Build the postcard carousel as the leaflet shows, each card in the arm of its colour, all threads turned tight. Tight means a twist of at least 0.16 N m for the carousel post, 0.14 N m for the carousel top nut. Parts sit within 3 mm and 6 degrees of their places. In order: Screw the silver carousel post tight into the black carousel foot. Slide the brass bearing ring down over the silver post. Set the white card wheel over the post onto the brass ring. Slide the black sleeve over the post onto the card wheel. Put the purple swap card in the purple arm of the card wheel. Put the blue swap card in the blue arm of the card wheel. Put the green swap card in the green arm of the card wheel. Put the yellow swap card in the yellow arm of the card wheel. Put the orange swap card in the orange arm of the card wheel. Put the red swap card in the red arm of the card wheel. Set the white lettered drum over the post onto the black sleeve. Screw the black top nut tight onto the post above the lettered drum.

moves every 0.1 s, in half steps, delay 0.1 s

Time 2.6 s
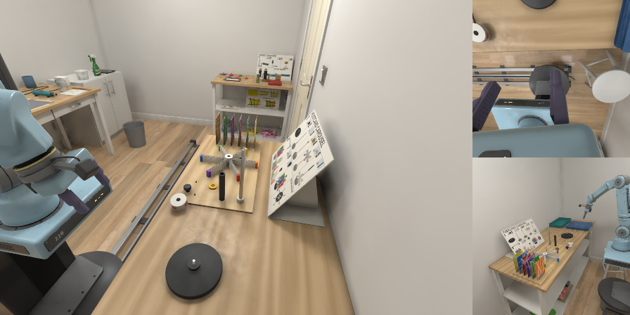C532 R428578325533594505500505400072e354492366

hold
R500496500
R500484500e500484500
R500470500e502468500
R500458500e500458500
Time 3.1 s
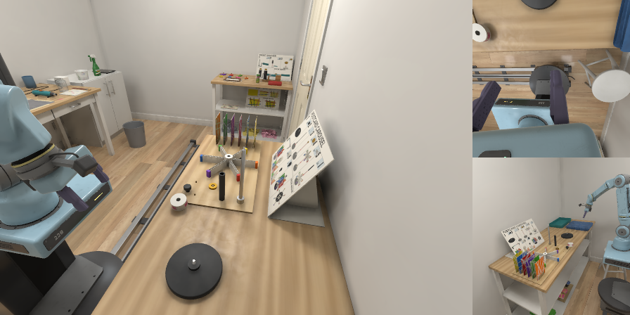C532 R428575325533594505500505400072e354490366

R500448500e496458501
R500452500e498460501
R500458500e500460500
R500462500e500460500
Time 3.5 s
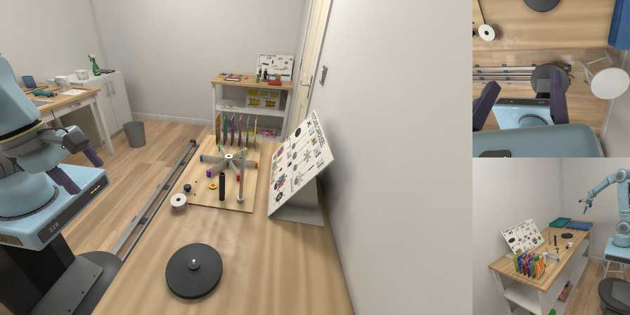C532 R428564325533594505500505400072e353481366

R500462500e500460500
R500460500e500460500
R500460500e500460500
R500460500e500460500
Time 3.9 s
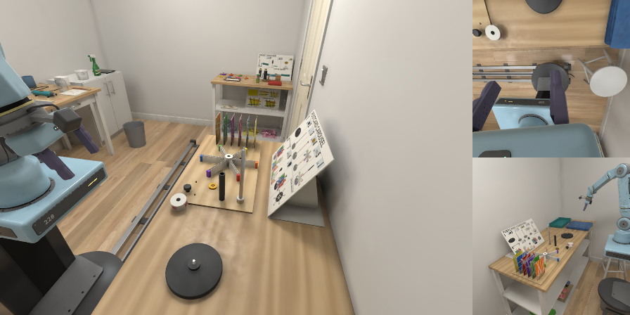C532 R428555325533594505500505400072e353472366

R500466500e502462499
R500470500e505460497
R500484500e505472497
hold
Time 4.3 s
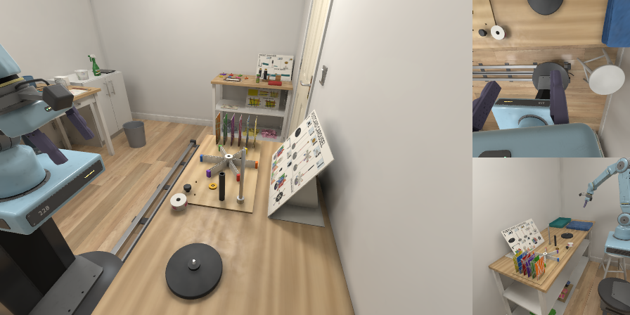C532 R428548325533594505500505400072e354464366

hold
hold
hold
R507500506500496500500
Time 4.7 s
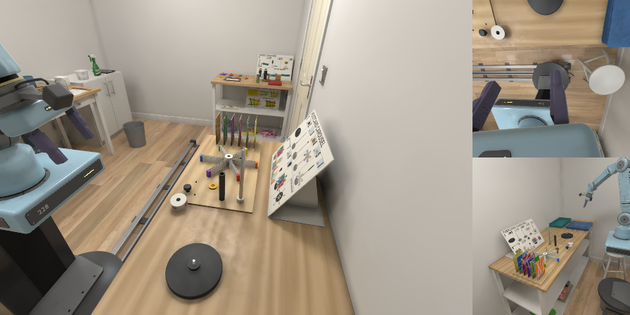C532 R428549325533594505500505400072e354462366

R534508539497472503500
R564520575494448507495
R580526594494436509500
R580524594494434509492
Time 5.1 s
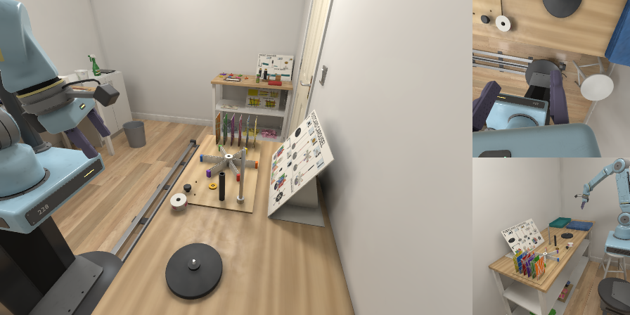C532 R437551335527596511527503404069e359464365

R580522594494434509500
R580524594494434507500
R580526594494434507500
R578524593492436506495
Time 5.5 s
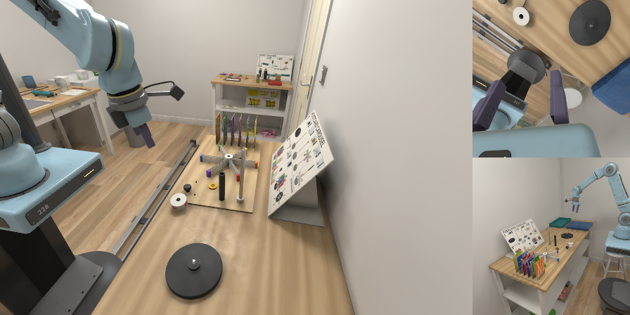C532 R455557356514598516570502429064e376469366

R579524591491436504500
R579524589491436502500
R581524588490436500500
R583524590490434498495
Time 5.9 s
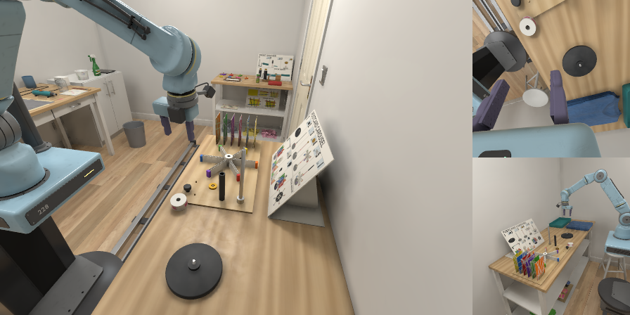C532 R473562375503599513596501471059e394479370

R581524592490434498500
R580524587488436497500
R578524585489440495497
R573522580491444496496
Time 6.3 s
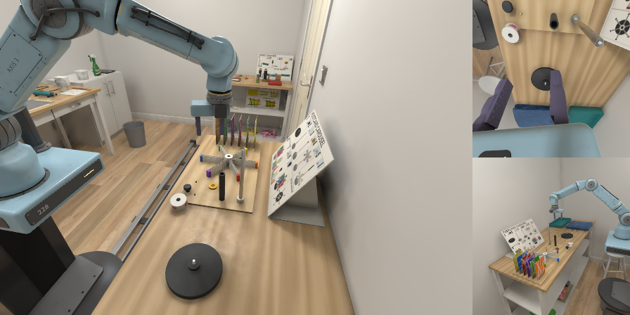C532 R491567395499600505598500521052e411494379

R562518565492452498500
R549516551494462499500
R531510532497476497500
hold
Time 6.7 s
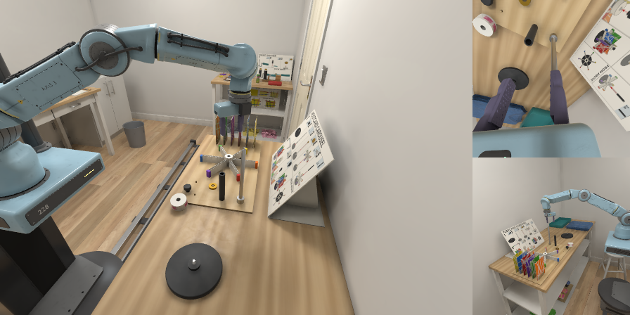C532 R504571409499600500585501552050e424513389

hold
hold
R523520464500500500483
R541540432502500500478
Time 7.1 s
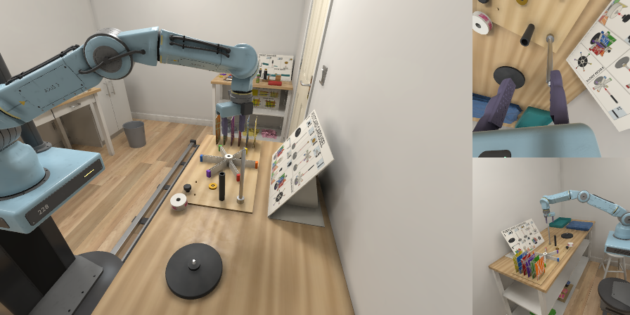C532 R505571409500600500584500554050e425515390

R536552437
R516546469500500500489
R504542491
R501544494
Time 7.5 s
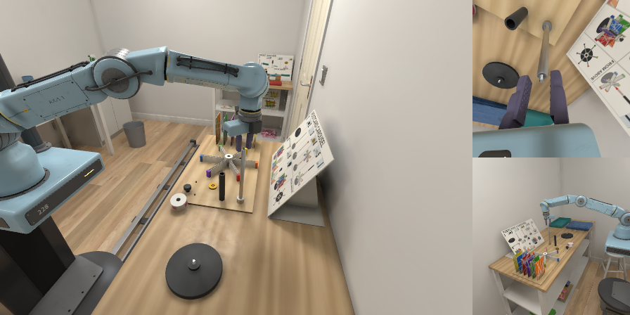C532 R511582398500600500584500554027e430525385

R497544497
R496540499500500500495
R497526497
R497510497
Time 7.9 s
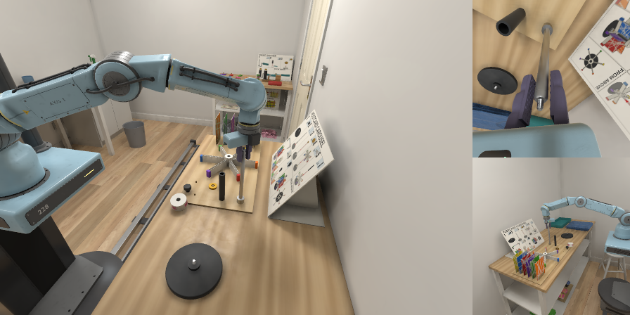C532 R510591397500600500584500554022e431527384

R496500499
hold
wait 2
R500500500500500500478
hold
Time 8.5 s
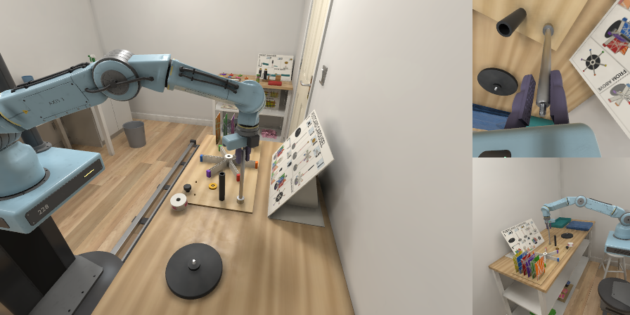C532 R510591397500600500585500553022e431526384

hold
hold
hold
hold
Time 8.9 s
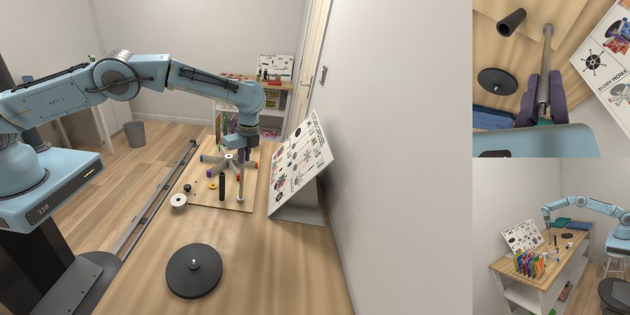C532 R510591397500600500585500553013e431526384

hold
hold
R500476498
R499454496500496500500
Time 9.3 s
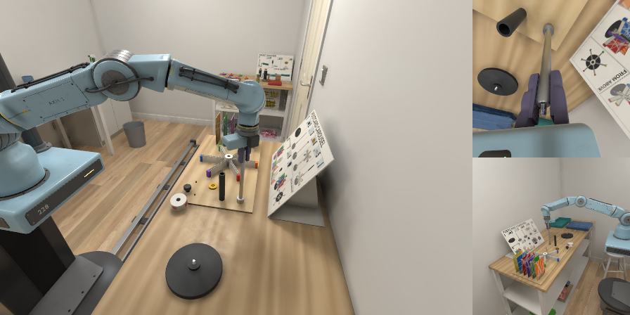C532 R510591397500600500585500553013e431526384

R492454482500482500500
R488468466500464500500e488466466
R484482449500448500500
R480490439500438500500
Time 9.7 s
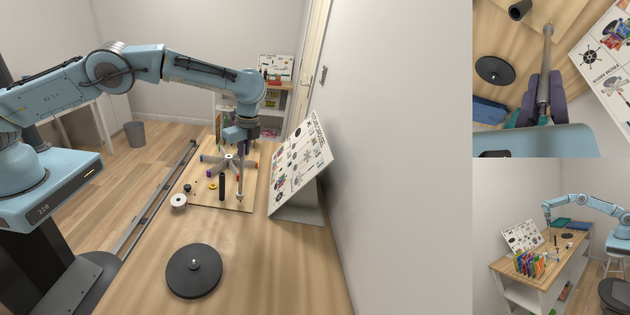C532 R508583393500600500576500565013e429520381

R478496437500436500500
R477498435500434500500
R476496437500434500500
R476496437500434500500
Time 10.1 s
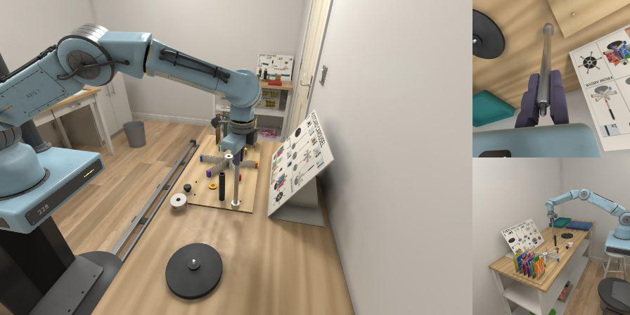C532 R503582379500600500537500593013e425513369

R478496437500434500500
R477498435498434500500
R478496437498436500500
R477496435500434500500
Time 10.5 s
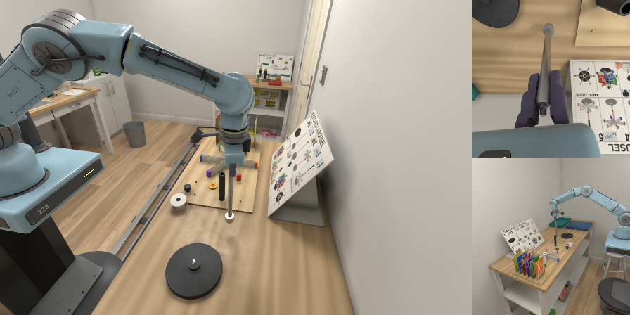C532 R498582365500600500487500599013e420508358

R479496435500436500500
R476496437500434500500e478492445
R476496437500434500500
R477498435500434500500
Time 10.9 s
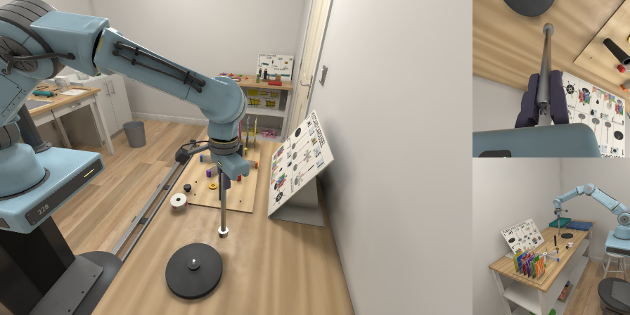C532 R493581351500600500441500580013e416505347

R478498437500436500500
R478496437500436500500
R477496435500434500500
R478496439500436500500
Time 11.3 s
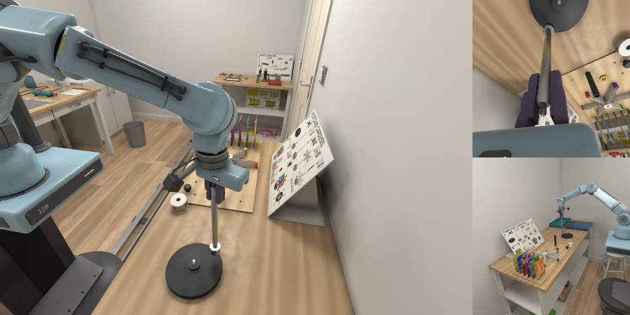C532 R488580336500600500409500542013e410505337

R483498451500448500500
R488498464500462500500
R494500482500480500500
hold
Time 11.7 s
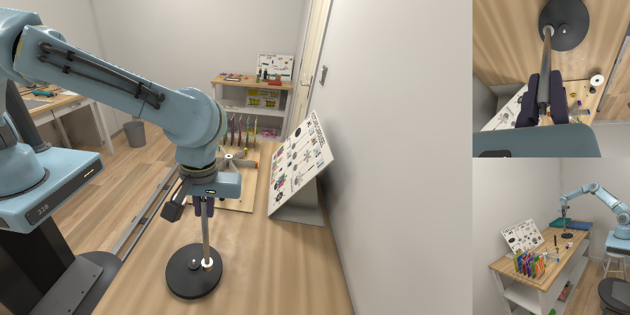C532 R484580325500600500400500503013e406505330

hold
R500498500
R498498501
R485500513
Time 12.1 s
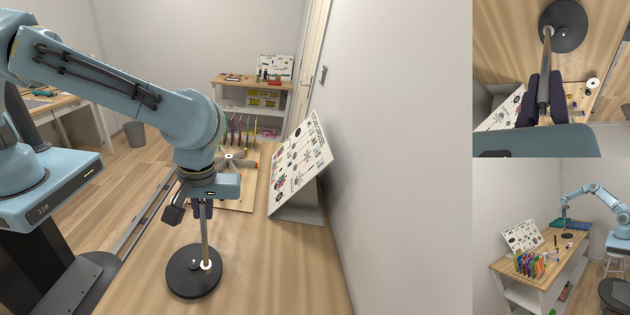C532 R483580325500600500400500501013e406505329

R470500523
R462500528
R465500524e474476496
R475506519
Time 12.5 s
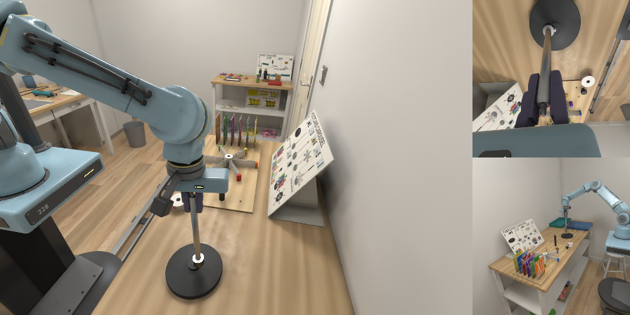C532 R477580329500600500400500501013e402500330

R485510513
R495512505
R498510501
R500510500
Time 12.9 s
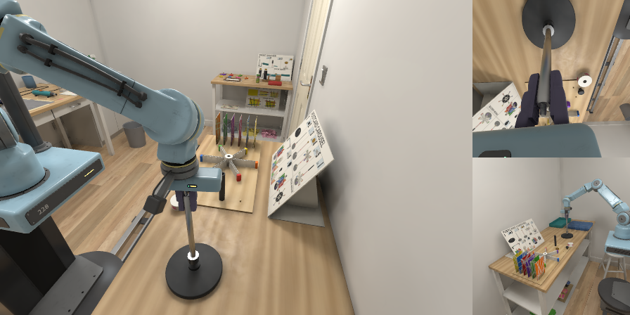C532 R474583332500600500400500501013e400498329

R500510500
hold
R500502500
hold
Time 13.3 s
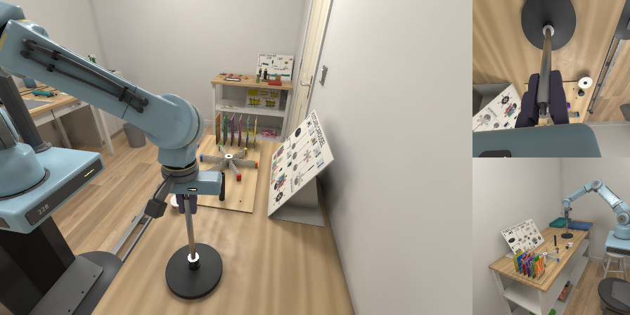C532 R474584332500600500400500501013e401499328

hold
hold
R500500500
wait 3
R500502500
hold
hold
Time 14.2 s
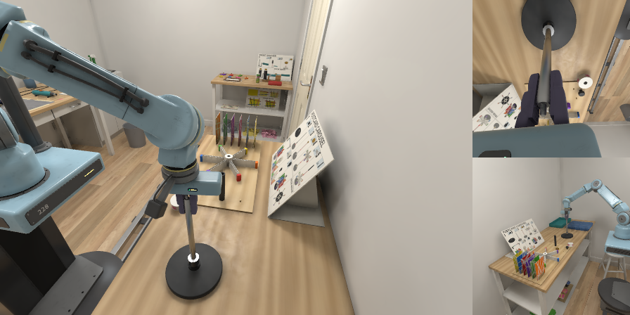C532 R474585332500600500400500501013e401499328

R498500500
hold
hold
R498500501500522498500
R500500502500550498500
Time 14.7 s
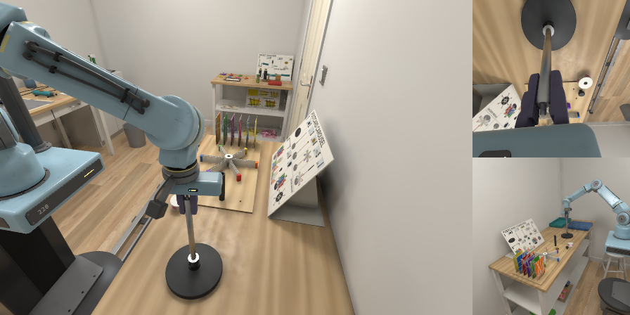C532 R474585332500600500400500503013e401500328

R501502504500578498500
R501502506500598498500
R501502506500606498500
R503502505500608500500
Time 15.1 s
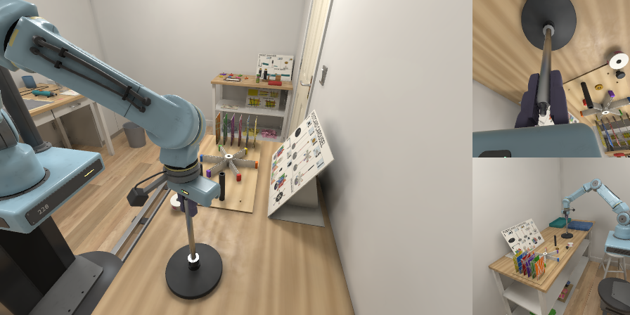C532 R475585333500600500420500561013e402498333

R503502505500608500500
R503502505500610500500
R501504502500608500500e511498523
R503504503502612500500
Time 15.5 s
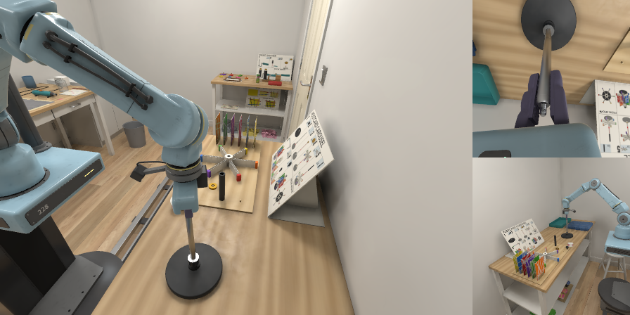C532 R476585333500600499490501600013e404496340

R504504501502612500500
R503504503501614502500
R502504500501614502500
R500504500502614500500
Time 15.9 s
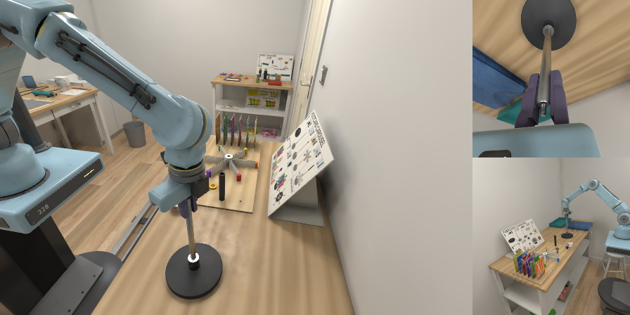C532 R478585332500600500568500574013e407495346

R500504500502614500500
R500504500501614502500
R498506501502614500500
R496504501502614500500e510502527
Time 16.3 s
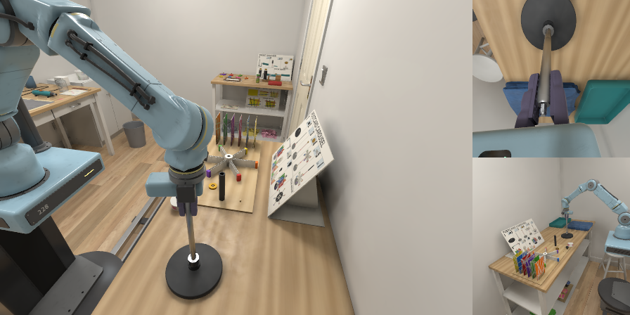C532 R478585330500600500600500497013e409495352

R496506501502614500500
R496506501502612500500
R495506503500614500500
R495506505500612500500
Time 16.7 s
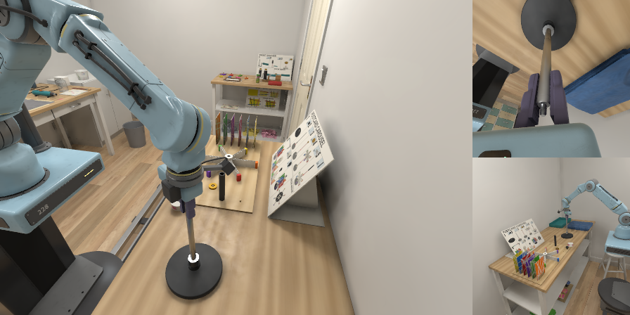C532 R477585329500600500563500422013e411496359

R495506505500614500500
R495506505500614500500e510508533
R495506505500614500500
R495506505500612500500
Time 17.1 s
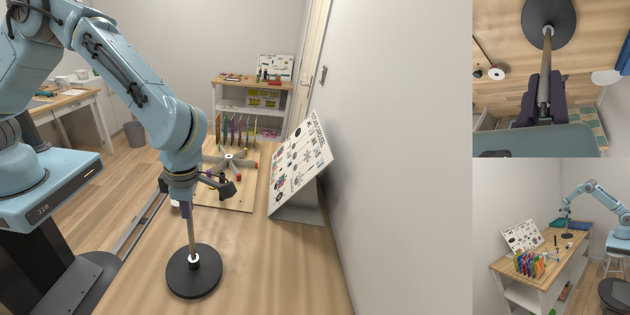C532 R476584330500600500483500402013e413497367

R497506505500594500500
R497506505500566500500
R497506503500552500500
R497508503500552502500
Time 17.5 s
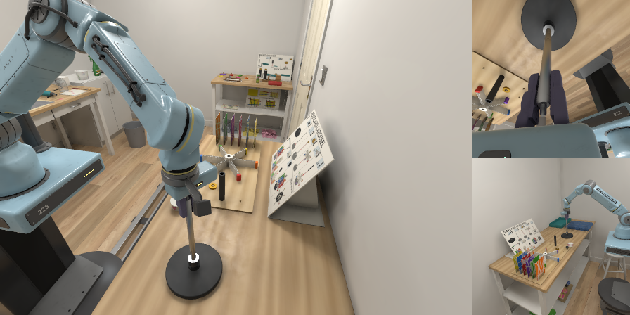C532 R475584330501600500428501431013e415499374

R496508501500550502500
R496508501500550502500
R496508501500548502500
R496508501500532502500
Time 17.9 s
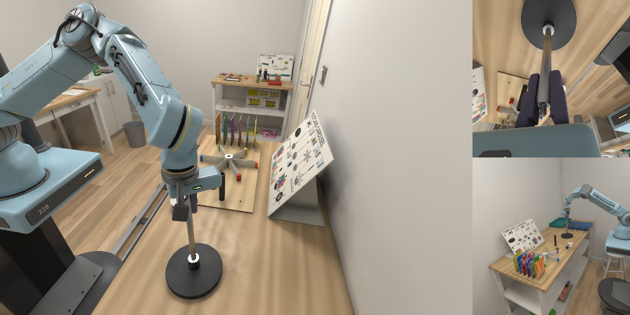C532 R475584331501600501408501462013e420506385

R496508499498512501500
hold
hold
R500500500500500500500
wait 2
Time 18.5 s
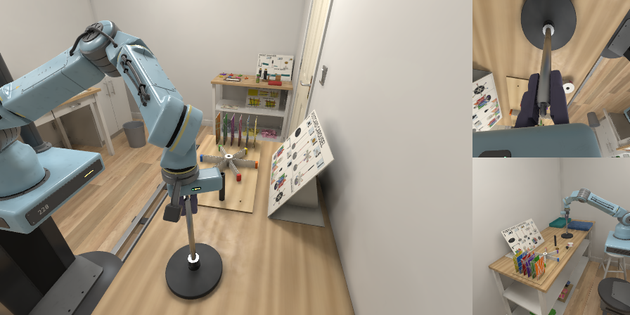C532 R475584331501600501404501471013e424513391

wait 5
R500500500500500500510
hold
hold
hold
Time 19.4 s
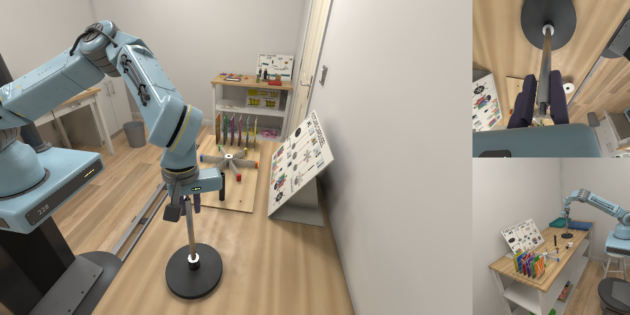C532 R475584331501600501404501471023e424513391

R500500500500498500500
R497504497498480501500e501502502
R494508492498454501500
R496506491500424500500
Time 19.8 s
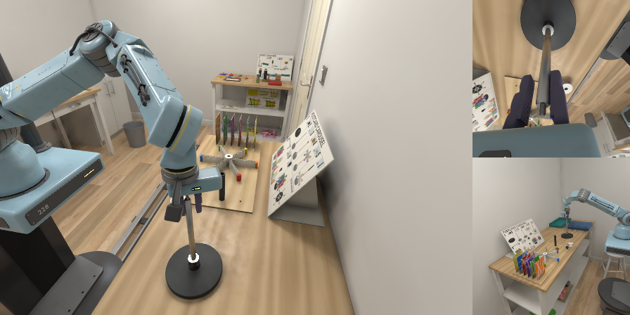C532 R475584331500600500406500465023e424513392

R502500490502402500500
R508498494502392500500
R511500497502390500500
R511500498500390498500
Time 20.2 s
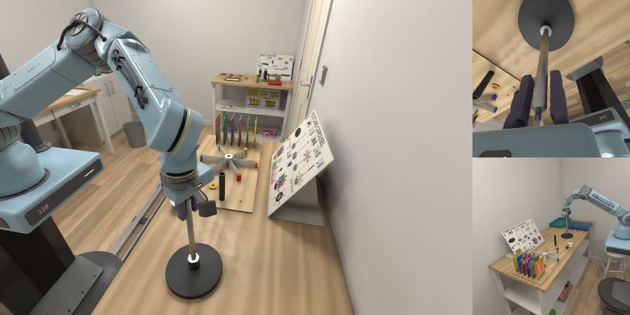C532 R475585329500600500450500413023e421507384

R510498500500390498500
R510498502502390500500
R510500502502386500500
R509500504500388500500
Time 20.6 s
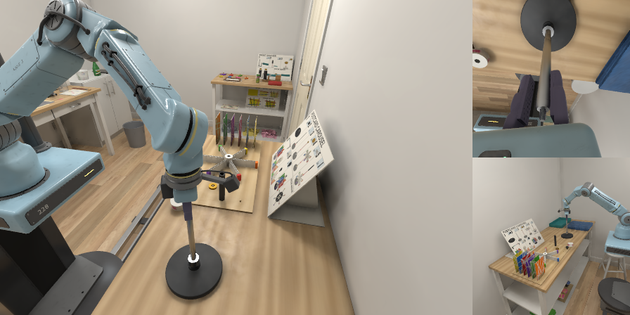C532 R477585329500600500533500405023e418502376

R506498508500390500500
R506498510500390500500
R504500509500388500500
R502500511500390500500
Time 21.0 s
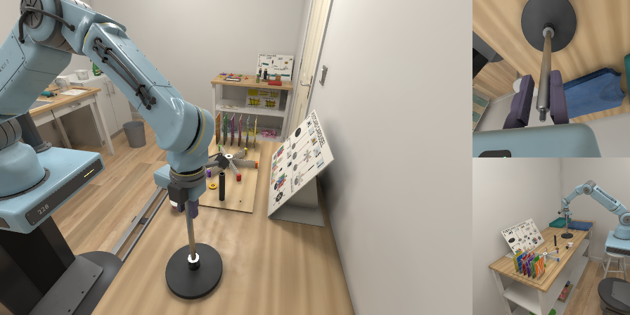C532 R478585331500600500593500463023e415499368

R500500510500388500500
R498500510500390500500
R496500509500390500500
R494498509500392500500
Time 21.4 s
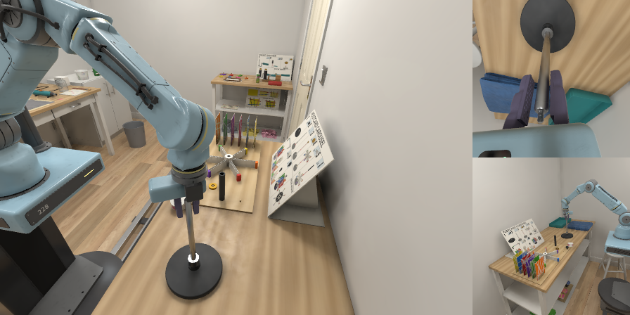C532 R479585333500600500589500546023e412496361

R492500506500390500500
R491500504500388500500
R489500502500390500500
R490498500500390500500
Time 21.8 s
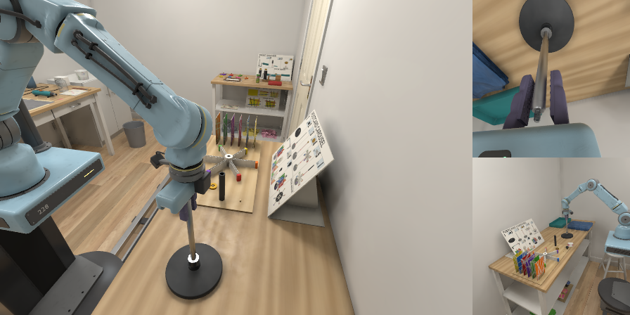C532 R477585334500600500524500597023e409494355

R490498498500388500500
R491500496500388500500
R491500494500390500500
R494500492500390500500
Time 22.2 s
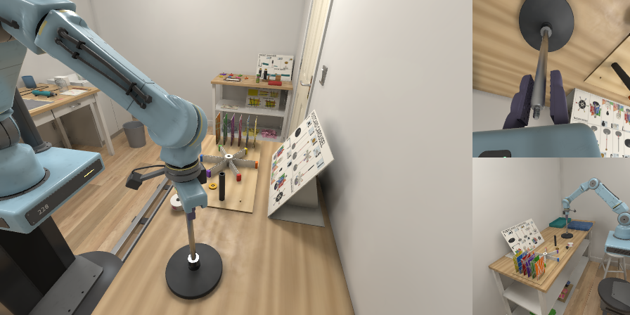C532 R475585334500600500443500582023e406494347

R496500491500390498500
R498500489500390498500
R498500489500390500500
R502500490500394500500
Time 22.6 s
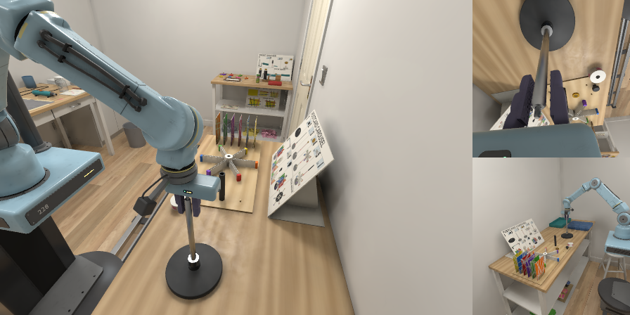C532 R474585332500600500401500512023e403495339

R504500491500394500500
R506500493500410500500
R506500499500432500477
R506500501500458500500
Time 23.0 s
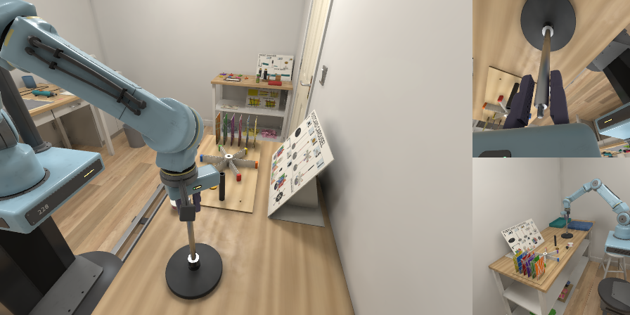C532 R474585330500600500420500440023e402498333

hold
hold
hold
hold
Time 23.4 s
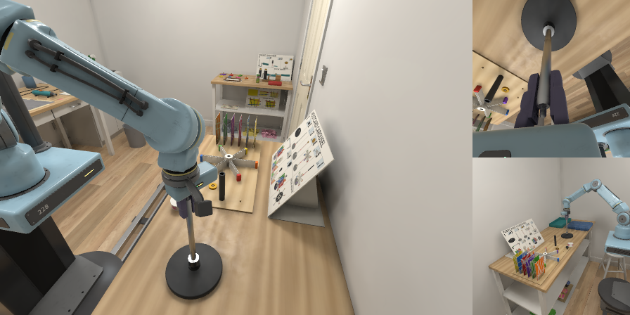C532 R475585330500600500433500426013e402499331

hold
R501500502500516498500
R499500504500540498500
R499500506500570498500
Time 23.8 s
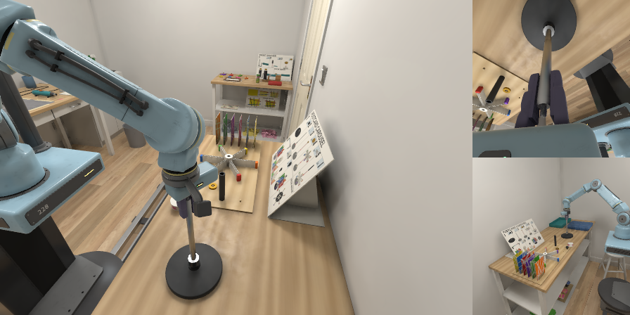C532 R475585330500600500429500429013e402498332

R499500506500592498500
R500500508500604500500
R500500508500606500500
R500500508500606498500
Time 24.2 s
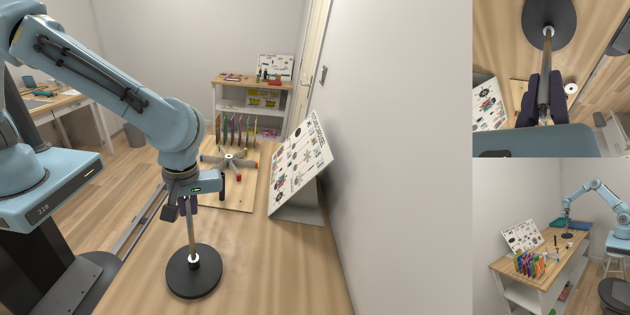C532 R475585331500600500401500486013e403496337

R501502506500612498500
R502502507500610500500
R502502507500610500500
R502502507500612500500
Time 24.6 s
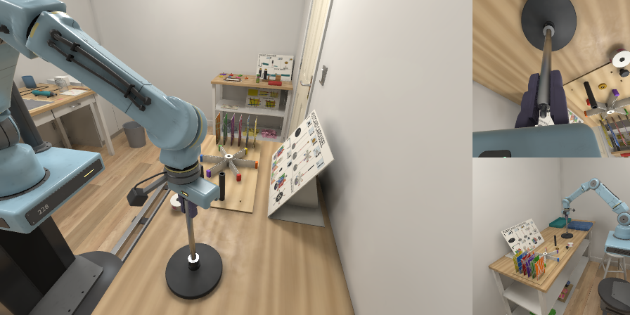C532 R475585332500600500423500564013e405495345

R503502505500614500500
R503502505500610500500
R503502503500612500500
R503504503500614500500
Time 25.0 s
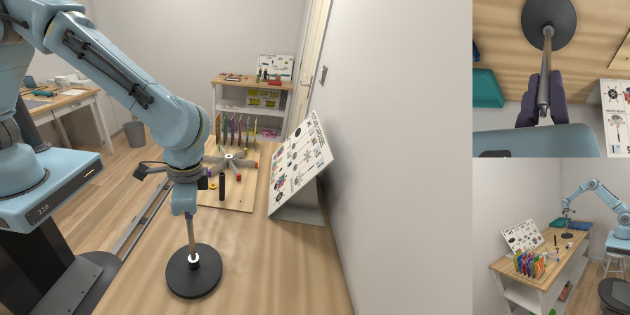C532 R476585333500600500497500600013e408494352

R502504500500612500500
R502504500500610500500
R502504499501614502500
R500504498501614502500
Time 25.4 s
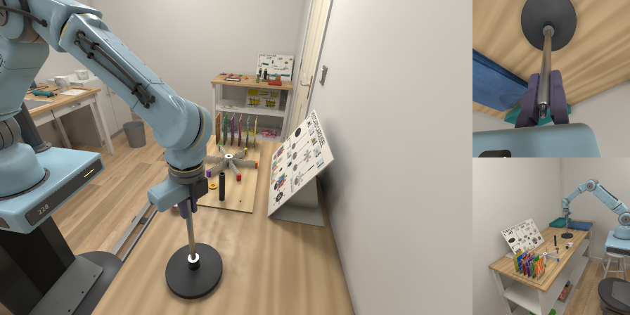C532 R478585332500600500573500568013e411495359

R498504500500614500500
R498504501500612502500
R498506500501612502500
R496506499502610500500
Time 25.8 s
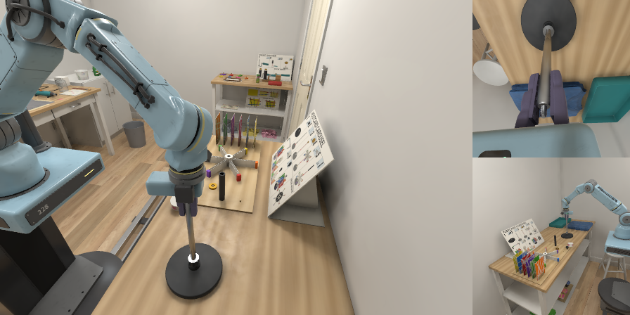C532 R478585331500600500599500488013e414498367

R496506501500612502500
R496506501500614502500
R493506502500612500500
R493506502500610502500
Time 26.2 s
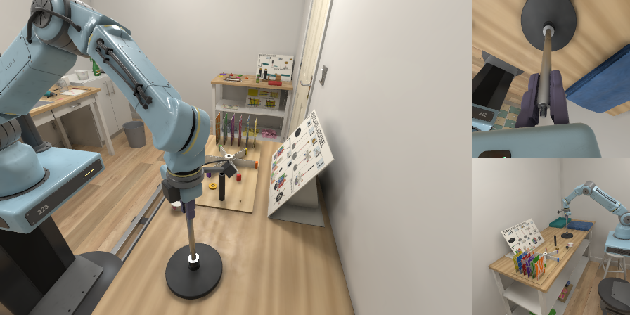C532 R477585330500600500556500417013e417501374

R493506504500610502500
R493506504500610502500
R493506504500612502500
R493506504500612502500
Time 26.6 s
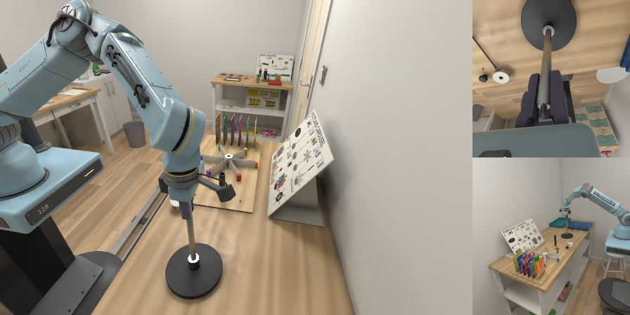C532 R476585330501600500476500403013e420506382

R494506507500612502500
R495508505500600502500e519546540
R495508503500576502500e523558543
R495508503500548502500e520554536
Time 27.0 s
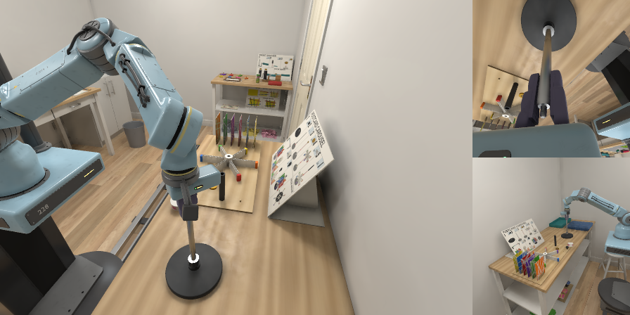C532 R475585331501600500413501451013e424513391

R496506501500522502500e512532519
hold
hold
hold
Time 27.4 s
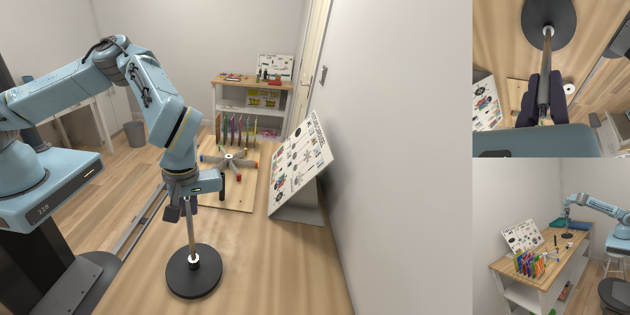C532 R475585331501600500404501472013e426520396

R500500500500500500500
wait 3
R500500500500500500510
hold
hold
R500500500
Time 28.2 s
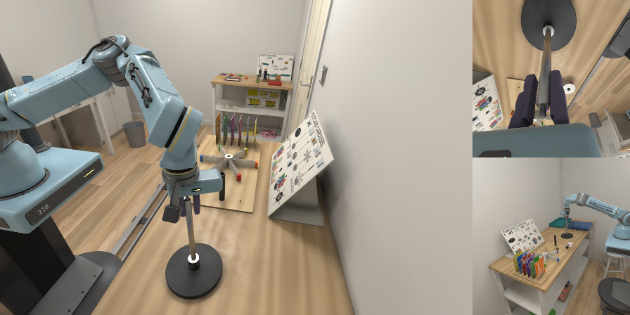C532 R475585331501600500404501472023e426520396

R499502498500490500500e502504500
R495504495500468502500e504508501
R494506492500442502500
R498504491502414500500
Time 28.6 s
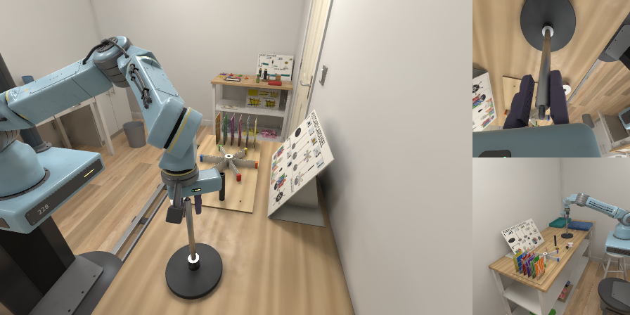C532 R475585331500600500408500462023e427521396

R504500493502394500500
R510498494500390500500
R511498497500388498500
R511498498502390500500
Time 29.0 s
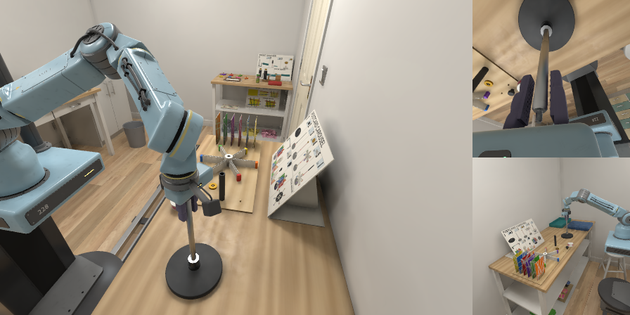C532 R475586329500600500458500409023e424513389

R510500500502386500500
R510500502500388500500
R509498504500388500500
R509498506502388500500
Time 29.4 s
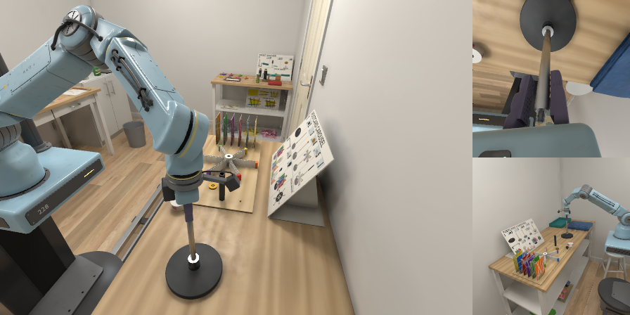C532 R477586329500600500540500408023e421506381

R506500508502390500500
R504500509500392500500e488484474
R503498511500390500500e489486477
R502500511500390500500
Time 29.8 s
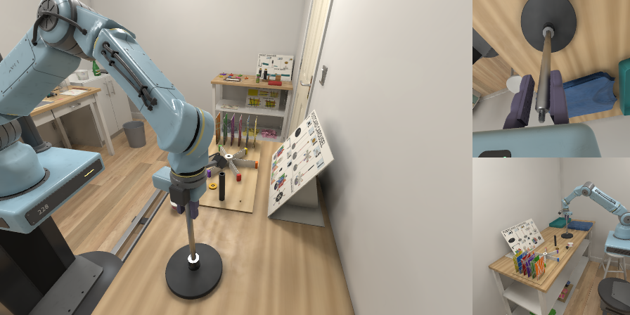C532 R479586331500600500596500471023e418502373

R500498508500390500500
R496500509500388500500
R494500509500390500500
R492500508500388500500
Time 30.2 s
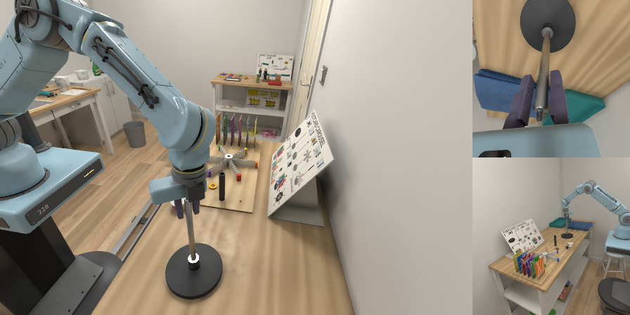C532 R479586333500600500585500552023e414498367

R493498504500390500500
R491498504500390500500
R489500502500392500500
R490500500500390500500
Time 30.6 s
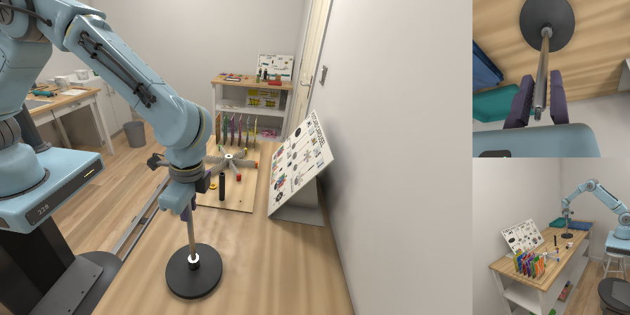C532 R477586334500600500516500599023e410495360

R493500496500390500500
R491500494500390500500
R491500494500390500500
R494500492500388500500
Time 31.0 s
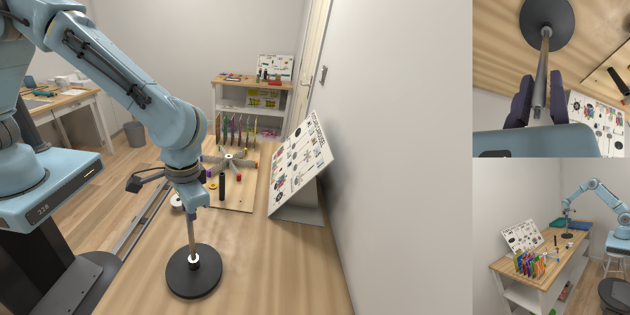C532 R475586334500600500437500577023e407493352

R496500491500388500500
R498500489500394500500
R500500490500394500500
R502500490500394500500
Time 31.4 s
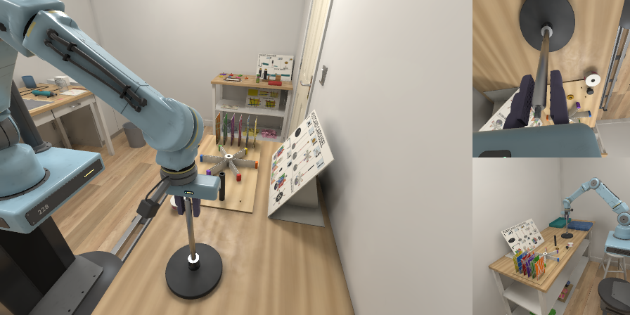C532 R473586332500600500400500505023e404494343

R504498493500400500500
R507498496500420500500
R508500500500442500477
R506502501500470500500
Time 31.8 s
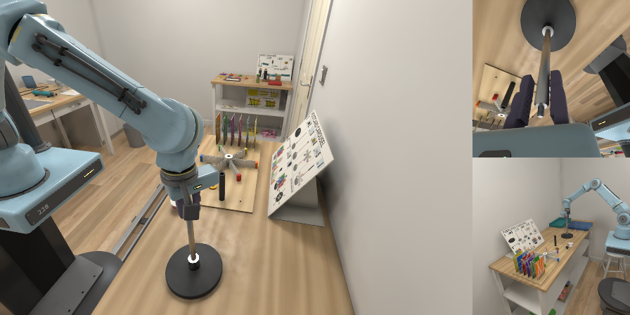C532 R474586330500600500423500436023e403496337

hold
hold
hold
hold
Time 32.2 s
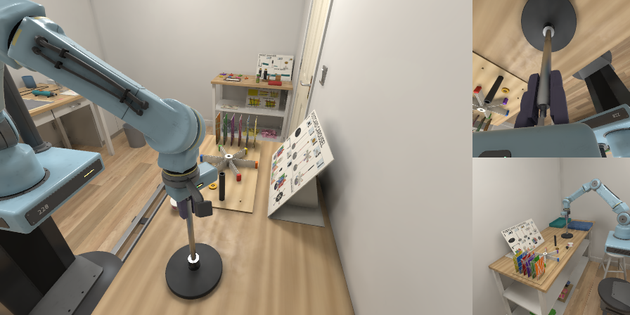C532 R475586330500600500433500426013e403497336

R501500502502506500500
R500500502502526500500
R499500504502552499500
R499500506502578500500
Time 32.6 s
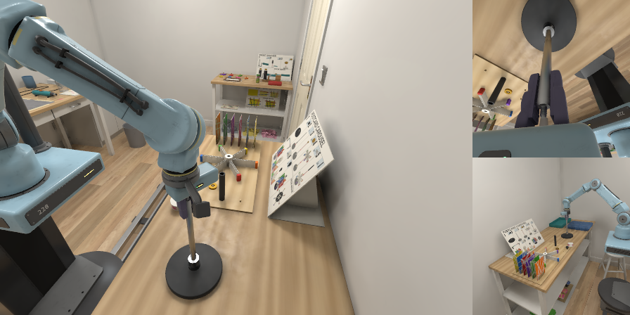C532 R475586330500600500427500432013e403497336

R500500508502598500500
R500502508502606499500
R500502508502606499500
R502502509502608499500
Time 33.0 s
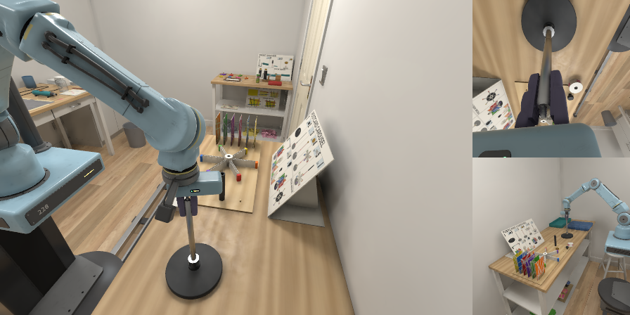C532 R475586331500600499400500494013e404495342

R502502509500610498500
R502502507500610498500
R502502507500612498500
R503502505500612500500
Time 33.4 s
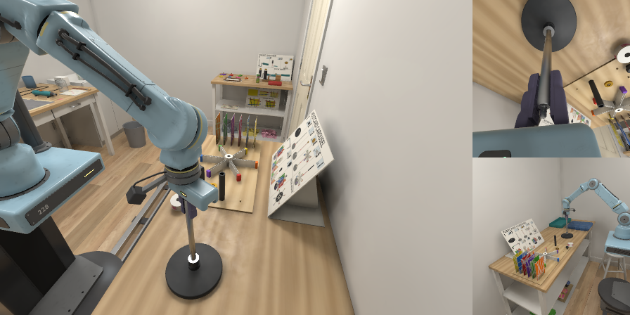C532 R475586332500600499429500570013e407494350

R505504505500612500500
R503504503500610500500
R503504503500612500500
R504504501500612500500
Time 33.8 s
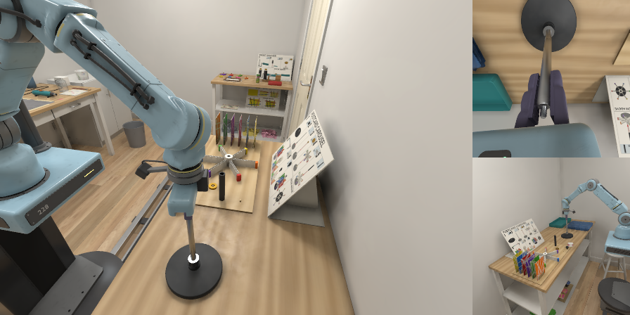C532 R477585333500600500506500600013e410495357

R502504500500612500500
R502504500500614500500
R502504499500610502500
R500506498500614502500
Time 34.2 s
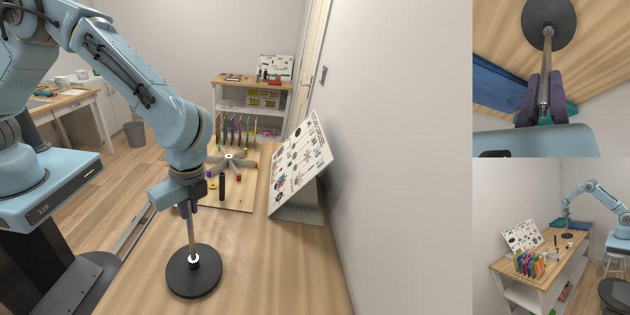C532 R478585332500600500579500562013e413497364

R499506498500612502500
R498506500500610502500
R496506499500612502500
R496506499500614502500
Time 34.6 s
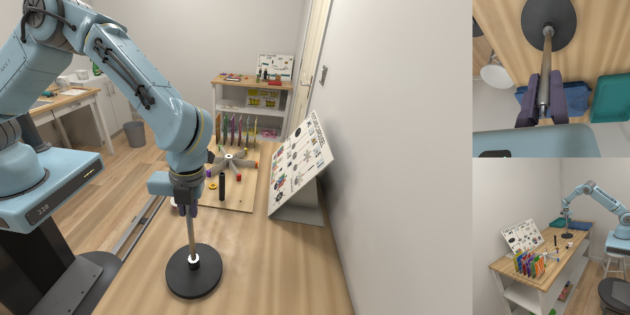C532 R478585331500600500598500481013e416500371

R494506501500610502500
R494506501500612502500
R494506501500612502500
R493506502500610502500
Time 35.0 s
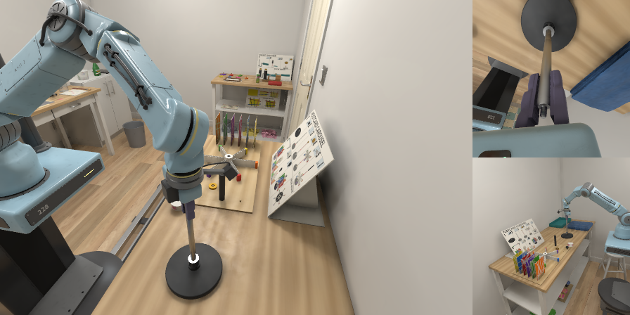C532 R477585330501600500550500413013e419504379

R493506502500614502500
R493506504500612502500
R493508504500612502500
R493508504500612502500
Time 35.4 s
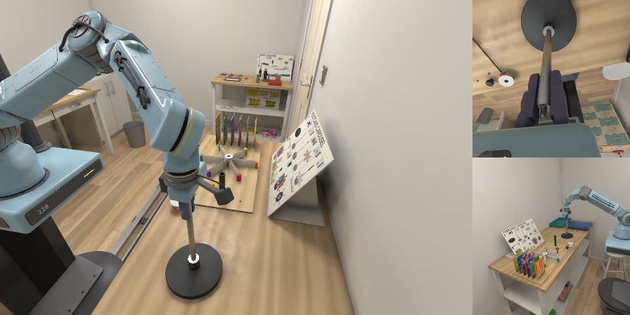C532 R476585330501600500467500405013e423510387

R493508504500612502500
R495508505500592502500e517546531
R495508503500566502500e520554529
R496508501500538502500e516544520
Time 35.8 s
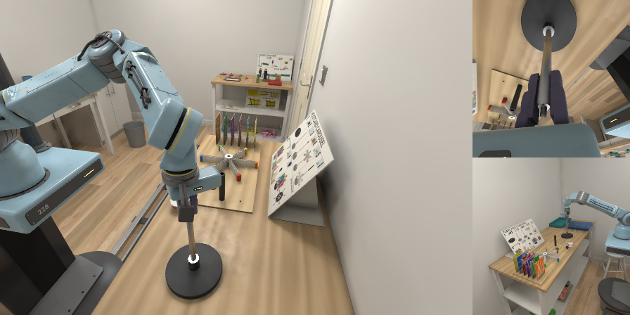C532 R475585331501600500410501456013e426519395

Re508522508
hold
hold
R500500500500500500500
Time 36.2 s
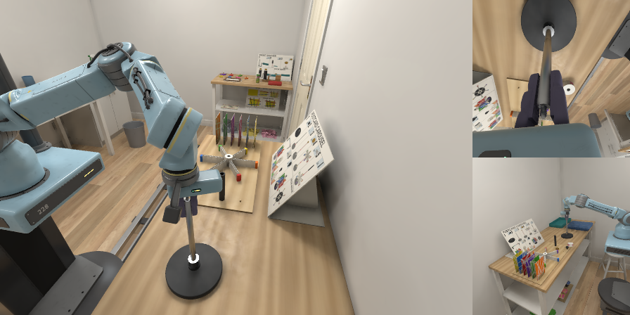C532 R475585331501600500404501472013e428524397

hold
hold
hold
R500500500500500500510
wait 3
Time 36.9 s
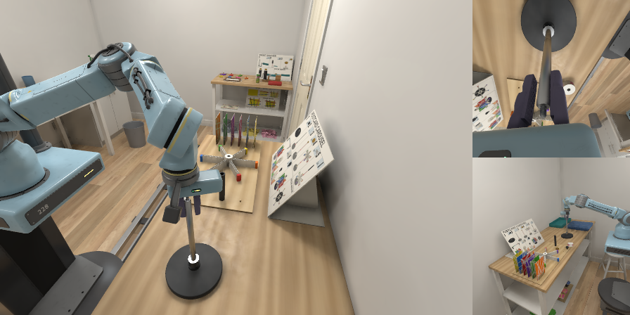C532 R475585331501600500404501472023e428524397

R500500500500498500500
R497502497500482502500
R493506494501460502500
R496506491502430500500
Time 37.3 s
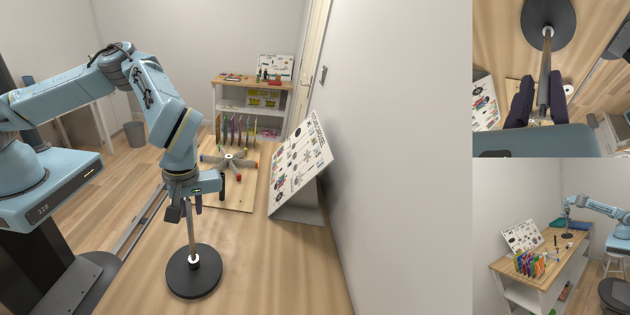C532 R475585331501600500406500467023e428523397

R502502492500404500500
R508498494500390500500
R509498496502388500500
R509500496502390500500
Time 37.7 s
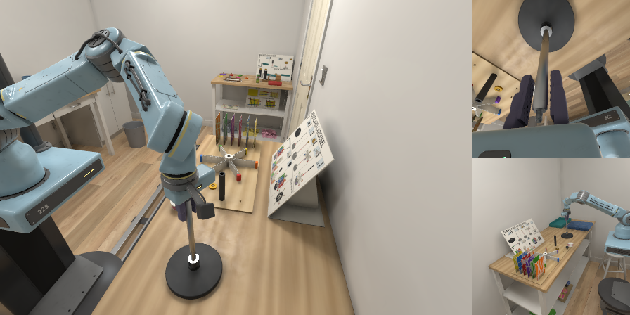C532 R475586329500600500447500415023e425515391

R511500498502388500500
R512498503502390499500
R510498502500390498500
R507500504500388500500
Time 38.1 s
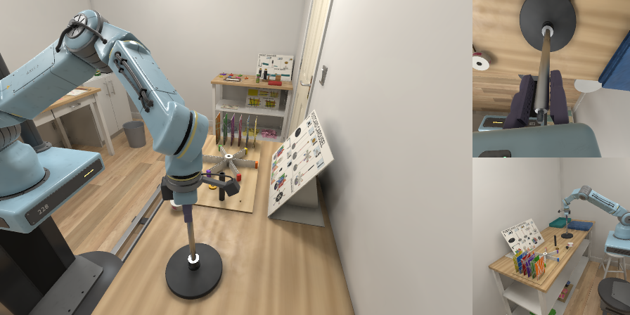C532 R477586329500600501528501404023e422508382

R508500508500390500500
R508500510500388500500
R504498509500390500500
R502498509502390500500
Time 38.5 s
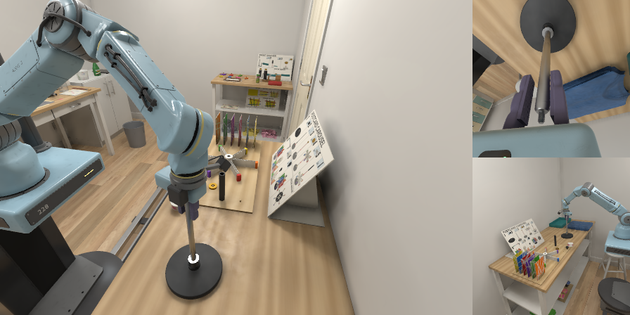C532 R479586331500600500591500459023e418503375

R500500510500390502500
R498500510500390500500e487486478
R495500511500390500500
R494498507500388500500
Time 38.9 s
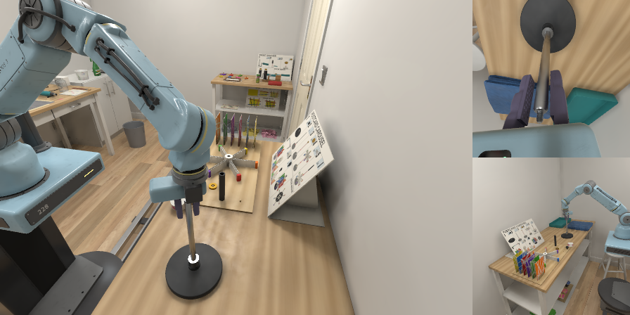C532 R479586333500600500591500541023e415499368

R492498506500388500500
R491500504500388500500
R491500504500390500500
R489500502500390500500
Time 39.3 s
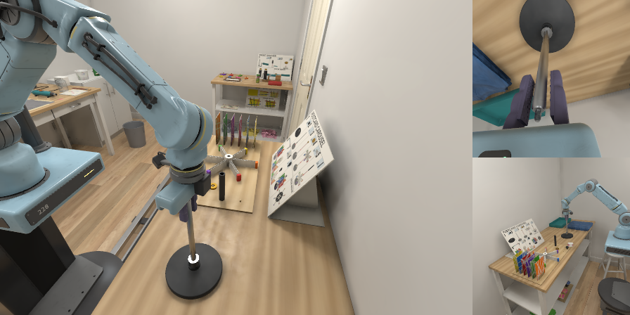C532 R477586334500600500528500596023e411495361

R490500498500390500500
R491498496500390500500
R491500494500390500500
R494500492500390500500
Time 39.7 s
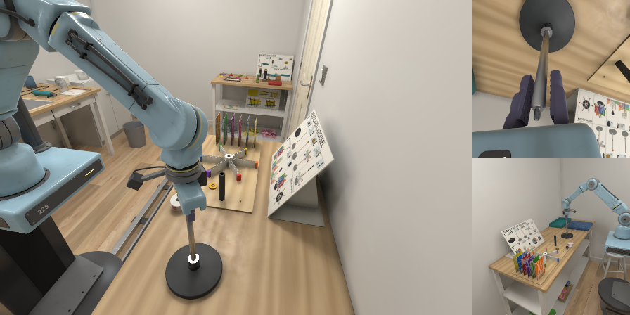C532 R475586334500600500447500585023e408493353

R496500491500390500500
R498500491500390500500
R498500489500388500500
R500500490500392500500
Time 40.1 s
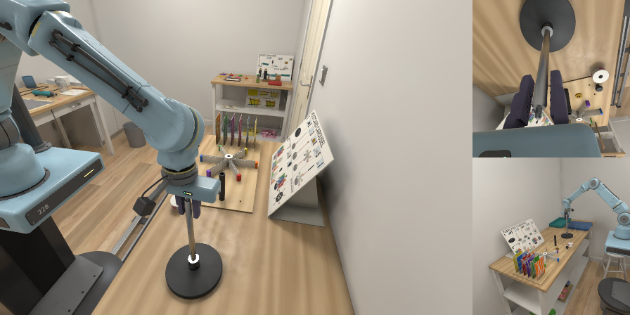C532 R474586332500600499401500516023e405494345

R502500490500392500500
R506498493500406500500
R509500498502430500477
R508502502502454500500
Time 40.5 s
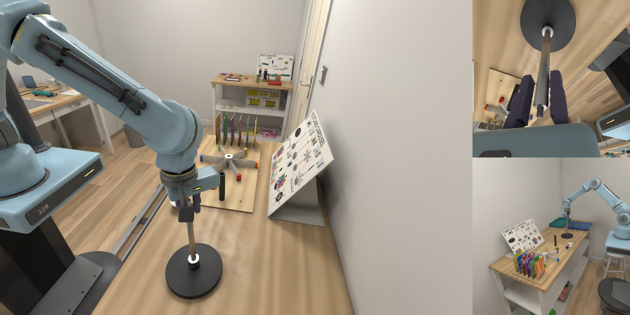C532 R474586330500600499419500441023e403496337

hold
R501500502
hold
hold
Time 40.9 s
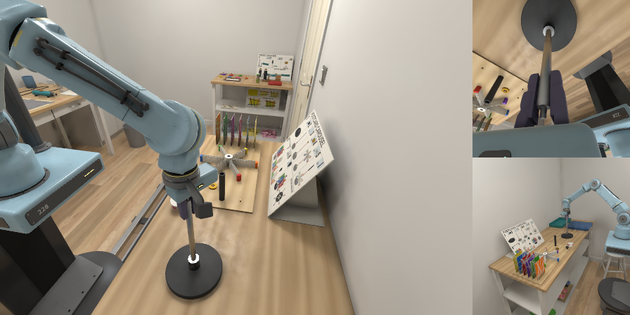C532 R475586330500600500433500426013e403497336

hold
R501500502500514498500
R500500502500536498500
R499500504500562498500
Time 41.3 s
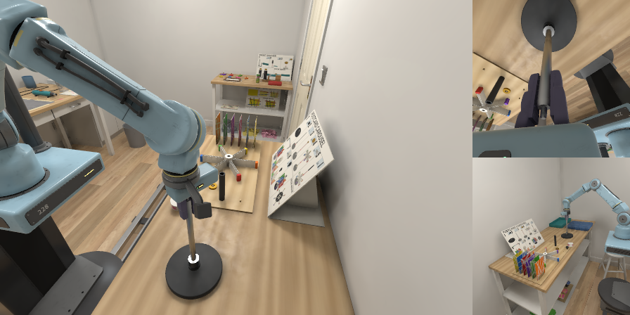C532 R475586330500600500429500429013e403497336

R499500506500588500500
R500500508500604500500
R500502508500608498500
R500502508500604500500
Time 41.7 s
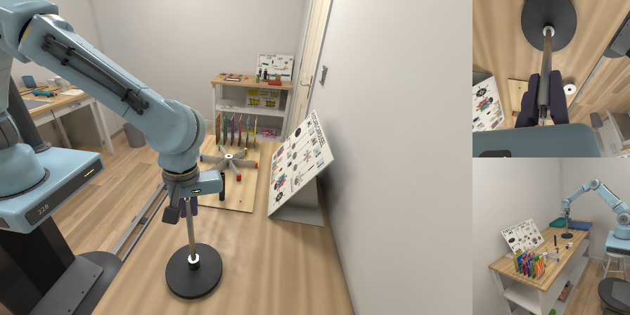C532 R475586331500600500401500484013e405495341

R502502509500604500500
R502502507500604500500
R502502507500606500500
R502502507500608500500
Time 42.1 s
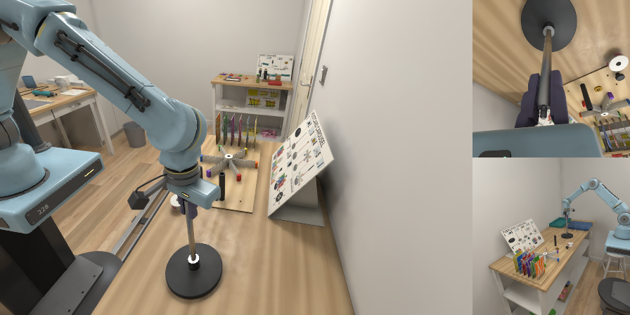C532 R475586332500600500419500559013e407494349

R503502505500606500500
R503502505500608500500e516504543
R503502503500608500500
R503504503500604500500
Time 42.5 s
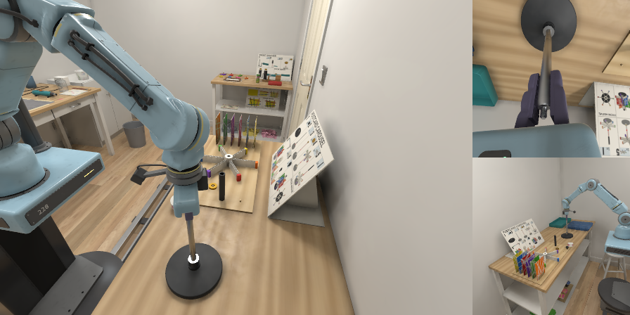C532 R476586333500600500489500599013e410494357

R504504501500608502500
R502504500500606502500
R502504500500604502500
R500504498500606502500
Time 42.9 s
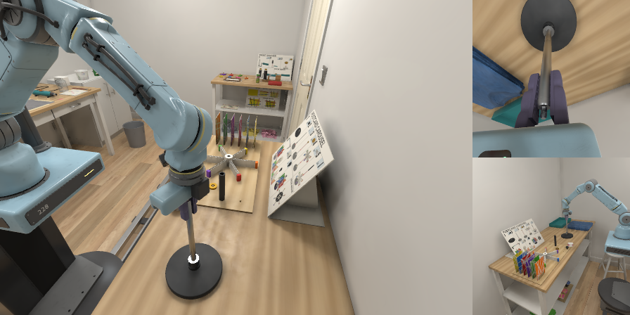C532 R478586332500600500564500577013e413497364

R500504498500610502500
R499504498500608502500
R499504498500604502500
R496504499500608502500
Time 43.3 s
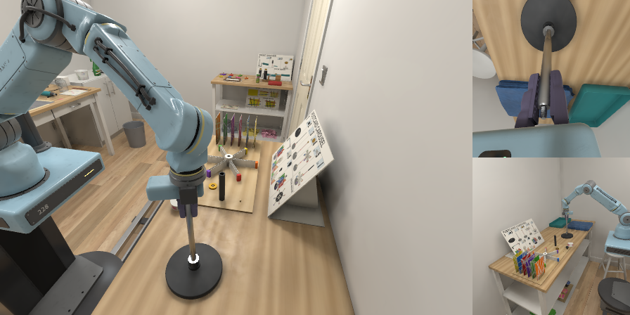C532 R478586331500600500600500508013e416500371

R496506499500608502500
R494506499500608502500
R494506499500608502500
R494506501500606502500
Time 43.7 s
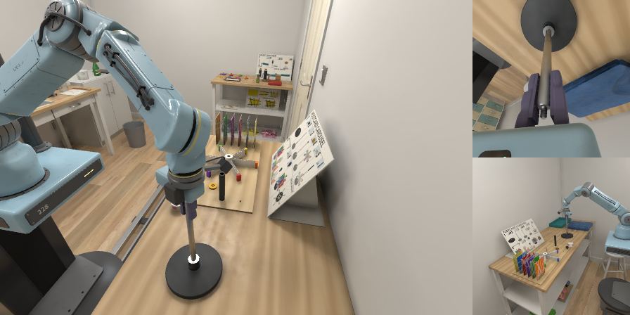C532 R478586330501600500574500432013e419504378

R492506500500608502500e519532542
R494506501500592502500e516532537
R493506502500572502500
R495506503500546500500
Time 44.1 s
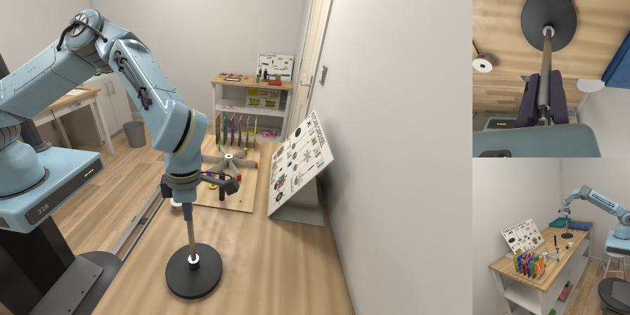C532 R477586330501600500507500400013e422509385

R498506501500520500500
hold
hold
R500500500500500500500
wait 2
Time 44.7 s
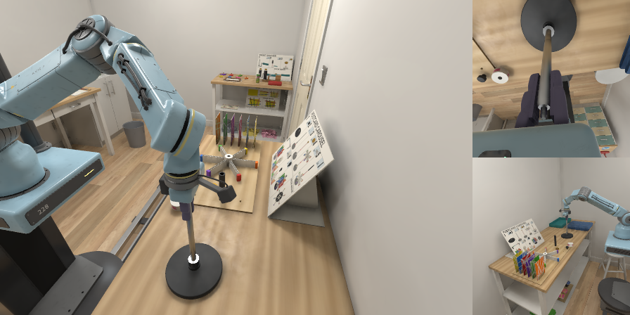C532 R476586330501600500488500401013e423511387

hold
R500500500500500500515
hold
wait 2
R500496500
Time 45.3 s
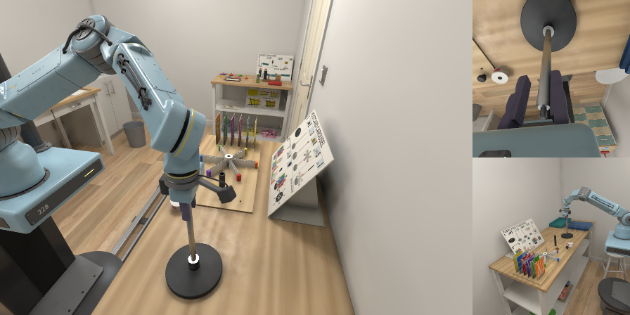C532 R476586330501600500488500401028e423511387

R499472496500502500500
R498440493
R492420508500498498500
R486416532501492496505
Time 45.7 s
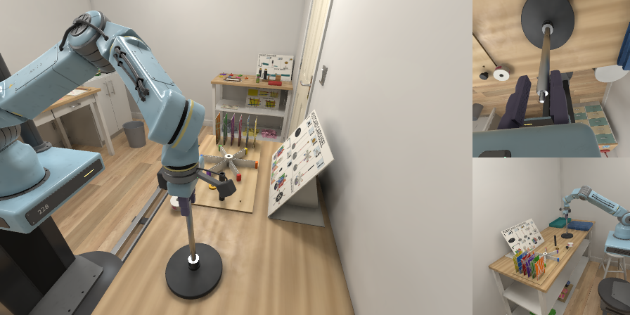C532 R476579329501600500487500401028e421508386

R474446574500484490500
R463482608500478484507
R457498627501476480500
R457500627501474480503
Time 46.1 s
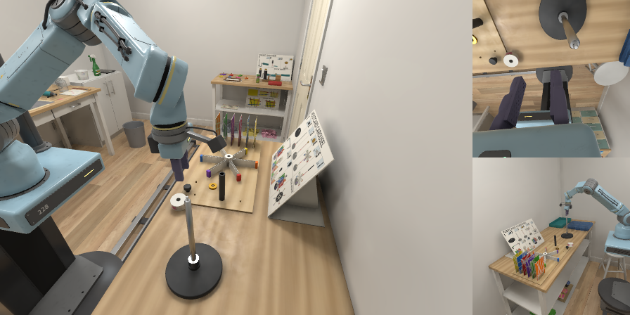C532 R471568344509600501498501400037e409495397

R463506619503474480500
R472514615503476480504
R488530606503476480500
R505546596505474481503
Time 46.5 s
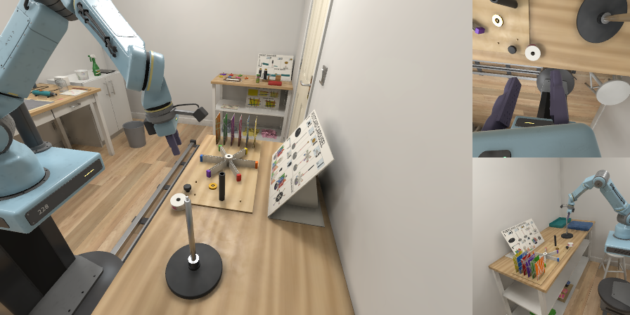C532 R463569371524597505517501401044e391483410

R525566584506474483500e516516512
R539580575509474482504e542534506
R553594569511474482500e564548499
R561600560511474482503e577562496
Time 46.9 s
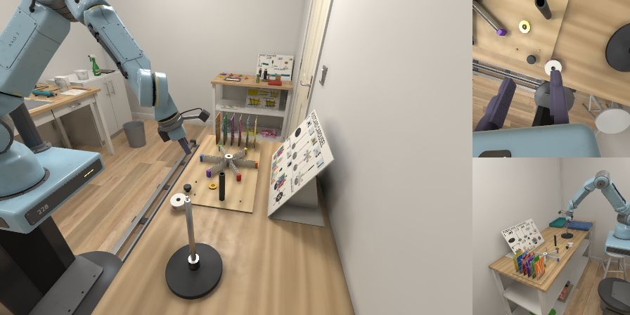C532 R468583390536592515536501407051e392486413

R564602559511474482500e579574497
R562604556511474482500e576586502
R553584546510480484500
R541562535507484487500
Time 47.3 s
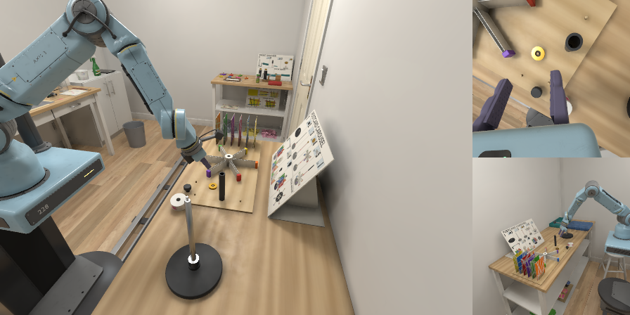C532 R481605403543586528553501415054e409502414

R522532518
R507510504503498497503
R502500500
hold
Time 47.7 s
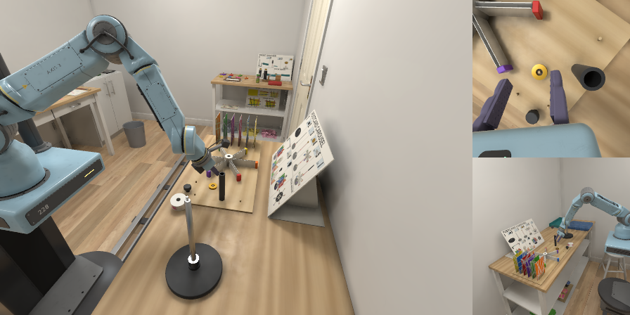C532 R486613408546582534559500419056e414510414

hold
hold
R498540508500494502494
R498578518500488502490
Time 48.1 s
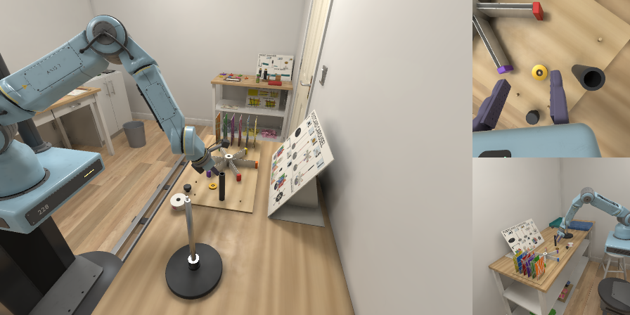C532 R486614408546582534560500420057e415510414

R499586520500488502500
R496572516498490501497
R494554509498494500500
R495536505500498500497
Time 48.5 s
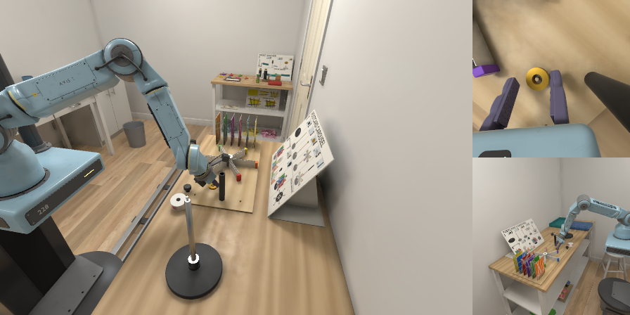C532 R486632412542583537566500425044e421523416

R495518505
R497508503
hold
hold
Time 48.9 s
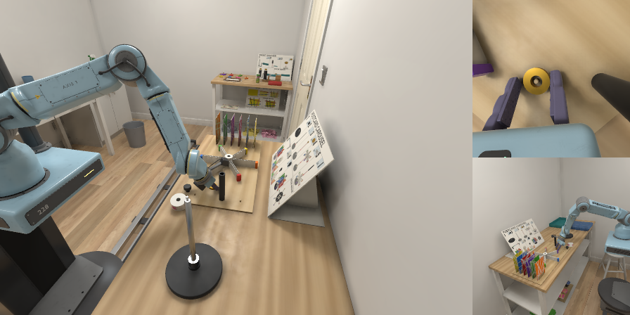C532 R485635412542583537566500425041e422527417

R500504502500500500460
hold
hold
hold
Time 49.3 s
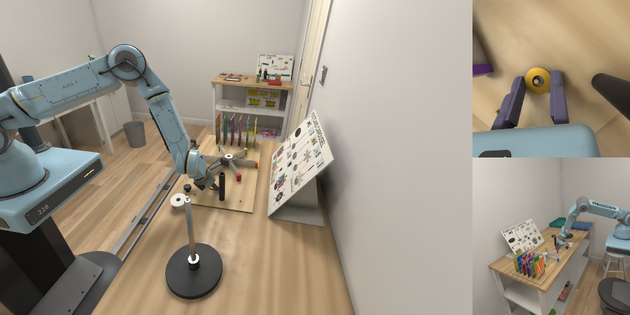C532 R485635412542583537566499425033e422527417

hold
hold
hold
hold
R498476501
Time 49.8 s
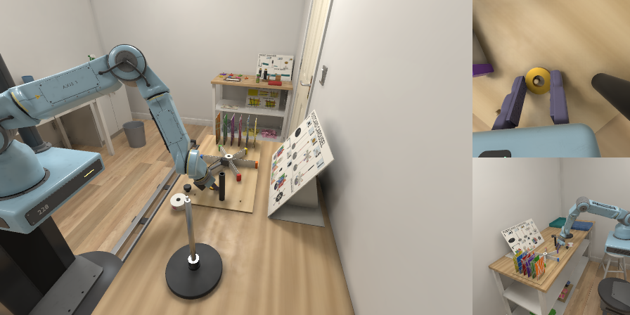C532 R485635412542583537566500425032e422527417

R497450495e484460496
R491434469500502500500e483446484
R483434442500504500500e485440468
R478434421500504500500e487438454
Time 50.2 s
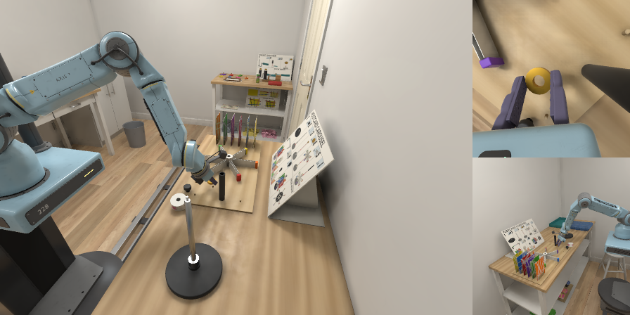C532 R484624408543583537566500425032e419519415

R471432407500506500500e485438443
R470434402501506502500e484440440
R471432400500506502500
R471434400500506500500
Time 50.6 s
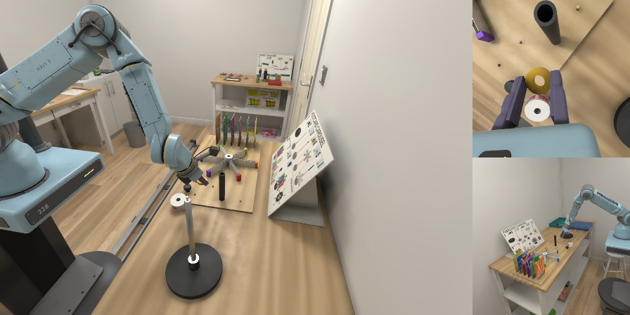C532 R477609388544583535562500422032e416505404

R471434400500506500500
R471434400500506500500
R471432400500506500500
R472434403500506500500
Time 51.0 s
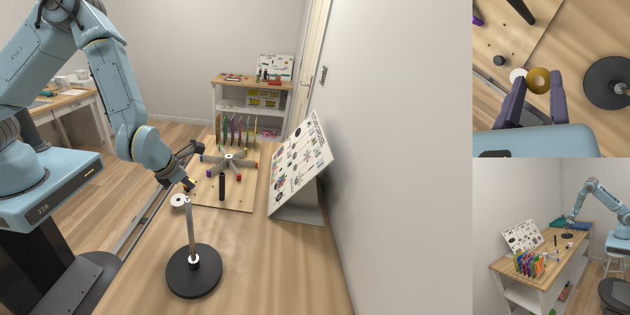C532 R470595366546583533559500419032e410493390

R475434401500506502500
R483436403500506502500
R493438402500506500500
R513440404500506500500e497500460
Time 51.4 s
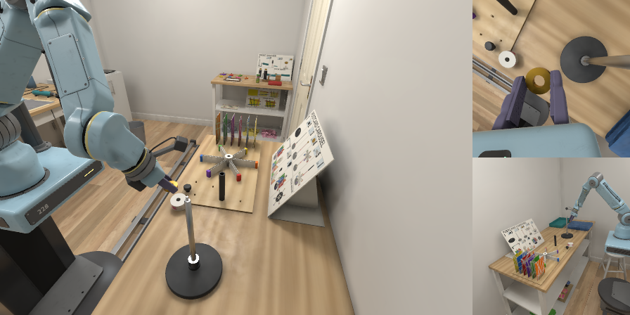C532 R465580344547583531555500416032e403485378

R532444409500506500500
R538458427500506500500
R531472448
R519484474
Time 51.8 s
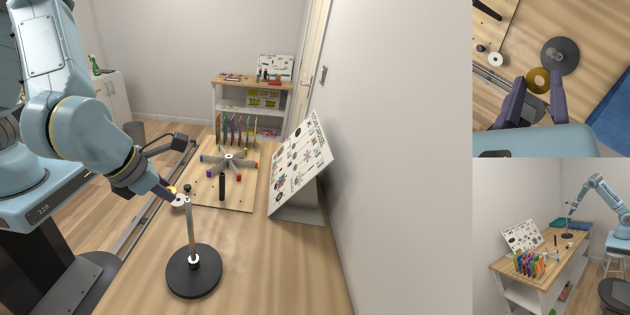C532 R471569326548583529551501414032e404487370

hold
hold
hold
R522506512500502500500
R540514522
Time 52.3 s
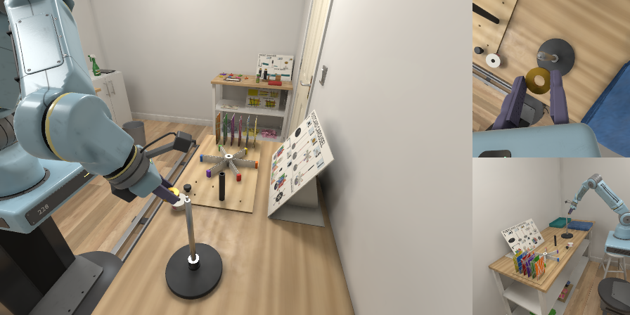C532 R472568324548583529551500414032e405488368

R536522519
R520524511
R507526504
R501532502
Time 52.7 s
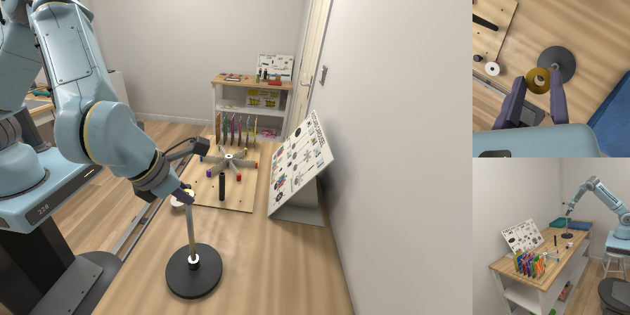C532 R479572328548583528551500414032e409492370

R500546500
R498560500
R500570500
R498570500
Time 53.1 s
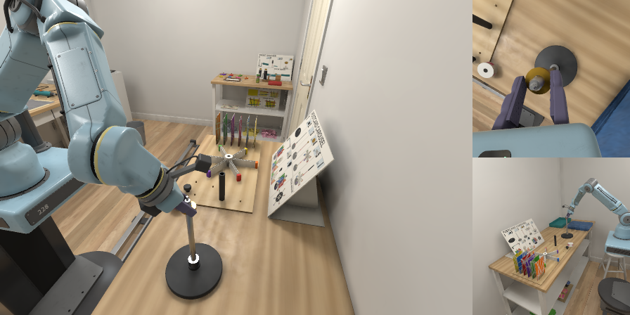C532 R479582328548583528551500414032e413497368

R498574501e530540495
R498574501e530542495
R500576502e529544491
R498574500e528544488
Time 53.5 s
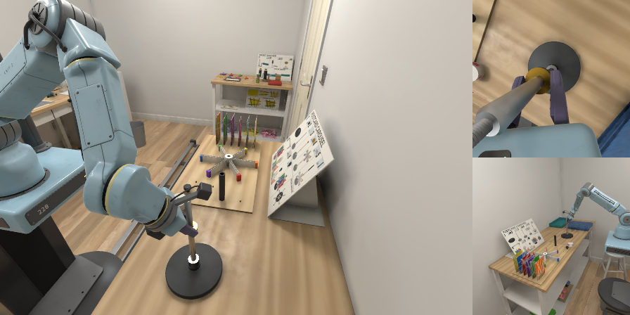C532 R479598328548583528551500414032e420505367

R498574500
R498572501
R498570501
R498558501500500500500
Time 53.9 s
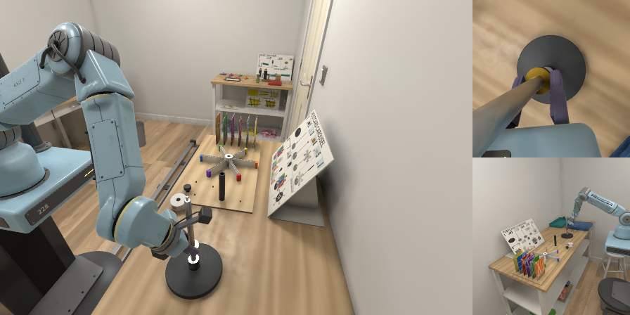C532 R479615328548583528550500414032e426515364

R498542501
R498528501
hold
R498506501
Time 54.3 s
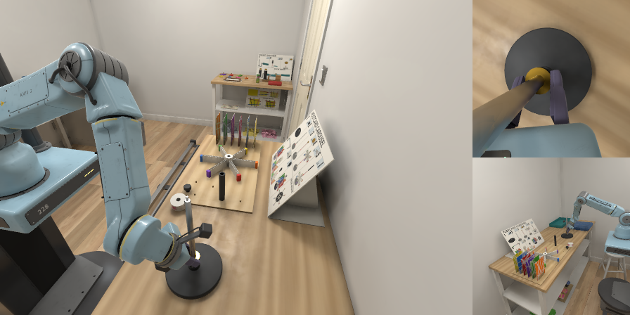C532 R479624328549583528550500413032e428522362

hold
hold
R500500500500500500500
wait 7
R500500500500500500513
hold
hold
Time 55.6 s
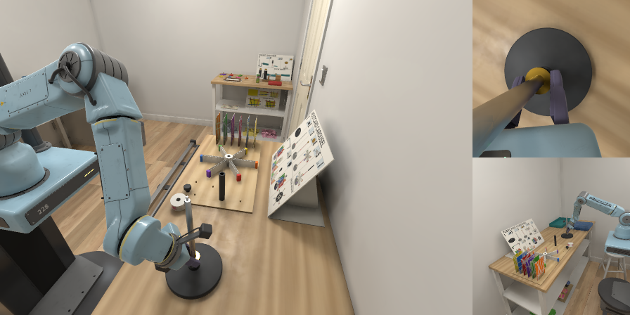C532 R479624328549583528550500413035e428522362

hold
R497496497
R485484486
R468466472
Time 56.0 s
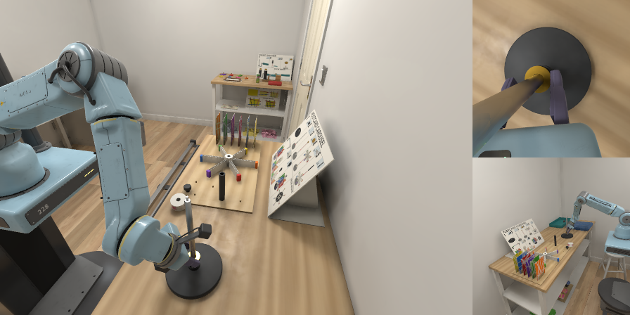C532 R479624327549583528550500414046e428522361

R441446457
R420430458500496500500
R419424493500488500500
R427420536502480500500
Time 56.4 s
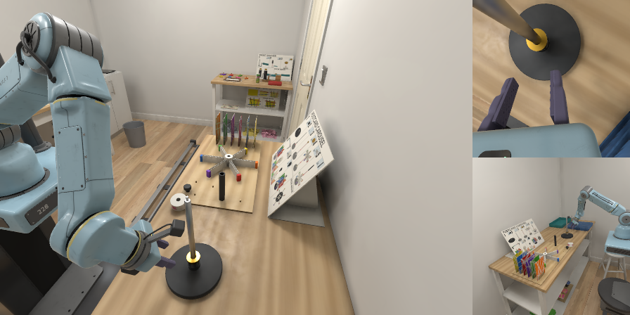C532 R465611320549583529552499414046e422511356

R438422569501472502500
R446424588500468502497
R462436598500466500500
R478452600500466500500
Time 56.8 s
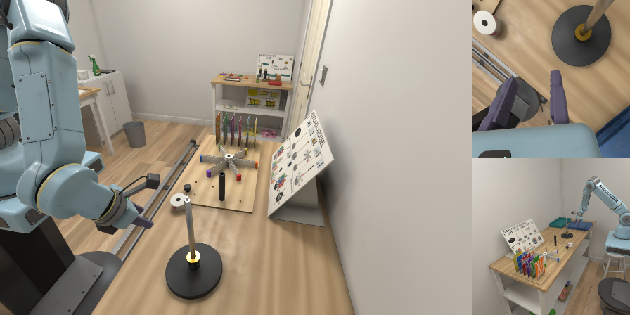C532 R452595335541583538568499427043e409492362

R498470602502468500500
R517488609502466500500e493490554
R536508612500466500500
R552520616500468500500
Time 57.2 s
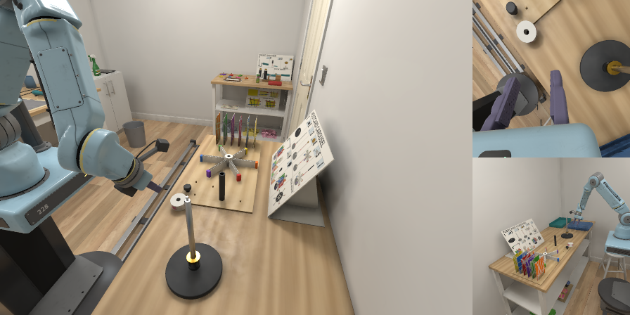C532 R453590358531582548584500446043e403485372

R558526615502468500497
R561530614502468500500
R563530612500468500500
R561528612500468500500
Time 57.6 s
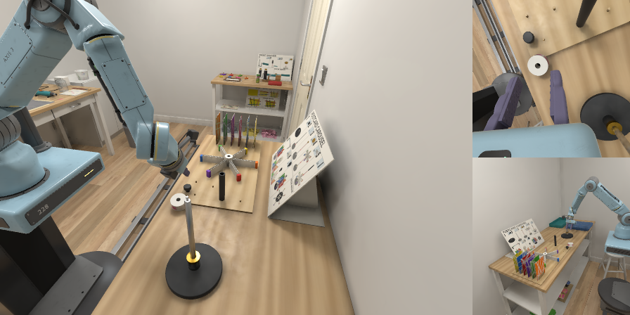C532 R466596383517582554595501469040e410492383

R561530614500468498500
R561532614500468498500
R559530611502468499500e537572550
R560528607502470500497
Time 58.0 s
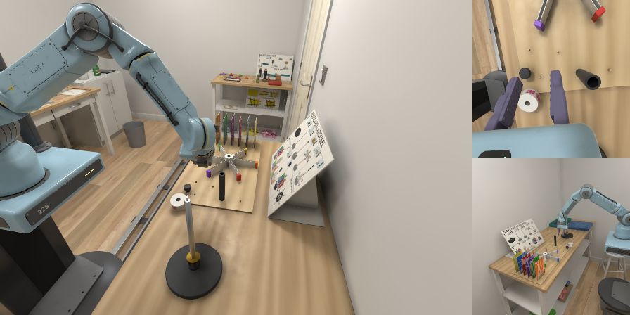C532 R480602408504582557600500493040e418505394

R559528603500472500500
R555526596500474498497
R546522583502476499500
R537520567502480499500
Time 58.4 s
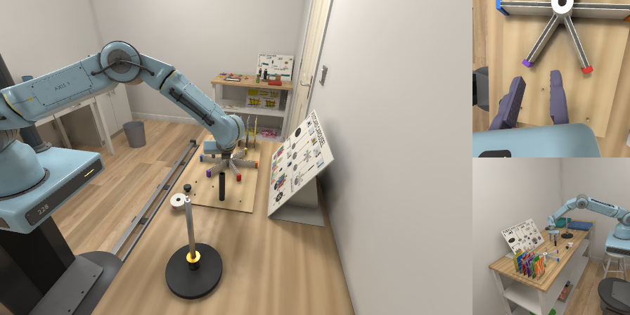C532 R492608431491582556599500515035e426523403

R534514554500484498500
R533514551500486498500
R525512541500490500500
R516508527500494500500
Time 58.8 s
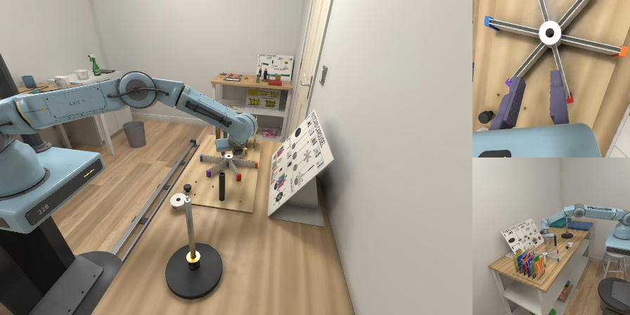C532 R500612443484582555596500528035e431541406

R512504519502494499500
R512506517502494499500
R514504518500496500500
R511504515500496500500
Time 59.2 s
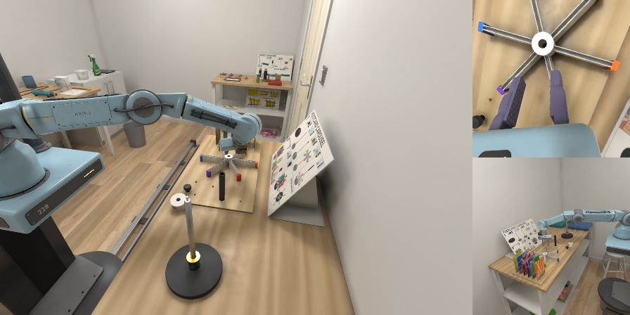C532 R502613447482582554595500532035e433553405

R504504509
R501502502
hold
hold
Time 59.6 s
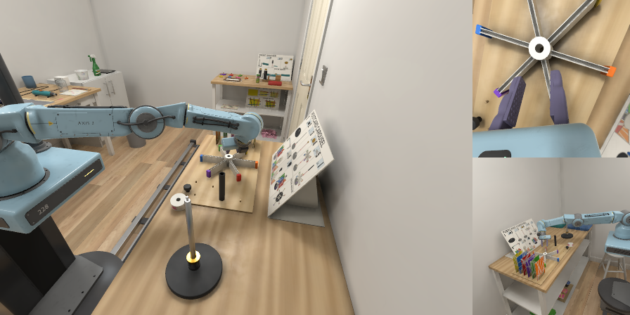C532 R503613449481582554594500534035e434564403

hold
R498506500500498500488
R495544495500496500500
R490580489500494500486
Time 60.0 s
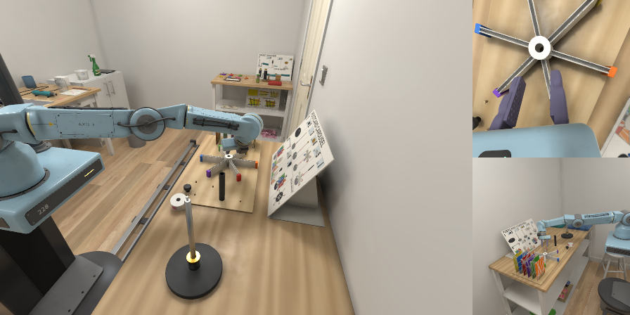C532 R503615449480582554594500535033e434565402

R492578490e495560486
R493556494500498498500e498556491
R497534497e498542491
R498514500e501524494
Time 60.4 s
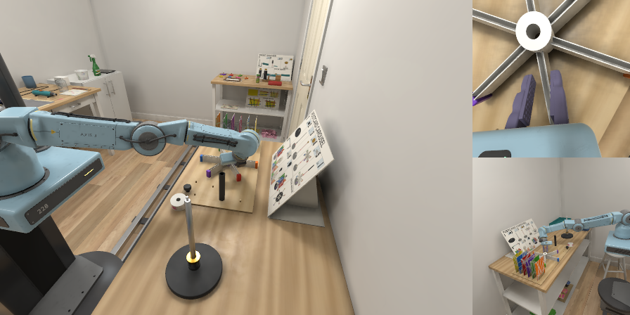C532 R501630447479582554593500537021e434576400

Re503506497
hold
hold
hold
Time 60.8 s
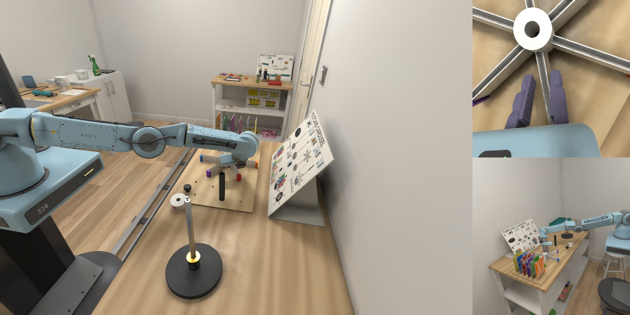C532 R501631447479582554593499537021e433579399

hold
R499500496e502518492 B500501500
R500500492e499528485 B500503500
R500500492e502524482 B500505500
R498500493e501518488 B500505500
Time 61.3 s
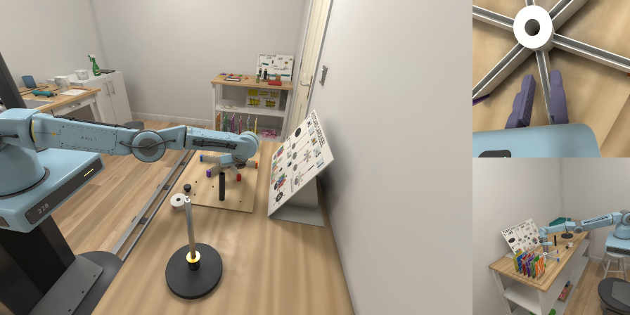C532 R501631447479582554593499537021e433582398

Re501508494
hold
R500502498
hold
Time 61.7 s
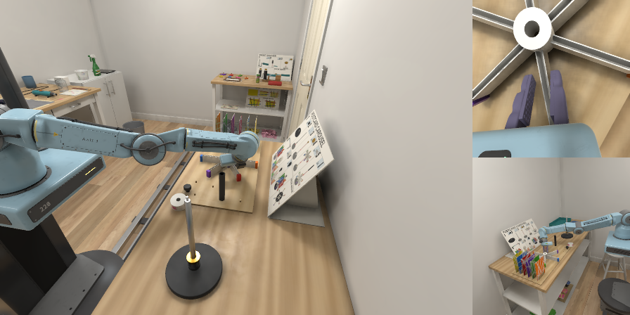C532 R501631447479582553593499537021e433584398

hold
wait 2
R502496499
R506492499
R509490498
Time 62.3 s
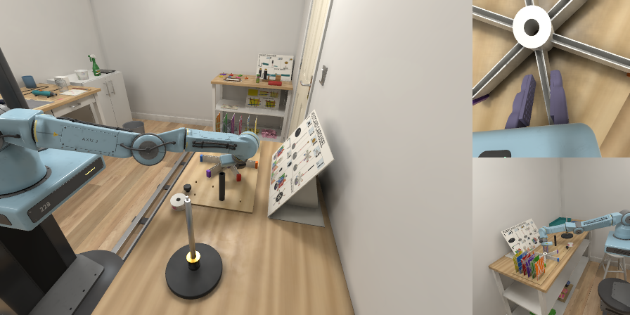C532 R501630447479582554593499537021e433584398

R507486498500502500500
R507484498e501472504
R504482499e501458513
R500480502e498446518
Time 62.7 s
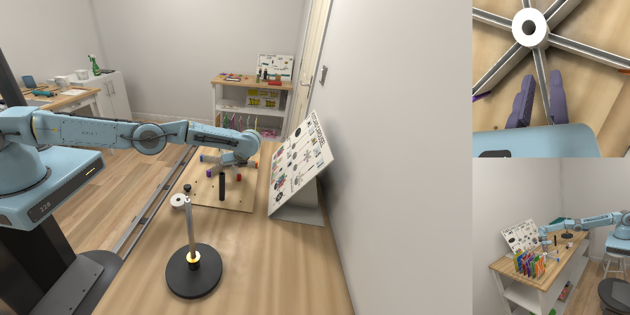C532 R503628446480582554593499536021e434575401

R496480501e496444517
R492484500e496446516
R489486503500498500500
R489490503
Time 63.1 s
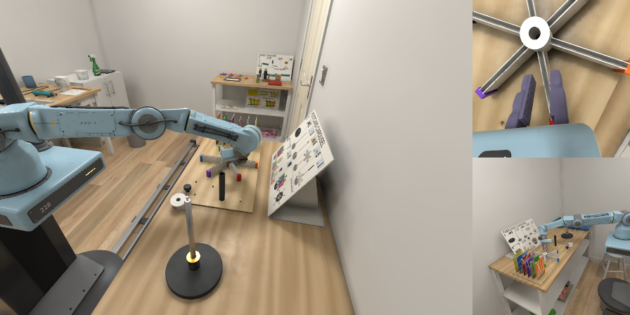C532 R502623446480582554593499536021e434563404

R492494500
R496496501500498500500
R498498501
hold
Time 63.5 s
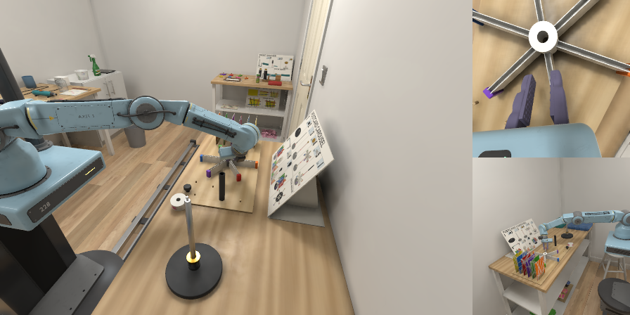C532 R500622447479582554593499537021e434558406

hold
hold
hold
R499500496 B500501500
R499500494 B500503500
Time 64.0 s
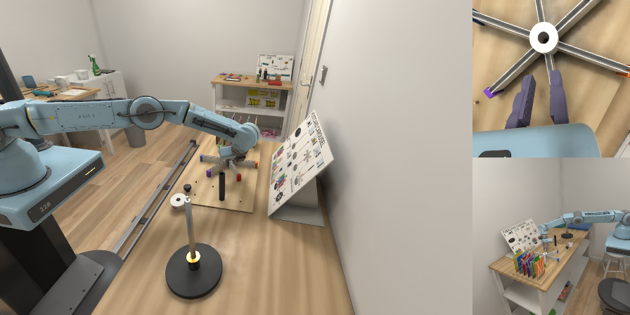C532 R500622447479582554593499537021e434557406

R498500489 B500505500
R497502487 B500507500
R498500483 B500509500
R498500481 B500511500
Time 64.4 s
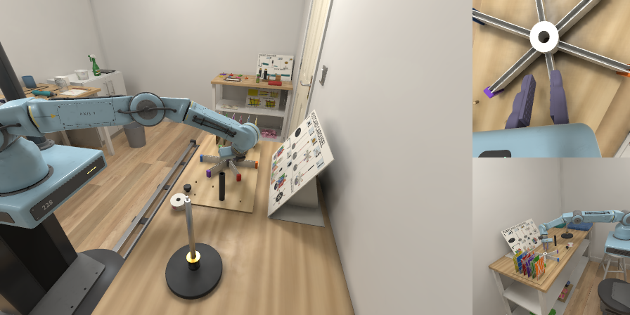C532 R500622447479582554593499537021e434555408

R497500477 B500512500
R496500474 B500512500
R496500472 B500513500
R496500472 B500514500
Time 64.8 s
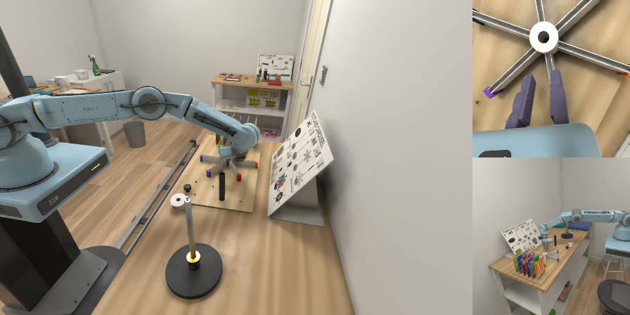C532 R500622447479582554593499537021e435552411

R495500470 B500515500
R495500470 B500516500
R495500468 B500517500
R495500470 B500516500
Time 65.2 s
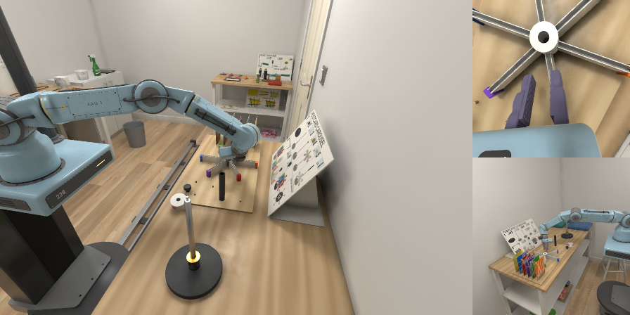C532 R500622447479582554593499537021e436548415

R495500470 B500515500
R495500470 B501515500
R496500472 B501515500
R496500472 B499514500
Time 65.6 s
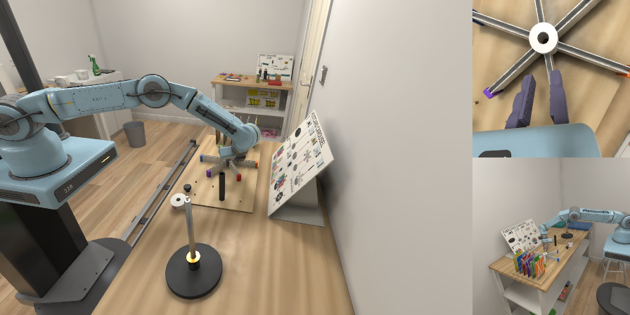C532 R501622447479582554593499537021e438545419

R496498476 B499513500
R496500476 B501512500
R499502479 B501511500
R498500483 B500509500
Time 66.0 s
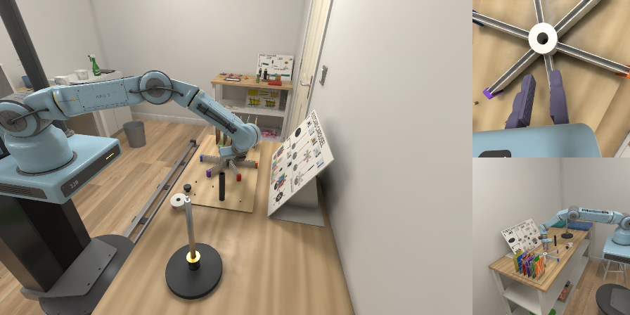C532 R501622447479582554593499537021e439543422

R497498485 B500507500
R498500489 B500505500
R498500493 B500503500
hold
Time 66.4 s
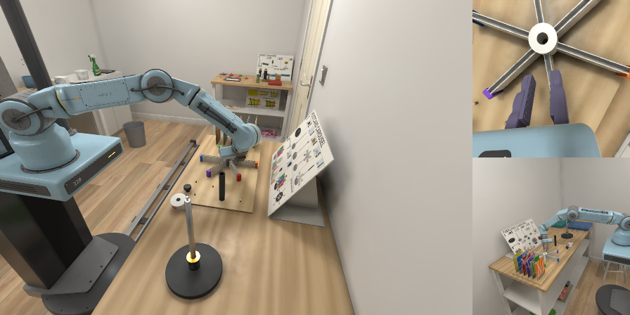C532 R500622447479582554593499537021e439542424

R500500498
hold
hold
hold
R504524501
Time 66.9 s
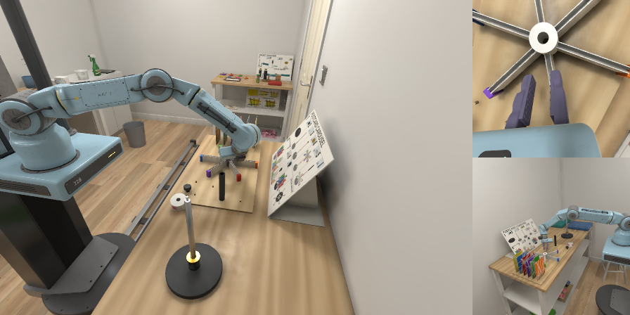C532 R500622447479582554593499537021e439542424

R508546502500500502500
R506548501
R500538500500500500497
R498530500500500500497
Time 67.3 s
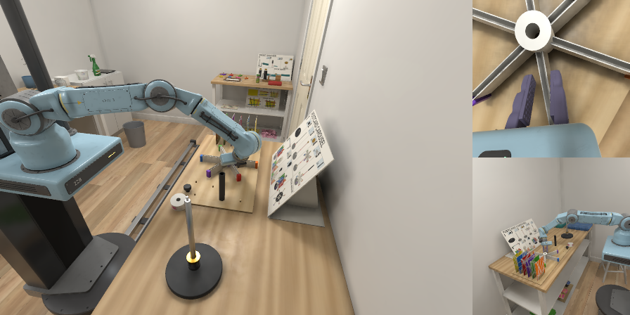C532 R501630447478582553593500537021e441549423

R497526497500500500497
R497514497
R496504499
R498502500
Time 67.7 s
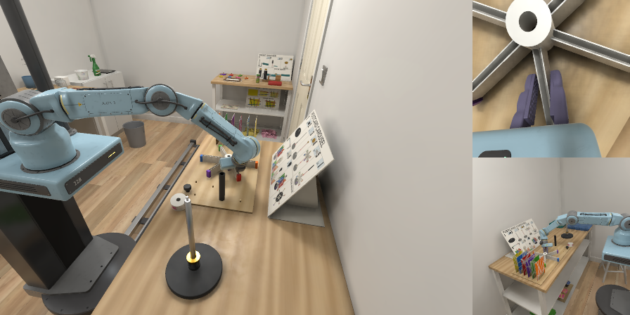C532 R501634447479582554593500537017e441552423

hold
hold
R500500500500502500483
hold
hold
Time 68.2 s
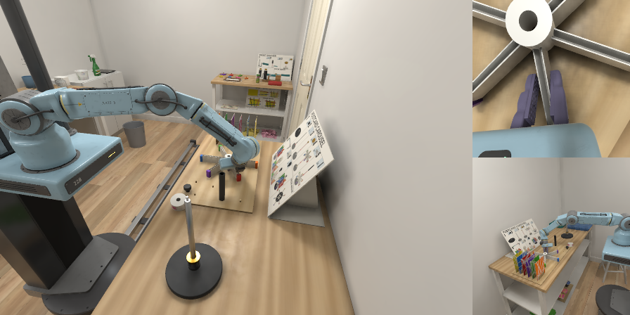C532 R501635447479582554593500537013e441552423

hold
hold
hold
hold
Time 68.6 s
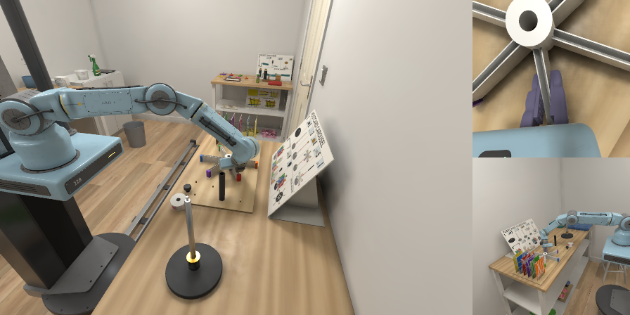C532 R501635447479582554593500536008e441552423

hold
R500476500
R498454500
R495442495
R490444483500506500500
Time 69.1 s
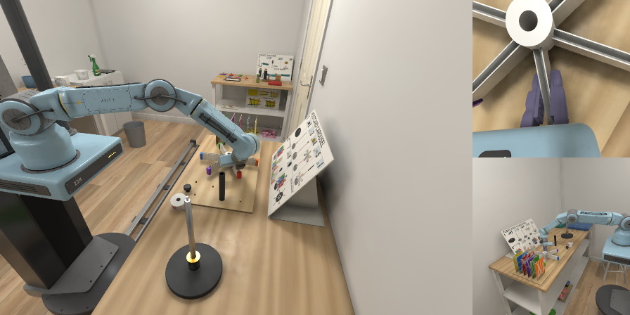C532 R500630447479582553593500536008e440547423

R476450463500518502500
R463456448501528502500
R458458436502532500500
R451452422500540500500e466404477
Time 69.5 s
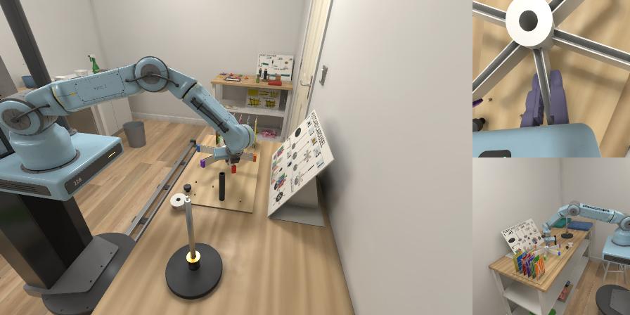C532 R496619439486582555597500524008e437531421

R447444407500546500500e459404474
R451440395500548500500
R461440390501550502500
R472440388501550502500
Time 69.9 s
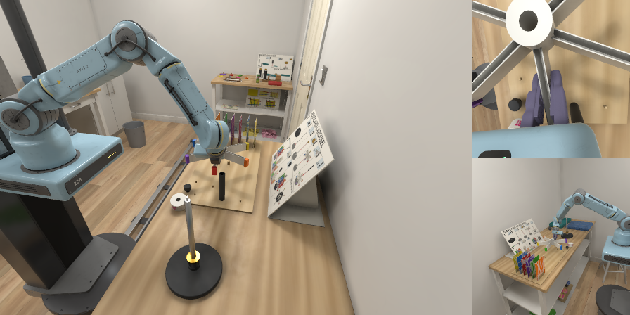C532 R485608420506582557600499490008e428510415

R481440384500550500500
R488438380500550500500
R491438376500550500500
R495440379500550500500
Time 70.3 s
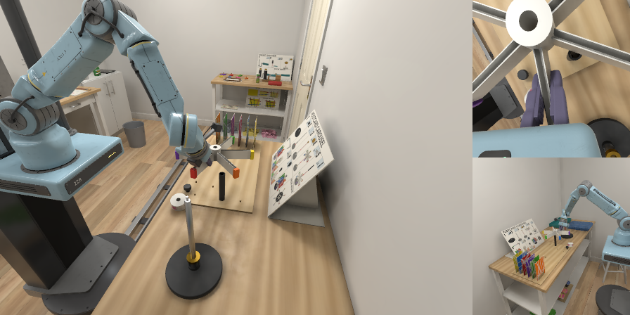C532 R480594394527582550588500453008e420497406

R494438375500550500500
R493440379500548500500e481480475
R493440379500550498500e485484478
R493440379500550498500
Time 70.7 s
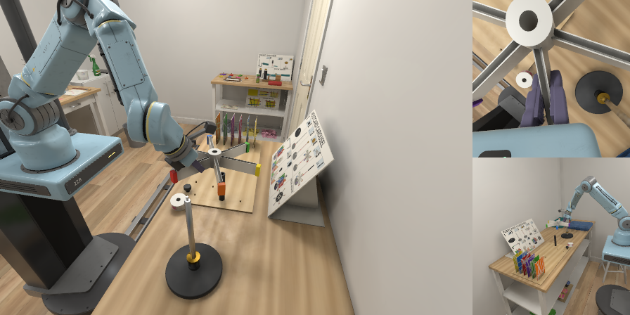C532 R478581367544582536564500423008e414491399

R492444381500548500500
R493452402500540500500
R494466433499528498500
R498482467499514498500
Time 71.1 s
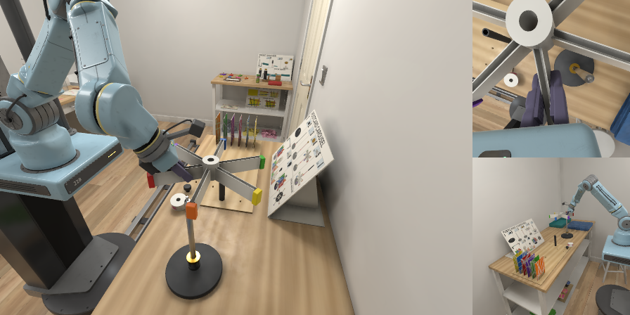C532 R475569341553582519533501405008e412489394

R500494490
hold
hold
R480502481
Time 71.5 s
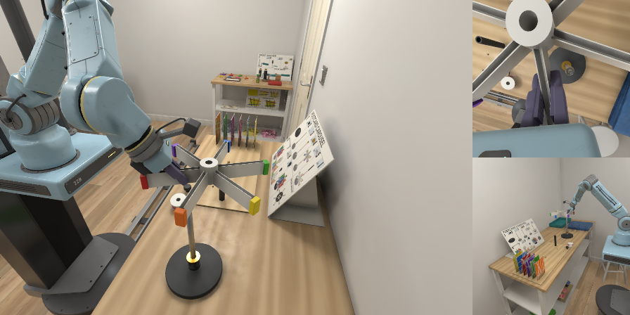C532 R475567337555582515527500404008e411489393

R462504462
R454504452502500499500
R459508459
R474518473
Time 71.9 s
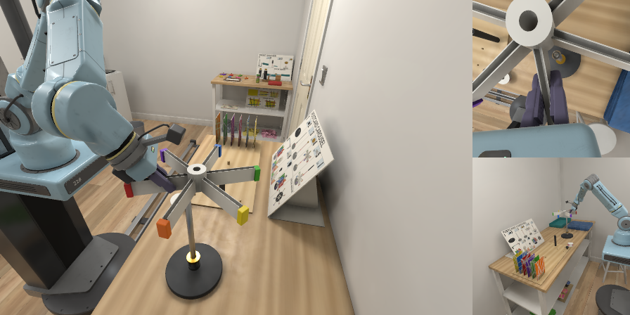C532 R469568330555582515527500404008e410489388

R488524489500500498500
R497526497
R498524500
R498522500
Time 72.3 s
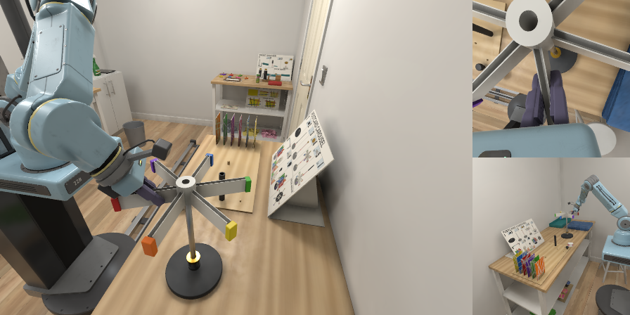C532 R465573327556582516527500404008e410490384

R500520500
R500510500
hold
hold
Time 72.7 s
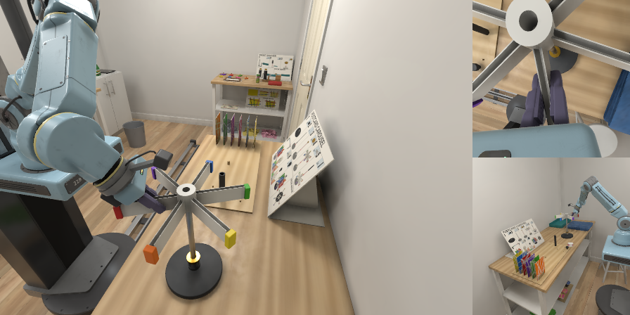C532 R465577327555582516527500404008e412492383

R500498500
R500502500
R500516500
R500536500
R500554500e523530491
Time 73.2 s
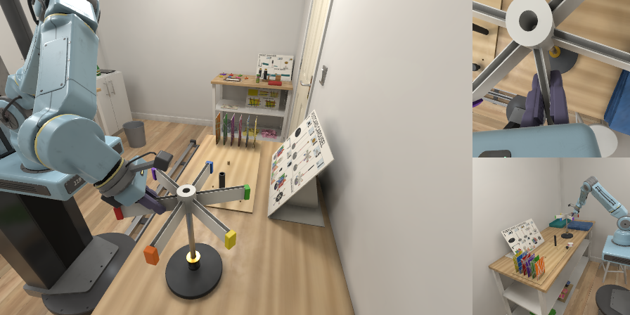C532 R465579327556582516527500404008e412493383

R498566501
R498570501
R498570500
R498570500
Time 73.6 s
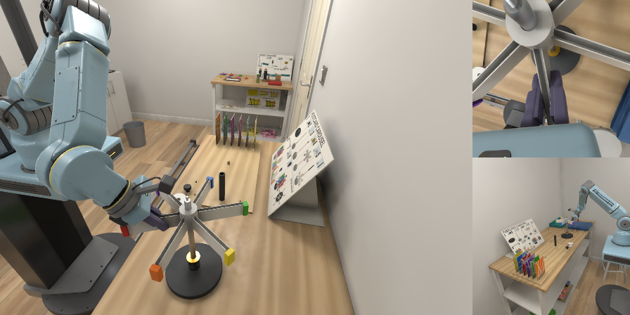C532 R465592327556582515527500404008e417500380

R498570501
R498570501
R496570501
R496564501
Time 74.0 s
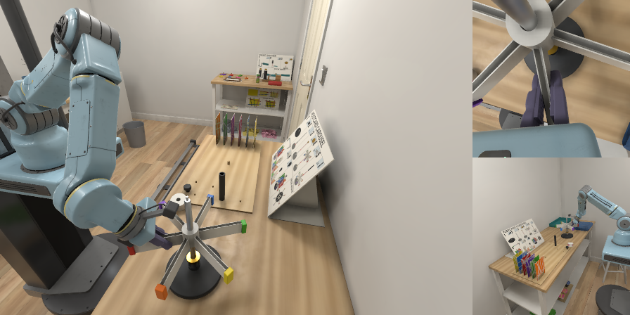C532 R465608327556582515527500404008e422510375

R496556501
R496540501
R496526501
R496512501
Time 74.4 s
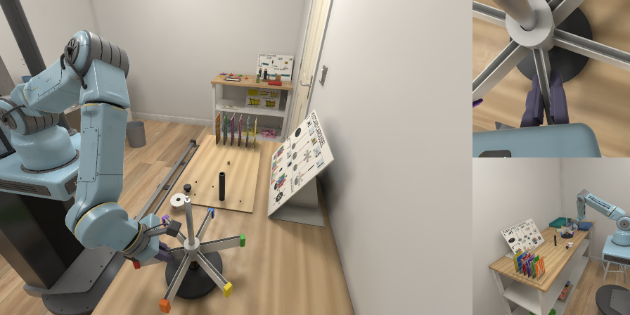C532 R465620327556581515526499404008e426518372

hold
hold
R500498500500500498500
hold
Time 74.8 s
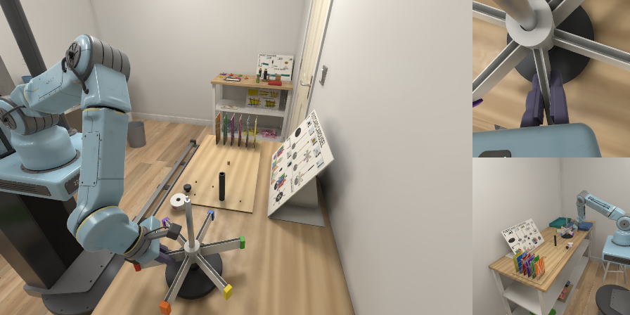C532 R465622327556581515526499404008e426519372

hold
hold
R500500500500500500512
hold
hold
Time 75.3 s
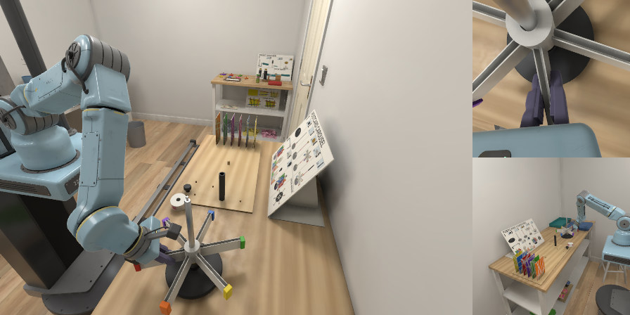C532 R465622327557581515526499404011e426519371

hold
R496490499500498502500
R491470494501498502500
R483446492
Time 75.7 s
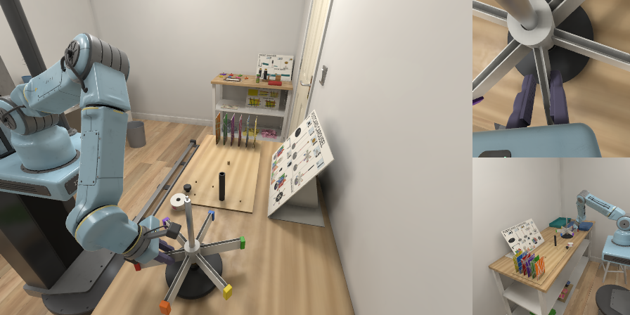C532 R464620326556582515527500404021e426519372

R474428496500500502500
R470420515499498504504
R470430548499494506500
R479446571498494508506
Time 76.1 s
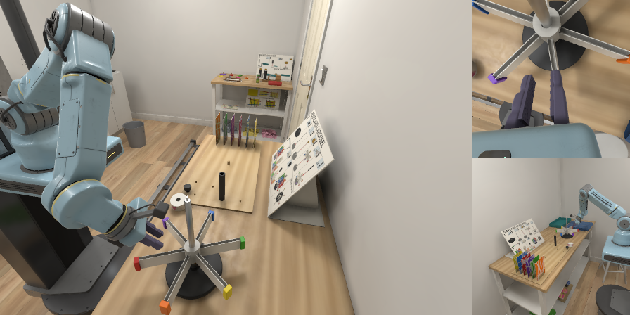C532 R459605328554582516528500404025e420506374

R498462582496494507500
R517476582496494509504
R533486582498492510500
R544492581498492508503
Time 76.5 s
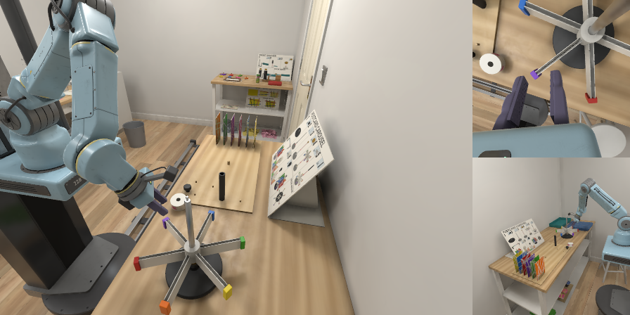C532 R460597346548586516533500405032e416495389

R552496581496494507500e513504575
R557498580496494507504
R561502581496494507500
R559502578496494507504
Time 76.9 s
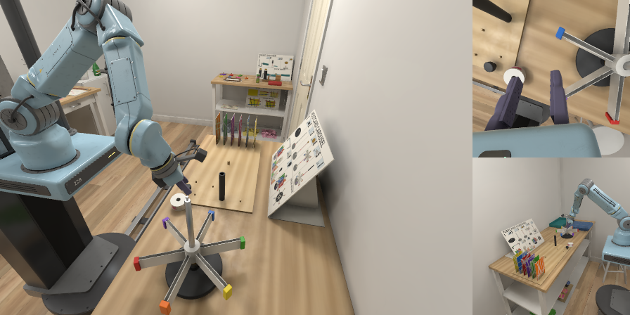C532 R472596364542589517537500407039e418496405

R560502583496492509500
R562500583496494507503
R560500583498494508500
R556500575498494508500
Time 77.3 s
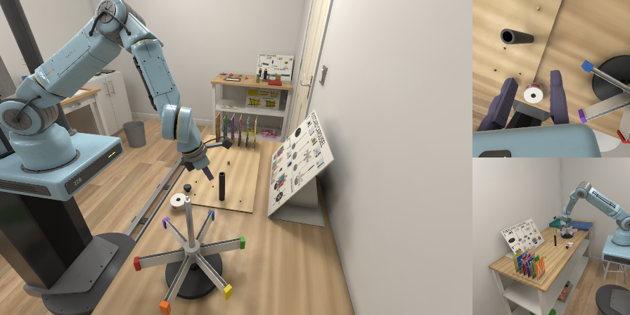C532 R485597381536592516542500409046e421500418

R545502558497496505500
R528500538498496501500
R512500517
R503500503500500500503
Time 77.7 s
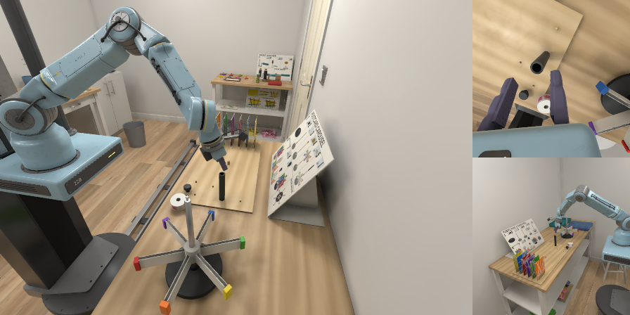C532 R494597393532593516545500411046e423505427

R500500500
hold
hold
hold
R498532508500500500488
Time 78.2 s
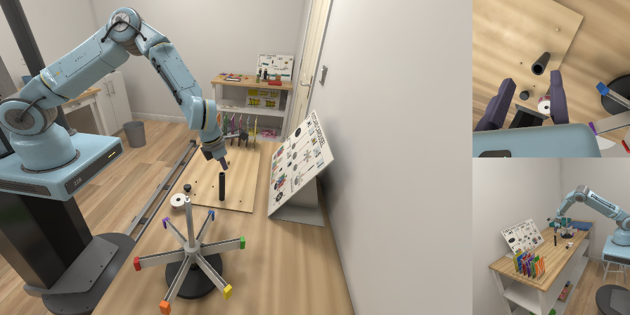C532 R494597393532593516545500411049e423505427

R498562518500500500485e520534511
R498562516e520536511
R498544508500500500491
R497534503
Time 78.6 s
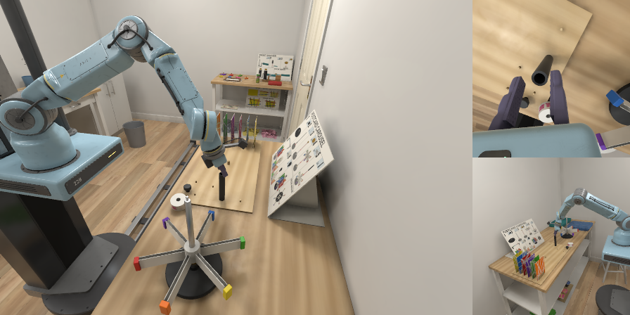C532 R494606396532594516545500411034e426511429

R497528503
R497516505
R497506503
hold
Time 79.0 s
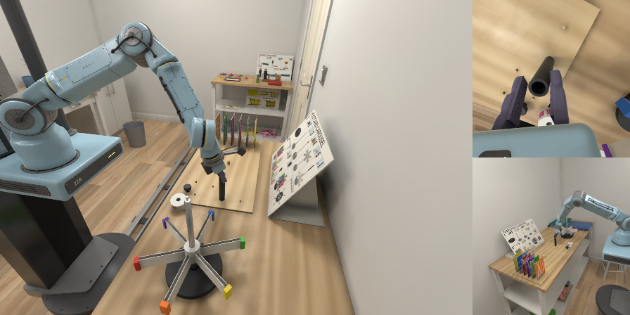C532 R493612396532594516545500411033e428514429

R500500502500500500497
hold
R500500500
hold
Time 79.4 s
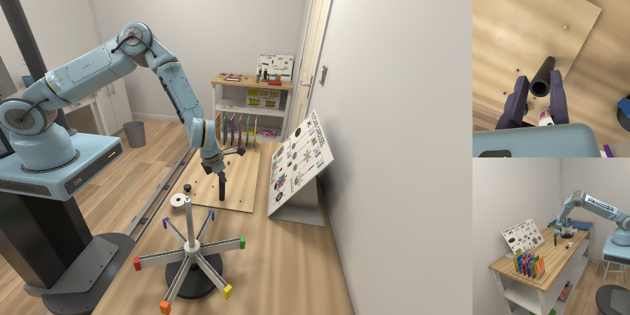C532 R493613397532593516545500411030e428514430

hold
hold
R500500500500500500470
hold
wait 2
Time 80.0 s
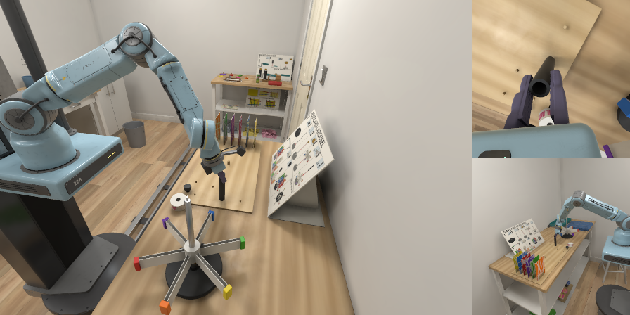C532 R493613397532593516545500411022e428514429

hold
hold
hold
hold
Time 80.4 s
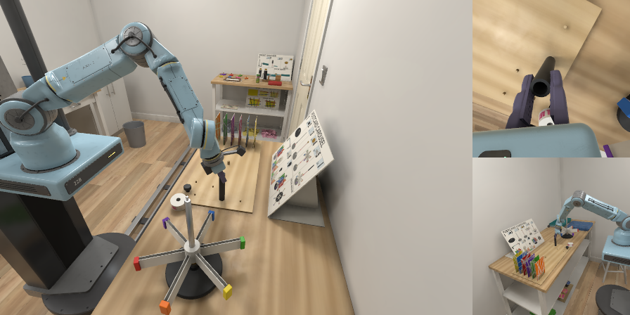C532 R493613397532593516545500411021e428514429

R500470498
R499438494
R492424475500506500500
R485428451500512500500
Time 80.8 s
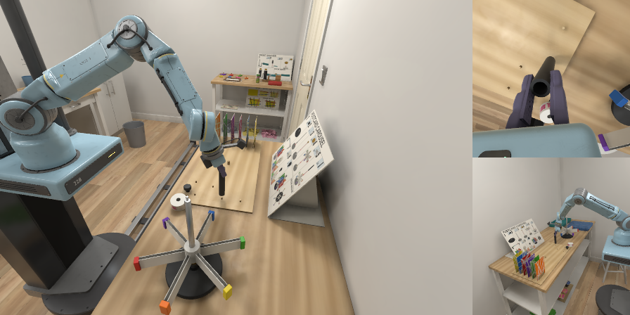C532 R492604396532593516544500410020e426510429

R481430434500516500500
R478428423500518500500
R476428420500518500500
R477428416500520502500
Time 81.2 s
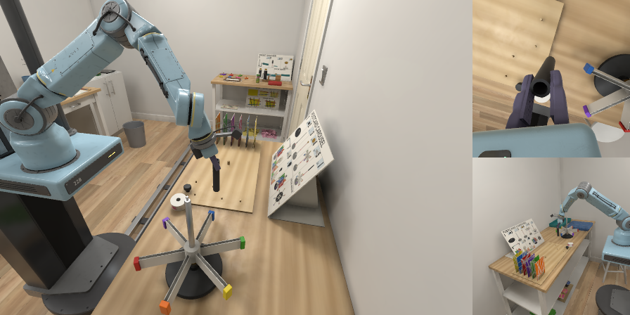C532 R488588380534593512533500406020e420500424

R478430421500518502500
R478428421500518500500
R476428420500520500500e484478471
R476430420500520500500e488484472
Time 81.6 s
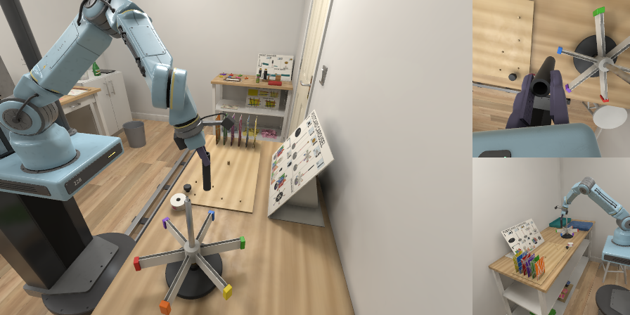C532 R482572363535593507519500402020e416493417

R479428419500518500500
R475426416500518500500
R475426418500520500500
R478432423498518500500
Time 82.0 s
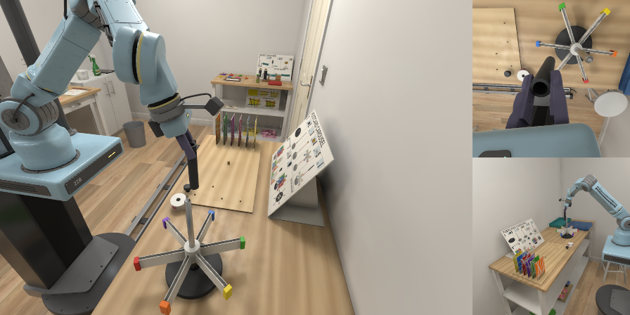C532 R477556345535594502504501400020e413490409

R483446436498514500500
R487460454500512500500
R493480478
hold
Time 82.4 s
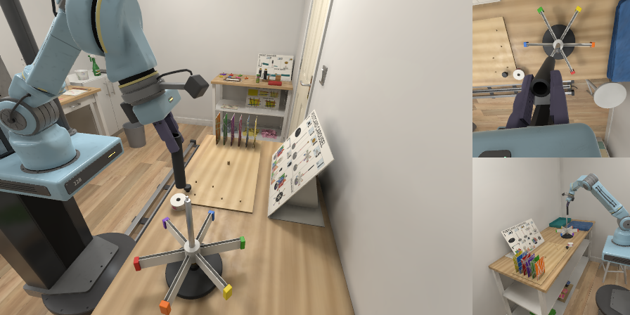C532 R473545333535594498494500400020e411488402

hold
hold
R515510487
R529522474
R524530479
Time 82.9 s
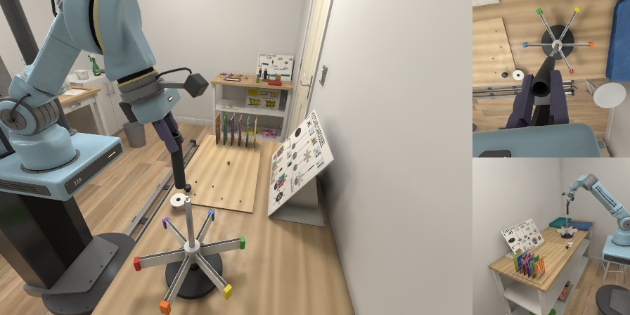C532 R474545331535593498494500400020e412489400

R510530494
R500530500
R500538498
R500554500
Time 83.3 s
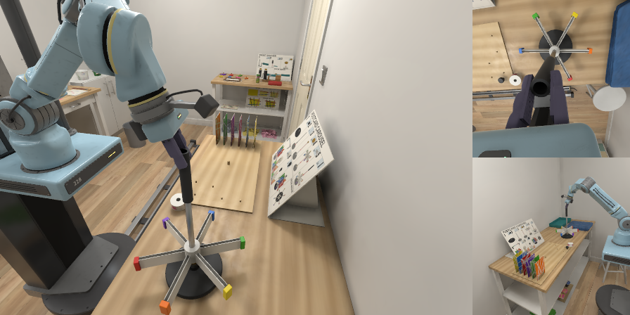C532 R477552329535594498494500400020e416493398

R500568500
R500578500
R498576500
R498574501
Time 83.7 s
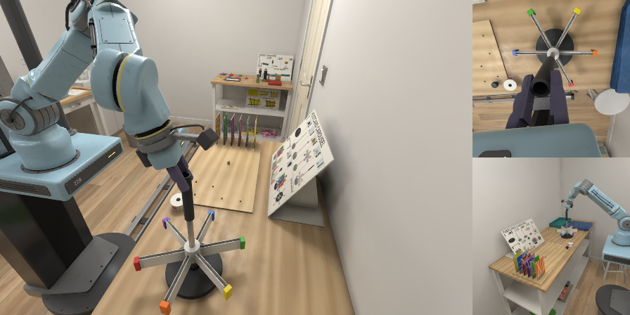C532 R477566328535594498494500400020e420498398

R500572502e525532500
R500570502
R500560500
R498542500
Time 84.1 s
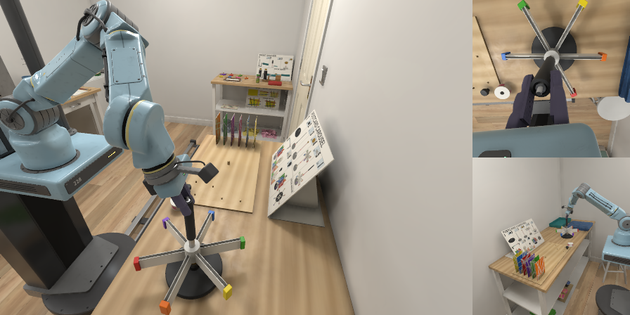C532 R477583329535594498494500400020e425504397

R498528500
R500512500
hold
R500504500
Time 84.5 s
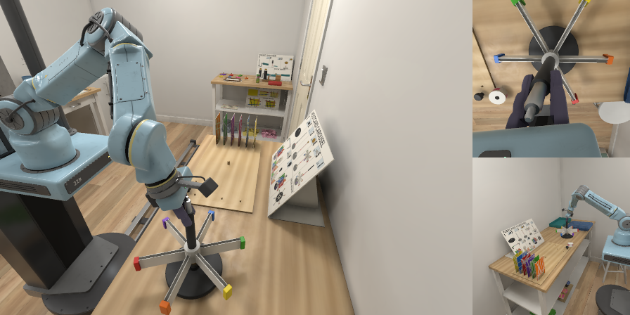C532 R477589329536593498494500400020e426507396

hold
R500500500
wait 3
R500500500500500500515
hold
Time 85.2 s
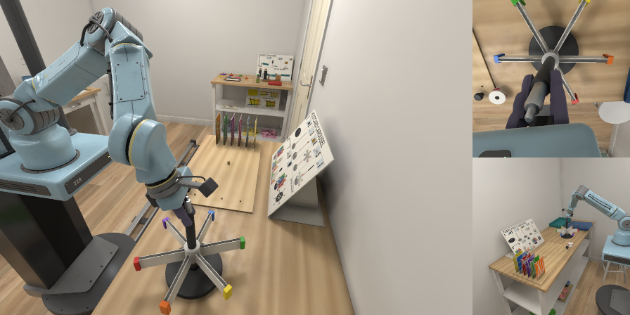C532 R477589329535593498494500400020e426507396

hold
hold
hold
R499484496
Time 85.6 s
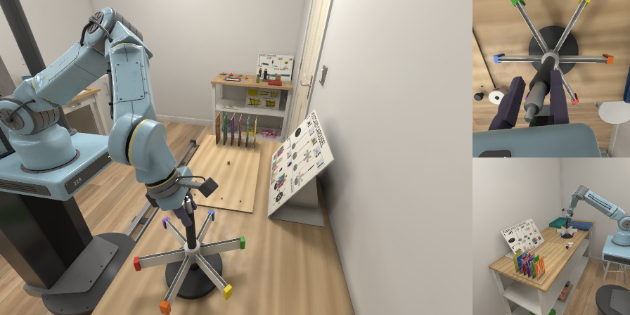C532 R477589329536593498494500400036e426507396

R496464491
R492436492
R488418499
R489418520
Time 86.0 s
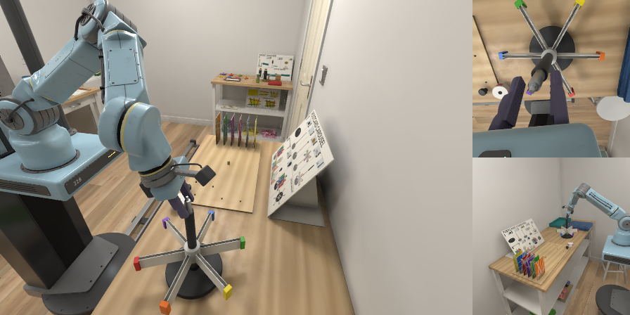C532 R476579327536593498494500400036e424503396

R490436543
R493458552
R496476549
R499490531
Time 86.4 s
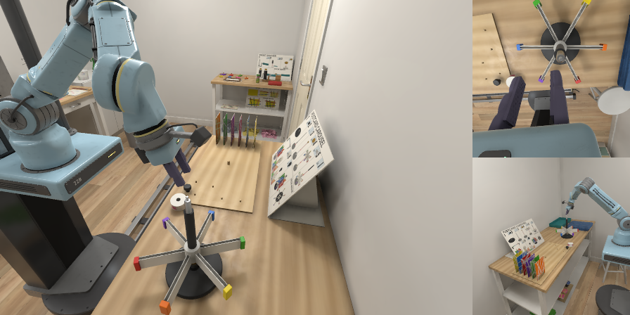C532 R474566336536593498494500400036e417494403

hold
hold
hold
hold
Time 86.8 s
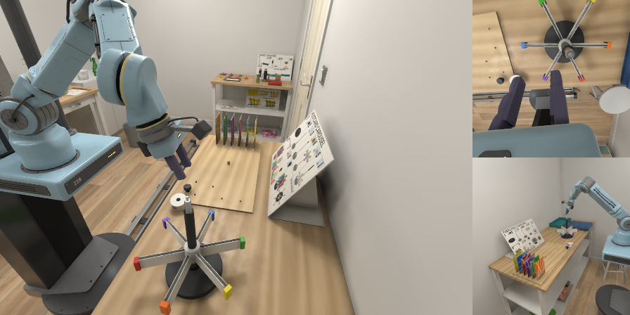C532 R473565339536593498494500400036e416492406

B500502500
B500509500
B500521500
B500534500
B500545500
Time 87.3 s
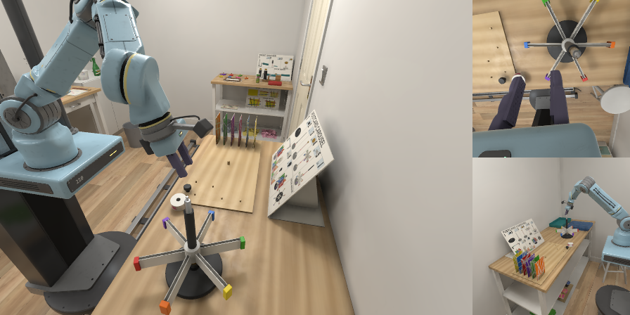C532 R474565342536593498494500400036e416492410

B500551500
B500557500
B500560500
B501561500
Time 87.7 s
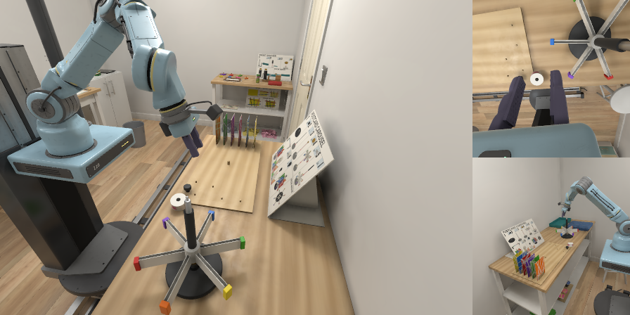C532 R477565364536593498494500400036e420492432

B501557500
B500553500
B500545500
B500535500
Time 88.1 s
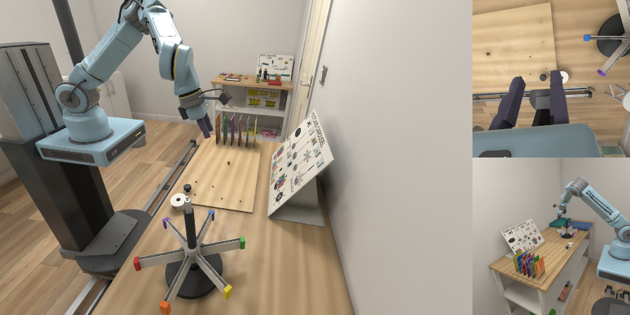C532 R481565390536593498494500400036e424492457

B500523500
B500511500
hold
hold
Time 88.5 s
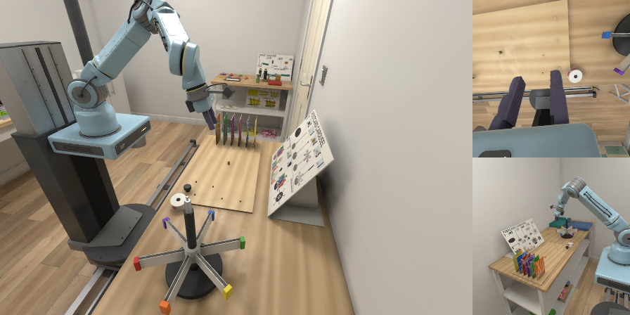C532 R483565401536593498494500400036e425492469

hold
hold
hold
hold
R510512552500480500500
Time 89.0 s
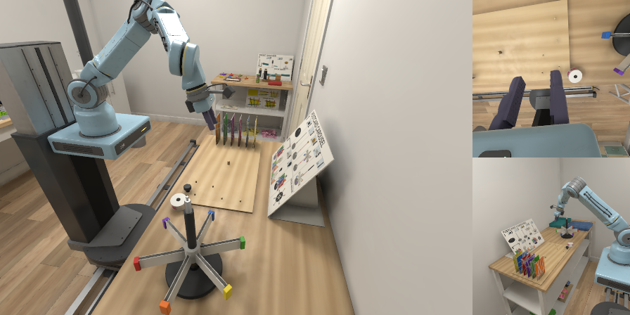C532 R483565401536593498494500400036e425492468

R518524603500462500500
R521528625500454500500
R521528618500454500500
R520530620502454500500
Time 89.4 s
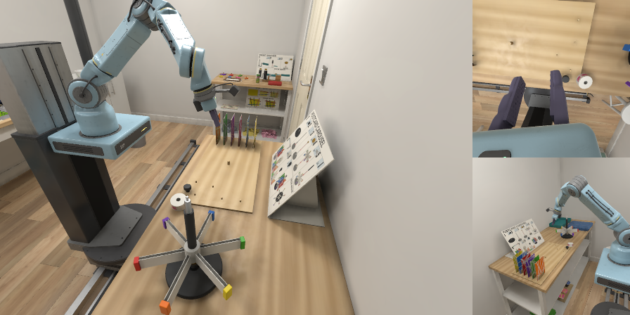C532 R486570418535593506517500401036e423490475

R520528620502456499500
R521528618500454498500
R520528620500454500500
R521528618502456500500e507514537
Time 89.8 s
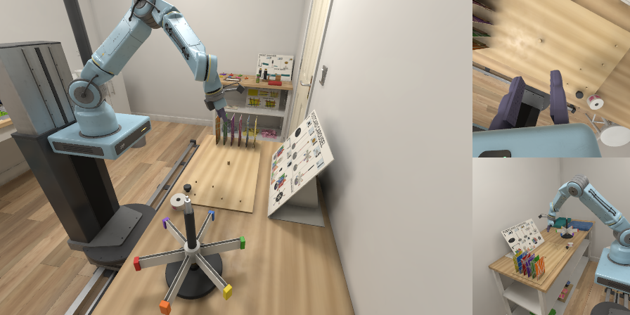C532 R491576445532593518550500413036e421489482

R519528618502456500500
R521530618500454500500
R521530618500454500500
R519528616502456499500
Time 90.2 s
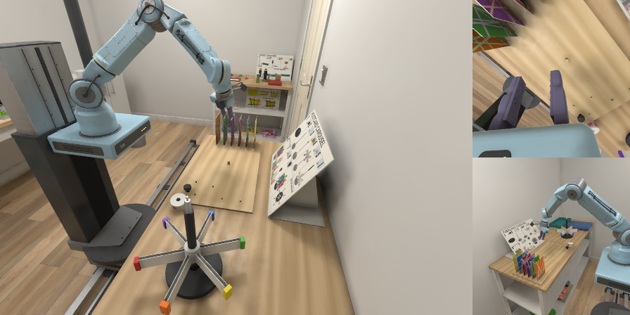C532 R496583471523593528577500436036e423493490

R517528615502456499500
R519528618500456500500
R518528613500458500500
R514524594502464499500
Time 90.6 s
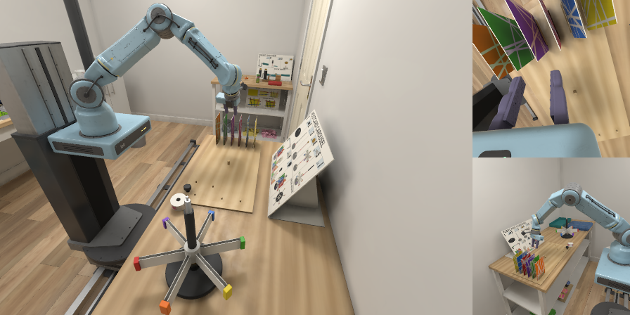C532 R501589497513593534594500465036e426500497

R511516564502474499500
R506506532500486500500
R502502511
hold
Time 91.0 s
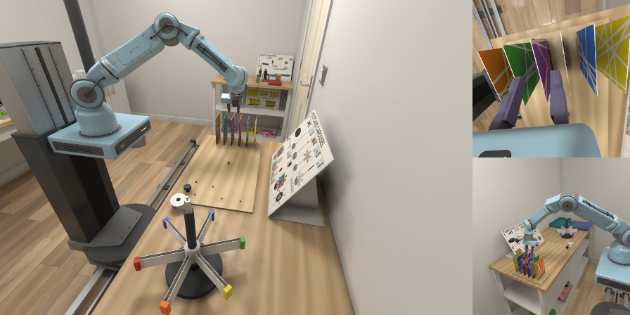C532 R503593512505593537599500485036e430506501

hold
hold
hold
R490524508502500500485
R482550514502500500479
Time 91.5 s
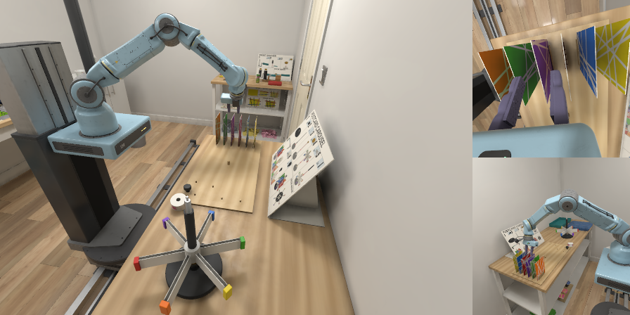C532 R503593512506593537599500485036e429506501

R485554511
R488546505e505518514
R489528502
R491514502
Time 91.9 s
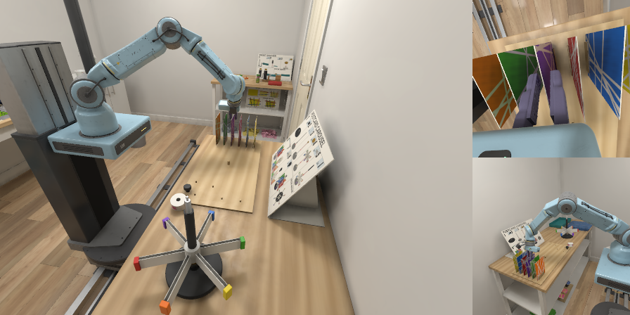C532 R500603514505593537599500485015e431509504

R496506499
R498502500
hold
hold
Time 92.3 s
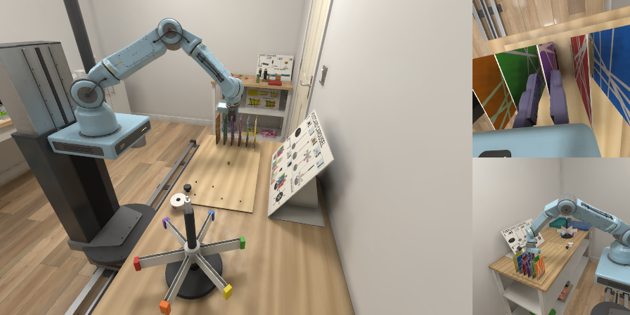C532 R499605515505593537599500485015e431510504

R500500500500500500485
hold
hold
hold
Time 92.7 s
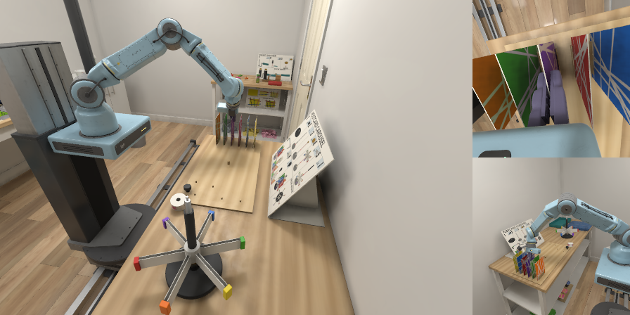C532 R499605515506593537599500485001e431510504

hold
hold
hold
hold
R500472500
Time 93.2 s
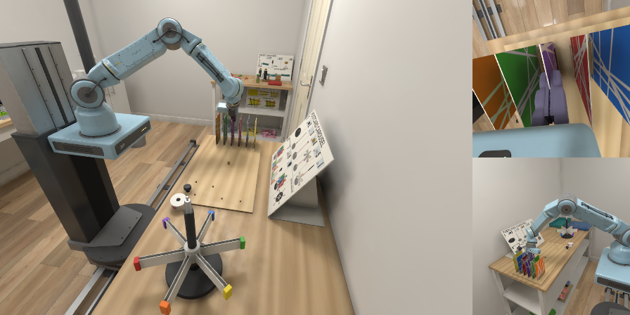C532 R499605515506593537599500485000e431509504

R499444496
R495440472
R491454442
R489470409
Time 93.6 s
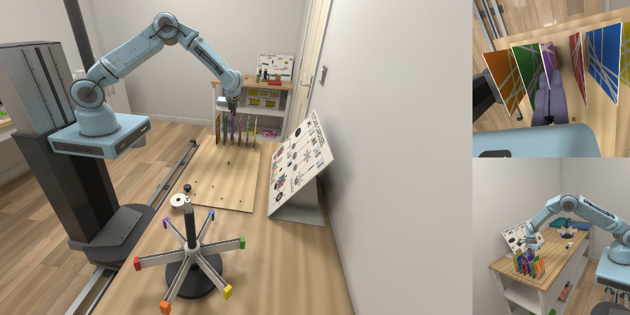C532 R498596512506593537599500485000e428504502

R485480383
R482486372500508500500
R480486372500518500500
R477486373500534500500
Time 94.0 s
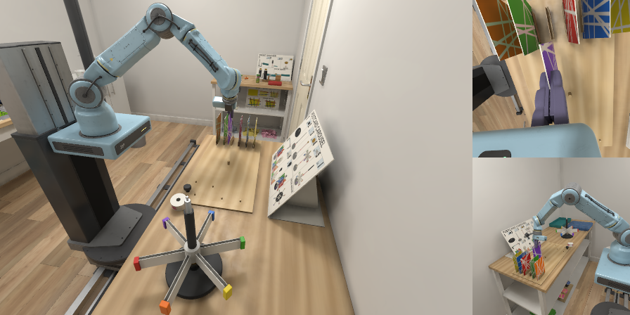C532 R495591489507593537598500483000e427498489

R477490373500550502500e489480462
R478490371498558501500e489484469
R477490373498558500500e492486465
R476488371500558500500e494488464
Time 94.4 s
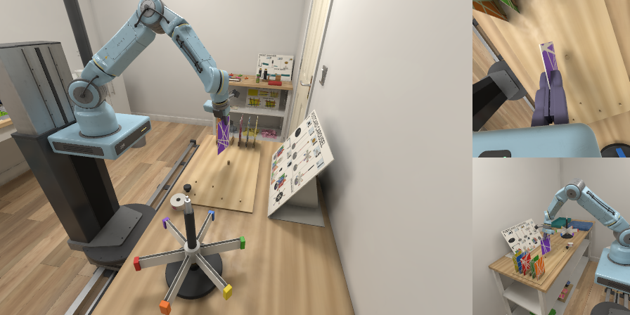C532 R490588460518593533587500451000e425493479

R474488370500558500500
R476490373500558500500
R476490369498560500500
R475490366498560500500
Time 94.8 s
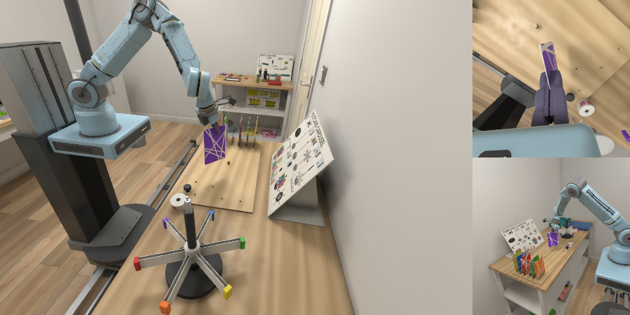C532 R484585432531593522557500418000e424491471

R474490370500558500500
R472490370500558500500
R473490368498558500500
R475488368498558500500
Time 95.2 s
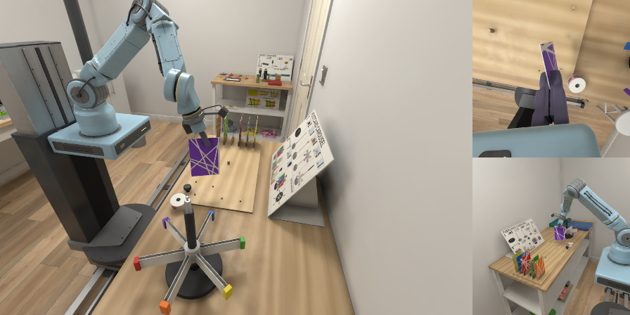C532 R478583403537593506515501401000e427494462

R472490370500558502500e525540457
R471490367498558501500e526546453
R472490370498558500500e523548448
R470490369498558500500e521554439
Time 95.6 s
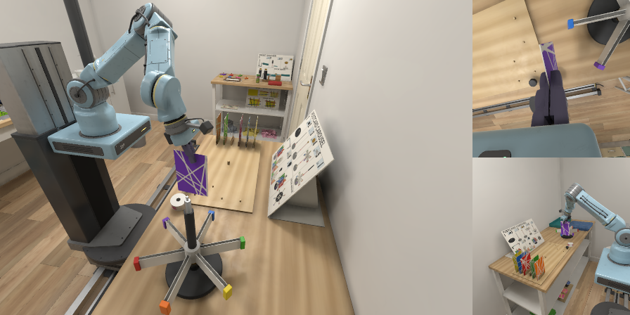C532 R471581374535593489471500404000e431502452

R471490374498556500500
R478492398498546500500
R483494426498532500500
R493498463498516500500
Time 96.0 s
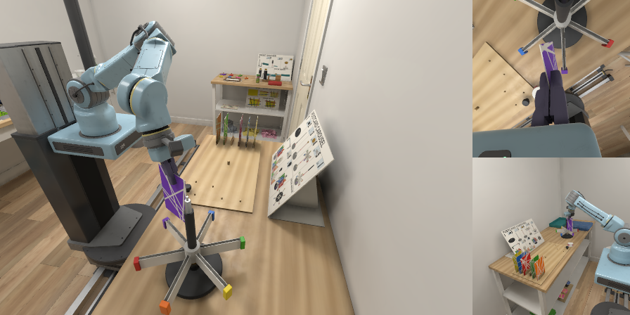C532 R465578347528593476435500424000e435514438

hold
R502500500500500500500
hold
hold
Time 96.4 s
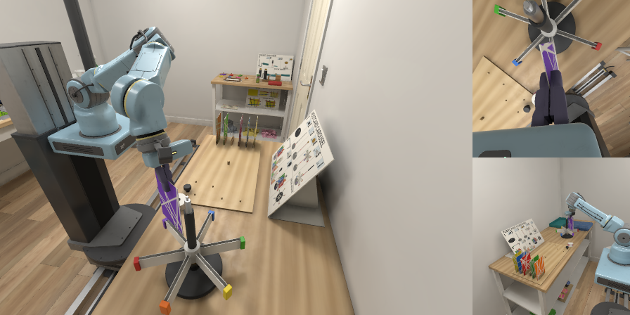C532 R464578343527593473430500429000e435516435

R509510496
R516522492
R513530491
R505530495
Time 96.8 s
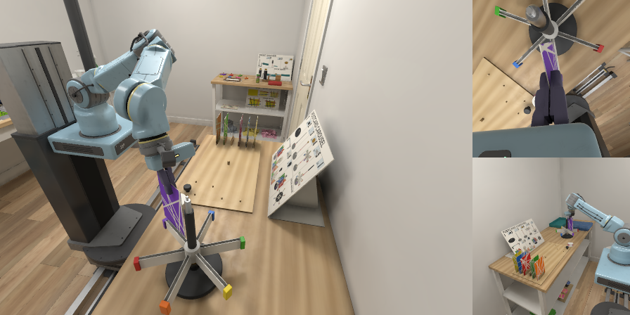C532 R466580342527593474430500429000e436518434

R502530500
R500532502
R498528501
R500520502
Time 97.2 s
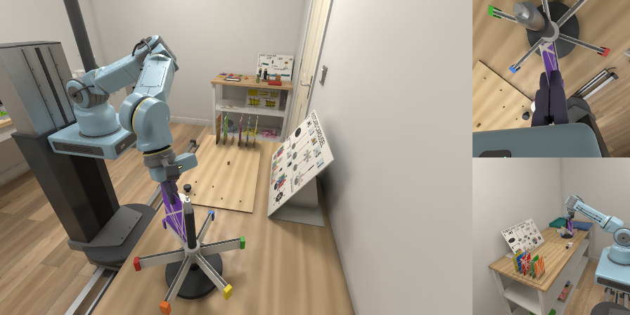C532 R466587341527593474430500429000e437522433

R500510500
R500504500
hold
hold
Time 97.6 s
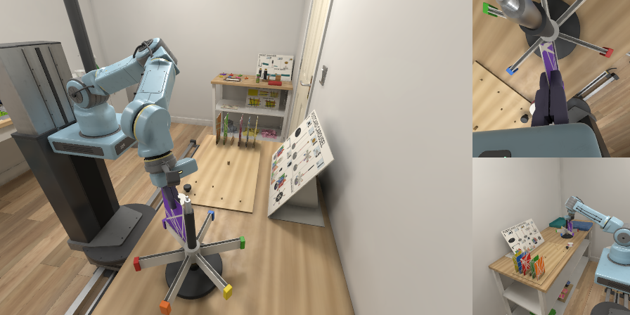C532 R466590341527593474430500429000e437523432

R497500497500492500500
R494500492500482498500
R492498490500476498500
R493498488500474500500
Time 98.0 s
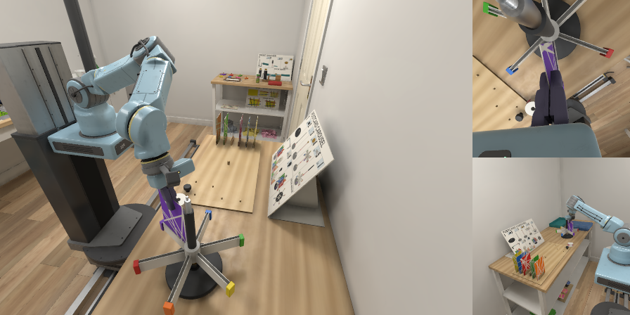C532 R465590340529593476437500423000e436522431

R493500488502468500500
R490500483502462500500
R491500479500456500500
R493498478500452498500e470506447
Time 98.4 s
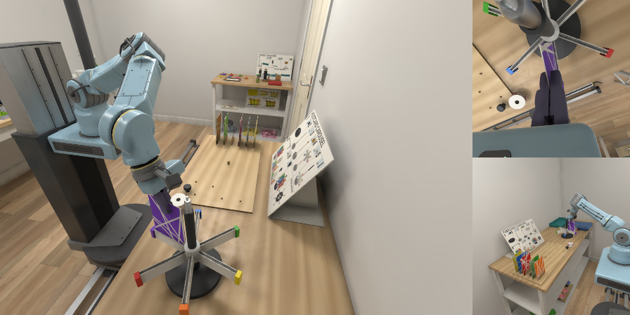C532 R463590337534593485459500409000e431520423

R494498476500452498500
R496500476500452500500
R499500479500456500500
R499500479500460500500
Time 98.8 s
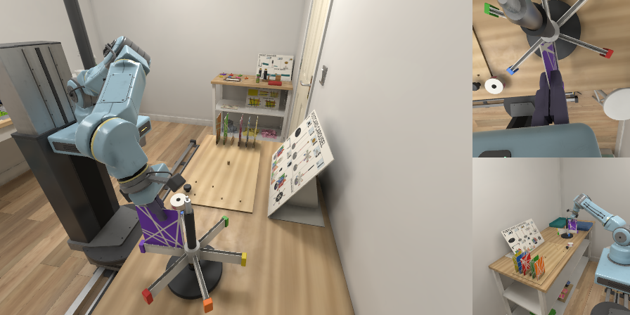C532 R462590332538593498495500400000e424522411

R500500482500466500500
R502500484500470500500
R503502488500476500500
R502500490500480500500
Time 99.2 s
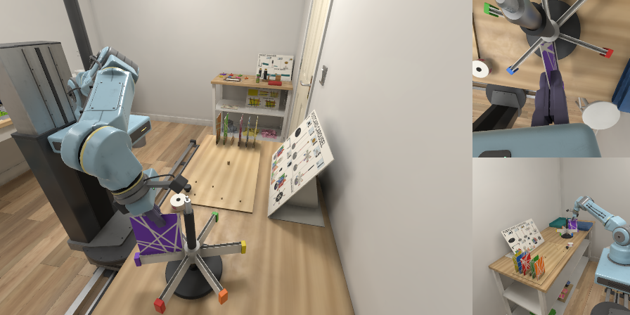C532 R462590328536593507520500402000e418528401

hold
R500500498500496498500
hold
hold
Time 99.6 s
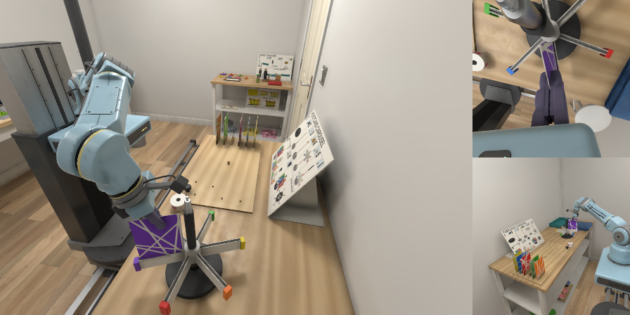C532 R463590327536593510527500404000e416531398

hold
R498500500
hold
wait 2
R500500500500500502510
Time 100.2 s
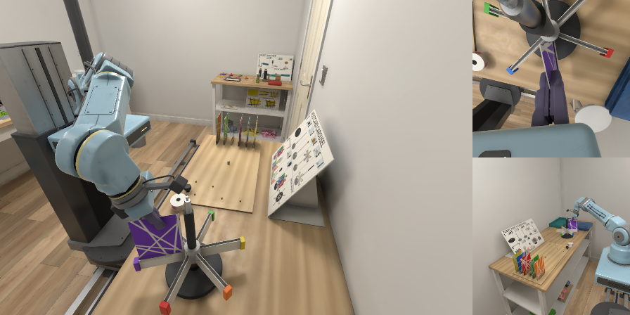C532 R462590327537592510527500404000e416531398

hold
R500500500
hold
R500480498
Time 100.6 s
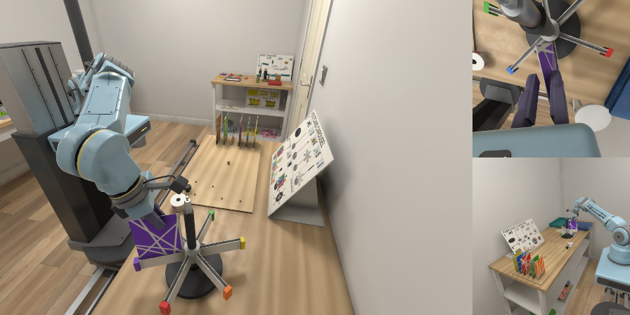C532 R462590327536593510527500404016e416531398

R501444494
R507430512500498500500
R519446550500490500500
R532472588500484500503
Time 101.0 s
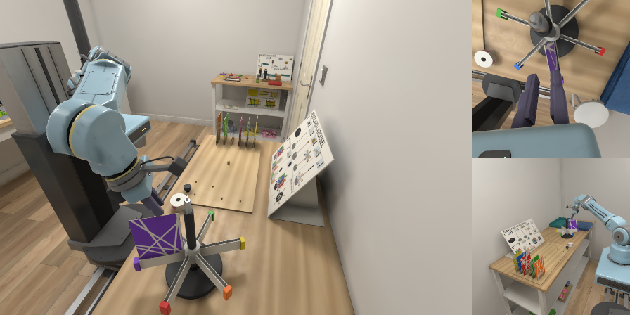C532 R463579329536593511529500404016e415527398

R538494612500480500500
R540508623502478500500e539444594
R540512629502476500500e537454593
R539512627500476500500e526460587
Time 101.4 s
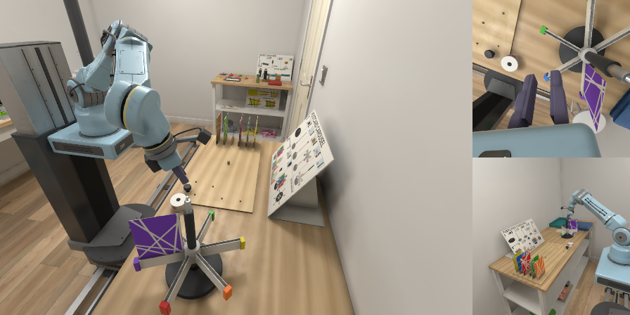C532 R472578354534593516543500410019e423513416

R540512629500476502500
R541510627500478502503
R541512627502478500500
R541512627502478500500
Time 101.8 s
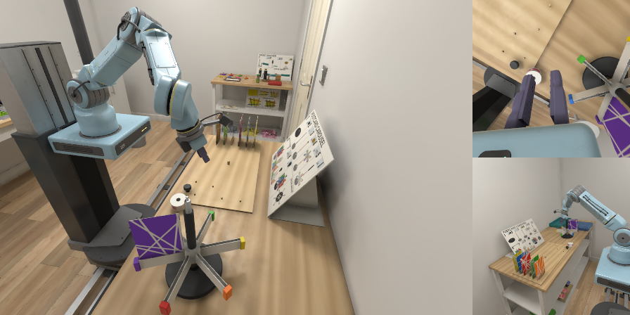C532 R481581382531593522558500419022e428505435

R541512627500476500500
R539510625500478500503
R539510625500478500500
R540512629500476500500
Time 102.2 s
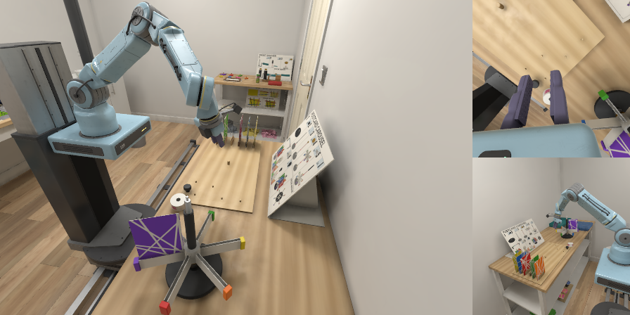C532 R490583410527593527571500430025e430501451

R540512629500476500500e512504569
R541510625500478500503e514508567
R540512623500478500500e511512563
R538512623502478500500
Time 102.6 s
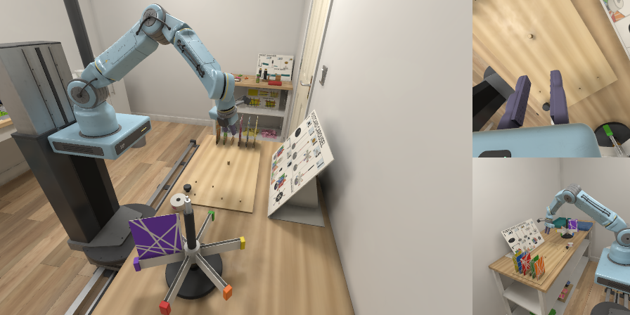C532 R500586438522593531583500444028e432501466

R539512627502478500500
R541510627500478500503
R541512627500476500500
R541514627500476500500
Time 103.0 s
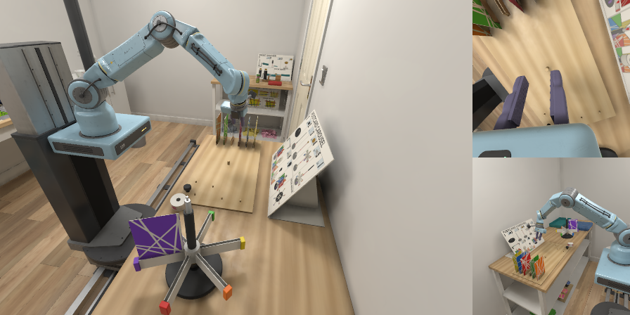C532 R509588466515593534591500459031e434505478

R539512625500478500500
R538510624500478500500
R541512627500478500500
R536512612500480498503
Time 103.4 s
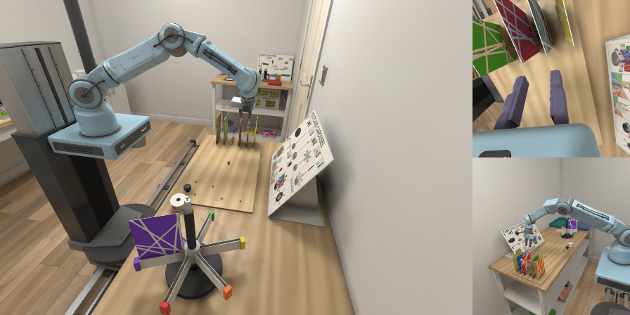C532 R518591494509593536597501475031e438514489

R526508587500484498500
R517504549500490498500
R507502520
R501500502502500500500
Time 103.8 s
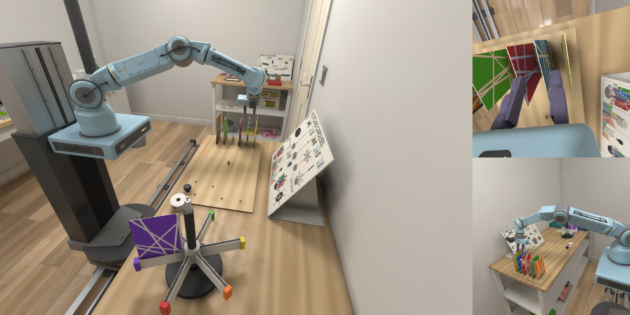C532 R523593510505593537599500486034e442524495

hold
hold
hold
hold
hold
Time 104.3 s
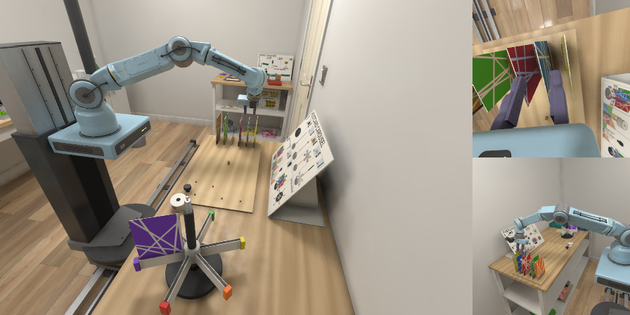C532 R523593510505593537599500485034e442525495

R490526506500500500486
R483550510498500500481
R485554509
R489542503500500500493e501512515
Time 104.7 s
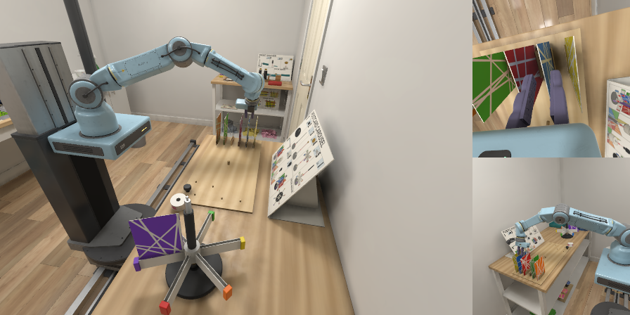C532 R521600511505593537599500485015e441525497

R489528502
R491514502
hold
hold
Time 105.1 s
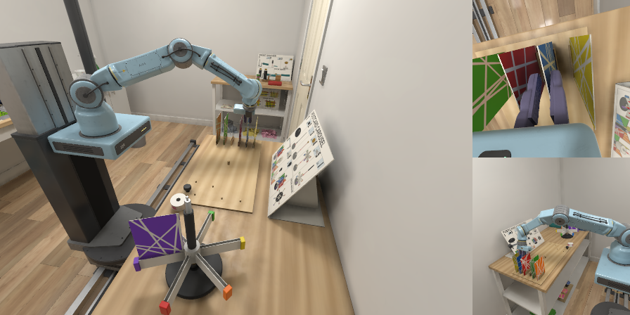C532 R519605512505593537599500485014e441526499

R500500500
hold
R500500500500500500486
hold
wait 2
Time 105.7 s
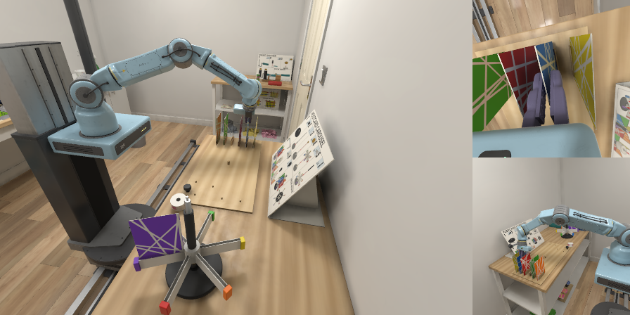C532 R519605512505593537599500485002e441526499

hold
hold
hold
hold
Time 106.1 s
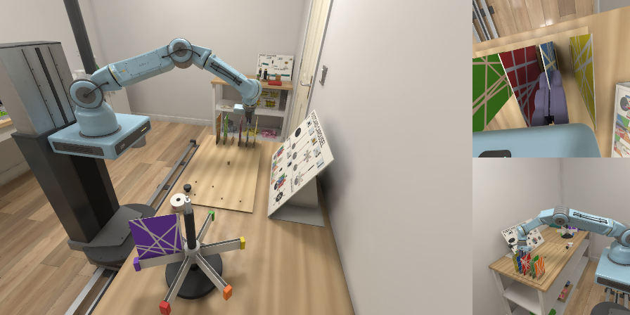C532 R519605512505593537599500485000e441526499

hold
R500470498
R499442494
R497438470
R492456440
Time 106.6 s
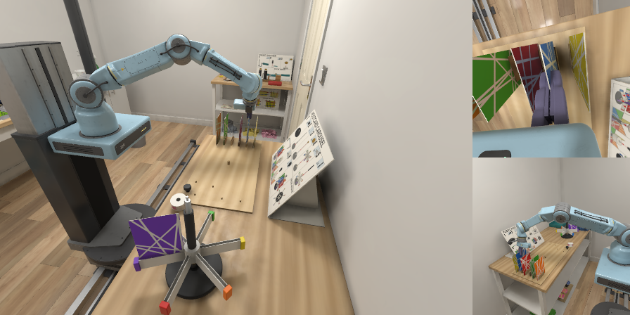C532 R519597510506593537599500485000e440523498

R488470406
R483480385
R478486371500508500500
R472488370500520500500
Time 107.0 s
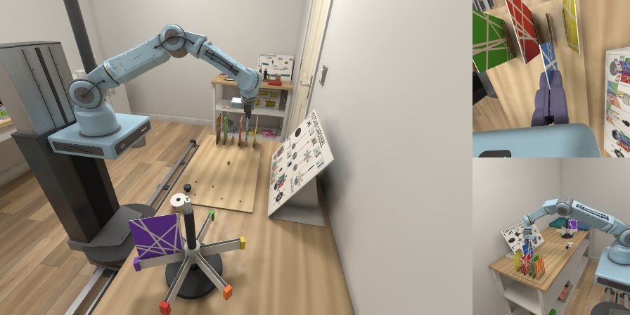C532 R515591489506593537599500484000e439515489

R467486375500538500500
R462488377500550502500e480460472
R458490378500556502500
R459490375500558500500
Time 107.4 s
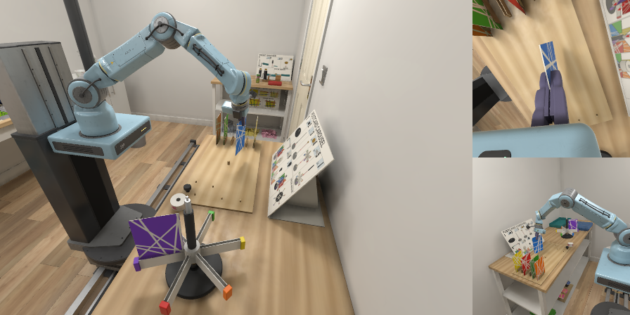C532 R507588461517593534589500455000e435506479

R458488370498558500500
R459488375498558501500
R457490374500558502500
R457490374500558500500
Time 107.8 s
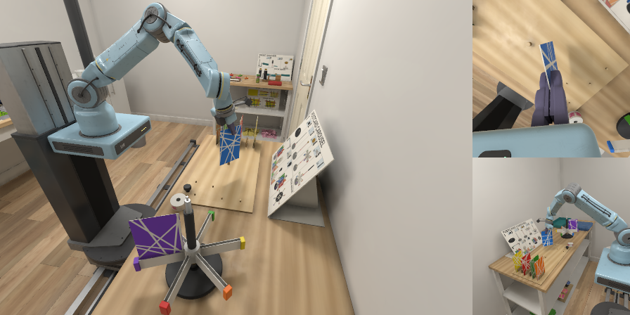C532 R498586433529593523561500420000e431500472

R457490374500558500500
R458490377498556500500e503508470
R457490374498556500500e508514469
R455490372500558500500
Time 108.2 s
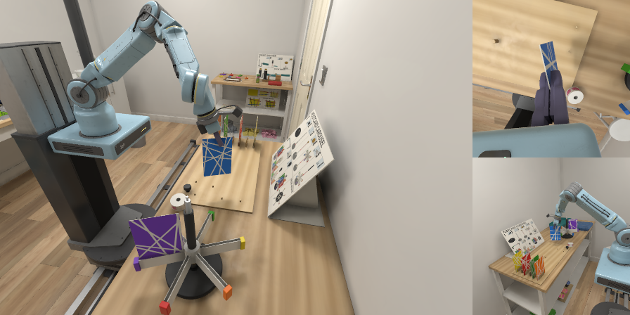C532 R488583405536593508521500402000e431499464

R455490374500558500500
R455490372498558500500
R455490374498558500500
R453490373498558500500
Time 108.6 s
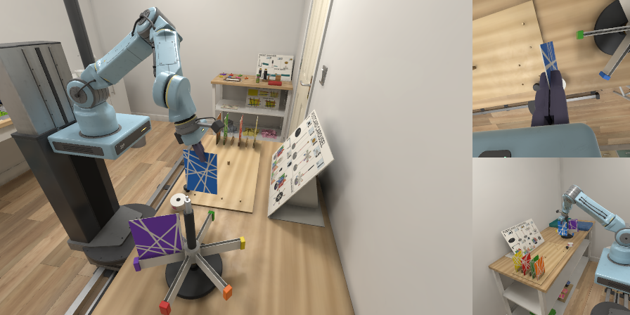C532 R477581377536593492477500403000e433504454

R451490371500558502500
R455490380500554500500
R462492402498544500500
R472494427498532500500
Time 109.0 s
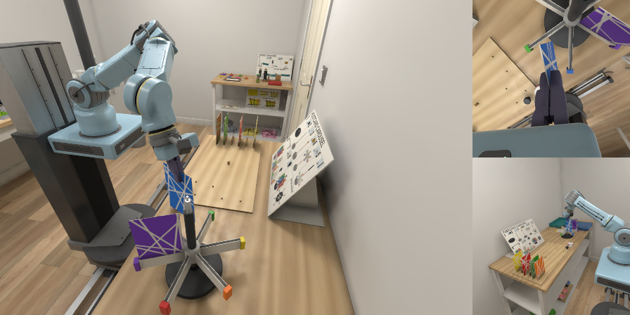C532 R467579350529593478438501421000e435512441

R488498464498516500500
hold
hold
hold
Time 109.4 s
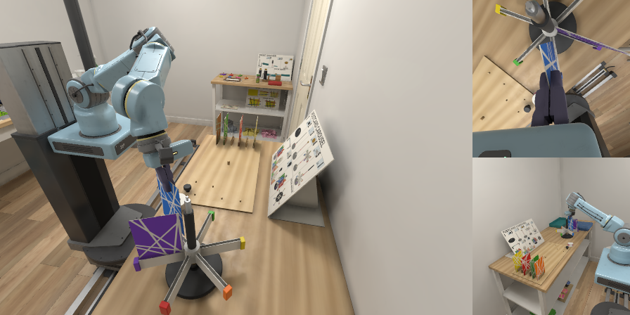C532 R464578343527593474430500429000e435516435

R505512495
R511524490
R509530490
R505528495e510524494
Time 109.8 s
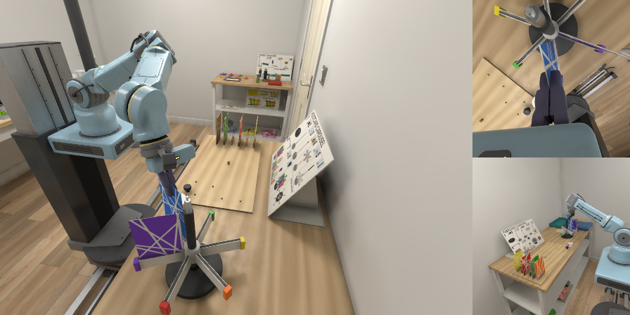C532 R466582342527593474430500428000e435518434

R502528500500500500500
R500532502
R498528501
R498520501
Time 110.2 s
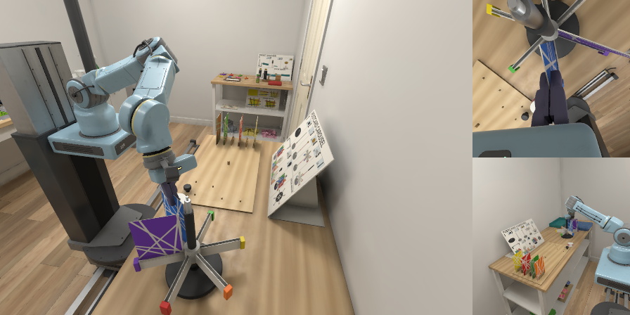C532 R466588341527593474430500428000e437523433

R500512500
R500504500
hold
hold
R497500497500492500500
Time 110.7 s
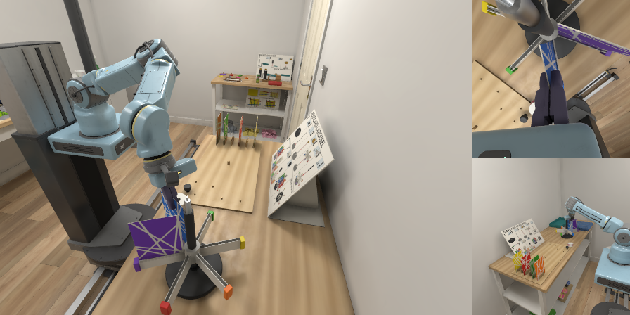C532 R466590341527593474430500428000e438524433

R496500493500484500500
R492500490500478500500
R491500487500472500500
R489498485500466500500
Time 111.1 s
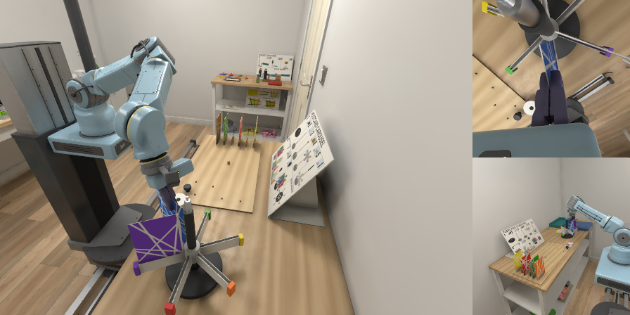C532 R465590340529593477438500421000e436522430

R490498481502462500500
R491500479502456500500
R491500477500452498500
R494498476500452498500
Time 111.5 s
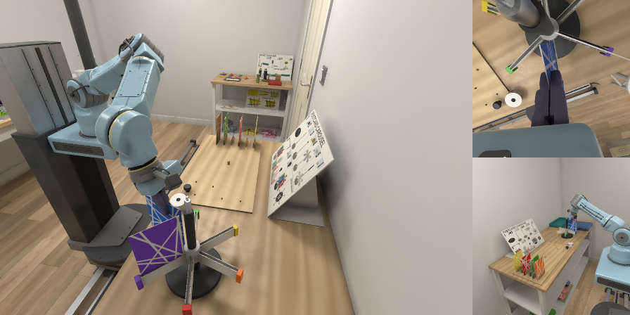C532 R463590336534593487464500407000e429520420

R496498474500454500500
R497500477500456500500
R499500479500460500500
R501500480500464500500
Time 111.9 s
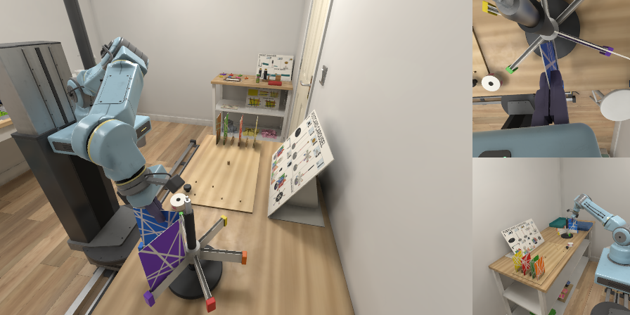C532 R462590331537593499499500400000e422523408

R502500484500470500500
R501500486500476500500
R502500490500482500500
R501502494500490500500
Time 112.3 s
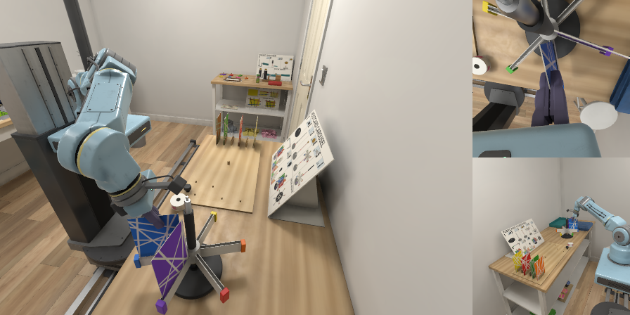C532 R462590328536593508522500403000e417529399

hold
hold
hold
R502500500
hold
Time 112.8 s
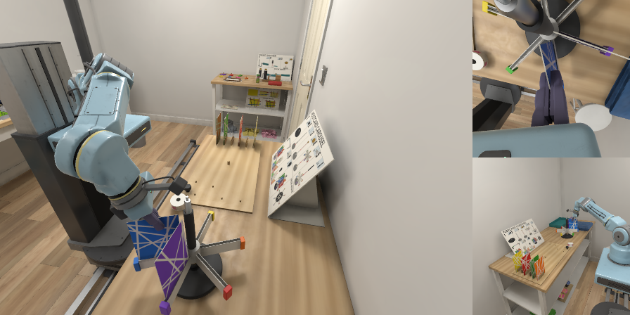C532 R462590327536593510527500404000e416531397

hold
hold
R500500498500500500510
hold
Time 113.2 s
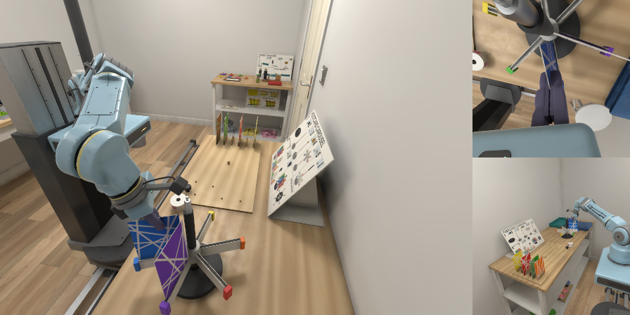C532 R462590327536593510527500404000e416531397

R500500500
hold
R500480498
R501446494
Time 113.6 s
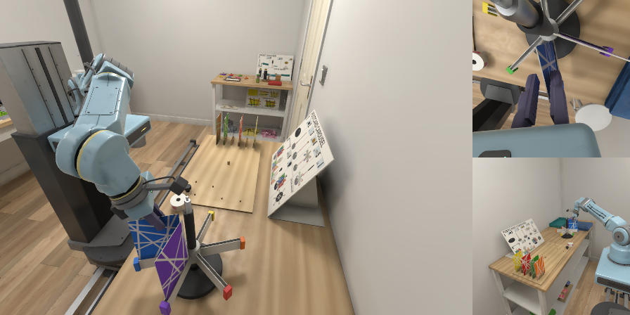C532 R462590327535593510527500404016e416531397

R505430514498496500500
R510444552500490500500
R518468587500484500503e533430576
R519492606500480500500e538432590
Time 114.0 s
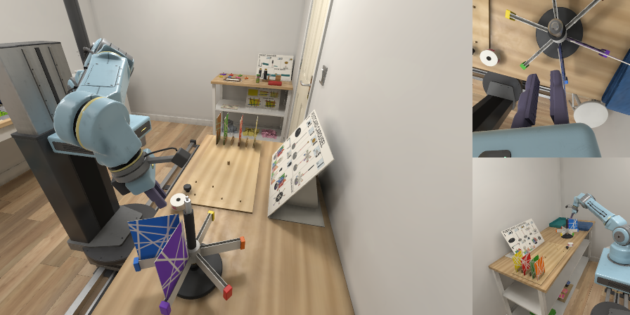C532 R464577334535593512531500405016e416523401

R520508620500478500500
R520512628500478500500
R519512632501478502500
R521510633501476502500
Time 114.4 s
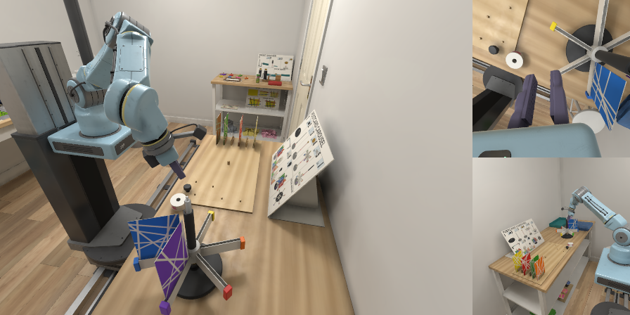C532 R468579360534593517546499411019e423508421

R522512631502476500503
R521512633500476500500
R520512630500478502504e505470581
R522512631501478502500e505474581
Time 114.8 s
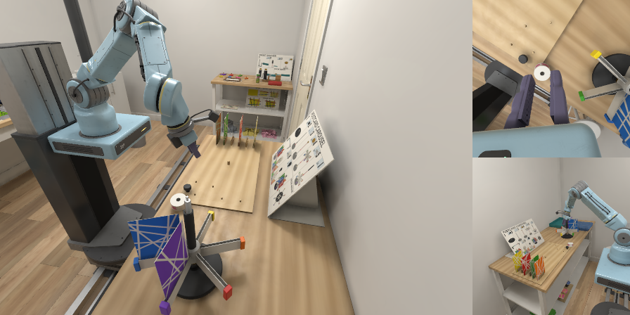C532 R473581389530593522561499421023e424498440

R521510633502476500500e500476576
R520510630500476500500
R520510628500478500503
R520512628500478500500
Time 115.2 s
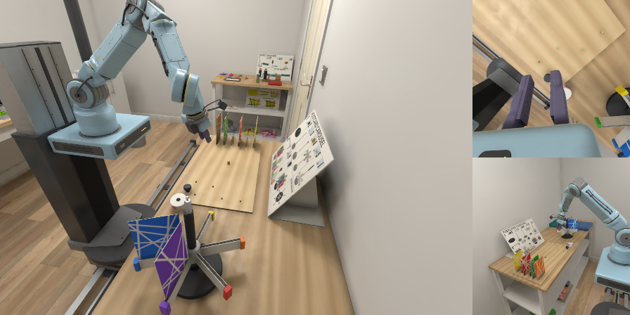C532 R478584418525593527574500433025e425493457

R520512628500476500500
R520510628500478500500
R520510628502478500503
R518510628500476500500
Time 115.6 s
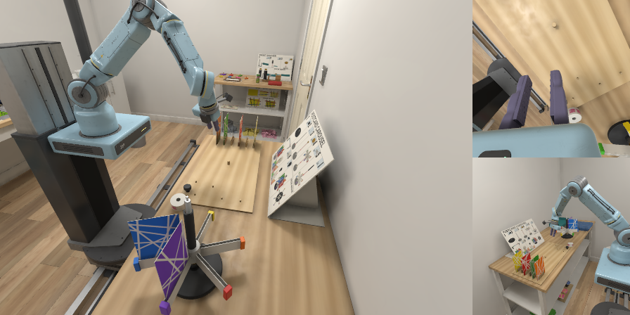C532 R483586447520593531584499446028e423490471

R519512626500478500500
R520512630500478500500e500514566
R522512631500476500503
R520512630500478500500
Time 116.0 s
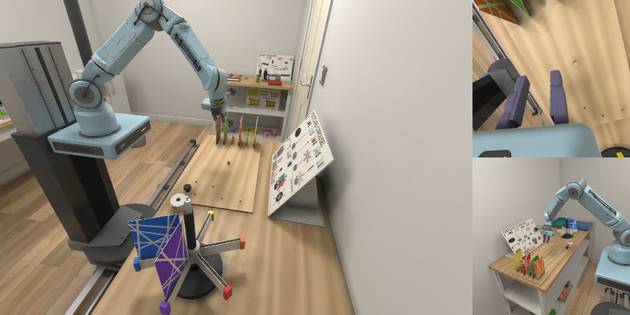C532 R488589475514593534593500462031e423491485

R519510626500478500500
R519510626500478500500
R519512618502480500500
R515508592502484500500
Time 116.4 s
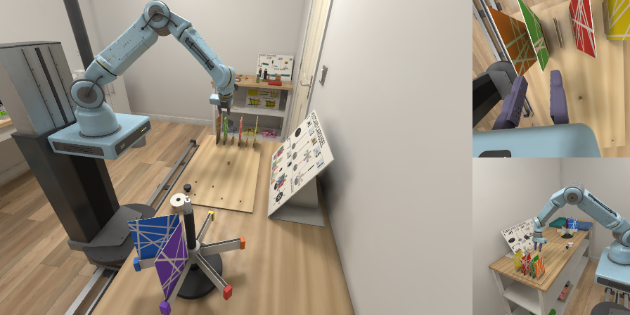C532 R492591503508593536598500478032e423496498

R510506562500488500500
R504502528
hold
hold
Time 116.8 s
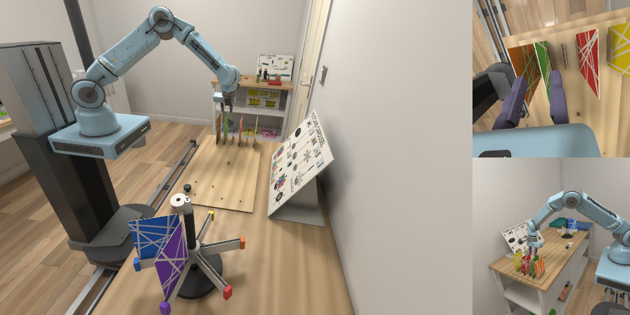C532 R494593515505593536599500485032e424500504

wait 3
R500500498
hold
R500500498
hold
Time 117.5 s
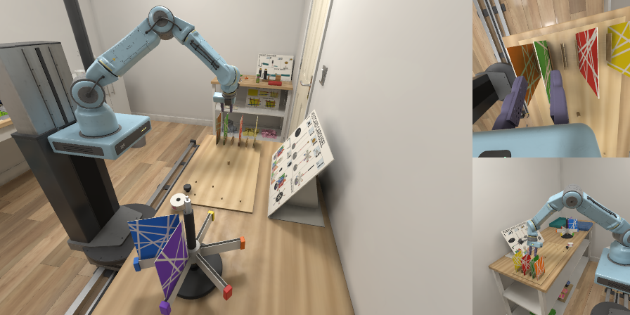C532 R494592514505593537599500485032e424500504

hold
R490526506500500500488
R481550510502500500483
R483554510
R489544503500500500490
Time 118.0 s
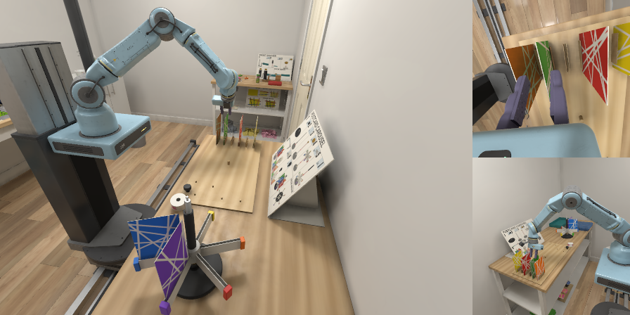C532 R492598515505593537599500485024e425502505

R489530502
R491514502
R494504501
R498502500e499502506
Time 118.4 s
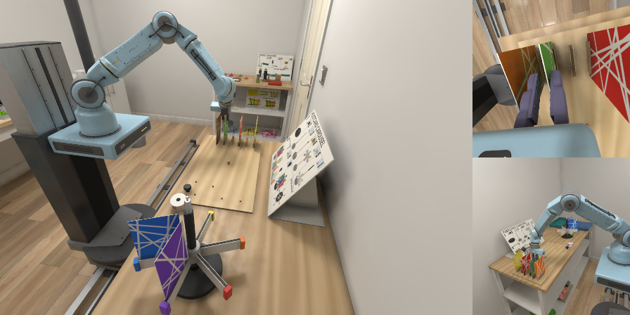C532 R490605516505593537599500485014e426504505

Re499502506
hold
R500500500500500500486
hold
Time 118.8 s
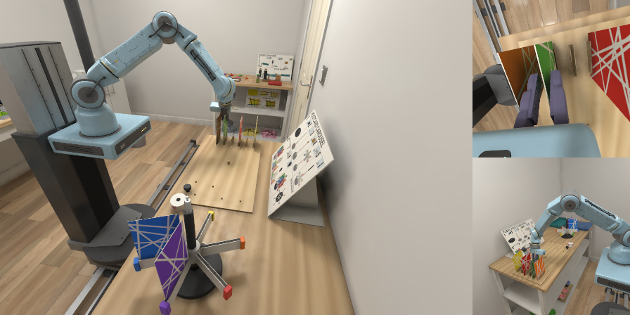C532 R490605516505593537599500485014e426504506

hold
hold
hold
hold
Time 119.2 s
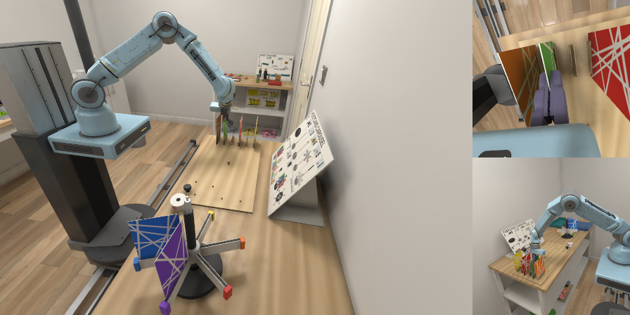C532 R489605516505593537599500485000e426504506

hold
hold
R500470500
R501442494
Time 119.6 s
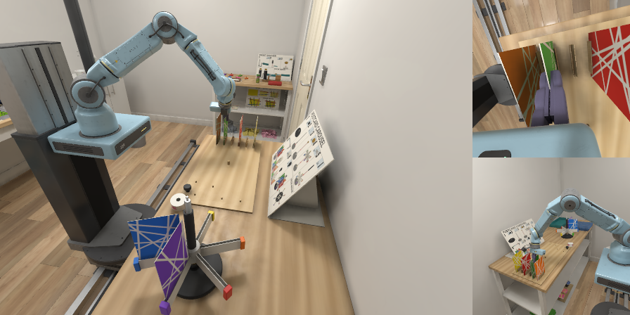C532 R489604516505593537599501485000e426504506

R496440472
R493454445
R487470410
R486478381
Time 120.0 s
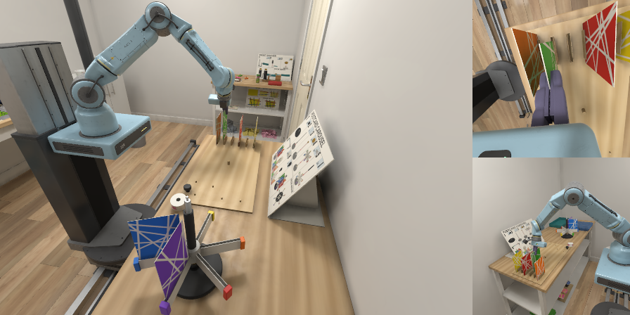C532 R488593508506593537599500485000e422497502

R484486371500506500500
R482488370500518500500
R483488374500534500500e497482454
R486488373500550500500
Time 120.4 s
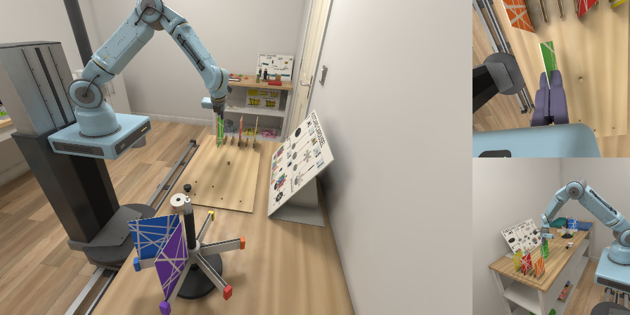C532 R484589479510593537597500475000e422491487

R486490371500558500500
R485490367498560500500
R485490369500558502500
R485490369500558502500
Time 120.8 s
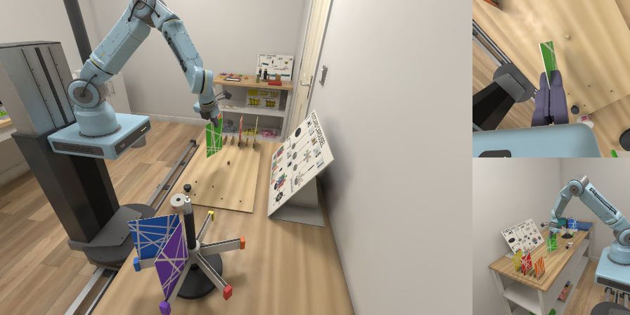C532 R481587451524593529578500437000e421488478

R485490369498558500500
R485490369498558500500
R483490368500558500500
R485490369500558500500e519522465
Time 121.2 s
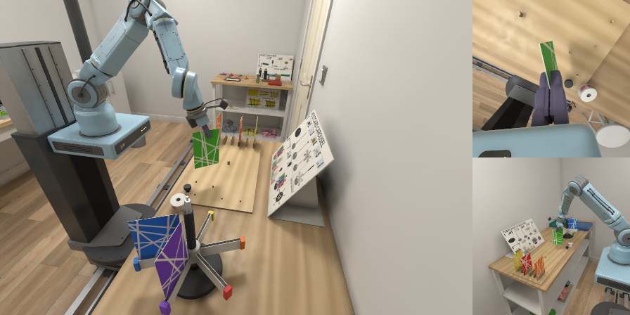C532 R477585421534593516543500410000e422489469

R482488370498558500500e523528466
R482490370498558500500
R481490368498558500500
R483490368498558500500
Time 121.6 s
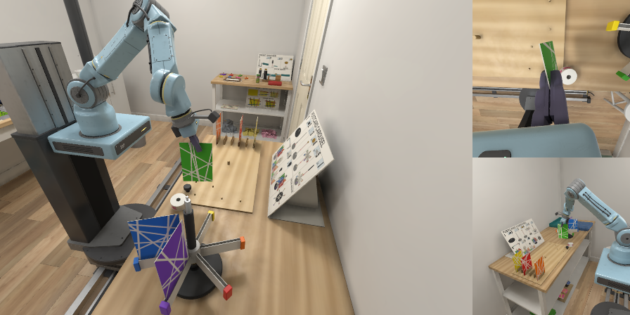C532 R472582392537593500499500400000e427495460

R482490370500558500500
R480490370500558500500
R478490369498558500500
R479490374498554500500
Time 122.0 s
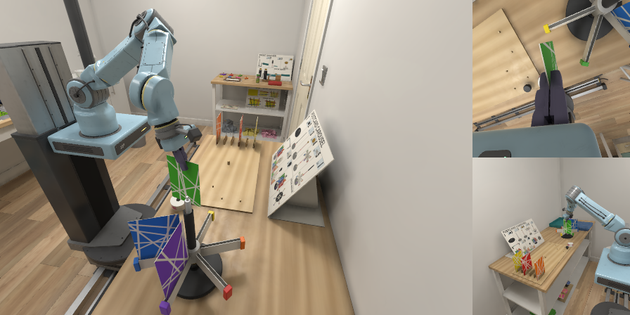C532 R468580363533593484456500410000e432505448

R484492397498546500500
R487496425498534500500
R496498464498516500500
R499500487
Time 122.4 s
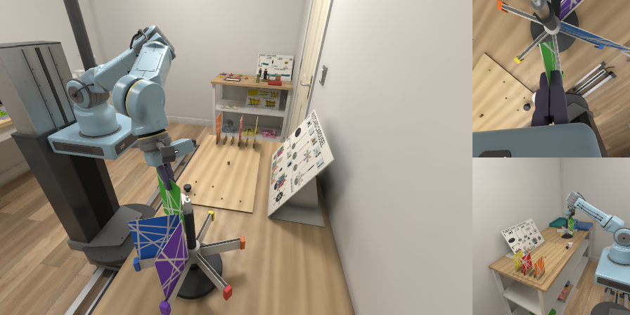C532 R464578343527593474430500428000e435516436

hold
R500500502500500500500
R502502500
R507512496
R510524492
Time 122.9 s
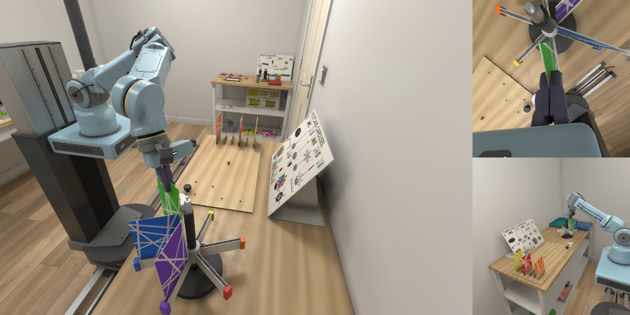C532 R464578343527593474430500429000e435516435

R508530494
R503528497
R500528498e509520498
R500530502
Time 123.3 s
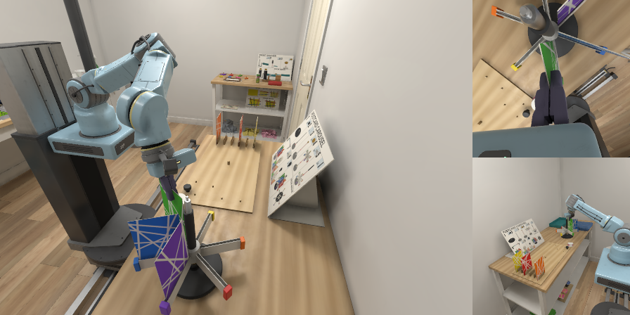C532 R466584341527593474430500429000e436520433

R500528502
R500520502
R498512500
hold
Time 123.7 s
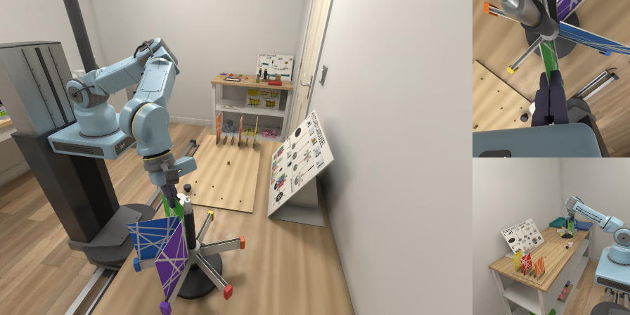C532 R466590341527593474430500428000e438524433

R500500500
hold
R500500500
R497500497500492500500
R495500495500482500500
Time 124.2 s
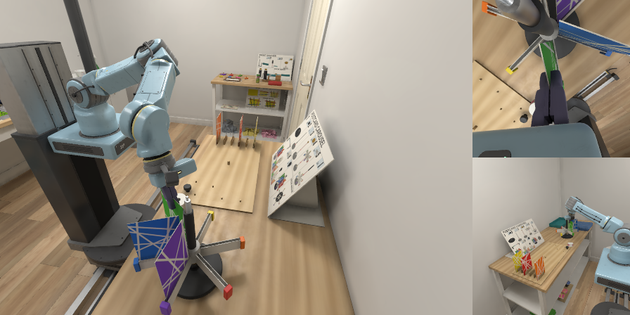C532 R466590341527593474430500428000e438524433

R492498490500476500500
R491498487502474500500
R490500483502468500500
R490500481500462500500
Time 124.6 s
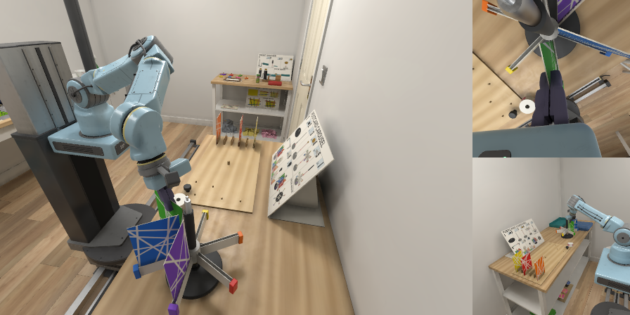C532 R464590340531593479443500418000e434521428

R491500479500456498500
R493498478500454500500
R494498474500452500500
R496500474500452500500
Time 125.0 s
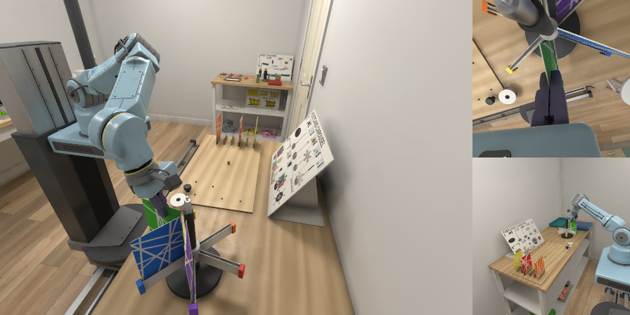C532 R462590335536593489472500404000e428520417

R497500477500456498500
R499500479500460498500
R500500482500466500500
R502500484500470500500
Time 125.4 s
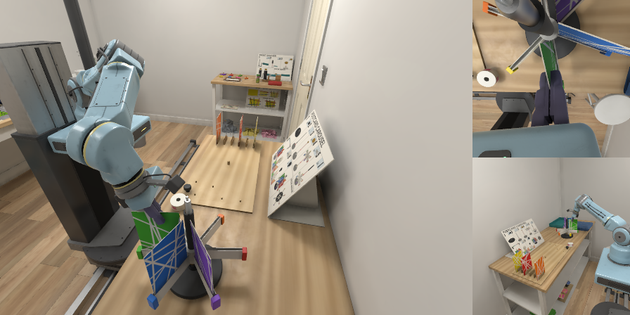C532 R461590330537593502506500400000e420524405

R503500486500476500500
R503500488500482500500
R501500494500488500500
hold
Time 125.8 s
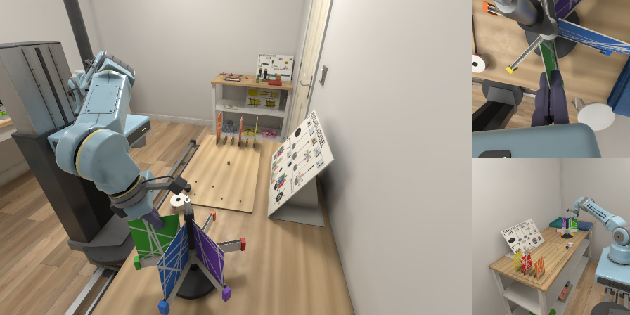C532 R462590327536593510525500403000e416530398

R500500500
hold
hold
R500500500500500500510
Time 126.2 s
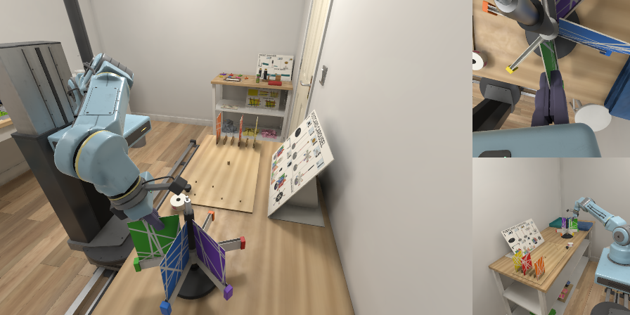C532 R462590327536593510527500404000e416531397

hold
hold
hold
R500494500
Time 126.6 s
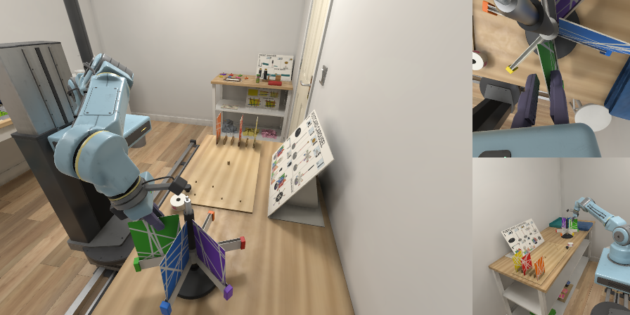C532 R462590327536593510527500404016e416531397

R501462496
R504432499
R515434530500494500500
R530458571500486500503
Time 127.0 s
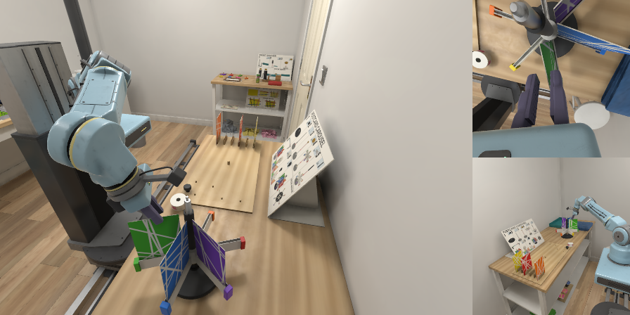C532 R462582326536593510527500404016e414529397

R542484605500482500500e547438586
R546502622500478500500
R548512625500478500500
R549512627500476502500
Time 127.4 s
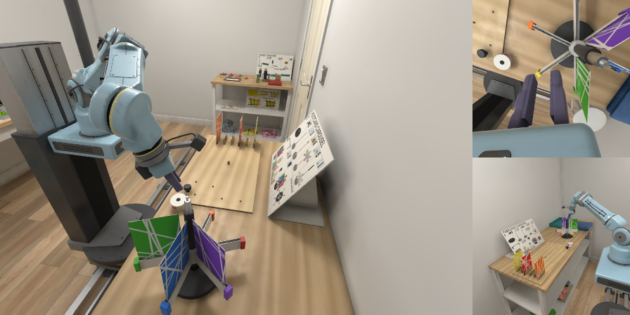C532 R471578347535593515539500408019e422516413

R549510627500476502500
R548512625502478500503
R547512627502478500500
R548510625500478500503e520484579
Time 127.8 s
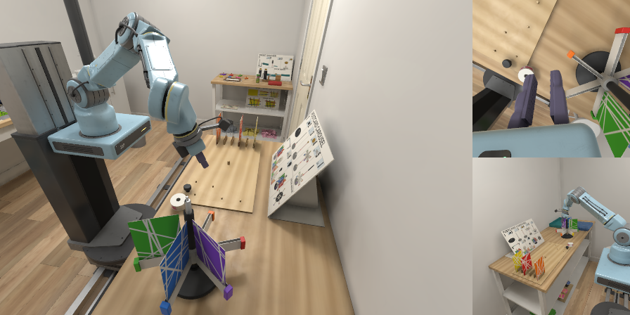C532 R482580375532593520555500416020e428507432

R548510625500476500500
R549512627500476500500
R549512627500478500500
R546510624500478502503
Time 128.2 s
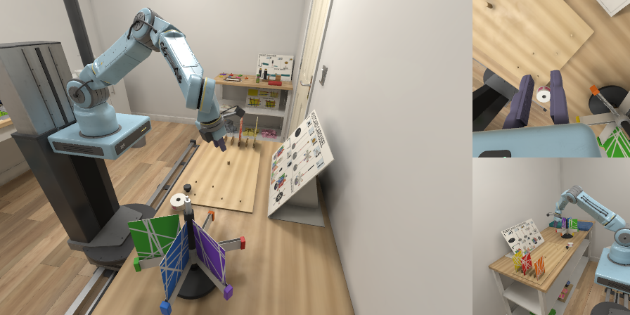C532 R493583403528593525569499427023e432504449

R546510624502478500500
R547512627502478500500
R548512625500476500500
R548512623500476500503
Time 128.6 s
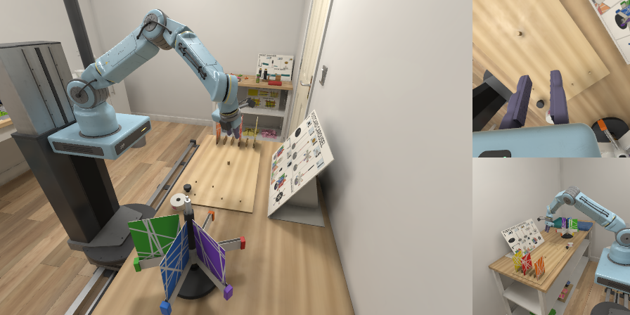C532 R503585430522593530580500440026e435505463

R547510627500478500500e516526562
R547512627500478500500e516532562
R548512625500478500500e518538554
R548512625500478500503
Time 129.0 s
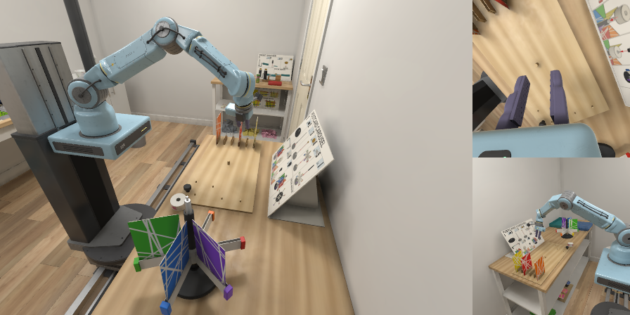C532 R514588458517593533589500455029e438510476

R546512622500478498500
R545510618500478498500
R542510607500480500500
R538510596502482500500
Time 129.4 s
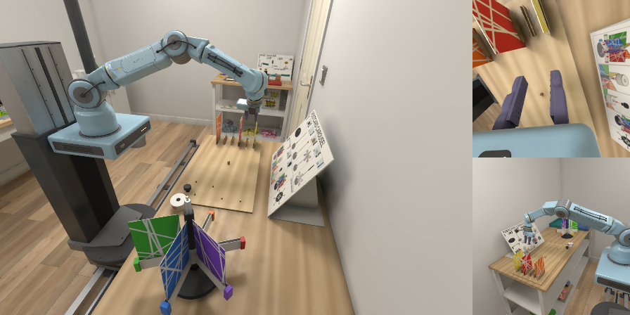C532 R525590485511593535596500471032e443521485

R531508582502486499500
R525506566500488498500
R522504553500490498500
R517504533
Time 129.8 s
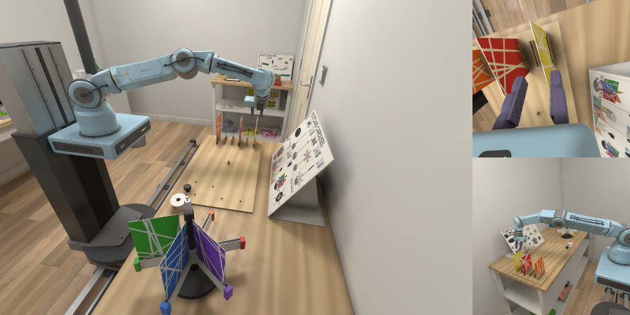C532 R532592504506593536598500482032e447536487

R507502514500498500500
hold
hold
hold
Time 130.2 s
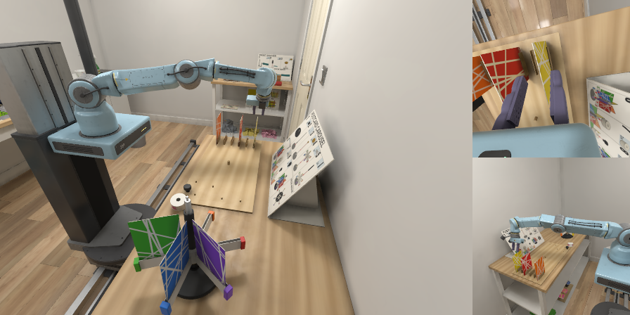C532 R534592509505593536599500485032e449545485

R491522504502500500488
R479544509502500500483
R479550509
R485546503500500500495
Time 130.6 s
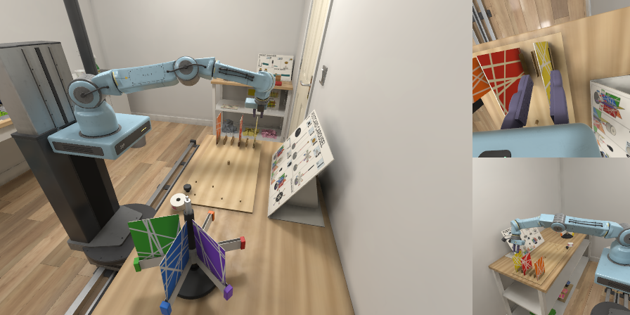C532 R532597509505593538599500485019e448541489

R489534502
R491518502
R494506501
hold
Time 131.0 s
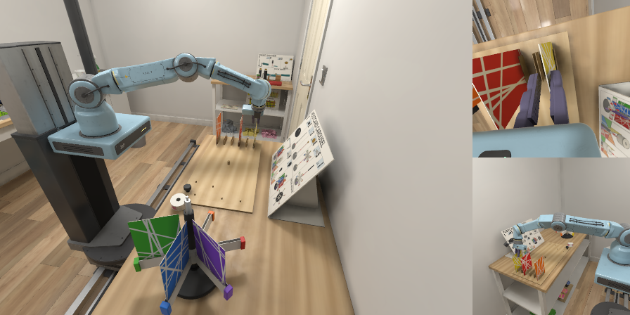C532 R529605510505593538599500485014e447539492

hold
hold
hold
R500500500500500500486
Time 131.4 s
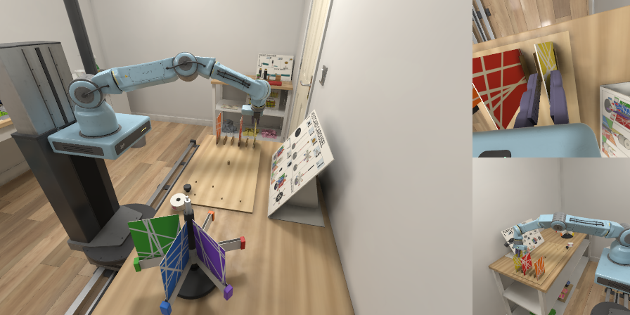C532 R529605510505593538599500485014e447538492

hold
hold
hold
hold
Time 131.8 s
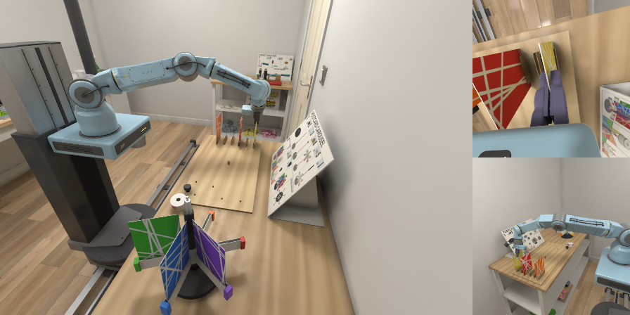C532 R529605510505593538599500485000e447538492

hold
hold
hold
R500470500
R499442494
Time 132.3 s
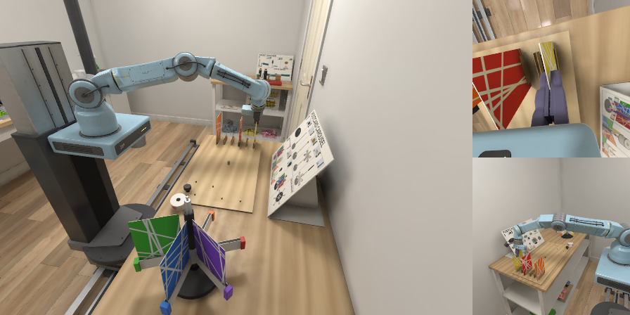C532 R529604510505593538599501485000e447538492

R497438468
R492454438
R486472404e494460466
R482480380
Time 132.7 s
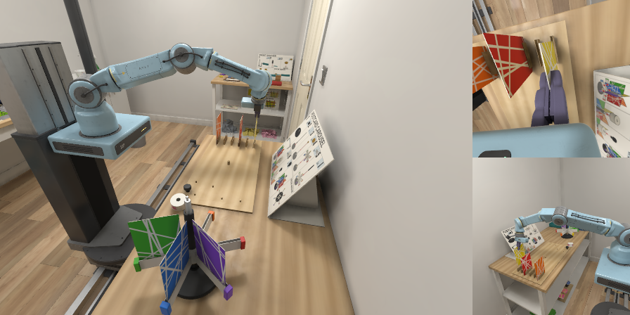C532 R527593500506592538599500485000e445530489

R476486371500510500500
R468488371500522500500
R460488377500538500500
R454488378498550501500
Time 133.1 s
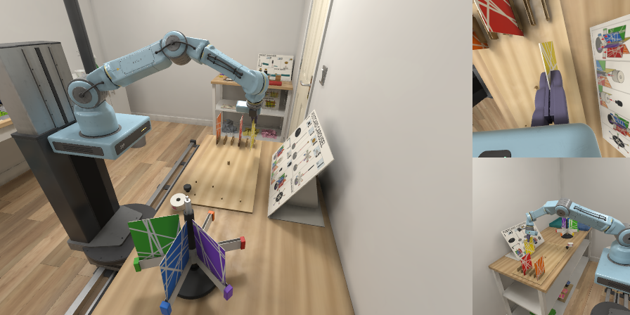C532 R521590472511592537596500473000e443520479

R450488377498556501500
R450488377500558500500e476458480
R448490374500558500500
R450490377500556502500
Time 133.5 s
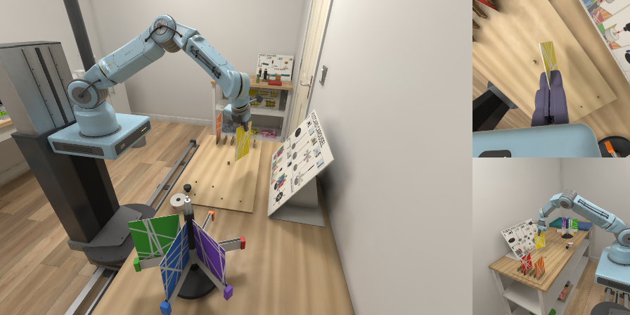C532 R510587445525592529576500435000e437508473

R448490376500558502500
R448490376500558500500
R446490374498558500500
R448490374498558500500
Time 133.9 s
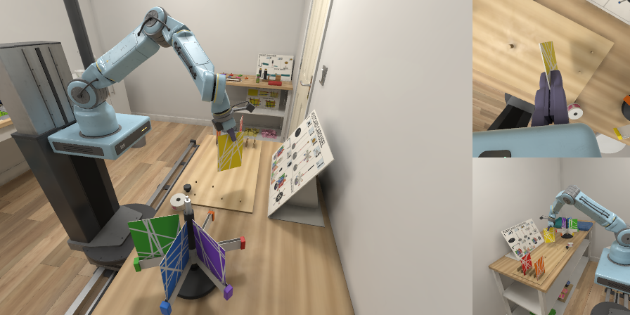C532 R498585417535592516541500409000e433503467

R449490379500556500500e504506468
R446490374500556500500
R446490374500556502500
R445490373498558501500
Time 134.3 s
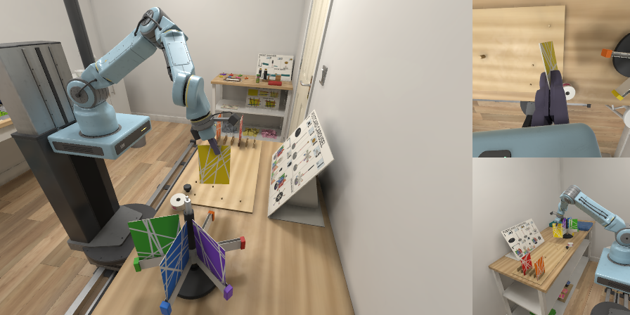C532 R486582390538593500499500400000e433503459

R444490375498558500500
R444490375498558500500
R445488373500558500500
R447490378500556500500
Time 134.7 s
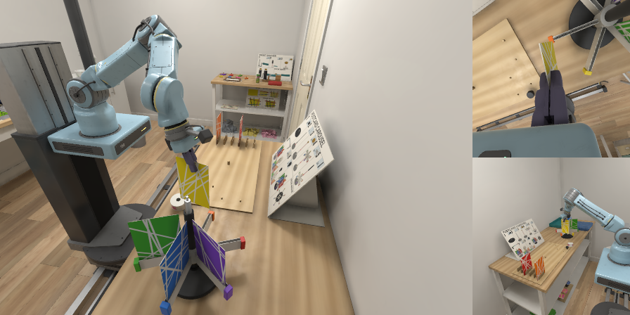C532 R473580362534593483455500411000e435509448

R456492403498544500500e506540450
R467494432498532500500
R484498465498516500500
hold
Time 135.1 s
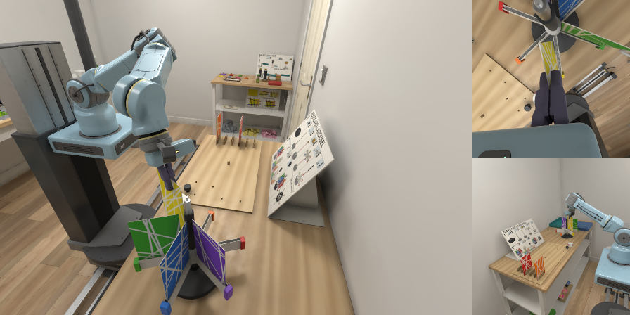C532 R464578343527593474430501428000e436517436

hold
hold
hold
hold
R507512496
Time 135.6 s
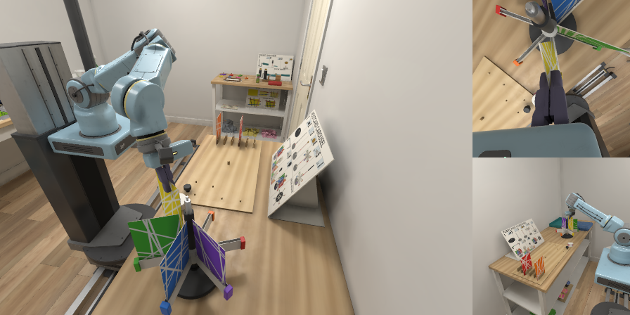C532 R464578343527592473430500428000e436517435

R511524490501500502500
R509530490
R505528495
R500530500
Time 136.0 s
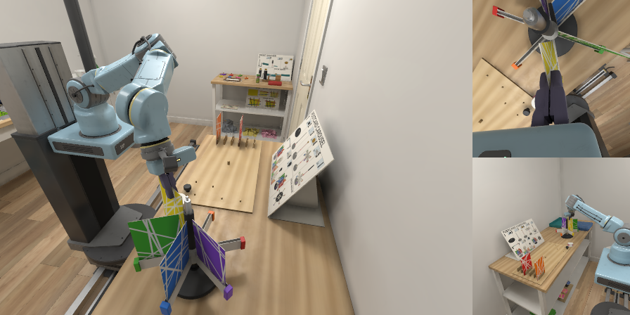C532 R466582341526593474430500428000e436521433

R499532504
R498528501
R500522502
R500512500
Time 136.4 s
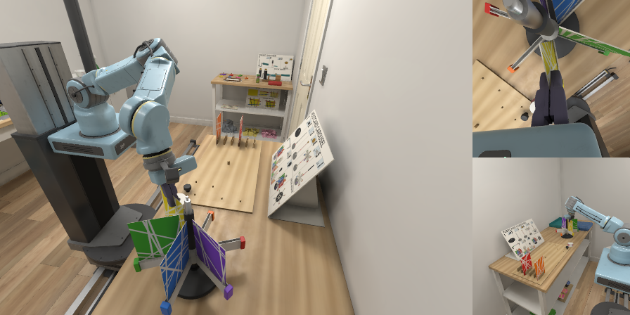C532 R466589341527593474430500428000e438524433

hold
hold
hold
R497500497500492500500
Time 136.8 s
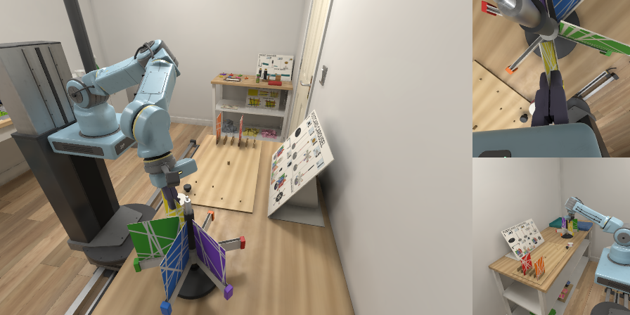C532 R466590341526593474430500428000e438524433

R494500492500482500500
R492500490500478498500
R491500487500474498500
R491498485500468500500
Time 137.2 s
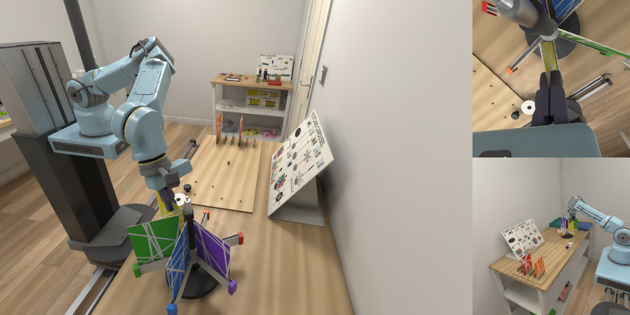C532 R465590340530593478441500420000e436523429

R490498483500462500500
R491500479500456500500
R492500475500454500500
R494500474500452500500
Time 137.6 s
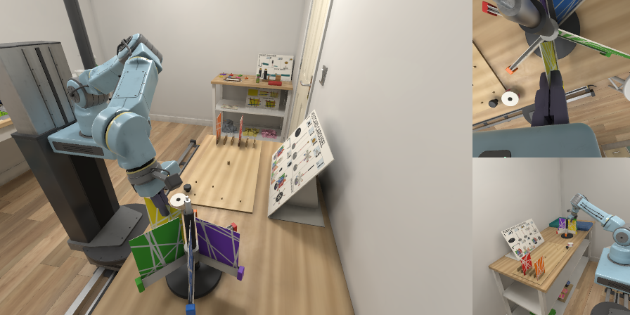C532 R463590336535593488468500405000e430520420

R496500474500452500500
R497500477500456500500
R499500479500460500500
R501500480500466500500
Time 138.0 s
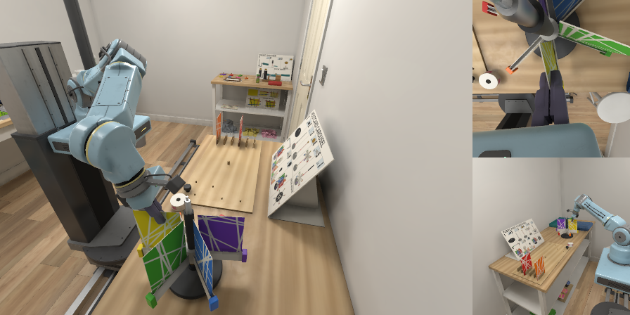C532 R462590331537593501503500400000e422523408

R502500482500472500500
R503500486498476500500
R502500490498480500500
R501500494
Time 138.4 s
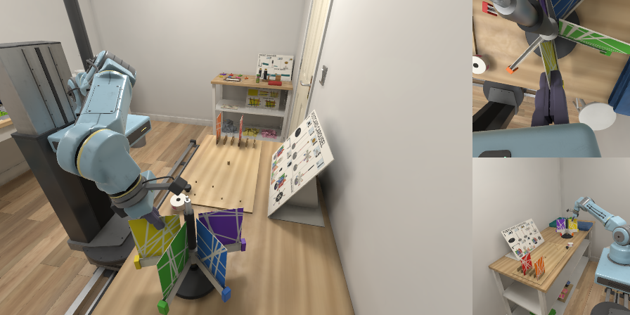C532 R462590327536593509524500403000e417530399

hold
hold
R500500498500500500510
hold
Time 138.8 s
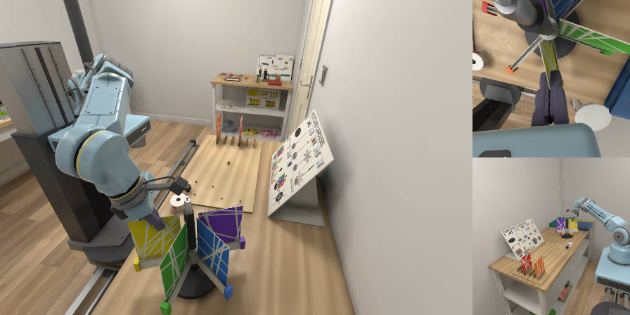C532 R462590327536593510527500404000e416531397

hold
hold
R500494500
R501464496
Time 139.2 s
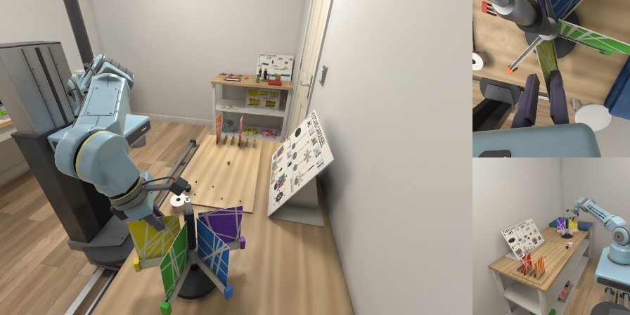C532 R462590327536593510527500404016e416532397

R502434499
R505436532500494500500
R510454570500486500503e529430567
R515480598500482500500
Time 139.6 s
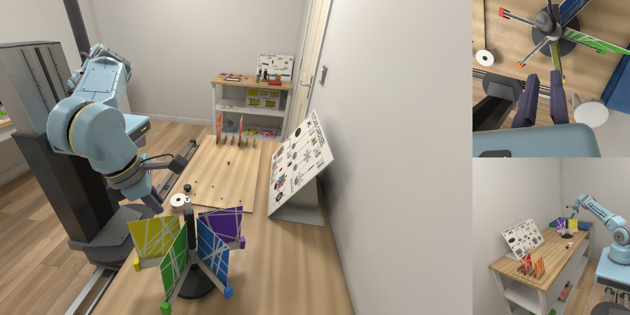C532 R463579331535593511530500405016e415526399

R513500606500482500500
R513510616500480500500
R514512627500478500500
R515512633500476502500
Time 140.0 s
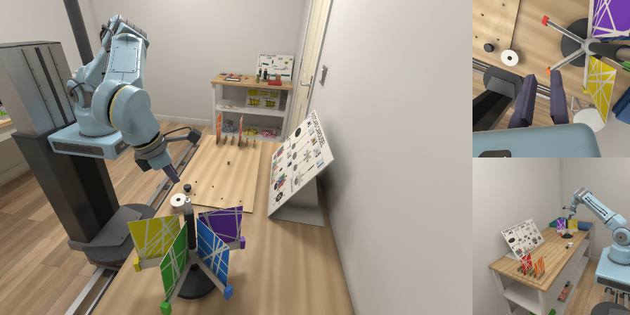C532 R466578355534593516543499410019e422510418

R514512635501476502503
R514512635501476502500
R514512635502476500505e504464585
R514512635500476500500
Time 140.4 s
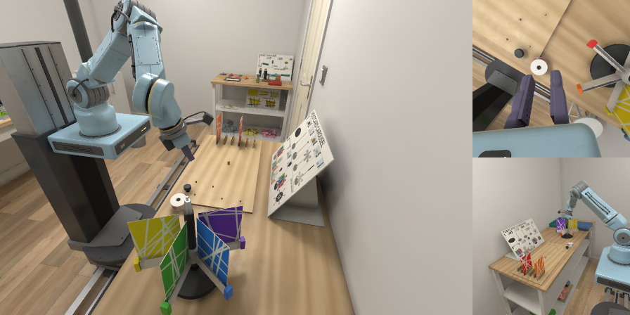C532 R470581384531593522558500419024e424498437

R514512635500476502500
R513512633501478502500
R512512628502478500500
R513510633500476500500
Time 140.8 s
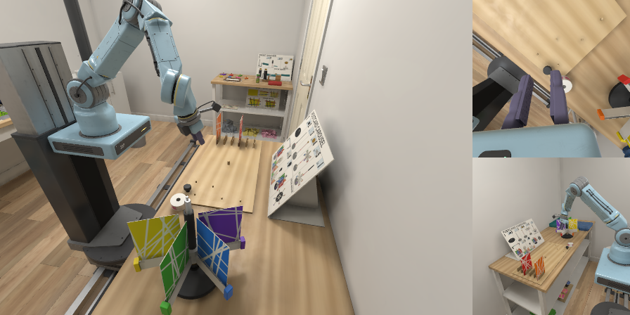C532 R473584413526593527571500430024e423492455

R513510631500476500504
R514512629500478500500
R513512631500478500503
R513510631500478500500e494498568
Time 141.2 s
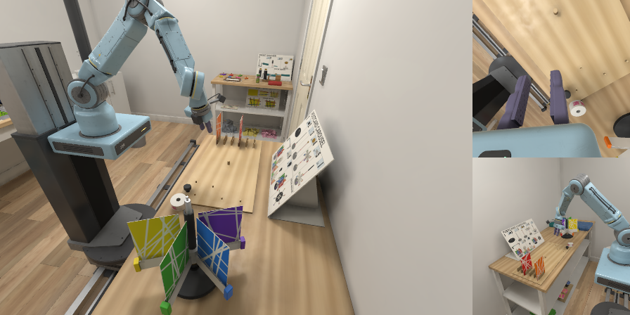C532 R476586442521593530583499444029e421488469

R513512631502476500500
R513512631500476500500
R513510631500478500503
R513510633500478500500
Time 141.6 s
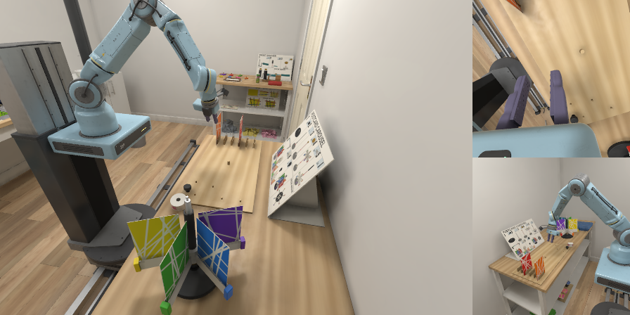C532 R479589471516593534591499459031e419488484

R514512629500478500500
R514512627500478500500
R513512631502476500500
R511510614502480500500
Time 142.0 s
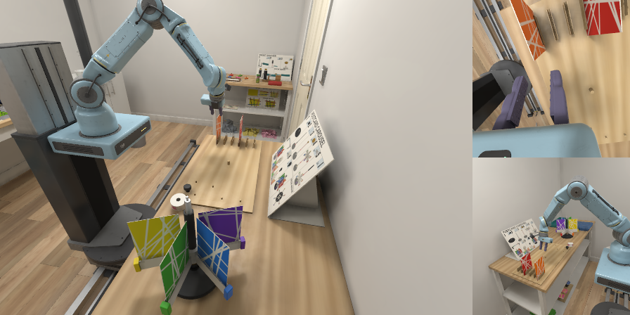C532 R483591500509593536597500475032e418491497

R508508584500486500503e499522545
R504504550500490500503
R502502519
hold
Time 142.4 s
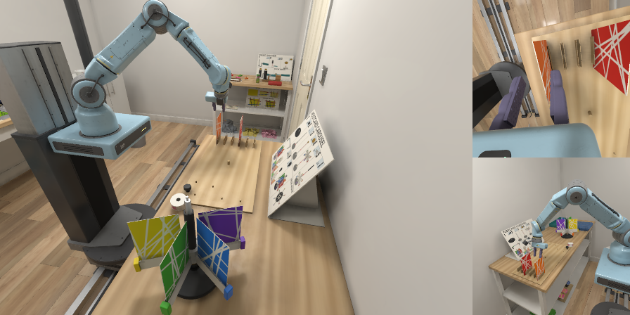C532 R484593516505593537599500485035e418495506

hold
hold
R500500500
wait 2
R488524505500500498485
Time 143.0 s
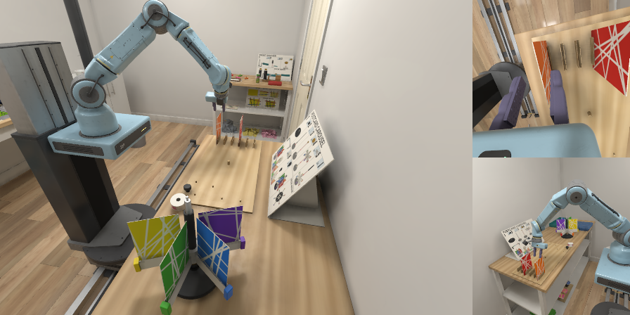C532 R484593516505593537599500485035e418495506

R479548509500500498480
R482552508
R489544503500500500489
R491528502
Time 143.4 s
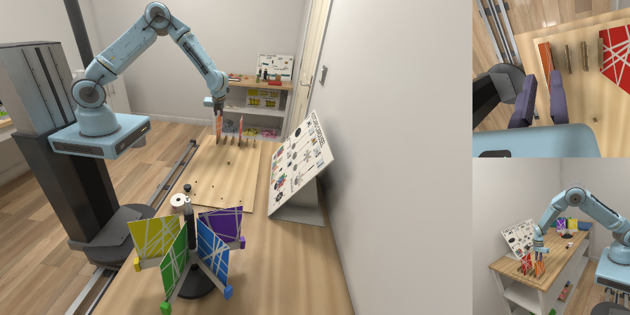C532 R481601517506593537599499485015e420497507

R491514502
hold
R498502500
hold
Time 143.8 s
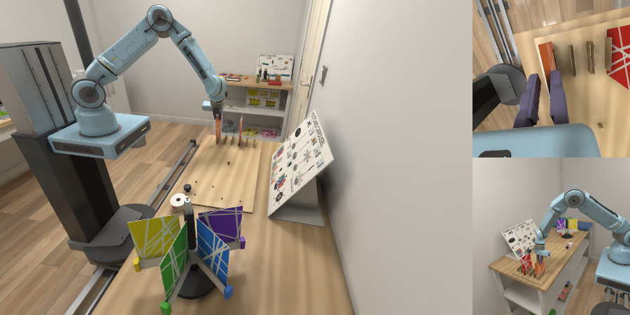C532 R480605518506593537599499485014e421499508

hold
R500500500500500500486
hold
hold
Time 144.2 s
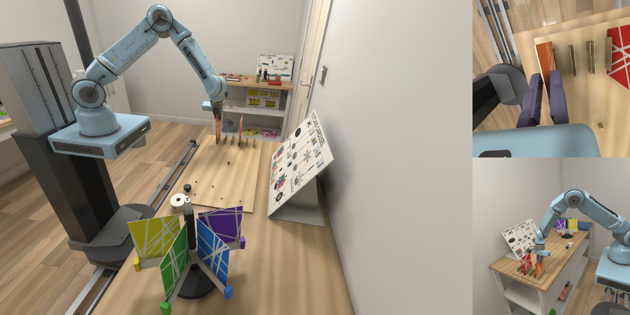C532 R480605517506593537599499485007e421499508

hold
hold
hold
hold
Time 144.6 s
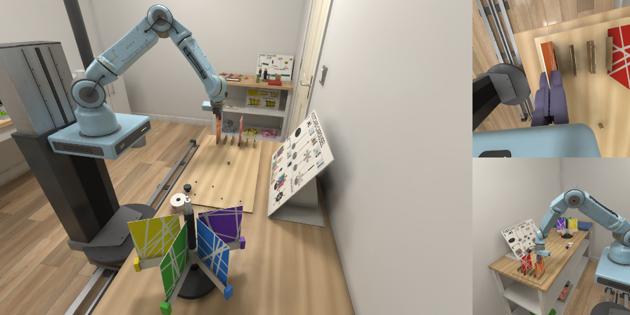C532 R480605518506593537599500485000e421499508

hold
R502470500
R501442496
R496440472
R493454443
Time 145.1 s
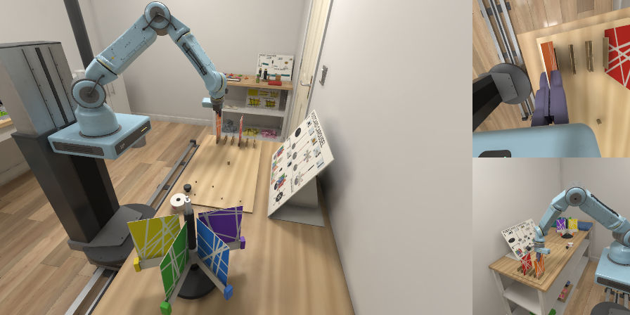C532 R480599517506593537599500485000e418495507

R487470408
R485480383500502502500
R486486371500508502500
R486488371500518500500e504484443
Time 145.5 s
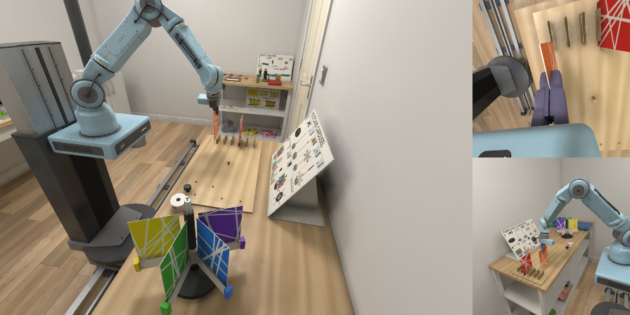C532 R477591498506593537599499484000e416489496

R488488372500534500500e499488452
R494490373500550500500
R495490369500558500500
R493488367500560500500
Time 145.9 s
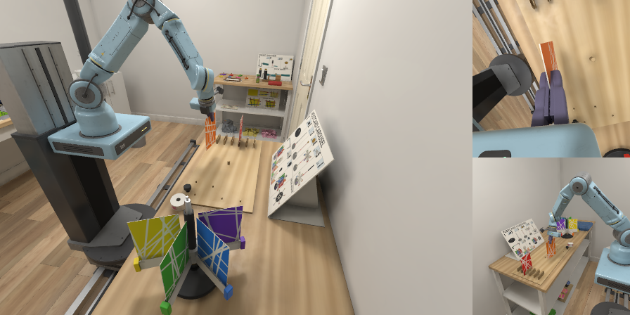C532 R474589470515593535592500461000e417486484

R495490369498558501500
R494490371498556501500
R493490369500558500500
R493490367500558500500
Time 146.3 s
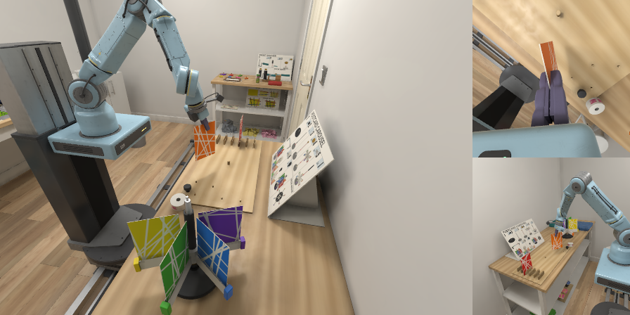C532 R473586441528593524566500425000e418485475

R494490365498558500500
R493490369498558500500e527524465
R491488368498558500500e529530464
R491490368500556500500e530536460
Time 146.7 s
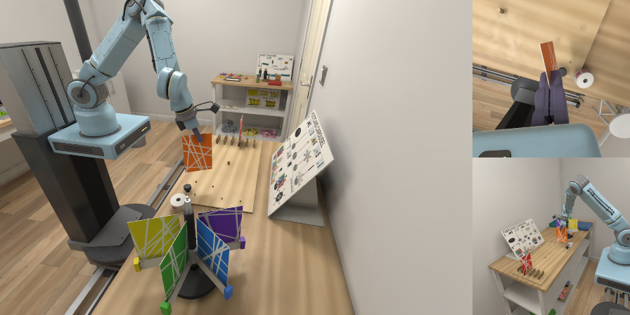C532 R471584411536593510526500403000e423490466

R491490368500558500500e530540454
R491490368498558500500e530544452
R491492368498558500500e531550448
R491492368498558500500e530556444
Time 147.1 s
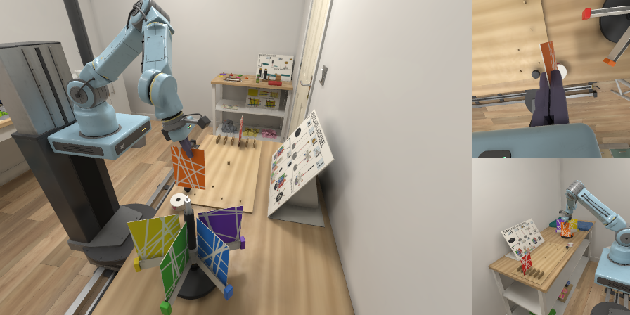C532 R468581381536593493482500402000e429498455

R489490368498556500500e525562438
R487490369498556500500
R490494397498546500500
R495494429498532500500
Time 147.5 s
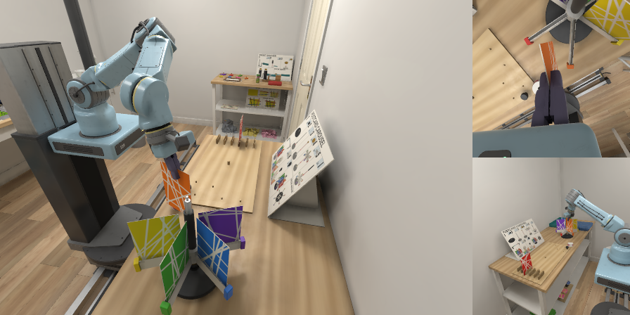C532 R465579352530593479442500419000e435512441

R499496463498516500500
R500500490
hold
R500500500500500500500
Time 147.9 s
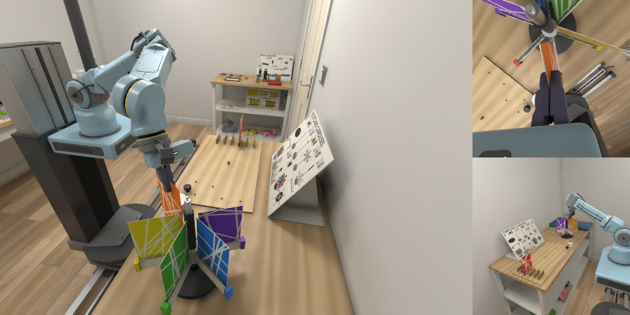C532 R464578343527593474430500428000e435517435

R500502498
R505512495
R511524490
R509530490
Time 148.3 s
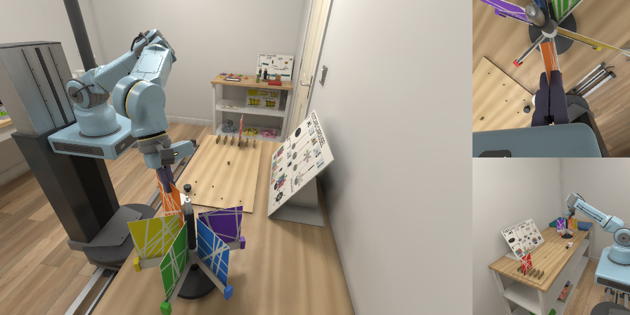C532 R465579342527593474430500428000e436518434

R505528495
R501530502
R498532501
R498526501
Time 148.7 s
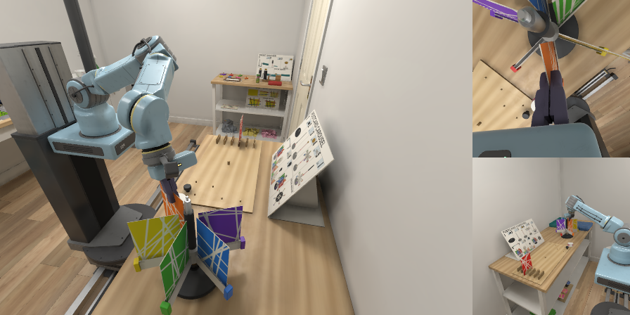C532 R466586341527593474430500428000e437522433

R498520501
R500512500
hold
hold
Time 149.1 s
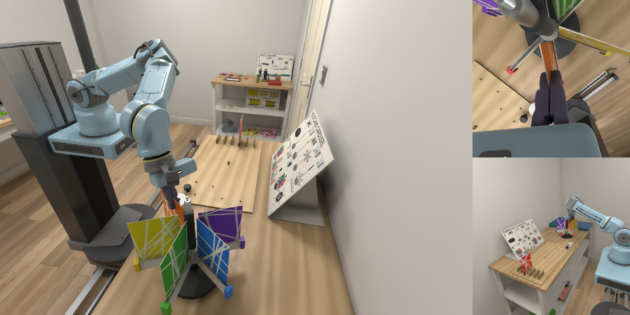C532 R466590341527593474430500428000e438524432

hold
R497500497500492500500
R493500494500482500500
R492500490500476500500
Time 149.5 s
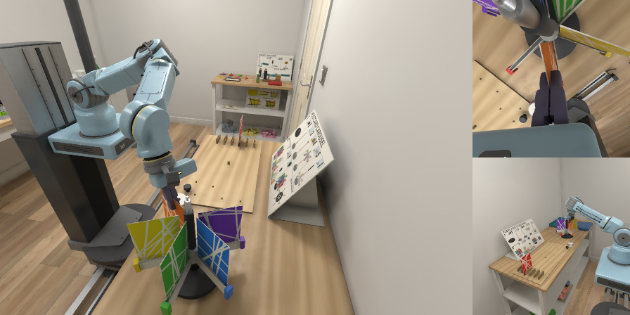C532 R466590341527593474432500427000e437524432

R493498488500474500500
R491498485500468500500
R490500483500462500500
R491500479502456500500
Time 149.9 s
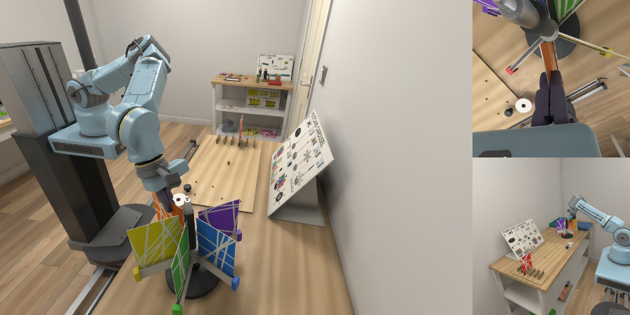C532 R464590338532593480449500414000e433521426

R492498475502454500500e470506445
R494498476500452498500e470512445
R496500476500452498500
R497502477500456500500
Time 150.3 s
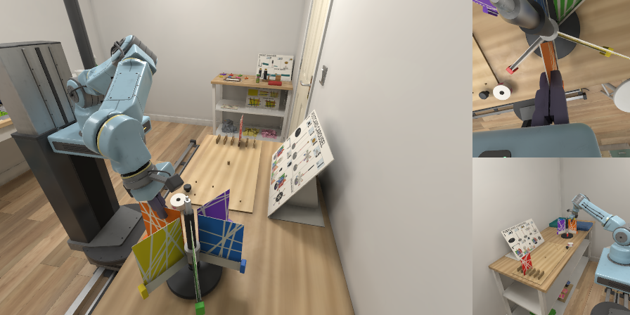C532 R462590334537593493482500402000e426522414

R499500479500462500500
R500500482500466500500
R502500484500470500500
R503500486500476500500
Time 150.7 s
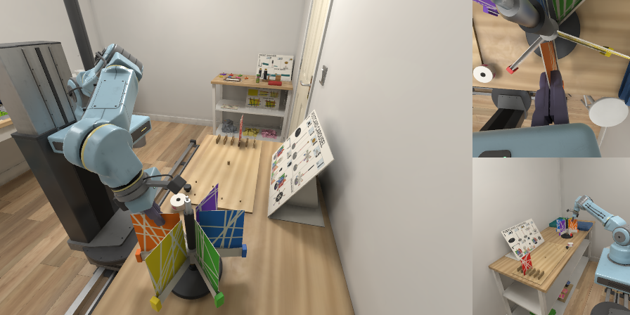C532 R462590329537593505512500401000e420527403

R503500488498482500500
R501500494499490498500
hold
R500500500500500500500
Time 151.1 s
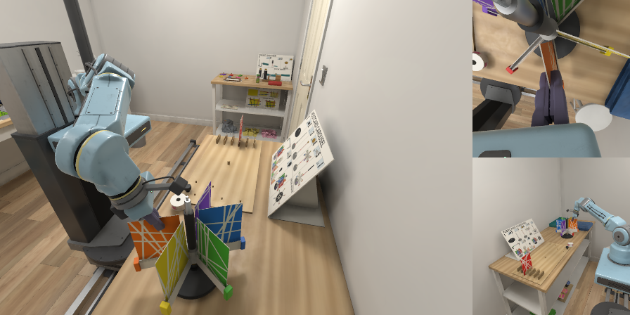C532 R462590327536593510527500404000e416531398

hold
R500500498
hold
hold
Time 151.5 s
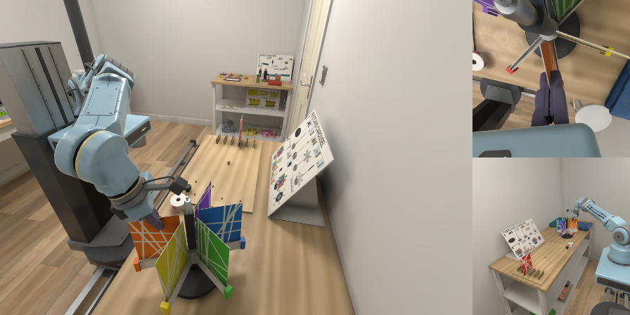C532 R462590327536593510527500404000e416532397

R500500500498500500510
hold
R500500500500500500500
hold
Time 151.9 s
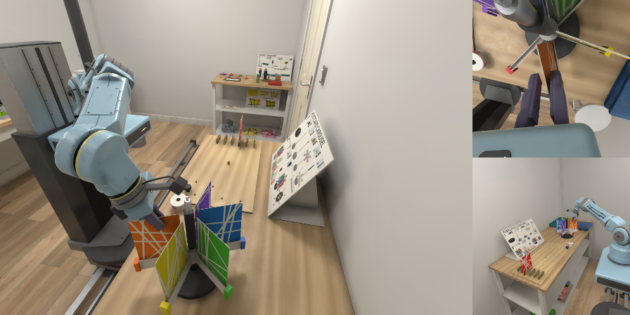C532 R462590327536593510527500404016e416531398

R500494498
R503464497
R504434501
R509436531500494500500
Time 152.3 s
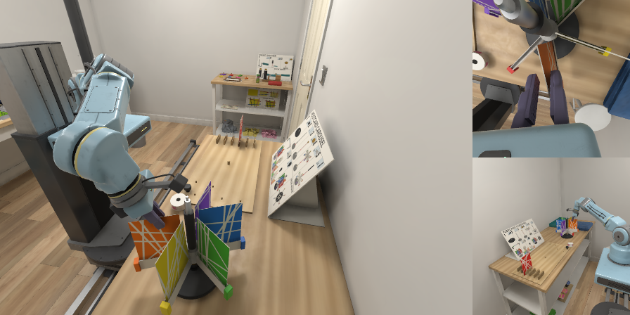C532 R463587326536593510527500404016e415531397

R520456569500486500503
R531484602500482500500
R534502622500478500500
R536510630500476502500e537444600
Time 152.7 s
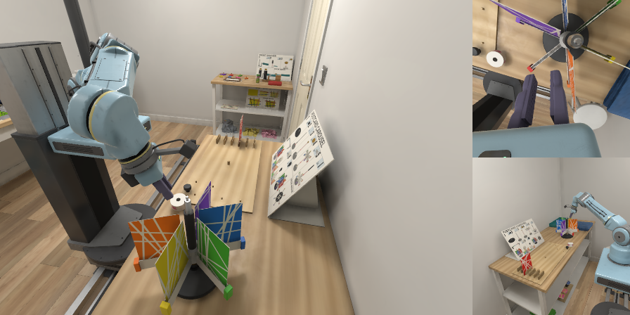C532 R467577340535593513535500406019e419518408

R536512632500476502500e534454597
R534512630502478500500
R533510627502478500503
R534512630500476502500
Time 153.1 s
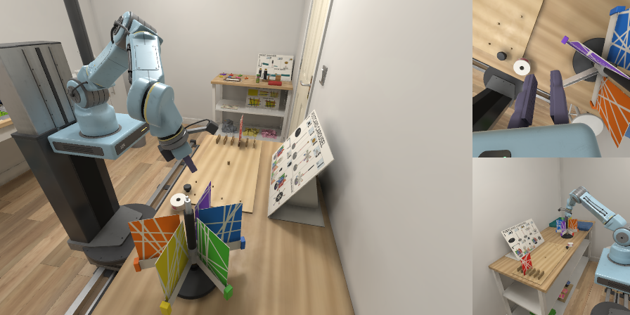C532 R474579368533593519550500414019e426507429

R537512628500476502504
R535512628502478500500
R533510625500478500500
R535512628500478500500
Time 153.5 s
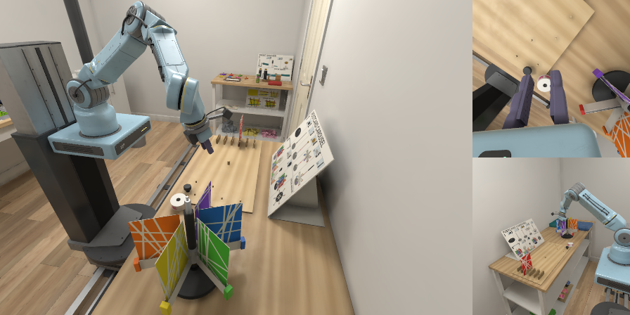C532 R482582396529593524565500424023e428500446

R535510628500478500503e507492574
R534512630500476500500e507498574
R534512630500476500500e506500569
R533512627502478500500
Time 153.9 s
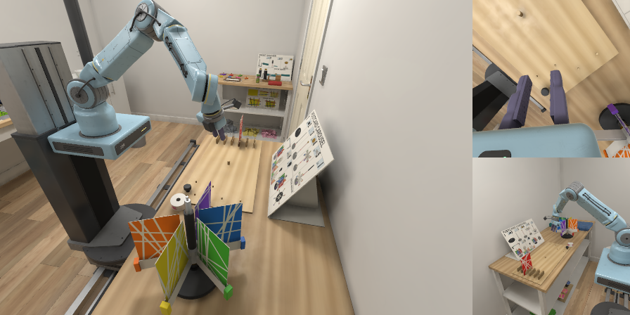C532 R490585425524593528577499436026e430498462

R535510628502478500503
R533510625500478500500
R533512627500476500500
R533512625500478500500
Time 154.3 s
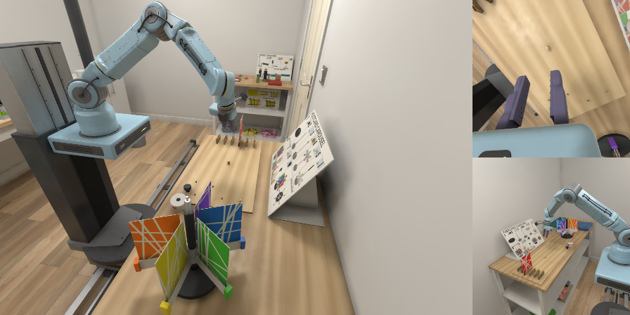C532 R498587453519593533587500451029e430499476

R534512630500478500500
R534510630500476500500
R533512625500478500504
R535512626500478500500
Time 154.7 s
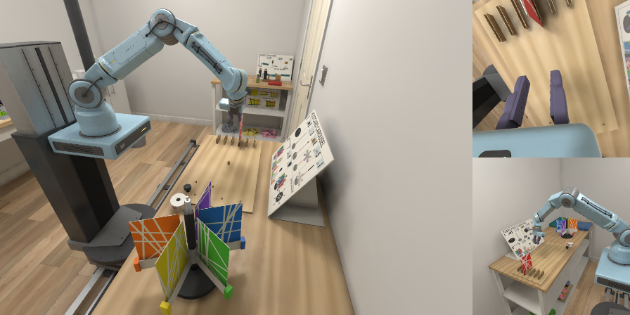C532 R506590481512593535594500467029e432504488

R534512624500478500500e514548553
R527510601500482498500e514544543
R518506570500488498500e508530527
R508502535502494500500e505518512
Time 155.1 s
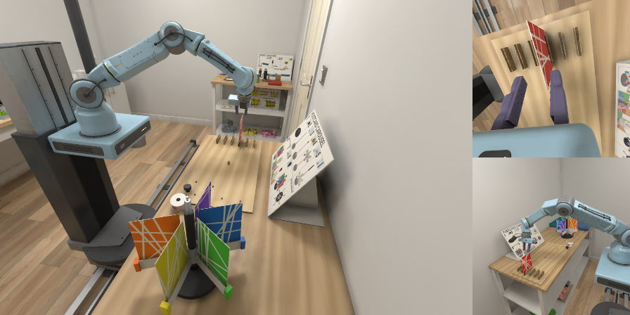C532 R513592507507593536598500482033e435513499

hold
hold
hold
R489524503500500498487
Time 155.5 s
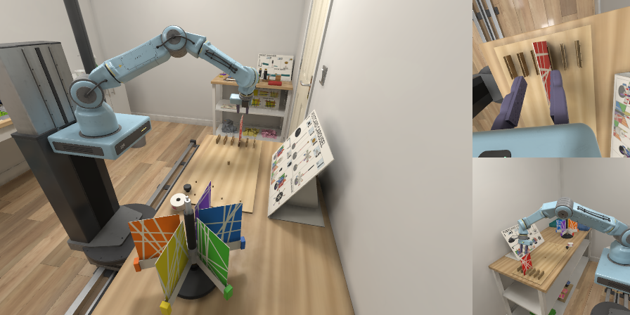C532 R514593511505593537599500485033e436516501

R480548507500498498482
R482552508
R487546503500500500493
R489530502
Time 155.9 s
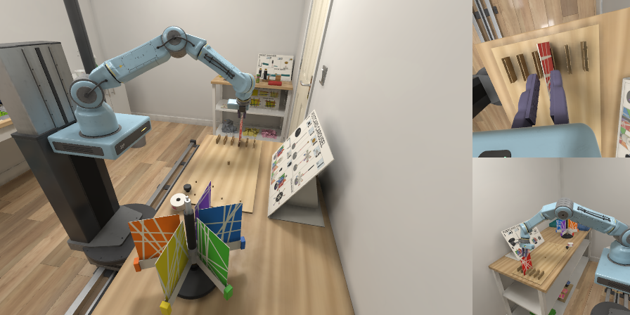C532 R511600513506593537599500486015e436517502

R491514502
R496504501
hold
hold
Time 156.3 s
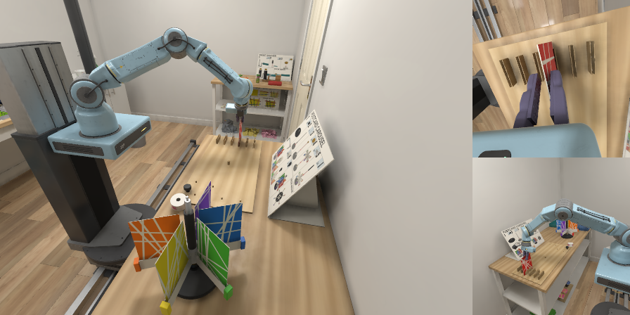C532 R509605513506593537599500485014e436518503

R500500500500500500486
hold
hold
hold
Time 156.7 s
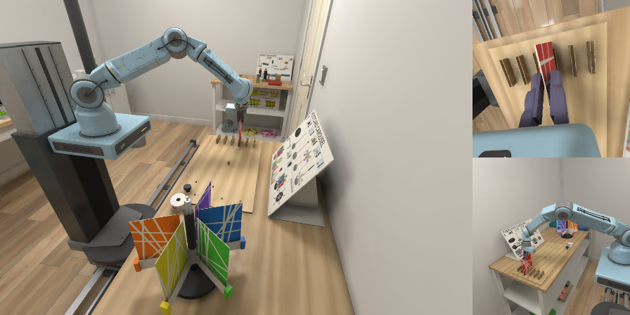C532 R509605513506593537599500485004e436518503

hold
hold
hold
hold
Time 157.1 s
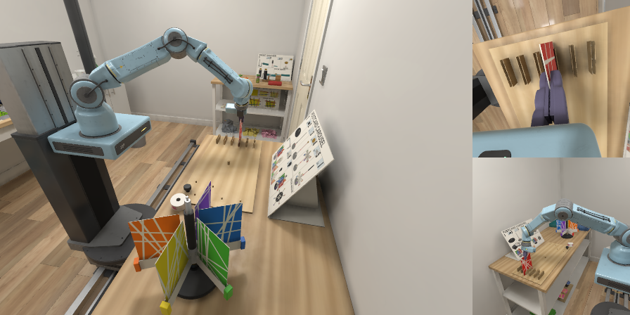C532 R509605513506593537599500485000e436518503

R500470498
R499442494
R496440472
R493454443
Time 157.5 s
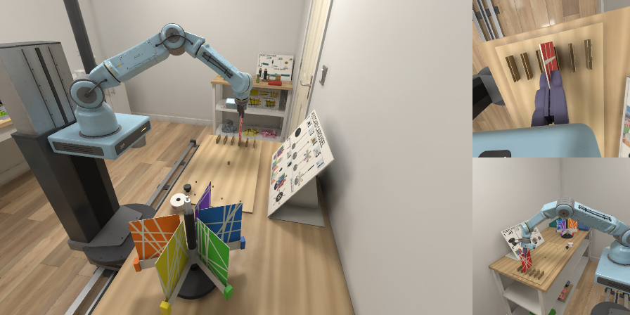C532 R509597512506593537599500485000e434514502

R488470406
R483480383
R481486376500508502500
R476486371500518502500
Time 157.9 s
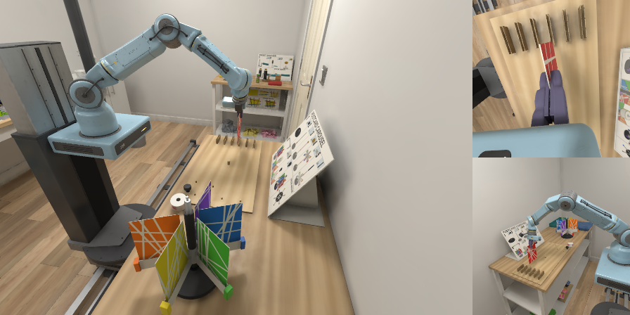C532 R506591490507593537599499484000e433507492

R471486374500536500500e488470458
R470490371498552500500
R469490375498556500500
R467490373500558500500
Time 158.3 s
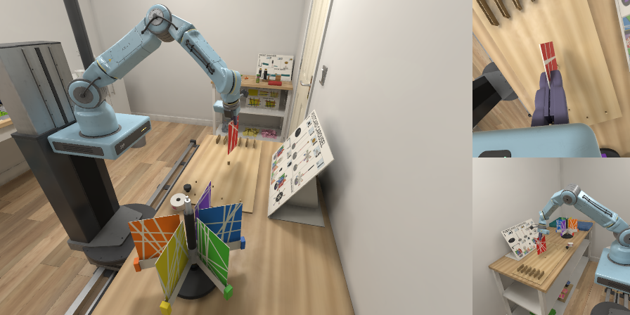C532 R499588462517593533589499455000e431500482

R467490373500558500500
R467490373500558502500
R465488372500558502500
R465490372500558500500e503502470
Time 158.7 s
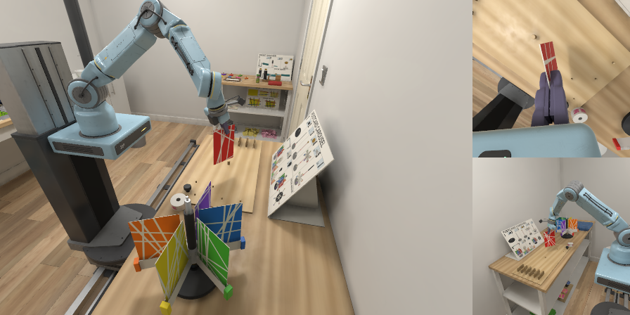C532 R492586434530593523561500421000e428496473

R465490372498558500500
R467490375498556500500
R464488368500558500500
R464490370500558500500
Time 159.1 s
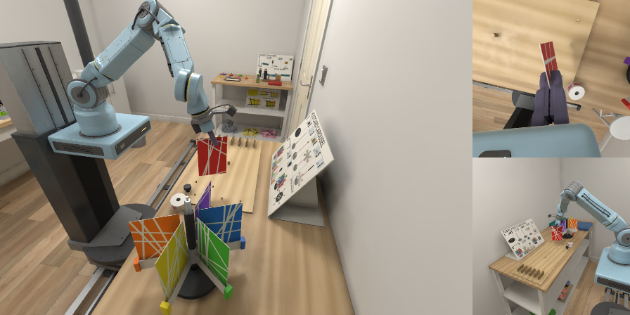C532 R483583405537593508521500402000e429497465

R465492372498558500500
R463490372498558500500
R463490372500556500500
R463490372500558500500
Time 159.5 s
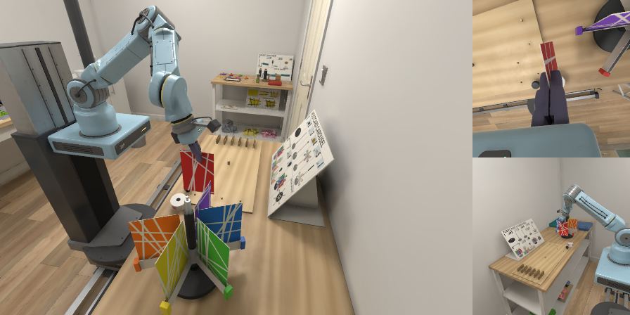C532 R475581377536593491477500403000e432503455

R462490369498558500500e519554441
R462490376498556500500
R469492400498546500500
R477494426498532500500
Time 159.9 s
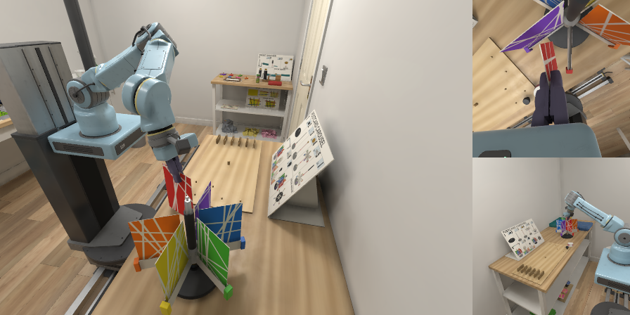C532 R467579349529593477438500421000e436513441

R490498465498516500500
hold
hold
hold
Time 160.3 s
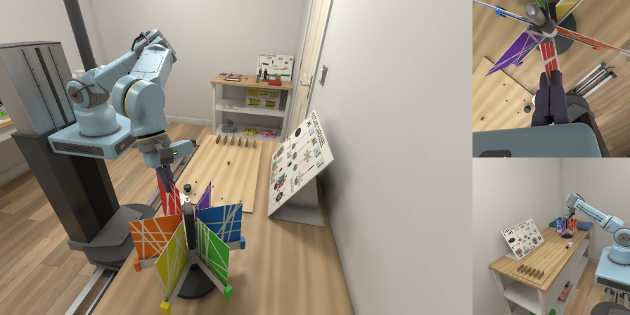C532 R464578343527592473430500429000e436518435

R505512495
R511524490501498502500
R511530490
R505530495
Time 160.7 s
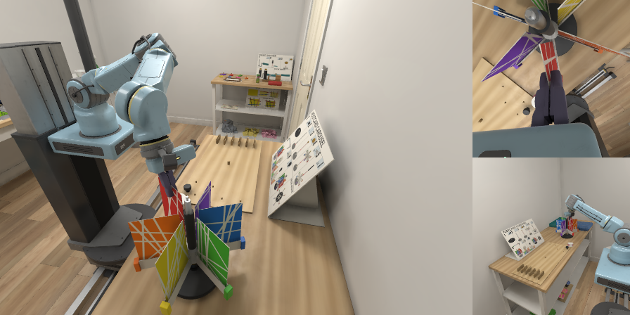C532 R466581341526593474431499428000e436520434

R500530500
R498530501
R498528501
R500522502
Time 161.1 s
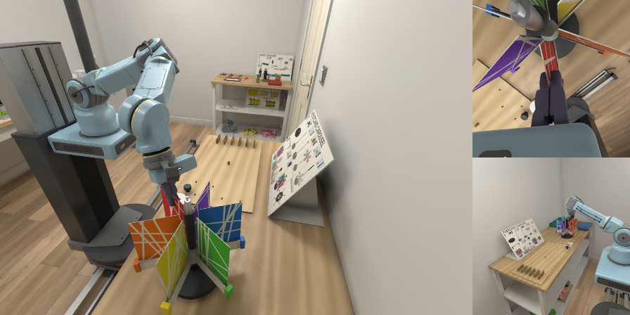C532 R466588341527593474431500428000e437523432

R500512502
hold
hold
R500500500500500500510
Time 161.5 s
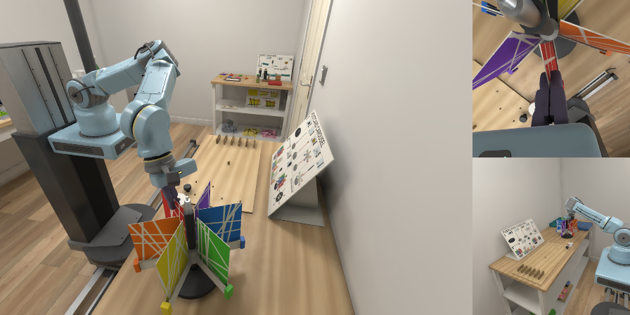C532 R466590341526593474431499428000e438525433

hold
hold
hold
R499482498
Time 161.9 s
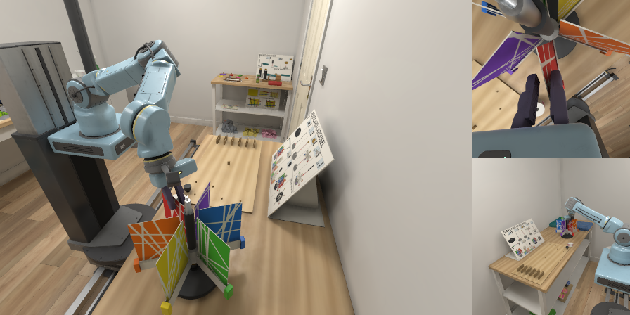C532 R466590341526593474431500428016e438525433

R497452495
R507434504500494500506
R532436522502480500500
R541468545502464500516
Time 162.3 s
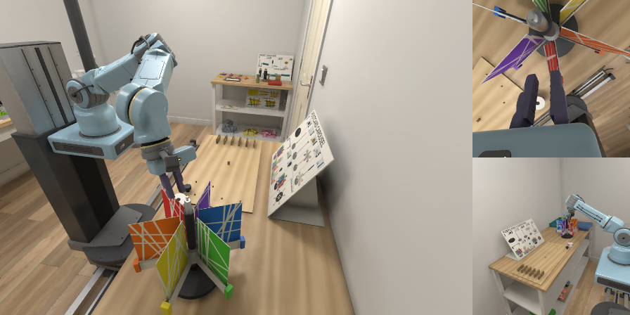C532 R467580342527593475433500425021e436520433

R530514561501450502500
R508554568501444504516e500486518
R487574569501442502500e499486512
R470586571501440502516
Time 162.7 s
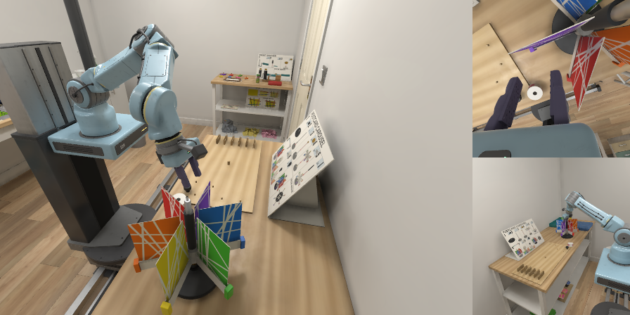C532 R472585355533594487466499406044e435515437

R461590569501440504500
R457592568501438504516
R455590567501440502500
R459580558501448502510
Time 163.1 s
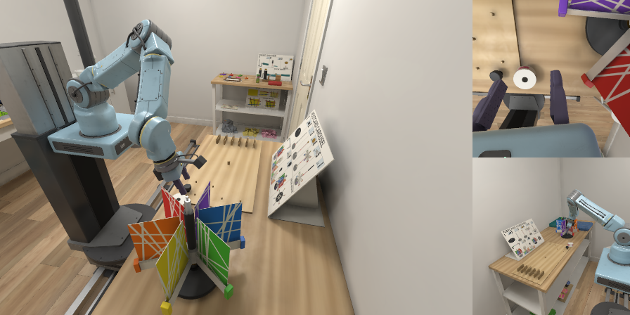C532 R463605370533594503512499401067e433512436

R470562546501460502500
R481538528501474502500
R491516512501488502500
hold
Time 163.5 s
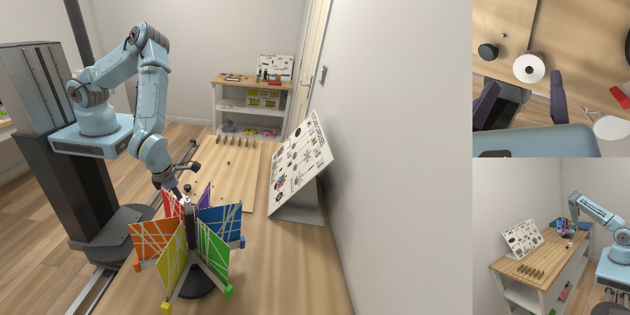C532 R458617379529595511538499407072e432513432

hold
R499532506515500497500
R497564512530502495500
R498570510528502495500
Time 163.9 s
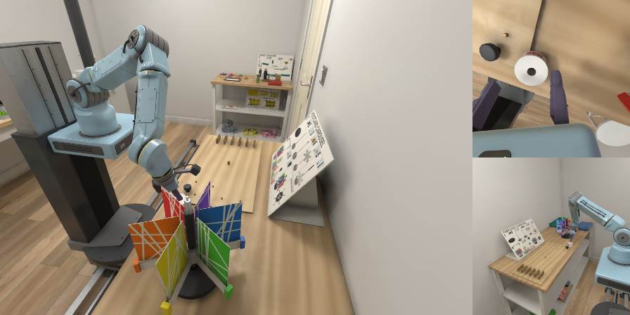C532 R457622380530594519538506408072e432516430

R497558512517500496495
R499548514e508538485
R500540510502500499492e511530498
R500522510
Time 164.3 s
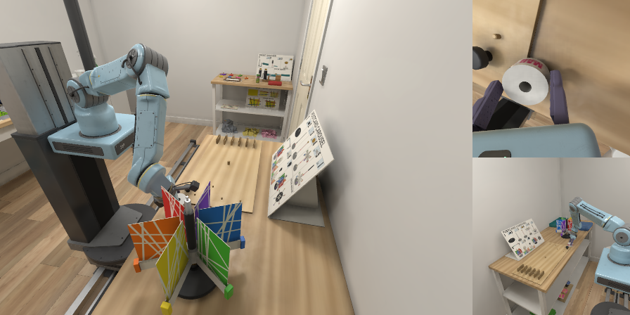C532 R457634382532590529538516409065e433526421

R496508507
hold
hold
hold
R500500500500500500460
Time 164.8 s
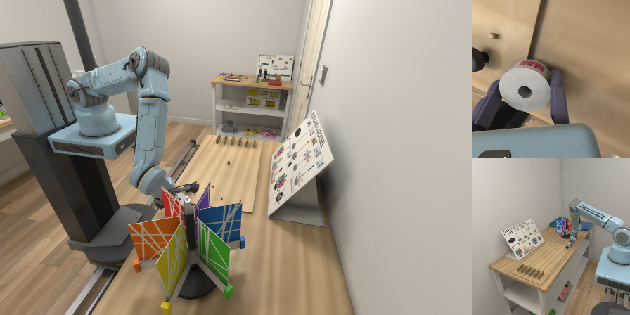C532 R457636384533590529538516409064e434528421

R500500500500500500460
R500500500500500500460
R500500500500500500490
R500500500500500500490
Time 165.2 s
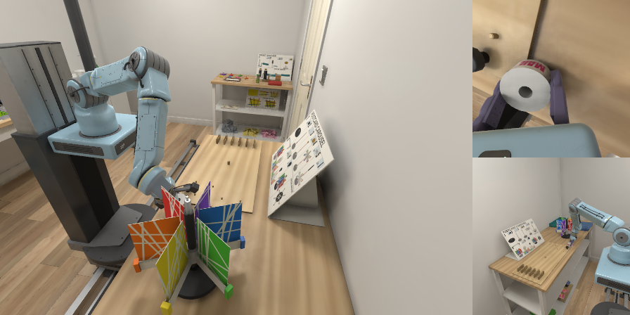C532 R457636384533590529538516409055e434528421

R500500500500500500490
hold
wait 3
R500472500
R500442500
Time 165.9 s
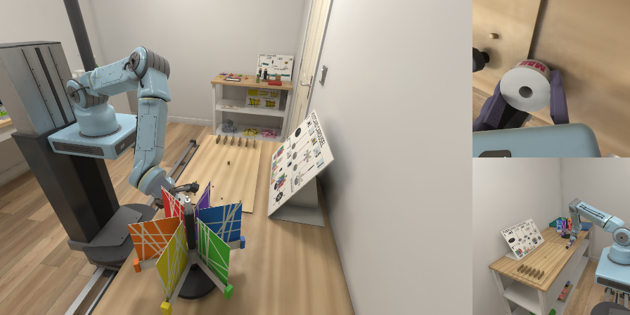C532 R457636384533590529538516409055e434528421

R500422500
R500414498
R500406500
R500404500
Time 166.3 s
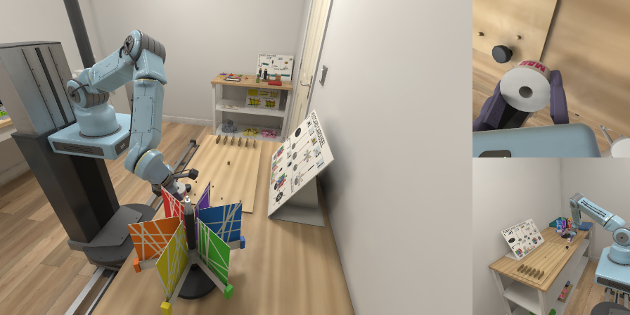C532 R457620384533590529538516409055e430516425

R502400499
R500398498
R500400500
R502398500
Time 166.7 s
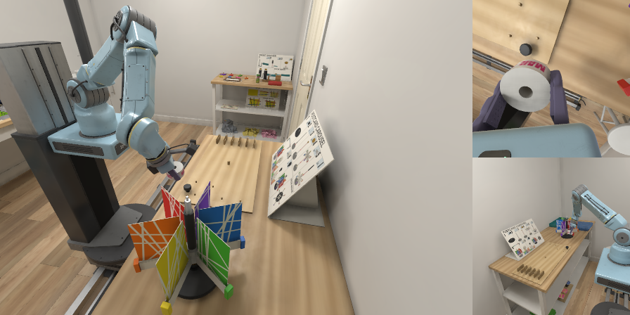C532 R457599384533590529538516409055e424503431

R500400500
R500402498
R500422498
R502444500
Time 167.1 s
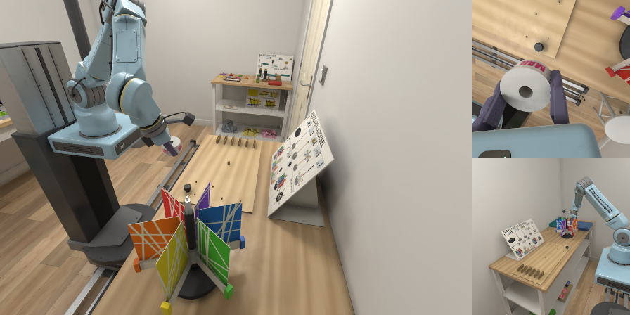C532 R457576384533590529538516409055e416491436

R502472500
hold
hold
hold
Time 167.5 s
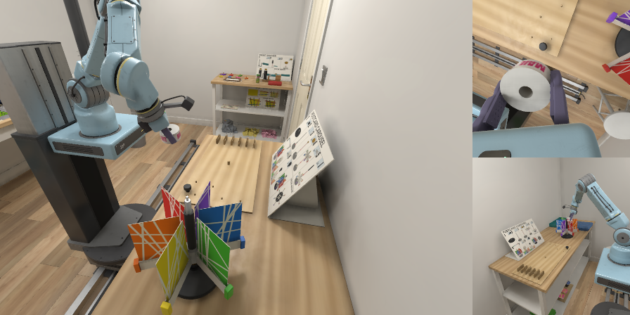C532 R457569384533590529538516409055e414488437

B500499500
B500492500
B500479500
B500465500
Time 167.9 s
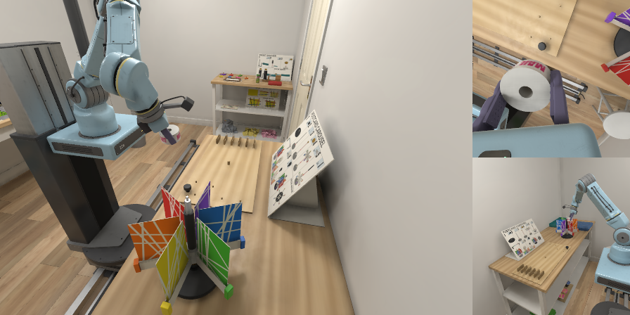C532 R457569382533590529538516409055e414488436

B500454500
B500447500
B500445500
B499447500
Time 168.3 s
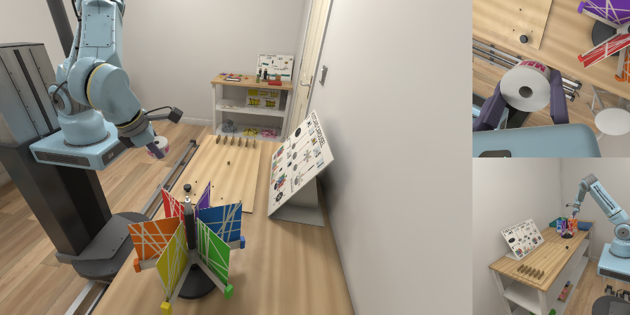C532 R453569361533590529538516409055e411488418

B499451500
B500460500
B500473500
B500489500
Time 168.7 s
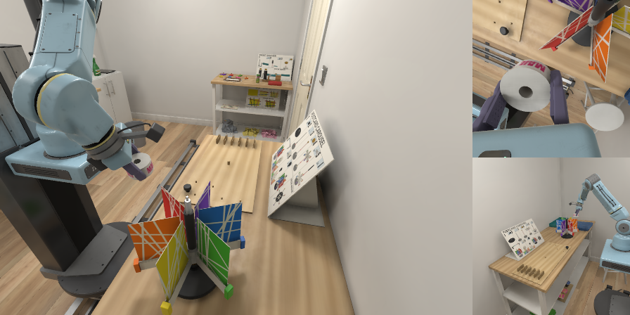C532 R450569341533590530538516409055e407488396

R499498504498500501500
hold
hold
hold
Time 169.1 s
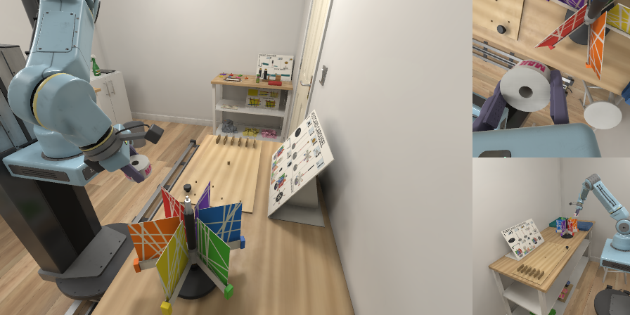C532 R450569340532590529538515409055e407488394

hold
hold
R527498476493518502500
R555496452484534506500
R567498444482540508500
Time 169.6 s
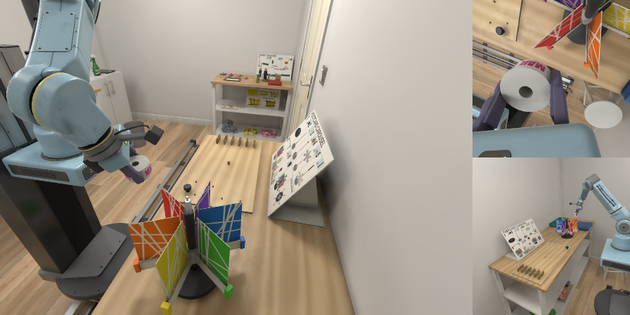C532 R452568338533591525533514407055e409489394

R561498445482540506500
R548496454485534504500
R537498466487524503500
R518498484492512500500
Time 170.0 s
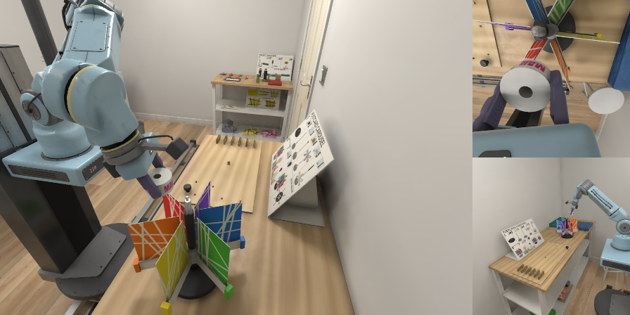C532 R465568326532595505505503400055e418498396

R505498495
hold
hold
hold
hold
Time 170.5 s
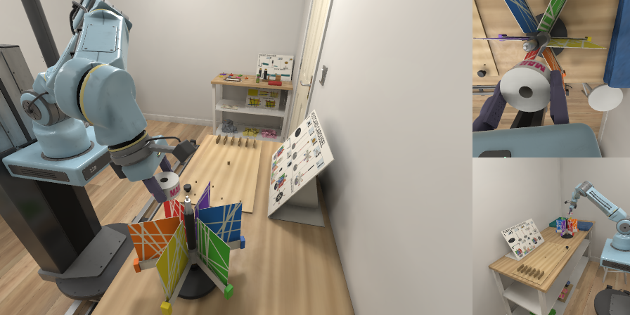C532 R467568324532595500499500400055e420500397

hold
R500502502
hold
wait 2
R524504502
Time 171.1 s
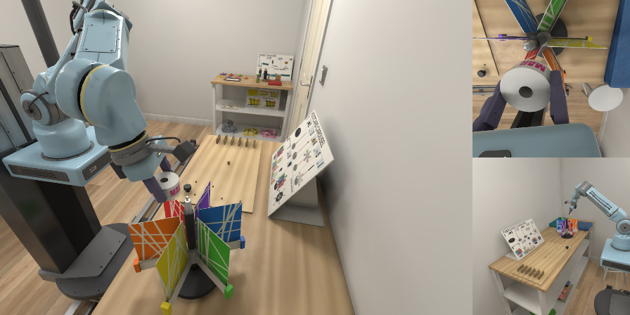C532 R467568324532595500499500400055e420500397

R547508501501500502500
R549514502
R537518501
R520522501
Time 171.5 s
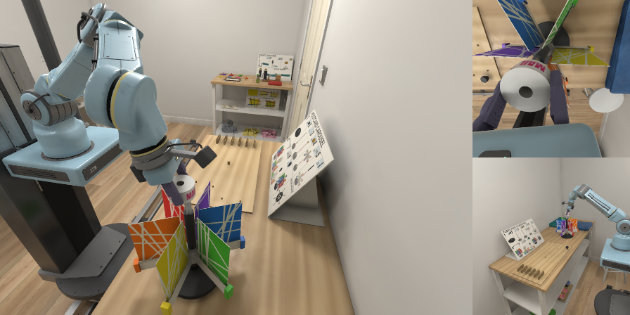C532 R476570325531595500499501400055e423505396

R508528500
R500528500
R500526500
R500524500
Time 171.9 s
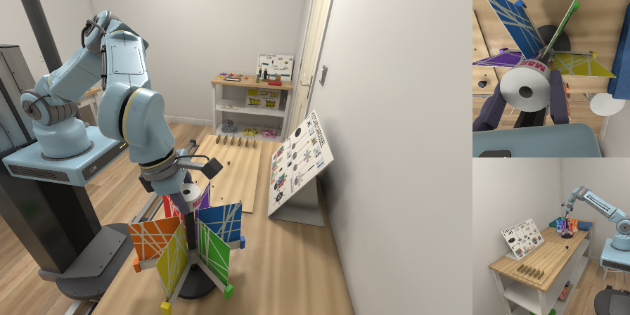C532 R477576325531595500499500400055e425509395

R498522501
R500522502
R500520500
R500512500500500500500
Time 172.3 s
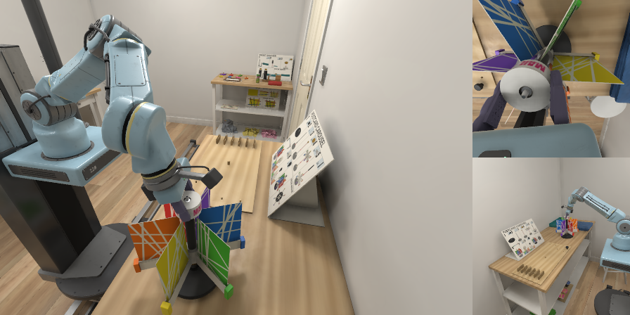C532 R477581325531595500499500400055e426510395

hold
R500506500
hold
R500500500500500500500
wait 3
R500500500500500500517
hold
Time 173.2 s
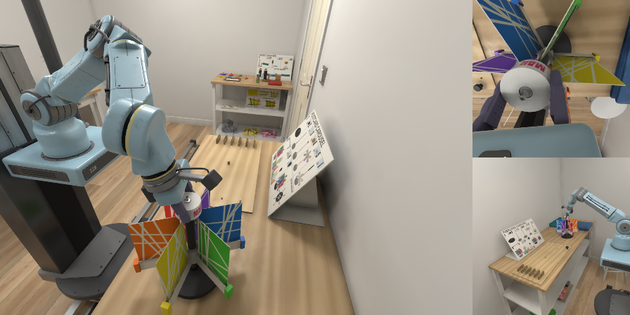C532 R477581324532595500499500400055e426511395

hold
hold
hold
R497482495
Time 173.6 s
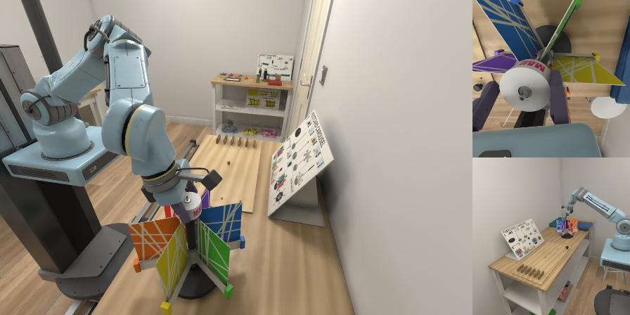C532 R477581324532595500499500400072e426511395

R494456492
R487430511500490502500
R483420537499474504497
R481442568499456506500
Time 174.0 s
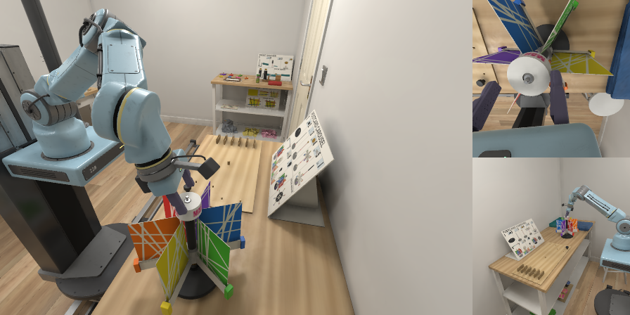C532 R476573325531595501502500400072e424506395

R483480586496442507497
R485518595494434507500
R484542599492432506500
R485558595491434504500
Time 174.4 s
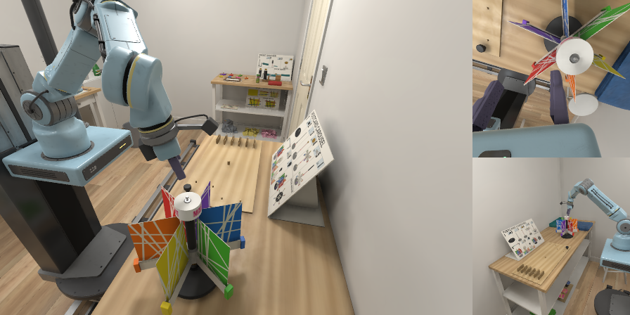C532 R472567342525596509542498409067e418495404

R487566596489432503496
R485568593489434503500
R484570593491434504500
R484570589491434504500
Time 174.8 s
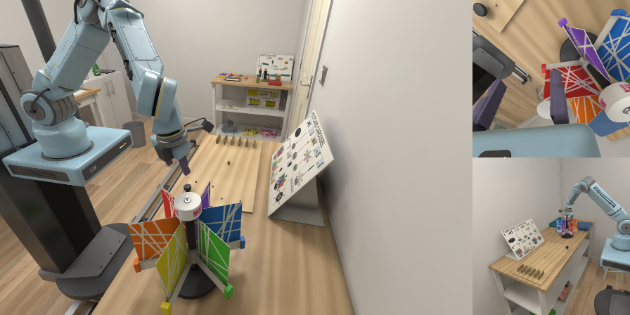C532 R469581363517598511581493442063e416491412

R486570589491436504496
R486570591489434503500
R486570591489434503500
R484570589491436504500
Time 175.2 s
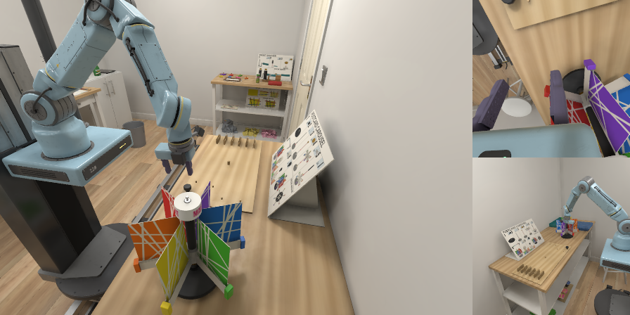C532 R466597383509599510599492489059e417492419

R484570589491436504496e521522542
R486570589489434503500
R486568589489436502500
R488556573491448502500
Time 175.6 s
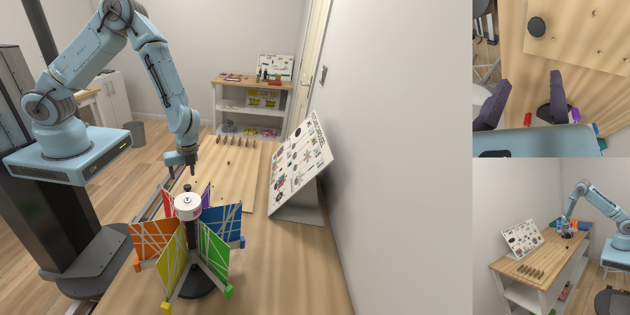C532 R463612403502600504592496540055e422496428

R491542553493460502500
R495524530498478501500
R498510510500492500500
R500500500
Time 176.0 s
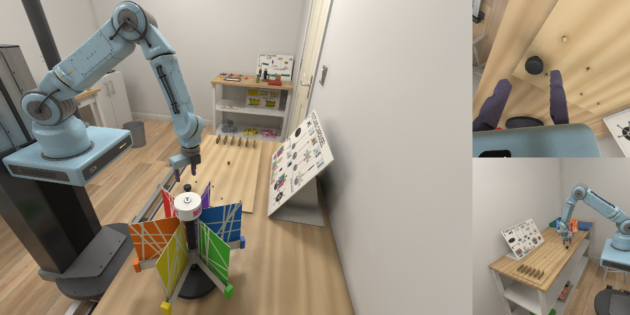C532 R461622415500600500575500566055e425501434

hold
hold
hold
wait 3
R499530485500500500488
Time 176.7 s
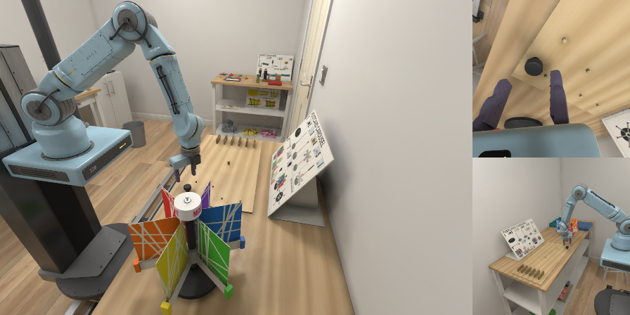C532 R461622415500600500575500566055e425501434

R498560473500500500485
R497564477
R494544492500500500494
R494524499
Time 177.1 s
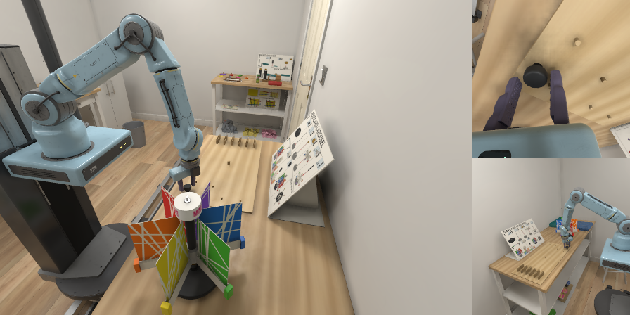C532 R461633411500600500575500566038e430507428

R497510495
R497502497
hold
hold
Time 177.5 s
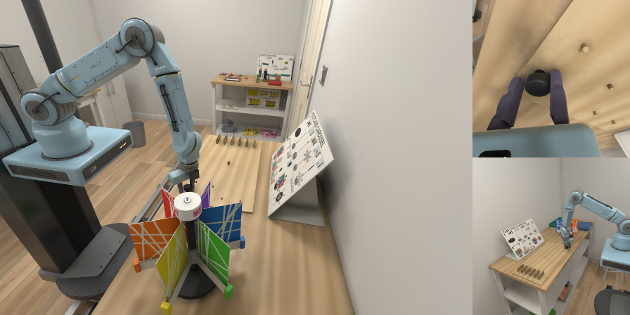C532 R460635410500600500575500566037e431510427

hold
R500500500500500500463
hold
hold
hold
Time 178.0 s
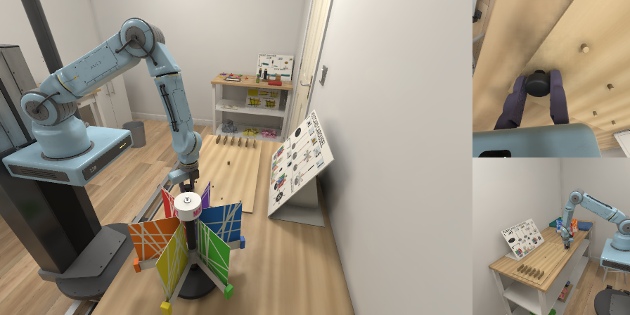C532 R460635410500600500575500566029e431510427

hold
hold
hold
hold
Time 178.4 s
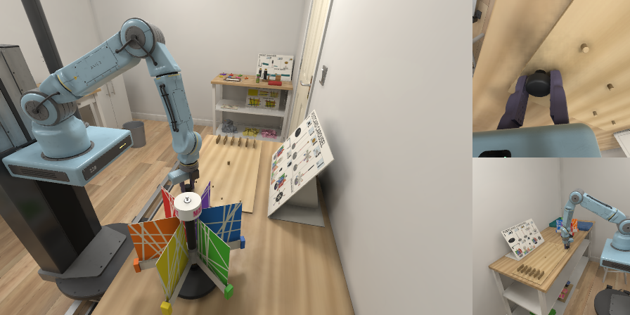C532 R460635410500600500575500566028e431510427

R501470496500498500500
R503440488500492500500
R506430468500468500500
R508438449500444500500
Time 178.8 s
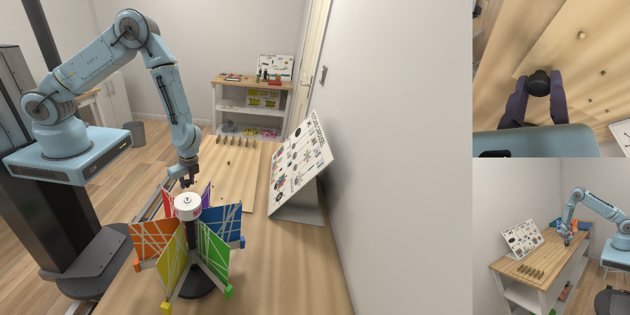C532 R460627409500600500571500571028e428505427

R512440435500432500500
R512440433500430500500
R514440435500430500500
R512440433500430500500
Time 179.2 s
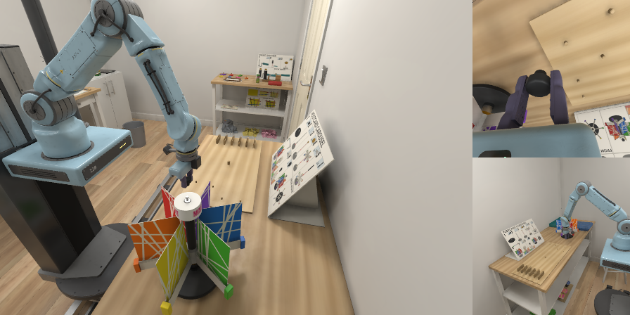C532 R462613394500600500527500596028e421496416

R512440433500430500500
R512440433500430500500
R512442433500430500500
R512442433500432500500
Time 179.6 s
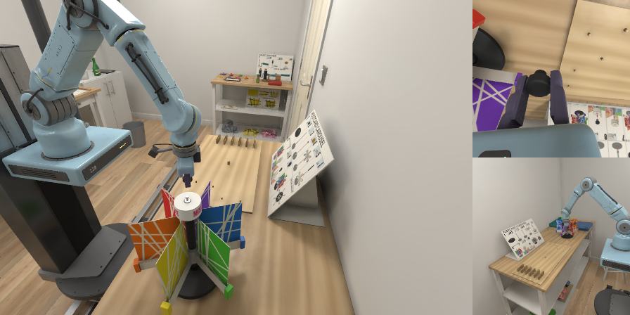C532 R465600380500600500473500596028e414491403

R513440431500430500500
R512440433500430500500
R512442435500432498500
R512440435500430498500
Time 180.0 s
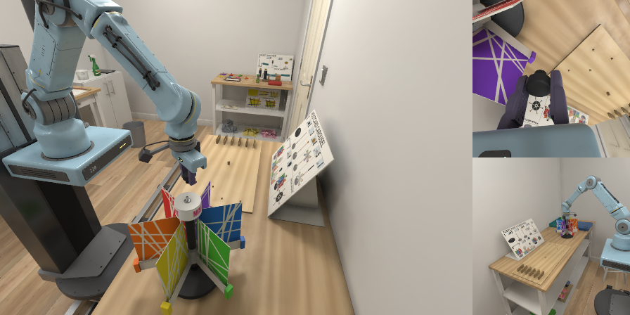C532 R467587365500600500428500569028e407489392

R512440433500430500500
R513442431500428500500
R513448431500430500500
R511452429500430500500
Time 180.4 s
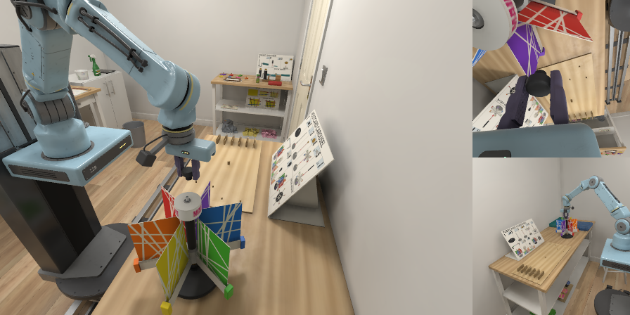C532 R470574350500600500403500522028e402490382

R514460427500430500500
R512472427500432500500
R509486436500444500500
R508496452500462500500
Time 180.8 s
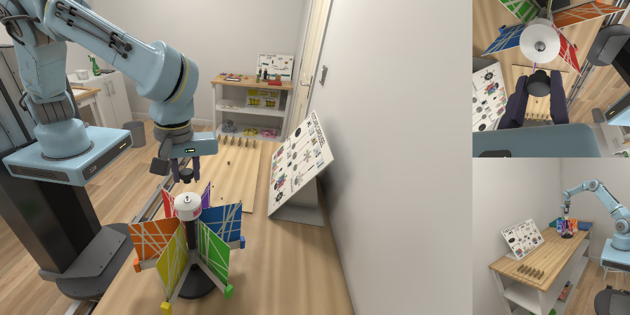C532 R472566334500600501404500471028e402497373

R506500475498480500500
hold
R500500500
hold
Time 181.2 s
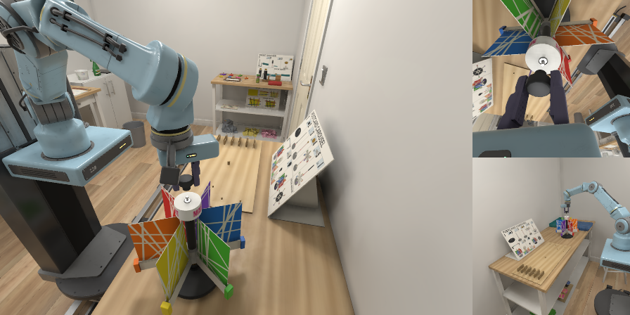C532 R473566330500600500409500459028e403501369

R500502500
R500516502
R499528504
R500528502
R500520500
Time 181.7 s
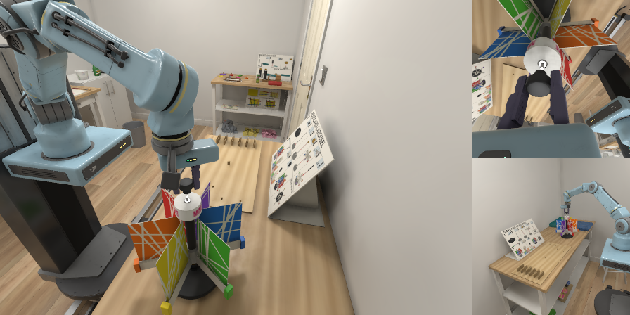C532 R473569330500600500409500459028e403501369

R500516500
R500514500
hold
hold
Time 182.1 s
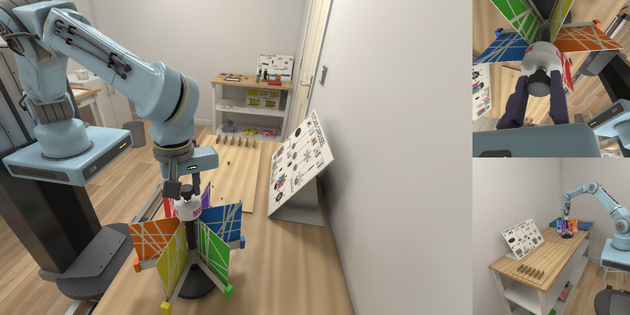C532 R473573330500600500409500459028e404502368

hold
R500500500
R500502500
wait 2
R500502502500524500500
R499502506502550500500
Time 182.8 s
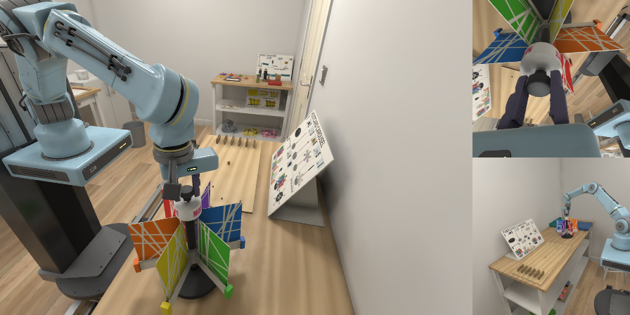C532 R473573330500600500409500459028e404502368

R500502510500574500500
R501502513500592500500
R503502513502600500500
R505504514500602500500
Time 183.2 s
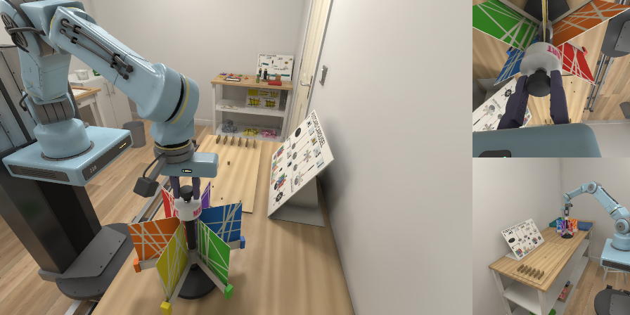C532 R473573332500600500401500511028e405501372

R507504512500606500500
R508504510502608500500
R510504509500608500500
R511504507500604500500
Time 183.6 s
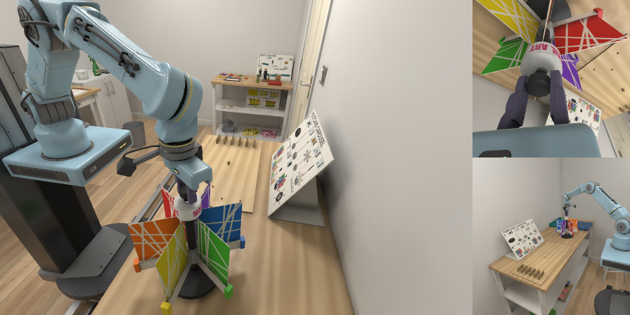C532 R474573334500600500439500579028e409500377

R511504505502608500500
R512504501500610500500
R513504499500612500500
R511504497500612500500
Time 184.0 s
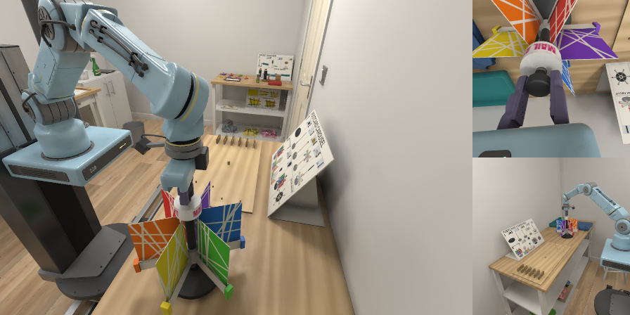C532 R477573335500600500516500599028e414501382

R510506494500612500500e530522522
R508506492500614500500
R506506491500610500500
R503506488500612500500
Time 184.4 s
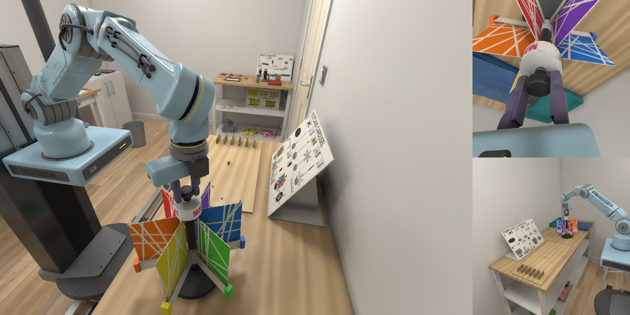C532 R479573333500600499585500553028e419506386

R501506488500614500500
R498506489500612500500
R494506490500610500500
R492506490500610500500
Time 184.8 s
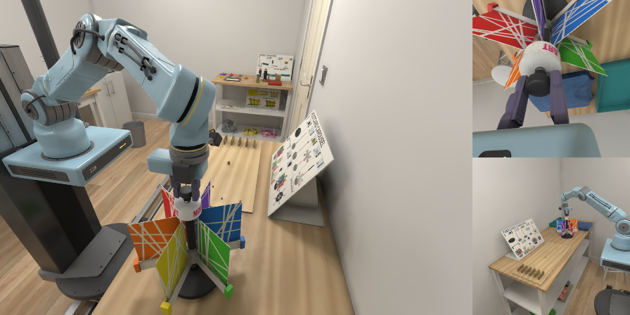C532 R480573330500600500596500471028e423510388

R490508491500612500500
R489508495500612500500
R486508497500612500500
R486508499500614500500
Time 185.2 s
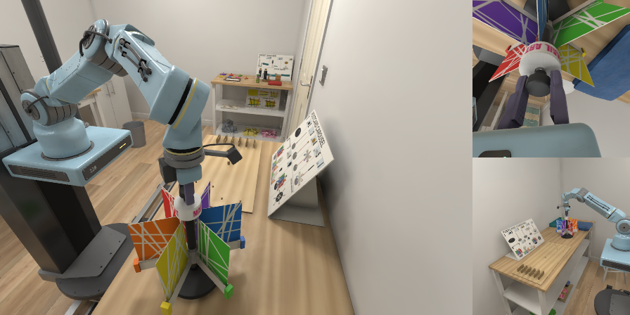C532 R478573328500600500542500409028e426513391

R485508501500612502500
R486508505500610502500
R488508507500610502500e523522532
R487508509500612502500
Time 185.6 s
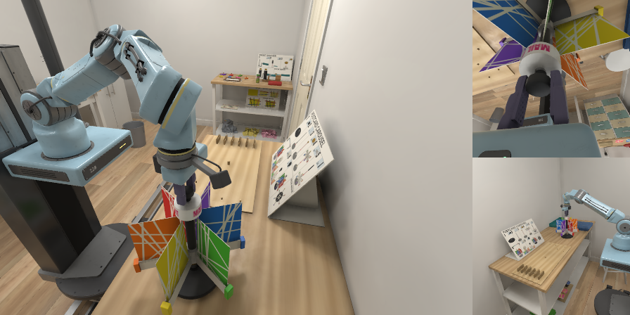C532 R475573328500600500459500409028e429515395

R489508510500598502500
R494508509500576502500
R495508505500548502500
R498508501500520502500
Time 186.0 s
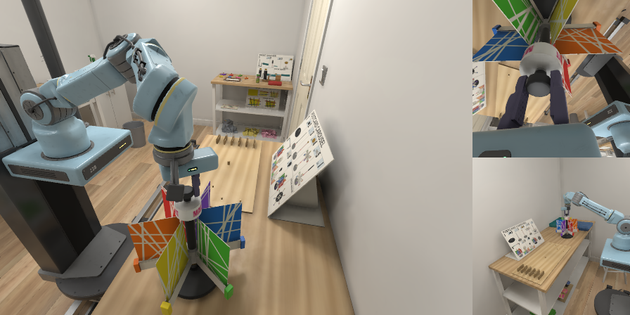C532 R473573330501600500409501459028e433519401

hold
R498508500
hold
R500500500500500500500
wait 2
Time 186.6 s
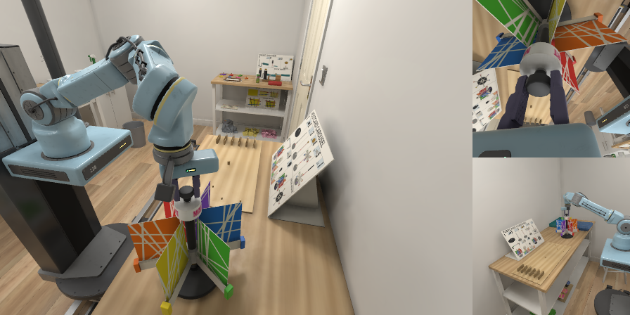C532 R473573330501600500405501468028e434520402

hold
R500500500500500500510
hold
hold
hold
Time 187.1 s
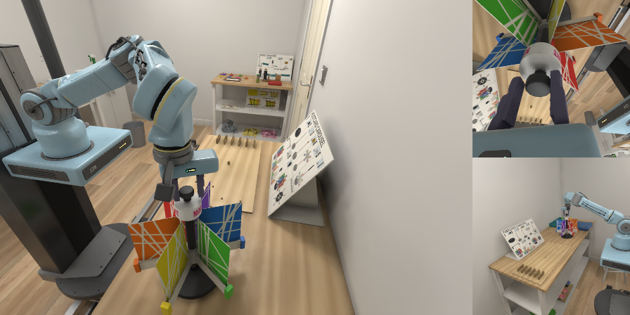C532 R473573330501600500405501469038e434520402

R500502498500490502500
R498506493500466502500
R497508489500440500500
R501504488502414500500
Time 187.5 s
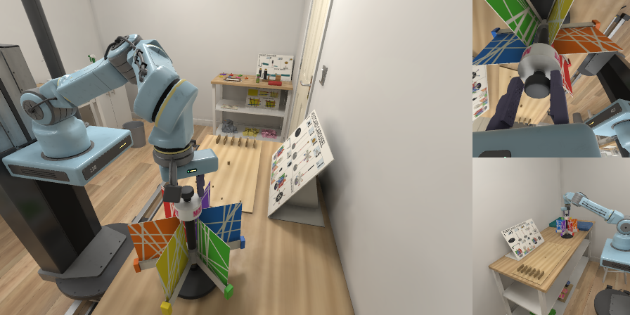C532 R473574330500600500412500452038e433520401

R511500488502394500500
R517498490500388500500
R516498494500388500500
R517498498500388500500
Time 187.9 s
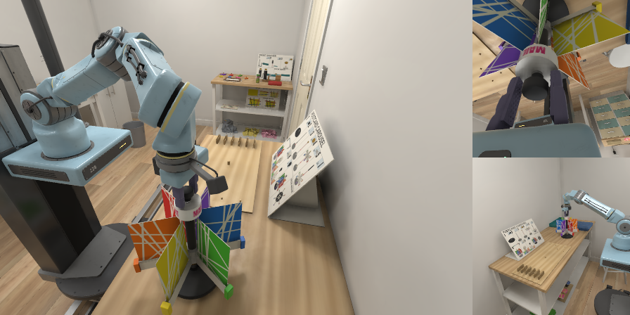C532 R475574327499600500472500404038e429516395

R518500500500386498500
R517500504502390500500
R514500510502388500500
R514500512500386500500
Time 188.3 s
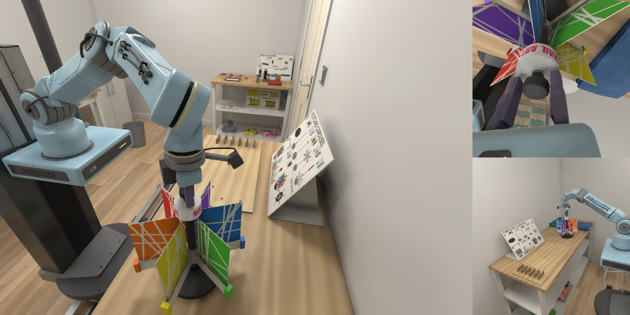C532 R479574328499600500556500417038e426514389

R509498515500390500500
R506500516500390500500
R504502517500386500500
R500498518500386500500
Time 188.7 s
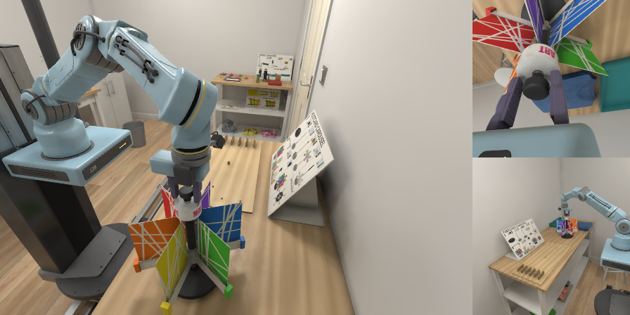C532 R481574331500600500599500488038e423511387

R498498518500388500500
R492500515500388500500
R490500514500388500500
R487498511500386500500
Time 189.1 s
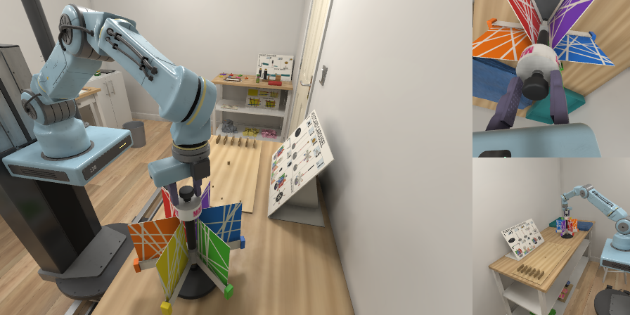C532 R480574334501600500574500567038e419505385

R485500509500386502500
R483500504500390500500
R483500502500388500500e477484484
R483498496500390500500e477488484
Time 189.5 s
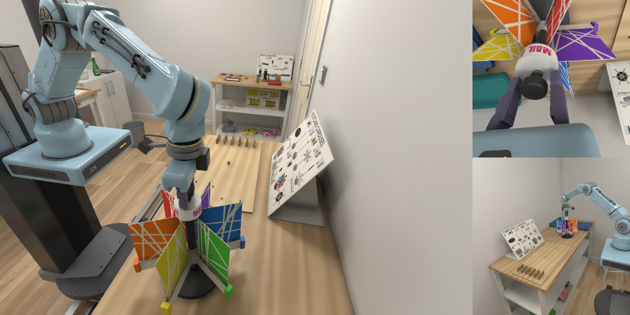C532 R476574336500600500498500600038e413501382

R485500494500390500500
R486500490500394500500
R488498489500394500500
R493500486500394500500
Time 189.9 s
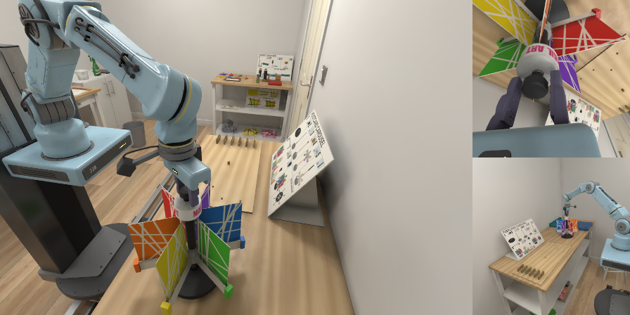C532 R473574335500600500424500566038e408499377

R494500484500396500500
R496500485500400500500
R500500484500398500500
R505500487500414500500
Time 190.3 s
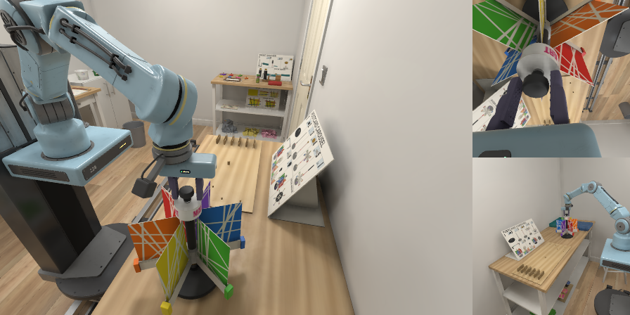C532 R472574331500600500400500492038e404500371

R508500492500430500462
R507500498502458500500
R504500499502484500500
hold
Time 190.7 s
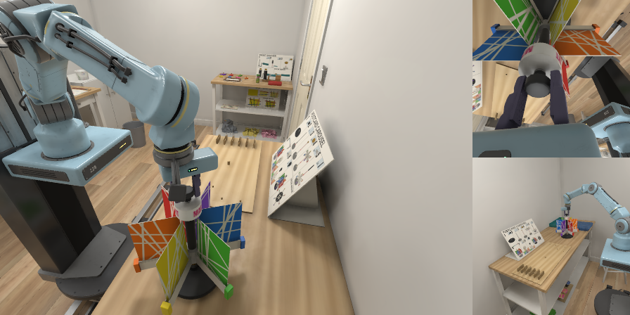C532 R473574330500600501413500450029e404503368

hold
hold
R500500500500502500500
R500500502500518500500
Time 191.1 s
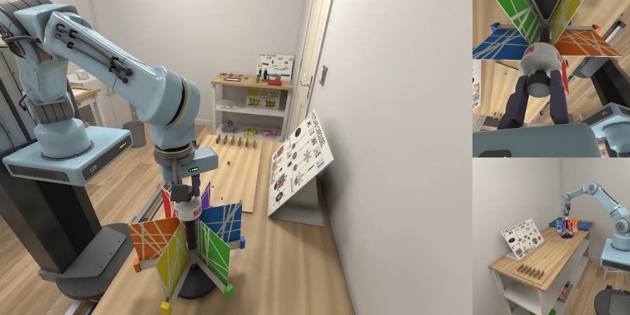C532 R473574330500600501413500450028e404503368

R499500504500542500500
R498502508500568500500
R500502510500590500500
R501502513500600500500
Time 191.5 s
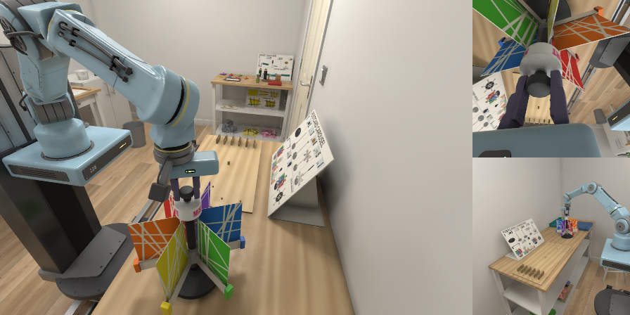C532 R473574331500600501401500487027e405502370

R503502513500602500500
R505502512500602500500
R508502510500604500500
R510502511500608500500
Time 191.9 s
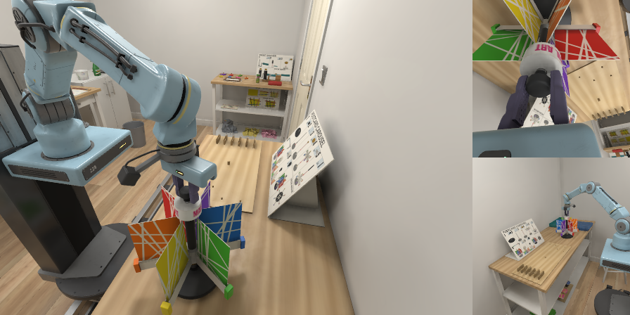C532 R474574334500600500420500560027e407500375

R510502509500610500500
R511502505500608500500
R512502503500606500500
R512504501500606500500
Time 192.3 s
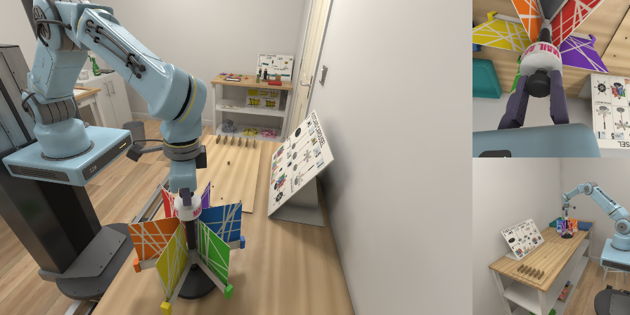C532 R476574335501600500490500600027e412500380

R513504499500610500500
R511504497502614500500
R510504494502614500500
R508504492502614500500
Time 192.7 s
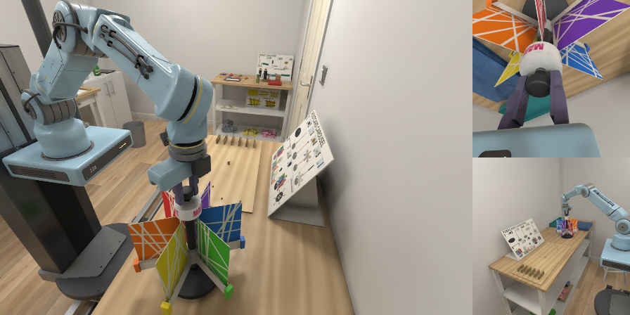C532 R479574334501600499568500573027e417504385

R504504491502612500500
R503504488500614500500
R500504490500612500500
R498506489502612500500
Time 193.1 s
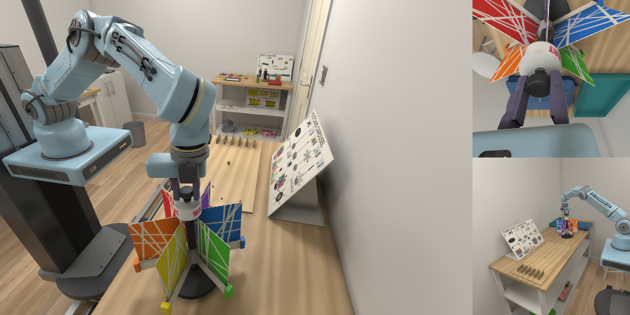C532 R480573331500600499600500496027e422508387

R494506490502612500500
R492506490500614500500
R489506493500614500500
R489506495500614500500
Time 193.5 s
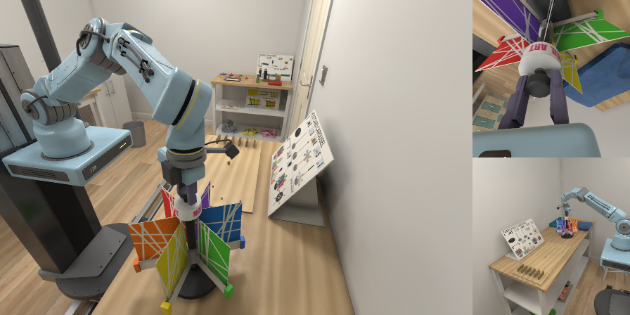C532 R478573329500600500562500421027e425512389

R488506497500612500500
R486506499500614500500e521516526
R487506503500614500500
R486506505500614502500
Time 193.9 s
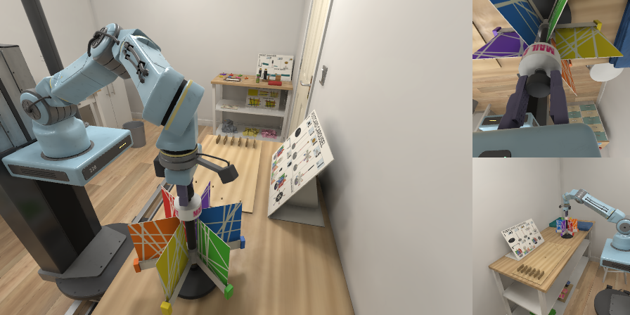C532 R476573328500600500481500402027e428515393

R488508507500612502500
R489508510500610502500
R492508508500590502500
R494508507500564502500
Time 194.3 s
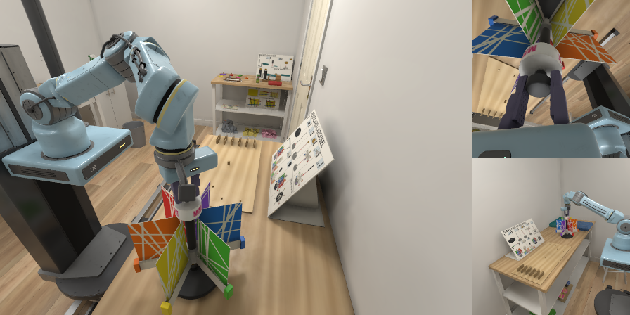C532 R474573330500600501415501447027e432518399

R495506503500536502500
hold
hold
R500500500500500500500
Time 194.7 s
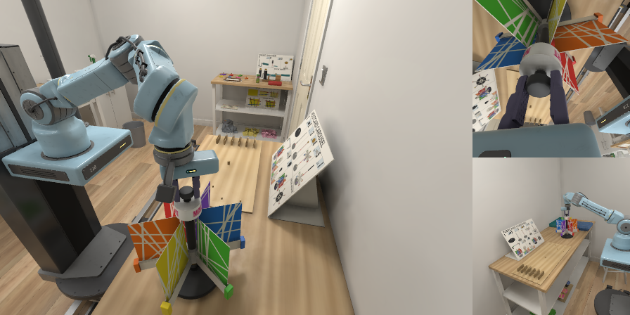C532 R473573331501600501405501468027e434520402

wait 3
R500500500500500500510
hold
hold
R500500500
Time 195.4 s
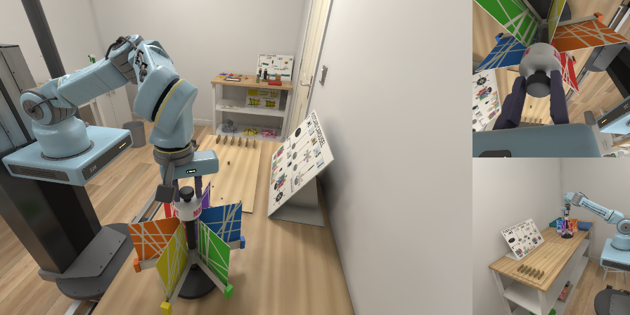C532 R473573330501600501405501468037e434520402

R500500500500498500500
R499502496500478502500
R496506491500454502500
R501506488500428500500
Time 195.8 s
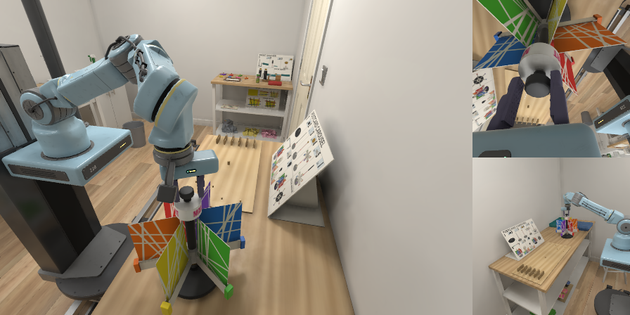C532 R473573330500600500408500462038e433519401

R507502487500404500500
R513498489502390500500
R516500492502386500500
R517500496500388498500
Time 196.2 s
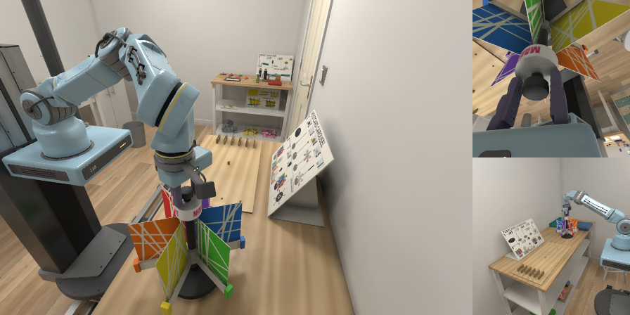C532 R474574328499600500453500412038e430516395

R518500500500386498500
R517498504500386500500
R517498506500386500500
R514500510502388500500
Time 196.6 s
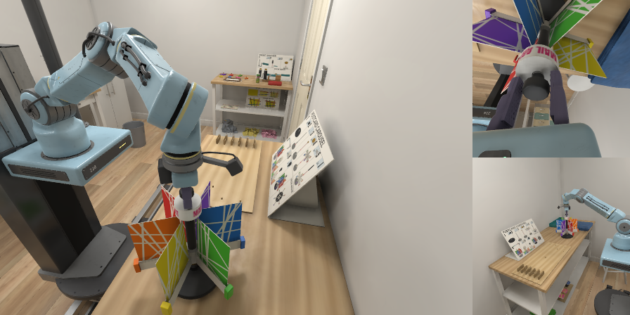C532 R478574327500600500536500407038e426514390

R511500513502388500500
R509500515500386500500
R506498518500388500500
R502500517500388500500
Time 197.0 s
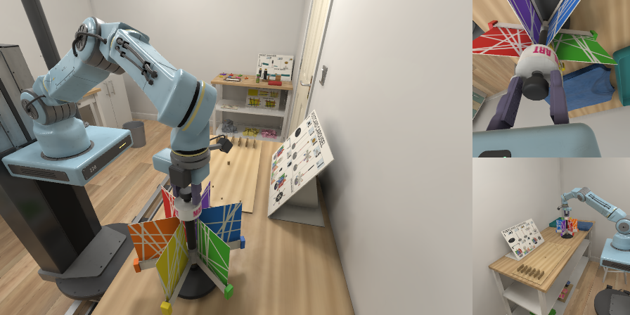C532 R481574330500600500594500467038e424511387

R498500516500388500500
R494500517500386500500
R492498517500388500500
R488498514500388500500
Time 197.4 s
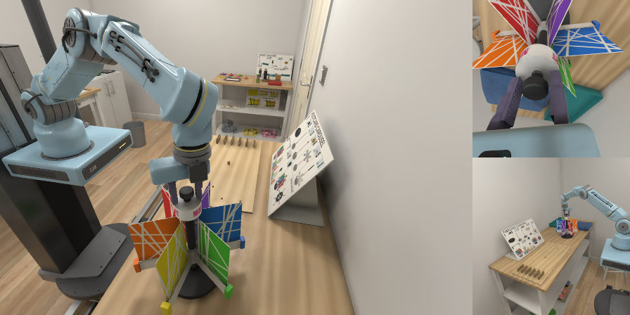C532 R480574334500600500587500550038e419506385

R485500509500388500500
R482500506500386500500
R483498502500388500500
R484500500500388500500
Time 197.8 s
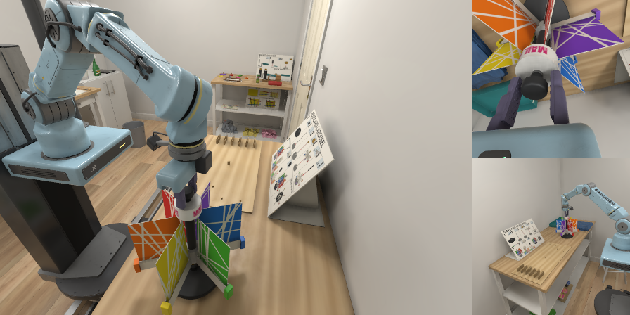C532 R477574336500600500519500598038e414501382

R484500496500390500500
R485500492500392500500
R486500488500394500500
R489500487500396500500
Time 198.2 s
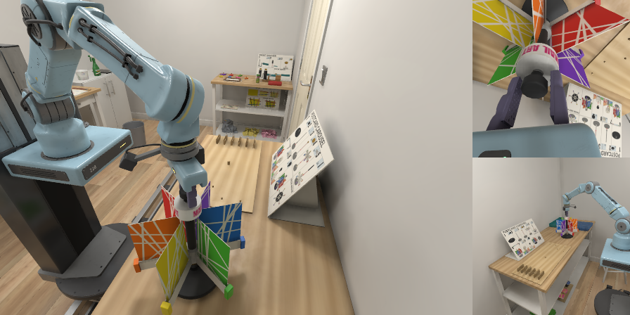C532 R474574335500600500439500579038e408499377

R493498486500396498500
R496500485500396498500
R498500483500400500500
R502500484500404500500
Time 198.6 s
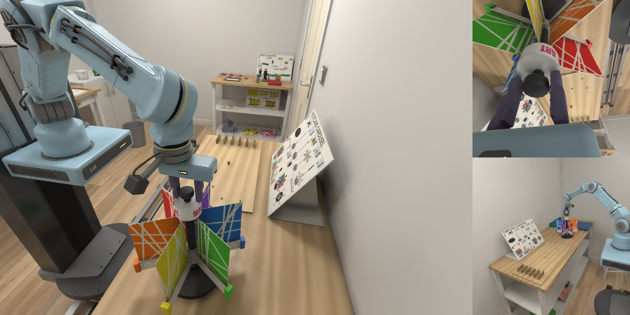C532 R472574332500600500401500511038e404500371

R507500489500422500500
R508500494500444500463
R506500499500472500500
hold
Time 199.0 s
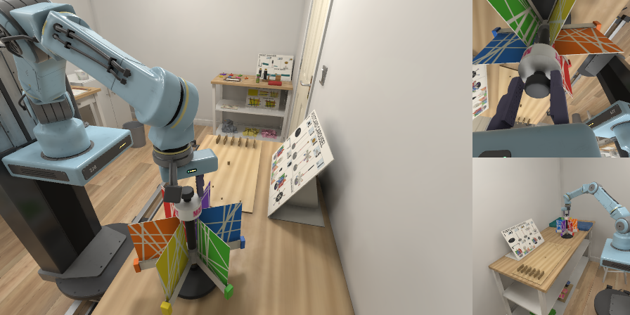C532 R473574330500600500412500453035e403503367

hold
hold
hold
R500500502500508500500
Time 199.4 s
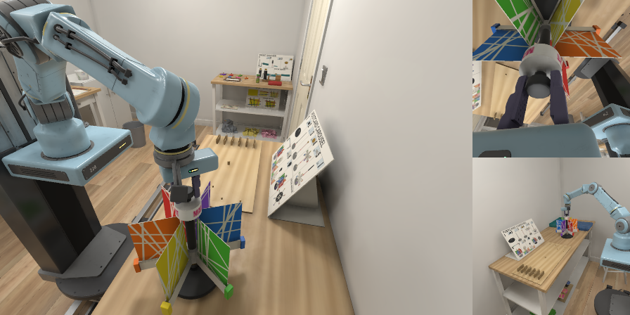C532 R473574330500600500413500450028e403503367

R499500504500530500500
R500500508500554500500
R500500510500578500500
R501500513500596500500
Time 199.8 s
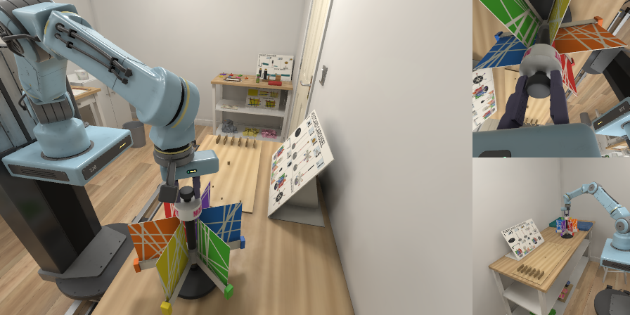C532 R473574330500600500405500470028e404502368

R503500513500600500500
R505502514500602500500
R507502512500606500500
R509502513500606500500
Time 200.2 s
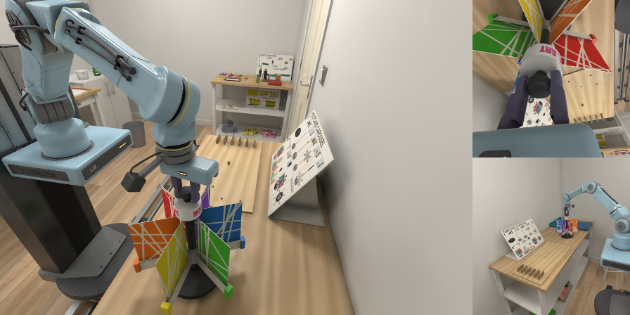C532 R473574333500600500410500544028e406500373

R512502509500608500500
R513502507500608500500
R513502505500606500500
R514502503500608498500
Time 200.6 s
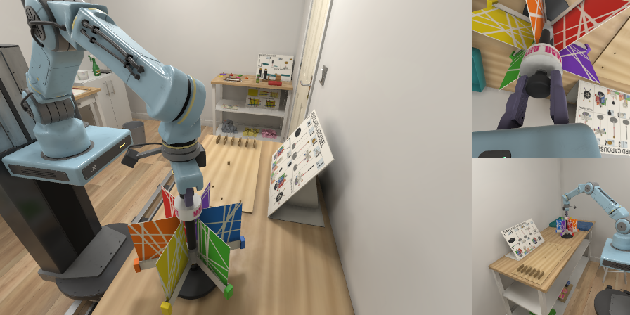C532 R475574335500600500470500595028e411500379

R515502499500610498500
R513502497500612500500
R512502495500614500500e530522522
R510504492500612500500e528524519
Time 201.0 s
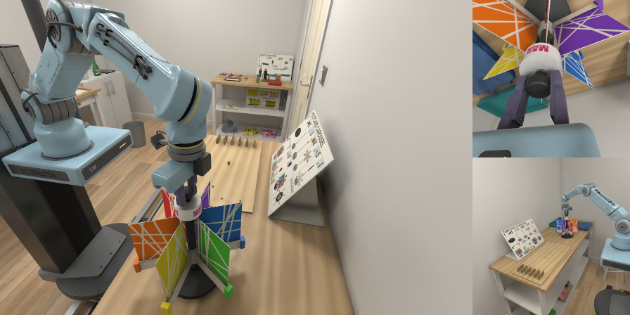C532 R478574334500600499551501586028e416503383

R509504490500612500500e525524514
R505504489500614500500
R503504488500614500500
R499504487500612500500
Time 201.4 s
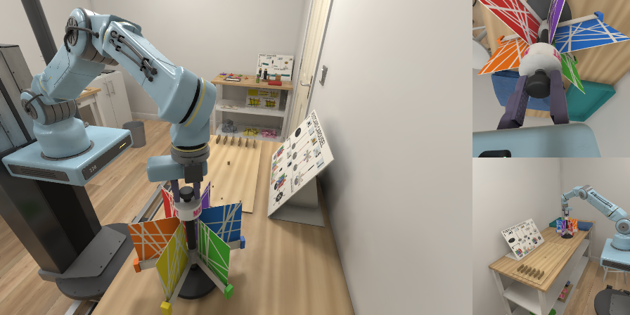C532 R480574332500600499599500517028e421508387

R497504489500614500500
R493504488500616500500
R490504491500616500500
R489506493500614500500
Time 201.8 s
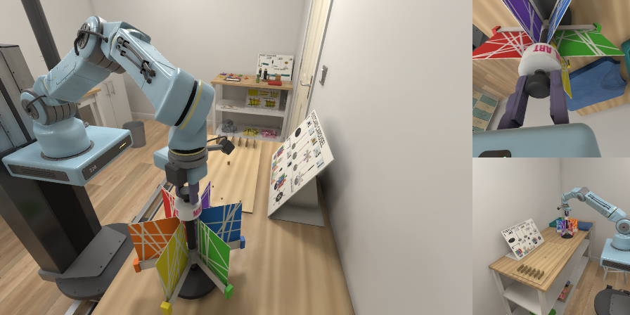C532 R479574329500600500578500437028e425512389

R487506495500612500500
R486506499500612500500
R485506501500612502500
R485506504500614502500
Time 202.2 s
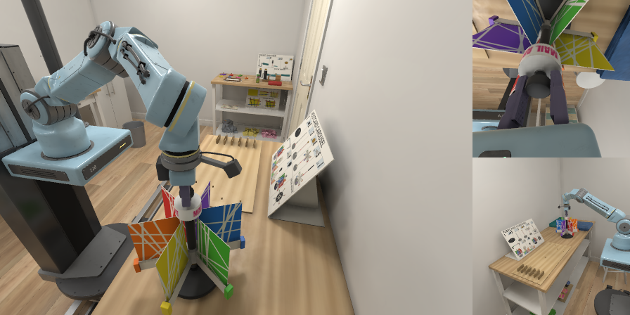C532 R476574328500600500503500400028e427514392

R486506507500616502500
R487506509500614502500e522526534
R489506510500598502500
R494506509500578502500
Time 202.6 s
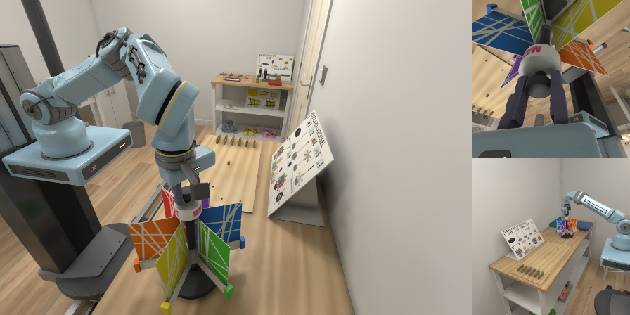C532 R474574329500600501426501433028e431517398

R495506505500550502500
R497506503500522502500
hold
hold
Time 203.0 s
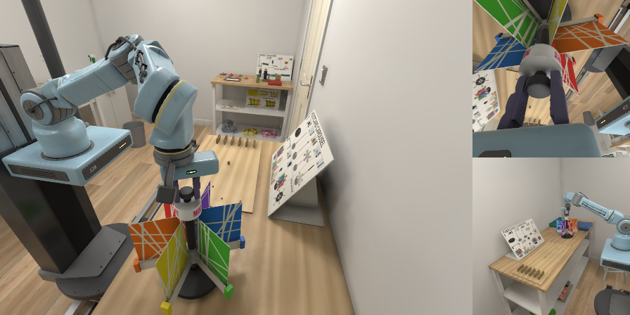C532 R473574330501600500405501468028e434520402

R500500500500500500500
hold
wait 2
R500500500500500500510
hold
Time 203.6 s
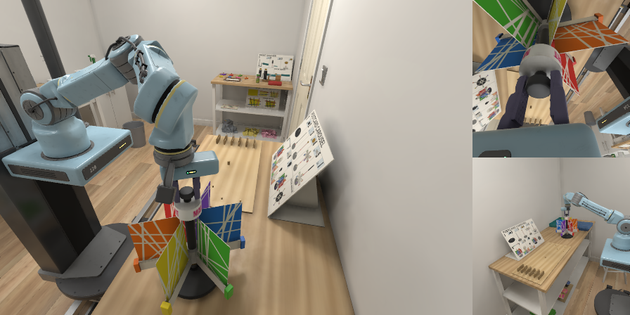C532 R473574330501600500405501468028e434520402

hold
hold
R500500500500498500500
R499502498500478502500
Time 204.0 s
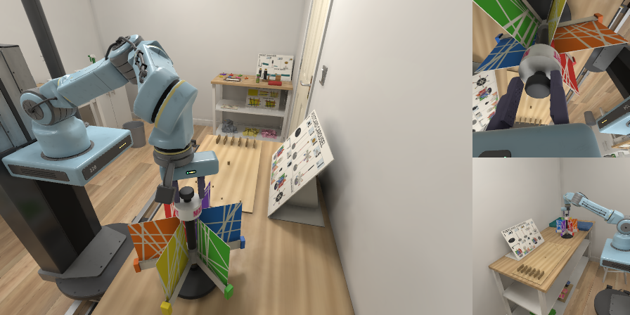C532 R473574330501600500405501468038e434520402

R496506493500454502500
R501504488500428500500
R508502485502402500500
R513498489502390500500
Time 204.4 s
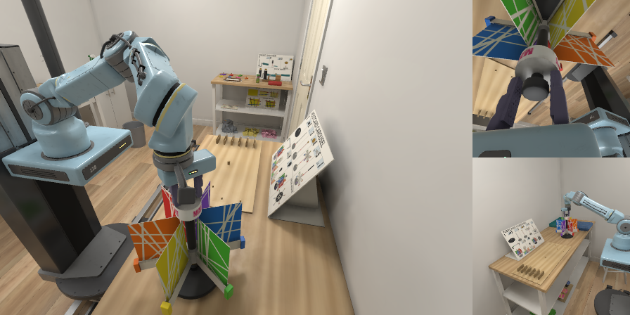C532 R473575329500600500427500432038e432518399

R516500492500386500500
R517498496500386498500
R516500500502388500500
R518500502500388500500
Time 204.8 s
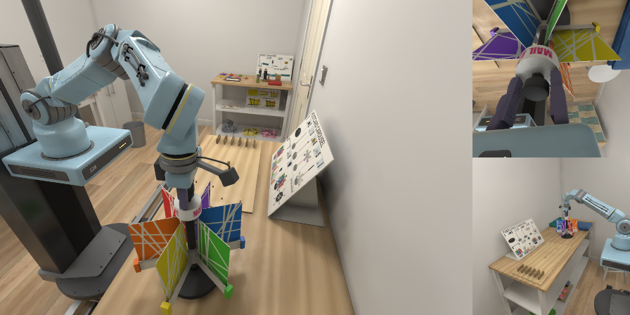C532 R477575327500600500505500400038e428515392

R517500508500388500500
R514498512502388500500
R513498514502388500500
R509500515500390500500
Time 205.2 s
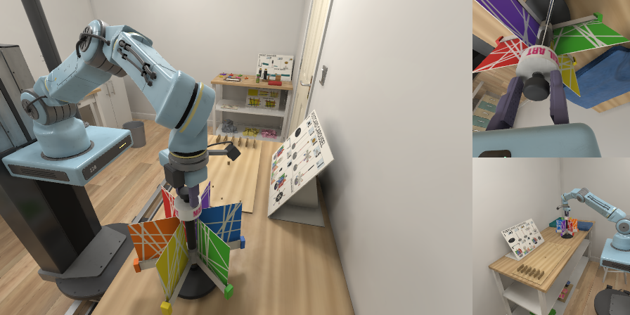C532 R480574329500600500579500439038e425513388

R504500515500388500500
R500500516500388500500
R498500518500388500500
R496500517500388500500
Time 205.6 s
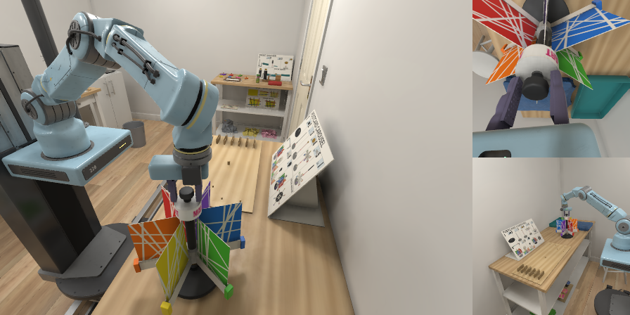C532 R481575332500600500598500520038e422509386

R492498515500386500500
R487500511500388500500
R485498511500388500500
R484498506500386500500
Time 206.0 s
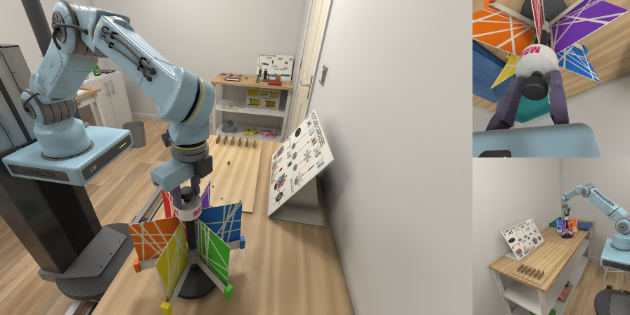C532 R479575335500600500549500587038e417504384

R483498502500388500500
R484500498500390500500
R484500496500390500500
R485500492500394500500
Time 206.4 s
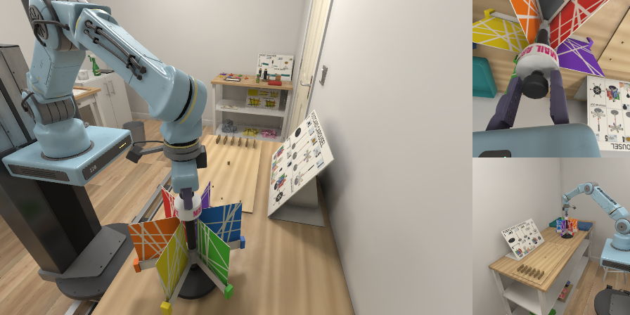C532 R475574336500600500466500594038e411500380

R486500488500392500500
R489500487500394500500
R493500486500394500500
R496500485500396500500
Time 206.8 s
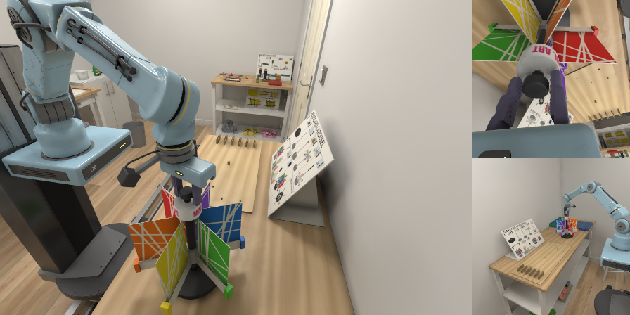C532 R472574333500600500409500540038e406499374

R498500483500398500500
R501500486500406500500
R507500489500420500500
R510500494500446500462
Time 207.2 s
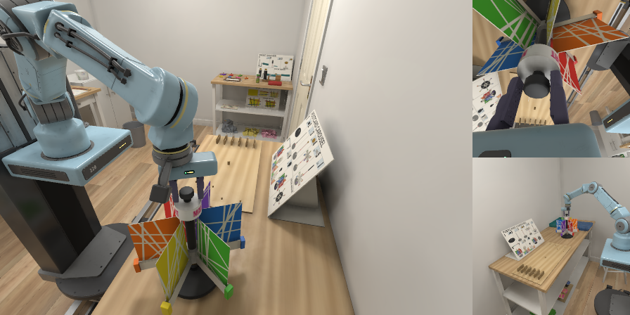C532 R472574330500600500406500467038e403502368

R507500498500472500500
hold
hold
hold
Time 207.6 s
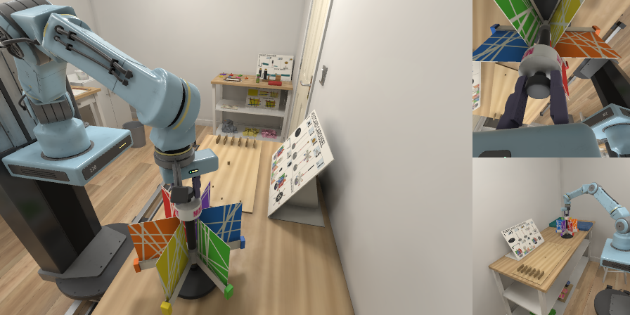C532 R473575330500600500413500450029e404504367

hold
R501500502500508500500
R499500504500528500500
R498500508500552500500
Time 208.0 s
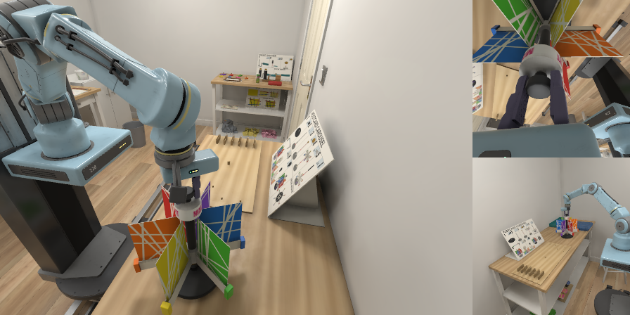C532 R473575330500600500411500455027e404504367

R500500510500578500500
R501500513500594500500
R503500513500600498500
R505500514500604498500
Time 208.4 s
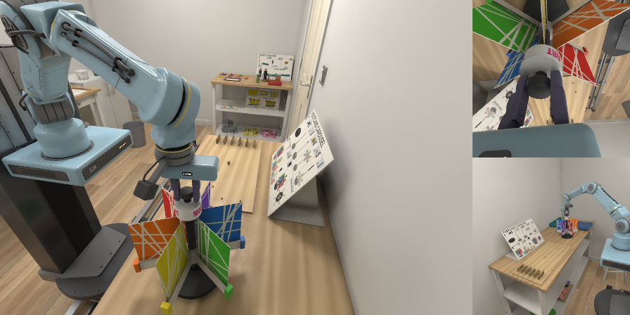C532 R473575332500600500401500514027e405502370

R507500514500604500500
R509502513500606500500
R512502511500608500500
R513502507500608500500
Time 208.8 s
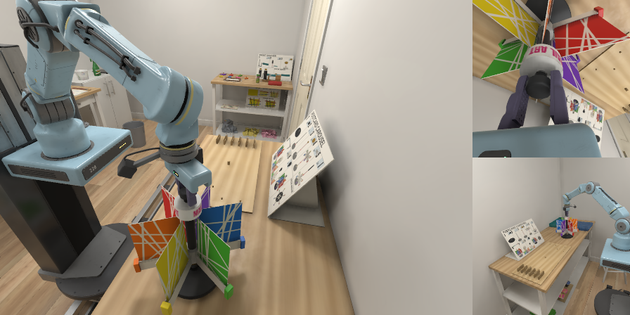C532 R474574334500600500441500581027e408500376

R515502506500606500500
R516502504500608500500
R515502499500608500500
R515502497500606500500
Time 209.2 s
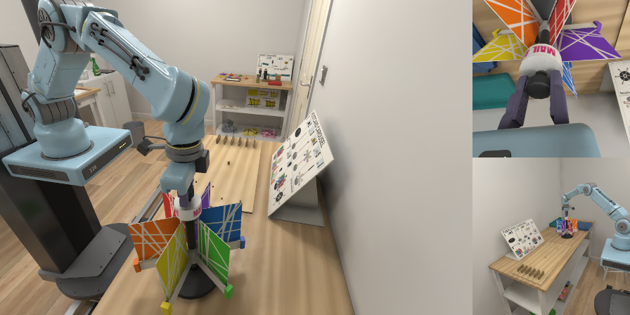C532 R477574335500600500520500598027e413502381

R514502495500606500500
R512502493500608500500
R509504490500610500500
R507504489500608500500
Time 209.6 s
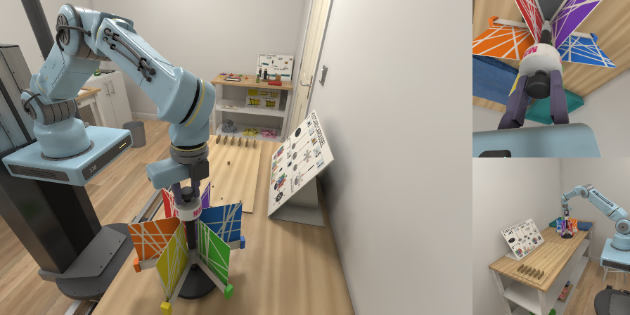C532 R479574333500600500585500553027e418505384

R505504489500606500500e523522516
R501504488500608500500
R499504487500606500500
R497504489500608500500
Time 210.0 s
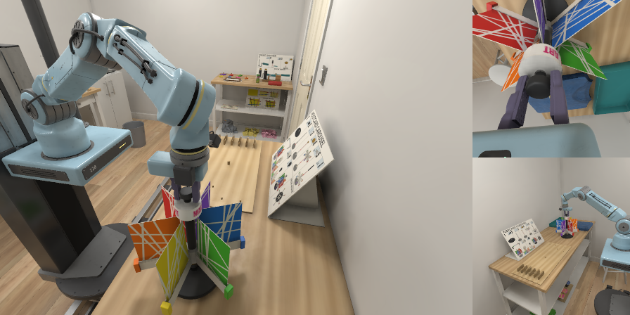C532 R480574331500600500597500474027e423509387

R494504490500608500500
R492504492500608500500
R489504493500606500500
R489506495500604500500
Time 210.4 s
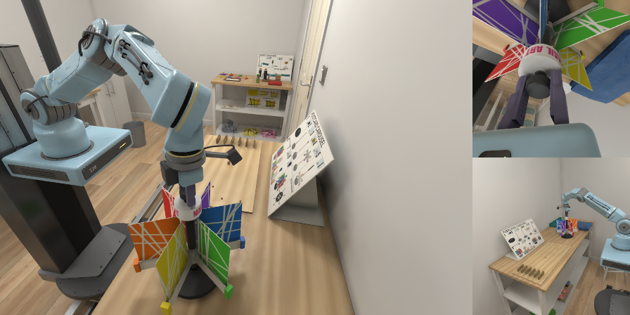C532 R478574328500600500547500412027e426512390

R490506498500586502500
R492506500500560502500
R496504499500532500500
R498504500500510500500
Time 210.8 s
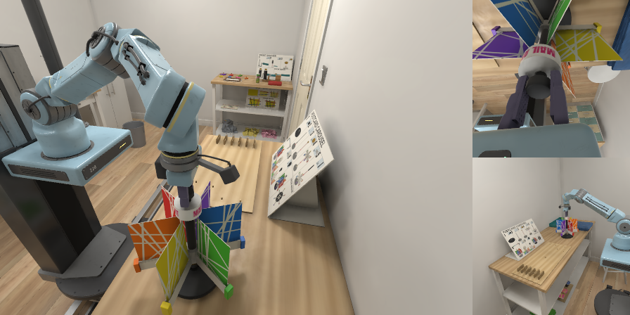C532 R476574328500600500493500400027e428514393

hold
hold
R498506500500510500500
R498506500500520500500
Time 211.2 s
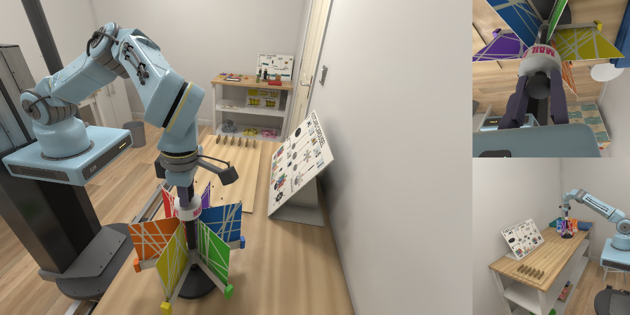C532 R476574328500600500490500401027e428514393

R498506500500522502500
R498506501500522502500
R496506501500522500500
R496506501500522500500
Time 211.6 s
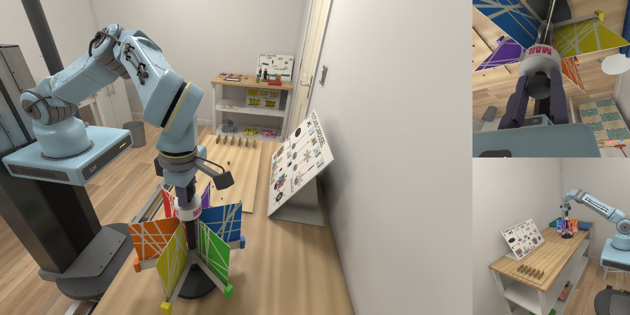C532 R476574328500600500473500404027e429515394

R498506501500524502500
R498506501500522502500
R498506500500514500500
hold
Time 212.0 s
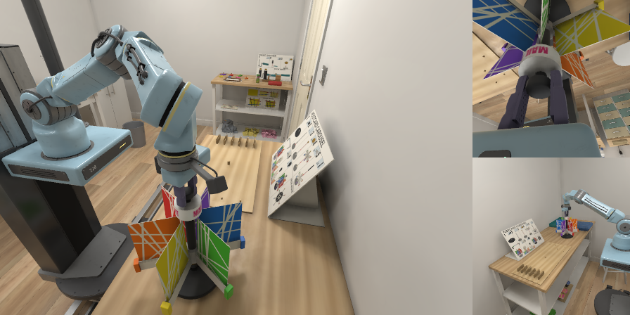C532 R475574328500600500458500409027e429515395

hold
R498506500500508500500
R498506501500516500500
R498506501500518502500
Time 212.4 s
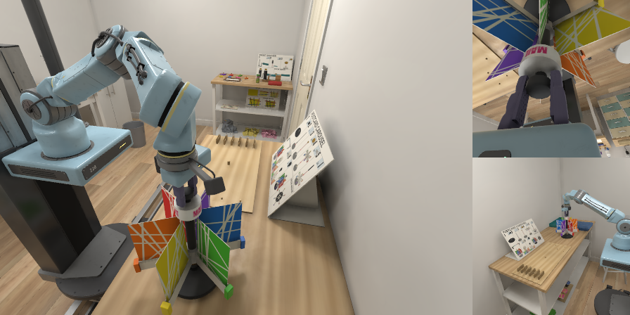C532 R475574328500600500454500411027e429515395

R498506501500518502500
R498506500500512500500
hold
hold
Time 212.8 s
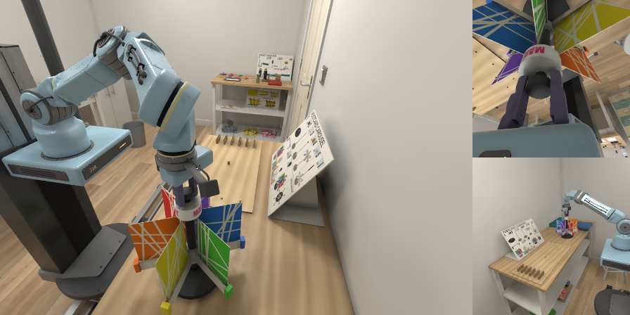C532 R475574328500600500446500416027e430516396

R500500500500500500500
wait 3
R500500500500500500517
hold
hold
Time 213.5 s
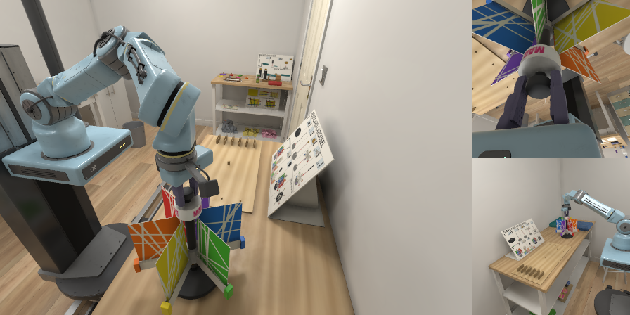C532 R475574328500600500446500416034e430516396

hold
hold
R499486498
R494466492500502500500
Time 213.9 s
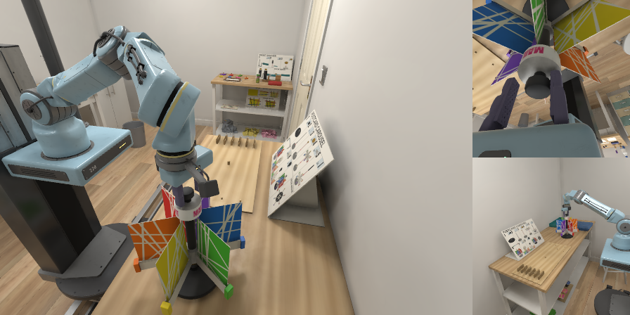C532 R474574328500600500446500416045e430516396

R486448499498500500500
R479440509497498497500
R469448525494496490500
R454466536491494485500
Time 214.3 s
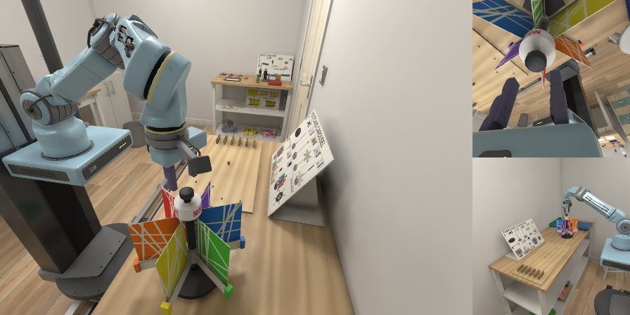C532 R471563329503600498446500416045e427510398

R446478542490492483500
R437480548490490481500
R437480546490492481500
R452484538491494485500
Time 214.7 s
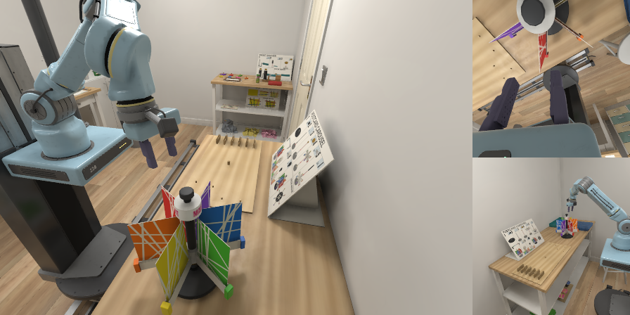C532 R458558339517598491452500412045e418492414

R472492522494496492500
R487498509499498498500
hold
hold
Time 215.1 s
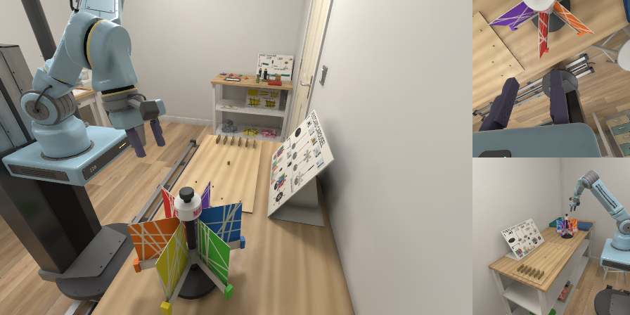C532 R453556343523597488454500411045e410484421

hold
hold
hold
hold
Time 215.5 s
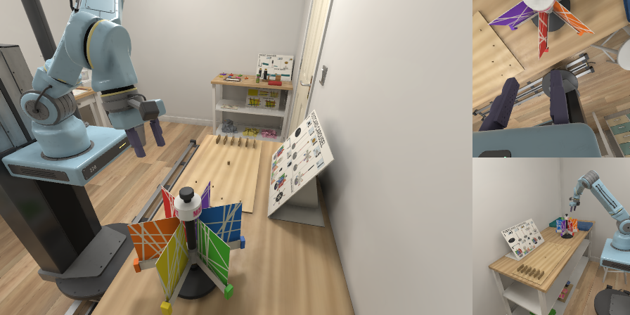C532 R453556343522597488454500411045e410484421

hold
hold
hold
hold
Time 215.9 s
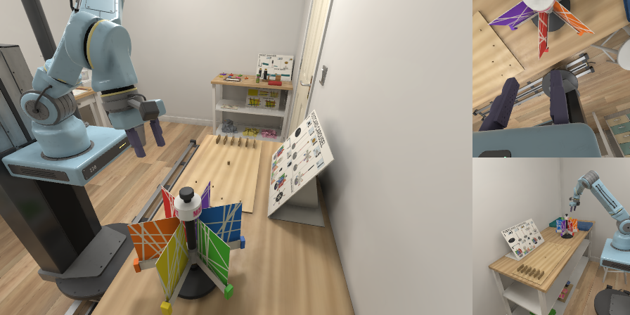C532 R453556343522597488454500411045e410484421

done
